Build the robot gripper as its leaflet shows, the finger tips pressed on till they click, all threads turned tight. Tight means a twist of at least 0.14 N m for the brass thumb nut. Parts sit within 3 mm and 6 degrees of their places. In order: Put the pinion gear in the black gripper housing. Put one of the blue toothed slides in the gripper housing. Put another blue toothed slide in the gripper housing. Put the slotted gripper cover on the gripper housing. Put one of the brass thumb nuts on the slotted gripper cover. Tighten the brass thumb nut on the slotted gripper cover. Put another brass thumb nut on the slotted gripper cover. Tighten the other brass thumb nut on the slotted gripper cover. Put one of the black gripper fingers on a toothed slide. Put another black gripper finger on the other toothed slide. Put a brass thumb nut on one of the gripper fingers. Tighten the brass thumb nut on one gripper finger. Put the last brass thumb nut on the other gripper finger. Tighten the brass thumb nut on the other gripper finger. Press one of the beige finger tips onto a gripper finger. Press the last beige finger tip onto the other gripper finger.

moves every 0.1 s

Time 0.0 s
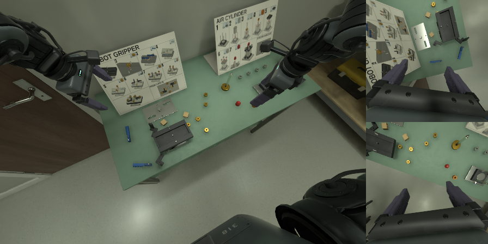C567 R570606321487599507555501584094e637529271 L438599316523596515498516401094e408522230

hold
R500498500 L500498500
R500493500e500493500 L500492500e500492500
R500485500e500485500 L500485500e500485500
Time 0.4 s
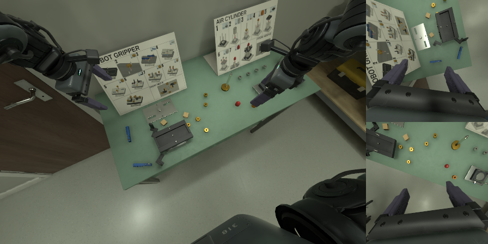C567 R570606321487599507555501584094e637530271 L438598316523596515498516401094e408523230

R500479500e500480500 L500479501e500480500
R500475500e499477499 L500475500e501478500
R500475500e499477499 L500475500e501477499
R500479500e500479500 L500480500e500479500
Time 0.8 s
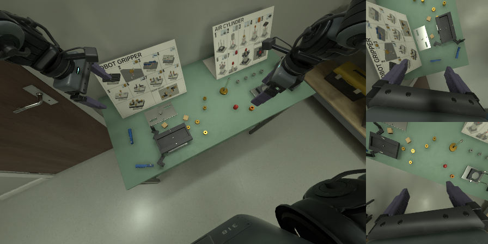C567 R570605321487599507555501584094e637530271 L438597316523596515498516401094e408522230

R500480500e500479500 L500480500e500479500
R500480500e500480500 L500480500e500480500
R500480500e500480500 L500480500e500480500
R500480500e500480500 L500480500e500480500
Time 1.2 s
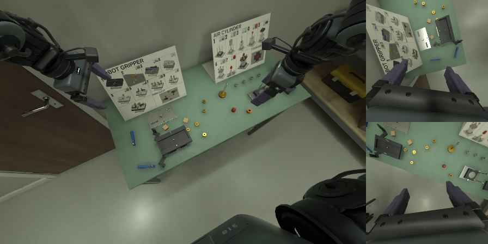C567 R570605321487599507555501584094e637530271 L438597316523596515498516401094e408522230

R500480500e500480500 L500480500e500480500
R500481500e500481500 L500481500e500481500
R500484500e500482501 L500484500e499482500
R500490500e501486502 L500490500e498486501
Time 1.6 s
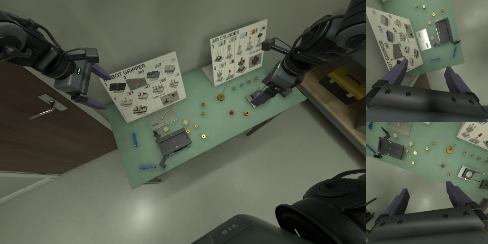C567 R570606321487599507555501584094e637530271 L438598316523596515498516401094e408522230

hold
hold
hold
hold
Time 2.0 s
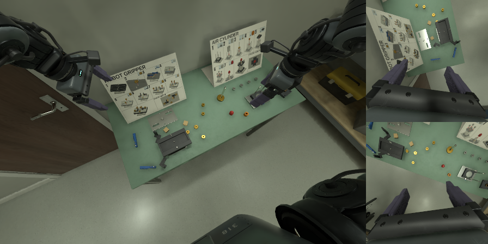C567 R570607321487599507555501584094e637529271 L438599316523596515498516401094e408522230

hold
B500497500
B502486500
B505472500
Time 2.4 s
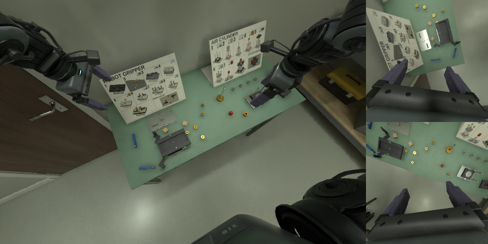C567 R569607321487599507555501584094e636529271 L438599316523596515498516401094e407522230

B507461500
B507460500
B505470501
L498500499 B502486501
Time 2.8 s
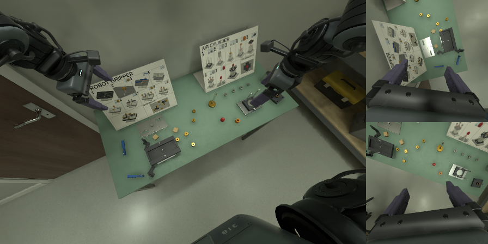C567 R570606321487599507555501584094e636529271 L438599316523596515498516401094e407522230

hold
hold
hold
hold
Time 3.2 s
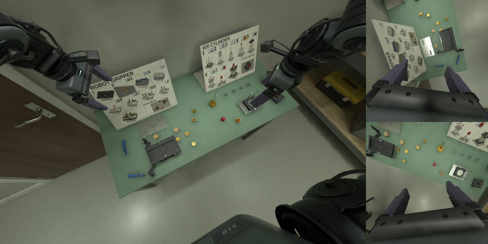C567 R570606321487599507555501584094e637529271 L438599316523596515498516401094e408522230

hold
hold
R490512500501498504460e503507502
R479526501503496509460e507521506
R471536501504494513460
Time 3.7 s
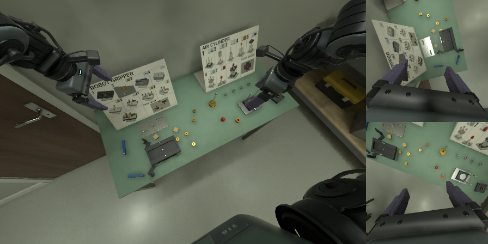C567 R565612322481598509552503585094e638533273 L438599316523596515498516401094e408522230

R466540501505493515500
R464542501505493516500
R463542501506493516500
R463542501507494516500
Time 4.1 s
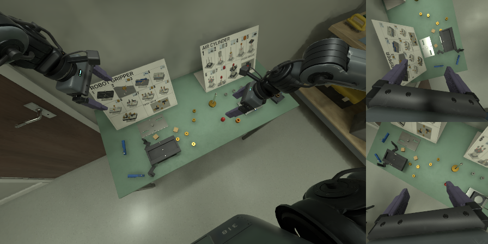C567 R550631322458590512541507591089e643554277 L438599316523596515498516401094e408522230

R464542501507494516460
R464542502507494515466
R465542502508495515500
R465543501508495515500
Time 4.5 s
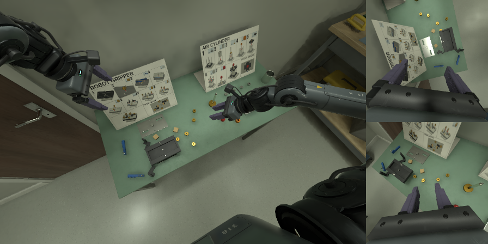C567 R534649322437576516531506595040e642574279 L438599316523596515498516401094e408522230

R467543500508494514500
R468544499507493510500
R471547498505493506500
R474549496504492501500
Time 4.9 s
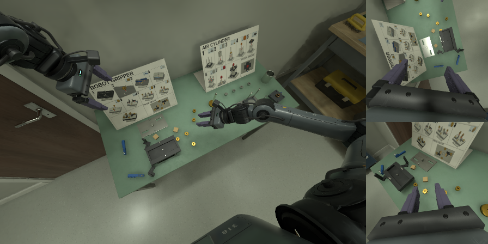C567 R520669322425564515521501598040e635600277 L438599316523596515498516401094e408522230

R477550494502490497500
R479549493500489494500
R483546493499489492500
R487538493499490492500
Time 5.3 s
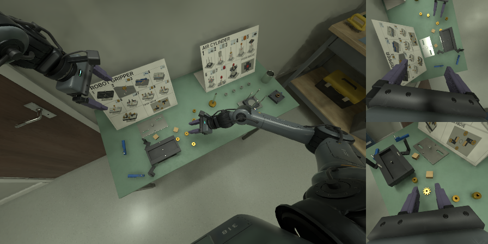C567 R511691319428569504504499600040e621617280 L438599316523596515498516401094e408522230

R490528495499492494500
R495515498
R499505499500499499500
hold
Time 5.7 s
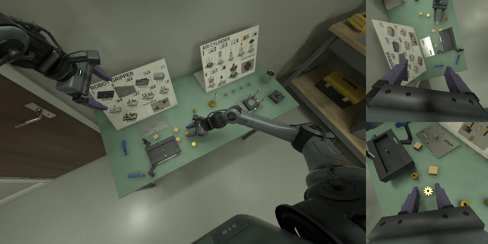C567 R508699318432573498497500600040e615621282 L438599316523596515498516401094e408522230

hold
hold
hold
R496509501
R491517501
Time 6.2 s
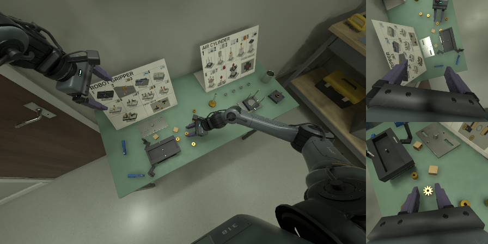C567 R507700318432573498497500600040e614622282 L438599316523596515498516401094e408522230

R490517499
R493512500
R498507500
hold
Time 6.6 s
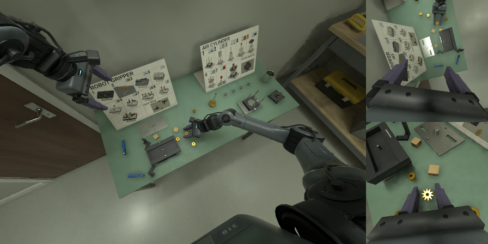C567 R504706318432573498497500600040e609625282 L438599316523596515498516401094e408522230

hold
R500500500500500500460
hold
hold
hold
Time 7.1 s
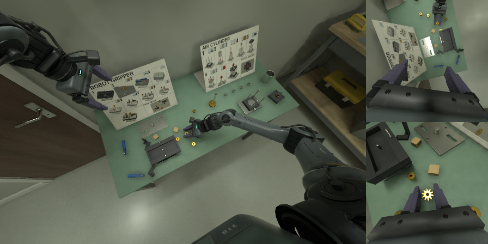C567 R504706318432573498497500600028e609625282 L438599316523596515498516401094e408522230

hold
hold
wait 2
R498486499500501500500
R495471497500503499500e509495498
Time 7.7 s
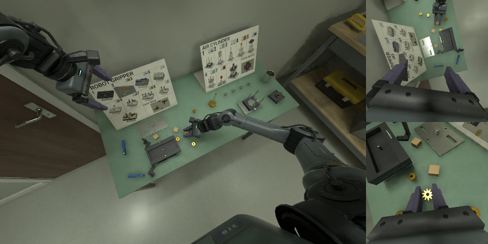C567 R504703317432573498498500600028e610624282 L438599316523596515498516401094e408522230

R488465491500507499500
R480465484500512499500
R475470480500514499500
R472476478500514499500
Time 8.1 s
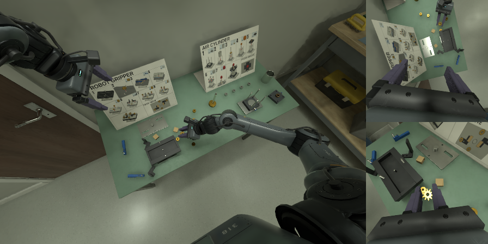C567 R496689311434575509513500599028e612625280 L438599316523596515498516401094e408522230

R468485475500513500500
R465493473500513500500
R464498471500514501500
R465499472501514501500
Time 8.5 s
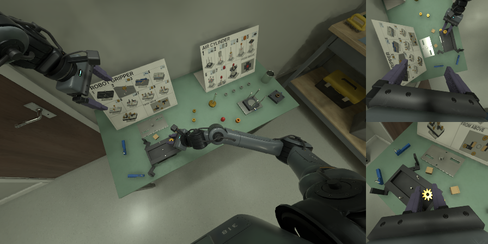C567 R481685300437574522534500594028e603634274 L438599316523596515498516401094e408522230

R472501476501511501500
R479504483501508501500
R488510491501505501500
R496513496e496505494
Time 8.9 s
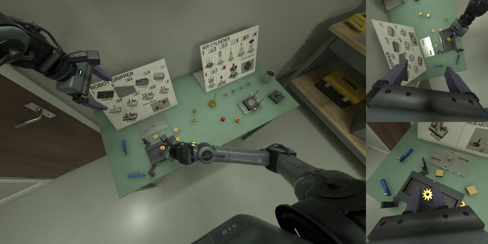C567 R471687292440573531546500589028e595640269 L438599316523596515498516401094e408522230

R500509499
hold
hold
hold
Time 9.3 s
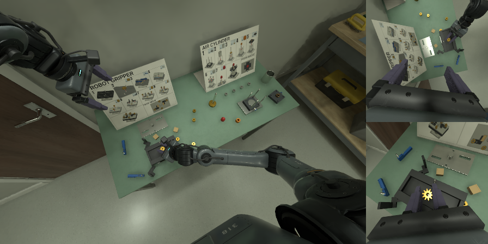C567 R471689291440573532546500589028e595641268 L438599316523596515498516401094e408522230

R500502501
R499504501
R499505500
R500506500
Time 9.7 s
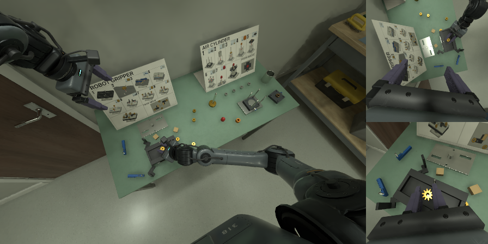C567 R471690292440573531546500589028e594641268 L438599316523596515498516401094e408522230

R500507500
R500509501499501500500
hold
hold
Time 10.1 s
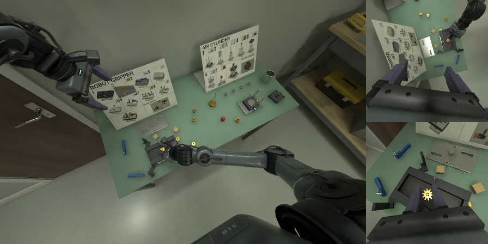C567 R471693292440573531547501589028e594641267 L438599316523596515498516401094e408522230

R500500500
hold
R500500500500500500510
R500500500500500500506
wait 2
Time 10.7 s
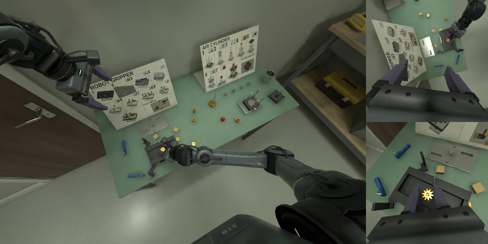C567 R471693292440573531547501588037e594641267 L438599316523596515498516401094e408522230

hold
hold
R500499500
R502491499
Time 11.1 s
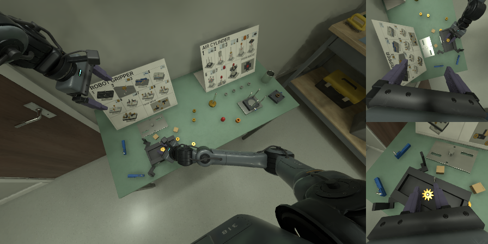C567 R471692292440573531547501588034e594641267 L438599316523596515498516401094e408522230

R504484498
R507482497
R507484496
R505491498
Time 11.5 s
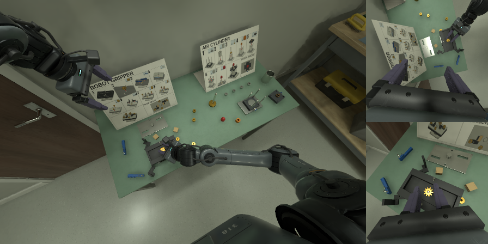C567 R474685290440573531547501588034e597640268 L438599316523596515498516401094e408522230

hold
hold
hold
hold
R508497505500494500500 L497513497500493500460
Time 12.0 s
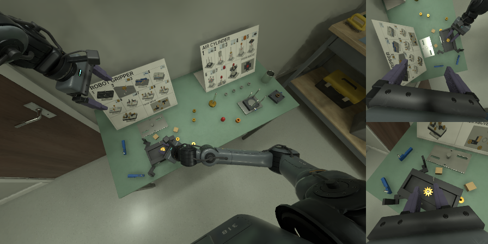C567 R474685290439573530545501589034e598640268 L438599316522596516500516401094e408522230

R517495510499489501500 L494527493500485501460
R523494513499487501500 L493538490501479501460
R523494512499486501500e521482513 L491544488502475500500
R522493512499486501500 L489548487502473499460
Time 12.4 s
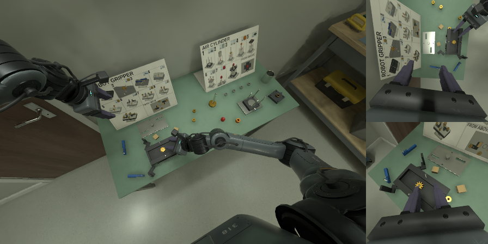C567 R484682296433573517527502596034e607633273 L434617312515596523533517407059e399530227

R522493511499487502500 L488548487503473499460
R523493512499487503500 L489547488504473498470
R523494512499487503500 L490548487504473497500
R522493513500487504500 L490547487504474497500e487527494
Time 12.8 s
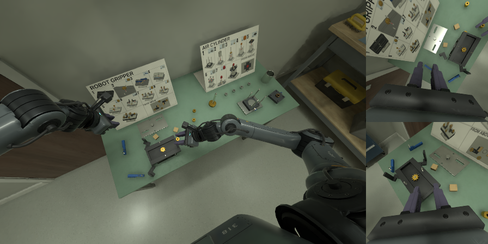C567 R494679301428570503507503600034e615624278 L429639306507594533568520430024e391544224

R522493513500487504500 L489547487505474497500e489526494
R522493512500487504500 L489547488506474496500
R522493512500487505500 L489548487506474495500
R522493512500488506500 L489547487507474494500
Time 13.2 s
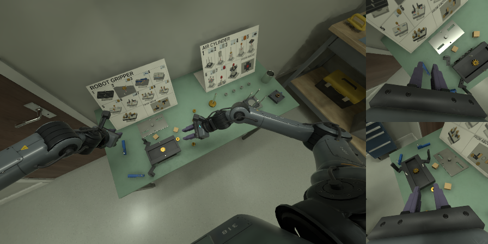C567 R504676306424564488487503599034e621615282 L424660301498591542591519464024e386557221

R522492512501488507500 L489547487508474494500
R521493511501489506500 L489547487508475494500e493535490
R518494510500491505500 L489547487509476493500e496534489
R510497506500495504500 L489546487510477492500
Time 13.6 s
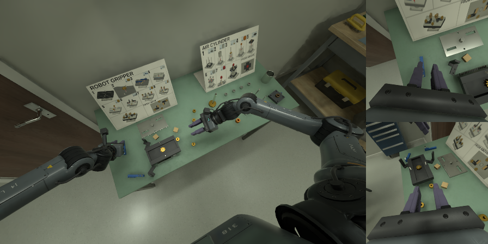C567 R513673311422558477472500596034e624609284 L420681295489585551599511504024e383573216

L490543488509478492500
L492534490508482494500e500532486
L494524494506488496500e500527485
L497513497503494497500e500516490
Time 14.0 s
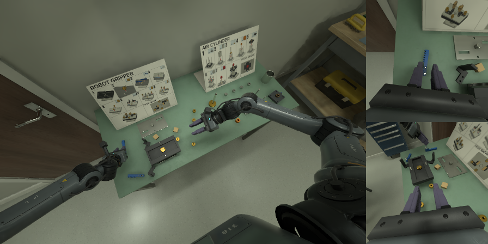C567 R513673311421557477472500596034e624609284 L416695291483581556596501528024e383587210

R500500500 L498504499
hold
hold
L501507504
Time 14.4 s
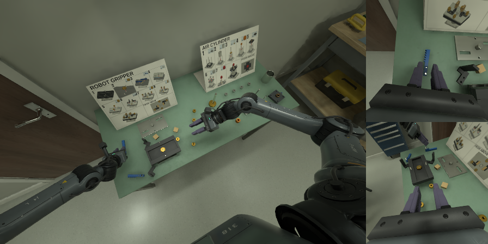C567 R513673311421557477472500596034e625609284 L416695291484581556596500528024e383588209

L500514506
L500516507
L499514505
L499511504501500500500
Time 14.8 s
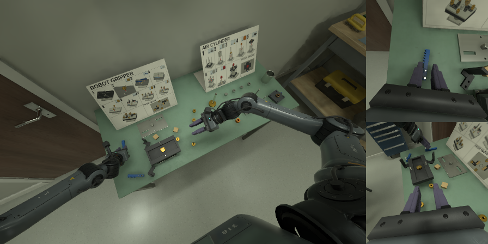C567 R513673311421557477472500596034e625609284 L416702294484581556596500528024e386592213

L499509503
hold
hold
L499500500
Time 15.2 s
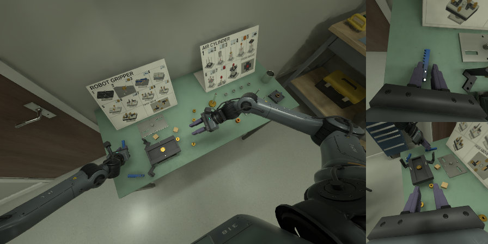C567 R513673311421557477472500596034e625609284 L416703294484581557596500528024e387594213

L499500500500500500476
hold
hold
hold
hold
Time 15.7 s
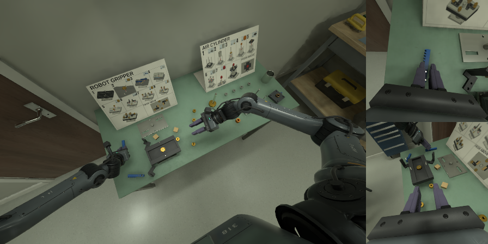C567 R513673311421557477472500596034e625609284 L416703294484581557596500528010e387594213

hold
hold
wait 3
L503486500499502501500
L507472499497506501500
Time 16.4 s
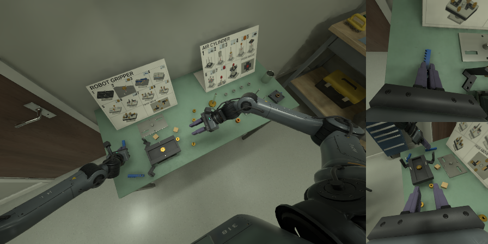C567 R513673311421557477472500596034e625609284 L416701294484581557596500527009e386592213

L515468497494515500500
L523470494492523500500
L529473493492527500500e495473503
L531475492494529500500e497473505
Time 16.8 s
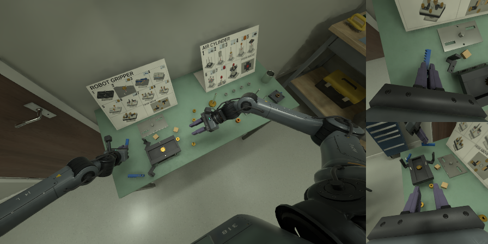C567 R513673311421557477472500596034e625609284 L425688292500586551600502496009e383581212

L533480492495529499500e498480504
L535486491496529498500e502488507
L539492490498529498500e503492509
L541496490500529497500
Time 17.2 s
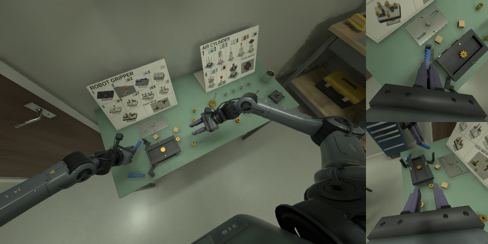C567 R513673311421557477472500596034e625609284 L441681288522589541589500454009e383575215

L541499490502528496500e503509504
L541499490504528495500
L539499490505526494500
L536499491505524495500
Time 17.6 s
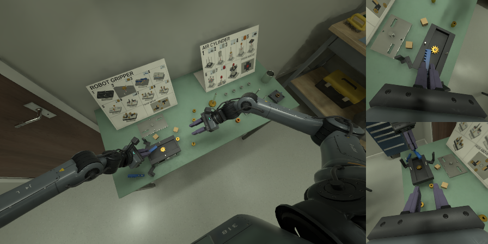C567 R513673311421557477472500596034e625609284 L459681283544584531561498421009e385578218

L527503493504518496500
L517508496503511497500
L508512498502505498500
L503514499
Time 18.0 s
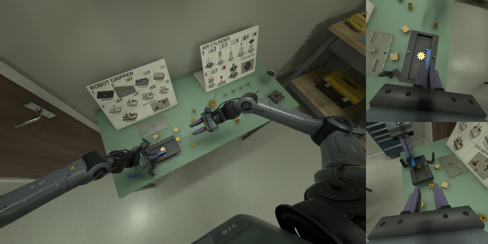C567 R513673311421557477472500596034e625609284 L467684281553581526545500411009e387581221

L500510500
hold
hold
hold
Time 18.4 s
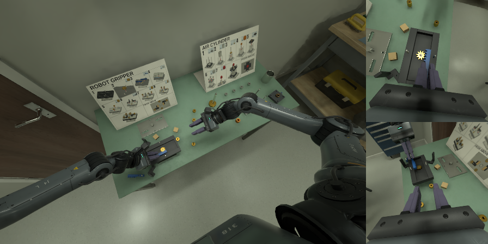C567 R513673311421557477472500596034e625609284 L468686281553581526545500411009e388583222

L498501500
L498503501
L498505501
L500505500
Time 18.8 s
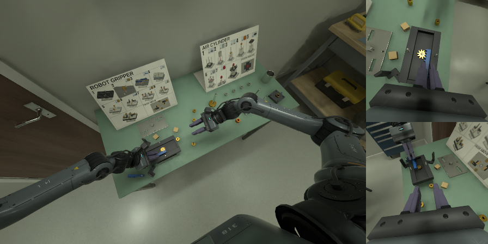C567 R513673311421557477472500596034e625609284 L467688282553581526545500411009e388584222

L501503498
L501502498
L500503499
L500505500
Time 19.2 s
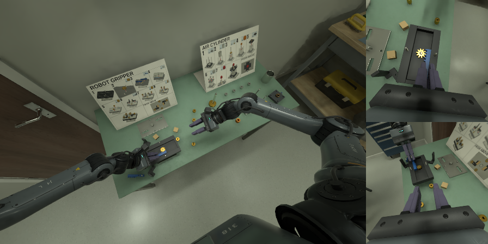C567 R513673311421557477472500596034e625609284 L467689281553581526545500411009e388585222

L500505501
L500504501
L500502500
hold
hold
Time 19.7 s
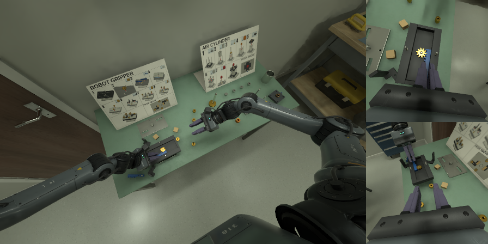C567 R513673311421557477472500596034e625609284 L467691281553581526545500411009e389586222

hold
L500500500500500500510
L500500500500500500508
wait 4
L500499499
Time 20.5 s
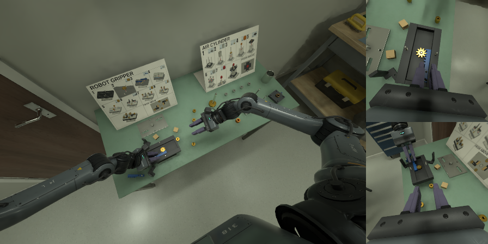C567 R513673311421557477472500596034e625609284 L467691281553581526545500411017e389586222

L499491499
L497484498
L494482498
L493484497
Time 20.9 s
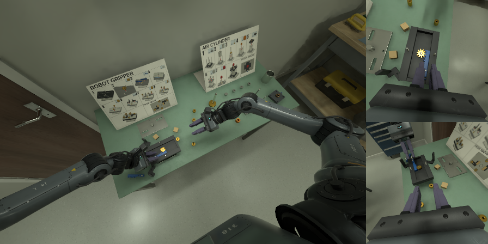C567 R513673311421557477472500596034e625609284 L466685280553581527545500411017e387582220

L495490497
L498497499
hold
hold
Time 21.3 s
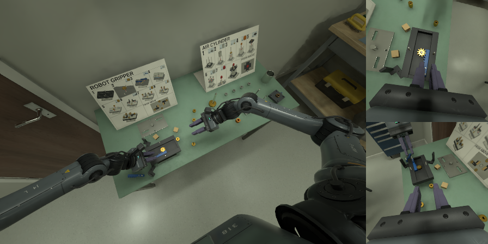C567 R513673311421557477472500596034e625609284 L464683279553581526545500411017e385580218

L493493493500504498507
L484486485500508496500
L477485480500510495500e487490474
L476488477500512495500e488494472
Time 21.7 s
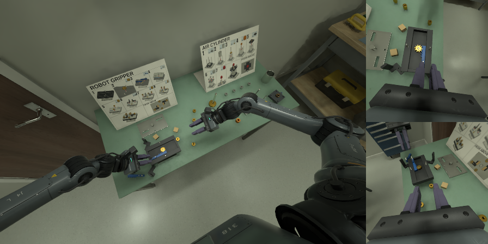C567 R513673311421557477472500596034e625609284 L458678274559578521536498407017e382577211

L476494477501512494500e491496476
L475502477501511493500e494497483
L478513479501511493500
L483522483502511493500
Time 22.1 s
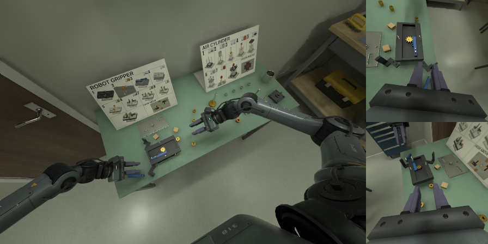C567 R513673311421557477472500596034e625609284 L448679264569571511518497402024e379576203

L487528486502511493500
L489530488502510493500
L490527490502508494500
L492521492502506495500
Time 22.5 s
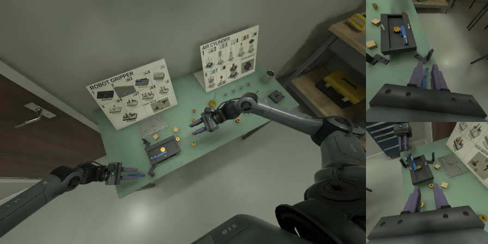C567 R513673311421557477472500596034e625609284 L442691258577563502503499400024e382584208

L496511496
L499504498500501500500
hold
hold
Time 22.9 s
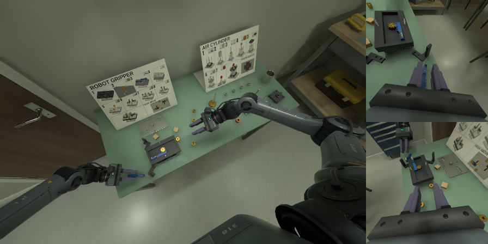C567 R513673311421557477472500596034e625609284 L441694257579562500500500400024e383586209

L503507501
L506514501
L508516501
L507514501
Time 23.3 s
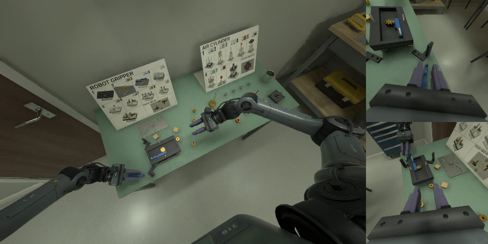C567 R513673311421557477472500596034e625609284 L444699257579562500500500400024e384590211

L505511500
L504508500500500500500
L503505500
hold
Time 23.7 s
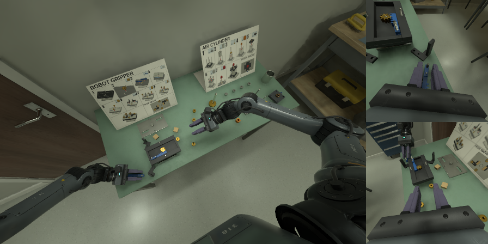C567 R513673311421557477472500596034e625609284 L446703257579562500500500400024e386593213

hold
L499499500500500500476
hold
hold
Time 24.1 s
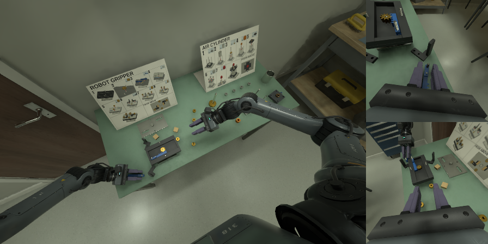C567 R513673311421557477472500596034e625609284 L445703257579562500500500400019e386593213

hold
hold
hold
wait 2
L501487501
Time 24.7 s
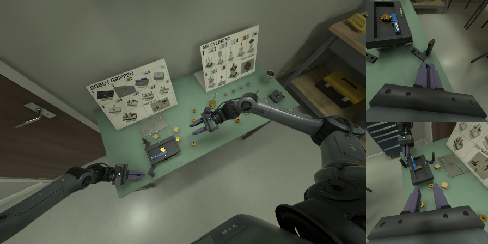C567 R513673311421557477472500596034e625609284 L446702257579562500500500400009e386593213

L504473504500499500500
L510464512500495501500
L517461519500492501500
L521460524500491501500
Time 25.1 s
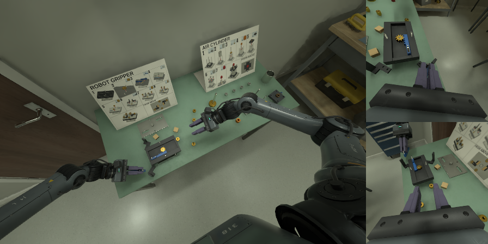C567 R513673311421557477472500596034e625609284 L451686264578563507509500400009e382585208

L523463527500491501500
L527470530500490500500
L530478533500489500500
L534488536500490500500
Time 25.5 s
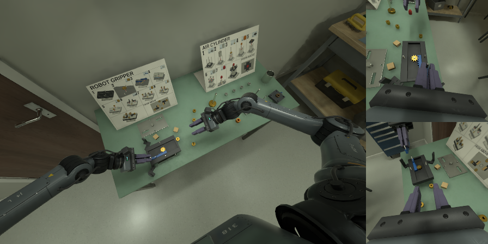C567 R513673311421557477472500596034e625609284 L463674278575564518524500403009e382582209

L535496538500490499500e514510527
L535503538501490499500
L533508537501490499500
L530512534501491499500
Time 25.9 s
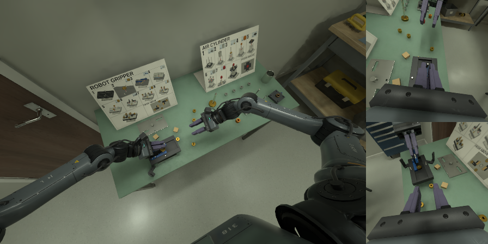C567 R513673311421557477472500596034e625609284 L479676294573562529538499407009e389589221

L526513529501492499500
L518514520500494499500
L510515511500496500500
L503515505
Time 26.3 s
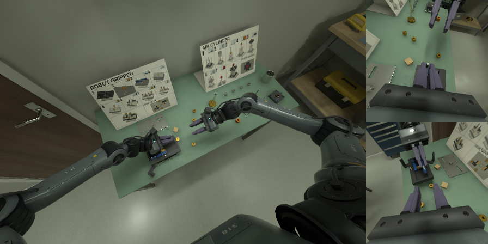C567 R513673311421557477472500596034e625609284 L486682302571561535545500411009e397596228

L500515501
L500510500
hold
hold
hold
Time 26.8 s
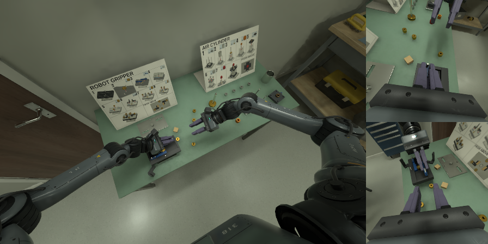C567 R513673311421557477472500596034e625609284 L486685302571562535545500411009e398599229

hold
L500502499500501500500
L500504498
L500505498
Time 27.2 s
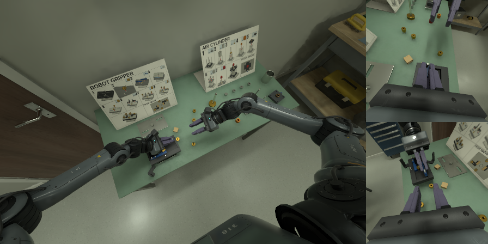C567 R513673311421557477472500596034e625609284 L486687302571561535544500410009e398599229

L499505499
L499503501
L500502501
L500504501
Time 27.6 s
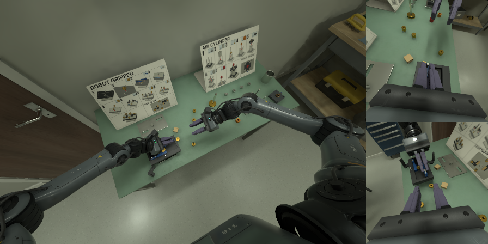C567 R513673311421557477472500596034e625609284 L486688302571562535544500410009e399600229

L500505500
L500505499501500501500
L500505500
L500503500500500500500
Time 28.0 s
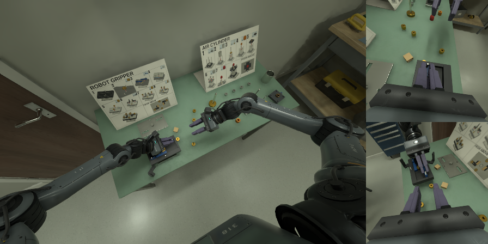C567 R513673311421557477472500596034e625609284 L486690302571562535544501410009e400601229

hold
hold
L500501500500500500510
L500501500500500500508
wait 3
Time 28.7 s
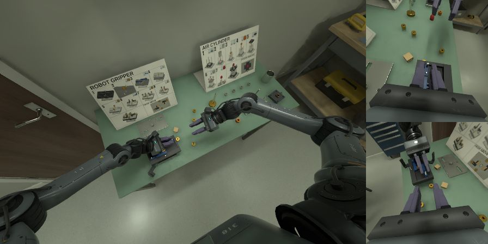C567 R513673311421557477472500596034e625609284 L486690302571562535544500410017e400601229

hold
L500498500
L498490499
L495483498
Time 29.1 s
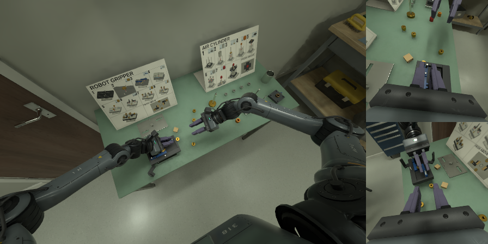C567 R513673311421557477472500596034e625609284 L485687302571562535544501410017e399600228

L492481496
L491484495
L494491497
hold
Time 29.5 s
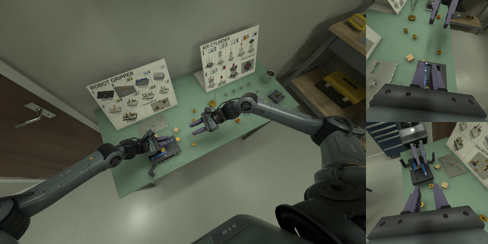C567 R513673311421557477472500596034e625609284 L482682300571562535544501410017e395596226

hold
R486505505500502500503 L489498494500499500500
R470512510500505500500 L476495486500498500500
R456517513500507500500 L463494479500496499500
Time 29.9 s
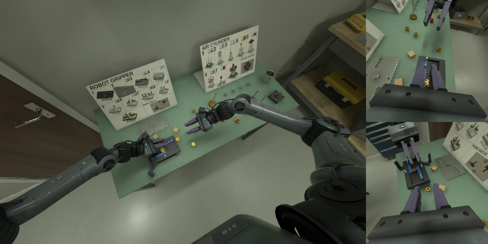C567 R504677314420557481477500597034e620613285 L475681296570561537546501411017e391594221

R452519516500508500500 L459493476501496499500
R451520517500509500500 L459492475501496499500e478486462
R451521518501509501500 L458492475500495498500e481485462
R450521518501509501500 L457492474500495498500
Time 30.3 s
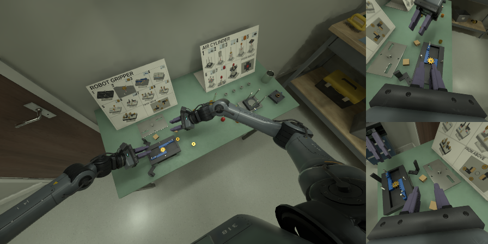C567 R482686322418556491489500599037e602625287 L456677285568560542553500415017e382589204

R450520518500510501500 L458492474501496499500
R451520518500510502500 L459493476501496499500
R454519517500509502500 L462493477501496498500
R462516514500507501500 L469494481500496498500
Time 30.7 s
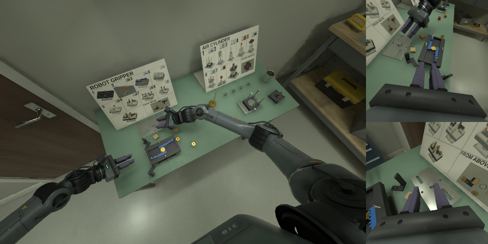C567 R461694329416554502502501600037e581632288 L439674274566558548558500419017e377583186

R472512511501505501500 L477496487500497499500
R487506507501503501500 L489498494
hold
hold
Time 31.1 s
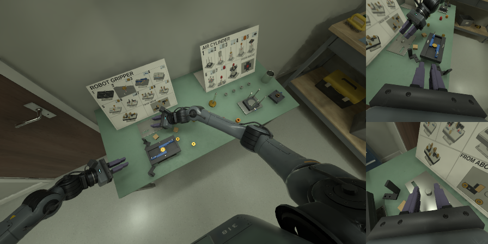C567 R456697331416553505506500600037e572633288 L434673272566557549560500420017e376582181

R500500500
R498502500
R494509500
R489516501
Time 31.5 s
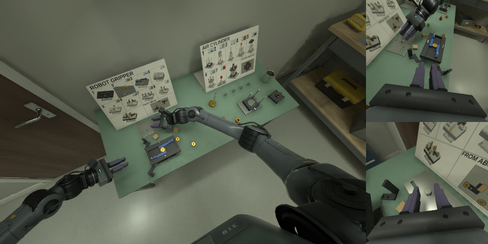C567 R454699331416553505506500600037e570633288 L434673272566557549560500420017e376582181

R488517501500501500500
R491513501e485497502
R497508500e492497503
R500502501e498499501
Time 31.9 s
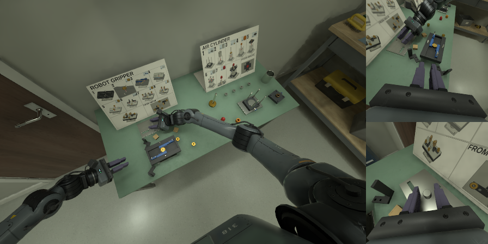C567 R451704332416553506507500600037e564632288 L434673272566557549560500420017e376582181

Re500501500
R500500499500500500464
hold
hold
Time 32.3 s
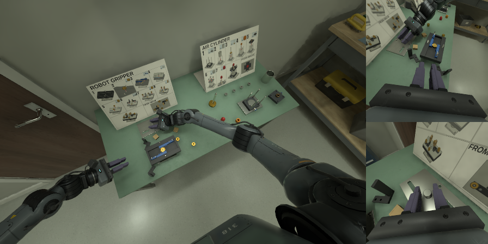C567 R451704332416553506507500600024e564632288 L434673272566557549560500420017e376582181

hold
hold
hold
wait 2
R500484499
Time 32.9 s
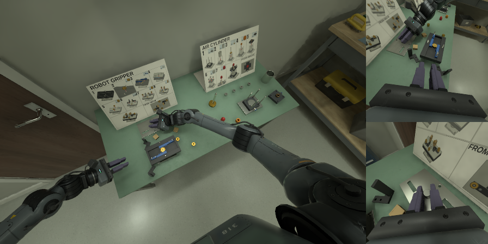C567 R451704332416553506507500600019e564632288 L434673272566557549560500420017e376582181

R501467498
R504455494
R508451486
R513457472
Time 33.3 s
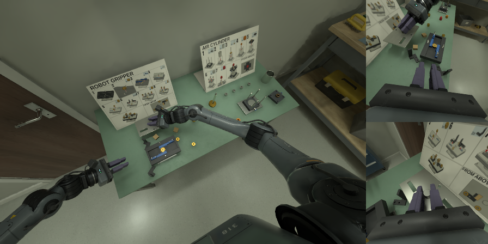C567 R454684327416554506507499600019e576631289 L434673272566557549560500420017e376582181

R518468462e537505487
R522482454
R523493451
R523498451
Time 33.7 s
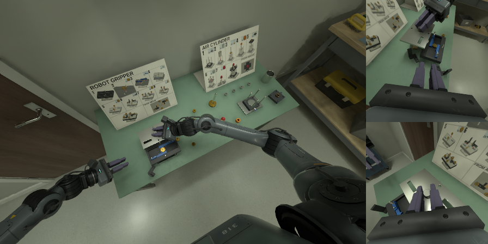C567 R464678306416554506507500600019e593633282 L434673272566557549560500420017e376582181

R523500453
R519502461
R513504472
R506509486
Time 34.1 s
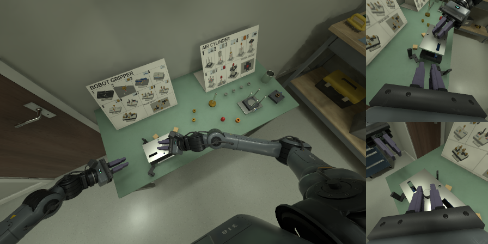C567 R471679291416553506507500600019e604633275 L434673272566557549560500420017e376582181

R502513495
R500509499
R500503501
hold
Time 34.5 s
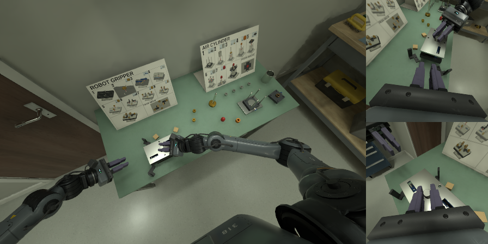C567 R471683291416553506507500600019e604634273 L434673272566557549560500420017e376582181

hold
R500501500
R500504500
R500506499
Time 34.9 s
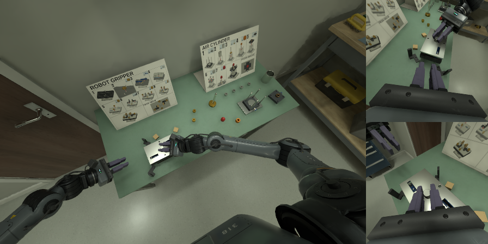C567 R471684291416553506507500600019e604634273 L434673272566557549560500420017e376582181

R500507499
R500507500
R500507500
R500507500
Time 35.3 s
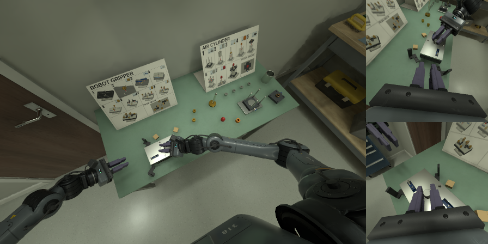C567 R471687290416553506507500600019e603635272 L434673272566557549560500420017e376582181

R500507500
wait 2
R500501500500500500510
R500501500500500500509
hold
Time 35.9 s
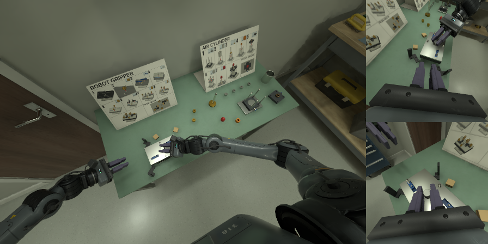C567 R471689290415553506507500600019e603635272 L434673272566557549560500420017e376582181

hold
hold
hold
R500499500
R502492500
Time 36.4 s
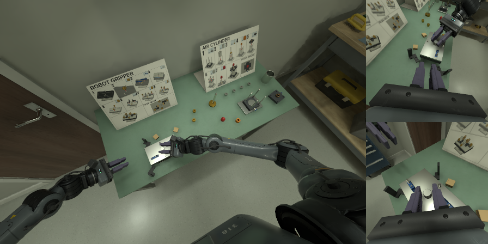C567 R471689290416553506507500600028e603635272 L434673272566557549560500420017e376582181

R505484500
R509482500
R511486499
R507492499
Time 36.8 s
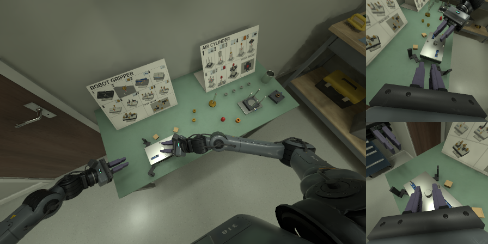C567 R475682290416553506507500600028e608632273 L434673272566557549560500420017e376582181

hold
R500500500
R500500500
R502499501500499500504
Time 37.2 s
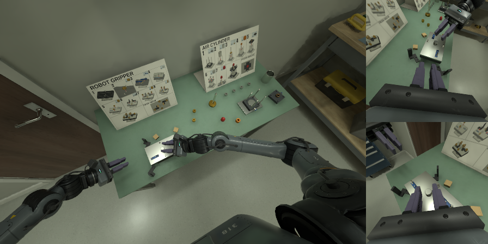C567 R476681290416553506507500600028e608632273 L434673272566557549560500420017e376582181

R510492508500498499500e507493505
R520486516500496498500
R531487524500493498500
R537493530500492498500
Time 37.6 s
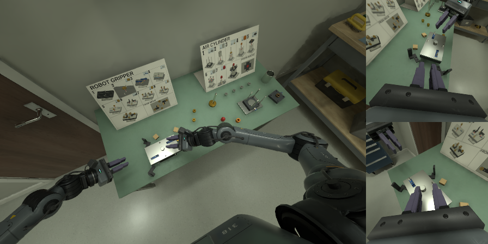C567 R484677297416555501500500600033e614625278 L434673272566557549560500420017e376582181

R535511528500491498500
R529529522500491498500
R521541516500492498500
R516545512500492498500
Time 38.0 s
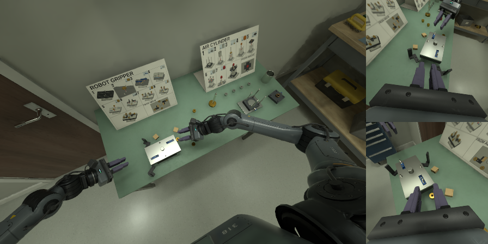C567 R497687307419558490488500599032e616620282 L434673272566557549560500420017e376582181

R512538508500493499500
R509528506500496499500
R505515503500498499500
R501505501
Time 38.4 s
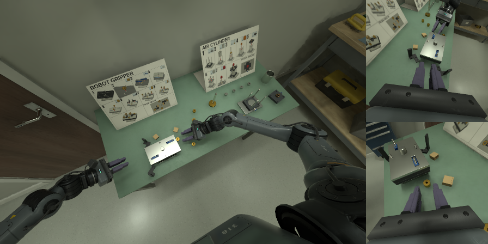C567 R501700310420558484480500598032e611622284 L434673272566557549560500420017e376582181

hold
hold
R492503498
R484507497
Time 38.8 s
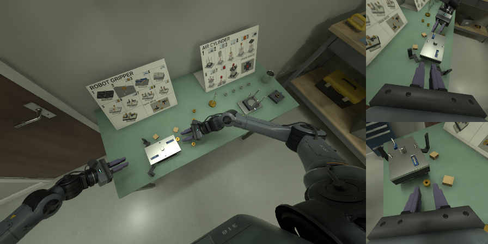C567 R500701309421559484480500598032e610623284 L434673272566557549560500420017e376582181

R481509496
R484508497
R488507498
R491505498
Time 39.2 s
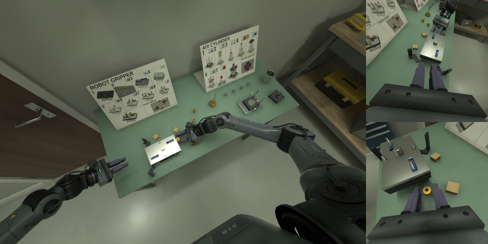C567 R493704308421559484480500598032e604627284 L434673272566557549560500420017e376582181

R494503498
hold
hold
R500499500500500500468
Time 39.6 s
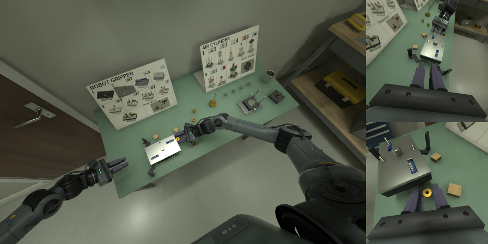C567 R491705308421559484480500598032e603627284 L434673272566557549560500420017e376582181

hold
hold
hold
hold
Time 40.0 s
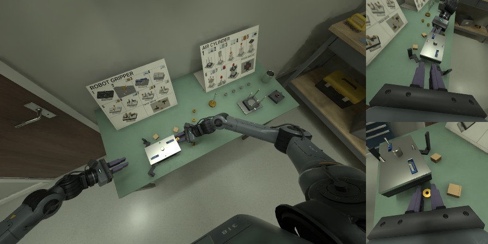C567 R491705308421559484480500598021e603627284 L434673272566557549560500420017e376582181

hold
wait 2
R514495503
R524488505
R516472503
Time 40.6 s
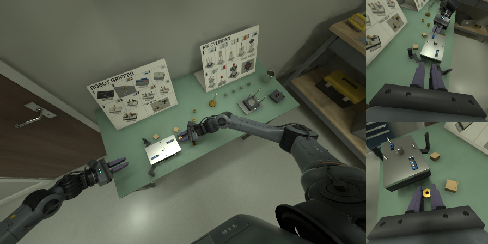C567 R497702309421559484480500598021e607625284 L434673272566557549560500420017e376582181

R497456498
R485448496e509489504
R482450494
R474458491
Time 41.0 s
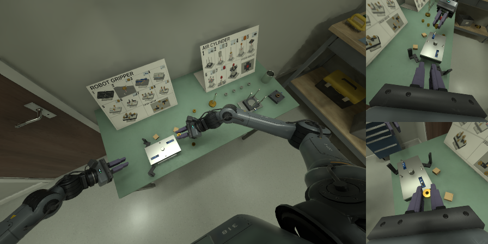C567 R493682307421559484480500598021e612620286 L434673272566557549560500420017e376582181

R465469489
R456487486
R454504485
R461514487
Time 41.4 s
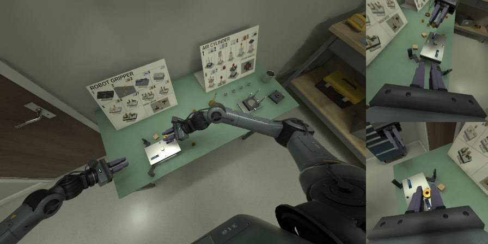C567 R475675301421559484480500598021e600625289 L434673272566557549560500420017e376582181

R473517491
R487518496
R496516499
R500510500
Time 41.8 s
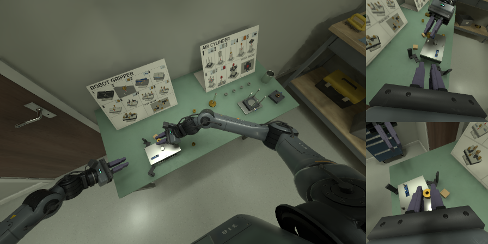C567 R467683299421559484480500598021e593629288 L434673272566557549560500420017e376582181

hold
hold
hold
R499502499
R499504498
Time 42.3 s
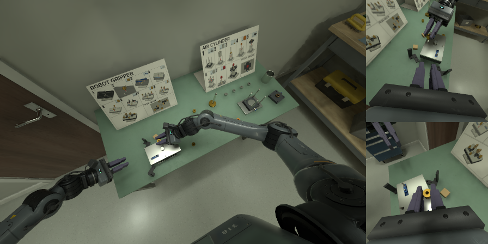C567 R467684299421559484480500598021e592629287 L434673272566557549560500420017e376582181

R499505499
R500506500
R501507500
R501507500
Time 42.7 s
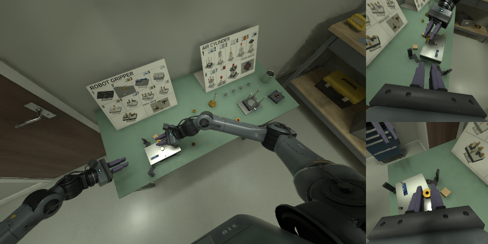C567 R467686299421559484480500598021e592630287 L434673272566557549560500420017e376582181

R499504499
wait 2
R500501499500500500510
R500501499500500500507
hold
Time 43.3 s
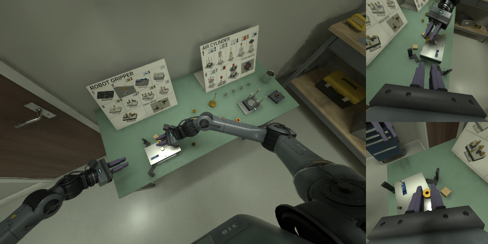C567 R467687299420559484480500598021e592630287 L434673272566557549560500420017e376582181

hold
hold
hold
R500498501
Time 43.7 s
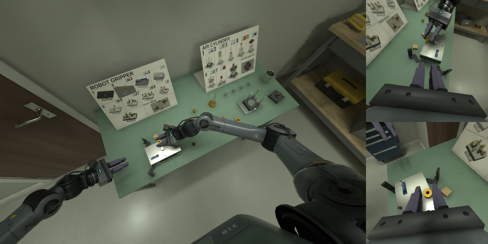C567 R467687298421559484480500598028e592630287 L434673272566557549560500420017e376582181

R502491501
R505484502
R509483503
R510486502
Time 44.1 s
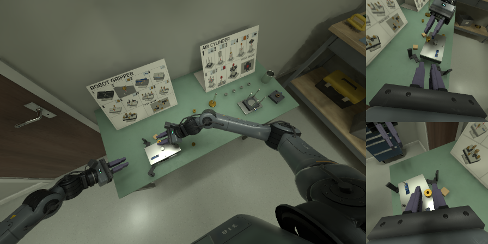C567 R470681299421559484480500598028e595628288 L434673272566557549560500420017e376582181

R507492501
hold
hold
hold
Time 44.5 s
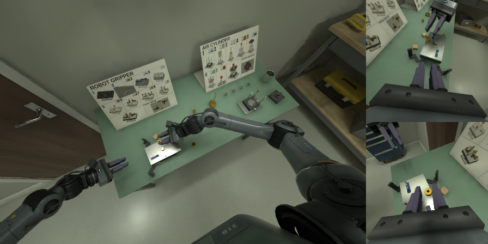C567 R471680299421559484480500598028e597627288 L434673272566557549560500420017e376582181

R512498504500503500500 L505502504493496500518
R526496509500506499500 L511504509485490499500
R538495513500509499500 L518505513479486499500
R544494515500510500500 L520506515476482500500e503499532
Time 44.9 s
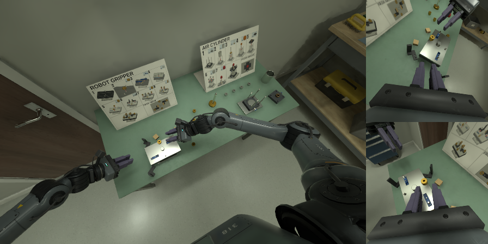C567 R483678303420559492491500600028e607624286 L440675276559568544572481433020e376582186

R546493515500511500500 L520506516475480501500
R546493516500511501500e541478484 L520506516475478501500
R545493516500511501500 L520505515477477502500
R542494514500510501500 L519505515478476503500
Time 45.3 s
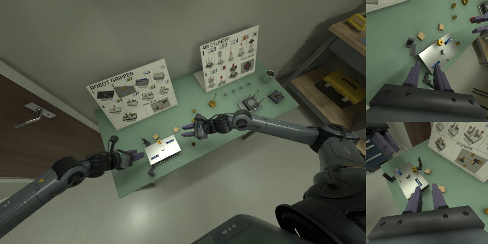C567 R504675310419559506508500600028e625614280 L449678283544584533589464472035e380582203

R534494512501508501500 L519505516479475504500
R524496509501506502500 L520505516480474504500
R512498505500503501500 L519505515481473505500
R504499501 L519505515482473506500
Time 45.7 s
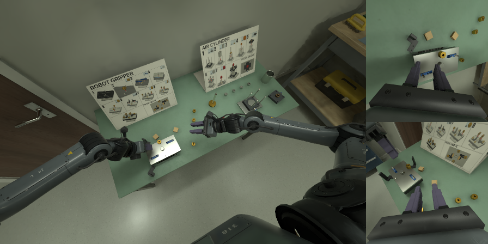C567 R512673314419558512515500599028e633605277 L457680290527594520593469519035e389584224

L519504516484473508500e537500549
L520504515485472509500
L519504514487472509500
L518503513489474509500
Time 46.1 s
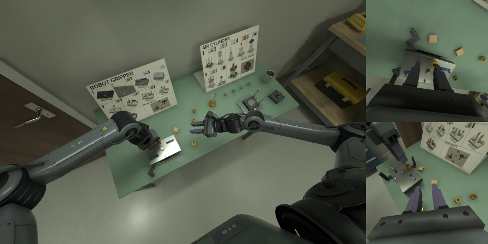C567 R513673313419558512515500599028e633605277 L466681296509599507579489561035e407585244

L515502510491478508500
L511502508494484506500
L505501504497492504500
hold
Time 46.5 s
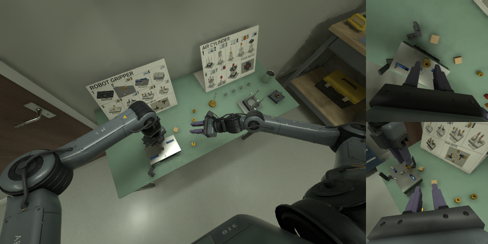C567 R513673313419558512515500599028e633605277 L470682299500600500565500576035e420586252

hold
L500500500500500500500
L500502501
L499510501
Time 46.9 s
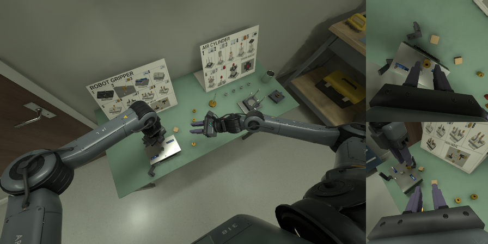C567 R513673313419558512515500599028e633605277 L469683299500600500565500576035e421586252

L499517501
L499517500
L499513500
L500507500
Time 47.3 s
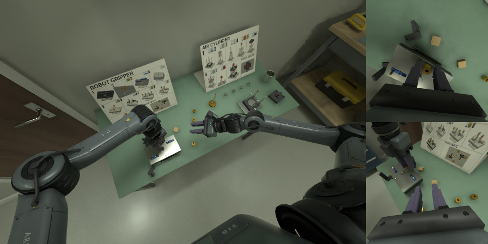C567 R513673313419558512515500599028e633605277 L469689299500600500565500576035e422590252

hold
hold
L500500500500500500465
hold
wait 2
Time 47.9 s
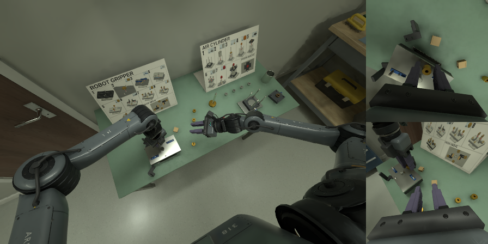C567 R513673313419558512515500599028e633605277 L469690299500600500565500576028e422590252

hold
hold
hold
hold
L500500500500521500500
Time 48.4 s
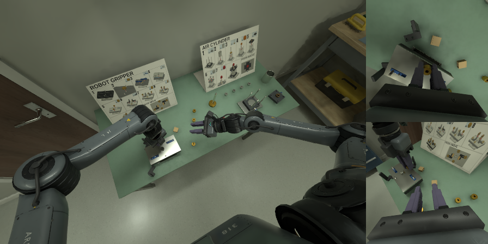C567 R512673313419558512515500599028e633605277 L469690299500600500569500573021e422590252

L500500500500542500500
L500500500500549500500e503483506
L500500500500549500500
L500500500500549500500
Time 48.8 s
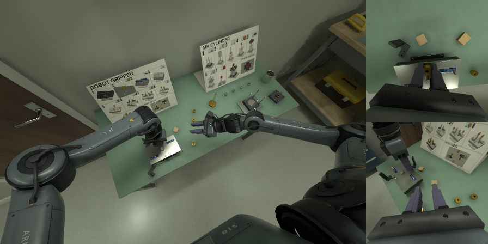C567 R513673313419558512515500599028e633605277 L469690299500600500600500507021e424584255

L500499500500550500500
L499499500500550500500
L499499500500549500500
L499499500500549500500
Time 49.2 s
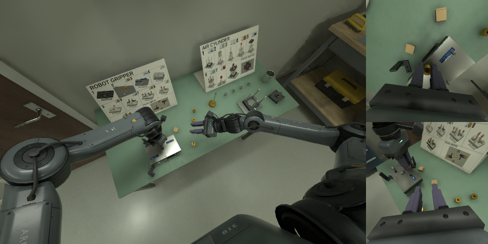C567 R513673313419558512515500599028e633605277 L469690299500600500577500436021e426578257

L499499500500550500500
L498499500500549500500e510480506
L498499500500549500500e508486505
L498499501500549500500e502496501
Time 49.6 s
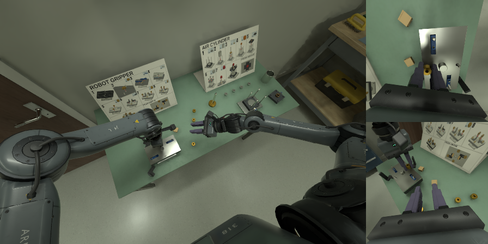C567 R513673313419558512515500599028e633605277 L470690299500600500511500401021e430571259

L498499501500550500500e501499501
R499500501 L498499501500550500500
L498499501500546500500
L498499501501528500500
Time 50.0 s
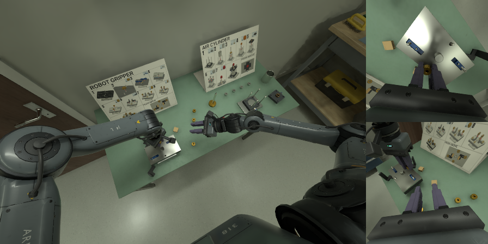C567 R513673314419558512515500599028e633605277 L470690299500600500444500417021e432568260

L498499502501509500500
hold
hold
L498499502500499501510
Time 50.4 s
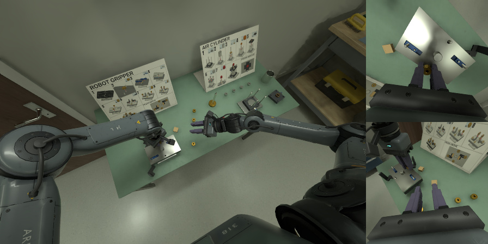C567 R513673313419558512515500599028e633605277 L470690299500600500441500419021e433567260

L498499502500499501507
hold
hold
L500500500500487500500
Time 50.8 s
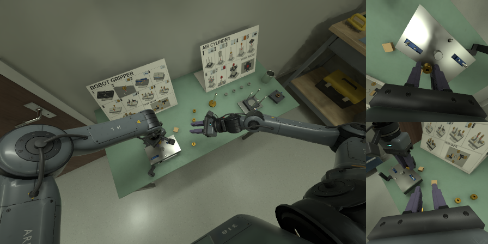C567 R512673314419558512515500599028e633605277 L469689299500600500444500417028e433567260

L501500500500465500500
L500500500500451500500
L500500500500447500500
L500500500500446500500
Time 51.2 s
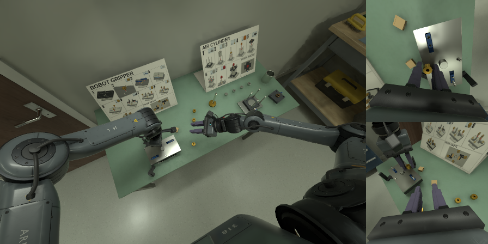C567 R512673314419558512515500599028e633605277 L469689299500600500514500401028e428573258

L500501500500446500500
L500501500500446500500
L500500500500446500500
L501500500500446500500
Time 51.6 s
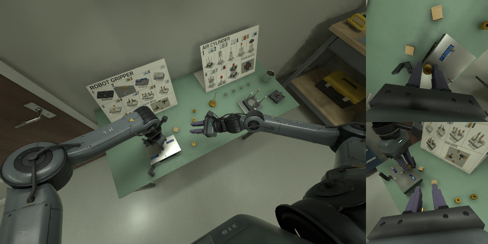C567 R512673314419558512515500599028e633605277 L469689299501600500583499444028e424581255

L500500500500446501500
L500500500500446501500
L500500500500446500500
L500500500500445500500
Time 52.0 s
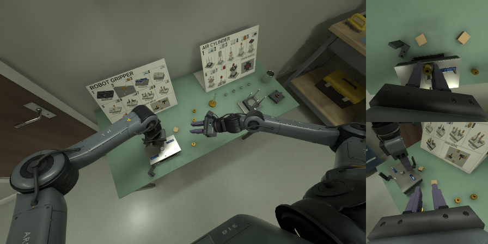C567 R512673314419558512515500599028e633605277 L469689299500600500597500524028e422589253

L500500500500446500500
L500500500500446500500e500508497
L500501500500446500500e500502499
L500500500500446500500e501499501
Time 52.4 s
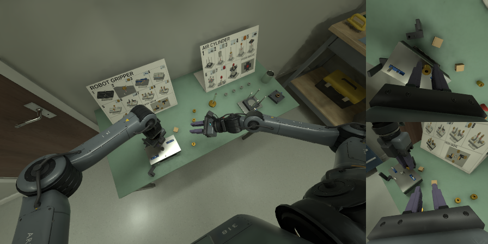C567 R512673314419558512515500599028e633605277 L469690300500600500548500588028e422593251

L500500499500446500500e500501500
L501500500500446500500e500499500
L500500500500446500500e501500501
L500499501500446500500e500500500
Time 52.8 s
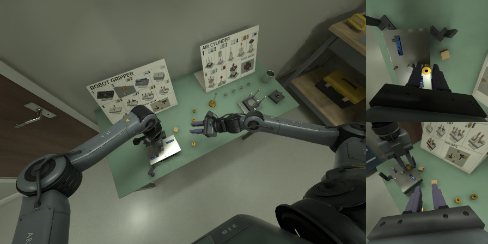C567 R512673314419558512515500599028e633605277 L469690299500600500467500594028e422593251

L500500500500446500500e500500500
L500500500500446500500e500502499
L500500500500446500500e500499500
L500501499499445500500e500501499
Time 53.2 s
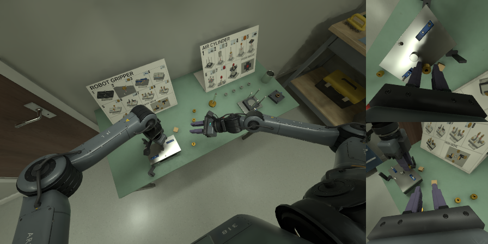C567 R512673314419558512515500599028e633605277 L469690299500600500408500539028e422593251

L500500500500446499500e500501500
L500500500500446500500
L499500500500446500500e500510496
L501501500500458500500
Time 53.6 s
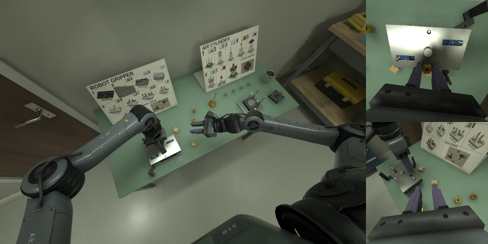C567 R512673314419558512515500599028e633605277 L469690299500600500408500461028e422596250

L500500500500480500500
R500500500
hold
L500500500500501500472
hold
L500500500500500500500
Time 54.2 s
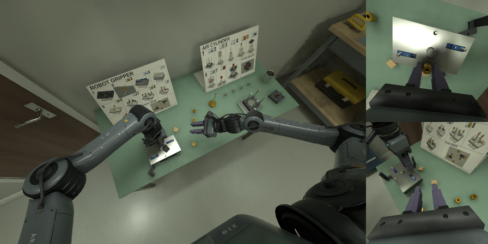C567 R512673313419558512515500599028e633605277 L469690299500600500412500452028e422597249

hold
hold
hold
hold
hold
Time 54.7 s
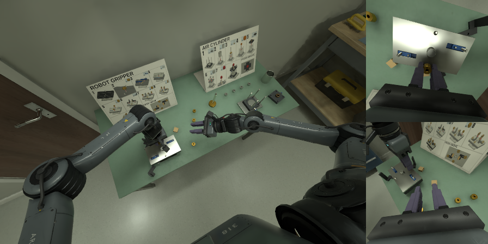C567 R512673313419558512515500599028e633605277 L469690299500600500412500452021e422597249

L500500500500512500500
L500500500500535500500
L500500500500550500500e500486506
L500500500500553500500
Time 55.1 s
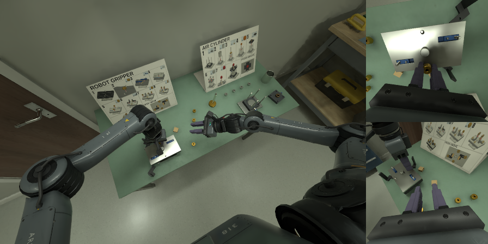C567 R512673313419558512515500599028e633605277 L469690300500600500400500495021e422594251

L499500500500554500500
L499500500500554500500e502485506
L499500500500554500500
L499500500500554500500
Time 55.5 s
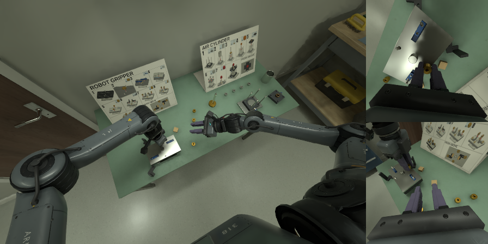C567 R513673314419558512515500599028e633605277 L470690299500600500429500570021e423587253

L498500500500554500500e504483506
L498500500501554500500
L498500501501555500500
L498500501500555501500e509480507
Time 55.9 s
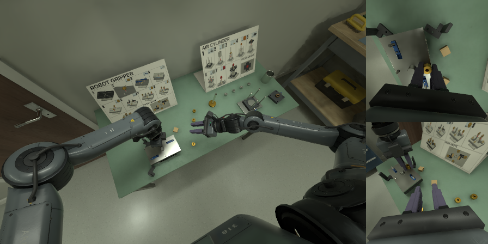C567 R512674313419558512515500599028e633605277 L470690299501600500505500600021e425581256

L498499501501554501500
L498499501501553500500
L498499502501554500500
L498499502501554501500e507489504
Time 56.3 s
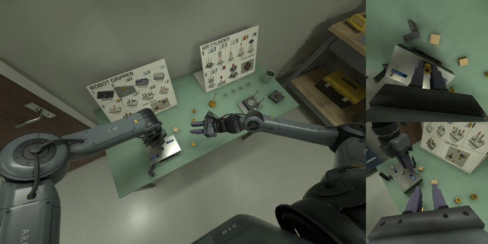C567 R512674313419558512515500599028e633605277 L470690299501600499577500563021e429573259

L498499502501554501500e502497501
L498499502501554500500e500497500
L499499503501554500500e502497501
L499499503501554500500e501499501
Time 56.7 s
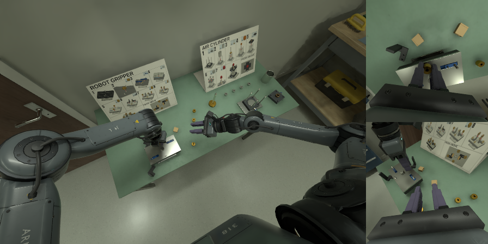C567 R512674313419558512515500599028e633605277 L469690299500600499599500486021e430572259

L499499503501554500500e499501500
L500499502501554500500e498501499
L500499502501554499500e498501500
L500499502501554499500e499500501
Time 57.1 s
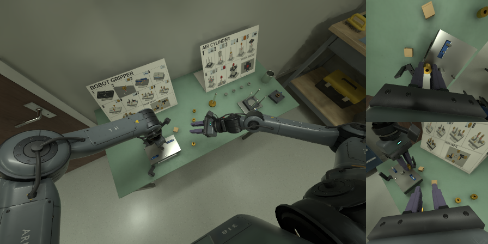C567 R512673313419558512515500599028e633605277 L469690299500600500556500417021e430571259

L500499502501555500500e500498500
L500499502500555500500e500501500
L501499501500554499500
L501499501500554499500
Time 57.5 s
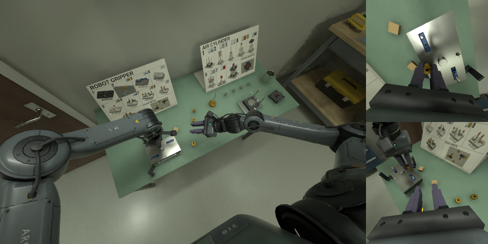C567 R512673313419558512515500599028e633605277 L469690299500600500477500403021e430570259

L501499501500542500500
L500499500500519500500
hold
hold
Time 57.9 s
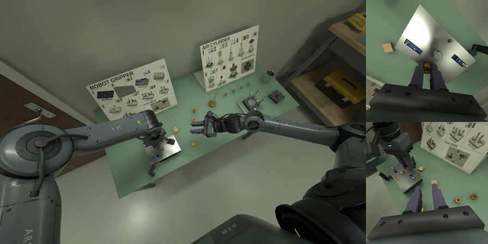C567 R512673313419558512515500599028e633605277 L469690299500600500442500419021e433567260

L500499500500500500500
hold
L500499500500500500510
L500499500500500500507
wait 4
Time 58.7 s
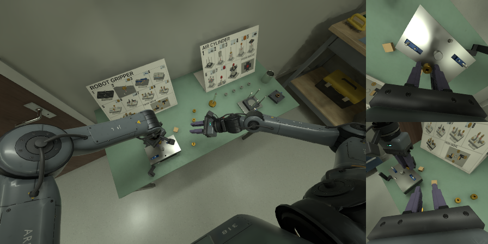C567 R512673314419558512515500599028e633605277 L469690299500600500442500419031e433567260

L500500500500488500500
L500500500500466500500
L500500500500450500500
L500500500500446500500
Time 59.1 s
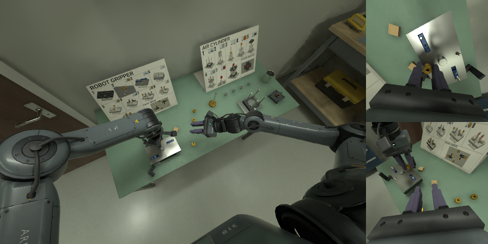C567 R512673313419558512515500599028e633605277 L469689300500600500494500400028e430571259

L500501500500446500500
L500501500500446500500
L500500500500446500500
L500500500500446500500
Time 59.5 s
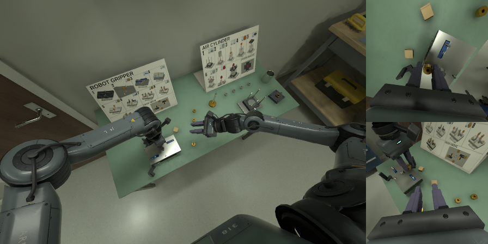C567 R512673314419558512515500599028e633605277 L469689299500600500570500428028e425579256

L500500500500446500500
L500500500500446500500
L500500500500446500500
L500500500500446500500
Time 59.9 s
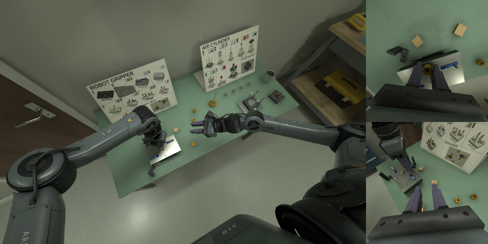C567 R512673314419558512515500599028e633605277 L469689300500600500600500503028e423587253

L500500500500446500500
L501501500499446500500
L500501500499446500500
L500500500500446500500e500503499
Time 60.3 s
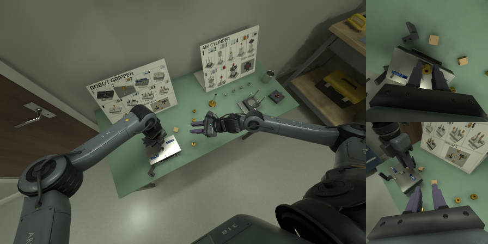C567 R512673314419558512515500599028e633605277 L469690299500600500565500576028e422594251

L500500500500446500500e500497501
L500499500500446500500e499498500
L500500499500446500500e499499500
L500500500500446500500e501500501
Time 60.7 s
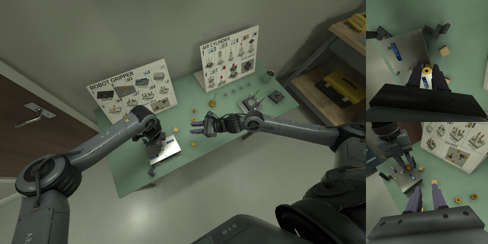C567 R512673313419558512515500599028e633605277 L469690299500600500487500599028e422593251

L500500501500446500500e501500501
L500500500500446500500e501500501
L500500500499446500500e501501500
L500500500500446500500e500499500
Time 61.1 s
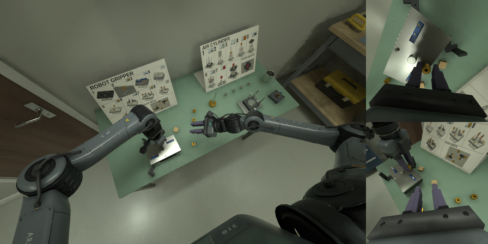C567 R512673313419558512515500599028e633605277 L469690300500600500418500557028e422593251

L500500500500446500500e500501500
L500500500500446500500e500500500
L500500500500445500500
L500500500500445500500e500510496
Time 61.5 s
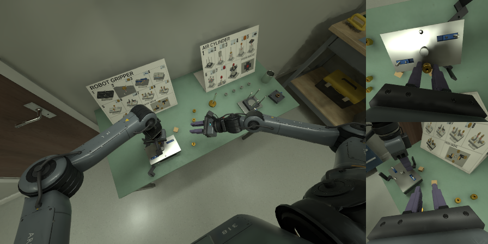C567 R512673314419558512515500599028e633605277 L469689299500600500403500477028e422594251

L500501499500458499500
L500500500500481500500
hold
L501500501500500500500
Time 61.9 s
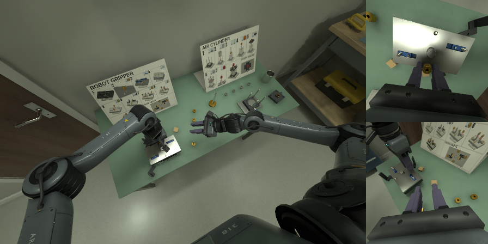C567 R512673314419558512515500599028e633605277 L469690299500600500412500452028e422597250

L500500500500500500472
hold
hold
hold
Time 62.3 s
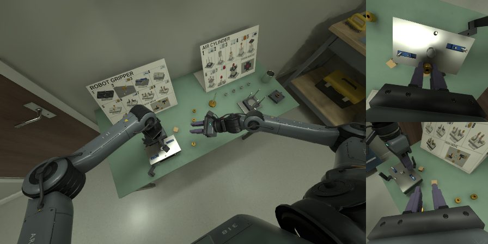C567 R512673313419558512515500599028e633605277 L469690299500600500412500452021e422597250

hold
hold
L500500500500512500500
L500500500500535500500
L500500500500550500500e500486505
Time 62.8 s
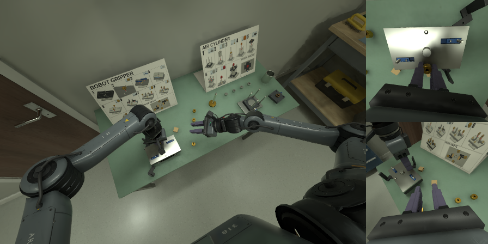C567 R512673314419558512515500599028e633605277 L469690299500600500401500485021e422595250

L500500500500553500500
L499500500500554500500
L499500500500554500500e502482507
L499500500500554500500
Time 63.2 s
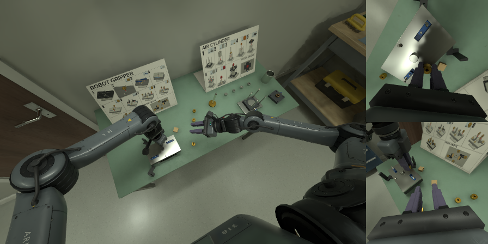C567 R512673313419558512515500599028e633605277 L469690299500600500422501563021e423588253

L499500500500554500500
L499499500501554500500
L498499501501554500500
L498499501500554501500e509481508
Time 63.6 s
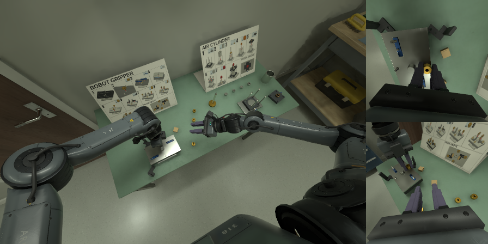C567 R513673313419558512515500599028e633605277 L470690299501600500494500600021e424582255

L498499501500555501500
L498499501501554501500
L498499501501554500500
L498499501501554500500
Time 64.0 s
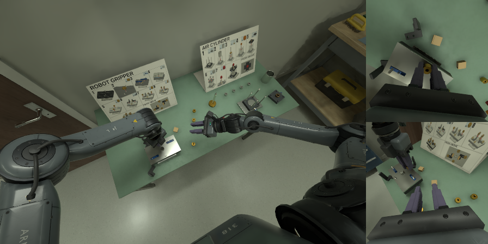C567 R513673313419558512515500599028e633605277 L469690299501600500570500571021e428575258

L498499502501554501500e508487504
L499499502501554501500e503495501
L499499502501555500500e499501500
L499499502501554500500e499501500
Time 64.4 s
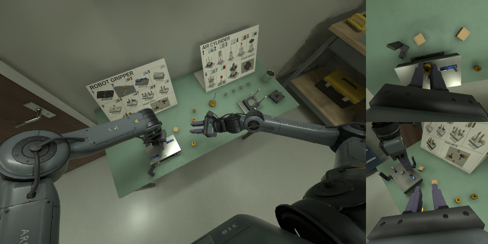C567 R513673313419558512515500599028e633605277 L469690299500600499600500496021e429572259

L499499502501554500500e501498501
L499499502501554500500e500498500
L499499502501554500500e499500500
L500499502501554500500e499501500
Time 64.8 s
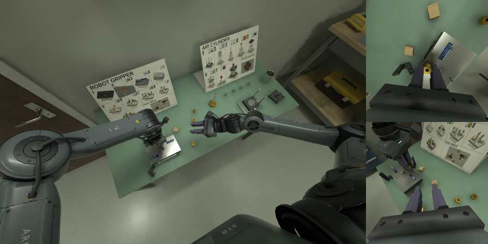C567 R512673313419558512515500599028e633605277 L469690299500600500564500424021e430571259

L500499502500554500500e500499499
L500499502500555500500e501498500
L500499501500555500500e500499500
L500499501500554499500
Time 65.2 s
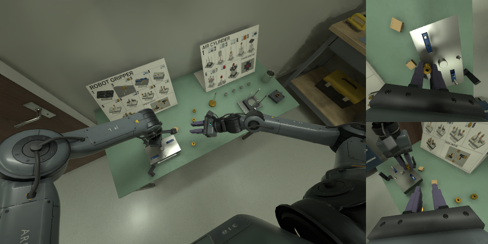C567 R513673313419558512515500599028e633605277 L469689299500600500486500401021e430571259

L500499501500554499500
L500499501500542500500
L500499501500519500500
L500499501500504500500
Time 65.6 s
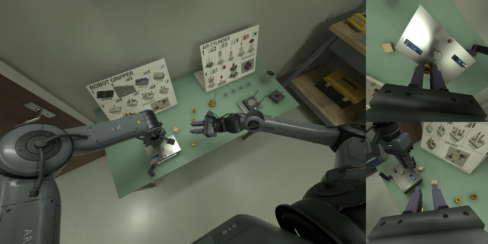C567 R512673313419558512515500599028e633605277 L469690299500600500442500419021e433566260

hold
hold
L500499501500500500510
L500499501500500500507
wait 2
L500499500
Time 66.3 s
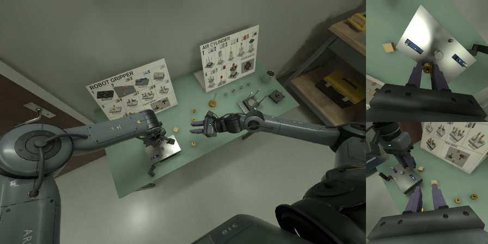C567 R512673314419558512515500599028e633605277 L469689300500600500442500419028e433566260

hold
L500500499500488500500
L500500500500466500500
L500500500500450500500
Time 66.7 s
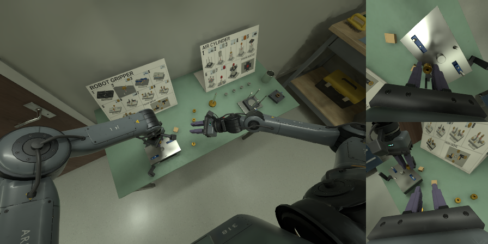C567 R512673314419558512515500599028e633605277 L469689300500600500473500404028e431568260

L500500500500446500500
L499501500500446500500
L500501500500446500500
L500500500500446500500
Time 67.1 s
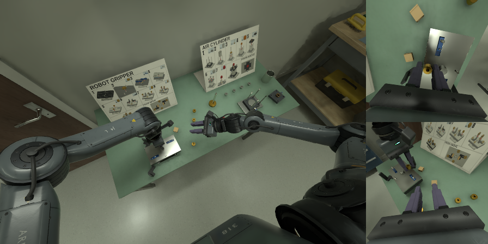C567 R512673313419558512515500599028e633605277 L469689299501600500553500415028e426576257

L500500500500446500500
L500500500499446500500
L500500500499446500500
L500500500500446500500
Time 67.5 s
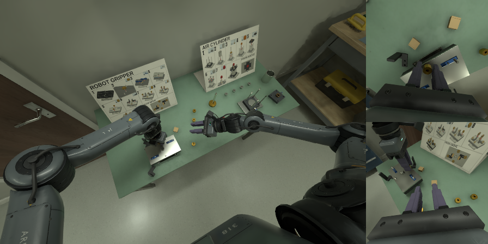C567 R512673314419558512515500599028e633605277 L469689300501600500598499483028e423584254

L500500500500446501500
L500500500500446501500
L501501500500447500500
L500501500500446500500e499511495
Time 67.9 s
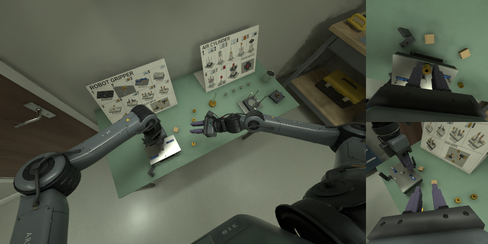C567 R512673314419558512515500599028e633605277 L469689299500600500579500561028e422592252

L500500500500446500500e500504498
L500500500500446500500e500500500
L500500500500446500500e500501500
L500500500500446500500e500499500
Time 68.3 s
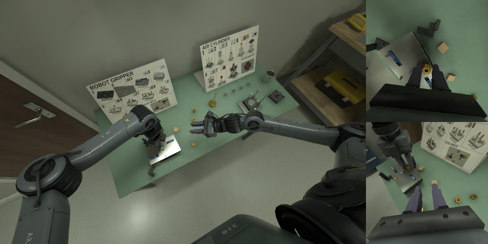C567 R512673313419558512515500599028e633605277 L469690299500600500508500600028e422593251

L500500500500446500500e500500500
L500500500500445500500e500499500
L500500500500446500500
L500499500500446500500e500501500
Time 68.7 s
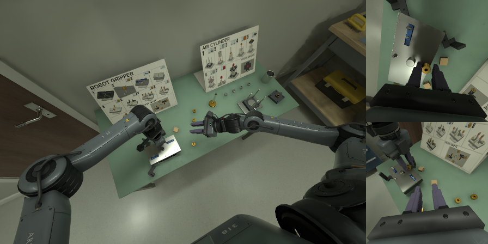C567 R512673314419558512515500599028e633605277 L469690299500600500432500573028e422594251

L500501499499446500500e500498501
L500500500500446500500e500500500
L500500500500446500500e500499500
L500500500500446500500e500501499
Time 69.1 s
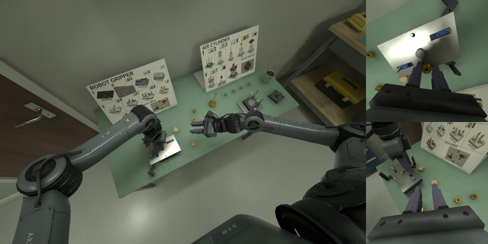C567 R512673313419558512515500599028e633605277 L469690299500600500400500499028e422593251

L500500500500446500500
L500500500500458500500
L500500500500480500500
hold
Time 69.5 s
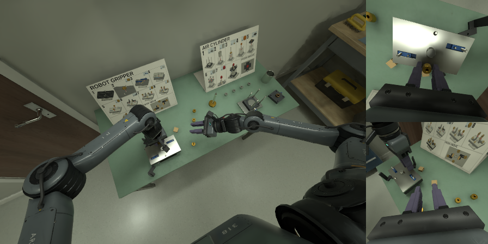C567 R512673313419558512515500599028e633605277 L469690299500600500412500452028e422597250

hold
L500500500500500500472
hold
hold
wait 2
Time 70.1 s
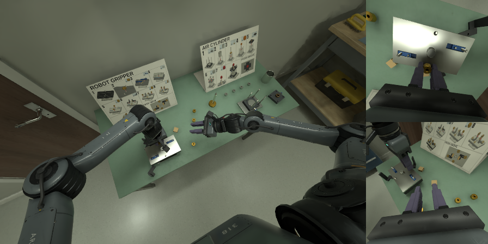C567 R512673314419558512515500599028e633605277 L469690299500600500413500452021e422597249

hold
L500500500500513500500
L500500500500535500500e499489504
L500500500500549500500
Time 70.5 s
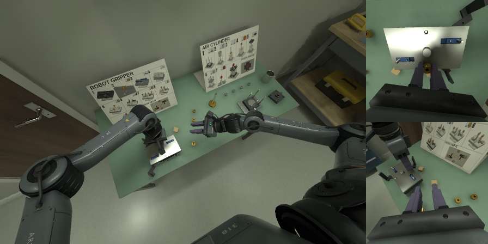C567 R512673313419558512515500599028e633605277 L469690299500600500401500485021e422595250

L500500500500553500500
L499500500500554500500e501484506
L499500500500555500500
L499500500500554500500
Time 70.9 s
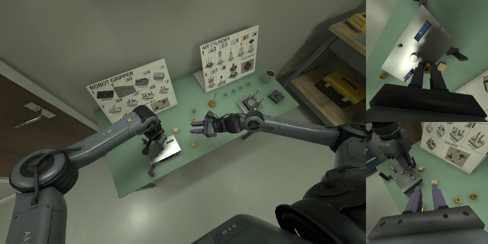C567 R512673314419558512515500599028e633605277 L469690299500600500422500563021e423588253

L499500500500554500500e504484506
L499500500500554500500
L498500500501554500500
L498499501501554500500e506481507
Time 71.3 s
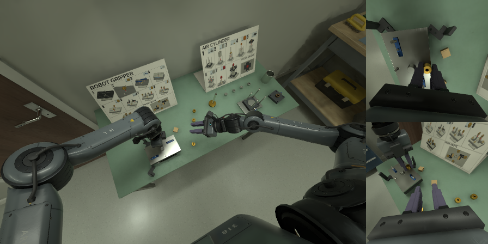C567 R512673313419558512515500599028e633605277 L470690299501600500494500600021e424582255

L498499501500554501500
L498499501501554501500
L498499501501554501500
L498499502501555500500
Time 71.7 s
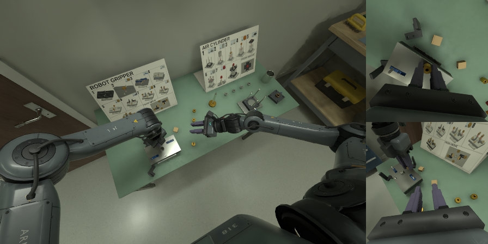C567 R513673313419558512515500599028e633605277 L469690299501600500570500571021e428574258

L498499502501554500500e505490503
L498499502501554501500e503497502
L499499502501554501500e501499500
L499499502501554500500e500499500
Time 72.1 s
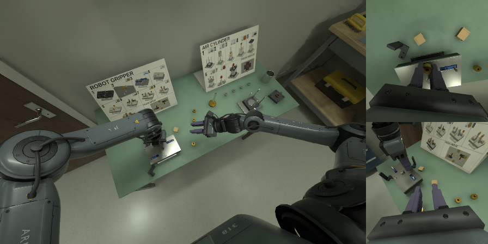C567 R512673313419558512515500599028e633605277 L469690299500600500600500496021e430572259

L499499502501554500500e499500500
L499499502501554500500e499500500
L499499502501554500500e499500500
L500499502500554500500e500502500
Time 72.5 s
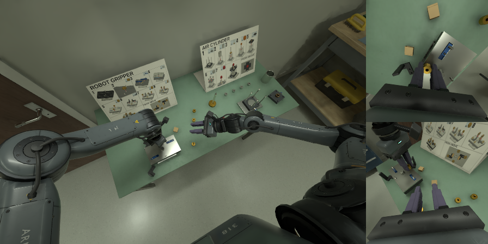C567 R513673313419558512515500599028e633605277 L469690299500600500564500423021e430572259

L500499502500554500500e500499499
L500499502500554500500e502496500
L500499501500554500500e501497500
L500499501500554499500
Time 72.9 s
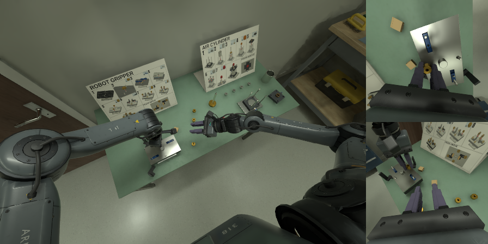C567 R512673313419558512515500599028e633605277 L469690299500600500487500401021e430571259

L500499501500555499500
L500499501500542500500
L500499501501519501500
hold
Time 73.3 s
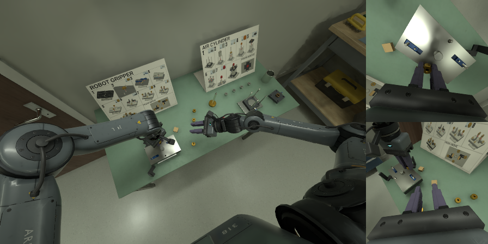C567 R512673313419558512515500599028e633605277 L469690299500600500442500419021e434566261

L500499500500500500500
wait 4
L500498500
hold
hold
L500498500500500500510
L500498500500500500507
hold
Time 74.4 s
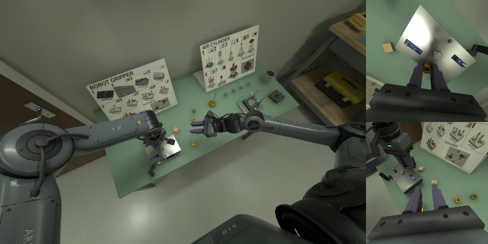C567 R512673313419558512515500599028e633605277 L469689299500600500442500419030e434566261

hold
L500500500500488500500
L500500500500466500500
L500500500500451500500
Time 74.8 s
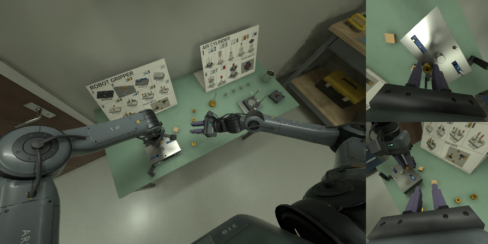C567 R512673314419558512515500599028e633605277 L469689299500600500473500404028e432568260

L499500500500446500500
L499501500500446500500
L500501500500446500500
L501500500500446500500
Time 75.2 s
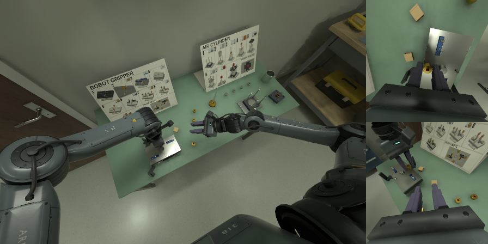C567 R512673313419558512515500599028e633605277 L469689299500600500553500415028e427576257

L500500500500446500500
L500500500500446500500
L500500500500446500500
L500500500500446500500
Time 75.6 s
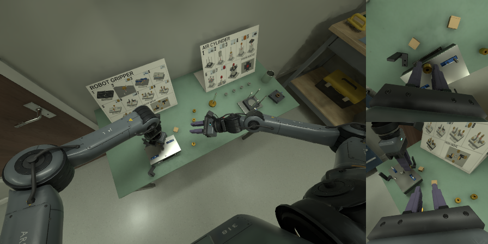C567 R512673313419558512515500599028e633605277 L469689299500600500598500482028e423584254

L500500500500446500500
L500500500500446500500
L500500500500446500500
L500501500500458500500
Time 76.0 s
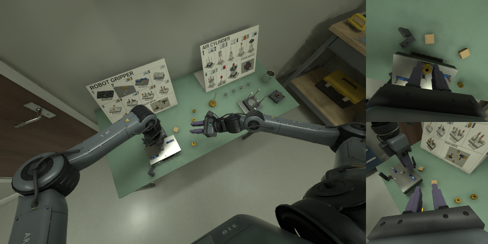C567 R512673314419558512515500599028e633605277 L469689299501600500581499559028e422591251

L500501500500480500500
L500500500
hold
L500500500500501500472
L500500500
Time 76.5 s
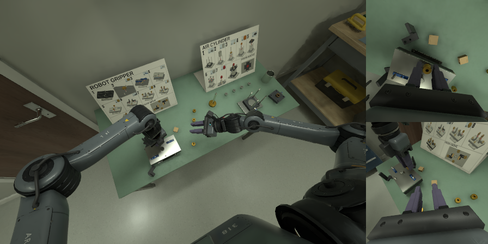C567 R512673314419558512515500599028e633605277 L469689299500600500575499566028e421593251

hold
hold
hold
hold
L500500500500512501500
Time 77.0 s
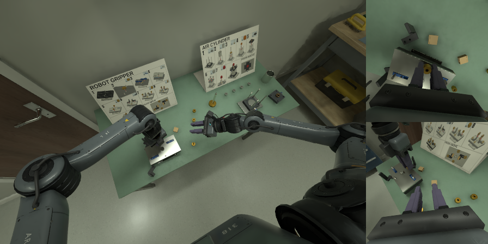C567 R512673314419558512515500599028e633605277 L469689299501600500575499566021e421593251

L500500500500534501500
L500500500500549500500
L499500500500554500500e504481508
L499500500500554500500
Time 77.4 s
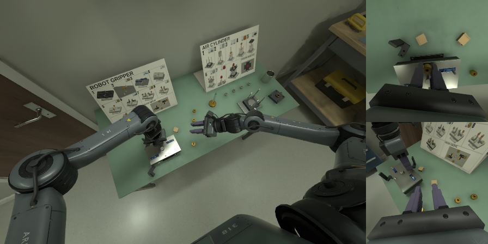C567 R512673314419558512515500599028e633605277 L469689299501600500600499506021e423587253

L499500500500554501500
L499500500500555501500
L499499500500554500500
L498499500500554500500
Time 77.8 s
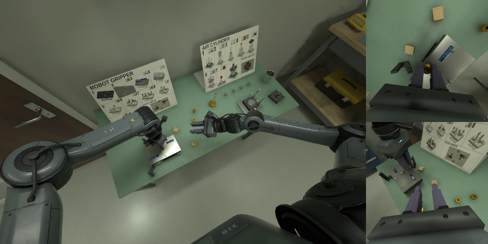C567 R512673313419558512515500599028e633605277 L470689299501600500572499430021e425580256

L498499500501554500500
L498499500501554501500
L498499500500554501500
L498499501500554501500
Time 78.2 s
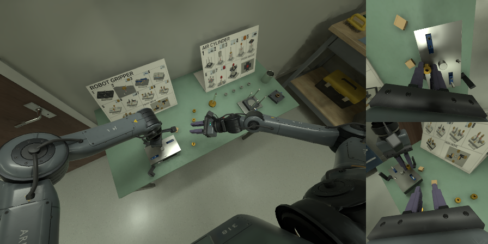C567 R513673313419558512515500599028e633605277 L470690299501600500497500400021e429573258

L498499501500554501500
L498499501501542501500
L498499501501520500500
hold
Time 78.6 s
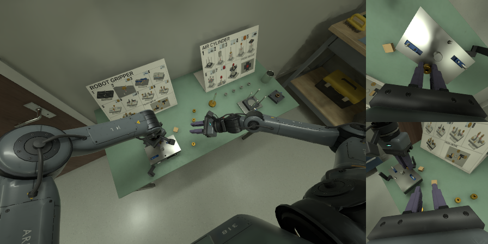C567 R513673313419558512515500599028e633605277 L470690299501600500441500419021e432567260

hold
L498499502500499501510
L498499502500499501507
hold
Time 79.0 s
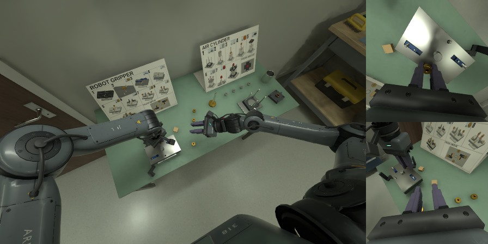C567 R513673313419558512515500599028e633605277 L470690299500600500441500419021e433567260

hold
hold
hold
L500500499500496500500
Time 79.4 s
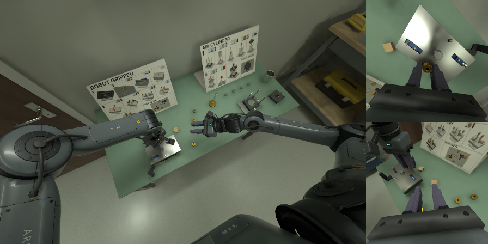C567 R512673313419558512515500599028e633605277 L469689299500600500442500419028e433567260

L500500500500477500500
L500500500500456500500
L501501500500447500500
L500501500500446500500
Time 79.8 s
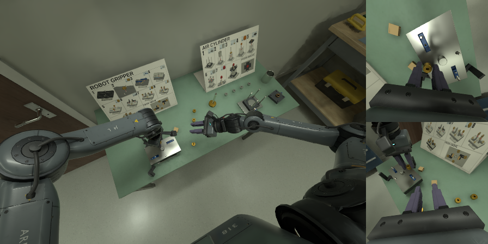C567 R512673313419558512515500599028e633605277 L469689299500600500494500400028e429572259

L500500500500446500500
L500500500500446500500
L500500500500446500500
L500500499500446500500e494514495
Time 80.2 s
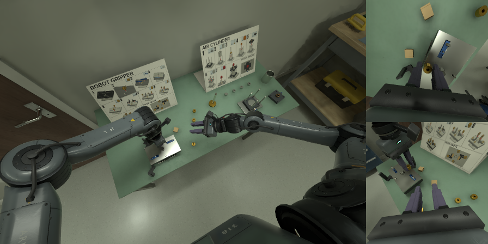C567 R512673313419558512515500599028e633605277 L469689299500600500570500428028e425580256

L500500500500446500500
L500500500500446500500
L500501500500446500500
L500500500500446500500
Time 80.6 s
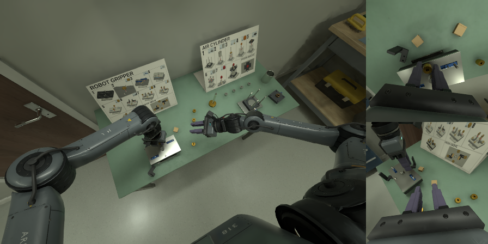C567 R512673314419558512515500599028e633605277 L469689299500600500600500503028e422587253

L501500500500446500500
L500500500500450500500
L500500500499469500500
hold
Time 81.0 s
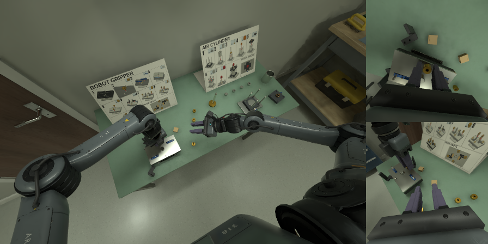C567 R512673313419558512515500599028e633605277 L469689299500600500576500566028e422593251

L501500500500499500500
L500500500500500500472
hold
L500500500
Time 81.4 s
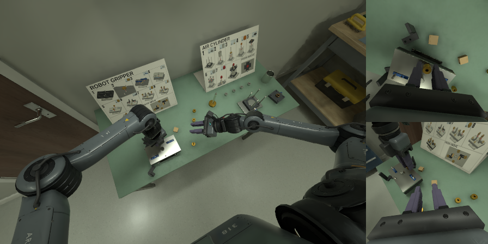C567 R512673313419558512515500599028e633605277 L469689299500600500575500566028e422593251

hold
hold
hold
L500500500500504500500
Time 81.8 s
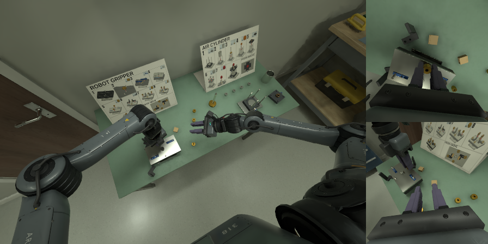C567 R512673314419558512515500599028e633605277 L469689299500600500575500566021e422593251

L500500500500523500500
L500500500500543500500
L500500500501552500500e502482507
L500500499501553500500
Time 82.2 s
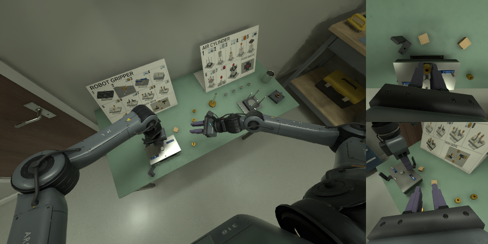C567 R512673314419558512515500599028e633605277 L469689299500600500598500517021e423588253

L499500499500553500500
L499500499500553500500
L499500499500553500500
L498500500500554501500
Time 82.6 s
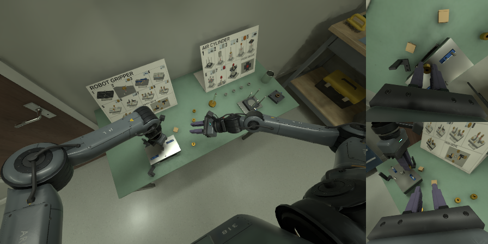C567 R512673314419558512515500599028e633605277 L470689299501600500580499440021e424581255

L498500500500554501500
L498500500500553500500
L498500500501553500500
L498500501501550500500
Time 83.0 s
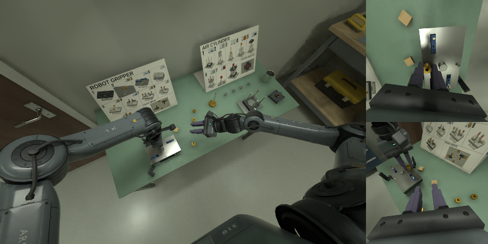C567 R512673313419558512515500599028e633605277 L469689299501600500511500401021e427574258

L499500501500531501500
L499500501500511501500
hold
hold
L500500501500501500510
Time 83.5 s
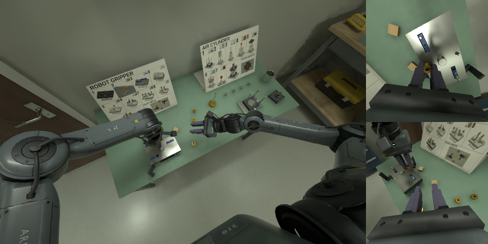C567 R512673313419558512515500599028e633605277 L469689299500600500483500401021e429572259

L500500501500501500507
hold
hold
L500500500
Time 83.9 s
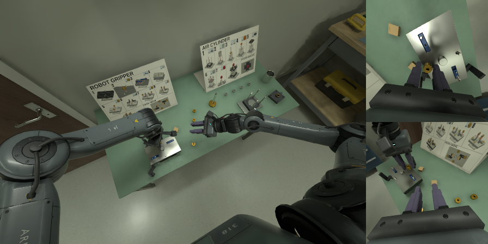C567 R512673314419558512515500599028e633605277 L469689299500600500483500402028e429572259

hold
L500498500
L500492500
L500486500
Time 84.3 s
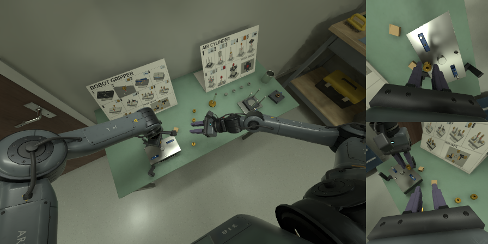C567 R512673314419558512515500599028e633605277 L469687299500600500482500402028e429570259

L500484500
L500485500
L500491500
L500497500
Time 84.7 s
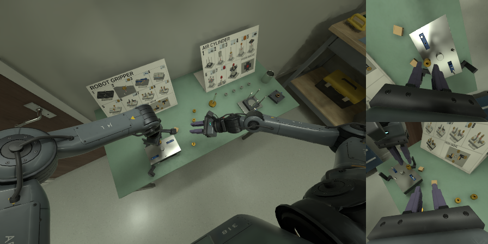C567 R512673314419558512515500599028e633605277 L469682299500600500483500402028e428566258

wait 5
L500501500
hold
hold
hold
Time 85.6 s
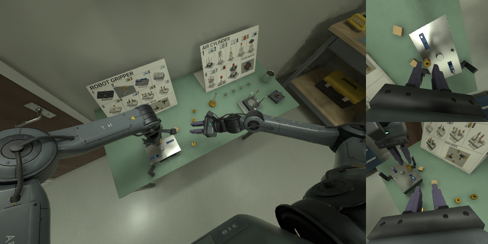C567 R512673313419558512515500599028e633605277 L469682299500600500483500402028e428566258

R501506498495504496507 L493499495503495496500
R502512495490507490500 L487498490506491492500
R500517491486510486500 L483497487507490490500e455497476
R501519491484513484500 L484497487507489488500
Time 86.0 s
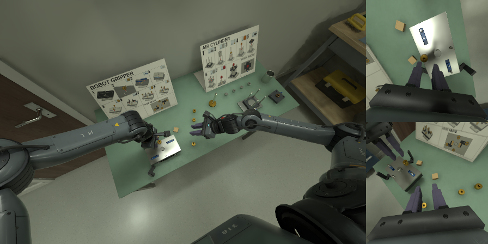C567 R513678311428569511525511596030e630607278 L465681296510599507494508401028e415566252

R503521491484516482500 L484497488506489488500
R503521490485517481500 L484497487505490488500e457511462
R503521490486517480500 L485496487505490488500e459516458
R504521491487518480500 L484497487505490488500e464514457
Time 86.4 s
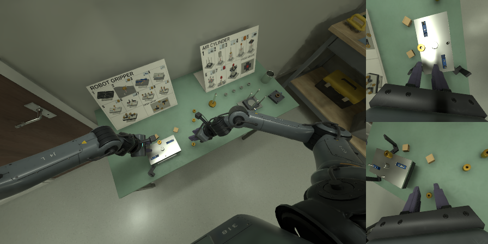C567 R514687307453588508553521582035e619616283 L458680290525595519512516402028e396570235

R504520490488519480500 L484496488505490487500
R504519490490520480500e455515519 L484495488504490487500
R503519490492520480500e453507523 L484496487503491487500
R504517491494518481500e454500524 L484496487503491486500
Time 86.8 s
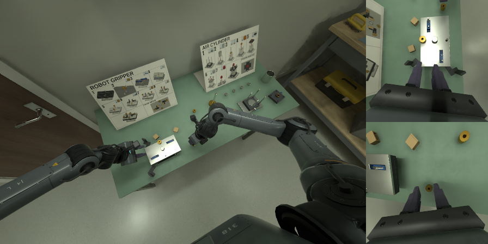C567 R516696303482598503579513559035e601622291 L450678285539587529530518406028e384574217

R503513493496515484500e461495522 L484496487503491486500
R502510495497511488500e471490520 L484496487503491486500
R502505497499506493500e484491513 L485496487503492485500
L485496487502492485500
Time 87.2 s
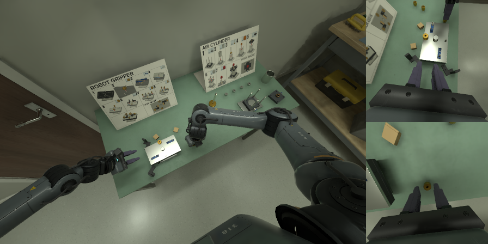C567 R517700301500600501590500545035e589619299 L443676279553575539546514412028e378577199

L484496486501492485500
L483495487501493485500
R500500501 L484495488501494486500
L487496489501495488500
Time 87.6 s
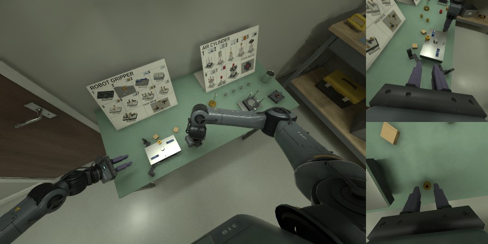C567 R517700301500600500589500545035e588619299 L436674273563562547557503418028e376580185

L492498494501497493500
hold
hold
hold
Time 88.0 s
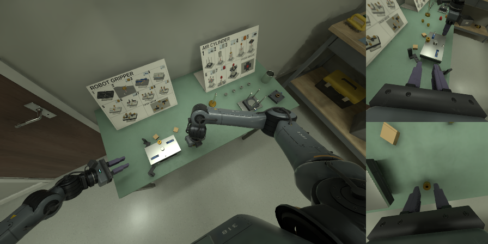C567 R517700301500600500589499545035e588619299 L434673272566557549560500420028e376580182

R500510499e501498502
R500518500499500501500e500497503
R501517500e500498502
R501512500500500500500e499498502
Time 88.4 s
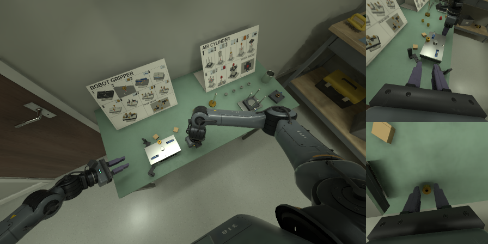C567 R517706301500600499589500545035e588618300 L434673271566557549560500420028e376580182

R500507500
hold
hold
R500500500500500500465
hold
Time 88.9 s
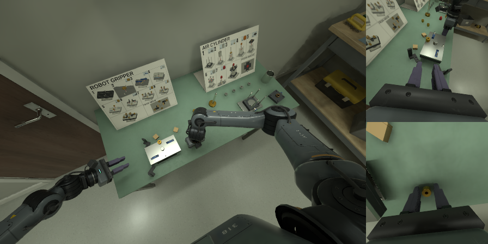C567 R517708301500600500590500545035e588618300 L434673271566557549560500420028e376580182

hold
hold
hold
hold
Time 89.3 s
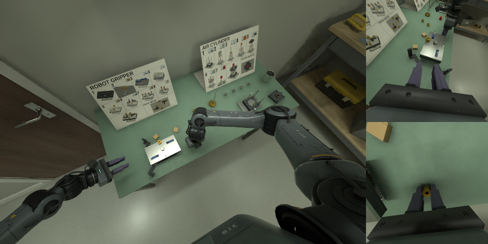C567 R517708301500600500590500545021e588618300 L434673271566557549560500420028e376580182

hold
hold
R498486499500497500500e499488509
R496473498500492500500e496476518
R492471498500481500500e489470522
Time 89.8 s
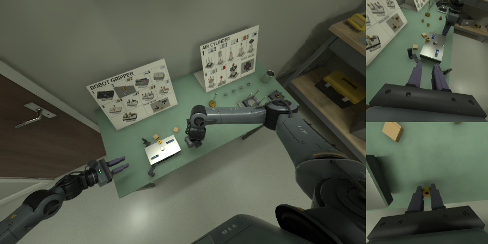C567 R516700300500600500585500553021e587613304 L434673272566557549560500420028e376580182

R488474495500470500500e482466524
R485474492500462500500e475459525
R483473491499458500500e470455523
R482473492499457499500e468457518
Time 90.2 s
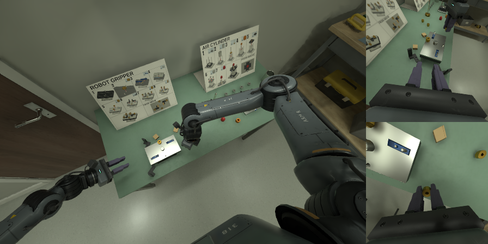C567 R509689297500600500541500591021e577595314 L434673272566557549560500420028e376580182

R482476491500457500500e471467511
R478483489500457500500
R475489487500457500500
R472495486500457500500
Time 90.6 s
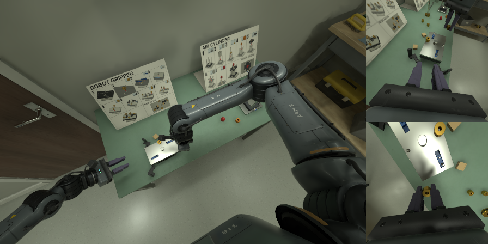C567 R499682292500600500475500597021e563585317 L434673271566557549560500420028e376580182

R470498486500457500500
R469499485500457500500
R470500485500458500500
R473500486500461500500
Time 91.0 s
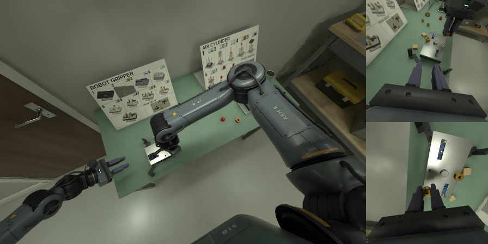C567 R486682285500600500421500562021e547583315 L434673271566557549560500420028e376580182

R476500488500466500500
R481501491500474500500
R487503494500481500500
R493509497500489501500
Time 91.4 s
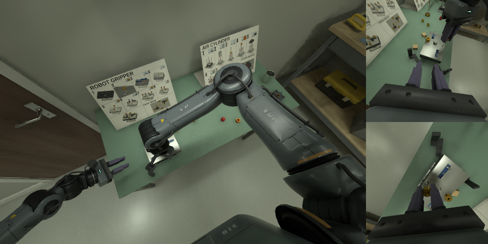C567 R478683282500600501404500529021e537582312 L434673271566557549560500420028e376580182

R498513499
R500509500
R500503500500500500500
hold
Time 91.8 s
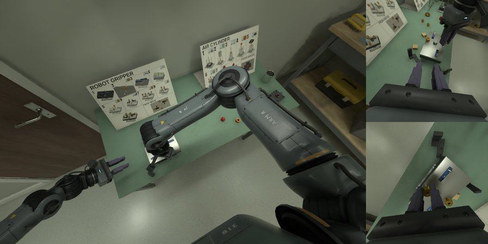C567 R478686282500600500404500528021e537584311 L434673271566557549560500420028e376580182

hold
R500501500
R500503500500499500500
R500505500
R500506500
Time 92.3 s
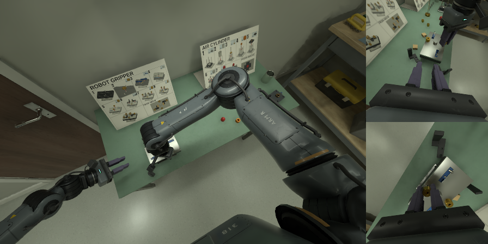C567 R478688282500600500404500527021e536584311 L434673271566557549560500420028e376580182

R500506500
R500506500
hold
hold
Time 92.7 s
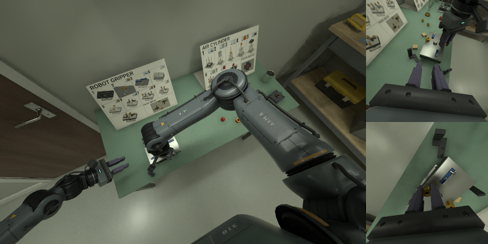C567 R478690281500600500404500527021e536586310 L434673271566557549560500420028e376580182

hold
hold
R500500500500522500500
R500500500500545500500
R500500500500552500500
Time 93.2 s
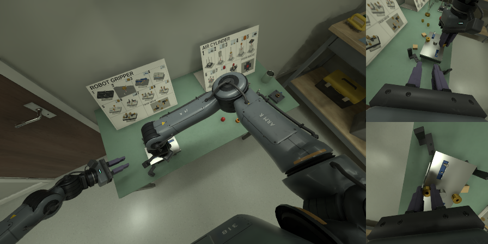C567 R478690281500600500424500566021e538589310 L434673271566557549560500420028e376580182

R500500500500552500500
R500500500500552500500e503506499
R500500500500552500500e501501500
R500500500500552500500e499499500
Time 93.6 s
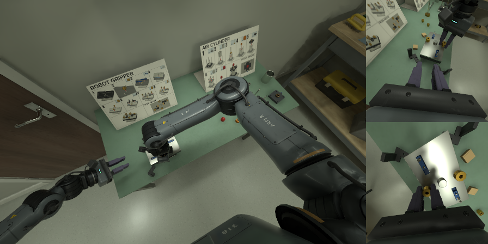C567 R478690281500600500494500600021e539592310 L434673271566557549560500420028e376580182

R500500500500552500500e500500500
R500500500500552500500e499499500
R500500500500552500500e500501500
R500500500500552500500e500500500
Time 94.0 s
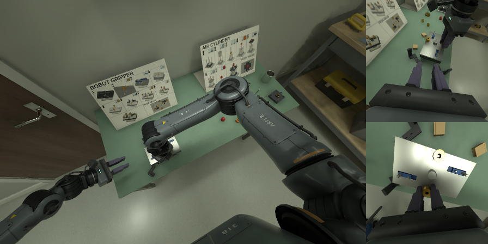C567 R478690281500600500568500574021e539592310 L434673271566557549560500420028e376580182

R500500501500552500500e500500500
R500500501500552500500e499499500
R500500501500553500500e500501500
R500500501500553500500e500500500
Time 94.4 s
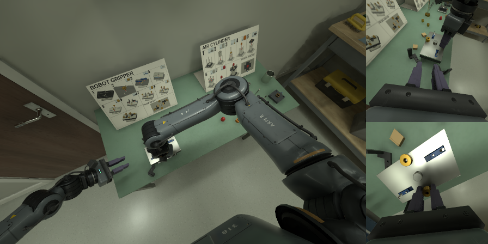C567 R478690281500600500600500502021e539592310 L434673271566557549560500420028e376580182

R500500501500552500500e499501499
R500500501500552500500e499499500
R500500501500553500500e500500500
R500500501500552500500e500500500
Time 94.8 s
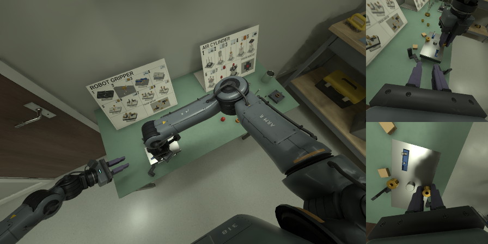C567 R478690281500600500571500429021e539592310 L434673271566557549560500420028e376580182

R500500501500552500500e501501500
R500500501500552500500e500500500
R500500501500552500500e500500500
R500500500500552500500e499499500
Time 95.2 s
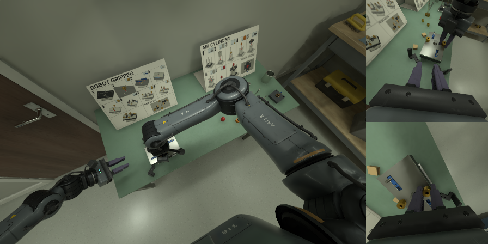C567 R478690281500600500499500400021e539592310 L434673271566557549560500420028e376580182

R500500500500553500500e500500500
R500500500500553500500
R500500500500550500500
R500500500500538500500
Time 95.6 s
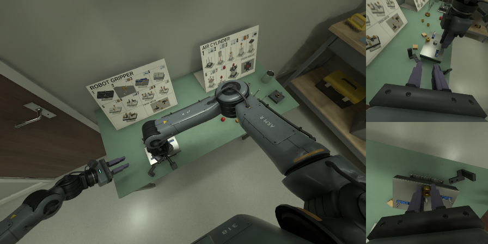C567 R478690281500600500430500429021e541595309 L434673271566557549560500420028e376580182

R500500500500526500500
R500500500500520500500e501501500
R500500500500519500500e502504499
R499499500500519500500e509527491
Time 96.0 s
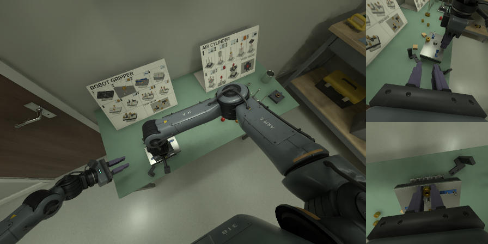C567 R478690281500600500411500454021e542598308 L434673271566557549560500420028e376580182

R500500500500514500500e512536487
hold
hold
hold
R500500500499500500510
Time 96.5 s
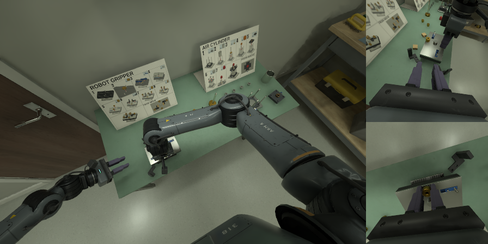C567 R478690281500600500407500463021e545607305 L434673271566557549560500420028e376580182

R500500500499500500507
R500500501500500500500
hold
R500500500
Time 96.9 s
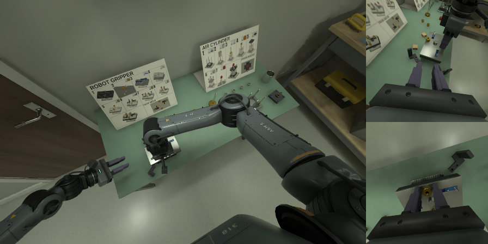C567 R478690282500600500407500463031e545607305 L434673271566557549560500420028e376580182

R500500499500486500500e496488505
R500500499500465500500e488466512
R500499501500452500500e486461512
R500499501500448500500
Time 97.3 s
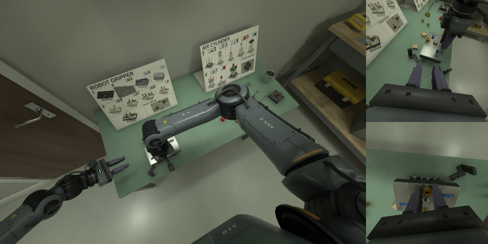C567 R478690282500600501433501426028e541596309 L434673272566557549560500420028e376580182

R501500499499448500500e493482504
R501500499499448500500
R499499501500448500500
R499500500500448500500
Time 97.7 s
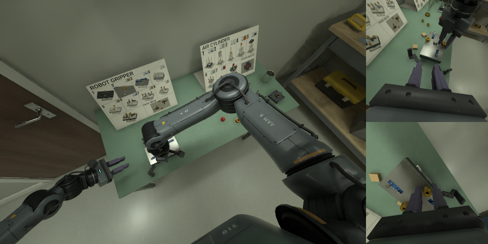C567 R478690282500600500506500400028e537589310 L434673272566557549560500420028e376580182

R500500499500448500500
R501500500500448500500
R500500500500448500500
R499500500500449500500
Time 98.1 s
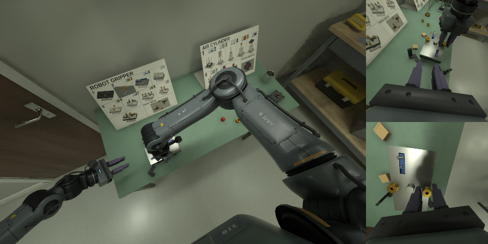C567 R478690281500600500576500435028e534583310 L434673272566557549560500420028e376580182

R500499500500449500500
R500500500500448500500e492482499
R500500500499448500500
R500500500500448500500
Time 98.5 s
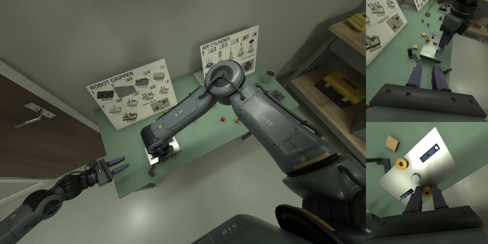C567 R478690281500600500600500509028e530576309 L434673271566557549560500420028e376580182

R500500500500448500500
R500500500500448500500e495491498
R500499500500448500500e502501501
R500500501500448500500e502501501
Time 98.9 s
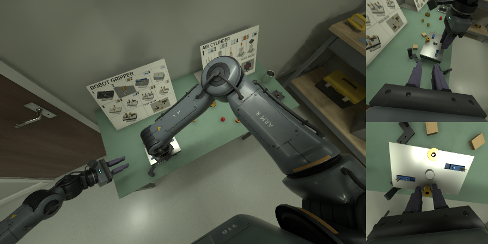C567 R478690281500600501563499578028e528573308 L434673271566557549560500420028e376580182

R500500500499448500500e502500501
R500500500499448500500e500499500
R500500500500449500500e500500500
R500500500500448500500e498498499
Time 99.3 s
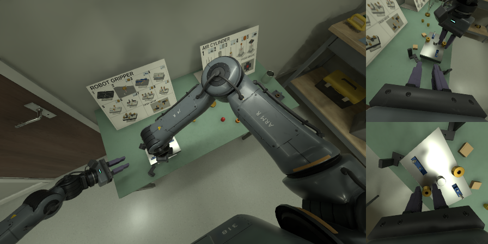C567 R478690282500600500488500599028e528573308 L434673272566557549560500420028e376580182

R500500500500448500500e500499500
R500500500500448501500e502503501
R500500500500462500500e502502501
R500500500500484500500
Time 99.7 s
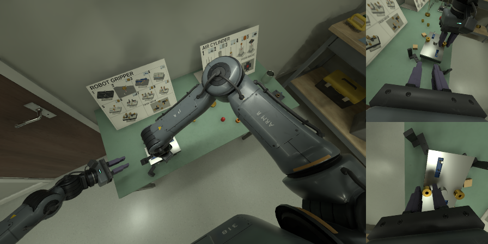C567 R479690281500600500426500567028e528573308 L434673271566557549559500420028e376580182

hold
R500500500500500500472
L500500500
hold
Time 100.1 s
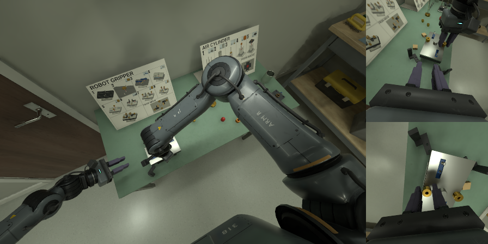C567 R478690281500600500424500565023e528573308 L434673271566557549560500420028e376580182

hold
hold
R500500500500514500500
R500500500500535500500
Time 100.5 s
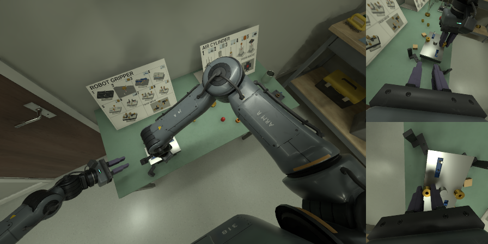C567 R478690281500600500436500577021e529574309 L434673271566557549560500420028e376580182

R500500500500548500500
R500500500500552500500
R500500500500552500500
R500500500500552500500
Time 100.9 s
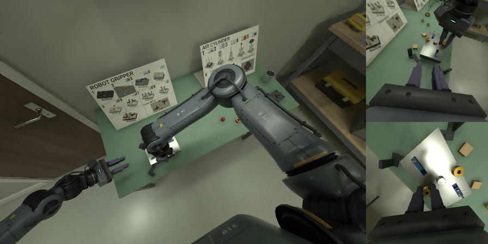C567 R478690281500600500509500600021e534581310 L434673271566557549560500420028e376580182

R500500500500552500500
R500500500500552500500
R500500500500551500500
R500500500500551500500e507512499
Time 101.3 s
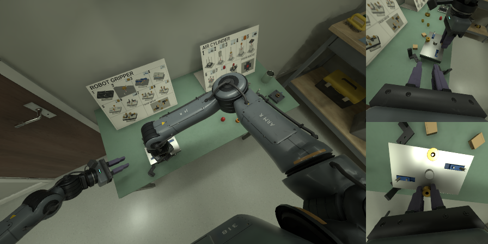C567 R478690281500600500577500563021e538589310 L434673271566557549560500420028e376580182

R500500500500552500500
R500500500500552500500e503507499
R500500500500552500500e501502500
R500500500500552500500e500500500
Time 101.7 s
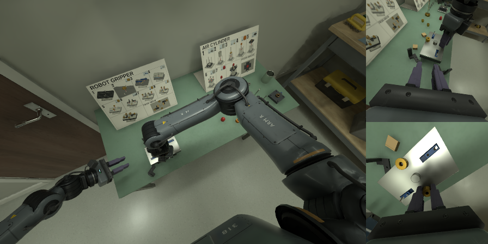C567 R478690281500600500599500489021e539592310 L434673271566557549560500420028e376580182

R500500500500552500500e500500500
R500500500500552500500e499499500
R500500500500552500500e500500500
R500500500500552500500e500500500
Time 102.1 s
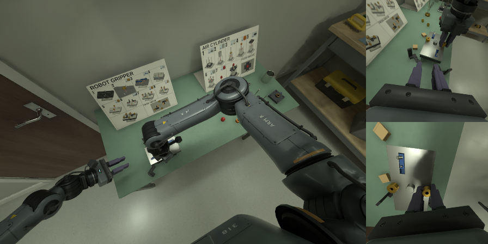C567 R478690281500600500561500421021e539592310 L434673271566557549560500420028e376580182

R500500500500552500500e500501500
R500499500500552500500e499500500
R500499500500552500500e500500500
R500499500500552500500e500499500
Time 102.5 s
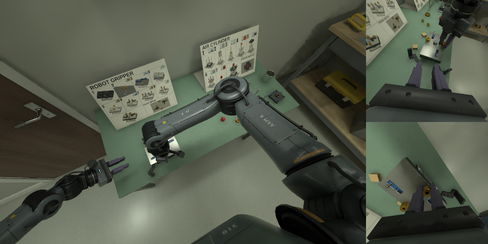C567 R478690281500600500486500401021e539592310 L434673271566557549560500420028e376580182

R500499500500552500500e499501499
R500499500500552500500
R500499500500543500500e503508498
R500499501500528500500
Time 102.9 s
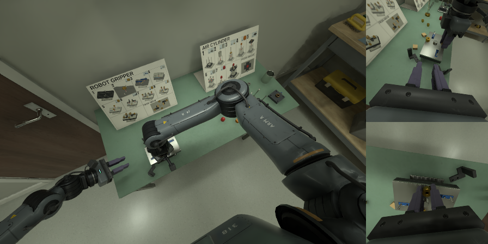C567 R478690281500600500426500433021e540595309 L434673271566557549560500420028e376580182

R500499501500520500500
R500499501500518500500
R500499500500517500500
R499499500500517500500e509528491
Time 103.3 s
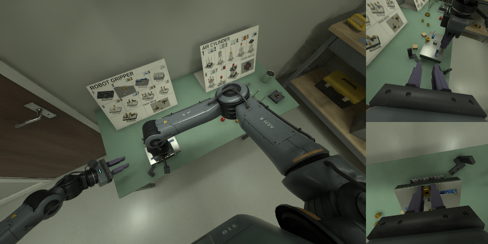C567 R478690281500600500410500455021e541597308 L434673271566557549560500420028e376580182

R500499501500512500500e513539486
R500500501499505500500
hold
hold
R500500501500500500510
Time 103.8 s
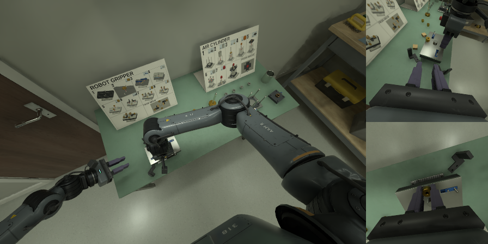C567 R478690281500600500407500463021e545607305 L434673271566557549560500420028e376580182

R500500501500500500507
hold
hold
R500500499500499500500
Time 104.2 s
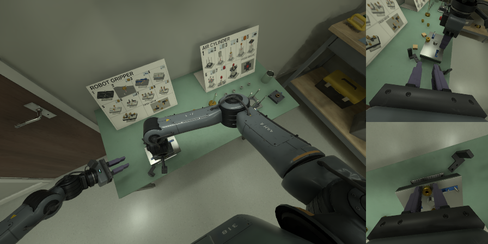C567 R478690282500600500407500463030e545607305 L434673271566557549560500420028e376580182

R500500499500486500500e496488505
R500499499500465500500e488466513
R500499501500452500500e485460513
R500500501500448500500
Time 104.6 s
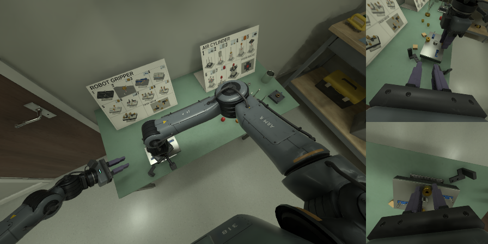C567 R478690282500600500441501420028e540596309 L434673272566557549560500420028e376580182

R501500499500448500500
R501500499499448500500e494483503
R499499500499448500500
R499499501500448500500
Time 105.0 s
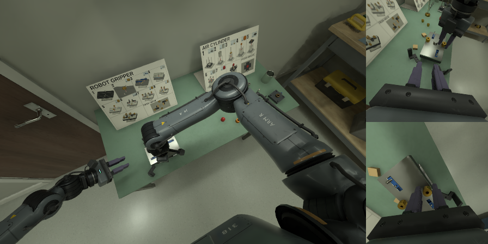C567 R478690281500600500517500401028e537588310 L434673272566557549560500420028e376580182

R500500500500449500500
R501500500500448500500
R500500500500448500500
R500500500500448500500
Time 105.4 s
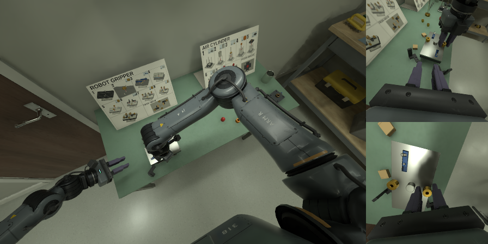C567 R478690282501600500582500443028e534583310 L434673271566557549560500420028e376580182

R500500500500449500500
R500500500500449500500
R500500499499448500500
R500499500499448500500e490481497
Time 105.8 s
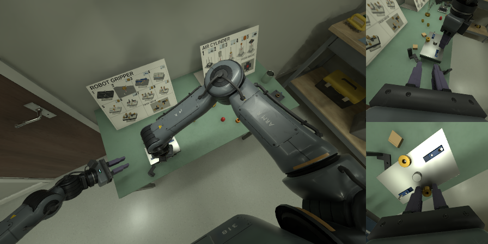C567 R478690281501600500598499519028e531577309 L434673271566557549560500420028e376580182

R500499500500448500500e492487497
R500500500500448501500
R500501500500449500500e500499500
R500500501500449500500e502502501
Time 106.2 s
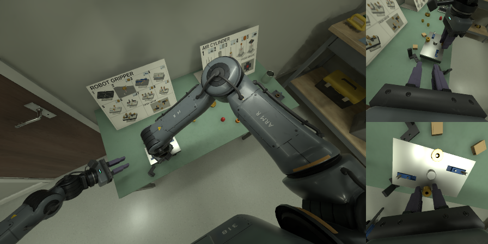C567 R478690281500600500555499583028e528573308 L434673271566557549559500420028e376580182

R500500500500448500500e502502501
R500500500500448500500e500499500
R500500500499448500500e500500500
R500500500500448500500e500499500
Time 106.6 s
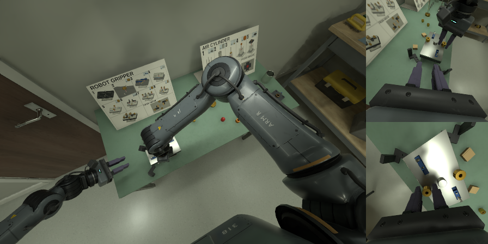C567 R478690282500600500478500598028e528573308 L434673271566557549560500420028e376580182

R500500500500448500500e500500500
R500500500500448500500e502502501
R500500500500462500500
R500500500500484500500
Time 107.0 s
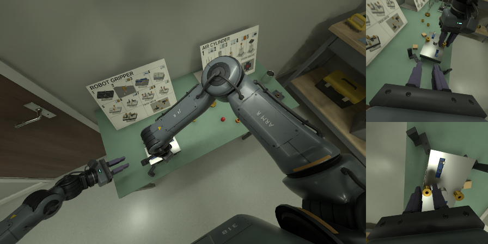C567 R479690281500600500424500565028e528573308 L434673271566557549560500420028e376580182

hold
R500500500500500500472
hold
hold
hold
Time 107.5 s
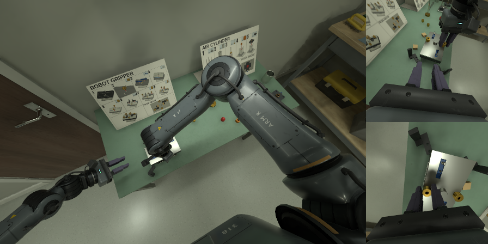C567 R478690281500600500424500565022e528573308 L434673271566557549560500420028e376580182

hold
hold
hold
R500500500500514500500
R500500500500536500500
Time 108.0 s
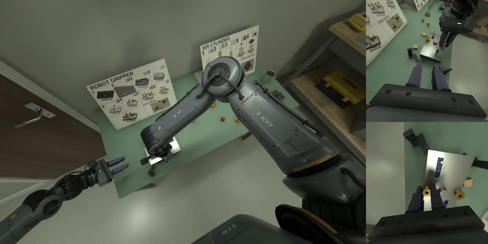C567 R478690281500600500436500577021e528573308 L434673271566557549560500420028e376580182

R500500500500548500500
R500499500500551500500
R500499500500552500500
R500499500500552500500
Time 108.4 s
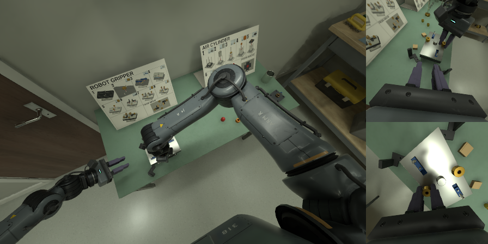C567 R478690281500600500509500600021e533581310 L434673271566557549560500420028e376580182

R500499500500552500500
R500499500500552500500
R500499500500552500500
R500499500500552500500
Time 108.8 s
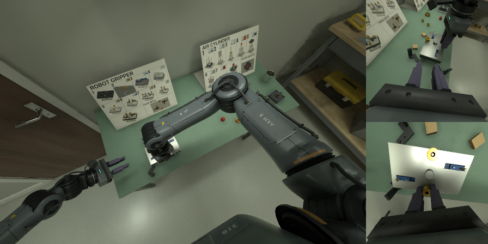C567 R478690281500600500578500563021e537589310 L434673271566557549560500420028e376580182

R500499501500552500500
R500499501500552500500e503506499
R500499501500552500500e500500500
R500499501500552500500e498498500
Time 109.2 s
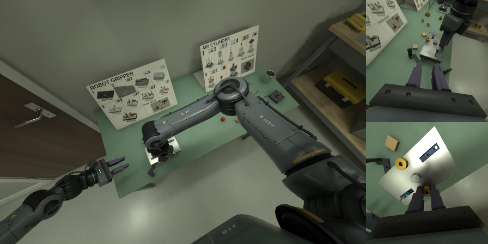C567 R478690281500600500599500488021e539592310 L434673271566557549560500420028e376580182

R500499501500552500500e500500500
R500499501500552500500e500500500
R500499501500552500500e500500500
R500499501500552500500e499499500
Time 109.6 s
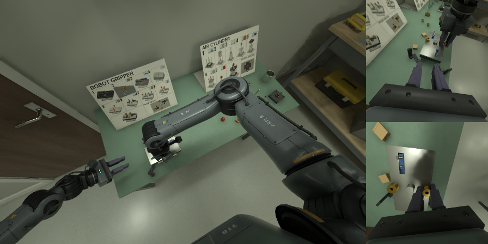C567 R478690281500600500561500421021e539593310 L434673271566557549560500420028e376580182

R500499501500552500500e499499500
R500499501500551500500e499499500
R500499500500552500500e500500500
R500499500500552499500e499499500
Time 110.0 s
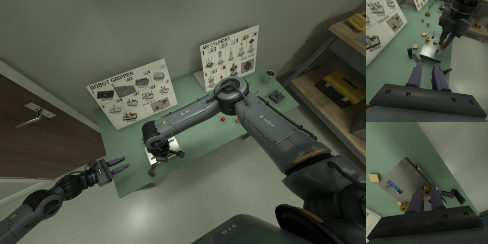C567 R478690281500600500486500401021e539592310 L434673271566557549560500420028e376580182

R500499500500552499500e500500500
R500499500500552500500
R500499500500542500500
R500499500500528500500e503505499
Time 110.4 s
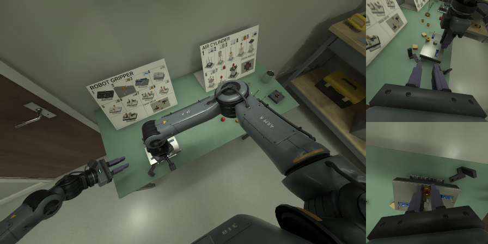C567 R478690281500600500426500433021e540595309 L434673271566557549560500420028e376580182

R500499500500520500500
R500499500500518500500
R500499500500517500500
R499499500500517500500e510529491
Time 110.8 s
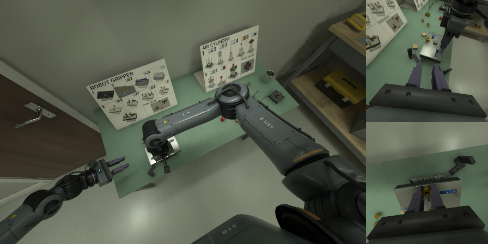C567 R478690281500600500411500455021e541597308 L434673271566557549560500420028e376580182

R500499500500512500500e514538487
R500499501500505500500
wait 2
R500499500500500500510
R500499500500500500507
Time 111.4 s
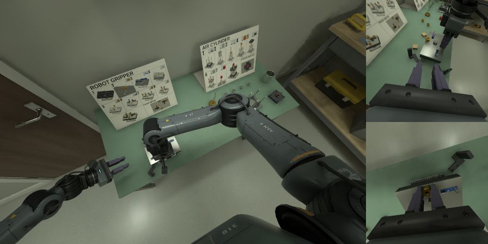C567 R478690281500600500407500463021e544607305 L434673271566557549560500420028e376580182

hold
hold
R500500500500495500500
R500500500500476500500e493478509
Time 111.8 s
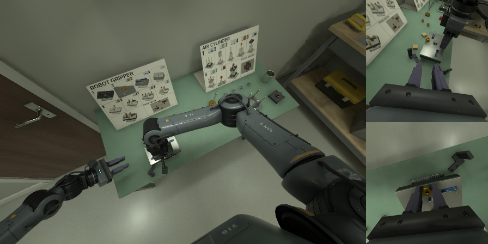C567 R478690282500600500408500460028e544606305 L434673271566557549560500420028e376580182

R500500500500457500500e486460514
R500499501500449500500e487465510
R501500500499448500500
R501500500499448500500
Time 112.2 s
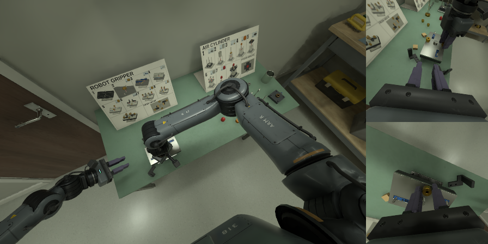C567 R478690282500600500458500409028e540593309 L434673271566557549560500420028e376580182

R500500500500448500500e492484502
R499499500500448500500
R499499500500448500500
R500500500500448500500
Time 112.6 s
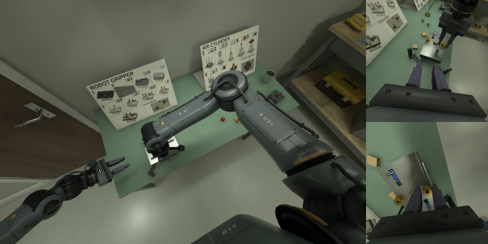C567 R478690282500600500536500407028e536586310 L434673271566557549560500420028e376580182

R500500500500448500500
R500500500500448500500
R500500500500449500500
R500500500500449500500
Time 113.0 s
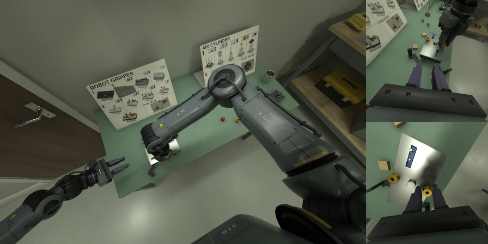C567 R478690282500600500592500460028e533581310 L434673271566557549560500420028e376580182

R500499500500448500500
R500500500499448500500e490483497
R500500500499448500500
R500499500500448500500e495492498
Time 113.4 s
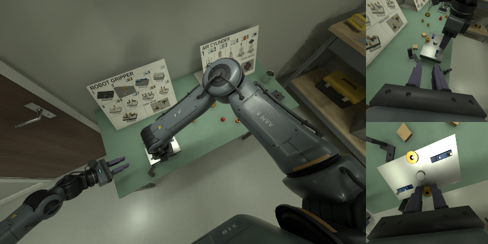C567 R478690282500600500592500538028e529574309 L434674271566557549560500420028e376580182

R500500499500449500500e498498499
R501501500500449500500e500500500
R500500501500448501500e499497500
R500500500500448501500e502500501
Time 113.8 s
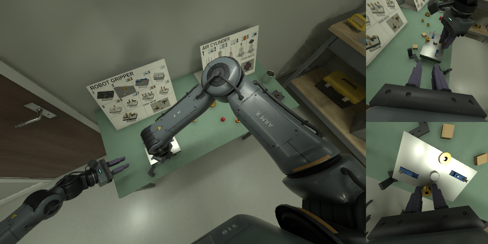C567 R478690282500600500537500593028e528573308 L434673271566557549560500420028e376580182

R500499500500448500500e500502500
R500500500500448500500e500500500
R500500500500448500500e500501500
R500500500500448500500e500500500
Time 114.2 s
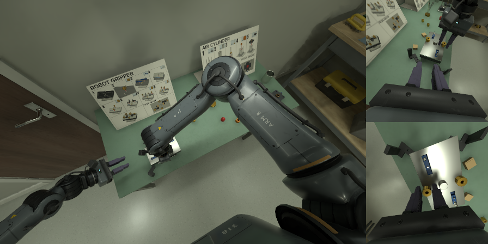C567 R478690281500600500459500591028e528573308 L434673271566557549560500420028e376580182

R500500500500454500500e500502500
R500500500500473500500
R500500500500491500500
hold
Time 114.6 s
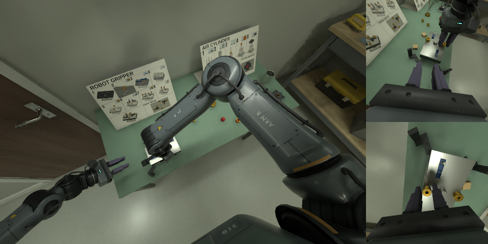C567 R478690282500600500424500565028e528573308 L434673271566557549560500420028e376580182

R500500500500500500472
hold
hold
hold
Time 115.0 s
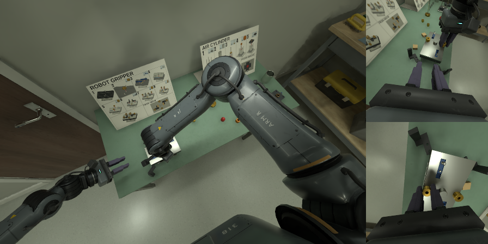C567 R478690281500600500424500565021e528573308 L434673271566557549560500420028e376580182

hold
hold
R500500500500505500500
R500500500500525500500
R500500500500543500500
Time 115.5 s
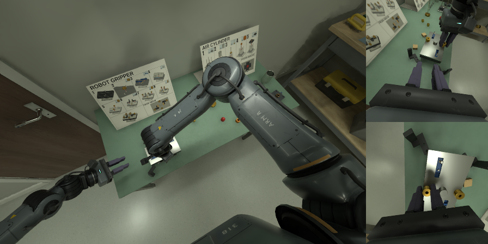C567 R478690281500600500436500577021e529575309 L434673271566557549560500420028e376580182

R500500500500550500500
R500499500500552500500
R500499500500552500500
R500499500500552500500
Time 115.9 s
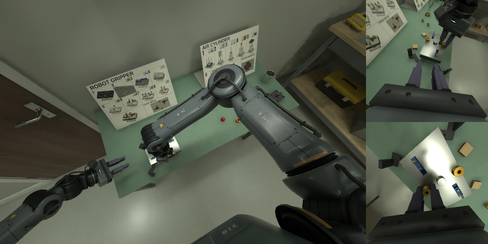C567 R478690281500600500509500600021e534582310 L434673271566557549560500420028e376580182

R500499500500552500500
R500499500500552500500
R500499501500552500500
R500499501500551500500
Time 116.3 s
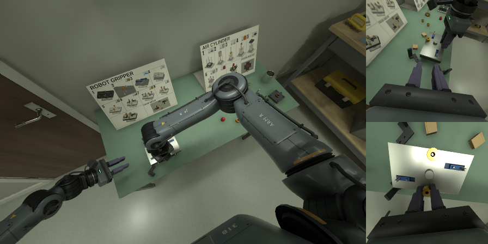C567 R478690281500600500578500563021e538590310 L434673271566557549560500420028e376580182

R500499501500552500500e506510499
R500499501500552500500e501501500
R500499501500552500500e500500500
R500499501500552500500e500498501
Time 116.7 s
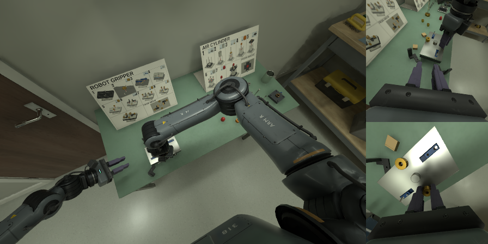C567 R478690281500600500599500488021e539593309 L434673271566557549560500420028e376580182

R500499501500552500500e500500500
R500499501500552500500e499499500
R500499501500552500500e500501500
R500499501500551500500e498498500
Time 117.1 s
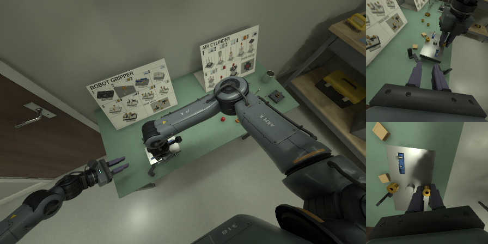C567 R478690281500600500561500421021e539593310 L434673271566557549560500420028e376580182

R500499501500552500500
R500499501500552499500e499499500
R500499501500552499500e498498500
R500499500500552500500e498497500
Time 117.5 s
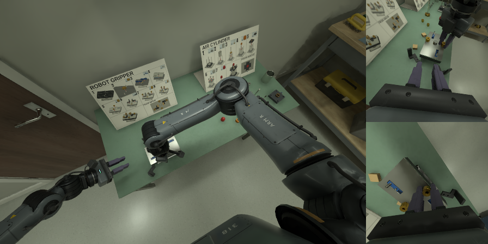C567 R478690281500600500486500401021e539593310 L434673271566557549560500420028e376580182

R500499500500552500500
R500499500500548500500e503509498
R500499500500536500500
R500499500500524500500
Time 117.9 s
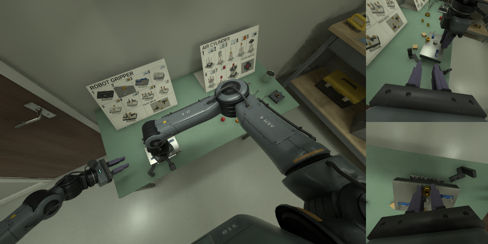C567 R478690281500600500426500433021e540595309 L434673271566557549560500420028e376580182

R500499500500518500500
R500499500500517500500
R499499500500517500500e505514496
R500499500500515500500e512535488
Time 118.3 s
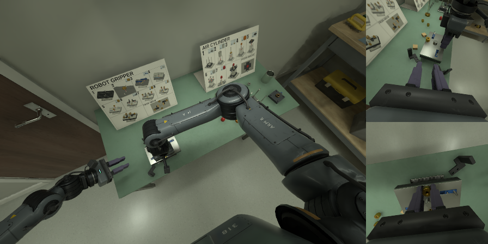C567 R478690281500600500410500456021e542599308 L434673271566557549560500420028e376580182

R500499500500509500500e511531488
hold
hold
hold
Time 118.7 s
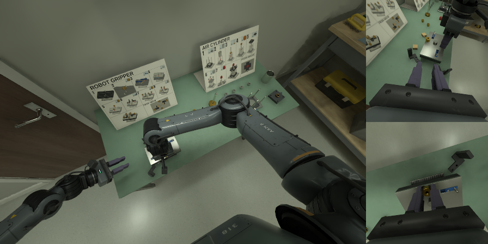C567 R478690281500600500407500463021e545607305 L434673271566557549560500420028e376580182

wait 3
R500499500
hold
hold
R500499500500500500510
R500499500500500500507
hold
hold
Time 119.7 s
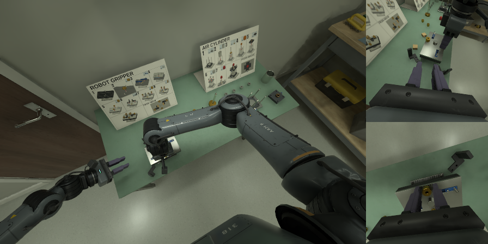C567 R478690281500600500407500463031e545607305 L434673271566557549560500420028e376580182

R500499500500495500500
R500499499500476500500e492476510
R500500499500457500500e484457515
R500499502500449500500e486464510
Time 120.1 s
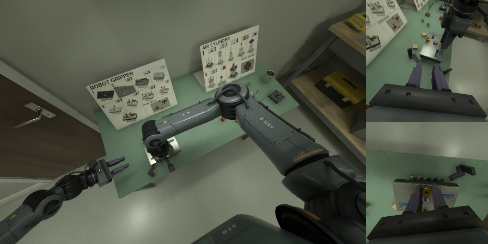C567 R478690281500600501433500426028e541598308 L434673271566557549560500420028e376580182

R501499501499448500500
R501500500499448500500
R500500500500448500500e492485502
R499500499500448500500
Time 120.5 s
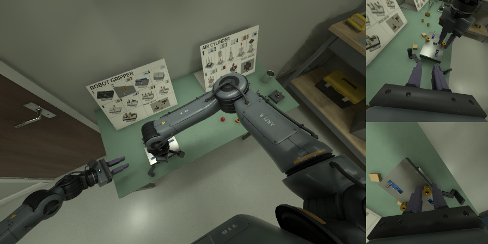C567 R478690281500600500506500400028e538589310 L434673271566557549560500420028e376580182

R499500500500448500500
R500500500500448500500
R500499500500448500500
R500499500500448500500
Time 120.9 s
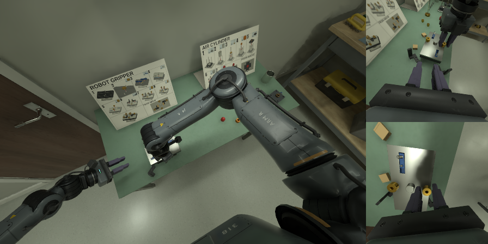C567 R478689281500600500576500435028e535584310 L434673271566557549560500420028e376580182

R500500500500448500500
R500500500500448500500
R500500500500448500500e491483498
R500500500500449500500
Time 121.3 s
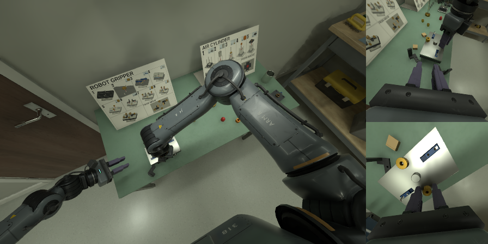C567 R478690281500600500600500509028e531577309 L434673271566557549560500420028e376580182

R500500500499449500500
R500500500499448500500e495491498
R500499500500448500500e498496499
R500500500500448500500e500499500
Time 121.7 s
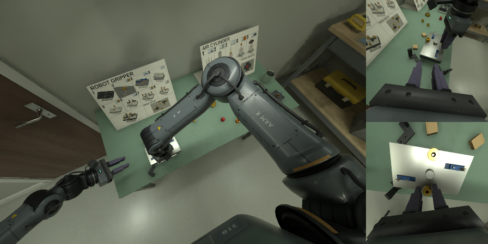C567 R478690281501600500563500578028e528573308 L434674272566557549559500420028e376580182

R500501500500448500500e500499500
R500500500500448501500e502500501
R500499500500448501500e501499501
R500500500500448500500e500500500
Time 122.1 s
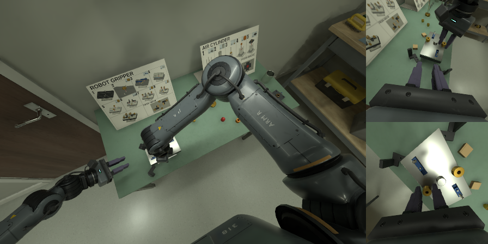C567 R478689281500600500488500599028e528572308 L434673271566557549560500420028e376580182

R500500500500448499500e500500500
R500500501500449500500e498496499
R500500500500454500500e500501500
R500499500500472500500
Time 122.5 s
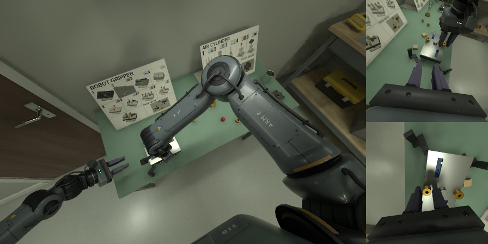C567 R478689281500600500426500567028e528572308 L434673271566557549560500420028e376580182

hold
hold
R499500500500500500472
hold
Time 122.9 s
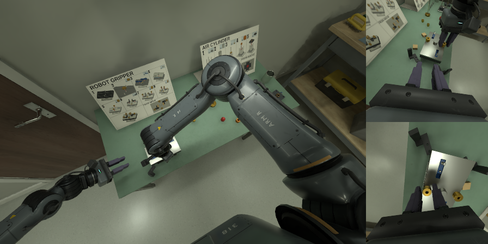C567 R478689281500600500424500565028e528572308 L434673271566557549560500420028e376580182

R500500500
hold
hold
hold
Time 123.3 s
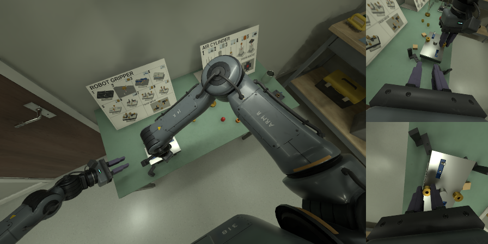C567 R478689281500600500424500565021e528572308 L434673271566557549560500420028e376580182

R500500500500505500500
R500500500500524500500
R500500500500543500500
R500500500500551500500
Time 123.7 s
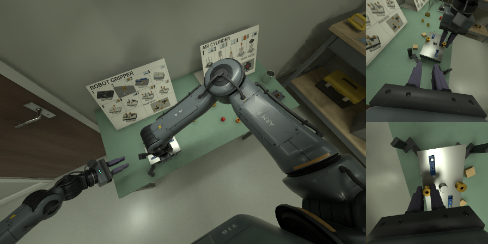C567 R478689281500600500460500592021e530576309 L434673271566557549560500420028e376580182

R500500500500551500500
R500500500500551500500
R500500500500551500500
R500500500500551500500
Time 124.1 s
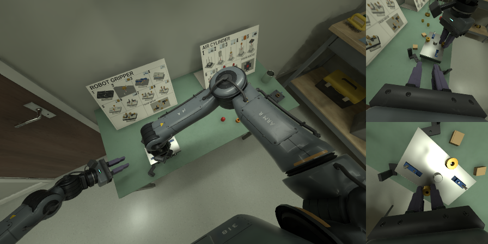C567 R478689281500600500536500593021e535584310 L434673271566557549560500420028e376580182

R500500500500552500500
R500500500500551500500
R500500500500551500500
R500500500500551500500e507511499
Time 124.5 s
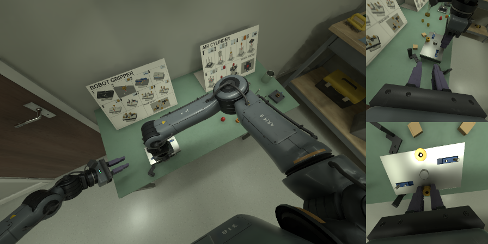C567 R478690281500600500592500539021e539591310 L434673271566557549560500420028e376580182

R500500500500551500500e501501500
R500500500500552500500
R500500500500552500500e499499500
R500499500500551500500
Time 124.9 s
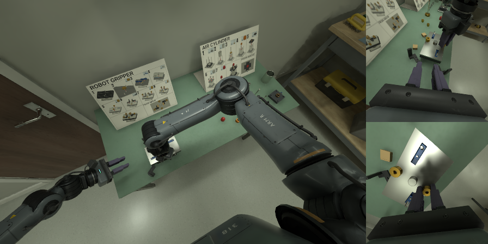C567 R478690281500600500593500462021e539592310 L434673271566557549560500420028e376580182

R500499500500551500500e499498500
R500499500500552500500e498498500
R500499500500551500500e498497500
R500499500500551500500e499501499
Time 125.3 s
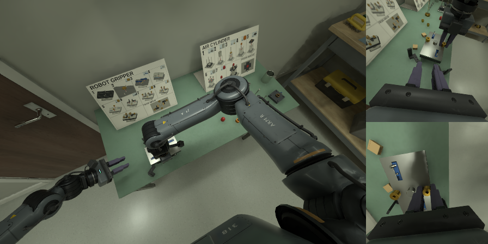C567 R478690281500600500539500408021e539592310 L434673271566557549560500420028e376580182

R500499500500552500500e497499499
R500499500500552500500e498501499
R500499500500551500500e499499500
R499499500500551500500e500503499
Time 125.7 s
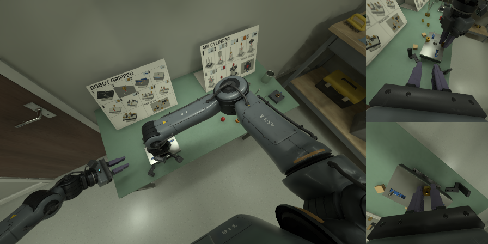C567 R478690281500600500462500407021e539592310 L434673271566557549560500420028e376580182

R500499500500547500500
R500499500500529500500
hold
hold
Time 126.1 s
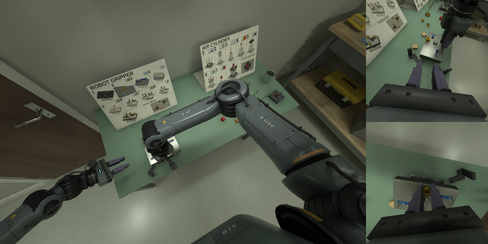C567 R478690281500600500433500426021e540595309 L434673271566557549560500420028e376580182

R500500500500500500510
R500500500500500500507
hold
hold
hold
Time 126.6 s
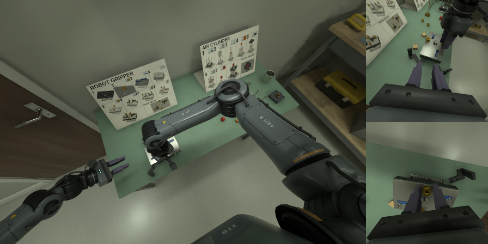C567 R478690281500600500433500426031e540595309 L434673271566557549560500420028e376580182

R500495500
R500488500e498487504
R499483501e496478506
R500483501e497480505
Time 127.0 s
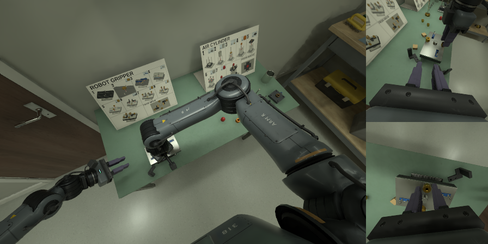C567 R478685281500600500433500426028e539589311 L434673271566557549560500420028e376580182

R500488499e500489503
Re500496501
hold
R500500500
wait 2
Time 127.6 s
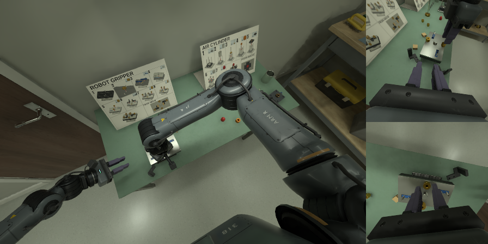C567 R478682281500600500433500426028e539586311 L434673271566557549560500420028e376580182

hold
R500501500
hold
hold
R500501500500499500500
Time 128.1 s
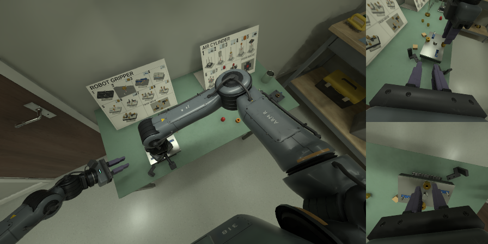C567 R478682281500600500433500426028e539587311 L434673271566557549560500420028e376580182

R500502500500492500500
R500504500500483500500
R500506500500474500500
R499508500500469500500
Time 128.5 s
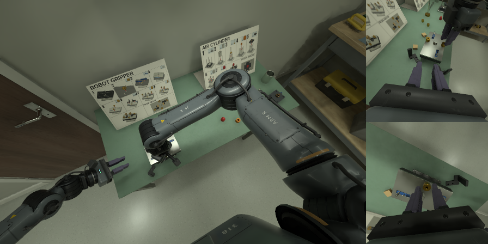C567 R478685281500600500459500409028e538586311 L434673271566557549560500420028e376580182

R500507501500471500500e495495499
R500506501500477500500e497494500
R500509501500486500500e498500499
R500512499500494500472e498505498
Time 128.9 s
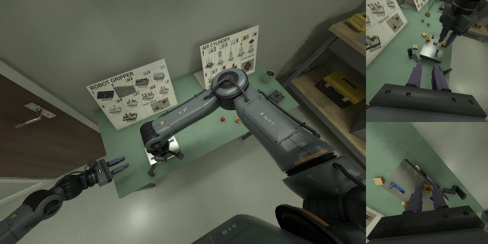C567 R478689282500600500487500401028e536585310 L434673271566557549560500420028e376580182

R500508499500498500500
R500502500
hold
R500500500
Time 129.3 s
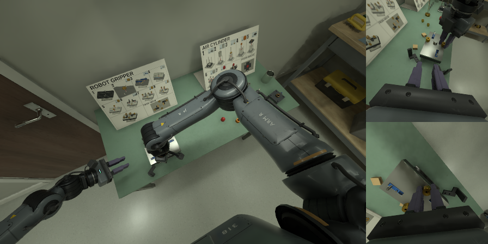C567 R478690281500600500488500401021e536586310 L434673271566557549560500420028e376580182

hold
R500500500500502500500
R500500500500514500500
R500500500500526500500
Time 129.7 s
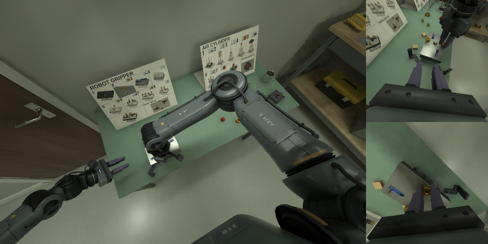C567 R478690281500600500474500403021e536587310 L434673271566557549560500420028e376580182

R500500500500532500500
R500500500500531500500
R500501500500519500500e502503500
hold
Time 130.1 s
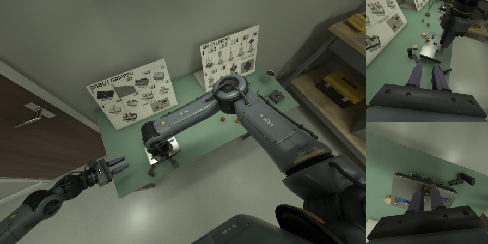C567 R478690281500600500443500418021e538590310 L434673271566557549560500420028e376580182

hold
R500501500500501500500
hold
R500501500500501500510
R500501500500500500507
hold
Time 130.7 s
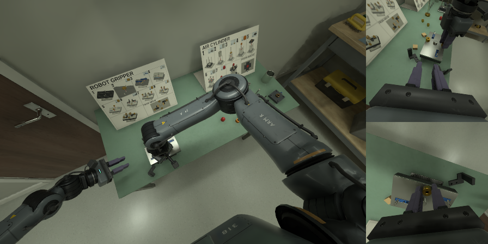C567 R478690281500600500442500418031e538590310 L434673271566557549560500420028e376580182

hold
R499498500
R499492500
R500485500
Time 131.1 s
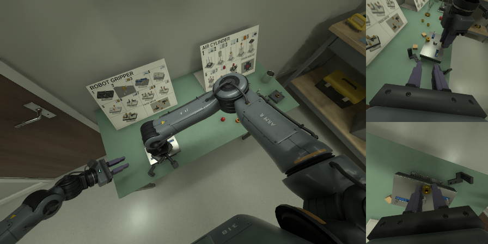C567 R478687281500600500442500418028e538589310 L434673271566557549560500420028e376580182

R501483500
R500485500
R499491500
hold
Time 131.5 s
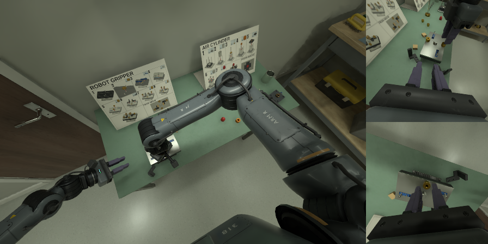C567 R478682281500600500442500418028e539586311 L434673271566557549560500420028e376580182

hold
R506499503500492502500 L509505495499496501507
R511497507501483505500 L518511489498492501500
R517495510502476506500 L524514485498490501500
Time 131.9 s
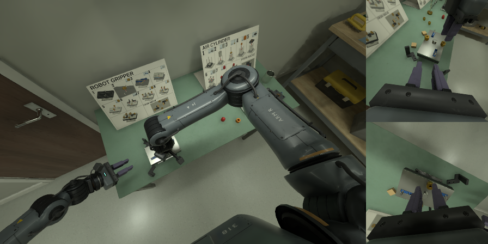C567 R482681283496600501457499410028e543585313 L439676268561559553566499424028e376581180

R519494511503472507500e532486512 L524514485498488502500
R519494512504470508500 L524514485499488502500
R519494513505469508500 L525514484499489501500
R520494512506469507500 L525514484499488500500
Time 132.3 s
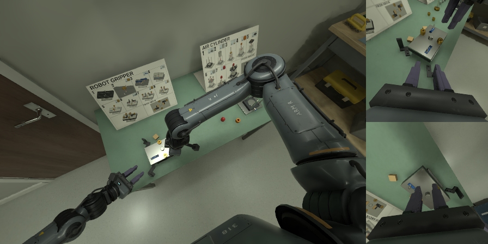C567 R490679289483599503503503400028e559580318 L450682262550561561578499437035e377587178

R520493512507469507500 L523513485500488500500
R520493512508470507500e540488502 L521512486501490500500
R520493512509470507500e541487500 L517510489501492500500e507520497
R519493512510470507500e543490497 L509505494e505513496
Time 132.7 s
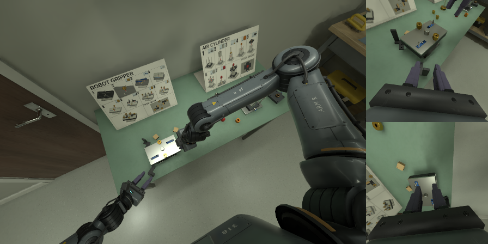C567 R499675294471596505546518413028e577575319 L459687256541561568586500449035e380596177

R519493512511471507500e544492494 L503501498500499500500
R519493512512471507500e545493491
R519493512512471506500
R520494512513471506500 L500501500
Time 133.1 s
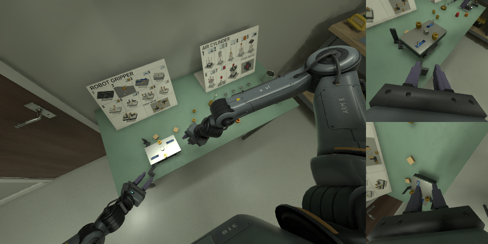C567 R507673299459591506575537446028e596572315 L459688256540561568586500449035e381597177

R520493512515471507500e550504479
R520493512516472506500e547505477
R520493512516473506500e542503475
R519492512517473506500e539503473
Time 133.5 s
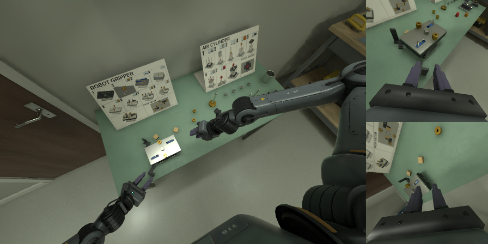C567 R516669305448585508585553492028e616572306 L459687256540561568586500449035e381597177

R520493512518473506500e537502472
R520493512519474506500
R520493512520475505500
R520493512521476505500
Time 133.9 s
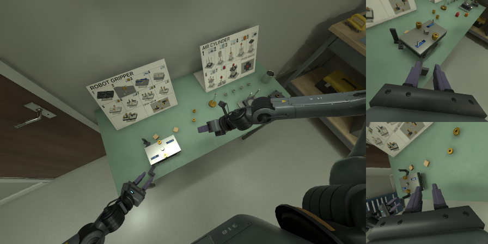C567 R525666310438578509574554540028e631573293 L459688256540561568586500449035e381597177

R520492512521476506500
R520492512522476505500
R520492512523477505500
R520493512523478505500
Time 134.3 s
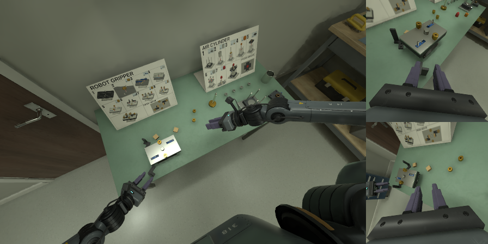C567 R534662315428569511549539578028e640572282 L459688256540561568586500449035e381597177

R520493512524479505500
R519492512524481505500
R519493511523482504500
R515494509519486503500
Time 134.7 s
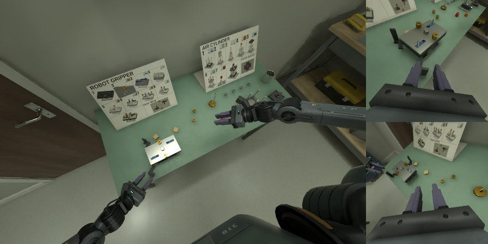C567 R543659320421560512522509597028e645571274 L459688256540561568586500449035e381597177

R511496506514490503500
R505498503508495502500
hold
R500500500500500500500
hold
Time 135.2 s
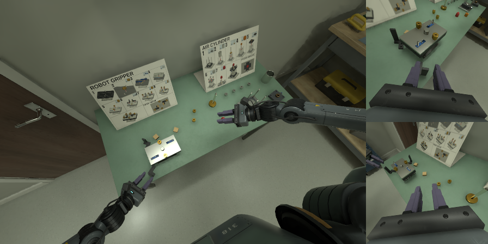C567 R545658321419557512515500599028e646571272 L459688256540561568586500449035e381597177

L500501501
L502507504
L503513507500501500500
L504515507
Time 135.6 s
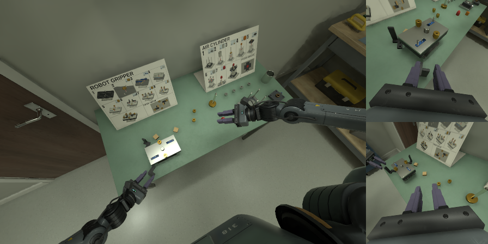C567 R545658321419557512515500599028e646571272 L459691258541561568586500448035e381600179

L503514506
L503511504
L502509504
hold
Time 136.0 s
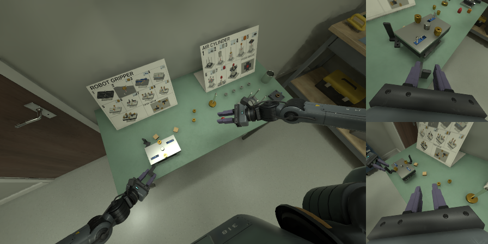C567 R545658321419557512515500599028e646571272 L461696260541561568586500448035e383603183

hold
L500500500500500501465
hold
hold
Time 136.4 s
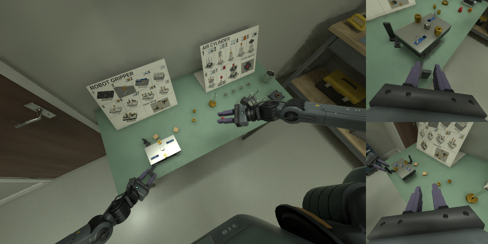C567 R545658321419557512515500599028e646571272 L461696260541561568586500448035e383604183

hold
hold
hold
hold
hold
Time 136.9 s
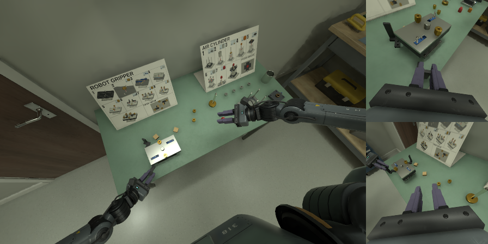C567 R545658321419557512515500599028e646571272 L461696260541561568586500448019e383604183

L493497489
L487492479500501500500
L489477483499505500500
L498461496499509501500
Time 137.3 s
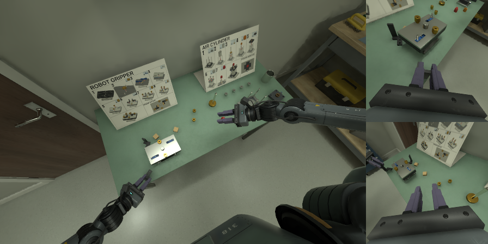C567 R545658321419557512515500599028e646571272 L457689254544562565583500444019e381598176

L505455507499511501500
L509456512499512501500
L514463519499512501500
L518472527499512500500e496488532
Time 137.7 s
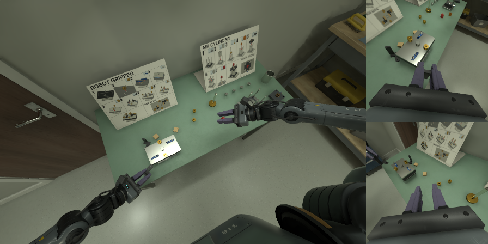C567 R545658321419557512515500599028e646571272 L462672260553564556572501431019e377587176

L522483536499512500500e500496547
L524491541500512500500e505502553
L526496542500512499500e510504554
L526499542501511499500e514504553
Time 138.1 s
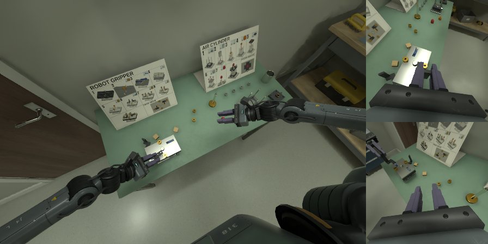C567 R545658321419557512515500599028e646571272 L473668278563563545558500418019e379587198

L525500541501510499500
L524500538501510499500
L519501530501508499500
L513504521501505499500
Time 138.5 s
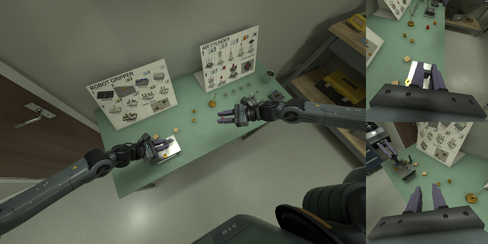C567 R545658321419557512515500599028e646571272 L482669293570562536546500411019e387589218

L506509510
L502513503501501500500
L500509500
L500503500500500500500
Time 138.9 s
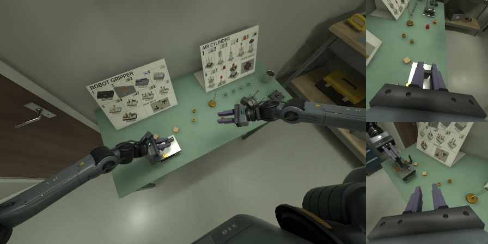C567 R545658321419557512515500599028e646571272 L483673295571561536545501411019e390592221

hold
hold
L499502500
L499504500499501500500
L499506499
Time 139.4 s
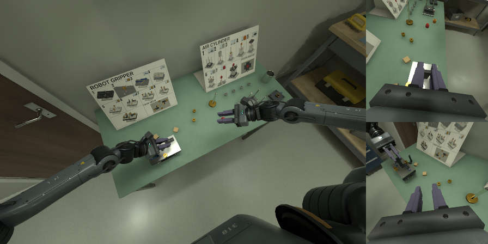C567 R545658321419557512515500599028e646571272 L483674295571561535544500410019e390592221

L499508500
L500508500
L500508500
L500508500
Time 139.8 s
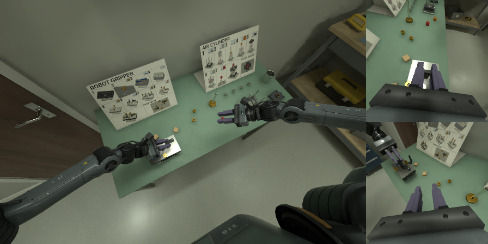C567 R545658321419557512515500599028e646571272 L483678295571562535544500410019e391594222

L500507500
L500504500
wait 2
L500501500500500500510
hold
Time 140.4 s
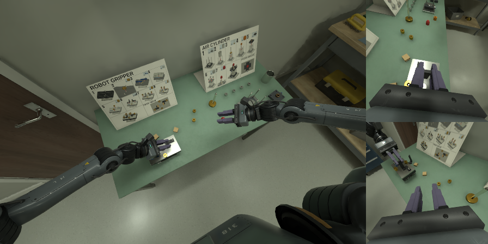C567 R545658321419557512515500599028e646571272 L483679295571561535544500410019e392595222

hold
hold
hold
hold
L499494500
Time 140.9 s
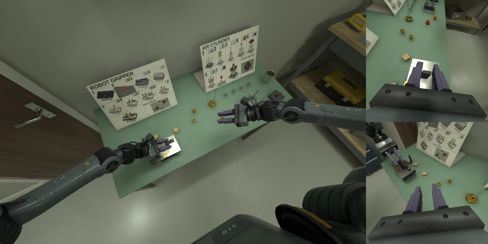C567 R545658321419557512515500599028e646571272 L483679295571561535544500410029e392595222

L497486499
L494482497
L490483495
L492488495
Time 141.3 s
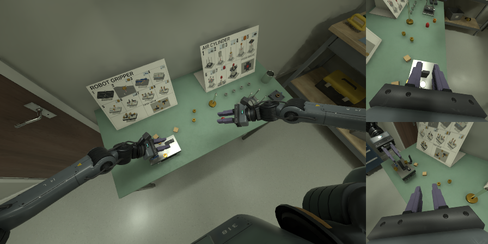C567 R545658321419557512515500599028e646571272 L480672294571561535544500410029e389591219

hold
L500499500
hold
hold
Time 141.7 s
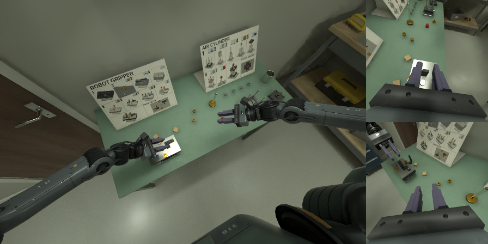C567 R545658321419557512515500599028e646571272 L479671293571561535544500410029e388590218

hold
L490501503498494502506
L479501507496489504500
L470501509495484505500
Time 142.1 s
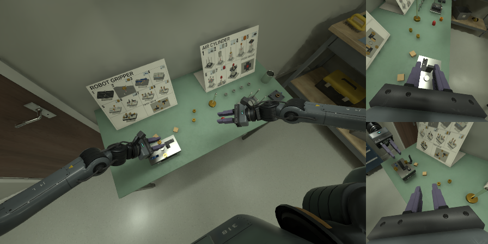C567 R545658321419557512515500599028e646571272 L473671295564566540554498416035e387589217

L465501512496481505500
L463503512496479504500e493495488
L464506511497478503500e495498490
L469514510499477503500
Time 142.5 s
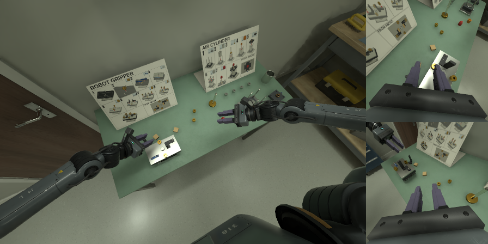C567 R545658321419557512515500599028e646571272 L457673300545571555579498438035e384587211

L474522509500478502500
L477526508501479501500
L480527507502480500500
L485522505502484500500
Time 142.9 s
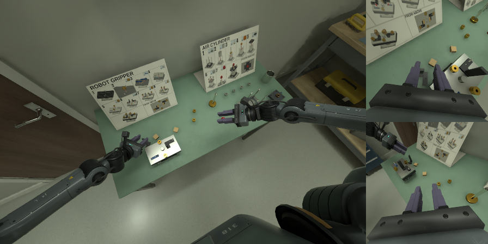C567 R545658321419557512515500599028e646571272 L448685303525571566594499465035e385595209

L489516503502488500500
L494508502502493500500
hold
L500500500500500500500
hold
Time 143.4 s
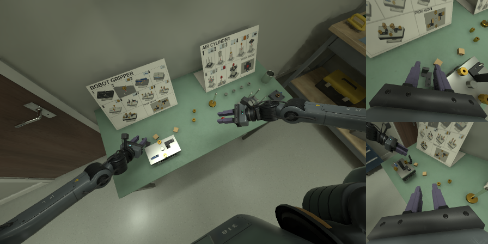C567 R545658321419557512515500599028e646571272 L445688304519569569596500473035e387599208

L500501501
L501507504
L503513506500501500500
L503515507
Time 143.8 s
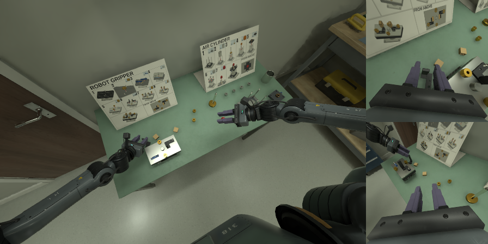C567 R545658321419557512515500599028e646571272 L446691306520569569596500472035e388601210

L502514506
L501512505
L501509504
L501505502
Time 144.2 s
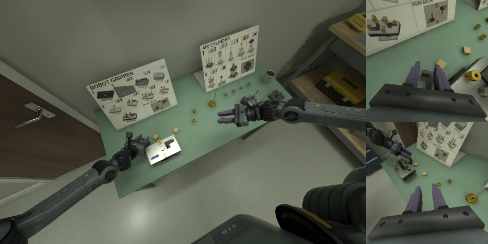C567 R545658321419557512515500599028e646571272 L446696308520569569596500472035e391604212

hold
hold
L500500500500500500465
hold
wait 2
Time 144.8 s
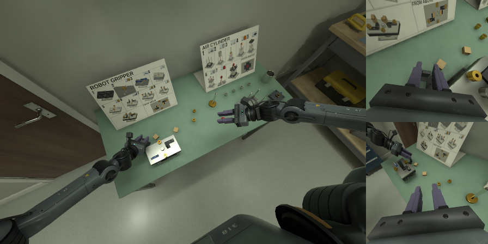C567 R545658321419557512515500599028e646571272 L447696308520569569596500472021e391604212

hold
hold
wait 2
L489496490
L480490482
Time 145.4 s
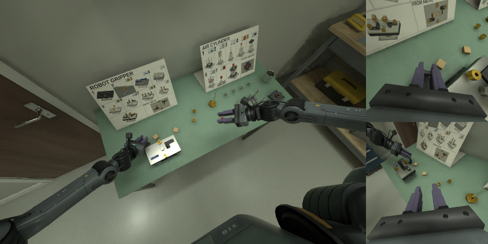C567 R545658321419557512515500599028e646571272 L445696307520569569596500472019e390603211

L483473484500501500500e483478483
L493456493
L499447499499501500500
L503445499499502500500
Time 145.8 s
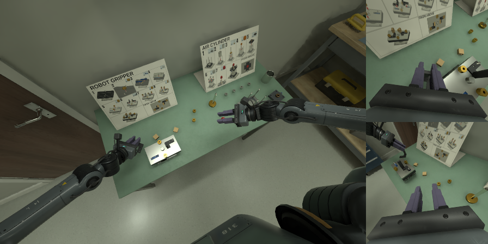C567 R545658321419557512515500599028e646571272 L440679302521570569596500471019e382593203

L506447498499505501500
L509453497498508501500
L514465495497510501500
L517478493497513501500e498481506
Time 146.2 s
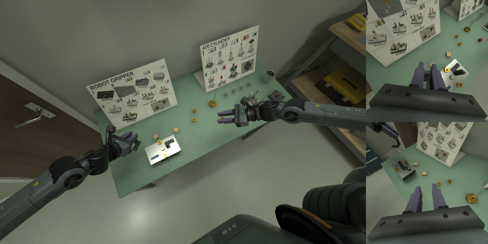C567 R545658321419557512515500599028e646571272 L444659300527572564592500461019e379582201

L519488493498514501500e500487508
L519495493498514501500
L519499491498514500500
L518499492499514500500
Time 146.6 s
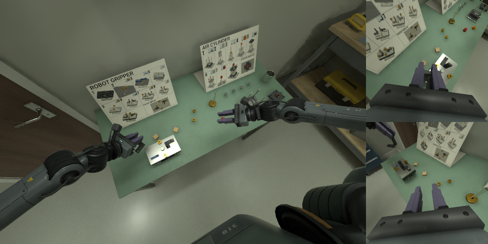C567 R545658321419557512515500599028e646571272 L453656297539574555582500442019e379578205

L518500492500515500500
L518500492500515499500
L517500492500514499500
L517500492501514499500
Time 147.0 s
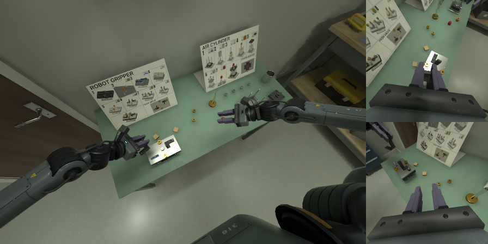C567 R545658321419557512515500599028e646571272 L461656293550574545567500426019e380578208

L518500492501514498500
L518503492501514497500
L516514493502512497500
L513525494502510498500
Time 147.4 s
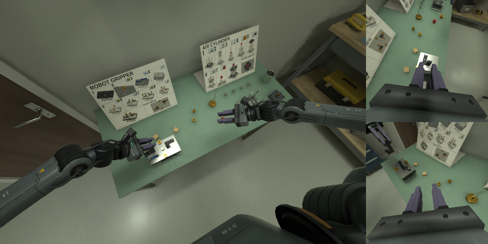C567 R545658321419557512515500599028e646571272 L468659290561571535550499414019e382580211

L509528496501506499500
L504526498501503499500
L501522499
L500518500
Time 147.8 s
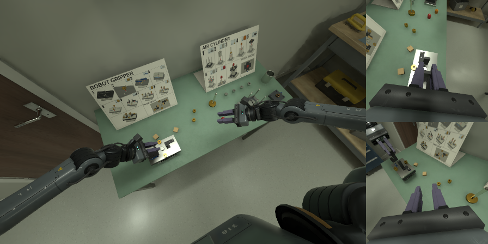C567 R545658321419557512515500599028e646571272 L471670288565569532544500410019e384586213

L500510500e503503504
L500503500
hold
hold
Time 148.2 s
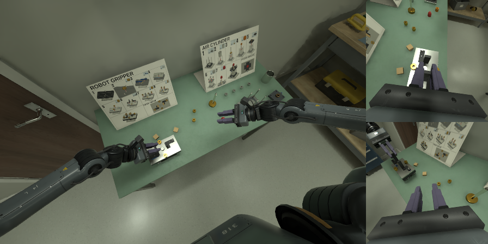C567 R545658321419557512515500599028e646571272 L471673289564569532545500411019e385587214

L499501500
L498504500
L499506499
L500507499
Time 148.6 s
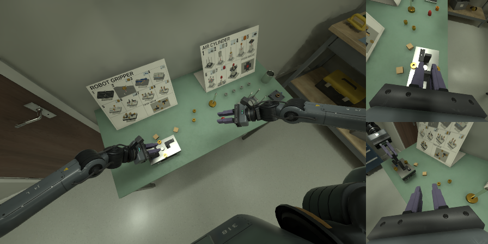C567 R545658321419557512515500599028e646571272 L470675288565569532545500411019e385588214

L500508500
L500508500
L500508500
L500507500
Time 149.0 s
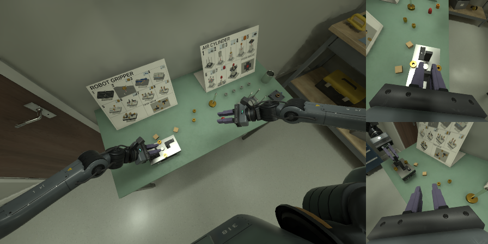C567 R545658321419557512515500599028e646571272 L470678288565569532545500411019e386590215

L500504500
hold
hold
L500500500499500500510
hold
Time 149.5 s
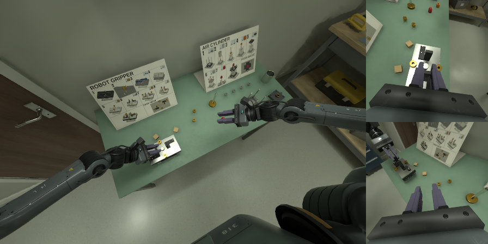C567 R545658321419557512515500599028e646571272 L470679288564569532545500411019e386591215

hold
hold
hold
hold
L499499500
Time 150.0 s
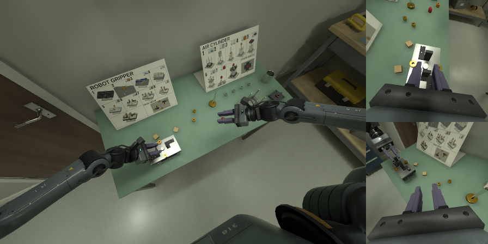C567 R545658321419557512515500599028e646571272 L470679288564570532545499411029e386591215

L498491499
L496483498
L493482497
L492485496
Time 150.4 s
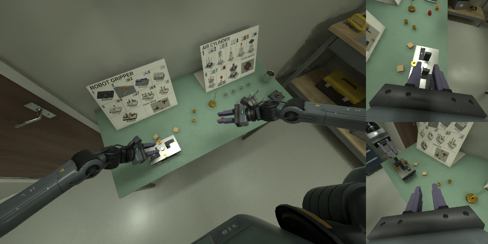C567 R545658321419557512515500599028e646571272 L468673287564570532545500411029e384587213

L495491497
hold
hold
hold
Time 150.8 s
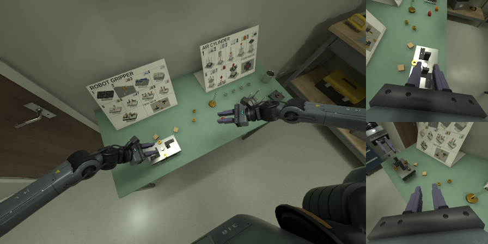C567 R545658321419557512515500599028e646571272 L467671287564570532545499411029e383586211

R493510504498500494507 L486501494501498498500
R487520509496501487500 L472502487502495497500
R482524510496502485500 L460503482503494496500
R484526511496502485500 L456503479504493495500
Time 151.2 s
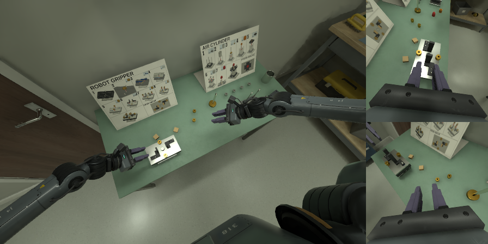C567 R539667325431571510517502598030e640572282 L454672281565565539551500414029e379586200

R485526510496502484500 L454503478504493495500e491495456
R485525511496503484500 L456503479503494495500e494493461
R484524511496503484500 L463502483503495495500e497495470
R485524511496502484500 L474502487502496496500
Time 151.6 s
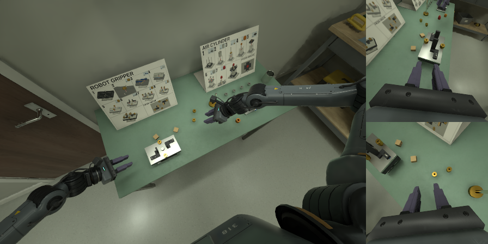C567 R532678330450586507521504598035e626574298 L436673272566558548559500419029e377583182

R485524511496502484500 L486501494
R485524511497503483500
R486524510497503483500
R486524510497503484500
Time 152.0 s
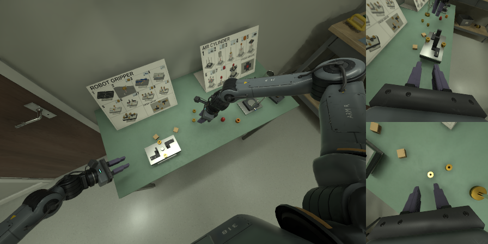C567 R526689335473596504526503596035e605577312 L434673272566557549559500420029e376583180

R485524510497503484500
R485523510497503484500
R486520509498503485500
R489517507498502488500
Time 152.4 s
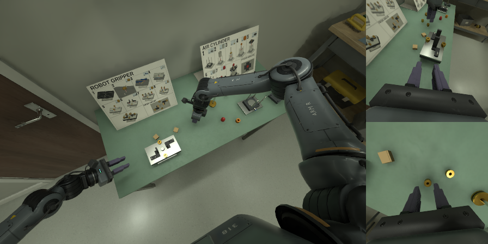C567 R520699339496600500531501595035e579582318 L434673272566558549559500420029e376583180

R494510505499501493500
hold
hold
hold
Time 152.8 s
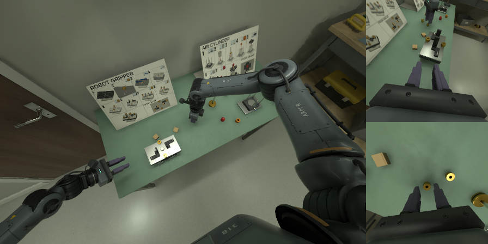C567 R519701340500600500532500595035e572584318 L434673271566558548559500420029e376583180

R500509500
R500517500
R501517499 L500501499
R500513500
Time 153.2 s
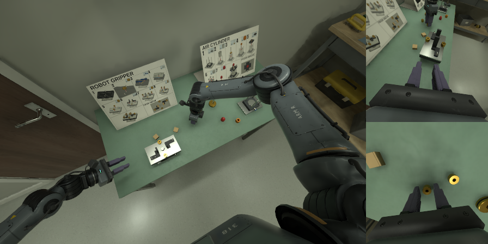C567 R519707340500600500532500595035e570588317 L434674271566558548559500420029e376583180

R500507500
hold
hold
R500500500500500500465
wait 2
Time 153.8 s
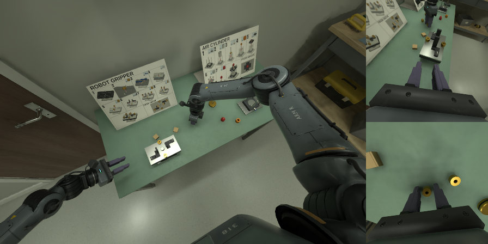C567 R519708340500600500532500595035e570589317 L434674271566558548559500420029e376583180

hold
hold
hold
hold
hold
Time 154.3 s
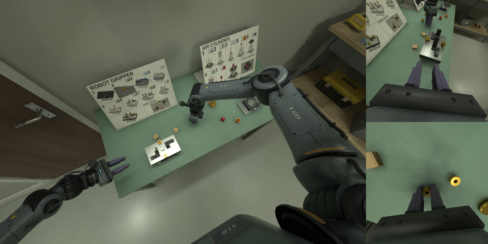C567 R519708340500600500532500595021e570589317 L434674271566558548559500420029e376583180

R498487498500497500500
R495475495500493500500
R488475488500484500500
R481481478500473499500e487482504
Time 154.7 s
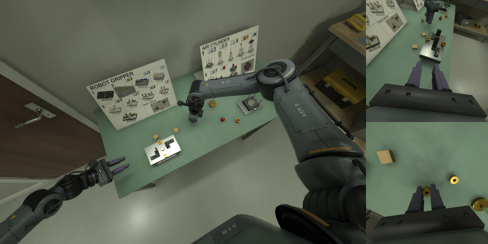C567 R516700337500600500519500598021e571584318 L434674271566557549559500420029e376583180

R475483471500465499500e481481503
R472482468500461500500e478481502
R471481467499459500500
R471481467499459500500e478488499
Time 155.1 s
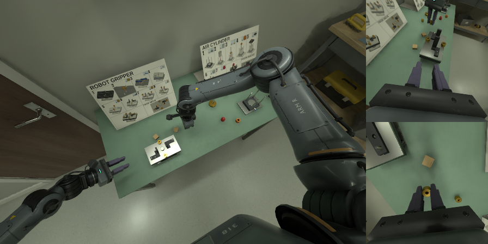C567 R505692323500600500461500592021e561575319 L434673271566558549559500420029e376583180

R471481467500460500500e479493498
R472481468500461500500
R474483471499464500500
R478485476499469500500
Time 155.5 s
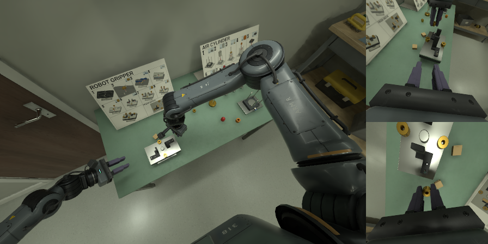C567 R492683309500600500416500555021e551569317 L434673271566558548559500420029e376583179

R484490481500476500500
R488496486500483500500
R493505492500491500500
R497511498500497500500
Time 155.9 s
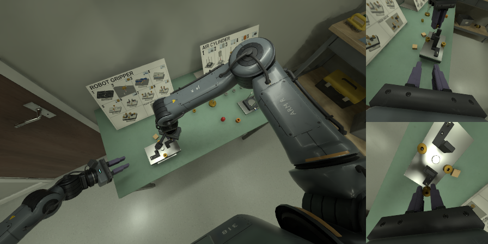C567 R487681303500600500404500530021e544567316 L434673271566558548559500420029e376583179

R500509500
hold
hold
hold
R501502500
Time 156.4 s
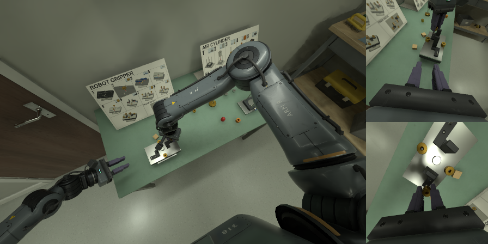C567 R487684303500600500404500529021e544569315 L434673271566558548559500420029e376583179

R501504500
R500505500500499500500
R500505500
R500506500
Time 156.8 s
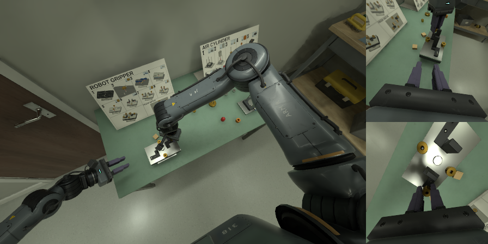C567 R487686303500600500404500528021e543570315 L434673271566558548559500420029e376583179

R500506500
hold
R500501500
hold
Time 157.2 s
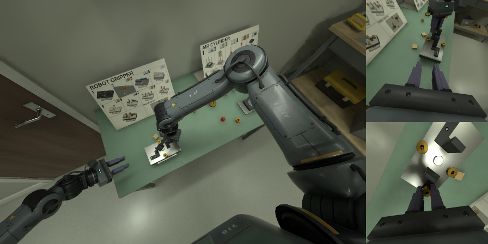C567 R487687303500600500404500528021e543571315 L434673271566558548559500420029e376583179

hold
hold
R500500500500523500500
R500500500500546500500
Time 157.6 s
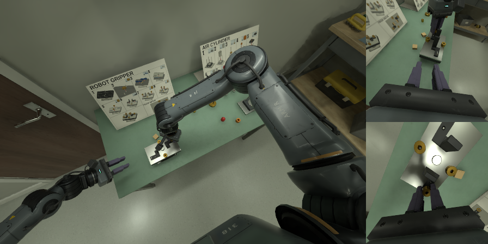C567 R487687303500600500409500542021e544573315 L434673271566558548559500420029e376583179

R500501500500553500500
R500500501500553500500
R500500501500553500500
R500501500500553500500
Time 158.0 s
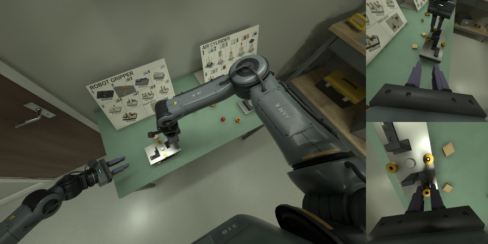C567 R487687303500600499468501595021e548580316 L434673271566558548559500420029e376583179

R500500500501553500500
R500500500501553500500
R500500501500553500500
R500500501500553500500e504511498
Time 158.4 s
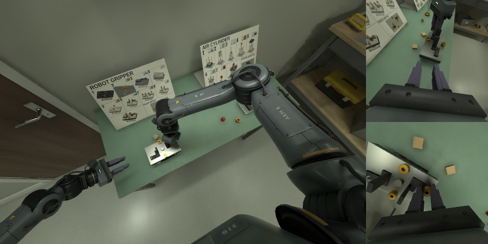C567 R487687303500600500547500588021e552587315 L434673271566558548559500420029e376583179

R499500500500553500500
R499500500500553500500
R500500501500553500500e501504499
R500500501500554500500e500500500
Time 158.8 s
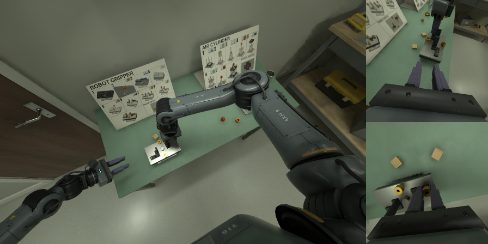C567 R487688303500600500597500526021e553591314 L434673271566558548559500420029e376583180

R500500500500553500500e499498500
R500500500500553500500e501500500
R500500500500553500500e499499500
R500500500500554500500e500501500
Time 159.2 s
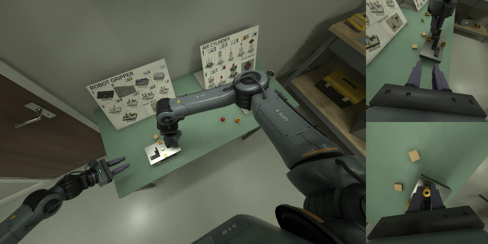C567 R487688303500600500585500447021e553591314 L434673271566558548559500420029e376583180

R500500500500553500500e499500500
R500500500500553500500e500501500
R500500500500553500500e499500500
R500500500499553500500e501500500
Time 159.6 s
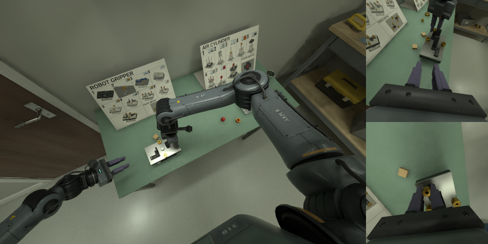C567 R487688303500600500519500402021e553591314 L434673271566558548559500420029e376583180

R500500500499553500500e500499500
R500500500500554500500e501500500
R500500500500554500500 L500500500
R500500500500553500500
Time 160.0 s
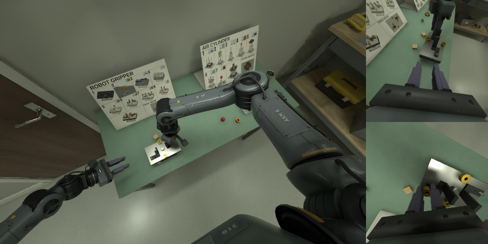C567 R487688303500600500441500419021e554592314 L434673271566558548559500420029e376583180

R500500500500553500500e503511497
R499500500500549500500
R499500500500530500500
R500500500500511500500
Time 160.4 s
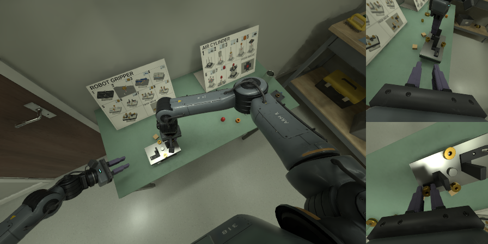C567 R487688303500600500404500473021e555596313 L434673271566558548559500420029e376583180

hold
hold
R500500500500500500510
R500500500500500500507
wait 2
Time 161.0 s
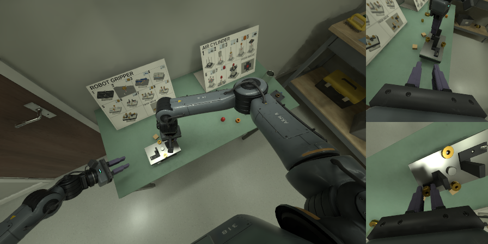C567 R487688303500600500403500475021e555597313 L434673271566558548559500420029e376583180

hold
hold
R500500500500496500500
R500500500500478500500
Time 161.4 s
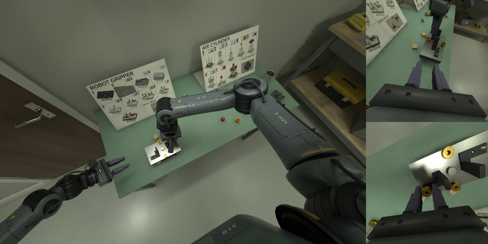C567 R487688303500600500404500472028e555596313 L434673271566558548559500420029e376583180

R500500500500458500500
R500499501500450500500e496486504
R500500500500449500500
R499500500500448500500
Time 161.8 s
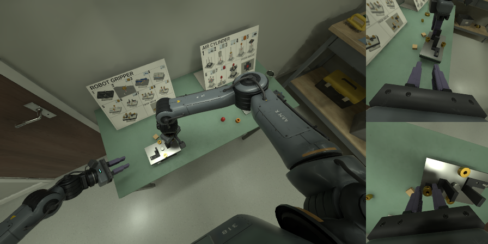C567 R487688303500600500445500417028e553592314 L434673271566558549559500420029e376583180

R500500500500448500500
R500499500500449500500e496485503
R500499500500449500500
R500500500500448500500
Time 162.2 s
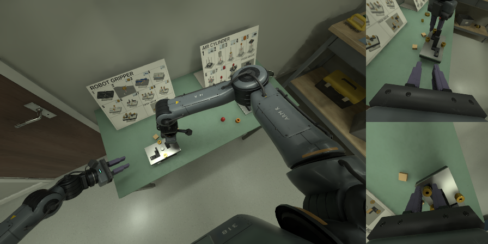C567 R487688303500600500521500402028e551586315 L434673271566558549559500420029e376583180

R500501500500448500500e494485502
R500500500500449500500
R500499500500448500500
R500500500500448500500e491484500
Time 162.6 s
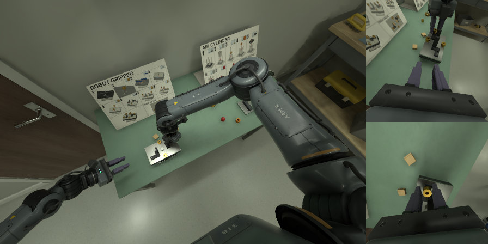C567 R487688303500600500585500447028e548580316 L434673271566558549559500420029e376583180

R500500500500449500500
R500499500500449500500
R500500500500448500500
R500500500500448500500
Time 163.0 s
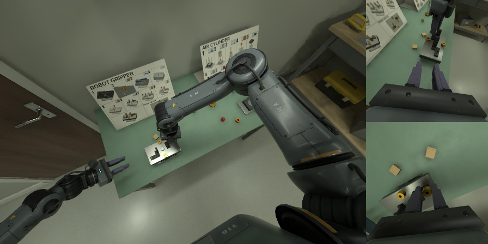C567 R487688303500600500597500523028e544573315 L434673271566558548559500420029e376583180

R500500500500449500500e495494499
R500500500500449500500e500501500
R500500500500448500500e500500500
R500500500500448500500e500499500
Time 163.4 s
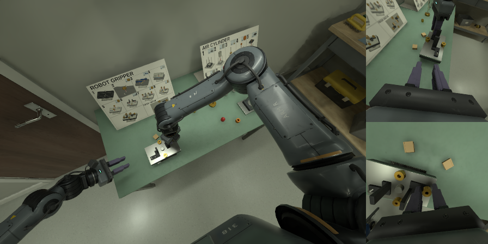C567 R487688303500600500552500586028e543572315 L434673271566558548559500420029e376583180

R500500500500448500500e503503501
R500500500500448500500e504503501
R500499500500449500500e500501500
R499499500500449500500e501500500
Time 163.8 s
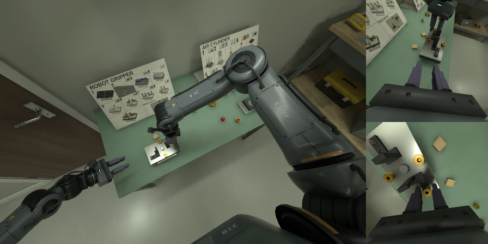C567 R487688303500600500475500597028e543572315 L434673271566558549559500420029e376583180

R500501500500452500500e500501500
R501501500500470500500
hold
hold
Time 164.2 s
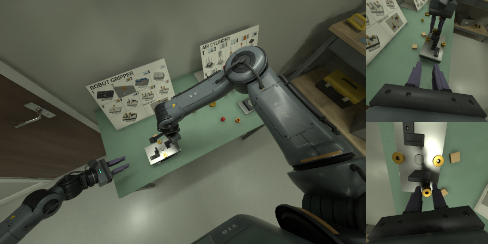C567 R487688303500600500434500575028e543572315 L434673271566558548559500420029e376583180

R500500500500500500472
hold
hold
hold
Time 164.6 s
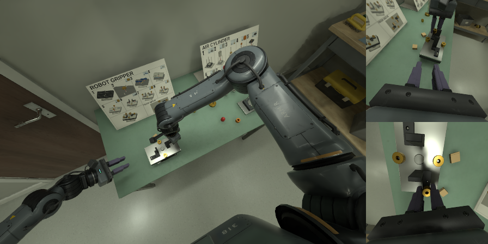C567 R487688303500600500434500575021e543572315 L434673271566558548559500420029e376583180

R499500500500504500500
R499500500500522500500
R500500500499541500500
R501500500500550500500
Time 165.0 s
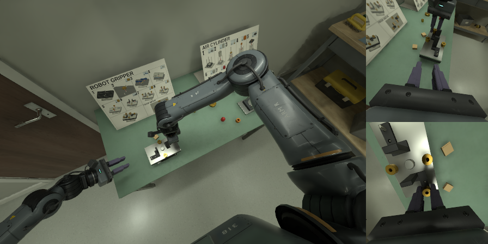C567 R487688303500600500472500596021e545575316 L434673271566558548559500420029e376583180

R500500501500552500500
R500500500500552500500
R500500501500552500500
R500500501500551500500
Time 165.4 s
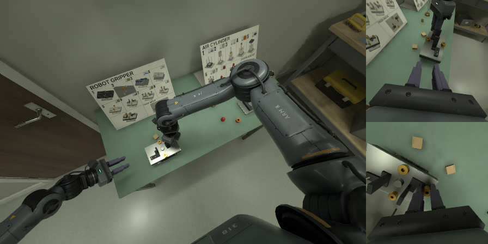C567 R487688303500600500549500587021e549582316 L434673271566558548559500420029e376583180

R500499501500551500500e505511499
R500499501500552500500
R499500501501552500500
R499500501501552500500
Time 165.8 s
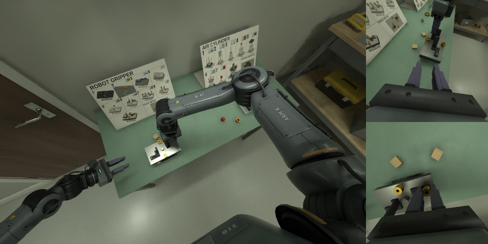C567 R487688303500600500596500526021e552588315 L434673271566558548559500420029e376583180

R499499501500552500500
R500499501500552500500e502504499
R500500501500552500500e500499500
R499500501500551500500e499499500
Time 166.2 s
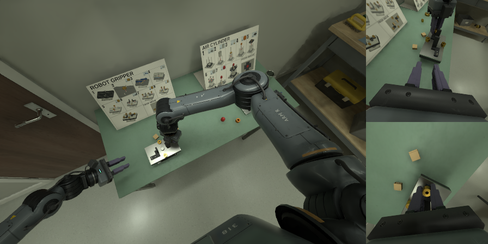C567 R487688303500600499586500449021e553591314 L434673271566558548559500420029e376583180

R500500501501551500500e499500500
R500500500501551500500e500497501
R500499500500552500500e499500500
R500499500500552500500e500503499
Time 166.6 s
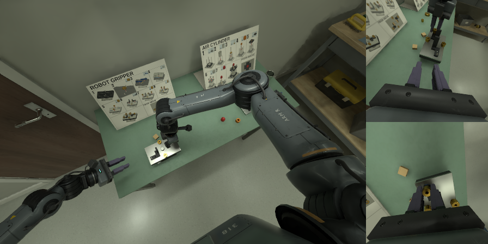C567 R487688303500600500524500403021e553591314 L434673271566558548559500420029e376583180

R500500500500552500500e500500500
R500500500500552500500e500500500
R500500500500552500500e500497501
R500500500500551500500
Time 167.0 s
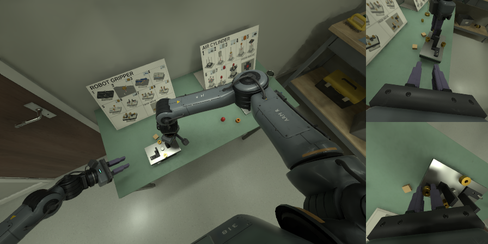C567 R487688303500600500448500415021e553591314 L434673271566558548559500420029e376583180

R500499500500551500500
R500500500500552500500e505511497
R500500500500548500500
R500500500500530500500
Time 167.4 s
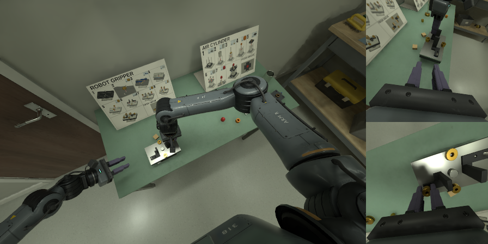C567 R487688303500600500404500471021e554595313 L434673271566558548559500420029e376583180

hold
hold
hold
R500499500500500500510
R500499500500500500507
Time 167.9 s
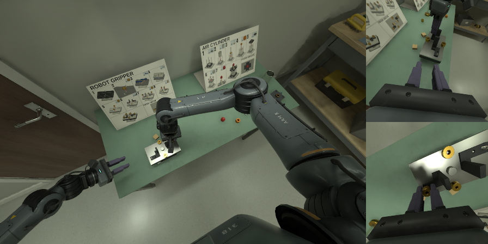C567 R487688303500600500403500474021e555596313 L434673271566558548559500420029e376583180

hold
hold
hold
hold
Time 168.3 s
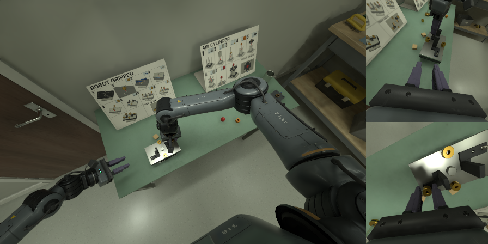C567 R487688303500600500403500474028e555596313 L434673271566558548559500420029e376583180

R500500500500488500500
R500500500500467500500
R500500500500453500500e496487504
R500501500499449500500
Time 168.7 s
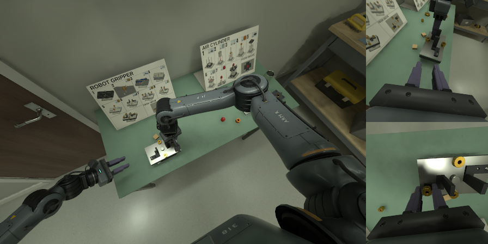C567 R487688303500600500423500436028e554593314 L434673271566558548559500420029e376583180

R500500500499449500500
R500500500500449500500
R500500500500448500500e495484503
R500499500500448500500
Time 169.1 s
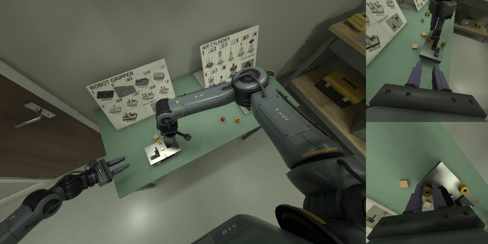C567 R487688303500600500491500400028e552587315 L434673271566558549559500420029e376583180

R500499500500448500500
R500500499500448500500
R500500500500449500500e493485501
R500500501500449500500
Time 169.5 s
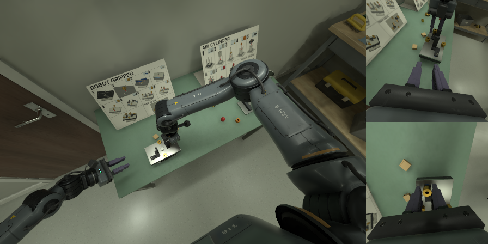C567 R487688303500600500565500424028e549581316 L434673271566558548559500420029e376583180

R500500500500448500500
R500500499500448500500e493485500
R500500500500449501500
R500500500500449500500e489483498
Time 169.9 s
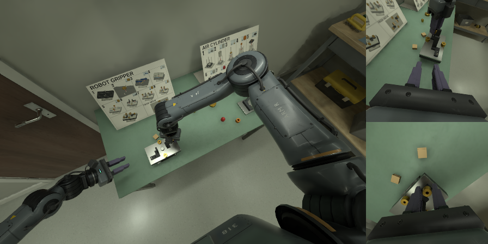C567 R487688303500600500600500493028e545575316 L434673271566558548559500420029e376583180

R500500500500448500500e494490499
R499500501500448500500
R501500500500449500500e500499500
R499499500500449500500e502502500
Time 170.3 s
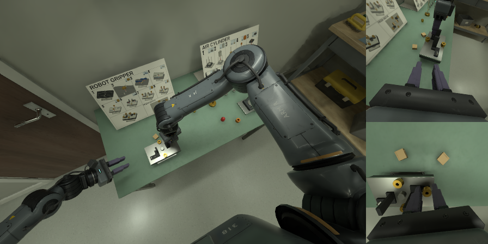C567 R487688303500600500575500567028e543571315 L434673271566558549559500420029e376583180

R501501500500448500500e500500500
R500500500500448500500e500501500
R500500500500448500500e500500500
R500499500500448500500e500500500
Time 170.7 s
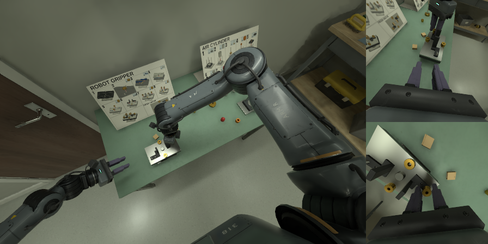C567 R487688303500600500504500600028e543572315 L434674271566558548559500420029e376583180

R500500500500449500500e500501500
R500500500500449500500e499500500
R500500500500460500500
R500499500499481500500
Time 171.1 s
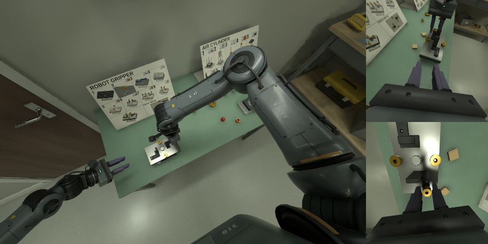C567 R487688303500600501437500578028e542571315 L434673271566558548559500420029e376583180

hold
R500501500500500500500
R500501500500500500472
hold
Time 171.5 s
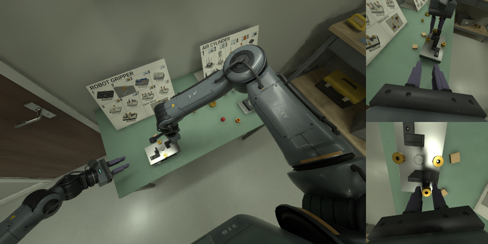C567 R487688303500600500434500575028e542571315 L434673271566558549559500420029e376583180

hold
hold
hold
hold
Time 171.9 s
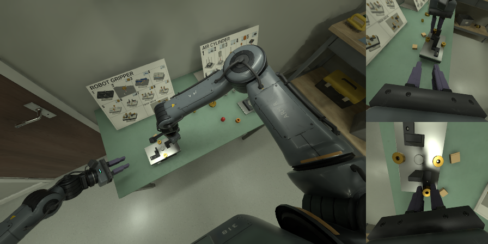C567 R487688303500600500434500575021e542571315 L434673271566558548559500420029e376583180

R500500500500512500500
R500500500500533500500
R500500500500548500500
R500500500500551500500
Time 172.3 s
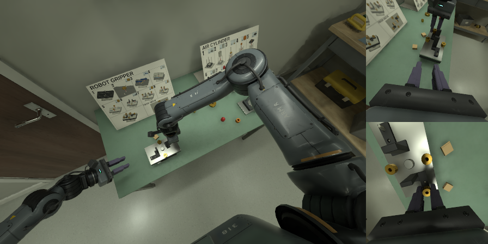C567 R487688303500600500472500596021e545575315 L434673271566558548559500420029e376583180

R500500500500551500500
R500500500500552500500
R500500500500552500500
R500500500500552500500
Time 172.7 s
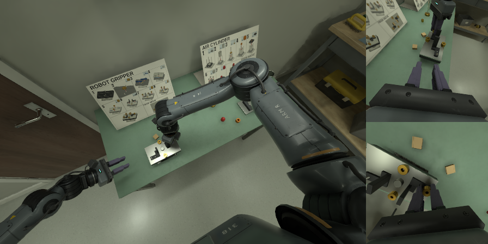C567 R487688303500600500549500587021e549582316 L434673271566558548559500420029e376583180

R499500500500552500500e506511499
R500500500500551500500
R500500500500551500500
R500500500500552500500
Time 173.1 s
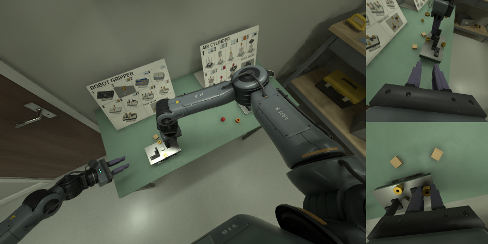C567 R487688303500600500596500527021e552588315 L434673271566558548559500420029e376583180

R499500500500552500500
R500500501500552500500e502502500
R500500501500552500500
R500499500501551500500e500500500
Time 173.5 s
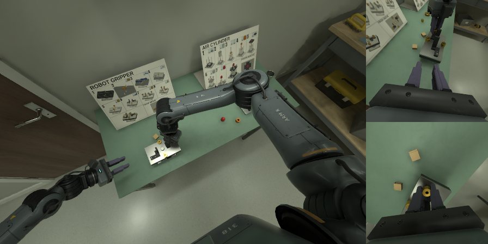C567 R487688303500600499586500449021e553591314 L434673271566558548559500420029e376583180

R500499500501551500500e499499500
R499500501500552500500e499499500
R500500501500552500500e500500500
R500500500500552500500e501502500
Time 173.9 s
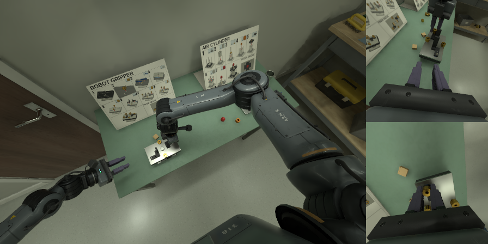C567 R487688303500600500525500403021e553591314 L434673271566558548559500420029e376583180

R500500500500552500500e499500500
R500500500500552500500e500500500
R500500500500552500500e498498500
R500500500500552500500
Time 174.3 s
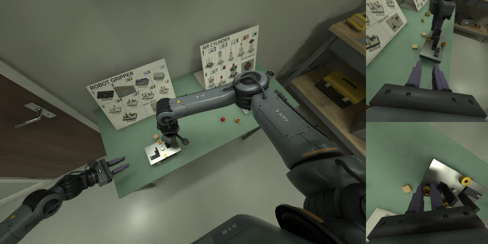C567 R487688303500600500448500415021e553591314 L434673271566558548559500420029e376583180

R500500500500551500500e502508498
R500500500500551500500
R500499500500540500500
R500500500500519500500
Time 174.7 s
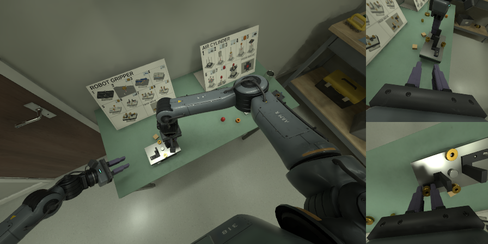C567 R487688303500600500404500471021e555595313 L434673271566558548559500420029e376583180

R500500500
hold
hold
R500500500500500500510
R500500500500500500507
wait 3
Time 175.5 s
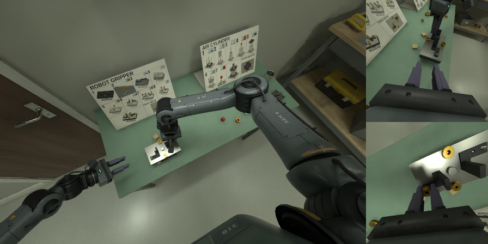C567 R487688303500600500403500474021e555595313 L434673271566558548559500420029e376583180

hold
hold
hold
R500499500500488500500
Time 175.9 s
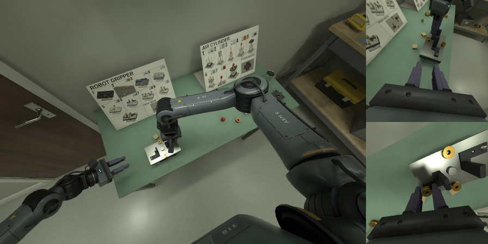C567 R487688303500600500404500472028e555595313 L434673271566558548559500420029e376583180

R499500500500467500500
R499500500500453500500e495488503
R500500500500449500500
R500499500500448500500
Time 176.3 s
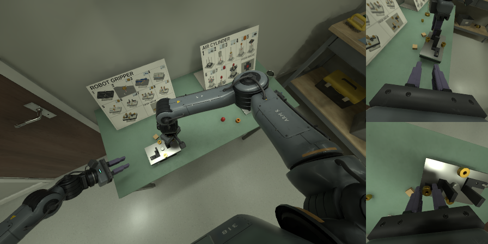C567 R487688303500600500445500416028e553591314 L434673271566558549559500420029e376583180

R500500500500448500500e494485503
R500500500500449500500
R500499501500449500500
R500500500500448500500e494485502
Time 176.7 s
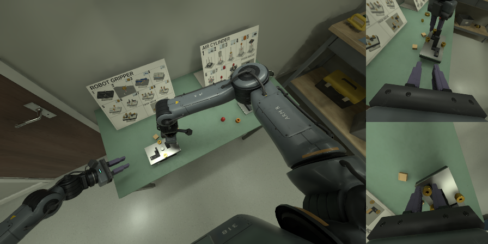C567 R487688303500600500521500402028e551585315 L434673271566558548559500420029e376583180

R500500500500448500500
R500500500500449500500
R500500500500449500500
R500500500500448500500e492482500
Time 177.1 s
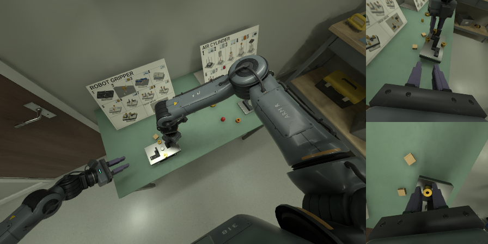C567 R487688303500600500585500447028e548579316 L434673271566558549559500420029e376583180

R500500500500448500500
R500499500500449500500
R500500500500449500500
R500500500500448500500e496493499
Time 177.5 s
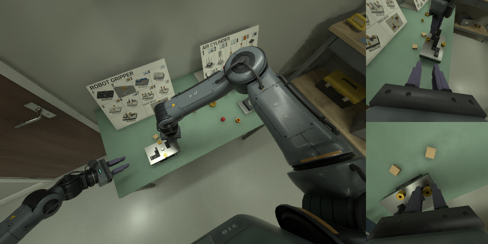C567 R487688303500600500597500523028e543572315 L434673271566558548559500420029e376583180

R500500500500448500500e500501500
R500500500500448500500e500501500
R500500500500449500500e500501500
R500499500500449501500e502499501
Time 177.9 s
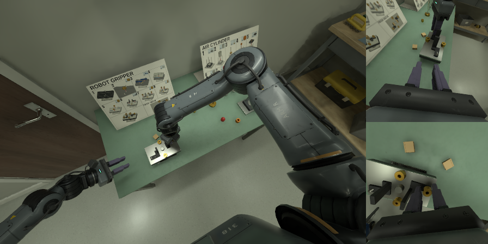C567 R487688303500600500552500586028e543572315 L434673271566558548559500420029e376583180

R500500500500448500500e500499500
R500500500500448500500e501500500
R499500500500448500500e501500500
R501500500500448500500e500499500
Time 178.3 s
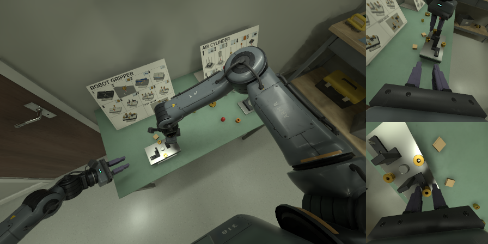C567 R487688303500600500475500597028e543572315 L434673271566558548559500420029e376583180

R500500500500449500500e500499500
R499500500500461500500e501502500
R500500500500481500500
hold
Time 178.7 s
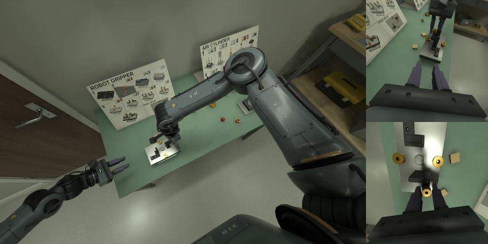C567 R487688303500600500434500575028e543573315 L434674271566558548559500420029e376583180

hold
R500500500500501500472
hold
hold
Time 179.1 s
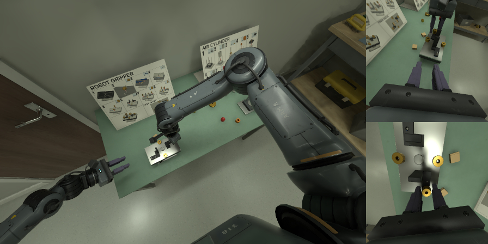C567 R487688303500600500435500576027e543573315 L434674271566558548559500420029e376583180

hold
hold
hold
R500500500500511500500
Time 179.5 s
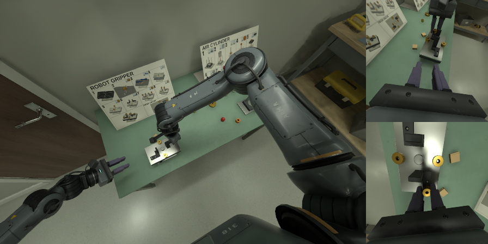C567 R487688303500600500436500577021e543573315 L434674271566558548559500420029e376583180

R500500500500533500500
R500500500499547500500
R500500500500551500500
R500500500500552500500
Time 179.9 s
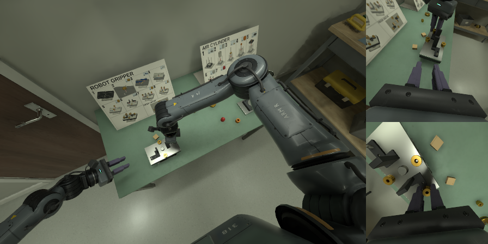C567 R487688303500600500501500600021e547579316 L434674271566558548559500420029e376583180

R500500500500551500500
R500500500500551500500
R500500500500552500500
R500500500500552500500
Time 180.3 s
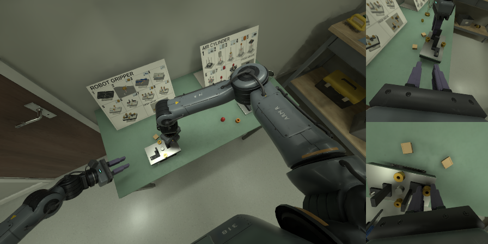C567 R487688303500600500572500569021e551586315 L434674271566558548559500420029e376583180

R500500500500552500500
R499500500500552500500e506510499
R499500500500552500500
R500500500500552500500e501505499
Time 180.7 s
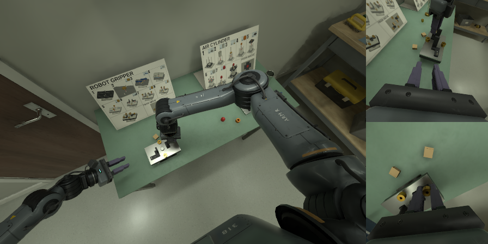C567 R487688303500600500600500496021e553590314 L434673271566558549559500420029e376583180

R500500500500551500500e502501500
R500500501500551500500e501501500
R500500500500552500500e501500500
R500500500500552500500e500499500
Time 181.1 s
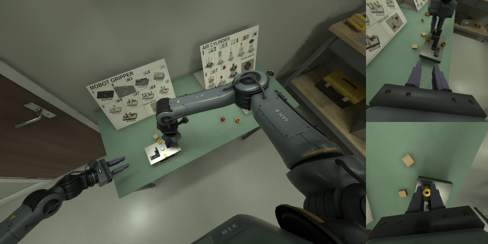C567 R487688303500600500567500426021e553591314 L434673271566558548559500420029e376583180

R500500500500551500500e500500500
R500500501500551500500e498500500
R500499501500552500500e499500500
R500499501500552500500e501501500
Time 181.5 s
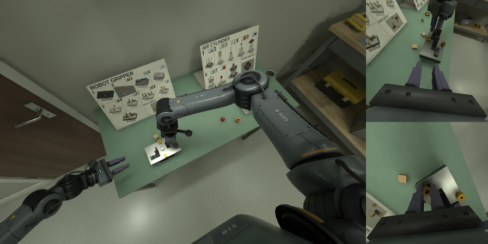C567 R487688303500600500495500400021e553591314 L434673271566558548559500420029e376583180

R500500500500552500500e500500500
R500500500500552500500
R500500500500551500500e502508498
R500500500500551500500
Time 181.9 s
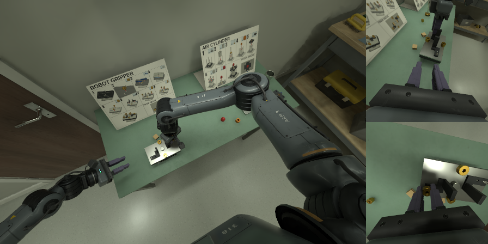C567 R487688303500600500425500434021e554593314 L434673271566558548559500420029e376583180

R500500500500552499500
R500500500500540500500
R500500500500519500500
hold
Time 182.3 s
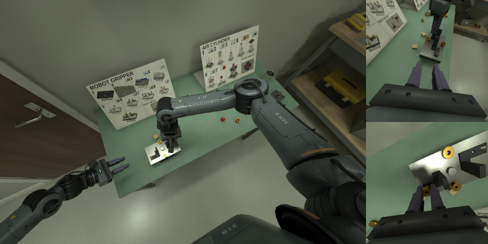C567 R487688303500600500403500475021e555597313 L434673271566558548559500420029e376583180

hold
R499500500500500500510
R500500500500500500507
R500500500
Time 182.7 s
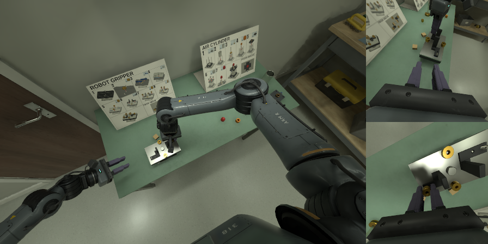C567 R487688303500600500403500475021e555597313 L434673271566558548559500420029e376583180

hold
hold
hold
R500500500500496500500
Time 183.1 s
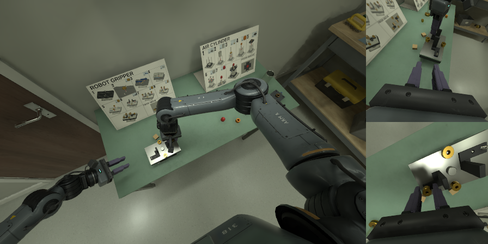C567 R487688303500600500404500474031e555597313 L434673271566558548559500420029e376583180

R500500500501478500500e497493502
R500500500501458500500
R499499501500450500500
R500500500499449500500e495485504
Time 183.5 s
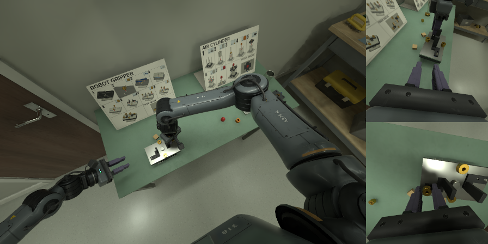C567 R487688303500600500437500422028e554593314 L434673271566558548559500420029e376583180

R500500500500448500500
R500499500500448500500
R500499499500449500500
R500500500500449500500
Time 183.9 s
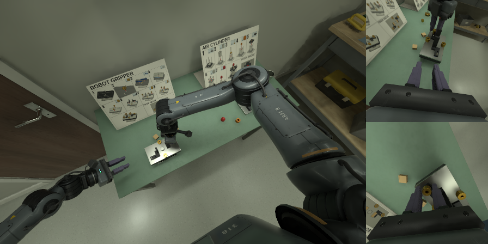C567 R487688303500600500511500401028e552587315 L434673271566558548559500420029e376583180

R500500500500448500500e493485502
R500500500500448500500
R500500500500449500500
R500500500500449500500e494484501
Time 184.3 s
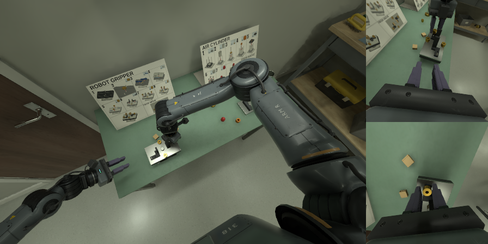C567 R487688303500600500579500438028e549581316 L434673271566558549559500420029e376583180

R500500500500448500500
R500500500500448500500
R500500500500448500500e492484499
R500499500500448500500
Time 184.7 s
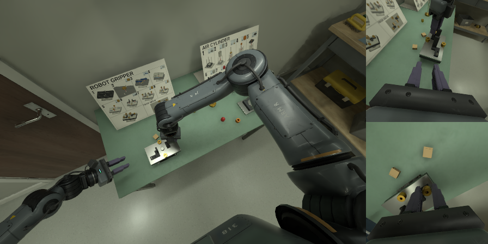C567 R487688303500600500599500514028e545575315 L434673271566558548559500420029e376583180

R499499501500449500500e495491499
R500500500500449500500e500497500
R501500500500448500500e500499500
R500500500500448500500e501501500
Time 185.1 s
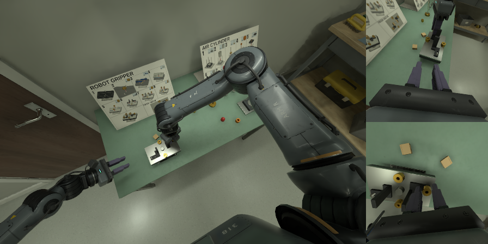C567 R487688303500600500560500580028e543573315 L434674271566558548559500420029e376583180

R499500500500449500500e500500500
R500501500500449500500e500501500
R500500500499448500500e500499500
R500499500500448500500e500498500
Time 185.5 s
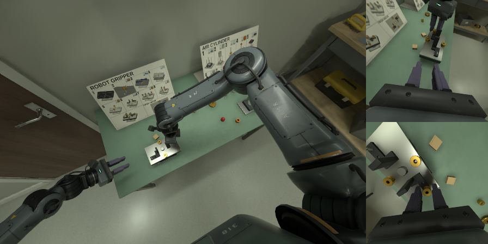C567 R487688303500600500485500599028e543572315 L434674271566558549559500420029e376583180

R500500500500448500500e501501500
R500500500500452500500e500500500
R500500500500471500500
R500500500500490500500
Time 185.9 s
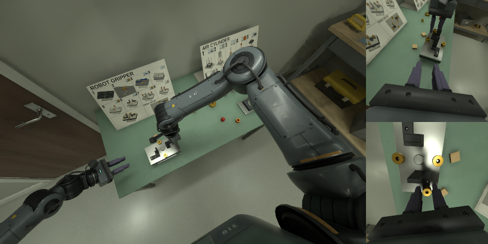C567 R487688303500600500435500576028e543572315 L434674271566558548559500420029e376583180

hold
R500500500500500500472
hold
hold
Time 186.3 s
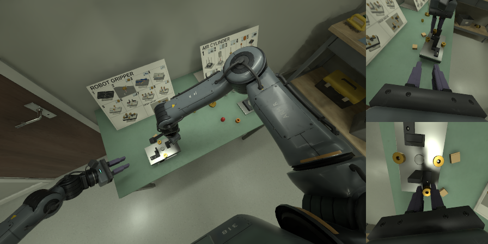C567 R487688303500600500434500575021e543572315 L434674271566558548559500420029e376583180

hold
R500500500500504500500
R500500500500522500500
R500500500500541500500
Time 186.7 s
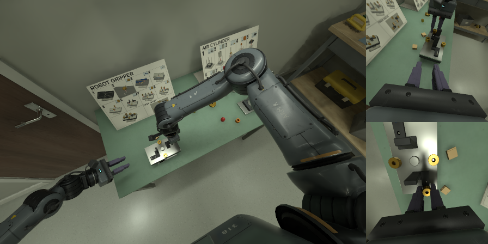C567 R487688303500600500453500588021e544573315 L434674271566558548559500420029e376583180

R500500500500550500500
R500500501500551500500
R500500501500551500500
R500500500500551500500
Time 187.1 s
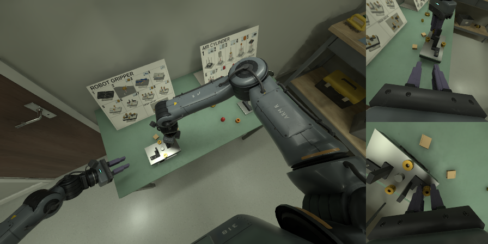C567 R487688303500600500530500596021e548580316 L434674271566558548559500420029e376583180

R500500500500551500500
R500500500500551500500
R500500500500551500500e505512499
R500500500500551500500
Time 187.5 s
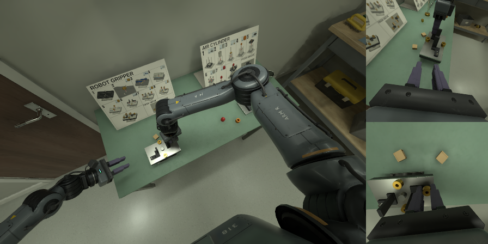C567 R487688303500600500588500547021e551586315 L434673271566558548559500420029e376583180

R500500500500551500500
R500500500500551500500
R499500500500551500500e502504499
R499500500500551500500e499499500
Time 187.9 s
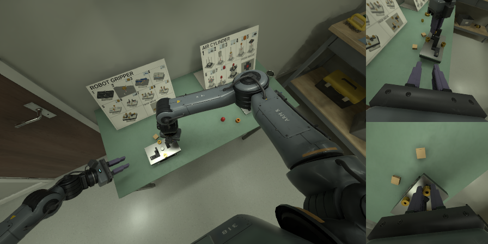C567 R487688303500600500596500471021e553591314 L434673271566558549559500420029e376583180

R500500500500551500500e501501500
R500500500500552500500e500500500
R500500500500551500500e500500500
R500500500500551500500e499499500
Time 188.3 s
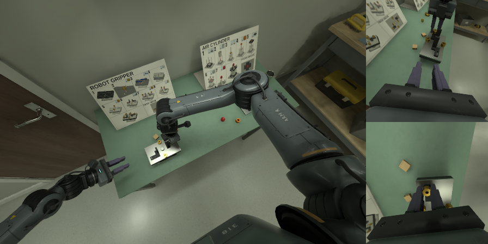C567 R487688303500600500547500412021e553591314 L434673271566558548559500420029e376583180

R500500500500551500500
R500500500500551500500e499500500
R500500500500552500500
R500500501500551500500e500497501
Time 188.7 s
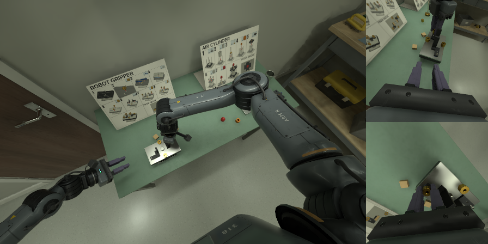C567 R487688303500600500470500405021e553592314 L434673271566558548559500420029e376583180

R500500501500551500500
R499500501500548500500e501504499
R500500500500530500500
R500499500500511500500
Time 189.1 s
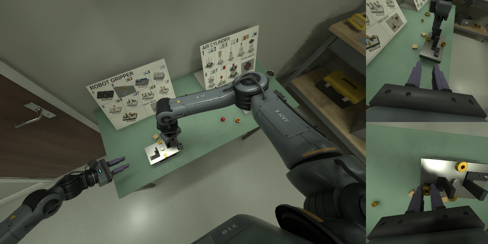C567 R487688303500600500425500434021e554592314 L434673271566558548559500420029e376583180

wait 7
R500499500500500500510
R500499500500500500507
R500499500
hold
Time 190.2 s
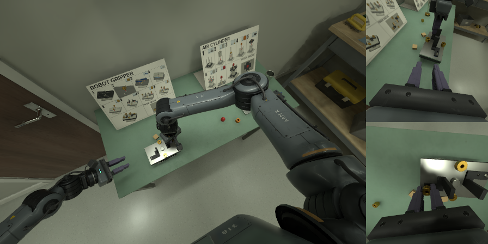C567 R487688303500600500424500435021e554592314 L434673271566558548559500420029e376583180

hold
hold
R500496500
R500489500e500486504
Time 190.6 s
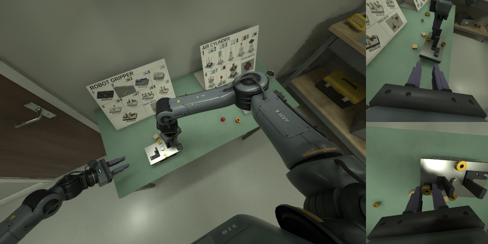C567 R487687303500600500424500435028e554592314 L434673271566558548559500420029e376583180

R500484500e499481505
R500483501
R500488500
hold
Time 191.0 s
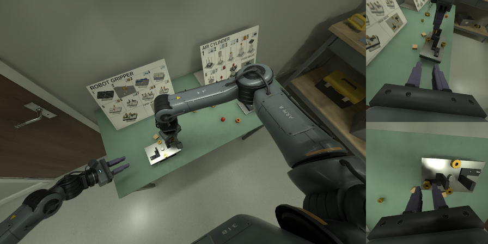C567 R487681303500600500424500435028e554586316 L434673271566558548559500420029e376583180

R500499499
hold
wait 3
R500501500
hold
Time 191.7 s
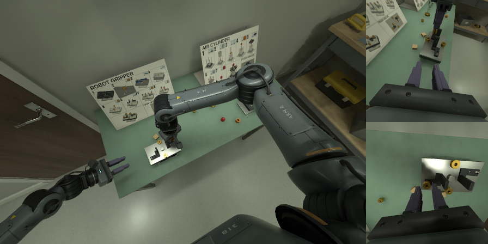C567 R487680303500600500424500435028e554586316 L434673271566558548559500420029e376583180

hold
hold
R505500508500492500507 L492499503500495500500
R511500518500483500500 L484498505499490501500
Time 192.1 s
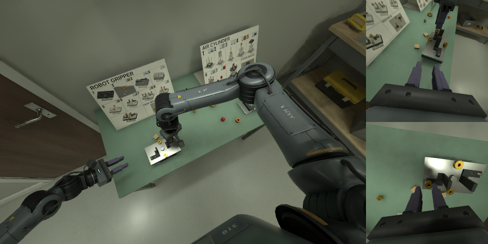C567 R488681305500600500430500428028e554586316 L432673272563558552564500423029e376583179

R516500527500474500500 L481498506499488501500
R520500533500467500500 L481498506500488501500
R524500538500462500500e520484505 L480498506500488501500
R527500542500458500500e518481505 L480498506500488500500
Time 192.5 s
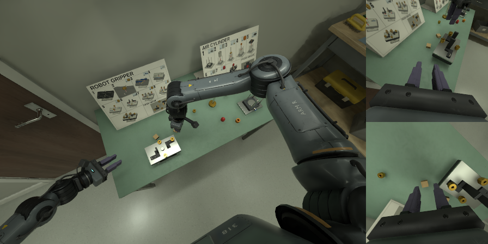C567 R498681320500600500476500403035e562581318 L423672275552559562577500436029e376582174

R526500544500457500500 L480497506501488500500
R526501543500456500500 L481497505501488500500
R526507540500456500500 L482497505501489499500
R524514537500457500500e504494500 L484498505501491499500
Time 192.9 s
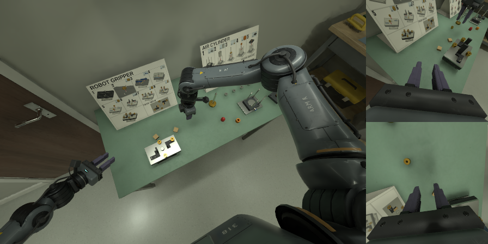C567 R509683339500600500541499409035e568575319 L415671277541558571586500450029e377582170

R521523534500457500500e496499499 L490499503501495500500
R518529531501457501500e490506500
R516530526501462501500e493514498
R514526522500468500500e492519497
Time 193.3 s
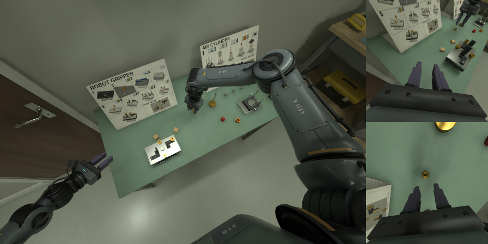C567 R517695352500600500586500448035e565577319 L413671278539557572588500452029e377582170

R510521516500475500500e493518497
R506514511501482500500e497514497
R504507506501491500500e501507498
hold
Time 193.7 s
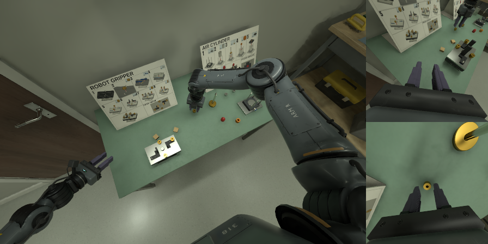C567 R520700356500600500595500468035e563583318 L413671278539557572588500452029e377582170

hold
hold
R500510500
R500519500
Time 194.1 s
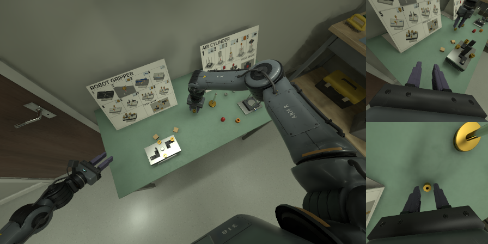C567 R520703356500600500595500468035e563584317 L413671278539557572588500452029e377582169

R500519499
R500513499
R500507500
hold
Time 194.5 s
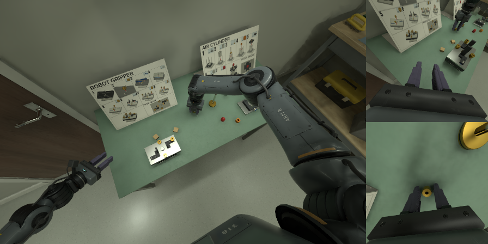C567 R520708356500600500595500468035e560589316 L413671278539557572588500452029e377582170

hold
R500499501500500500465
hold
hold
hold
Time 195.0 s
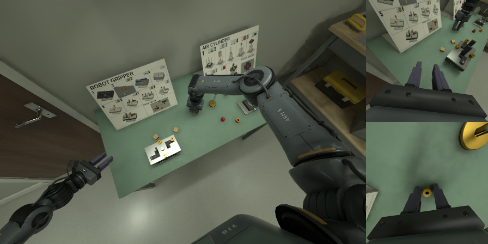C567 R520708356500600500595500468027e560589316 L413671278539557572588500452029e377582170

hold
hold
hold
hold
R500485499
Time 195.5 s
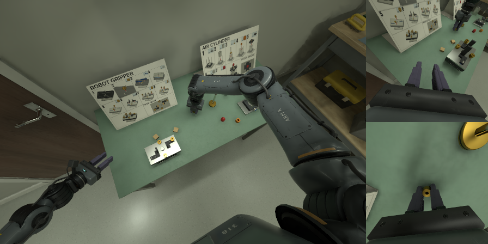C567 R520707356500600500595500468021e560589316 L413671278539557572588500452029e377582170

R499468499
R498455499500499500500
R496449495500498500500
R494447492499498500500
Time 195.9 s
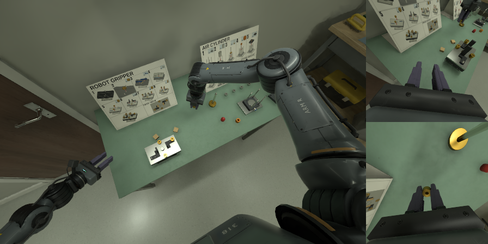C567 R519687354500600501595501470021e568576319 L413671278539557572588500452029e377582170

R492448489499497500500e512465502
R486455481499494499500
R479464471499492499500
R471479462500489500500
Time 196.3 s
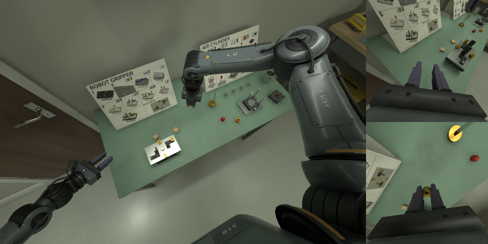C567 R511668344500600500598500480021e571563320 L413670278539557572588500452029e377581169

R468492458500487500500
R467498456499487500500
R466499456499488500500e473498498
R467500456500488500500e470497497
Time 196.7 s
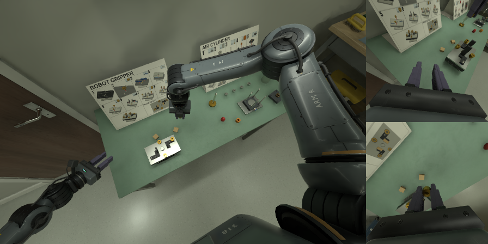C567 R496667325500600500600500499021e562562319 L413670278539557572588500452029e377582169

R467500457500487500500
R467500456499487500500
R467500456499487500500
R467500456500487500500
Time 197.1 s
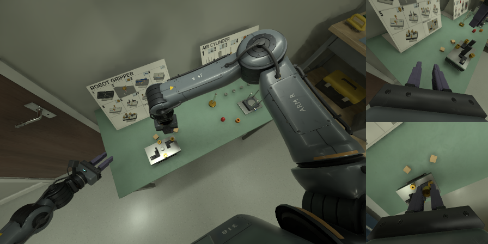C567 R482668306500600500598500519021e547563316 L413671278539557572588500452029e377582170

R467500456500487500500
R467500456500487501500e462501484
R468502457500488501500e461501482 Le500501500
R471512462500489500500
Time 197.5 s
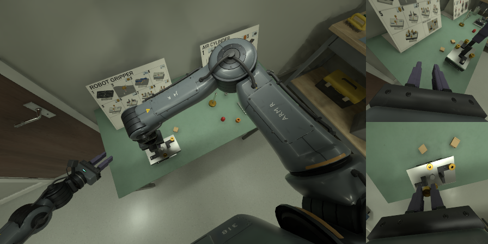C567 R467668286500600500593500538021e530564310 L413670278539557572588500452029e377582169

R474523469500491500500
R484530478500494500500
R492528488500496501500
R497523496
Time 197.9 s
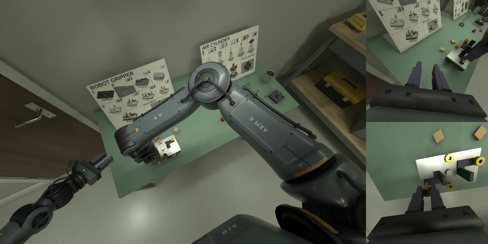C567 R461681278500600500589500546021e519572303 L413671278539557572588500452029e377582170

R499517499
R500510500
hold
hold
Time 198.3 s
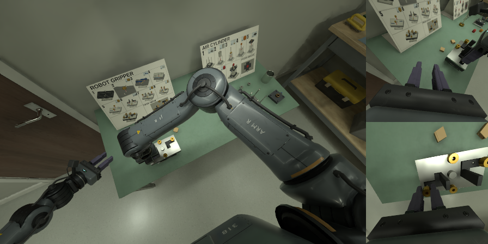C567 R461685278500600500589500546021e518575302 L413671278539557572588500452029e377582170

hold
R500501500
R500503500500500499500
R500505500
R500505499
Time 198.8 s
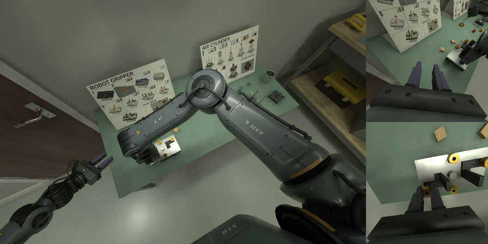C567 R461686278501600500589500546021e518576301 L413671278539557572588500452029e377582170

R500505500
R500505500
R500504500
hold
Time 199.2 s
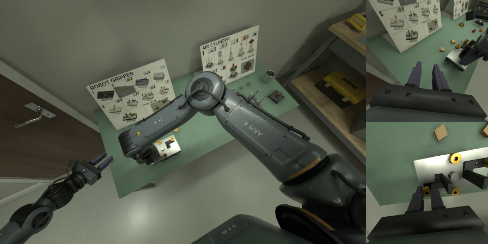C567 R461688278500600500589500546021e518578301 L413671278539557572588500452029e377582170

hold
hold
hold
R500499500500520500500
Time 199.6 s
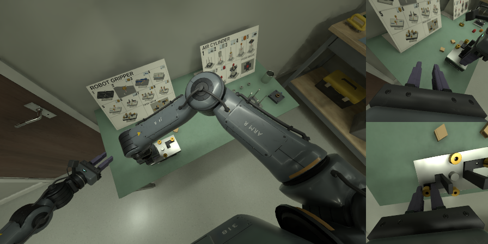C567 R461688278500600500589500546021e518578301 L413671278539557572588500452029e377582170

R500499500500541500500
R500500500500548500500e506514502
R500500500500548500500
R500500500500548499500
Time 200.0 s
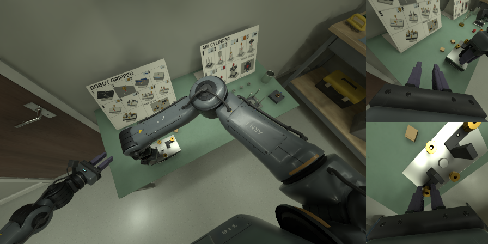C567 R461688278500600500598500480021e521584302 L413671278539557572588500452029e377582170

R500500500500549499500
R500500500500549500500
R500500500500548500500e506512500
R500500500500548500500e501502500
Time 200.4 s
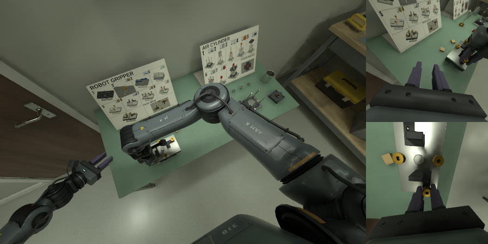C567 R461688278500600500558500419021e524591302 L413671278539557572588500452029e377582169

R500500500500548499500e498499499
R500499500500548499500e500499500
R500499500500548500500e500501500
R500500500500549500500e499499500
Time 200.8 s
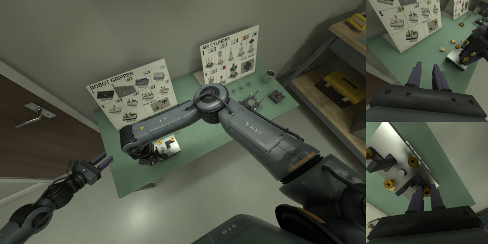C567 R461688278500600500488500401021e524591302 L413671278539557572588500452029e377582170

R500500500500549500500
R500499500500548500500
R500500500500545499500
R500500500500528499500e501505498
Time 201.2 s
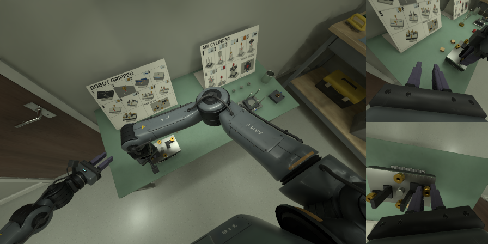C567 R461688278500600500425500434021e525595301 L413671278539557572588500452029e377582170

R500500499500509500500
hold
R500500500500500500500
hold
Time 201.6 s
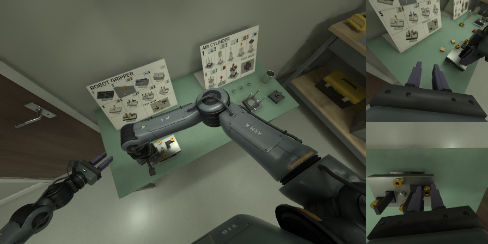C567 R461688278500600500420500440021e525595301 L413671278539557572588500452029e377582170

R500499500500500500510
R500499500500500500507
hold
hold
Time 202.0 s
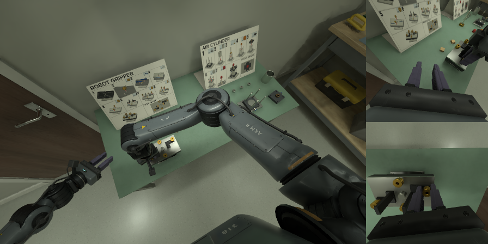C567 R461688278500600500420500440022e525595301 L413671278539557572588500452029e377582170

hold
hold
R500500500500496500500
R500500500500478500500
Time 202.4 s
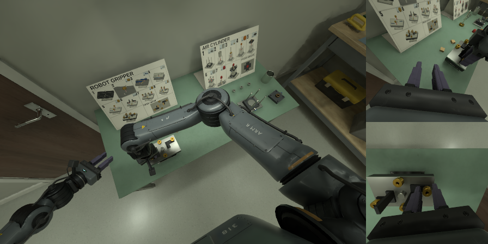C567 R461688278500600500421500438028e525595301 L413671278539557572588500452029e377582170

R500500500500460500500
R500500500500451500500e494485502
R500500500500449501500
R500500500500449500500
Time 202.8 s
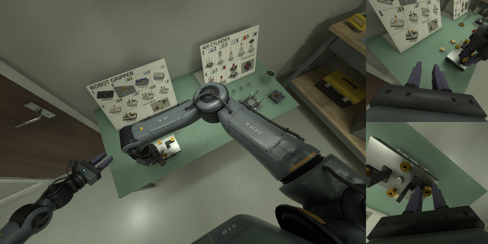C567 R461688278500600500479500402028e523589302 L413670278539557572588500452029e377582169

R500500500500450500500e491482499
R500500499500450500500
R500500500500449500500
R500500500500449500500
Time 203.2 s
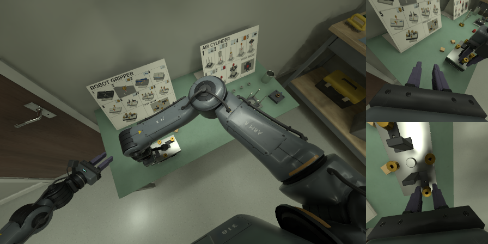C567 R461688278500600500554500416028e519582301 L413671278539557572588500452029e377582170

R500500500500450500500
R500500500500450500500e491483496
R500499500499449500500
R500499500499449500500e494489497
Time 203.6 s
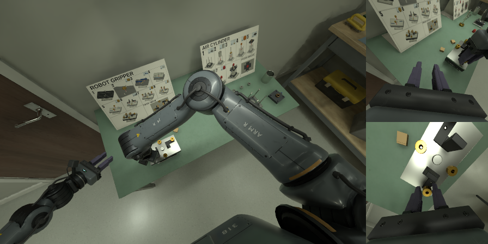C567 R461688278500600500597500478028e516574300 L413671278539557572588500452029e377582170

R500500501500450500500e497495498
R500500500500450501500e499498500
R500500500500449501500e500502501
R501500500500449500500e502502501
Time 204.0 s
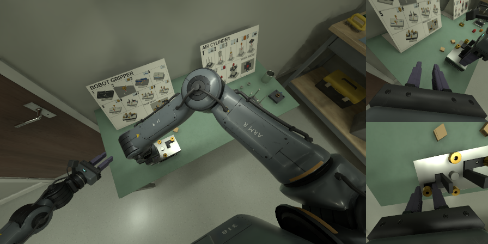C567 R461688278500600500585500553028e515573300 L413671278539557572588500452029e377582169

R500500500500449500500e499497499
R500500500500449500500e498499499
R500500500500450500500e502502501
R500500500500450500500e500501500
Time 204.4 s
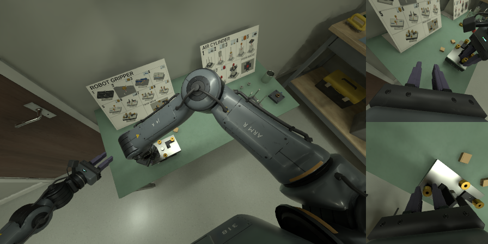C567 R461688278500600500523500597028e515573299 L413671278539557572588500452029e377582170

R500500500500449500500e500501500
R500500500499449500500e502500501
R500500500499449500500e500499500
R500500500500450501500e499499500
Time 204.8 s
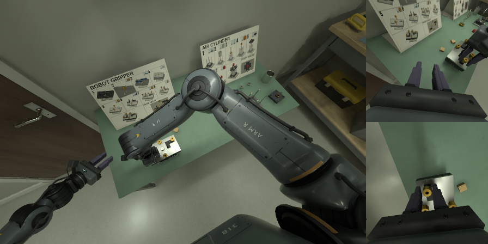C567 R461688278501600500448501585028e515573299 L413671278539557572588500452029e377582169

R500500500500450501500e501500501
R500500500500449500500e500502500
R500500500500449500500e498499499
R500500500500449500500
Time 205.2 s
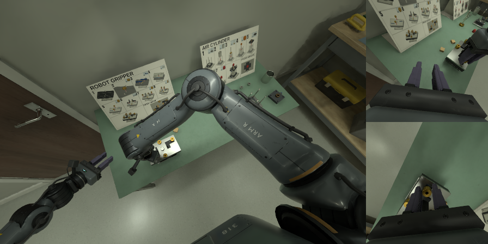C567 R461688278500600500403500524028e515573299 L413671278539557572588500452029e377582170

R500500500500453500500
R500500500500471500500
R500500500
hold
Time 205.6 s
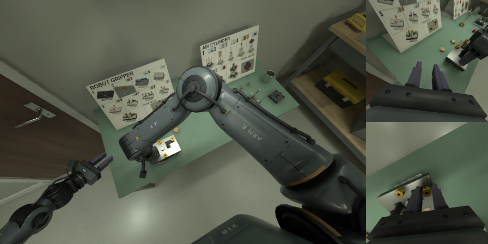C567 R461688278500600500402500479028e513568297 L413670278539557572588500452029e377582169

hold
R500500500500500500472
hold
hold
hold
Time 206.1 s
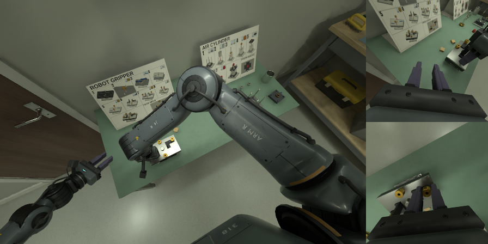C567 R461688278500600500402500479021e513568297 L413670278539557572588500452029e377582169

hold
hold
R500500500500512500500
R500500500500532500500
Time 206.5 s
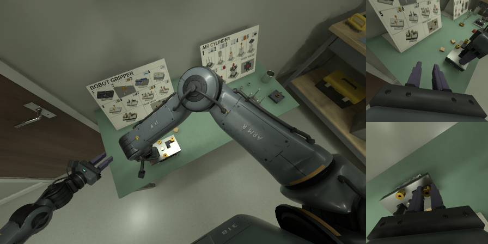C567 R461688278500600500400500493021e513569298 L413670278539557572588500452029e377582169

R500500500500546500500
R500500500500550500500
R500500500500551500500
R500500500500551500500
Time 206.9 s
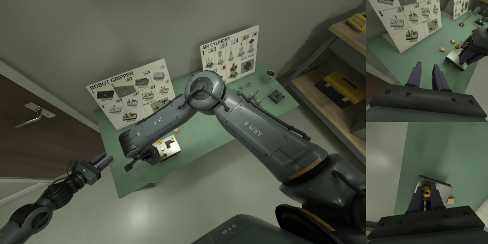C567 R461688278500600500424500565021e517577301 L413670278539557572588500452029e377582169

R500500500500551500500
R500500500500551500500
R500500500500550500500
R500500500500550500500
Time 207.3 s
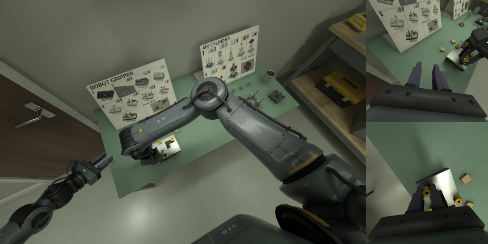C567 R461688278500600500491500600021e521584302 L413670278539557572588500452029e377582169

R500500500500550499500
R500500500500551499500
R500500500500551500500e503506500
R500500500500551500500
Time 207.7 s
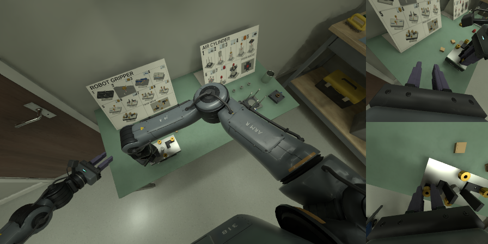C567 R461688278500600500564500577021e523590302 L413671278539557572588500452029e377582169

R500500500500551500500e500501500
R500500499500550500500e499499500
R500499500500550500500e499498500
R500500500500551499500e498498499
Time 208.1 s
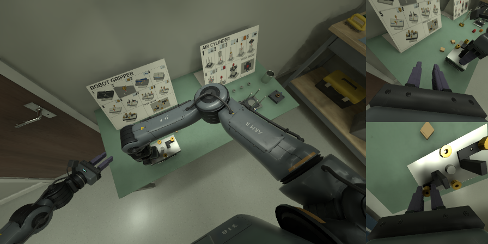C567 R461688278500600500599500510021e524591302 L413671278539557572588500452029e377582170

R500500500500551499500e498499499
R500499500500551500500e498498500
R500499500500551500500e500501500
R500500500500551500500e501501500
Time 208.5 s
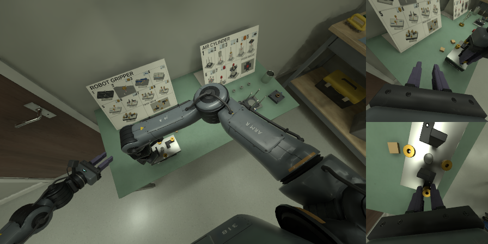C567 R461688278500600500578500437021e523590302 L413671278539557572588500452029e377582170

R500500500500551500500e501502500
R500500500500551500500e499499500
R500500500500550500500e499498500
R500499500500550500500e500500500
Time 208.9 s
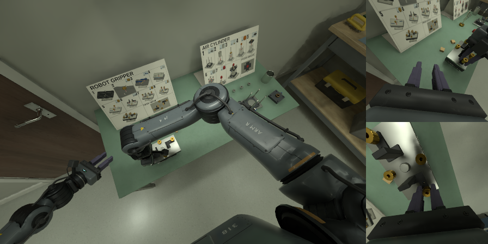C567 R461688278500600500511500401021e523590302 L413671278539557572588500452029e377582170

R500499500500551500500e501502500
R500500500500551500500e500501500
R500500500500551500500
R500500500500551500500
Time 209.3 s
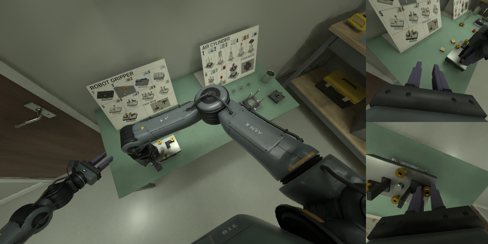C567 R461688278500600500437500422021e524592302 L413671278539557572588500452029e377582170

R501500500499539500500
R500500499499518500500
hold
hold
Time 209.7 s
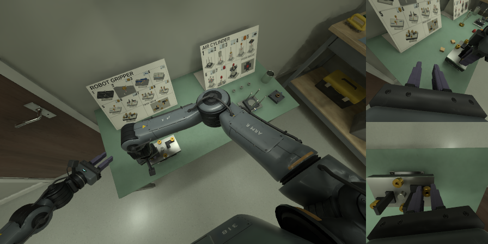C567 R461688278500600500420500441021e526596301 L413671278539557572588500452029e377582170

R500499500
hold
hold
R500499500
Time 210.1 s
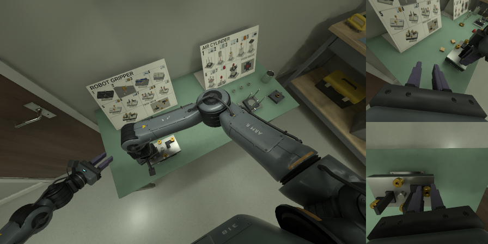C567 R461688278500600499420500440021e526595301 L413671278539557572588500452029e377582170

hold
hold
R500499500501500499510
R500499500501500499507
R500499500500500500500
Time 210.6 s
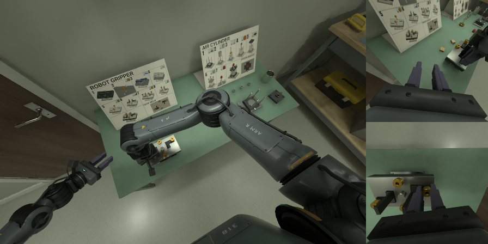C567 R461688278500600500420500440023e525595301 L413671278539557572588500452029e377582170

hold
R500500500500489500500e498493501
R500500500500468500500
R500500500500454500500
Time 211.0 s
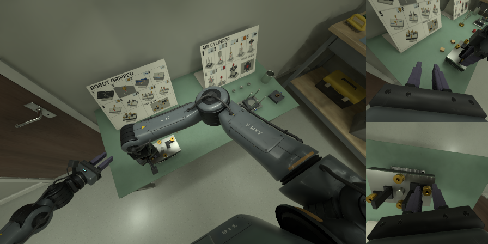C567 R461688278500600500435500424028e524593301 L413671278539557572588500452029e377582170

R500500500500449500500
R500500500500449500500e493483501
R500500501500450500500
R500500500500449500500
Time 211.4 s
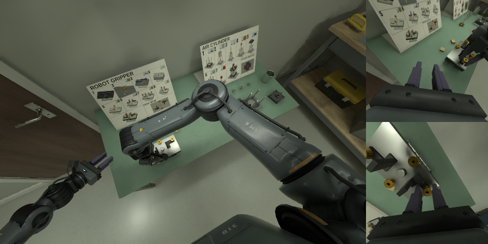C567 R461688278500600500507500400028e522586302 L413671278539557572588500452029e377582170

R500500499500449500500
R500499500500450500500e493481499
R500499501500450500500
R500500500500449500500
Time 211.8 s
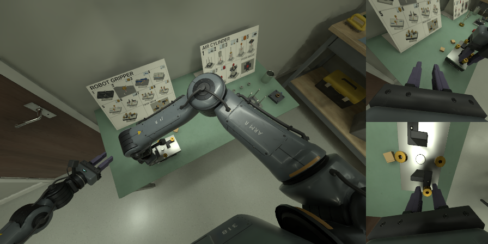C567 R461688278500600500575500434028e518579301 L413671278539557572588500452029e377582170

R500500499499449500500e492482496
R500500500500449500500
R500500501500450500500e495492497
R500500500500450500500e500500500
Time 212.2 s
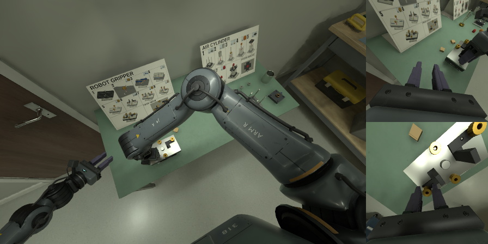C567 R461688278500600500600500507028e515573299 L413671278539557572588500452029e377582170

R500500500500449500500e500501500
R500500500500449500500e500501500
R500500500500449500500e500501500
R500500500499450500500e500499500
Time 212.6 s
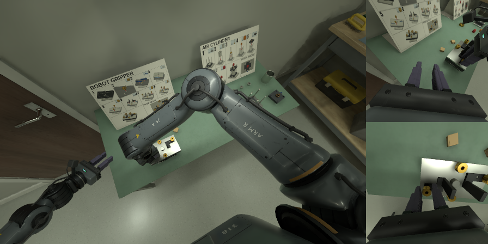C567 R461688278501600500566499575028e515573299 L413671278539557572588500452029e377582170

R500500500499450500500e500499500
R500499500500449501500e500501501
R500499500500449501500e502503502
R500500500500449500500
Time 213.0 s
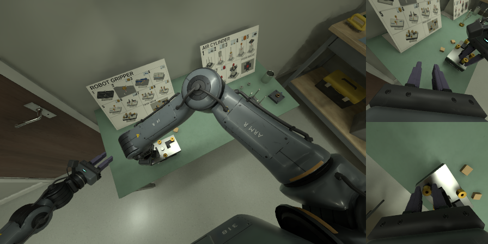C567 R461687278500600500494500600028e516573300 L413671278539557572588500452029e377582170

R500501500500450500500e499498499
R499500500500449500500e502504501
R500500501500449500500e502502501
R500500500500450500500e501498500
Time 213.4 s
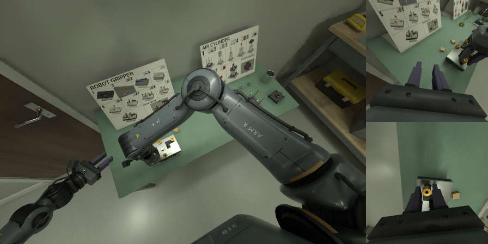C567 R461688278500600500425500567028e515573299 L413671278539557572588500452029e377582170

R500500499500450500500e500500500
R500500499499449500500
R500500500499449500500
R500500501500461500500
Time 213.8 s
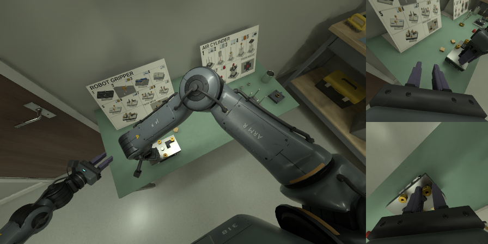C567 R461688278500600500400500495028e514570298 L413671278539557572588500452029e377582170

R500500500500482500500
R500500500500496500500
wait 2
R500500500500500500500
R500500500500500500472
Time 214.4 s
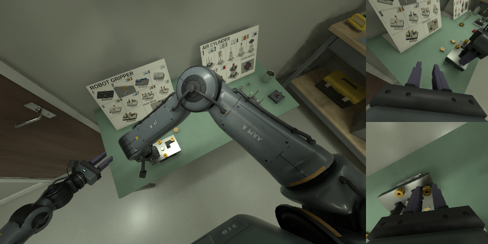C567 R461688278500600500402500479028e513568297 L413671278539557572588500452029e377582170

hold
hold
hold
R500500500500504500500
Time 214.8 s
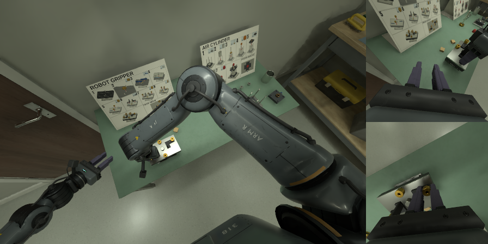C567 R461688278500600500402500480021e513568297 L413671278539557572588500452029e377582170

R500500500500522500500
R500500500500540500500
R500500499500549500500
R500500499500551500500
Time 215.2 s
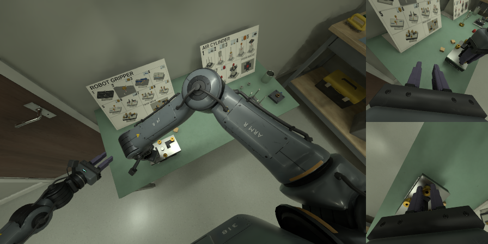C567 R461688278500600500408500540021e516573300 L413671278539557572588500452029e377582170

R500500500500551500500
R500500500500550500500
R500500500500550500500
R500500500500550500500
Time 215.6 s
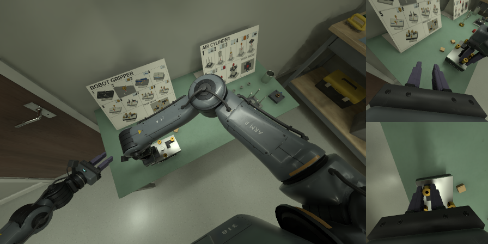C567 R461688278500600500463500593021e520581302 L413671278539557572588500452029e377582170

R500500500500551500500
R500500500500551499500
R500500500500551500500
R500500500500551500500
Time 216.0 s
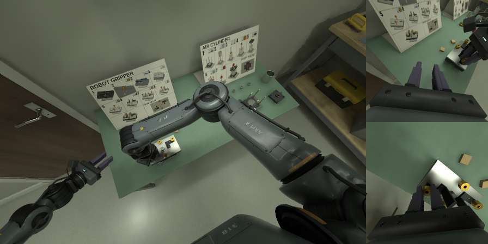C567 R461688278500600500539500592021e523589302 L413671278539557572588500452029e377582170

R500500500500550500500e501505499
R500500500500550499500e499500499
R500500500500551500500e499500500
R500499500500551500500e500498501
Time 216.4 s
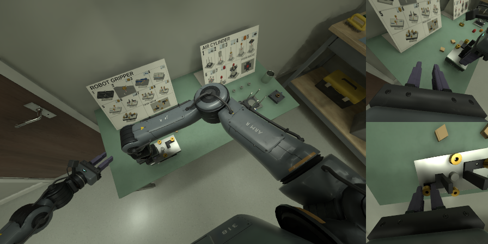C567 R461688278500600500593500538021e524590302 L413671278539557572588500452029e377582170

R500499500500550500500e499499500
R500500500500551499500e499499499
R500500500500551499500e500502499
R500500500500551500500e500500500
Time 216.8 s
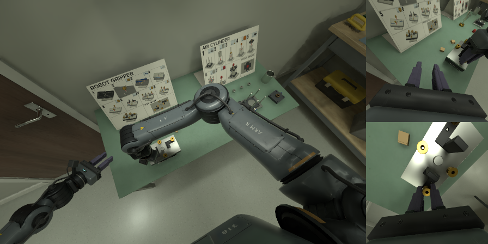C567 R461688278500600500592500462021e524590302 L413671278539557572588500452029e377582170

R500500500500551500500e499500500
R500500500500550500500e499499500
R500500499500550500500e499498500
R500499500500551500500e500500500
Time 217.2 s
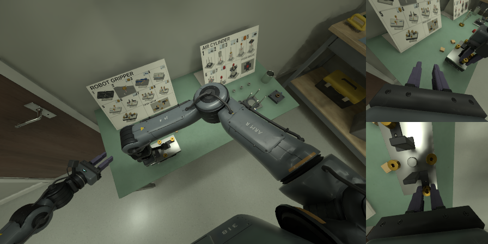C567 R461688278500600500539500408021e523590302 L413671278539557572588500452029e377582170

R500499500500551500500e499499500
R500500500500551500500e501502500
R500500500500551500500e500501500
R500500500500551499500
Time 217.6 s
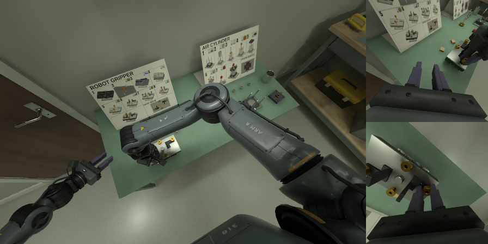C567 R461688278500600500463500407021e524590302 L413671278539557572588500452029e377582170

R500499500500551500500e503509499
R501500500500547500500
R501500500500529500500
hold
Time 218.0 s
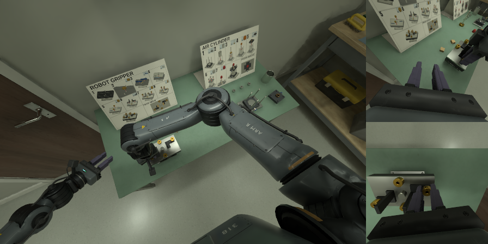C567 R461688278500600500420500440021e525594301 L413671278539557572588500452029e377582170

R499500499500501500500
hold
hold
R500499500500500500510
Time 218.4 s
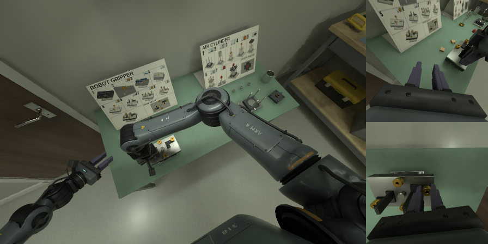C567 R461688278500600500420500440021e525594301 L413671278539557572588500452029e377582170

R500499500500500500507
hold
hold
hold
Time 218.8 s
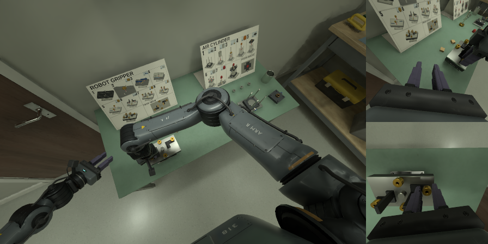C567 R461687278500600500420500440028e525594301 L413671278539557572588500452029e377582170

hold
R500500500500499500500
R500500500500483500500
R500500500500462500500
R500500500500451500500e495485502
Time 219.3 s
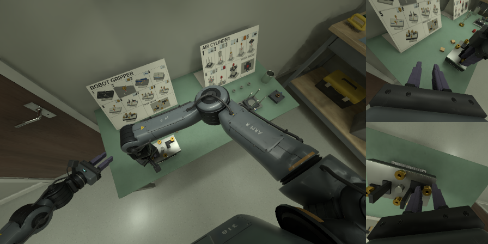C567 R461687278500600500448500415028e524592301 L413671278539557572588500452029e377582170

R500500500499449500500
R500500500500450500500
R500500500500450500500e493483500
R500500500500449500500
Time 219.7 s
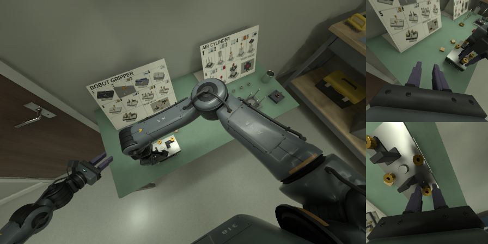C567 R461688278500600500523500403028e521585302 L413671278539557572588500452029e377582170

R500500500500449500500
R501500500500450500500e492482498
R500499500500449500500
R500499500500449500500
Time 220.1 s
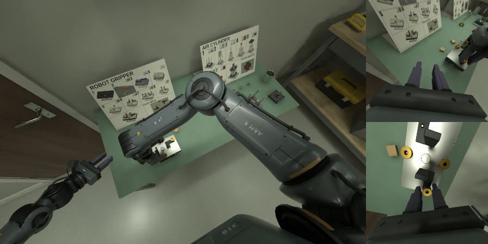C567 R461687278500600500585500447028e518578301 L413671278539557572588500452029e377582170

R500500500499450500500
R500500500499450500500
R500500500500449500500e498493498
R500500500500449501500e499499500
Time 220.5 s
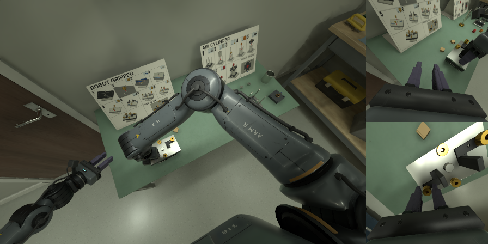C567 R461688278500600500597500522028e515573299 L413671278539557572588500452029e377582170

R500500500500450501500e501500501
R500500500500450500500e500502500
R500500500500449500500e500501500
R500500500500449500500e500501500
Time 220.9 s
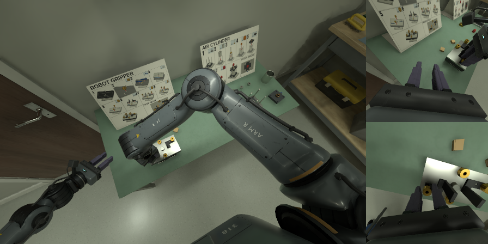C567 R461688278500600500554500584028e515573299 L413671278539557572588500452029e377582170

R500500501500449500500e501499500
R500500500500450500500e499497499
R500500500500450500500e500501500
R500500500500449500500e501504501
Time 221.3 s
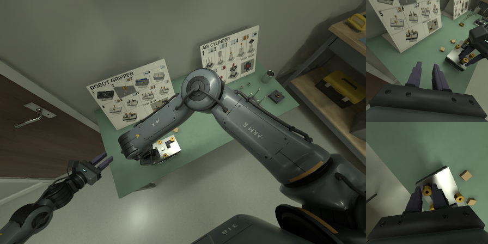C567 R461688278501600500479500598028e515573299 L413671278539557572588500452029e377582170

R500500500500449500500
R500500500499450500500e498497499
R499499500499449500500e503504502
R500500500500449500500e504504502
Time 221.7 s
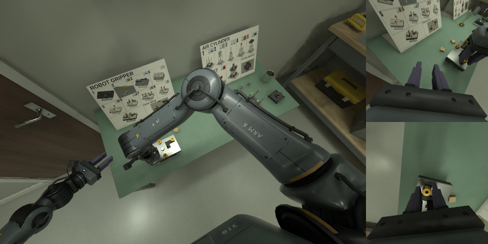C567 R461688278501600500416501555028e515573299 L413671278539557572588500452029e377582170

R500500500500449501500e499498500
R500501500500449500500
R500500500500451500500
R500499500499467500500
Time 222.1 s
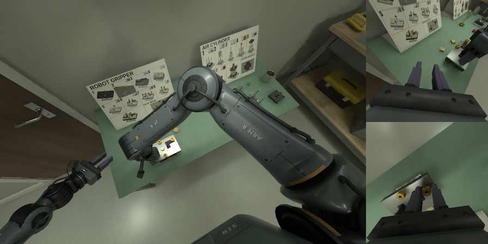C567 R461687278500600500401500484028e513569298 L413671278539557572588500452029e377582170

R500500500500487500500
hold
R500500500
R500499500500501500472
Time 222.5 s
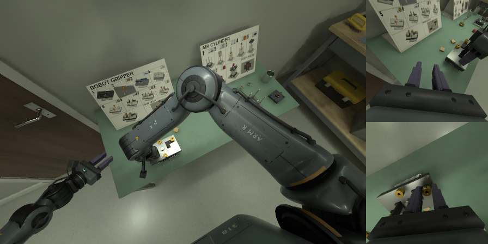C567 R461688278500600500402500479028e512568297 L413671278539557572588500452029e377582170

hold
R500500500
hold
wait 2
R500500500500501500500
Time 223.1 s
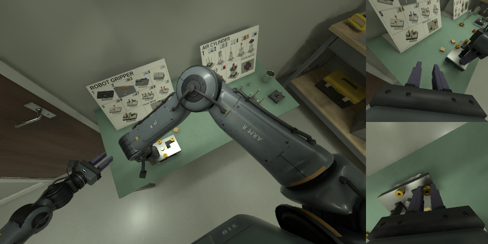C567 R461687278500600500402500479021e512568297 L413671278539557572588500452029e377582170

R500500500500517500500
R500500500500538500500
R500500500500549500500
R500500500500551500500
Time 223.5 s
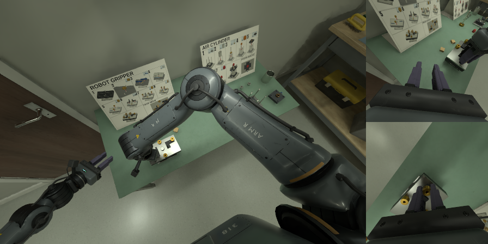C567 R461687278500600500404500527021e515573299 L413671278539557572588500452029e377582170

R500500500500550500500
R500500500500550500500
R500500500500551500500
R500500500500551500500
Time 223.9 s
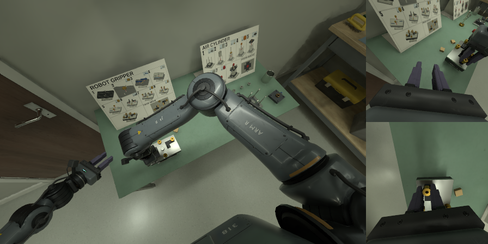C567 R461687278500600500450500587021e519580301 L413671278539557572588500452029e377582170

R500500500500551500500
R500500500500551500500
R500500500500551500500
R500500500500550500500
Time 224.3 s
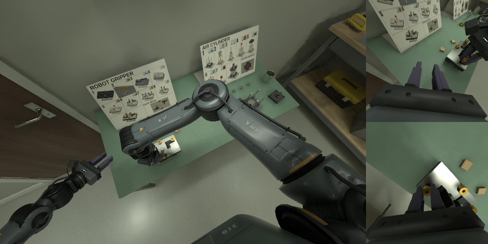C567 R461687278500600500526500596021e523588302 L413671278539557572588500452029e377582170

R500500499500550499500e503507499
R500500500500551499500e500502499
R500500500500551500500e499499500
R501500500500551500500e500498501
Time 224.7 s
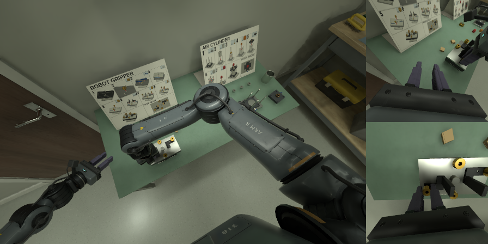C567 R461687278500600500586500550021e523590302 L413671278539557572588500452029e377582170

R500500500500551500500e500499500
R500500500500551500500e499502499
R500500500500550500500e500501500
R500500500500551500500e499499500
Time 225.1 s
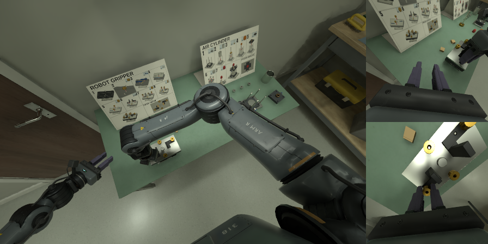C567 R461688278500600500597500475021e524590302 L413671278539557572588500452029e377582170

R500500500500551500500e500500500
R500500500500550500500e499499500
R500500500500551500500e501502500
R500500500500551500500e501501500
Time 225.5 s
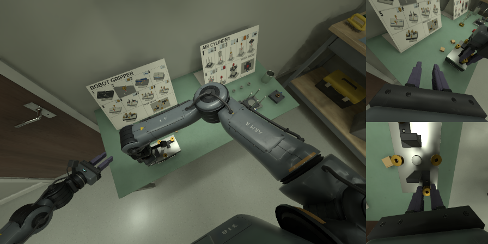C567 R461688278500600500551500414021e524590302 L413671278539557572588500452029e377582170

R500500500500551500500e500499500
R500500500500551500500e500500500
R500500500500550500500e499498500
R500500500500550500500e500501500
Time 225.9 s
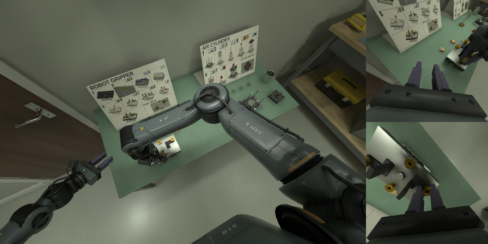C567 R461688278500600500476500403021e523590302 L413671278539557572588500452029e377582170

R500500500500551500500
R500500500499550500500
R500500500499533500500
R500500499500513500500
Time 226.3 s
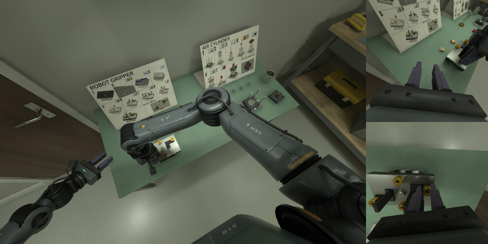C567 R461688278500600500421500439021e525595301 L413671278539557572588500452029e377582170

hold
hold
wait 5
R500500500500500500510
R500500500500500500507
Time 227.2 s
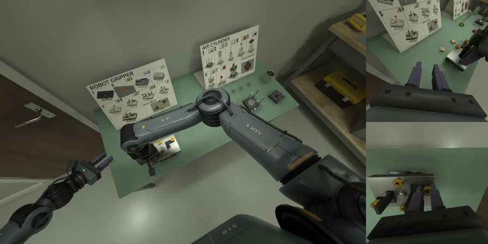C567 R461688278500600500419500441021e525595301 L413671278539557572588500452029e377582170

hold
hold
hold
hold
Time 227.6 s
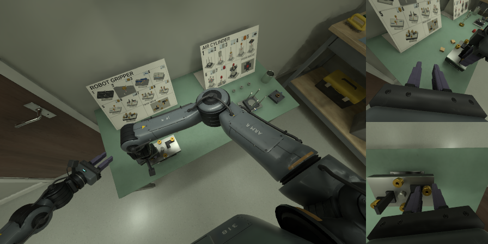C567 R461688278500600500420500441028e525595301 L413671278539557572588500452029e377582170

R500500500500492500500e496494500
R500500500500472500500
R500500500500455500500
R500500500500450500500
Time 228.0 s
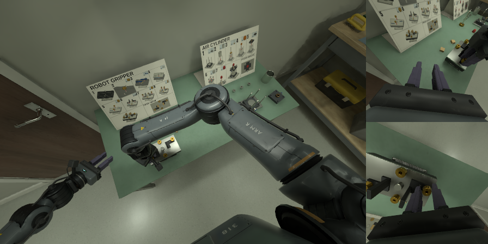C567 R461688278500600500457500410028e524591302 L413671278539557572588500452029e377582170

R500500500500450500500e493484501
R500500500500449500500
R500500500500449500500
R500500500500449500500e491483498
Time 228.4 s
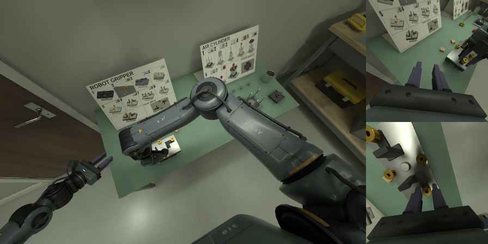C567 R461688278500600500532500405028e521584302 L413670278539557572588500452029e377582170

R500500500499450500500
R500499500499450500500
R500500500500449500500e491482496
R500500500500449500500
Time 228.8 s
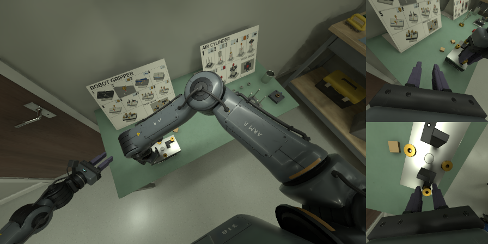C567 R461688278501600500590500456028e517577300 L413671278539557572588500452029e377582170

R500500500500449500500e495489497
R500500500500449501500
R500500500500450501500e500496500
R500499500500450500500e502501501
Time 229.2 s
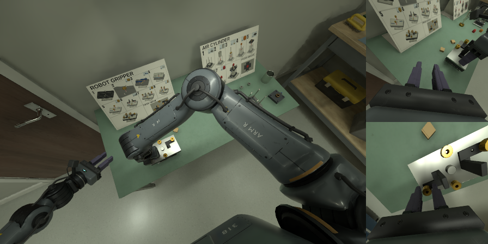C567 R461688278500600500595500532028e515573299 L413671278539557572588500452029e377582170

R500500500500450500500e500500500
R500500500500449500500e500500500
R500500500500449500500e500501500
R500500500500450500500e498499499
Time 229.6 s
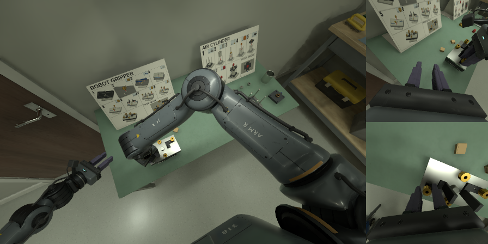C567 R461688278500600500545500589028e515573299 L413671278539557572588500452029e377582170

R500500500500450500500e500500500
R500500500500449500500e502502501
R500500500500449500500e501499500
R500500500500449500500e498499499
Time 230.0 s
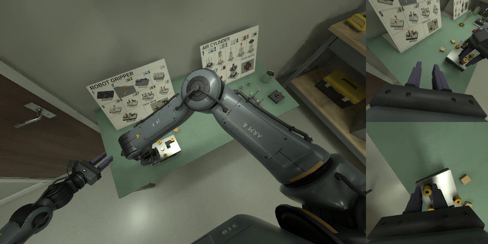C567 R461688278500600500469500595028e515573299 L413671278539557572588500452029e377582170

R500500500499449500500e499501500
R500500500499450500500e501502501
R500500500500450500500e501499500
R500500500500449500500e501499500
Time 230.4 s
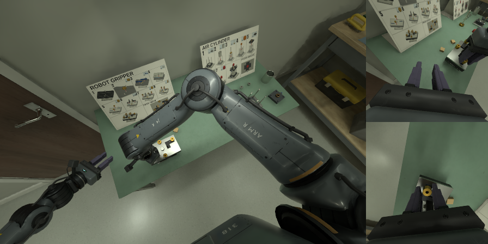C567 R461688278500600500411500546028e515573299 L413671278539557572588500452029e377582170

R499500500500449500500
R500500500500449500500
R500500500500458500500
R500500500500478500500
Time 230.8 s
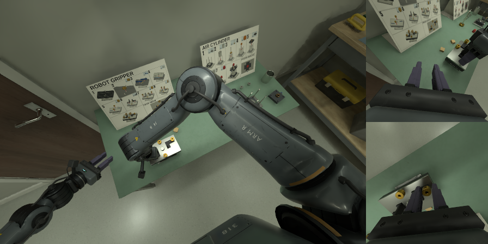C567 R461688278500600500402501481028e512568297 L413671278539557572588500452029e377582170

hold
hold
R500500500499500500472
hold
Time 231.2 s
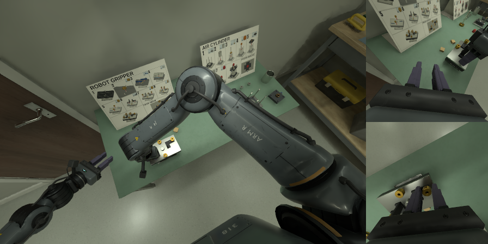C567 R461688278501600500402500479028e512568297 L413671278539557572588500452029e377582170

hold
hold
hold
hold
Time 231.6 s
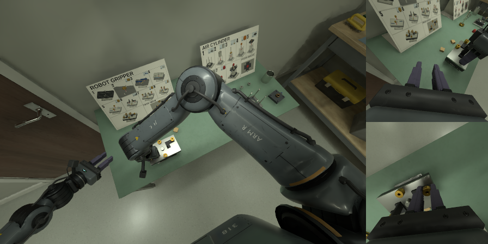C567 R461688278501600500402500479021e512568297 L413671278539557572588500452029e377582170

R500500500500509500500
R500500500501530500500
R500500500501547500500
R500500500500553500500
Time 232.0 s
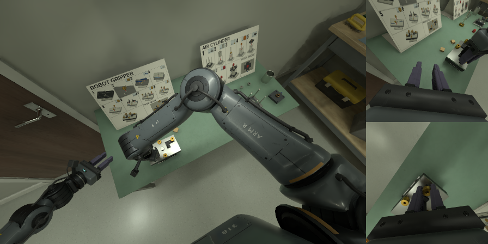C567 R461688278500600500405500530021e514572299 L413671278539557572588500452029e377582170

R500500500500554500500
R500500500500554500500
R500500500500554500500
R500500500500554500500
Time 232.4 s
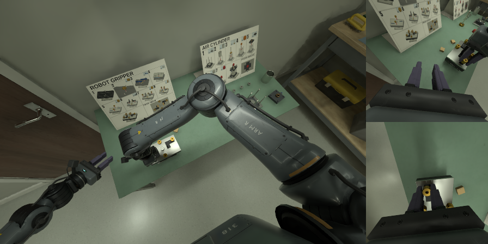C567 R461688278500600500458500591021e519580301 L413671278539557572588500452029e377582170

R500500500500554500500
R500500500500554500500
R500500500500554499500
R500500500500554499500
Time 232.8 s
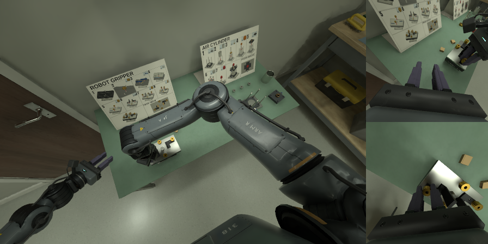C567 R461688278500600500539500592021e523588302 L413671278539557572588500452029e377582170

R500500500500554500500e501507499
R501500500500553500500e500501500
R501499500500554499500e500500500
R500499500500554499500e500499500
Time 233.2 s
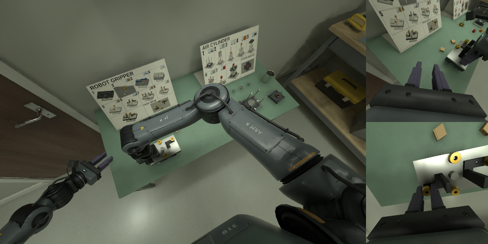C567 R461688278500600500594500533021e524590302 L413671278539557572588500452029e377582170

R500500499500554500500e498501499
R500500499500554500500e499499500
R500500500500554499500e499500499
R500500500500554499500e499500499
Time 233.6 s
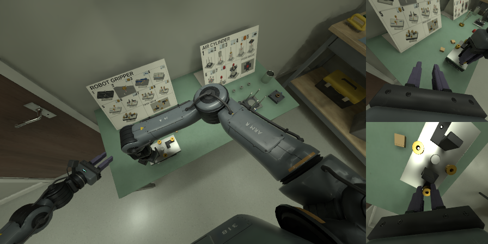C567 R461688278500600500588500453021e523591302 L413671278539557572588500452029e377582170

R500500500500554500500e499499500
R500499500500554500500e502501501
R500499500500554500500e500501500
R500500500500554500500e500500500
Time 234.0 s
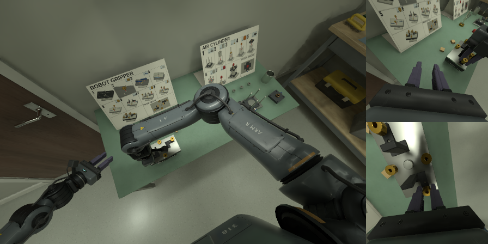C567 R461688278500600500525500403021e524591302 L413671278539557572588500452029e377582170

R500500499500554500500e500499500
R501500499500555500500e499499500
R501500499500546500500e499499500
R500500499499525500500
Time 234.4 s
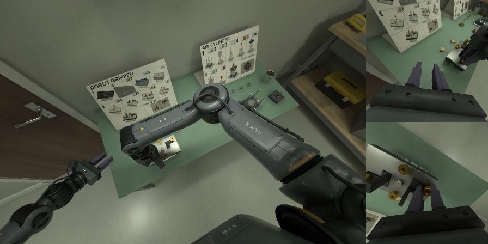C567 R461688278500600501456501410021e523590302 L413671278539557572588500452029e377582170

hold
hold
R500500499500508500500
R500500499500514500500
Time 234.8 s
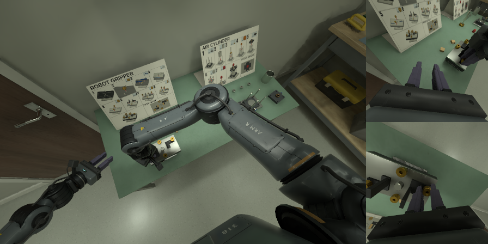C567 R461688278500600500448500415021e524591302 L413671278539557572588500452029e377582170

R500500500500510500500
hold
hold
R500500500500508500500
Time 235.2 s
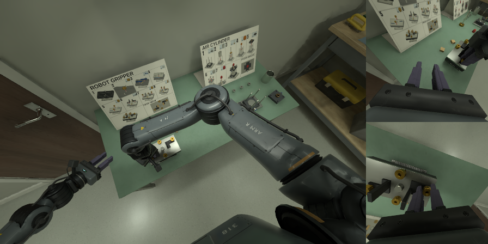C567 R461688278500600500442500419021e524592301 L413671278539557572588500452029e377582170

R500500500500514500500
R500499500500510500500
hold
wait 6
R499499501500500500510
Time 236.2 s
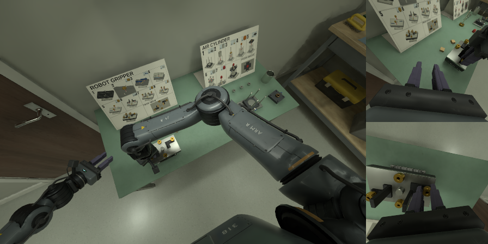C567 R461688278500600500432500426021e524593301 L413671278539557572588500452029e377582170

R499499501500500500507
hold
hold
hold
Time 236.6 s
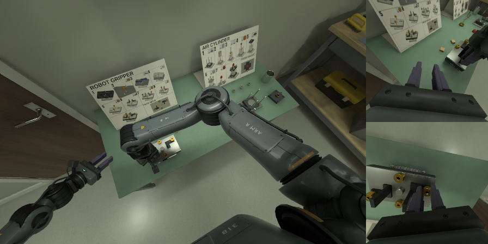C567 R461688278500600500432500426027e524593301 L413671278539557572588500452029e377582170

hold
R501496499
R501489499e500489504
R500484501e497480505
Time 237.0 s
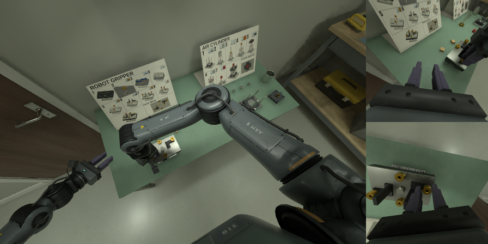C567 R461685278500600500432500426028e524591302 L413671278539557572588500452029e377582170

R500484501e497481504
R500488500
hold
R500499500
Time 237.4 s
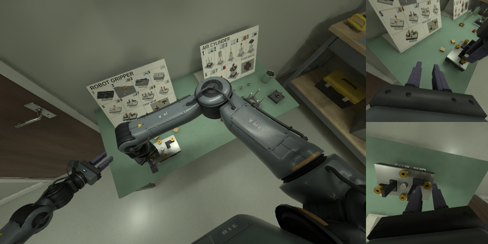C567 R461680278500600500432500426028e524586303 L413671278539557572588500452029e377582170

hold
hold
R501485501e501488504
R503472504499502500512e503474508
R509476515497508501500e515477514
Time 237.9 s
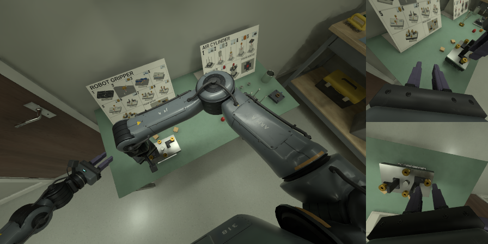C567 R461674279500600500432500427028e524580305 L413671278539557572588500452029e377582170

R516486525495513501500
R520494529494516501500
R520498530494517500500
R520500530493516500500
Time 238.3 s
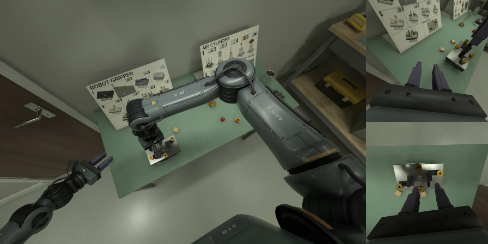C567 R469670291498600492417493445040e538578312 L413671278539557572588500452029e377582170

R520500531493516500500
R520502531493516499500
R519504529493516499500
R517508526494516499500
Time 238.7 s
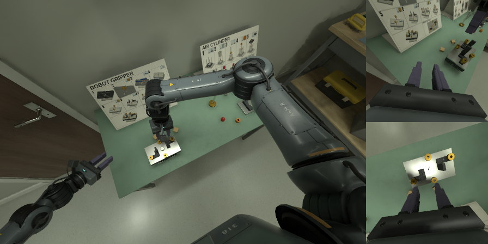C567 R478671304495598482406489468040e551580316 L413670278539557572588500452029e377582170

R515513524494516498500
R513520521493516498500e509509500
R512525518493516498500
R511529516493516497500
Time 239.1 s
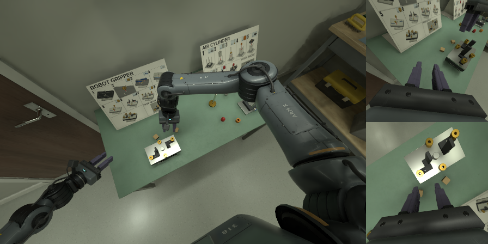C567 R484679314492596473401490494040e555585316 L413671278539557572588500452029e377582170

R510531514493516497500
R509532514493515497500
R509532515493515497500
R508529513494513497500
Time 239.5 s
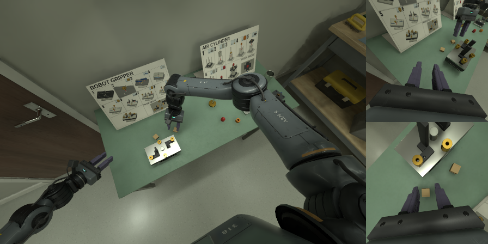C567 R488693320489593464402496518040e552594313 L413671278539557572588500452029e377582170

R507524510495511497500
R504513506497507498500
R501504502
hold
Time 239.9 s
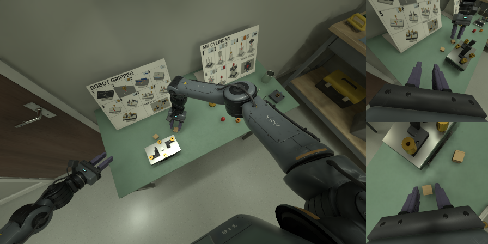C567 R490699323488591461404500529040e548598310 L413671278539557572588500452029e377582170

hold
hold
hold
R500509497
R500518495500499500500
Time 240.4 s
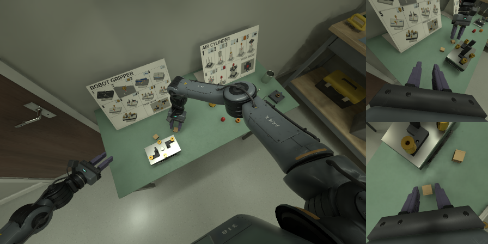C567 R490701323488591461404500529040e547599310 L413671278539557572588500452029e377582170

R499518494
R498513497
R500507499
hold
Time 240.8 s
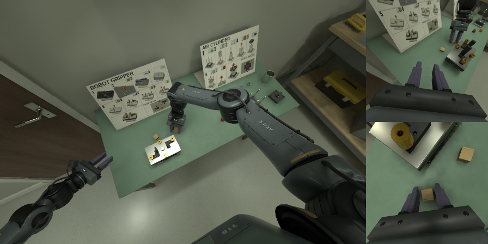C567 R490707321489591461404500528040e544602307 L413671278539557572588500452029e377582170

R500500500
R499500500501500500460
hold
hold
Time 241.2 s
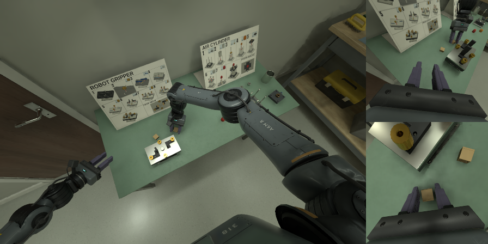C567 R490707321489592461404500528040e545602307 L413671278539557572588500452029e377582170

hold
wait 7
R501501500
hold
hold
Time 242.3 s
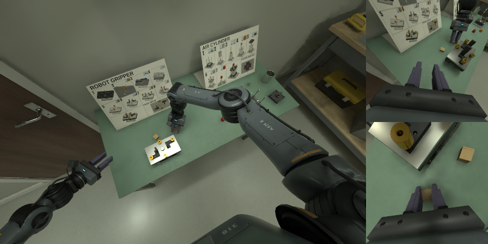C567 R490707321489592461404500528026e545602307 L413671278539557572588500452029e377582170

R500486499500497502500
R499473498500493506500
R498471498502486514500
R497476494503479520500
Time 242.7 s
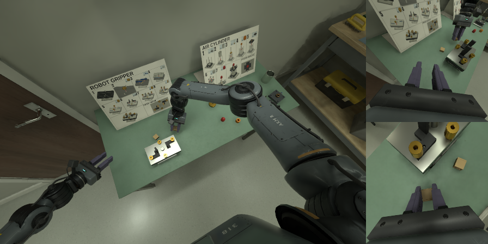C567 R489698320483591461402489516026e555598312 L413670278539557572588500452029e377582169

R496478492504476523500
R496478493505476524500
R496477494507476524500e532489505
R496477494508476524500e530488503
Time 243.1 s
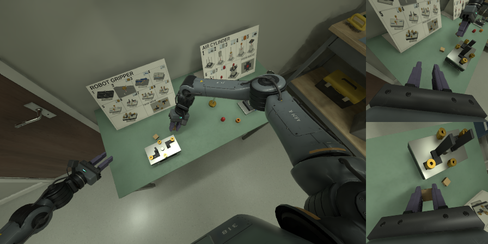C567 R488688317466585460413455478026e570594315 L413671278539557572588500452029e377582170

R496478494509477524500e529490501
R497478493510478525500
R497478493512479525500
R496479493513480524500
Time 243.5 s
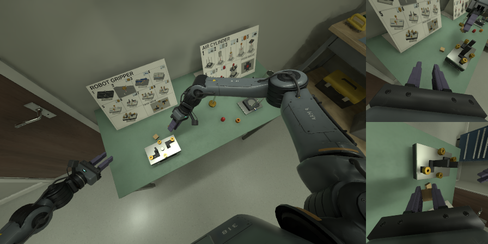C567 R486678314450576459448435444026e583591315 L413671278539557572588500452029e377582170

R495482491514480524500
R495485488515481525500
R496490484516482525500
R496494481518483524500
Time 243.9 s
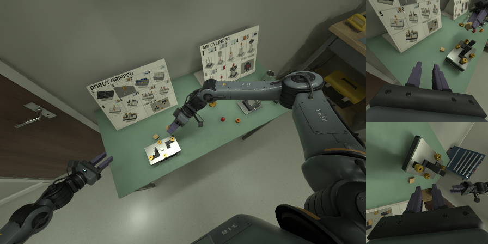C567 R484672309436564458493441420026e592591313 L413671278539557572588500452029e377582170

R495496480519484524500e515504494
R494497479519485524500e512505494
R494497479520486524500e510508494
R496498479520487524500e509509494
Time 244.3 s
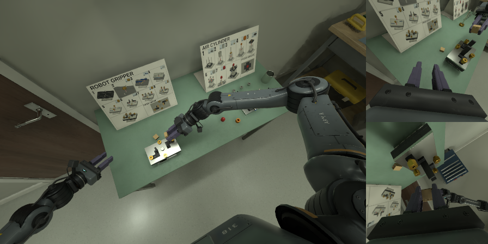C567 R481670300424551459530472409026e597594310 L413671278539557572588500452029e377582170

R497499482517490520500
R497502487513493515500
R498508493508496509500
R499513497503499504500
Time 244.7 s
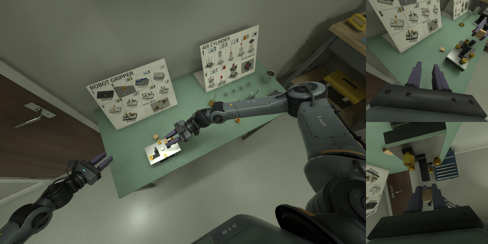C567 R480671294418541459545499411026e599597308 L413670278539557572588500452029e377582170

R500510499
hold
hold
hold
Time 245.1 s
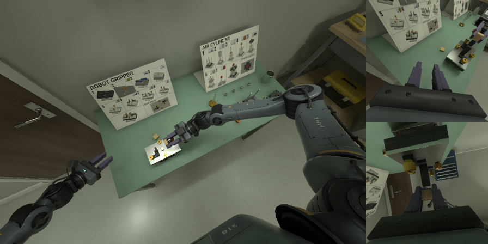C567 R480674293418540459544500410026e598599308 L413670278539557572588500452029e377582170

R500502500501499499500
R499504500501499498500
R499507500
R500508500
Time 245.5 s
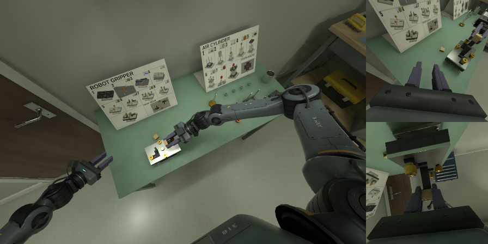C567 R480676293419541458546500411026e597599308 L413670278539557572588500452029e377582170

R501506499
hold
R500506501
hold
R500505501
R500501500501501500500
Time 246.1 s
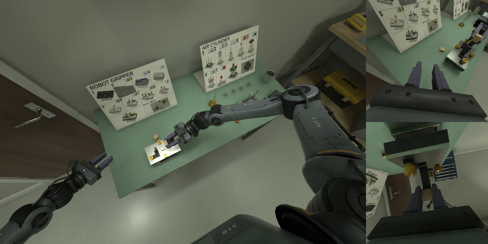C567 R480676293419540458546500411026e597600308 L413671278539557572588500452029e377582170

R500498500500500501500
R500497500
R499498500500500501500
hold
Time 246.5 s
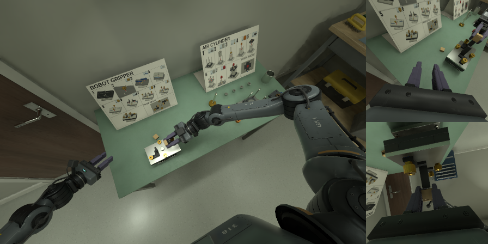C567 R480675293418539458546501411026e597600308 L413670278539557572588500452029e377582170

hold
hold
R500500500500501501500
R500504499
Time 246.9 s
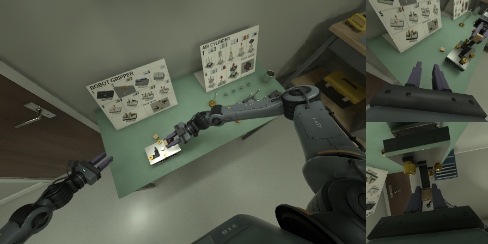C567 R480675293418539459545501411026e598600308 L413670278539557572588500452029e377582170

R500508499
R499506500
hold
hold
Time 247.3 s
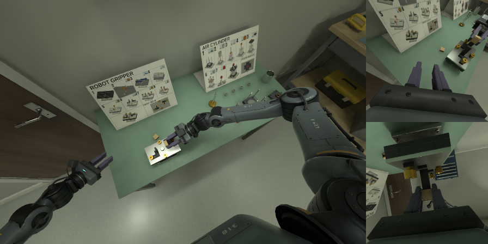C567 R480677293417538459545501411026e597602307 L413671278539557572588500452029e377582170

hold
hold
R500503500
R500507500
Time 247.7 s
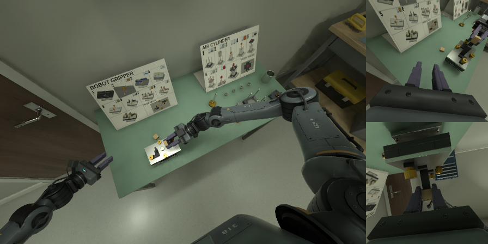C567 R480677293417538459545501411026e597602307 L413670278539557572588500452029e377582170

R500510500
R500511500
R500510499
R500512499500501499500
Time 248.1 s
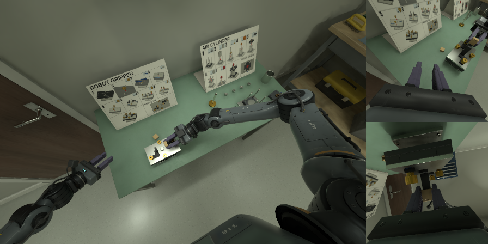C567 R479680293417537458545502411026e595604307 L413671278539557572588500452029e377582170

R500512499
hold
R500505500
R501499500
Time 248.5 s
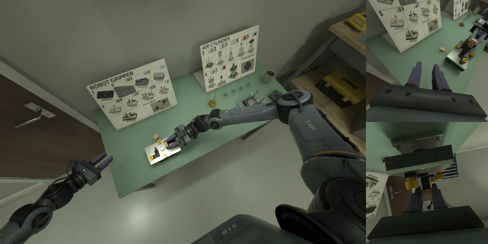C567 R480682293417537459545501411026e595604306 L413671278539557572588500452029e377582170

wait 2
R500499500
hold
R500499500500500500510
R500499500500500500509
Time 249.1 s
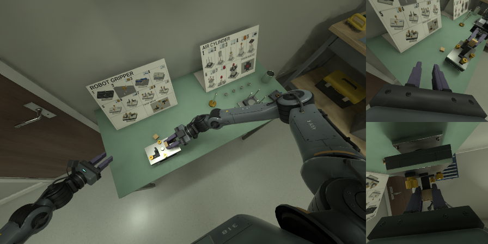C567 R480681293417538459544501410026e596604307 L413670278539557572588500452029e377582170

hold
hold
R501499501
R503492502
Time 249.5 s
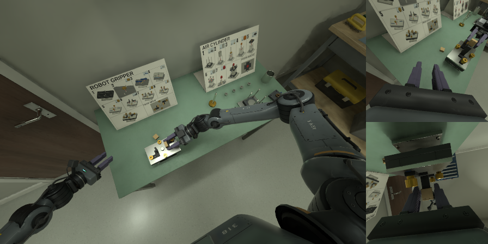C567 R480681293417538459545501410035e596604307 L413670278539557572588500452029e377582170

R505484503e508488503
R509483505e510486503
R511486505
R507492503
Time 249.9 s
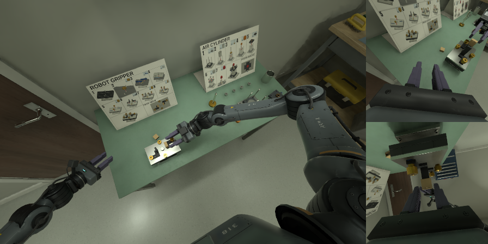C567 R483674295417538459544501410035e600598307 L413670278539557572588500452029e377582170

hold
R499500500
hold
R501500500501499501500 L501500501499499499506
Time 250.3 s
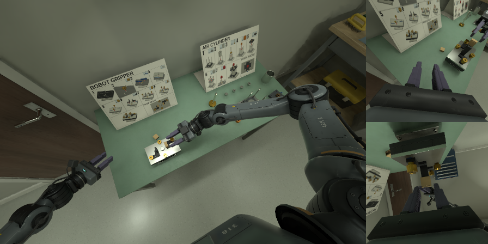C567 R484674295417538459545501410035e601598307 L413670278539557572588500452029e377582170

R504500502509497503500 L506501504495495494500
R507500505518495506500 L511501509491491489500
R510500507526493508500 L516501513487486485500
R512501508532491509500 L519501516484483483500
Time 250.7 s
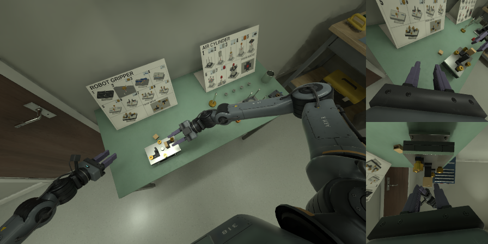C567 R487674297417541463550527417035e603596307 L418671281538560570592481466035e377583173

R513501508534490509500 L520501516482482482500
R513500508534490508500e509486500 L520500517482481481500
R512500508535489507500 L520501517483480482500
R512500509535488507500 L520502517483479483500
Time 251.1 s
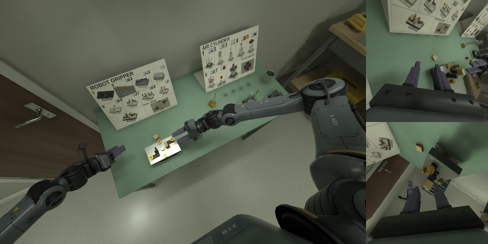C567 R492674300416548473554569452035e608590307 L427672289537568563587451501035e377586184

R513500508534488506500 L521501517483478483500
R513500509534488505500 L521501516483478483500
R513500508534487504500 L520501516483478484500e506504530
R513500508534486504500 L520501517483478484500
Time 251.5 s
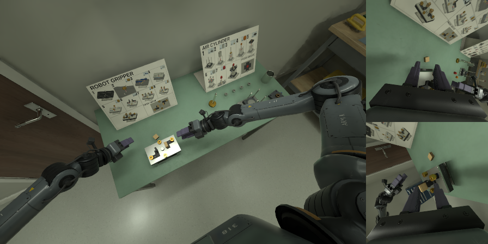C567 R498674304416552484552585505035e612586306 L436672296535574557565437542035e379589196

R512499509535486503500e508490498 L519503516483477485500
R512500509534486502500e511494495 L518506515483477486500
R512500508534486501500e513498492 L517509514484476486500
R514500508534486500500 L516513512484475487500
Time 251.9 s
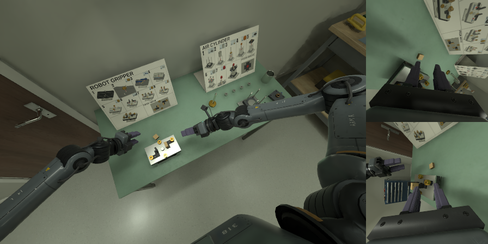C567 R503674308417556494543570558035e617584303 L444674303534580550529441575035e384593208

R513499508534486500500 L514519509484475487500
R513499509534486499500 L512521509484475488500
R512499507533485498500e512500491 L511523509484475489500
R512500508531486497500 L511523509485474489500
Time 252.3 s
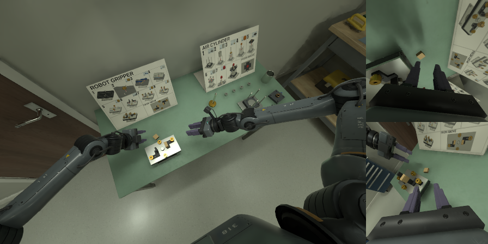C567 R509673312418557506526529592035e622582300 L450684307532585542486461591035e391600217

R510500506525489497500 L511523508485474490500
R506499504519492498500 L511523508485474490500
R503500503510496499500 L511522509486474491500
R501500501 L510521508486475493500e522512517
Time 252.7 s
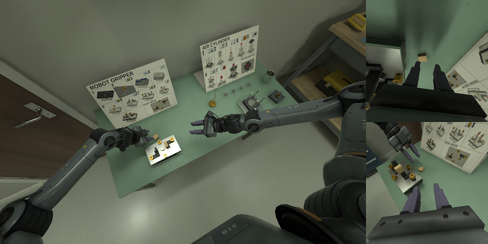C567 R512673314419557512515500599035e624582298 L455694311530589534446486583035e401608225

R500500501500500500500 L508517506489480494500e519509514
L505512505493486496500e514506509
R500500499 L502507501496492498500e507503505
Le502502502
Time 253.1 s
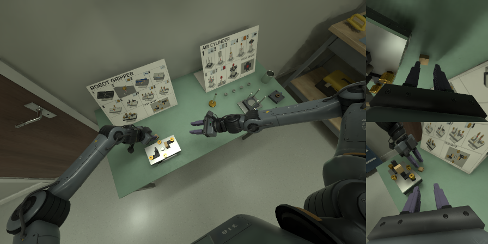C567 R512673314419557512515500599035e624582298 L457700313529591529428500569035e407611229

R500500500 L500500500
hold
hold
hold
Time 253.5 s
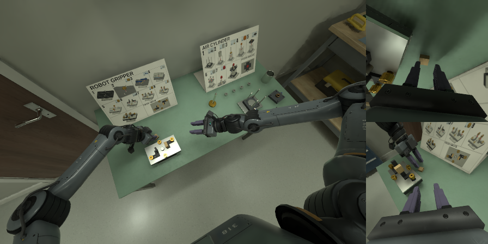C567 R512673314419557512515500599035e624582298 L457700313529591529428500569035e407611229

L503509499
L505517498500500501500
L506518497
L505513499
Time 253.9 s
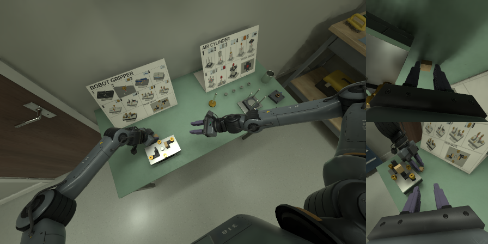C567 R512673314419557512515500599035e624582298 L459706312528591529428500569035e410614230

L502507499
hold
L500500500
L500500500500500500465
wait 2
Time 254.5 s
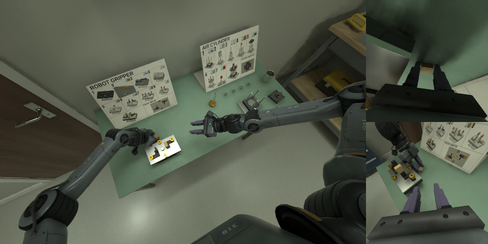C567 R512673314419557512515500599035e624582298 L460707312528592529428500569035e410614229

hold
hold
hold
hold
hold
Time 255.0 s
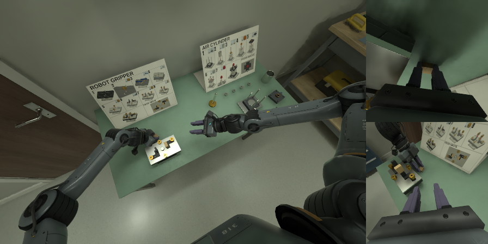C567 R512673314419557512515500599035e624582298 L460707312528591529428500569026e410614230

L500486500501503500500
L501473499503508500500
L500474498507518502500
L502481497510526503500
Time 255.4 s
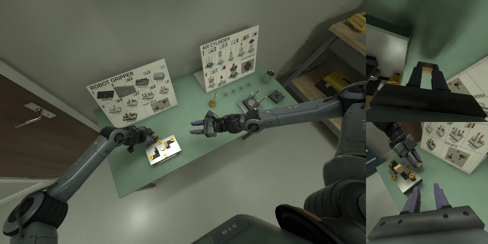C567 R512673314419557512515500599035e624582298 L460697311532590531443492582026e406611228

L503484496512529503500
L502484497514529503500
L502484496515529503500e486485495
L502484496515529503500
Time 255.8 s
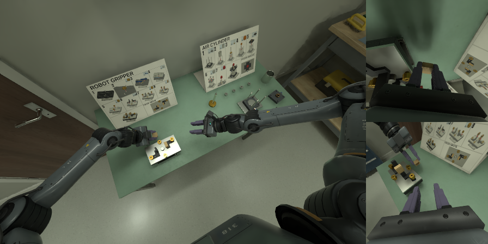C567 R512673314419557512515500599035e624582298 L461690310542585533485471594026e400605226

L502484497516528504500
L502484496517527504500
L502483496517527504500
L502483497518527504500
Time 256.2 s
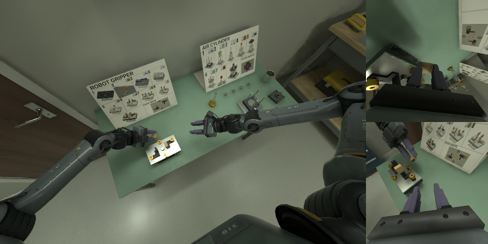C567 R512673314419557512515500599035e624582298 L462683308551579535526448581026e395599223

L502483498519526504500
L502484496519525504500
L502483496520524505500
L502483496521524505500
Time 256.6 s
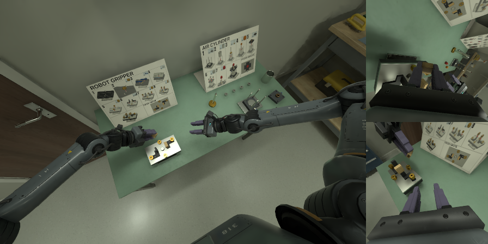C567 R512673314419557512515500599035e624582298 L463676307559572536556431547026e391595220

L502483496522524505500
L502485495523523505500e492489493
L502487494523522505500
L502490491523522505500
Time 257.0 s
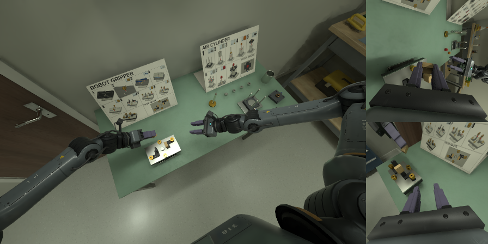C567 R512673314419557512515500599035e624582298 L464669304567564538570428498026e387590217

L503493489524521505500
L504496487525520505500
L503498485525520506500
L503498484526519506500
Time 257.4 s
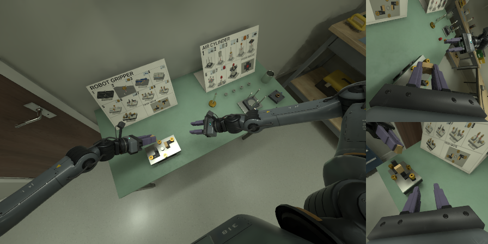C567 R512673314419557512515500599035e624582298 L465667298574555539568445451026e385589212

L503498485527518505500
L504499484527517506500
L503499484527517506500
L503498485526516506500e497498494
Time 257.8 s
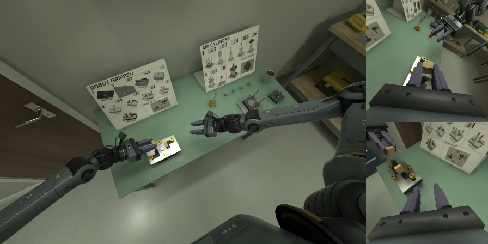C567 R512673314419557512515500599035e624582298 L467667291580546540554478419026e383589207

L502500487523512505500e498498496
L502502490518509503500e499501496
L502508494511506502500
L501514498
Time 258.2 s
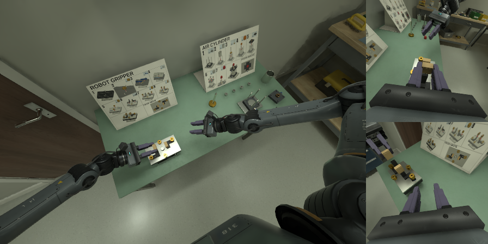C567 R512673314419557512515500599035e624582298 L468669287582540540544500410026e383590206

L500510500
L500503500500500500500
hold
hold
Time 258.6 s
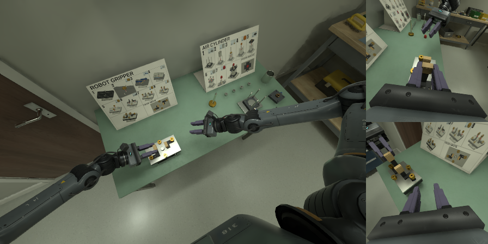C567 R512673314419557512515500599035e624582298 L468671287582540540544500410026e383591207

L499502500
L499504500499500501500
L499507499
L500508500
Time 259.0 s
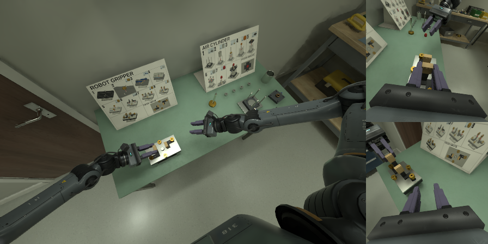C567 R512673314419557512515500599035e624582298 L467673287582541540544500410026e383592207

hold
L500501500
hold
hold
L500504500
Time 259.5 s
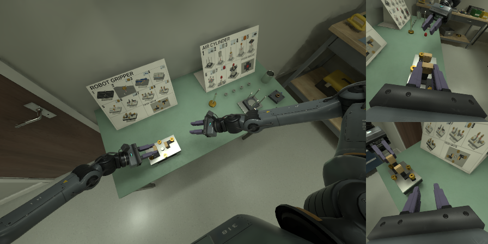C567 R512673314419557512515500599035e624582298 L467674287582541540544500410026e384592208

L500508500
L500510500
L501511499
L502510499
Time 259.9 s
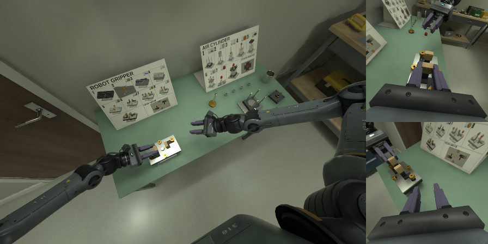C567 R512673314419557512515500599035e624582298 L467676288582540540543500410026e385594208

L502512499
L502512499
hold
L501503498
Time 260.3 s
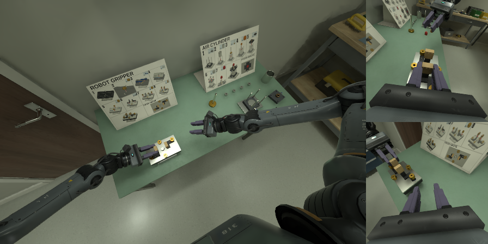C567 R512673314419557512515500599035e624582298 L467678288583540540544500410026e386596209

L501499498
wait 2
L500499500
hold
L500499500500500500510
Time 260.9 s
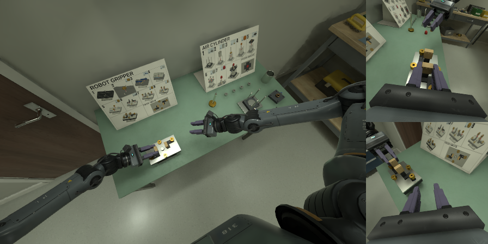C567 R512673314419557512515500599035e624582298 L467678287582542540544500410026e385595209

L500499500500500500509
hold
hold
hold
hold
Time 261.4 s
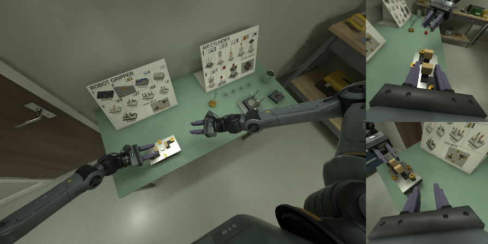C567 R512673314419557512515500599035e624582298 L467678287582541540544500410035e385595208

L499499500
L495490498
L490479495500500500525
L480473491
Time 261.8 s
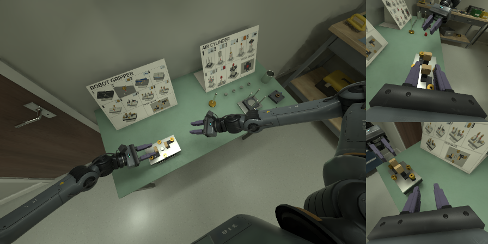C567 R512673314419557512515500599035e624582298 L464671286582542540544500410035e383592206

L472472486
L469471484
L470472485
L474476488
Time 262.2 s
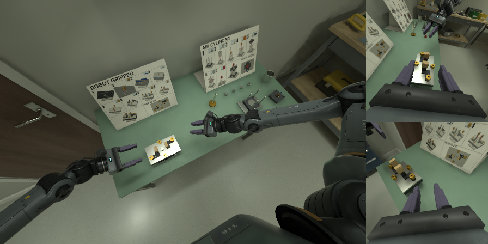C567 R512673314419557512515500599035e624582298 L451659279582542540544500410060e377582193

L480482491
L490491495
L498497498
hold
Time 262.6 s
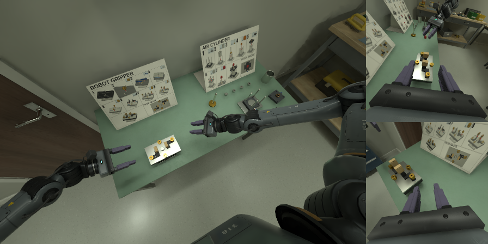C567 R512673314419557512515500599035e624582298 L447655277582541540544500410060e376578188

hold
hold
hold
hold
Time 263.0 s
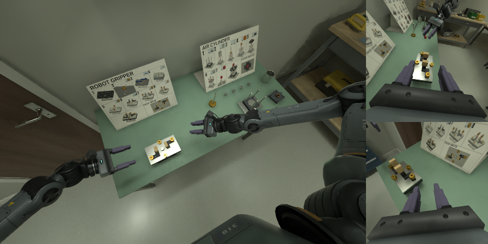C567 R512673314419557512515500599035e624582298 L447655277582541540544500410060e376578188

hold
hold
hold
hold
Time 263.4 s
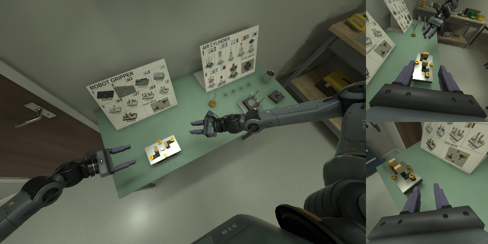C567 R512673314419557512515500599035e624582298 L447655277582541540544500410060e376578188

done
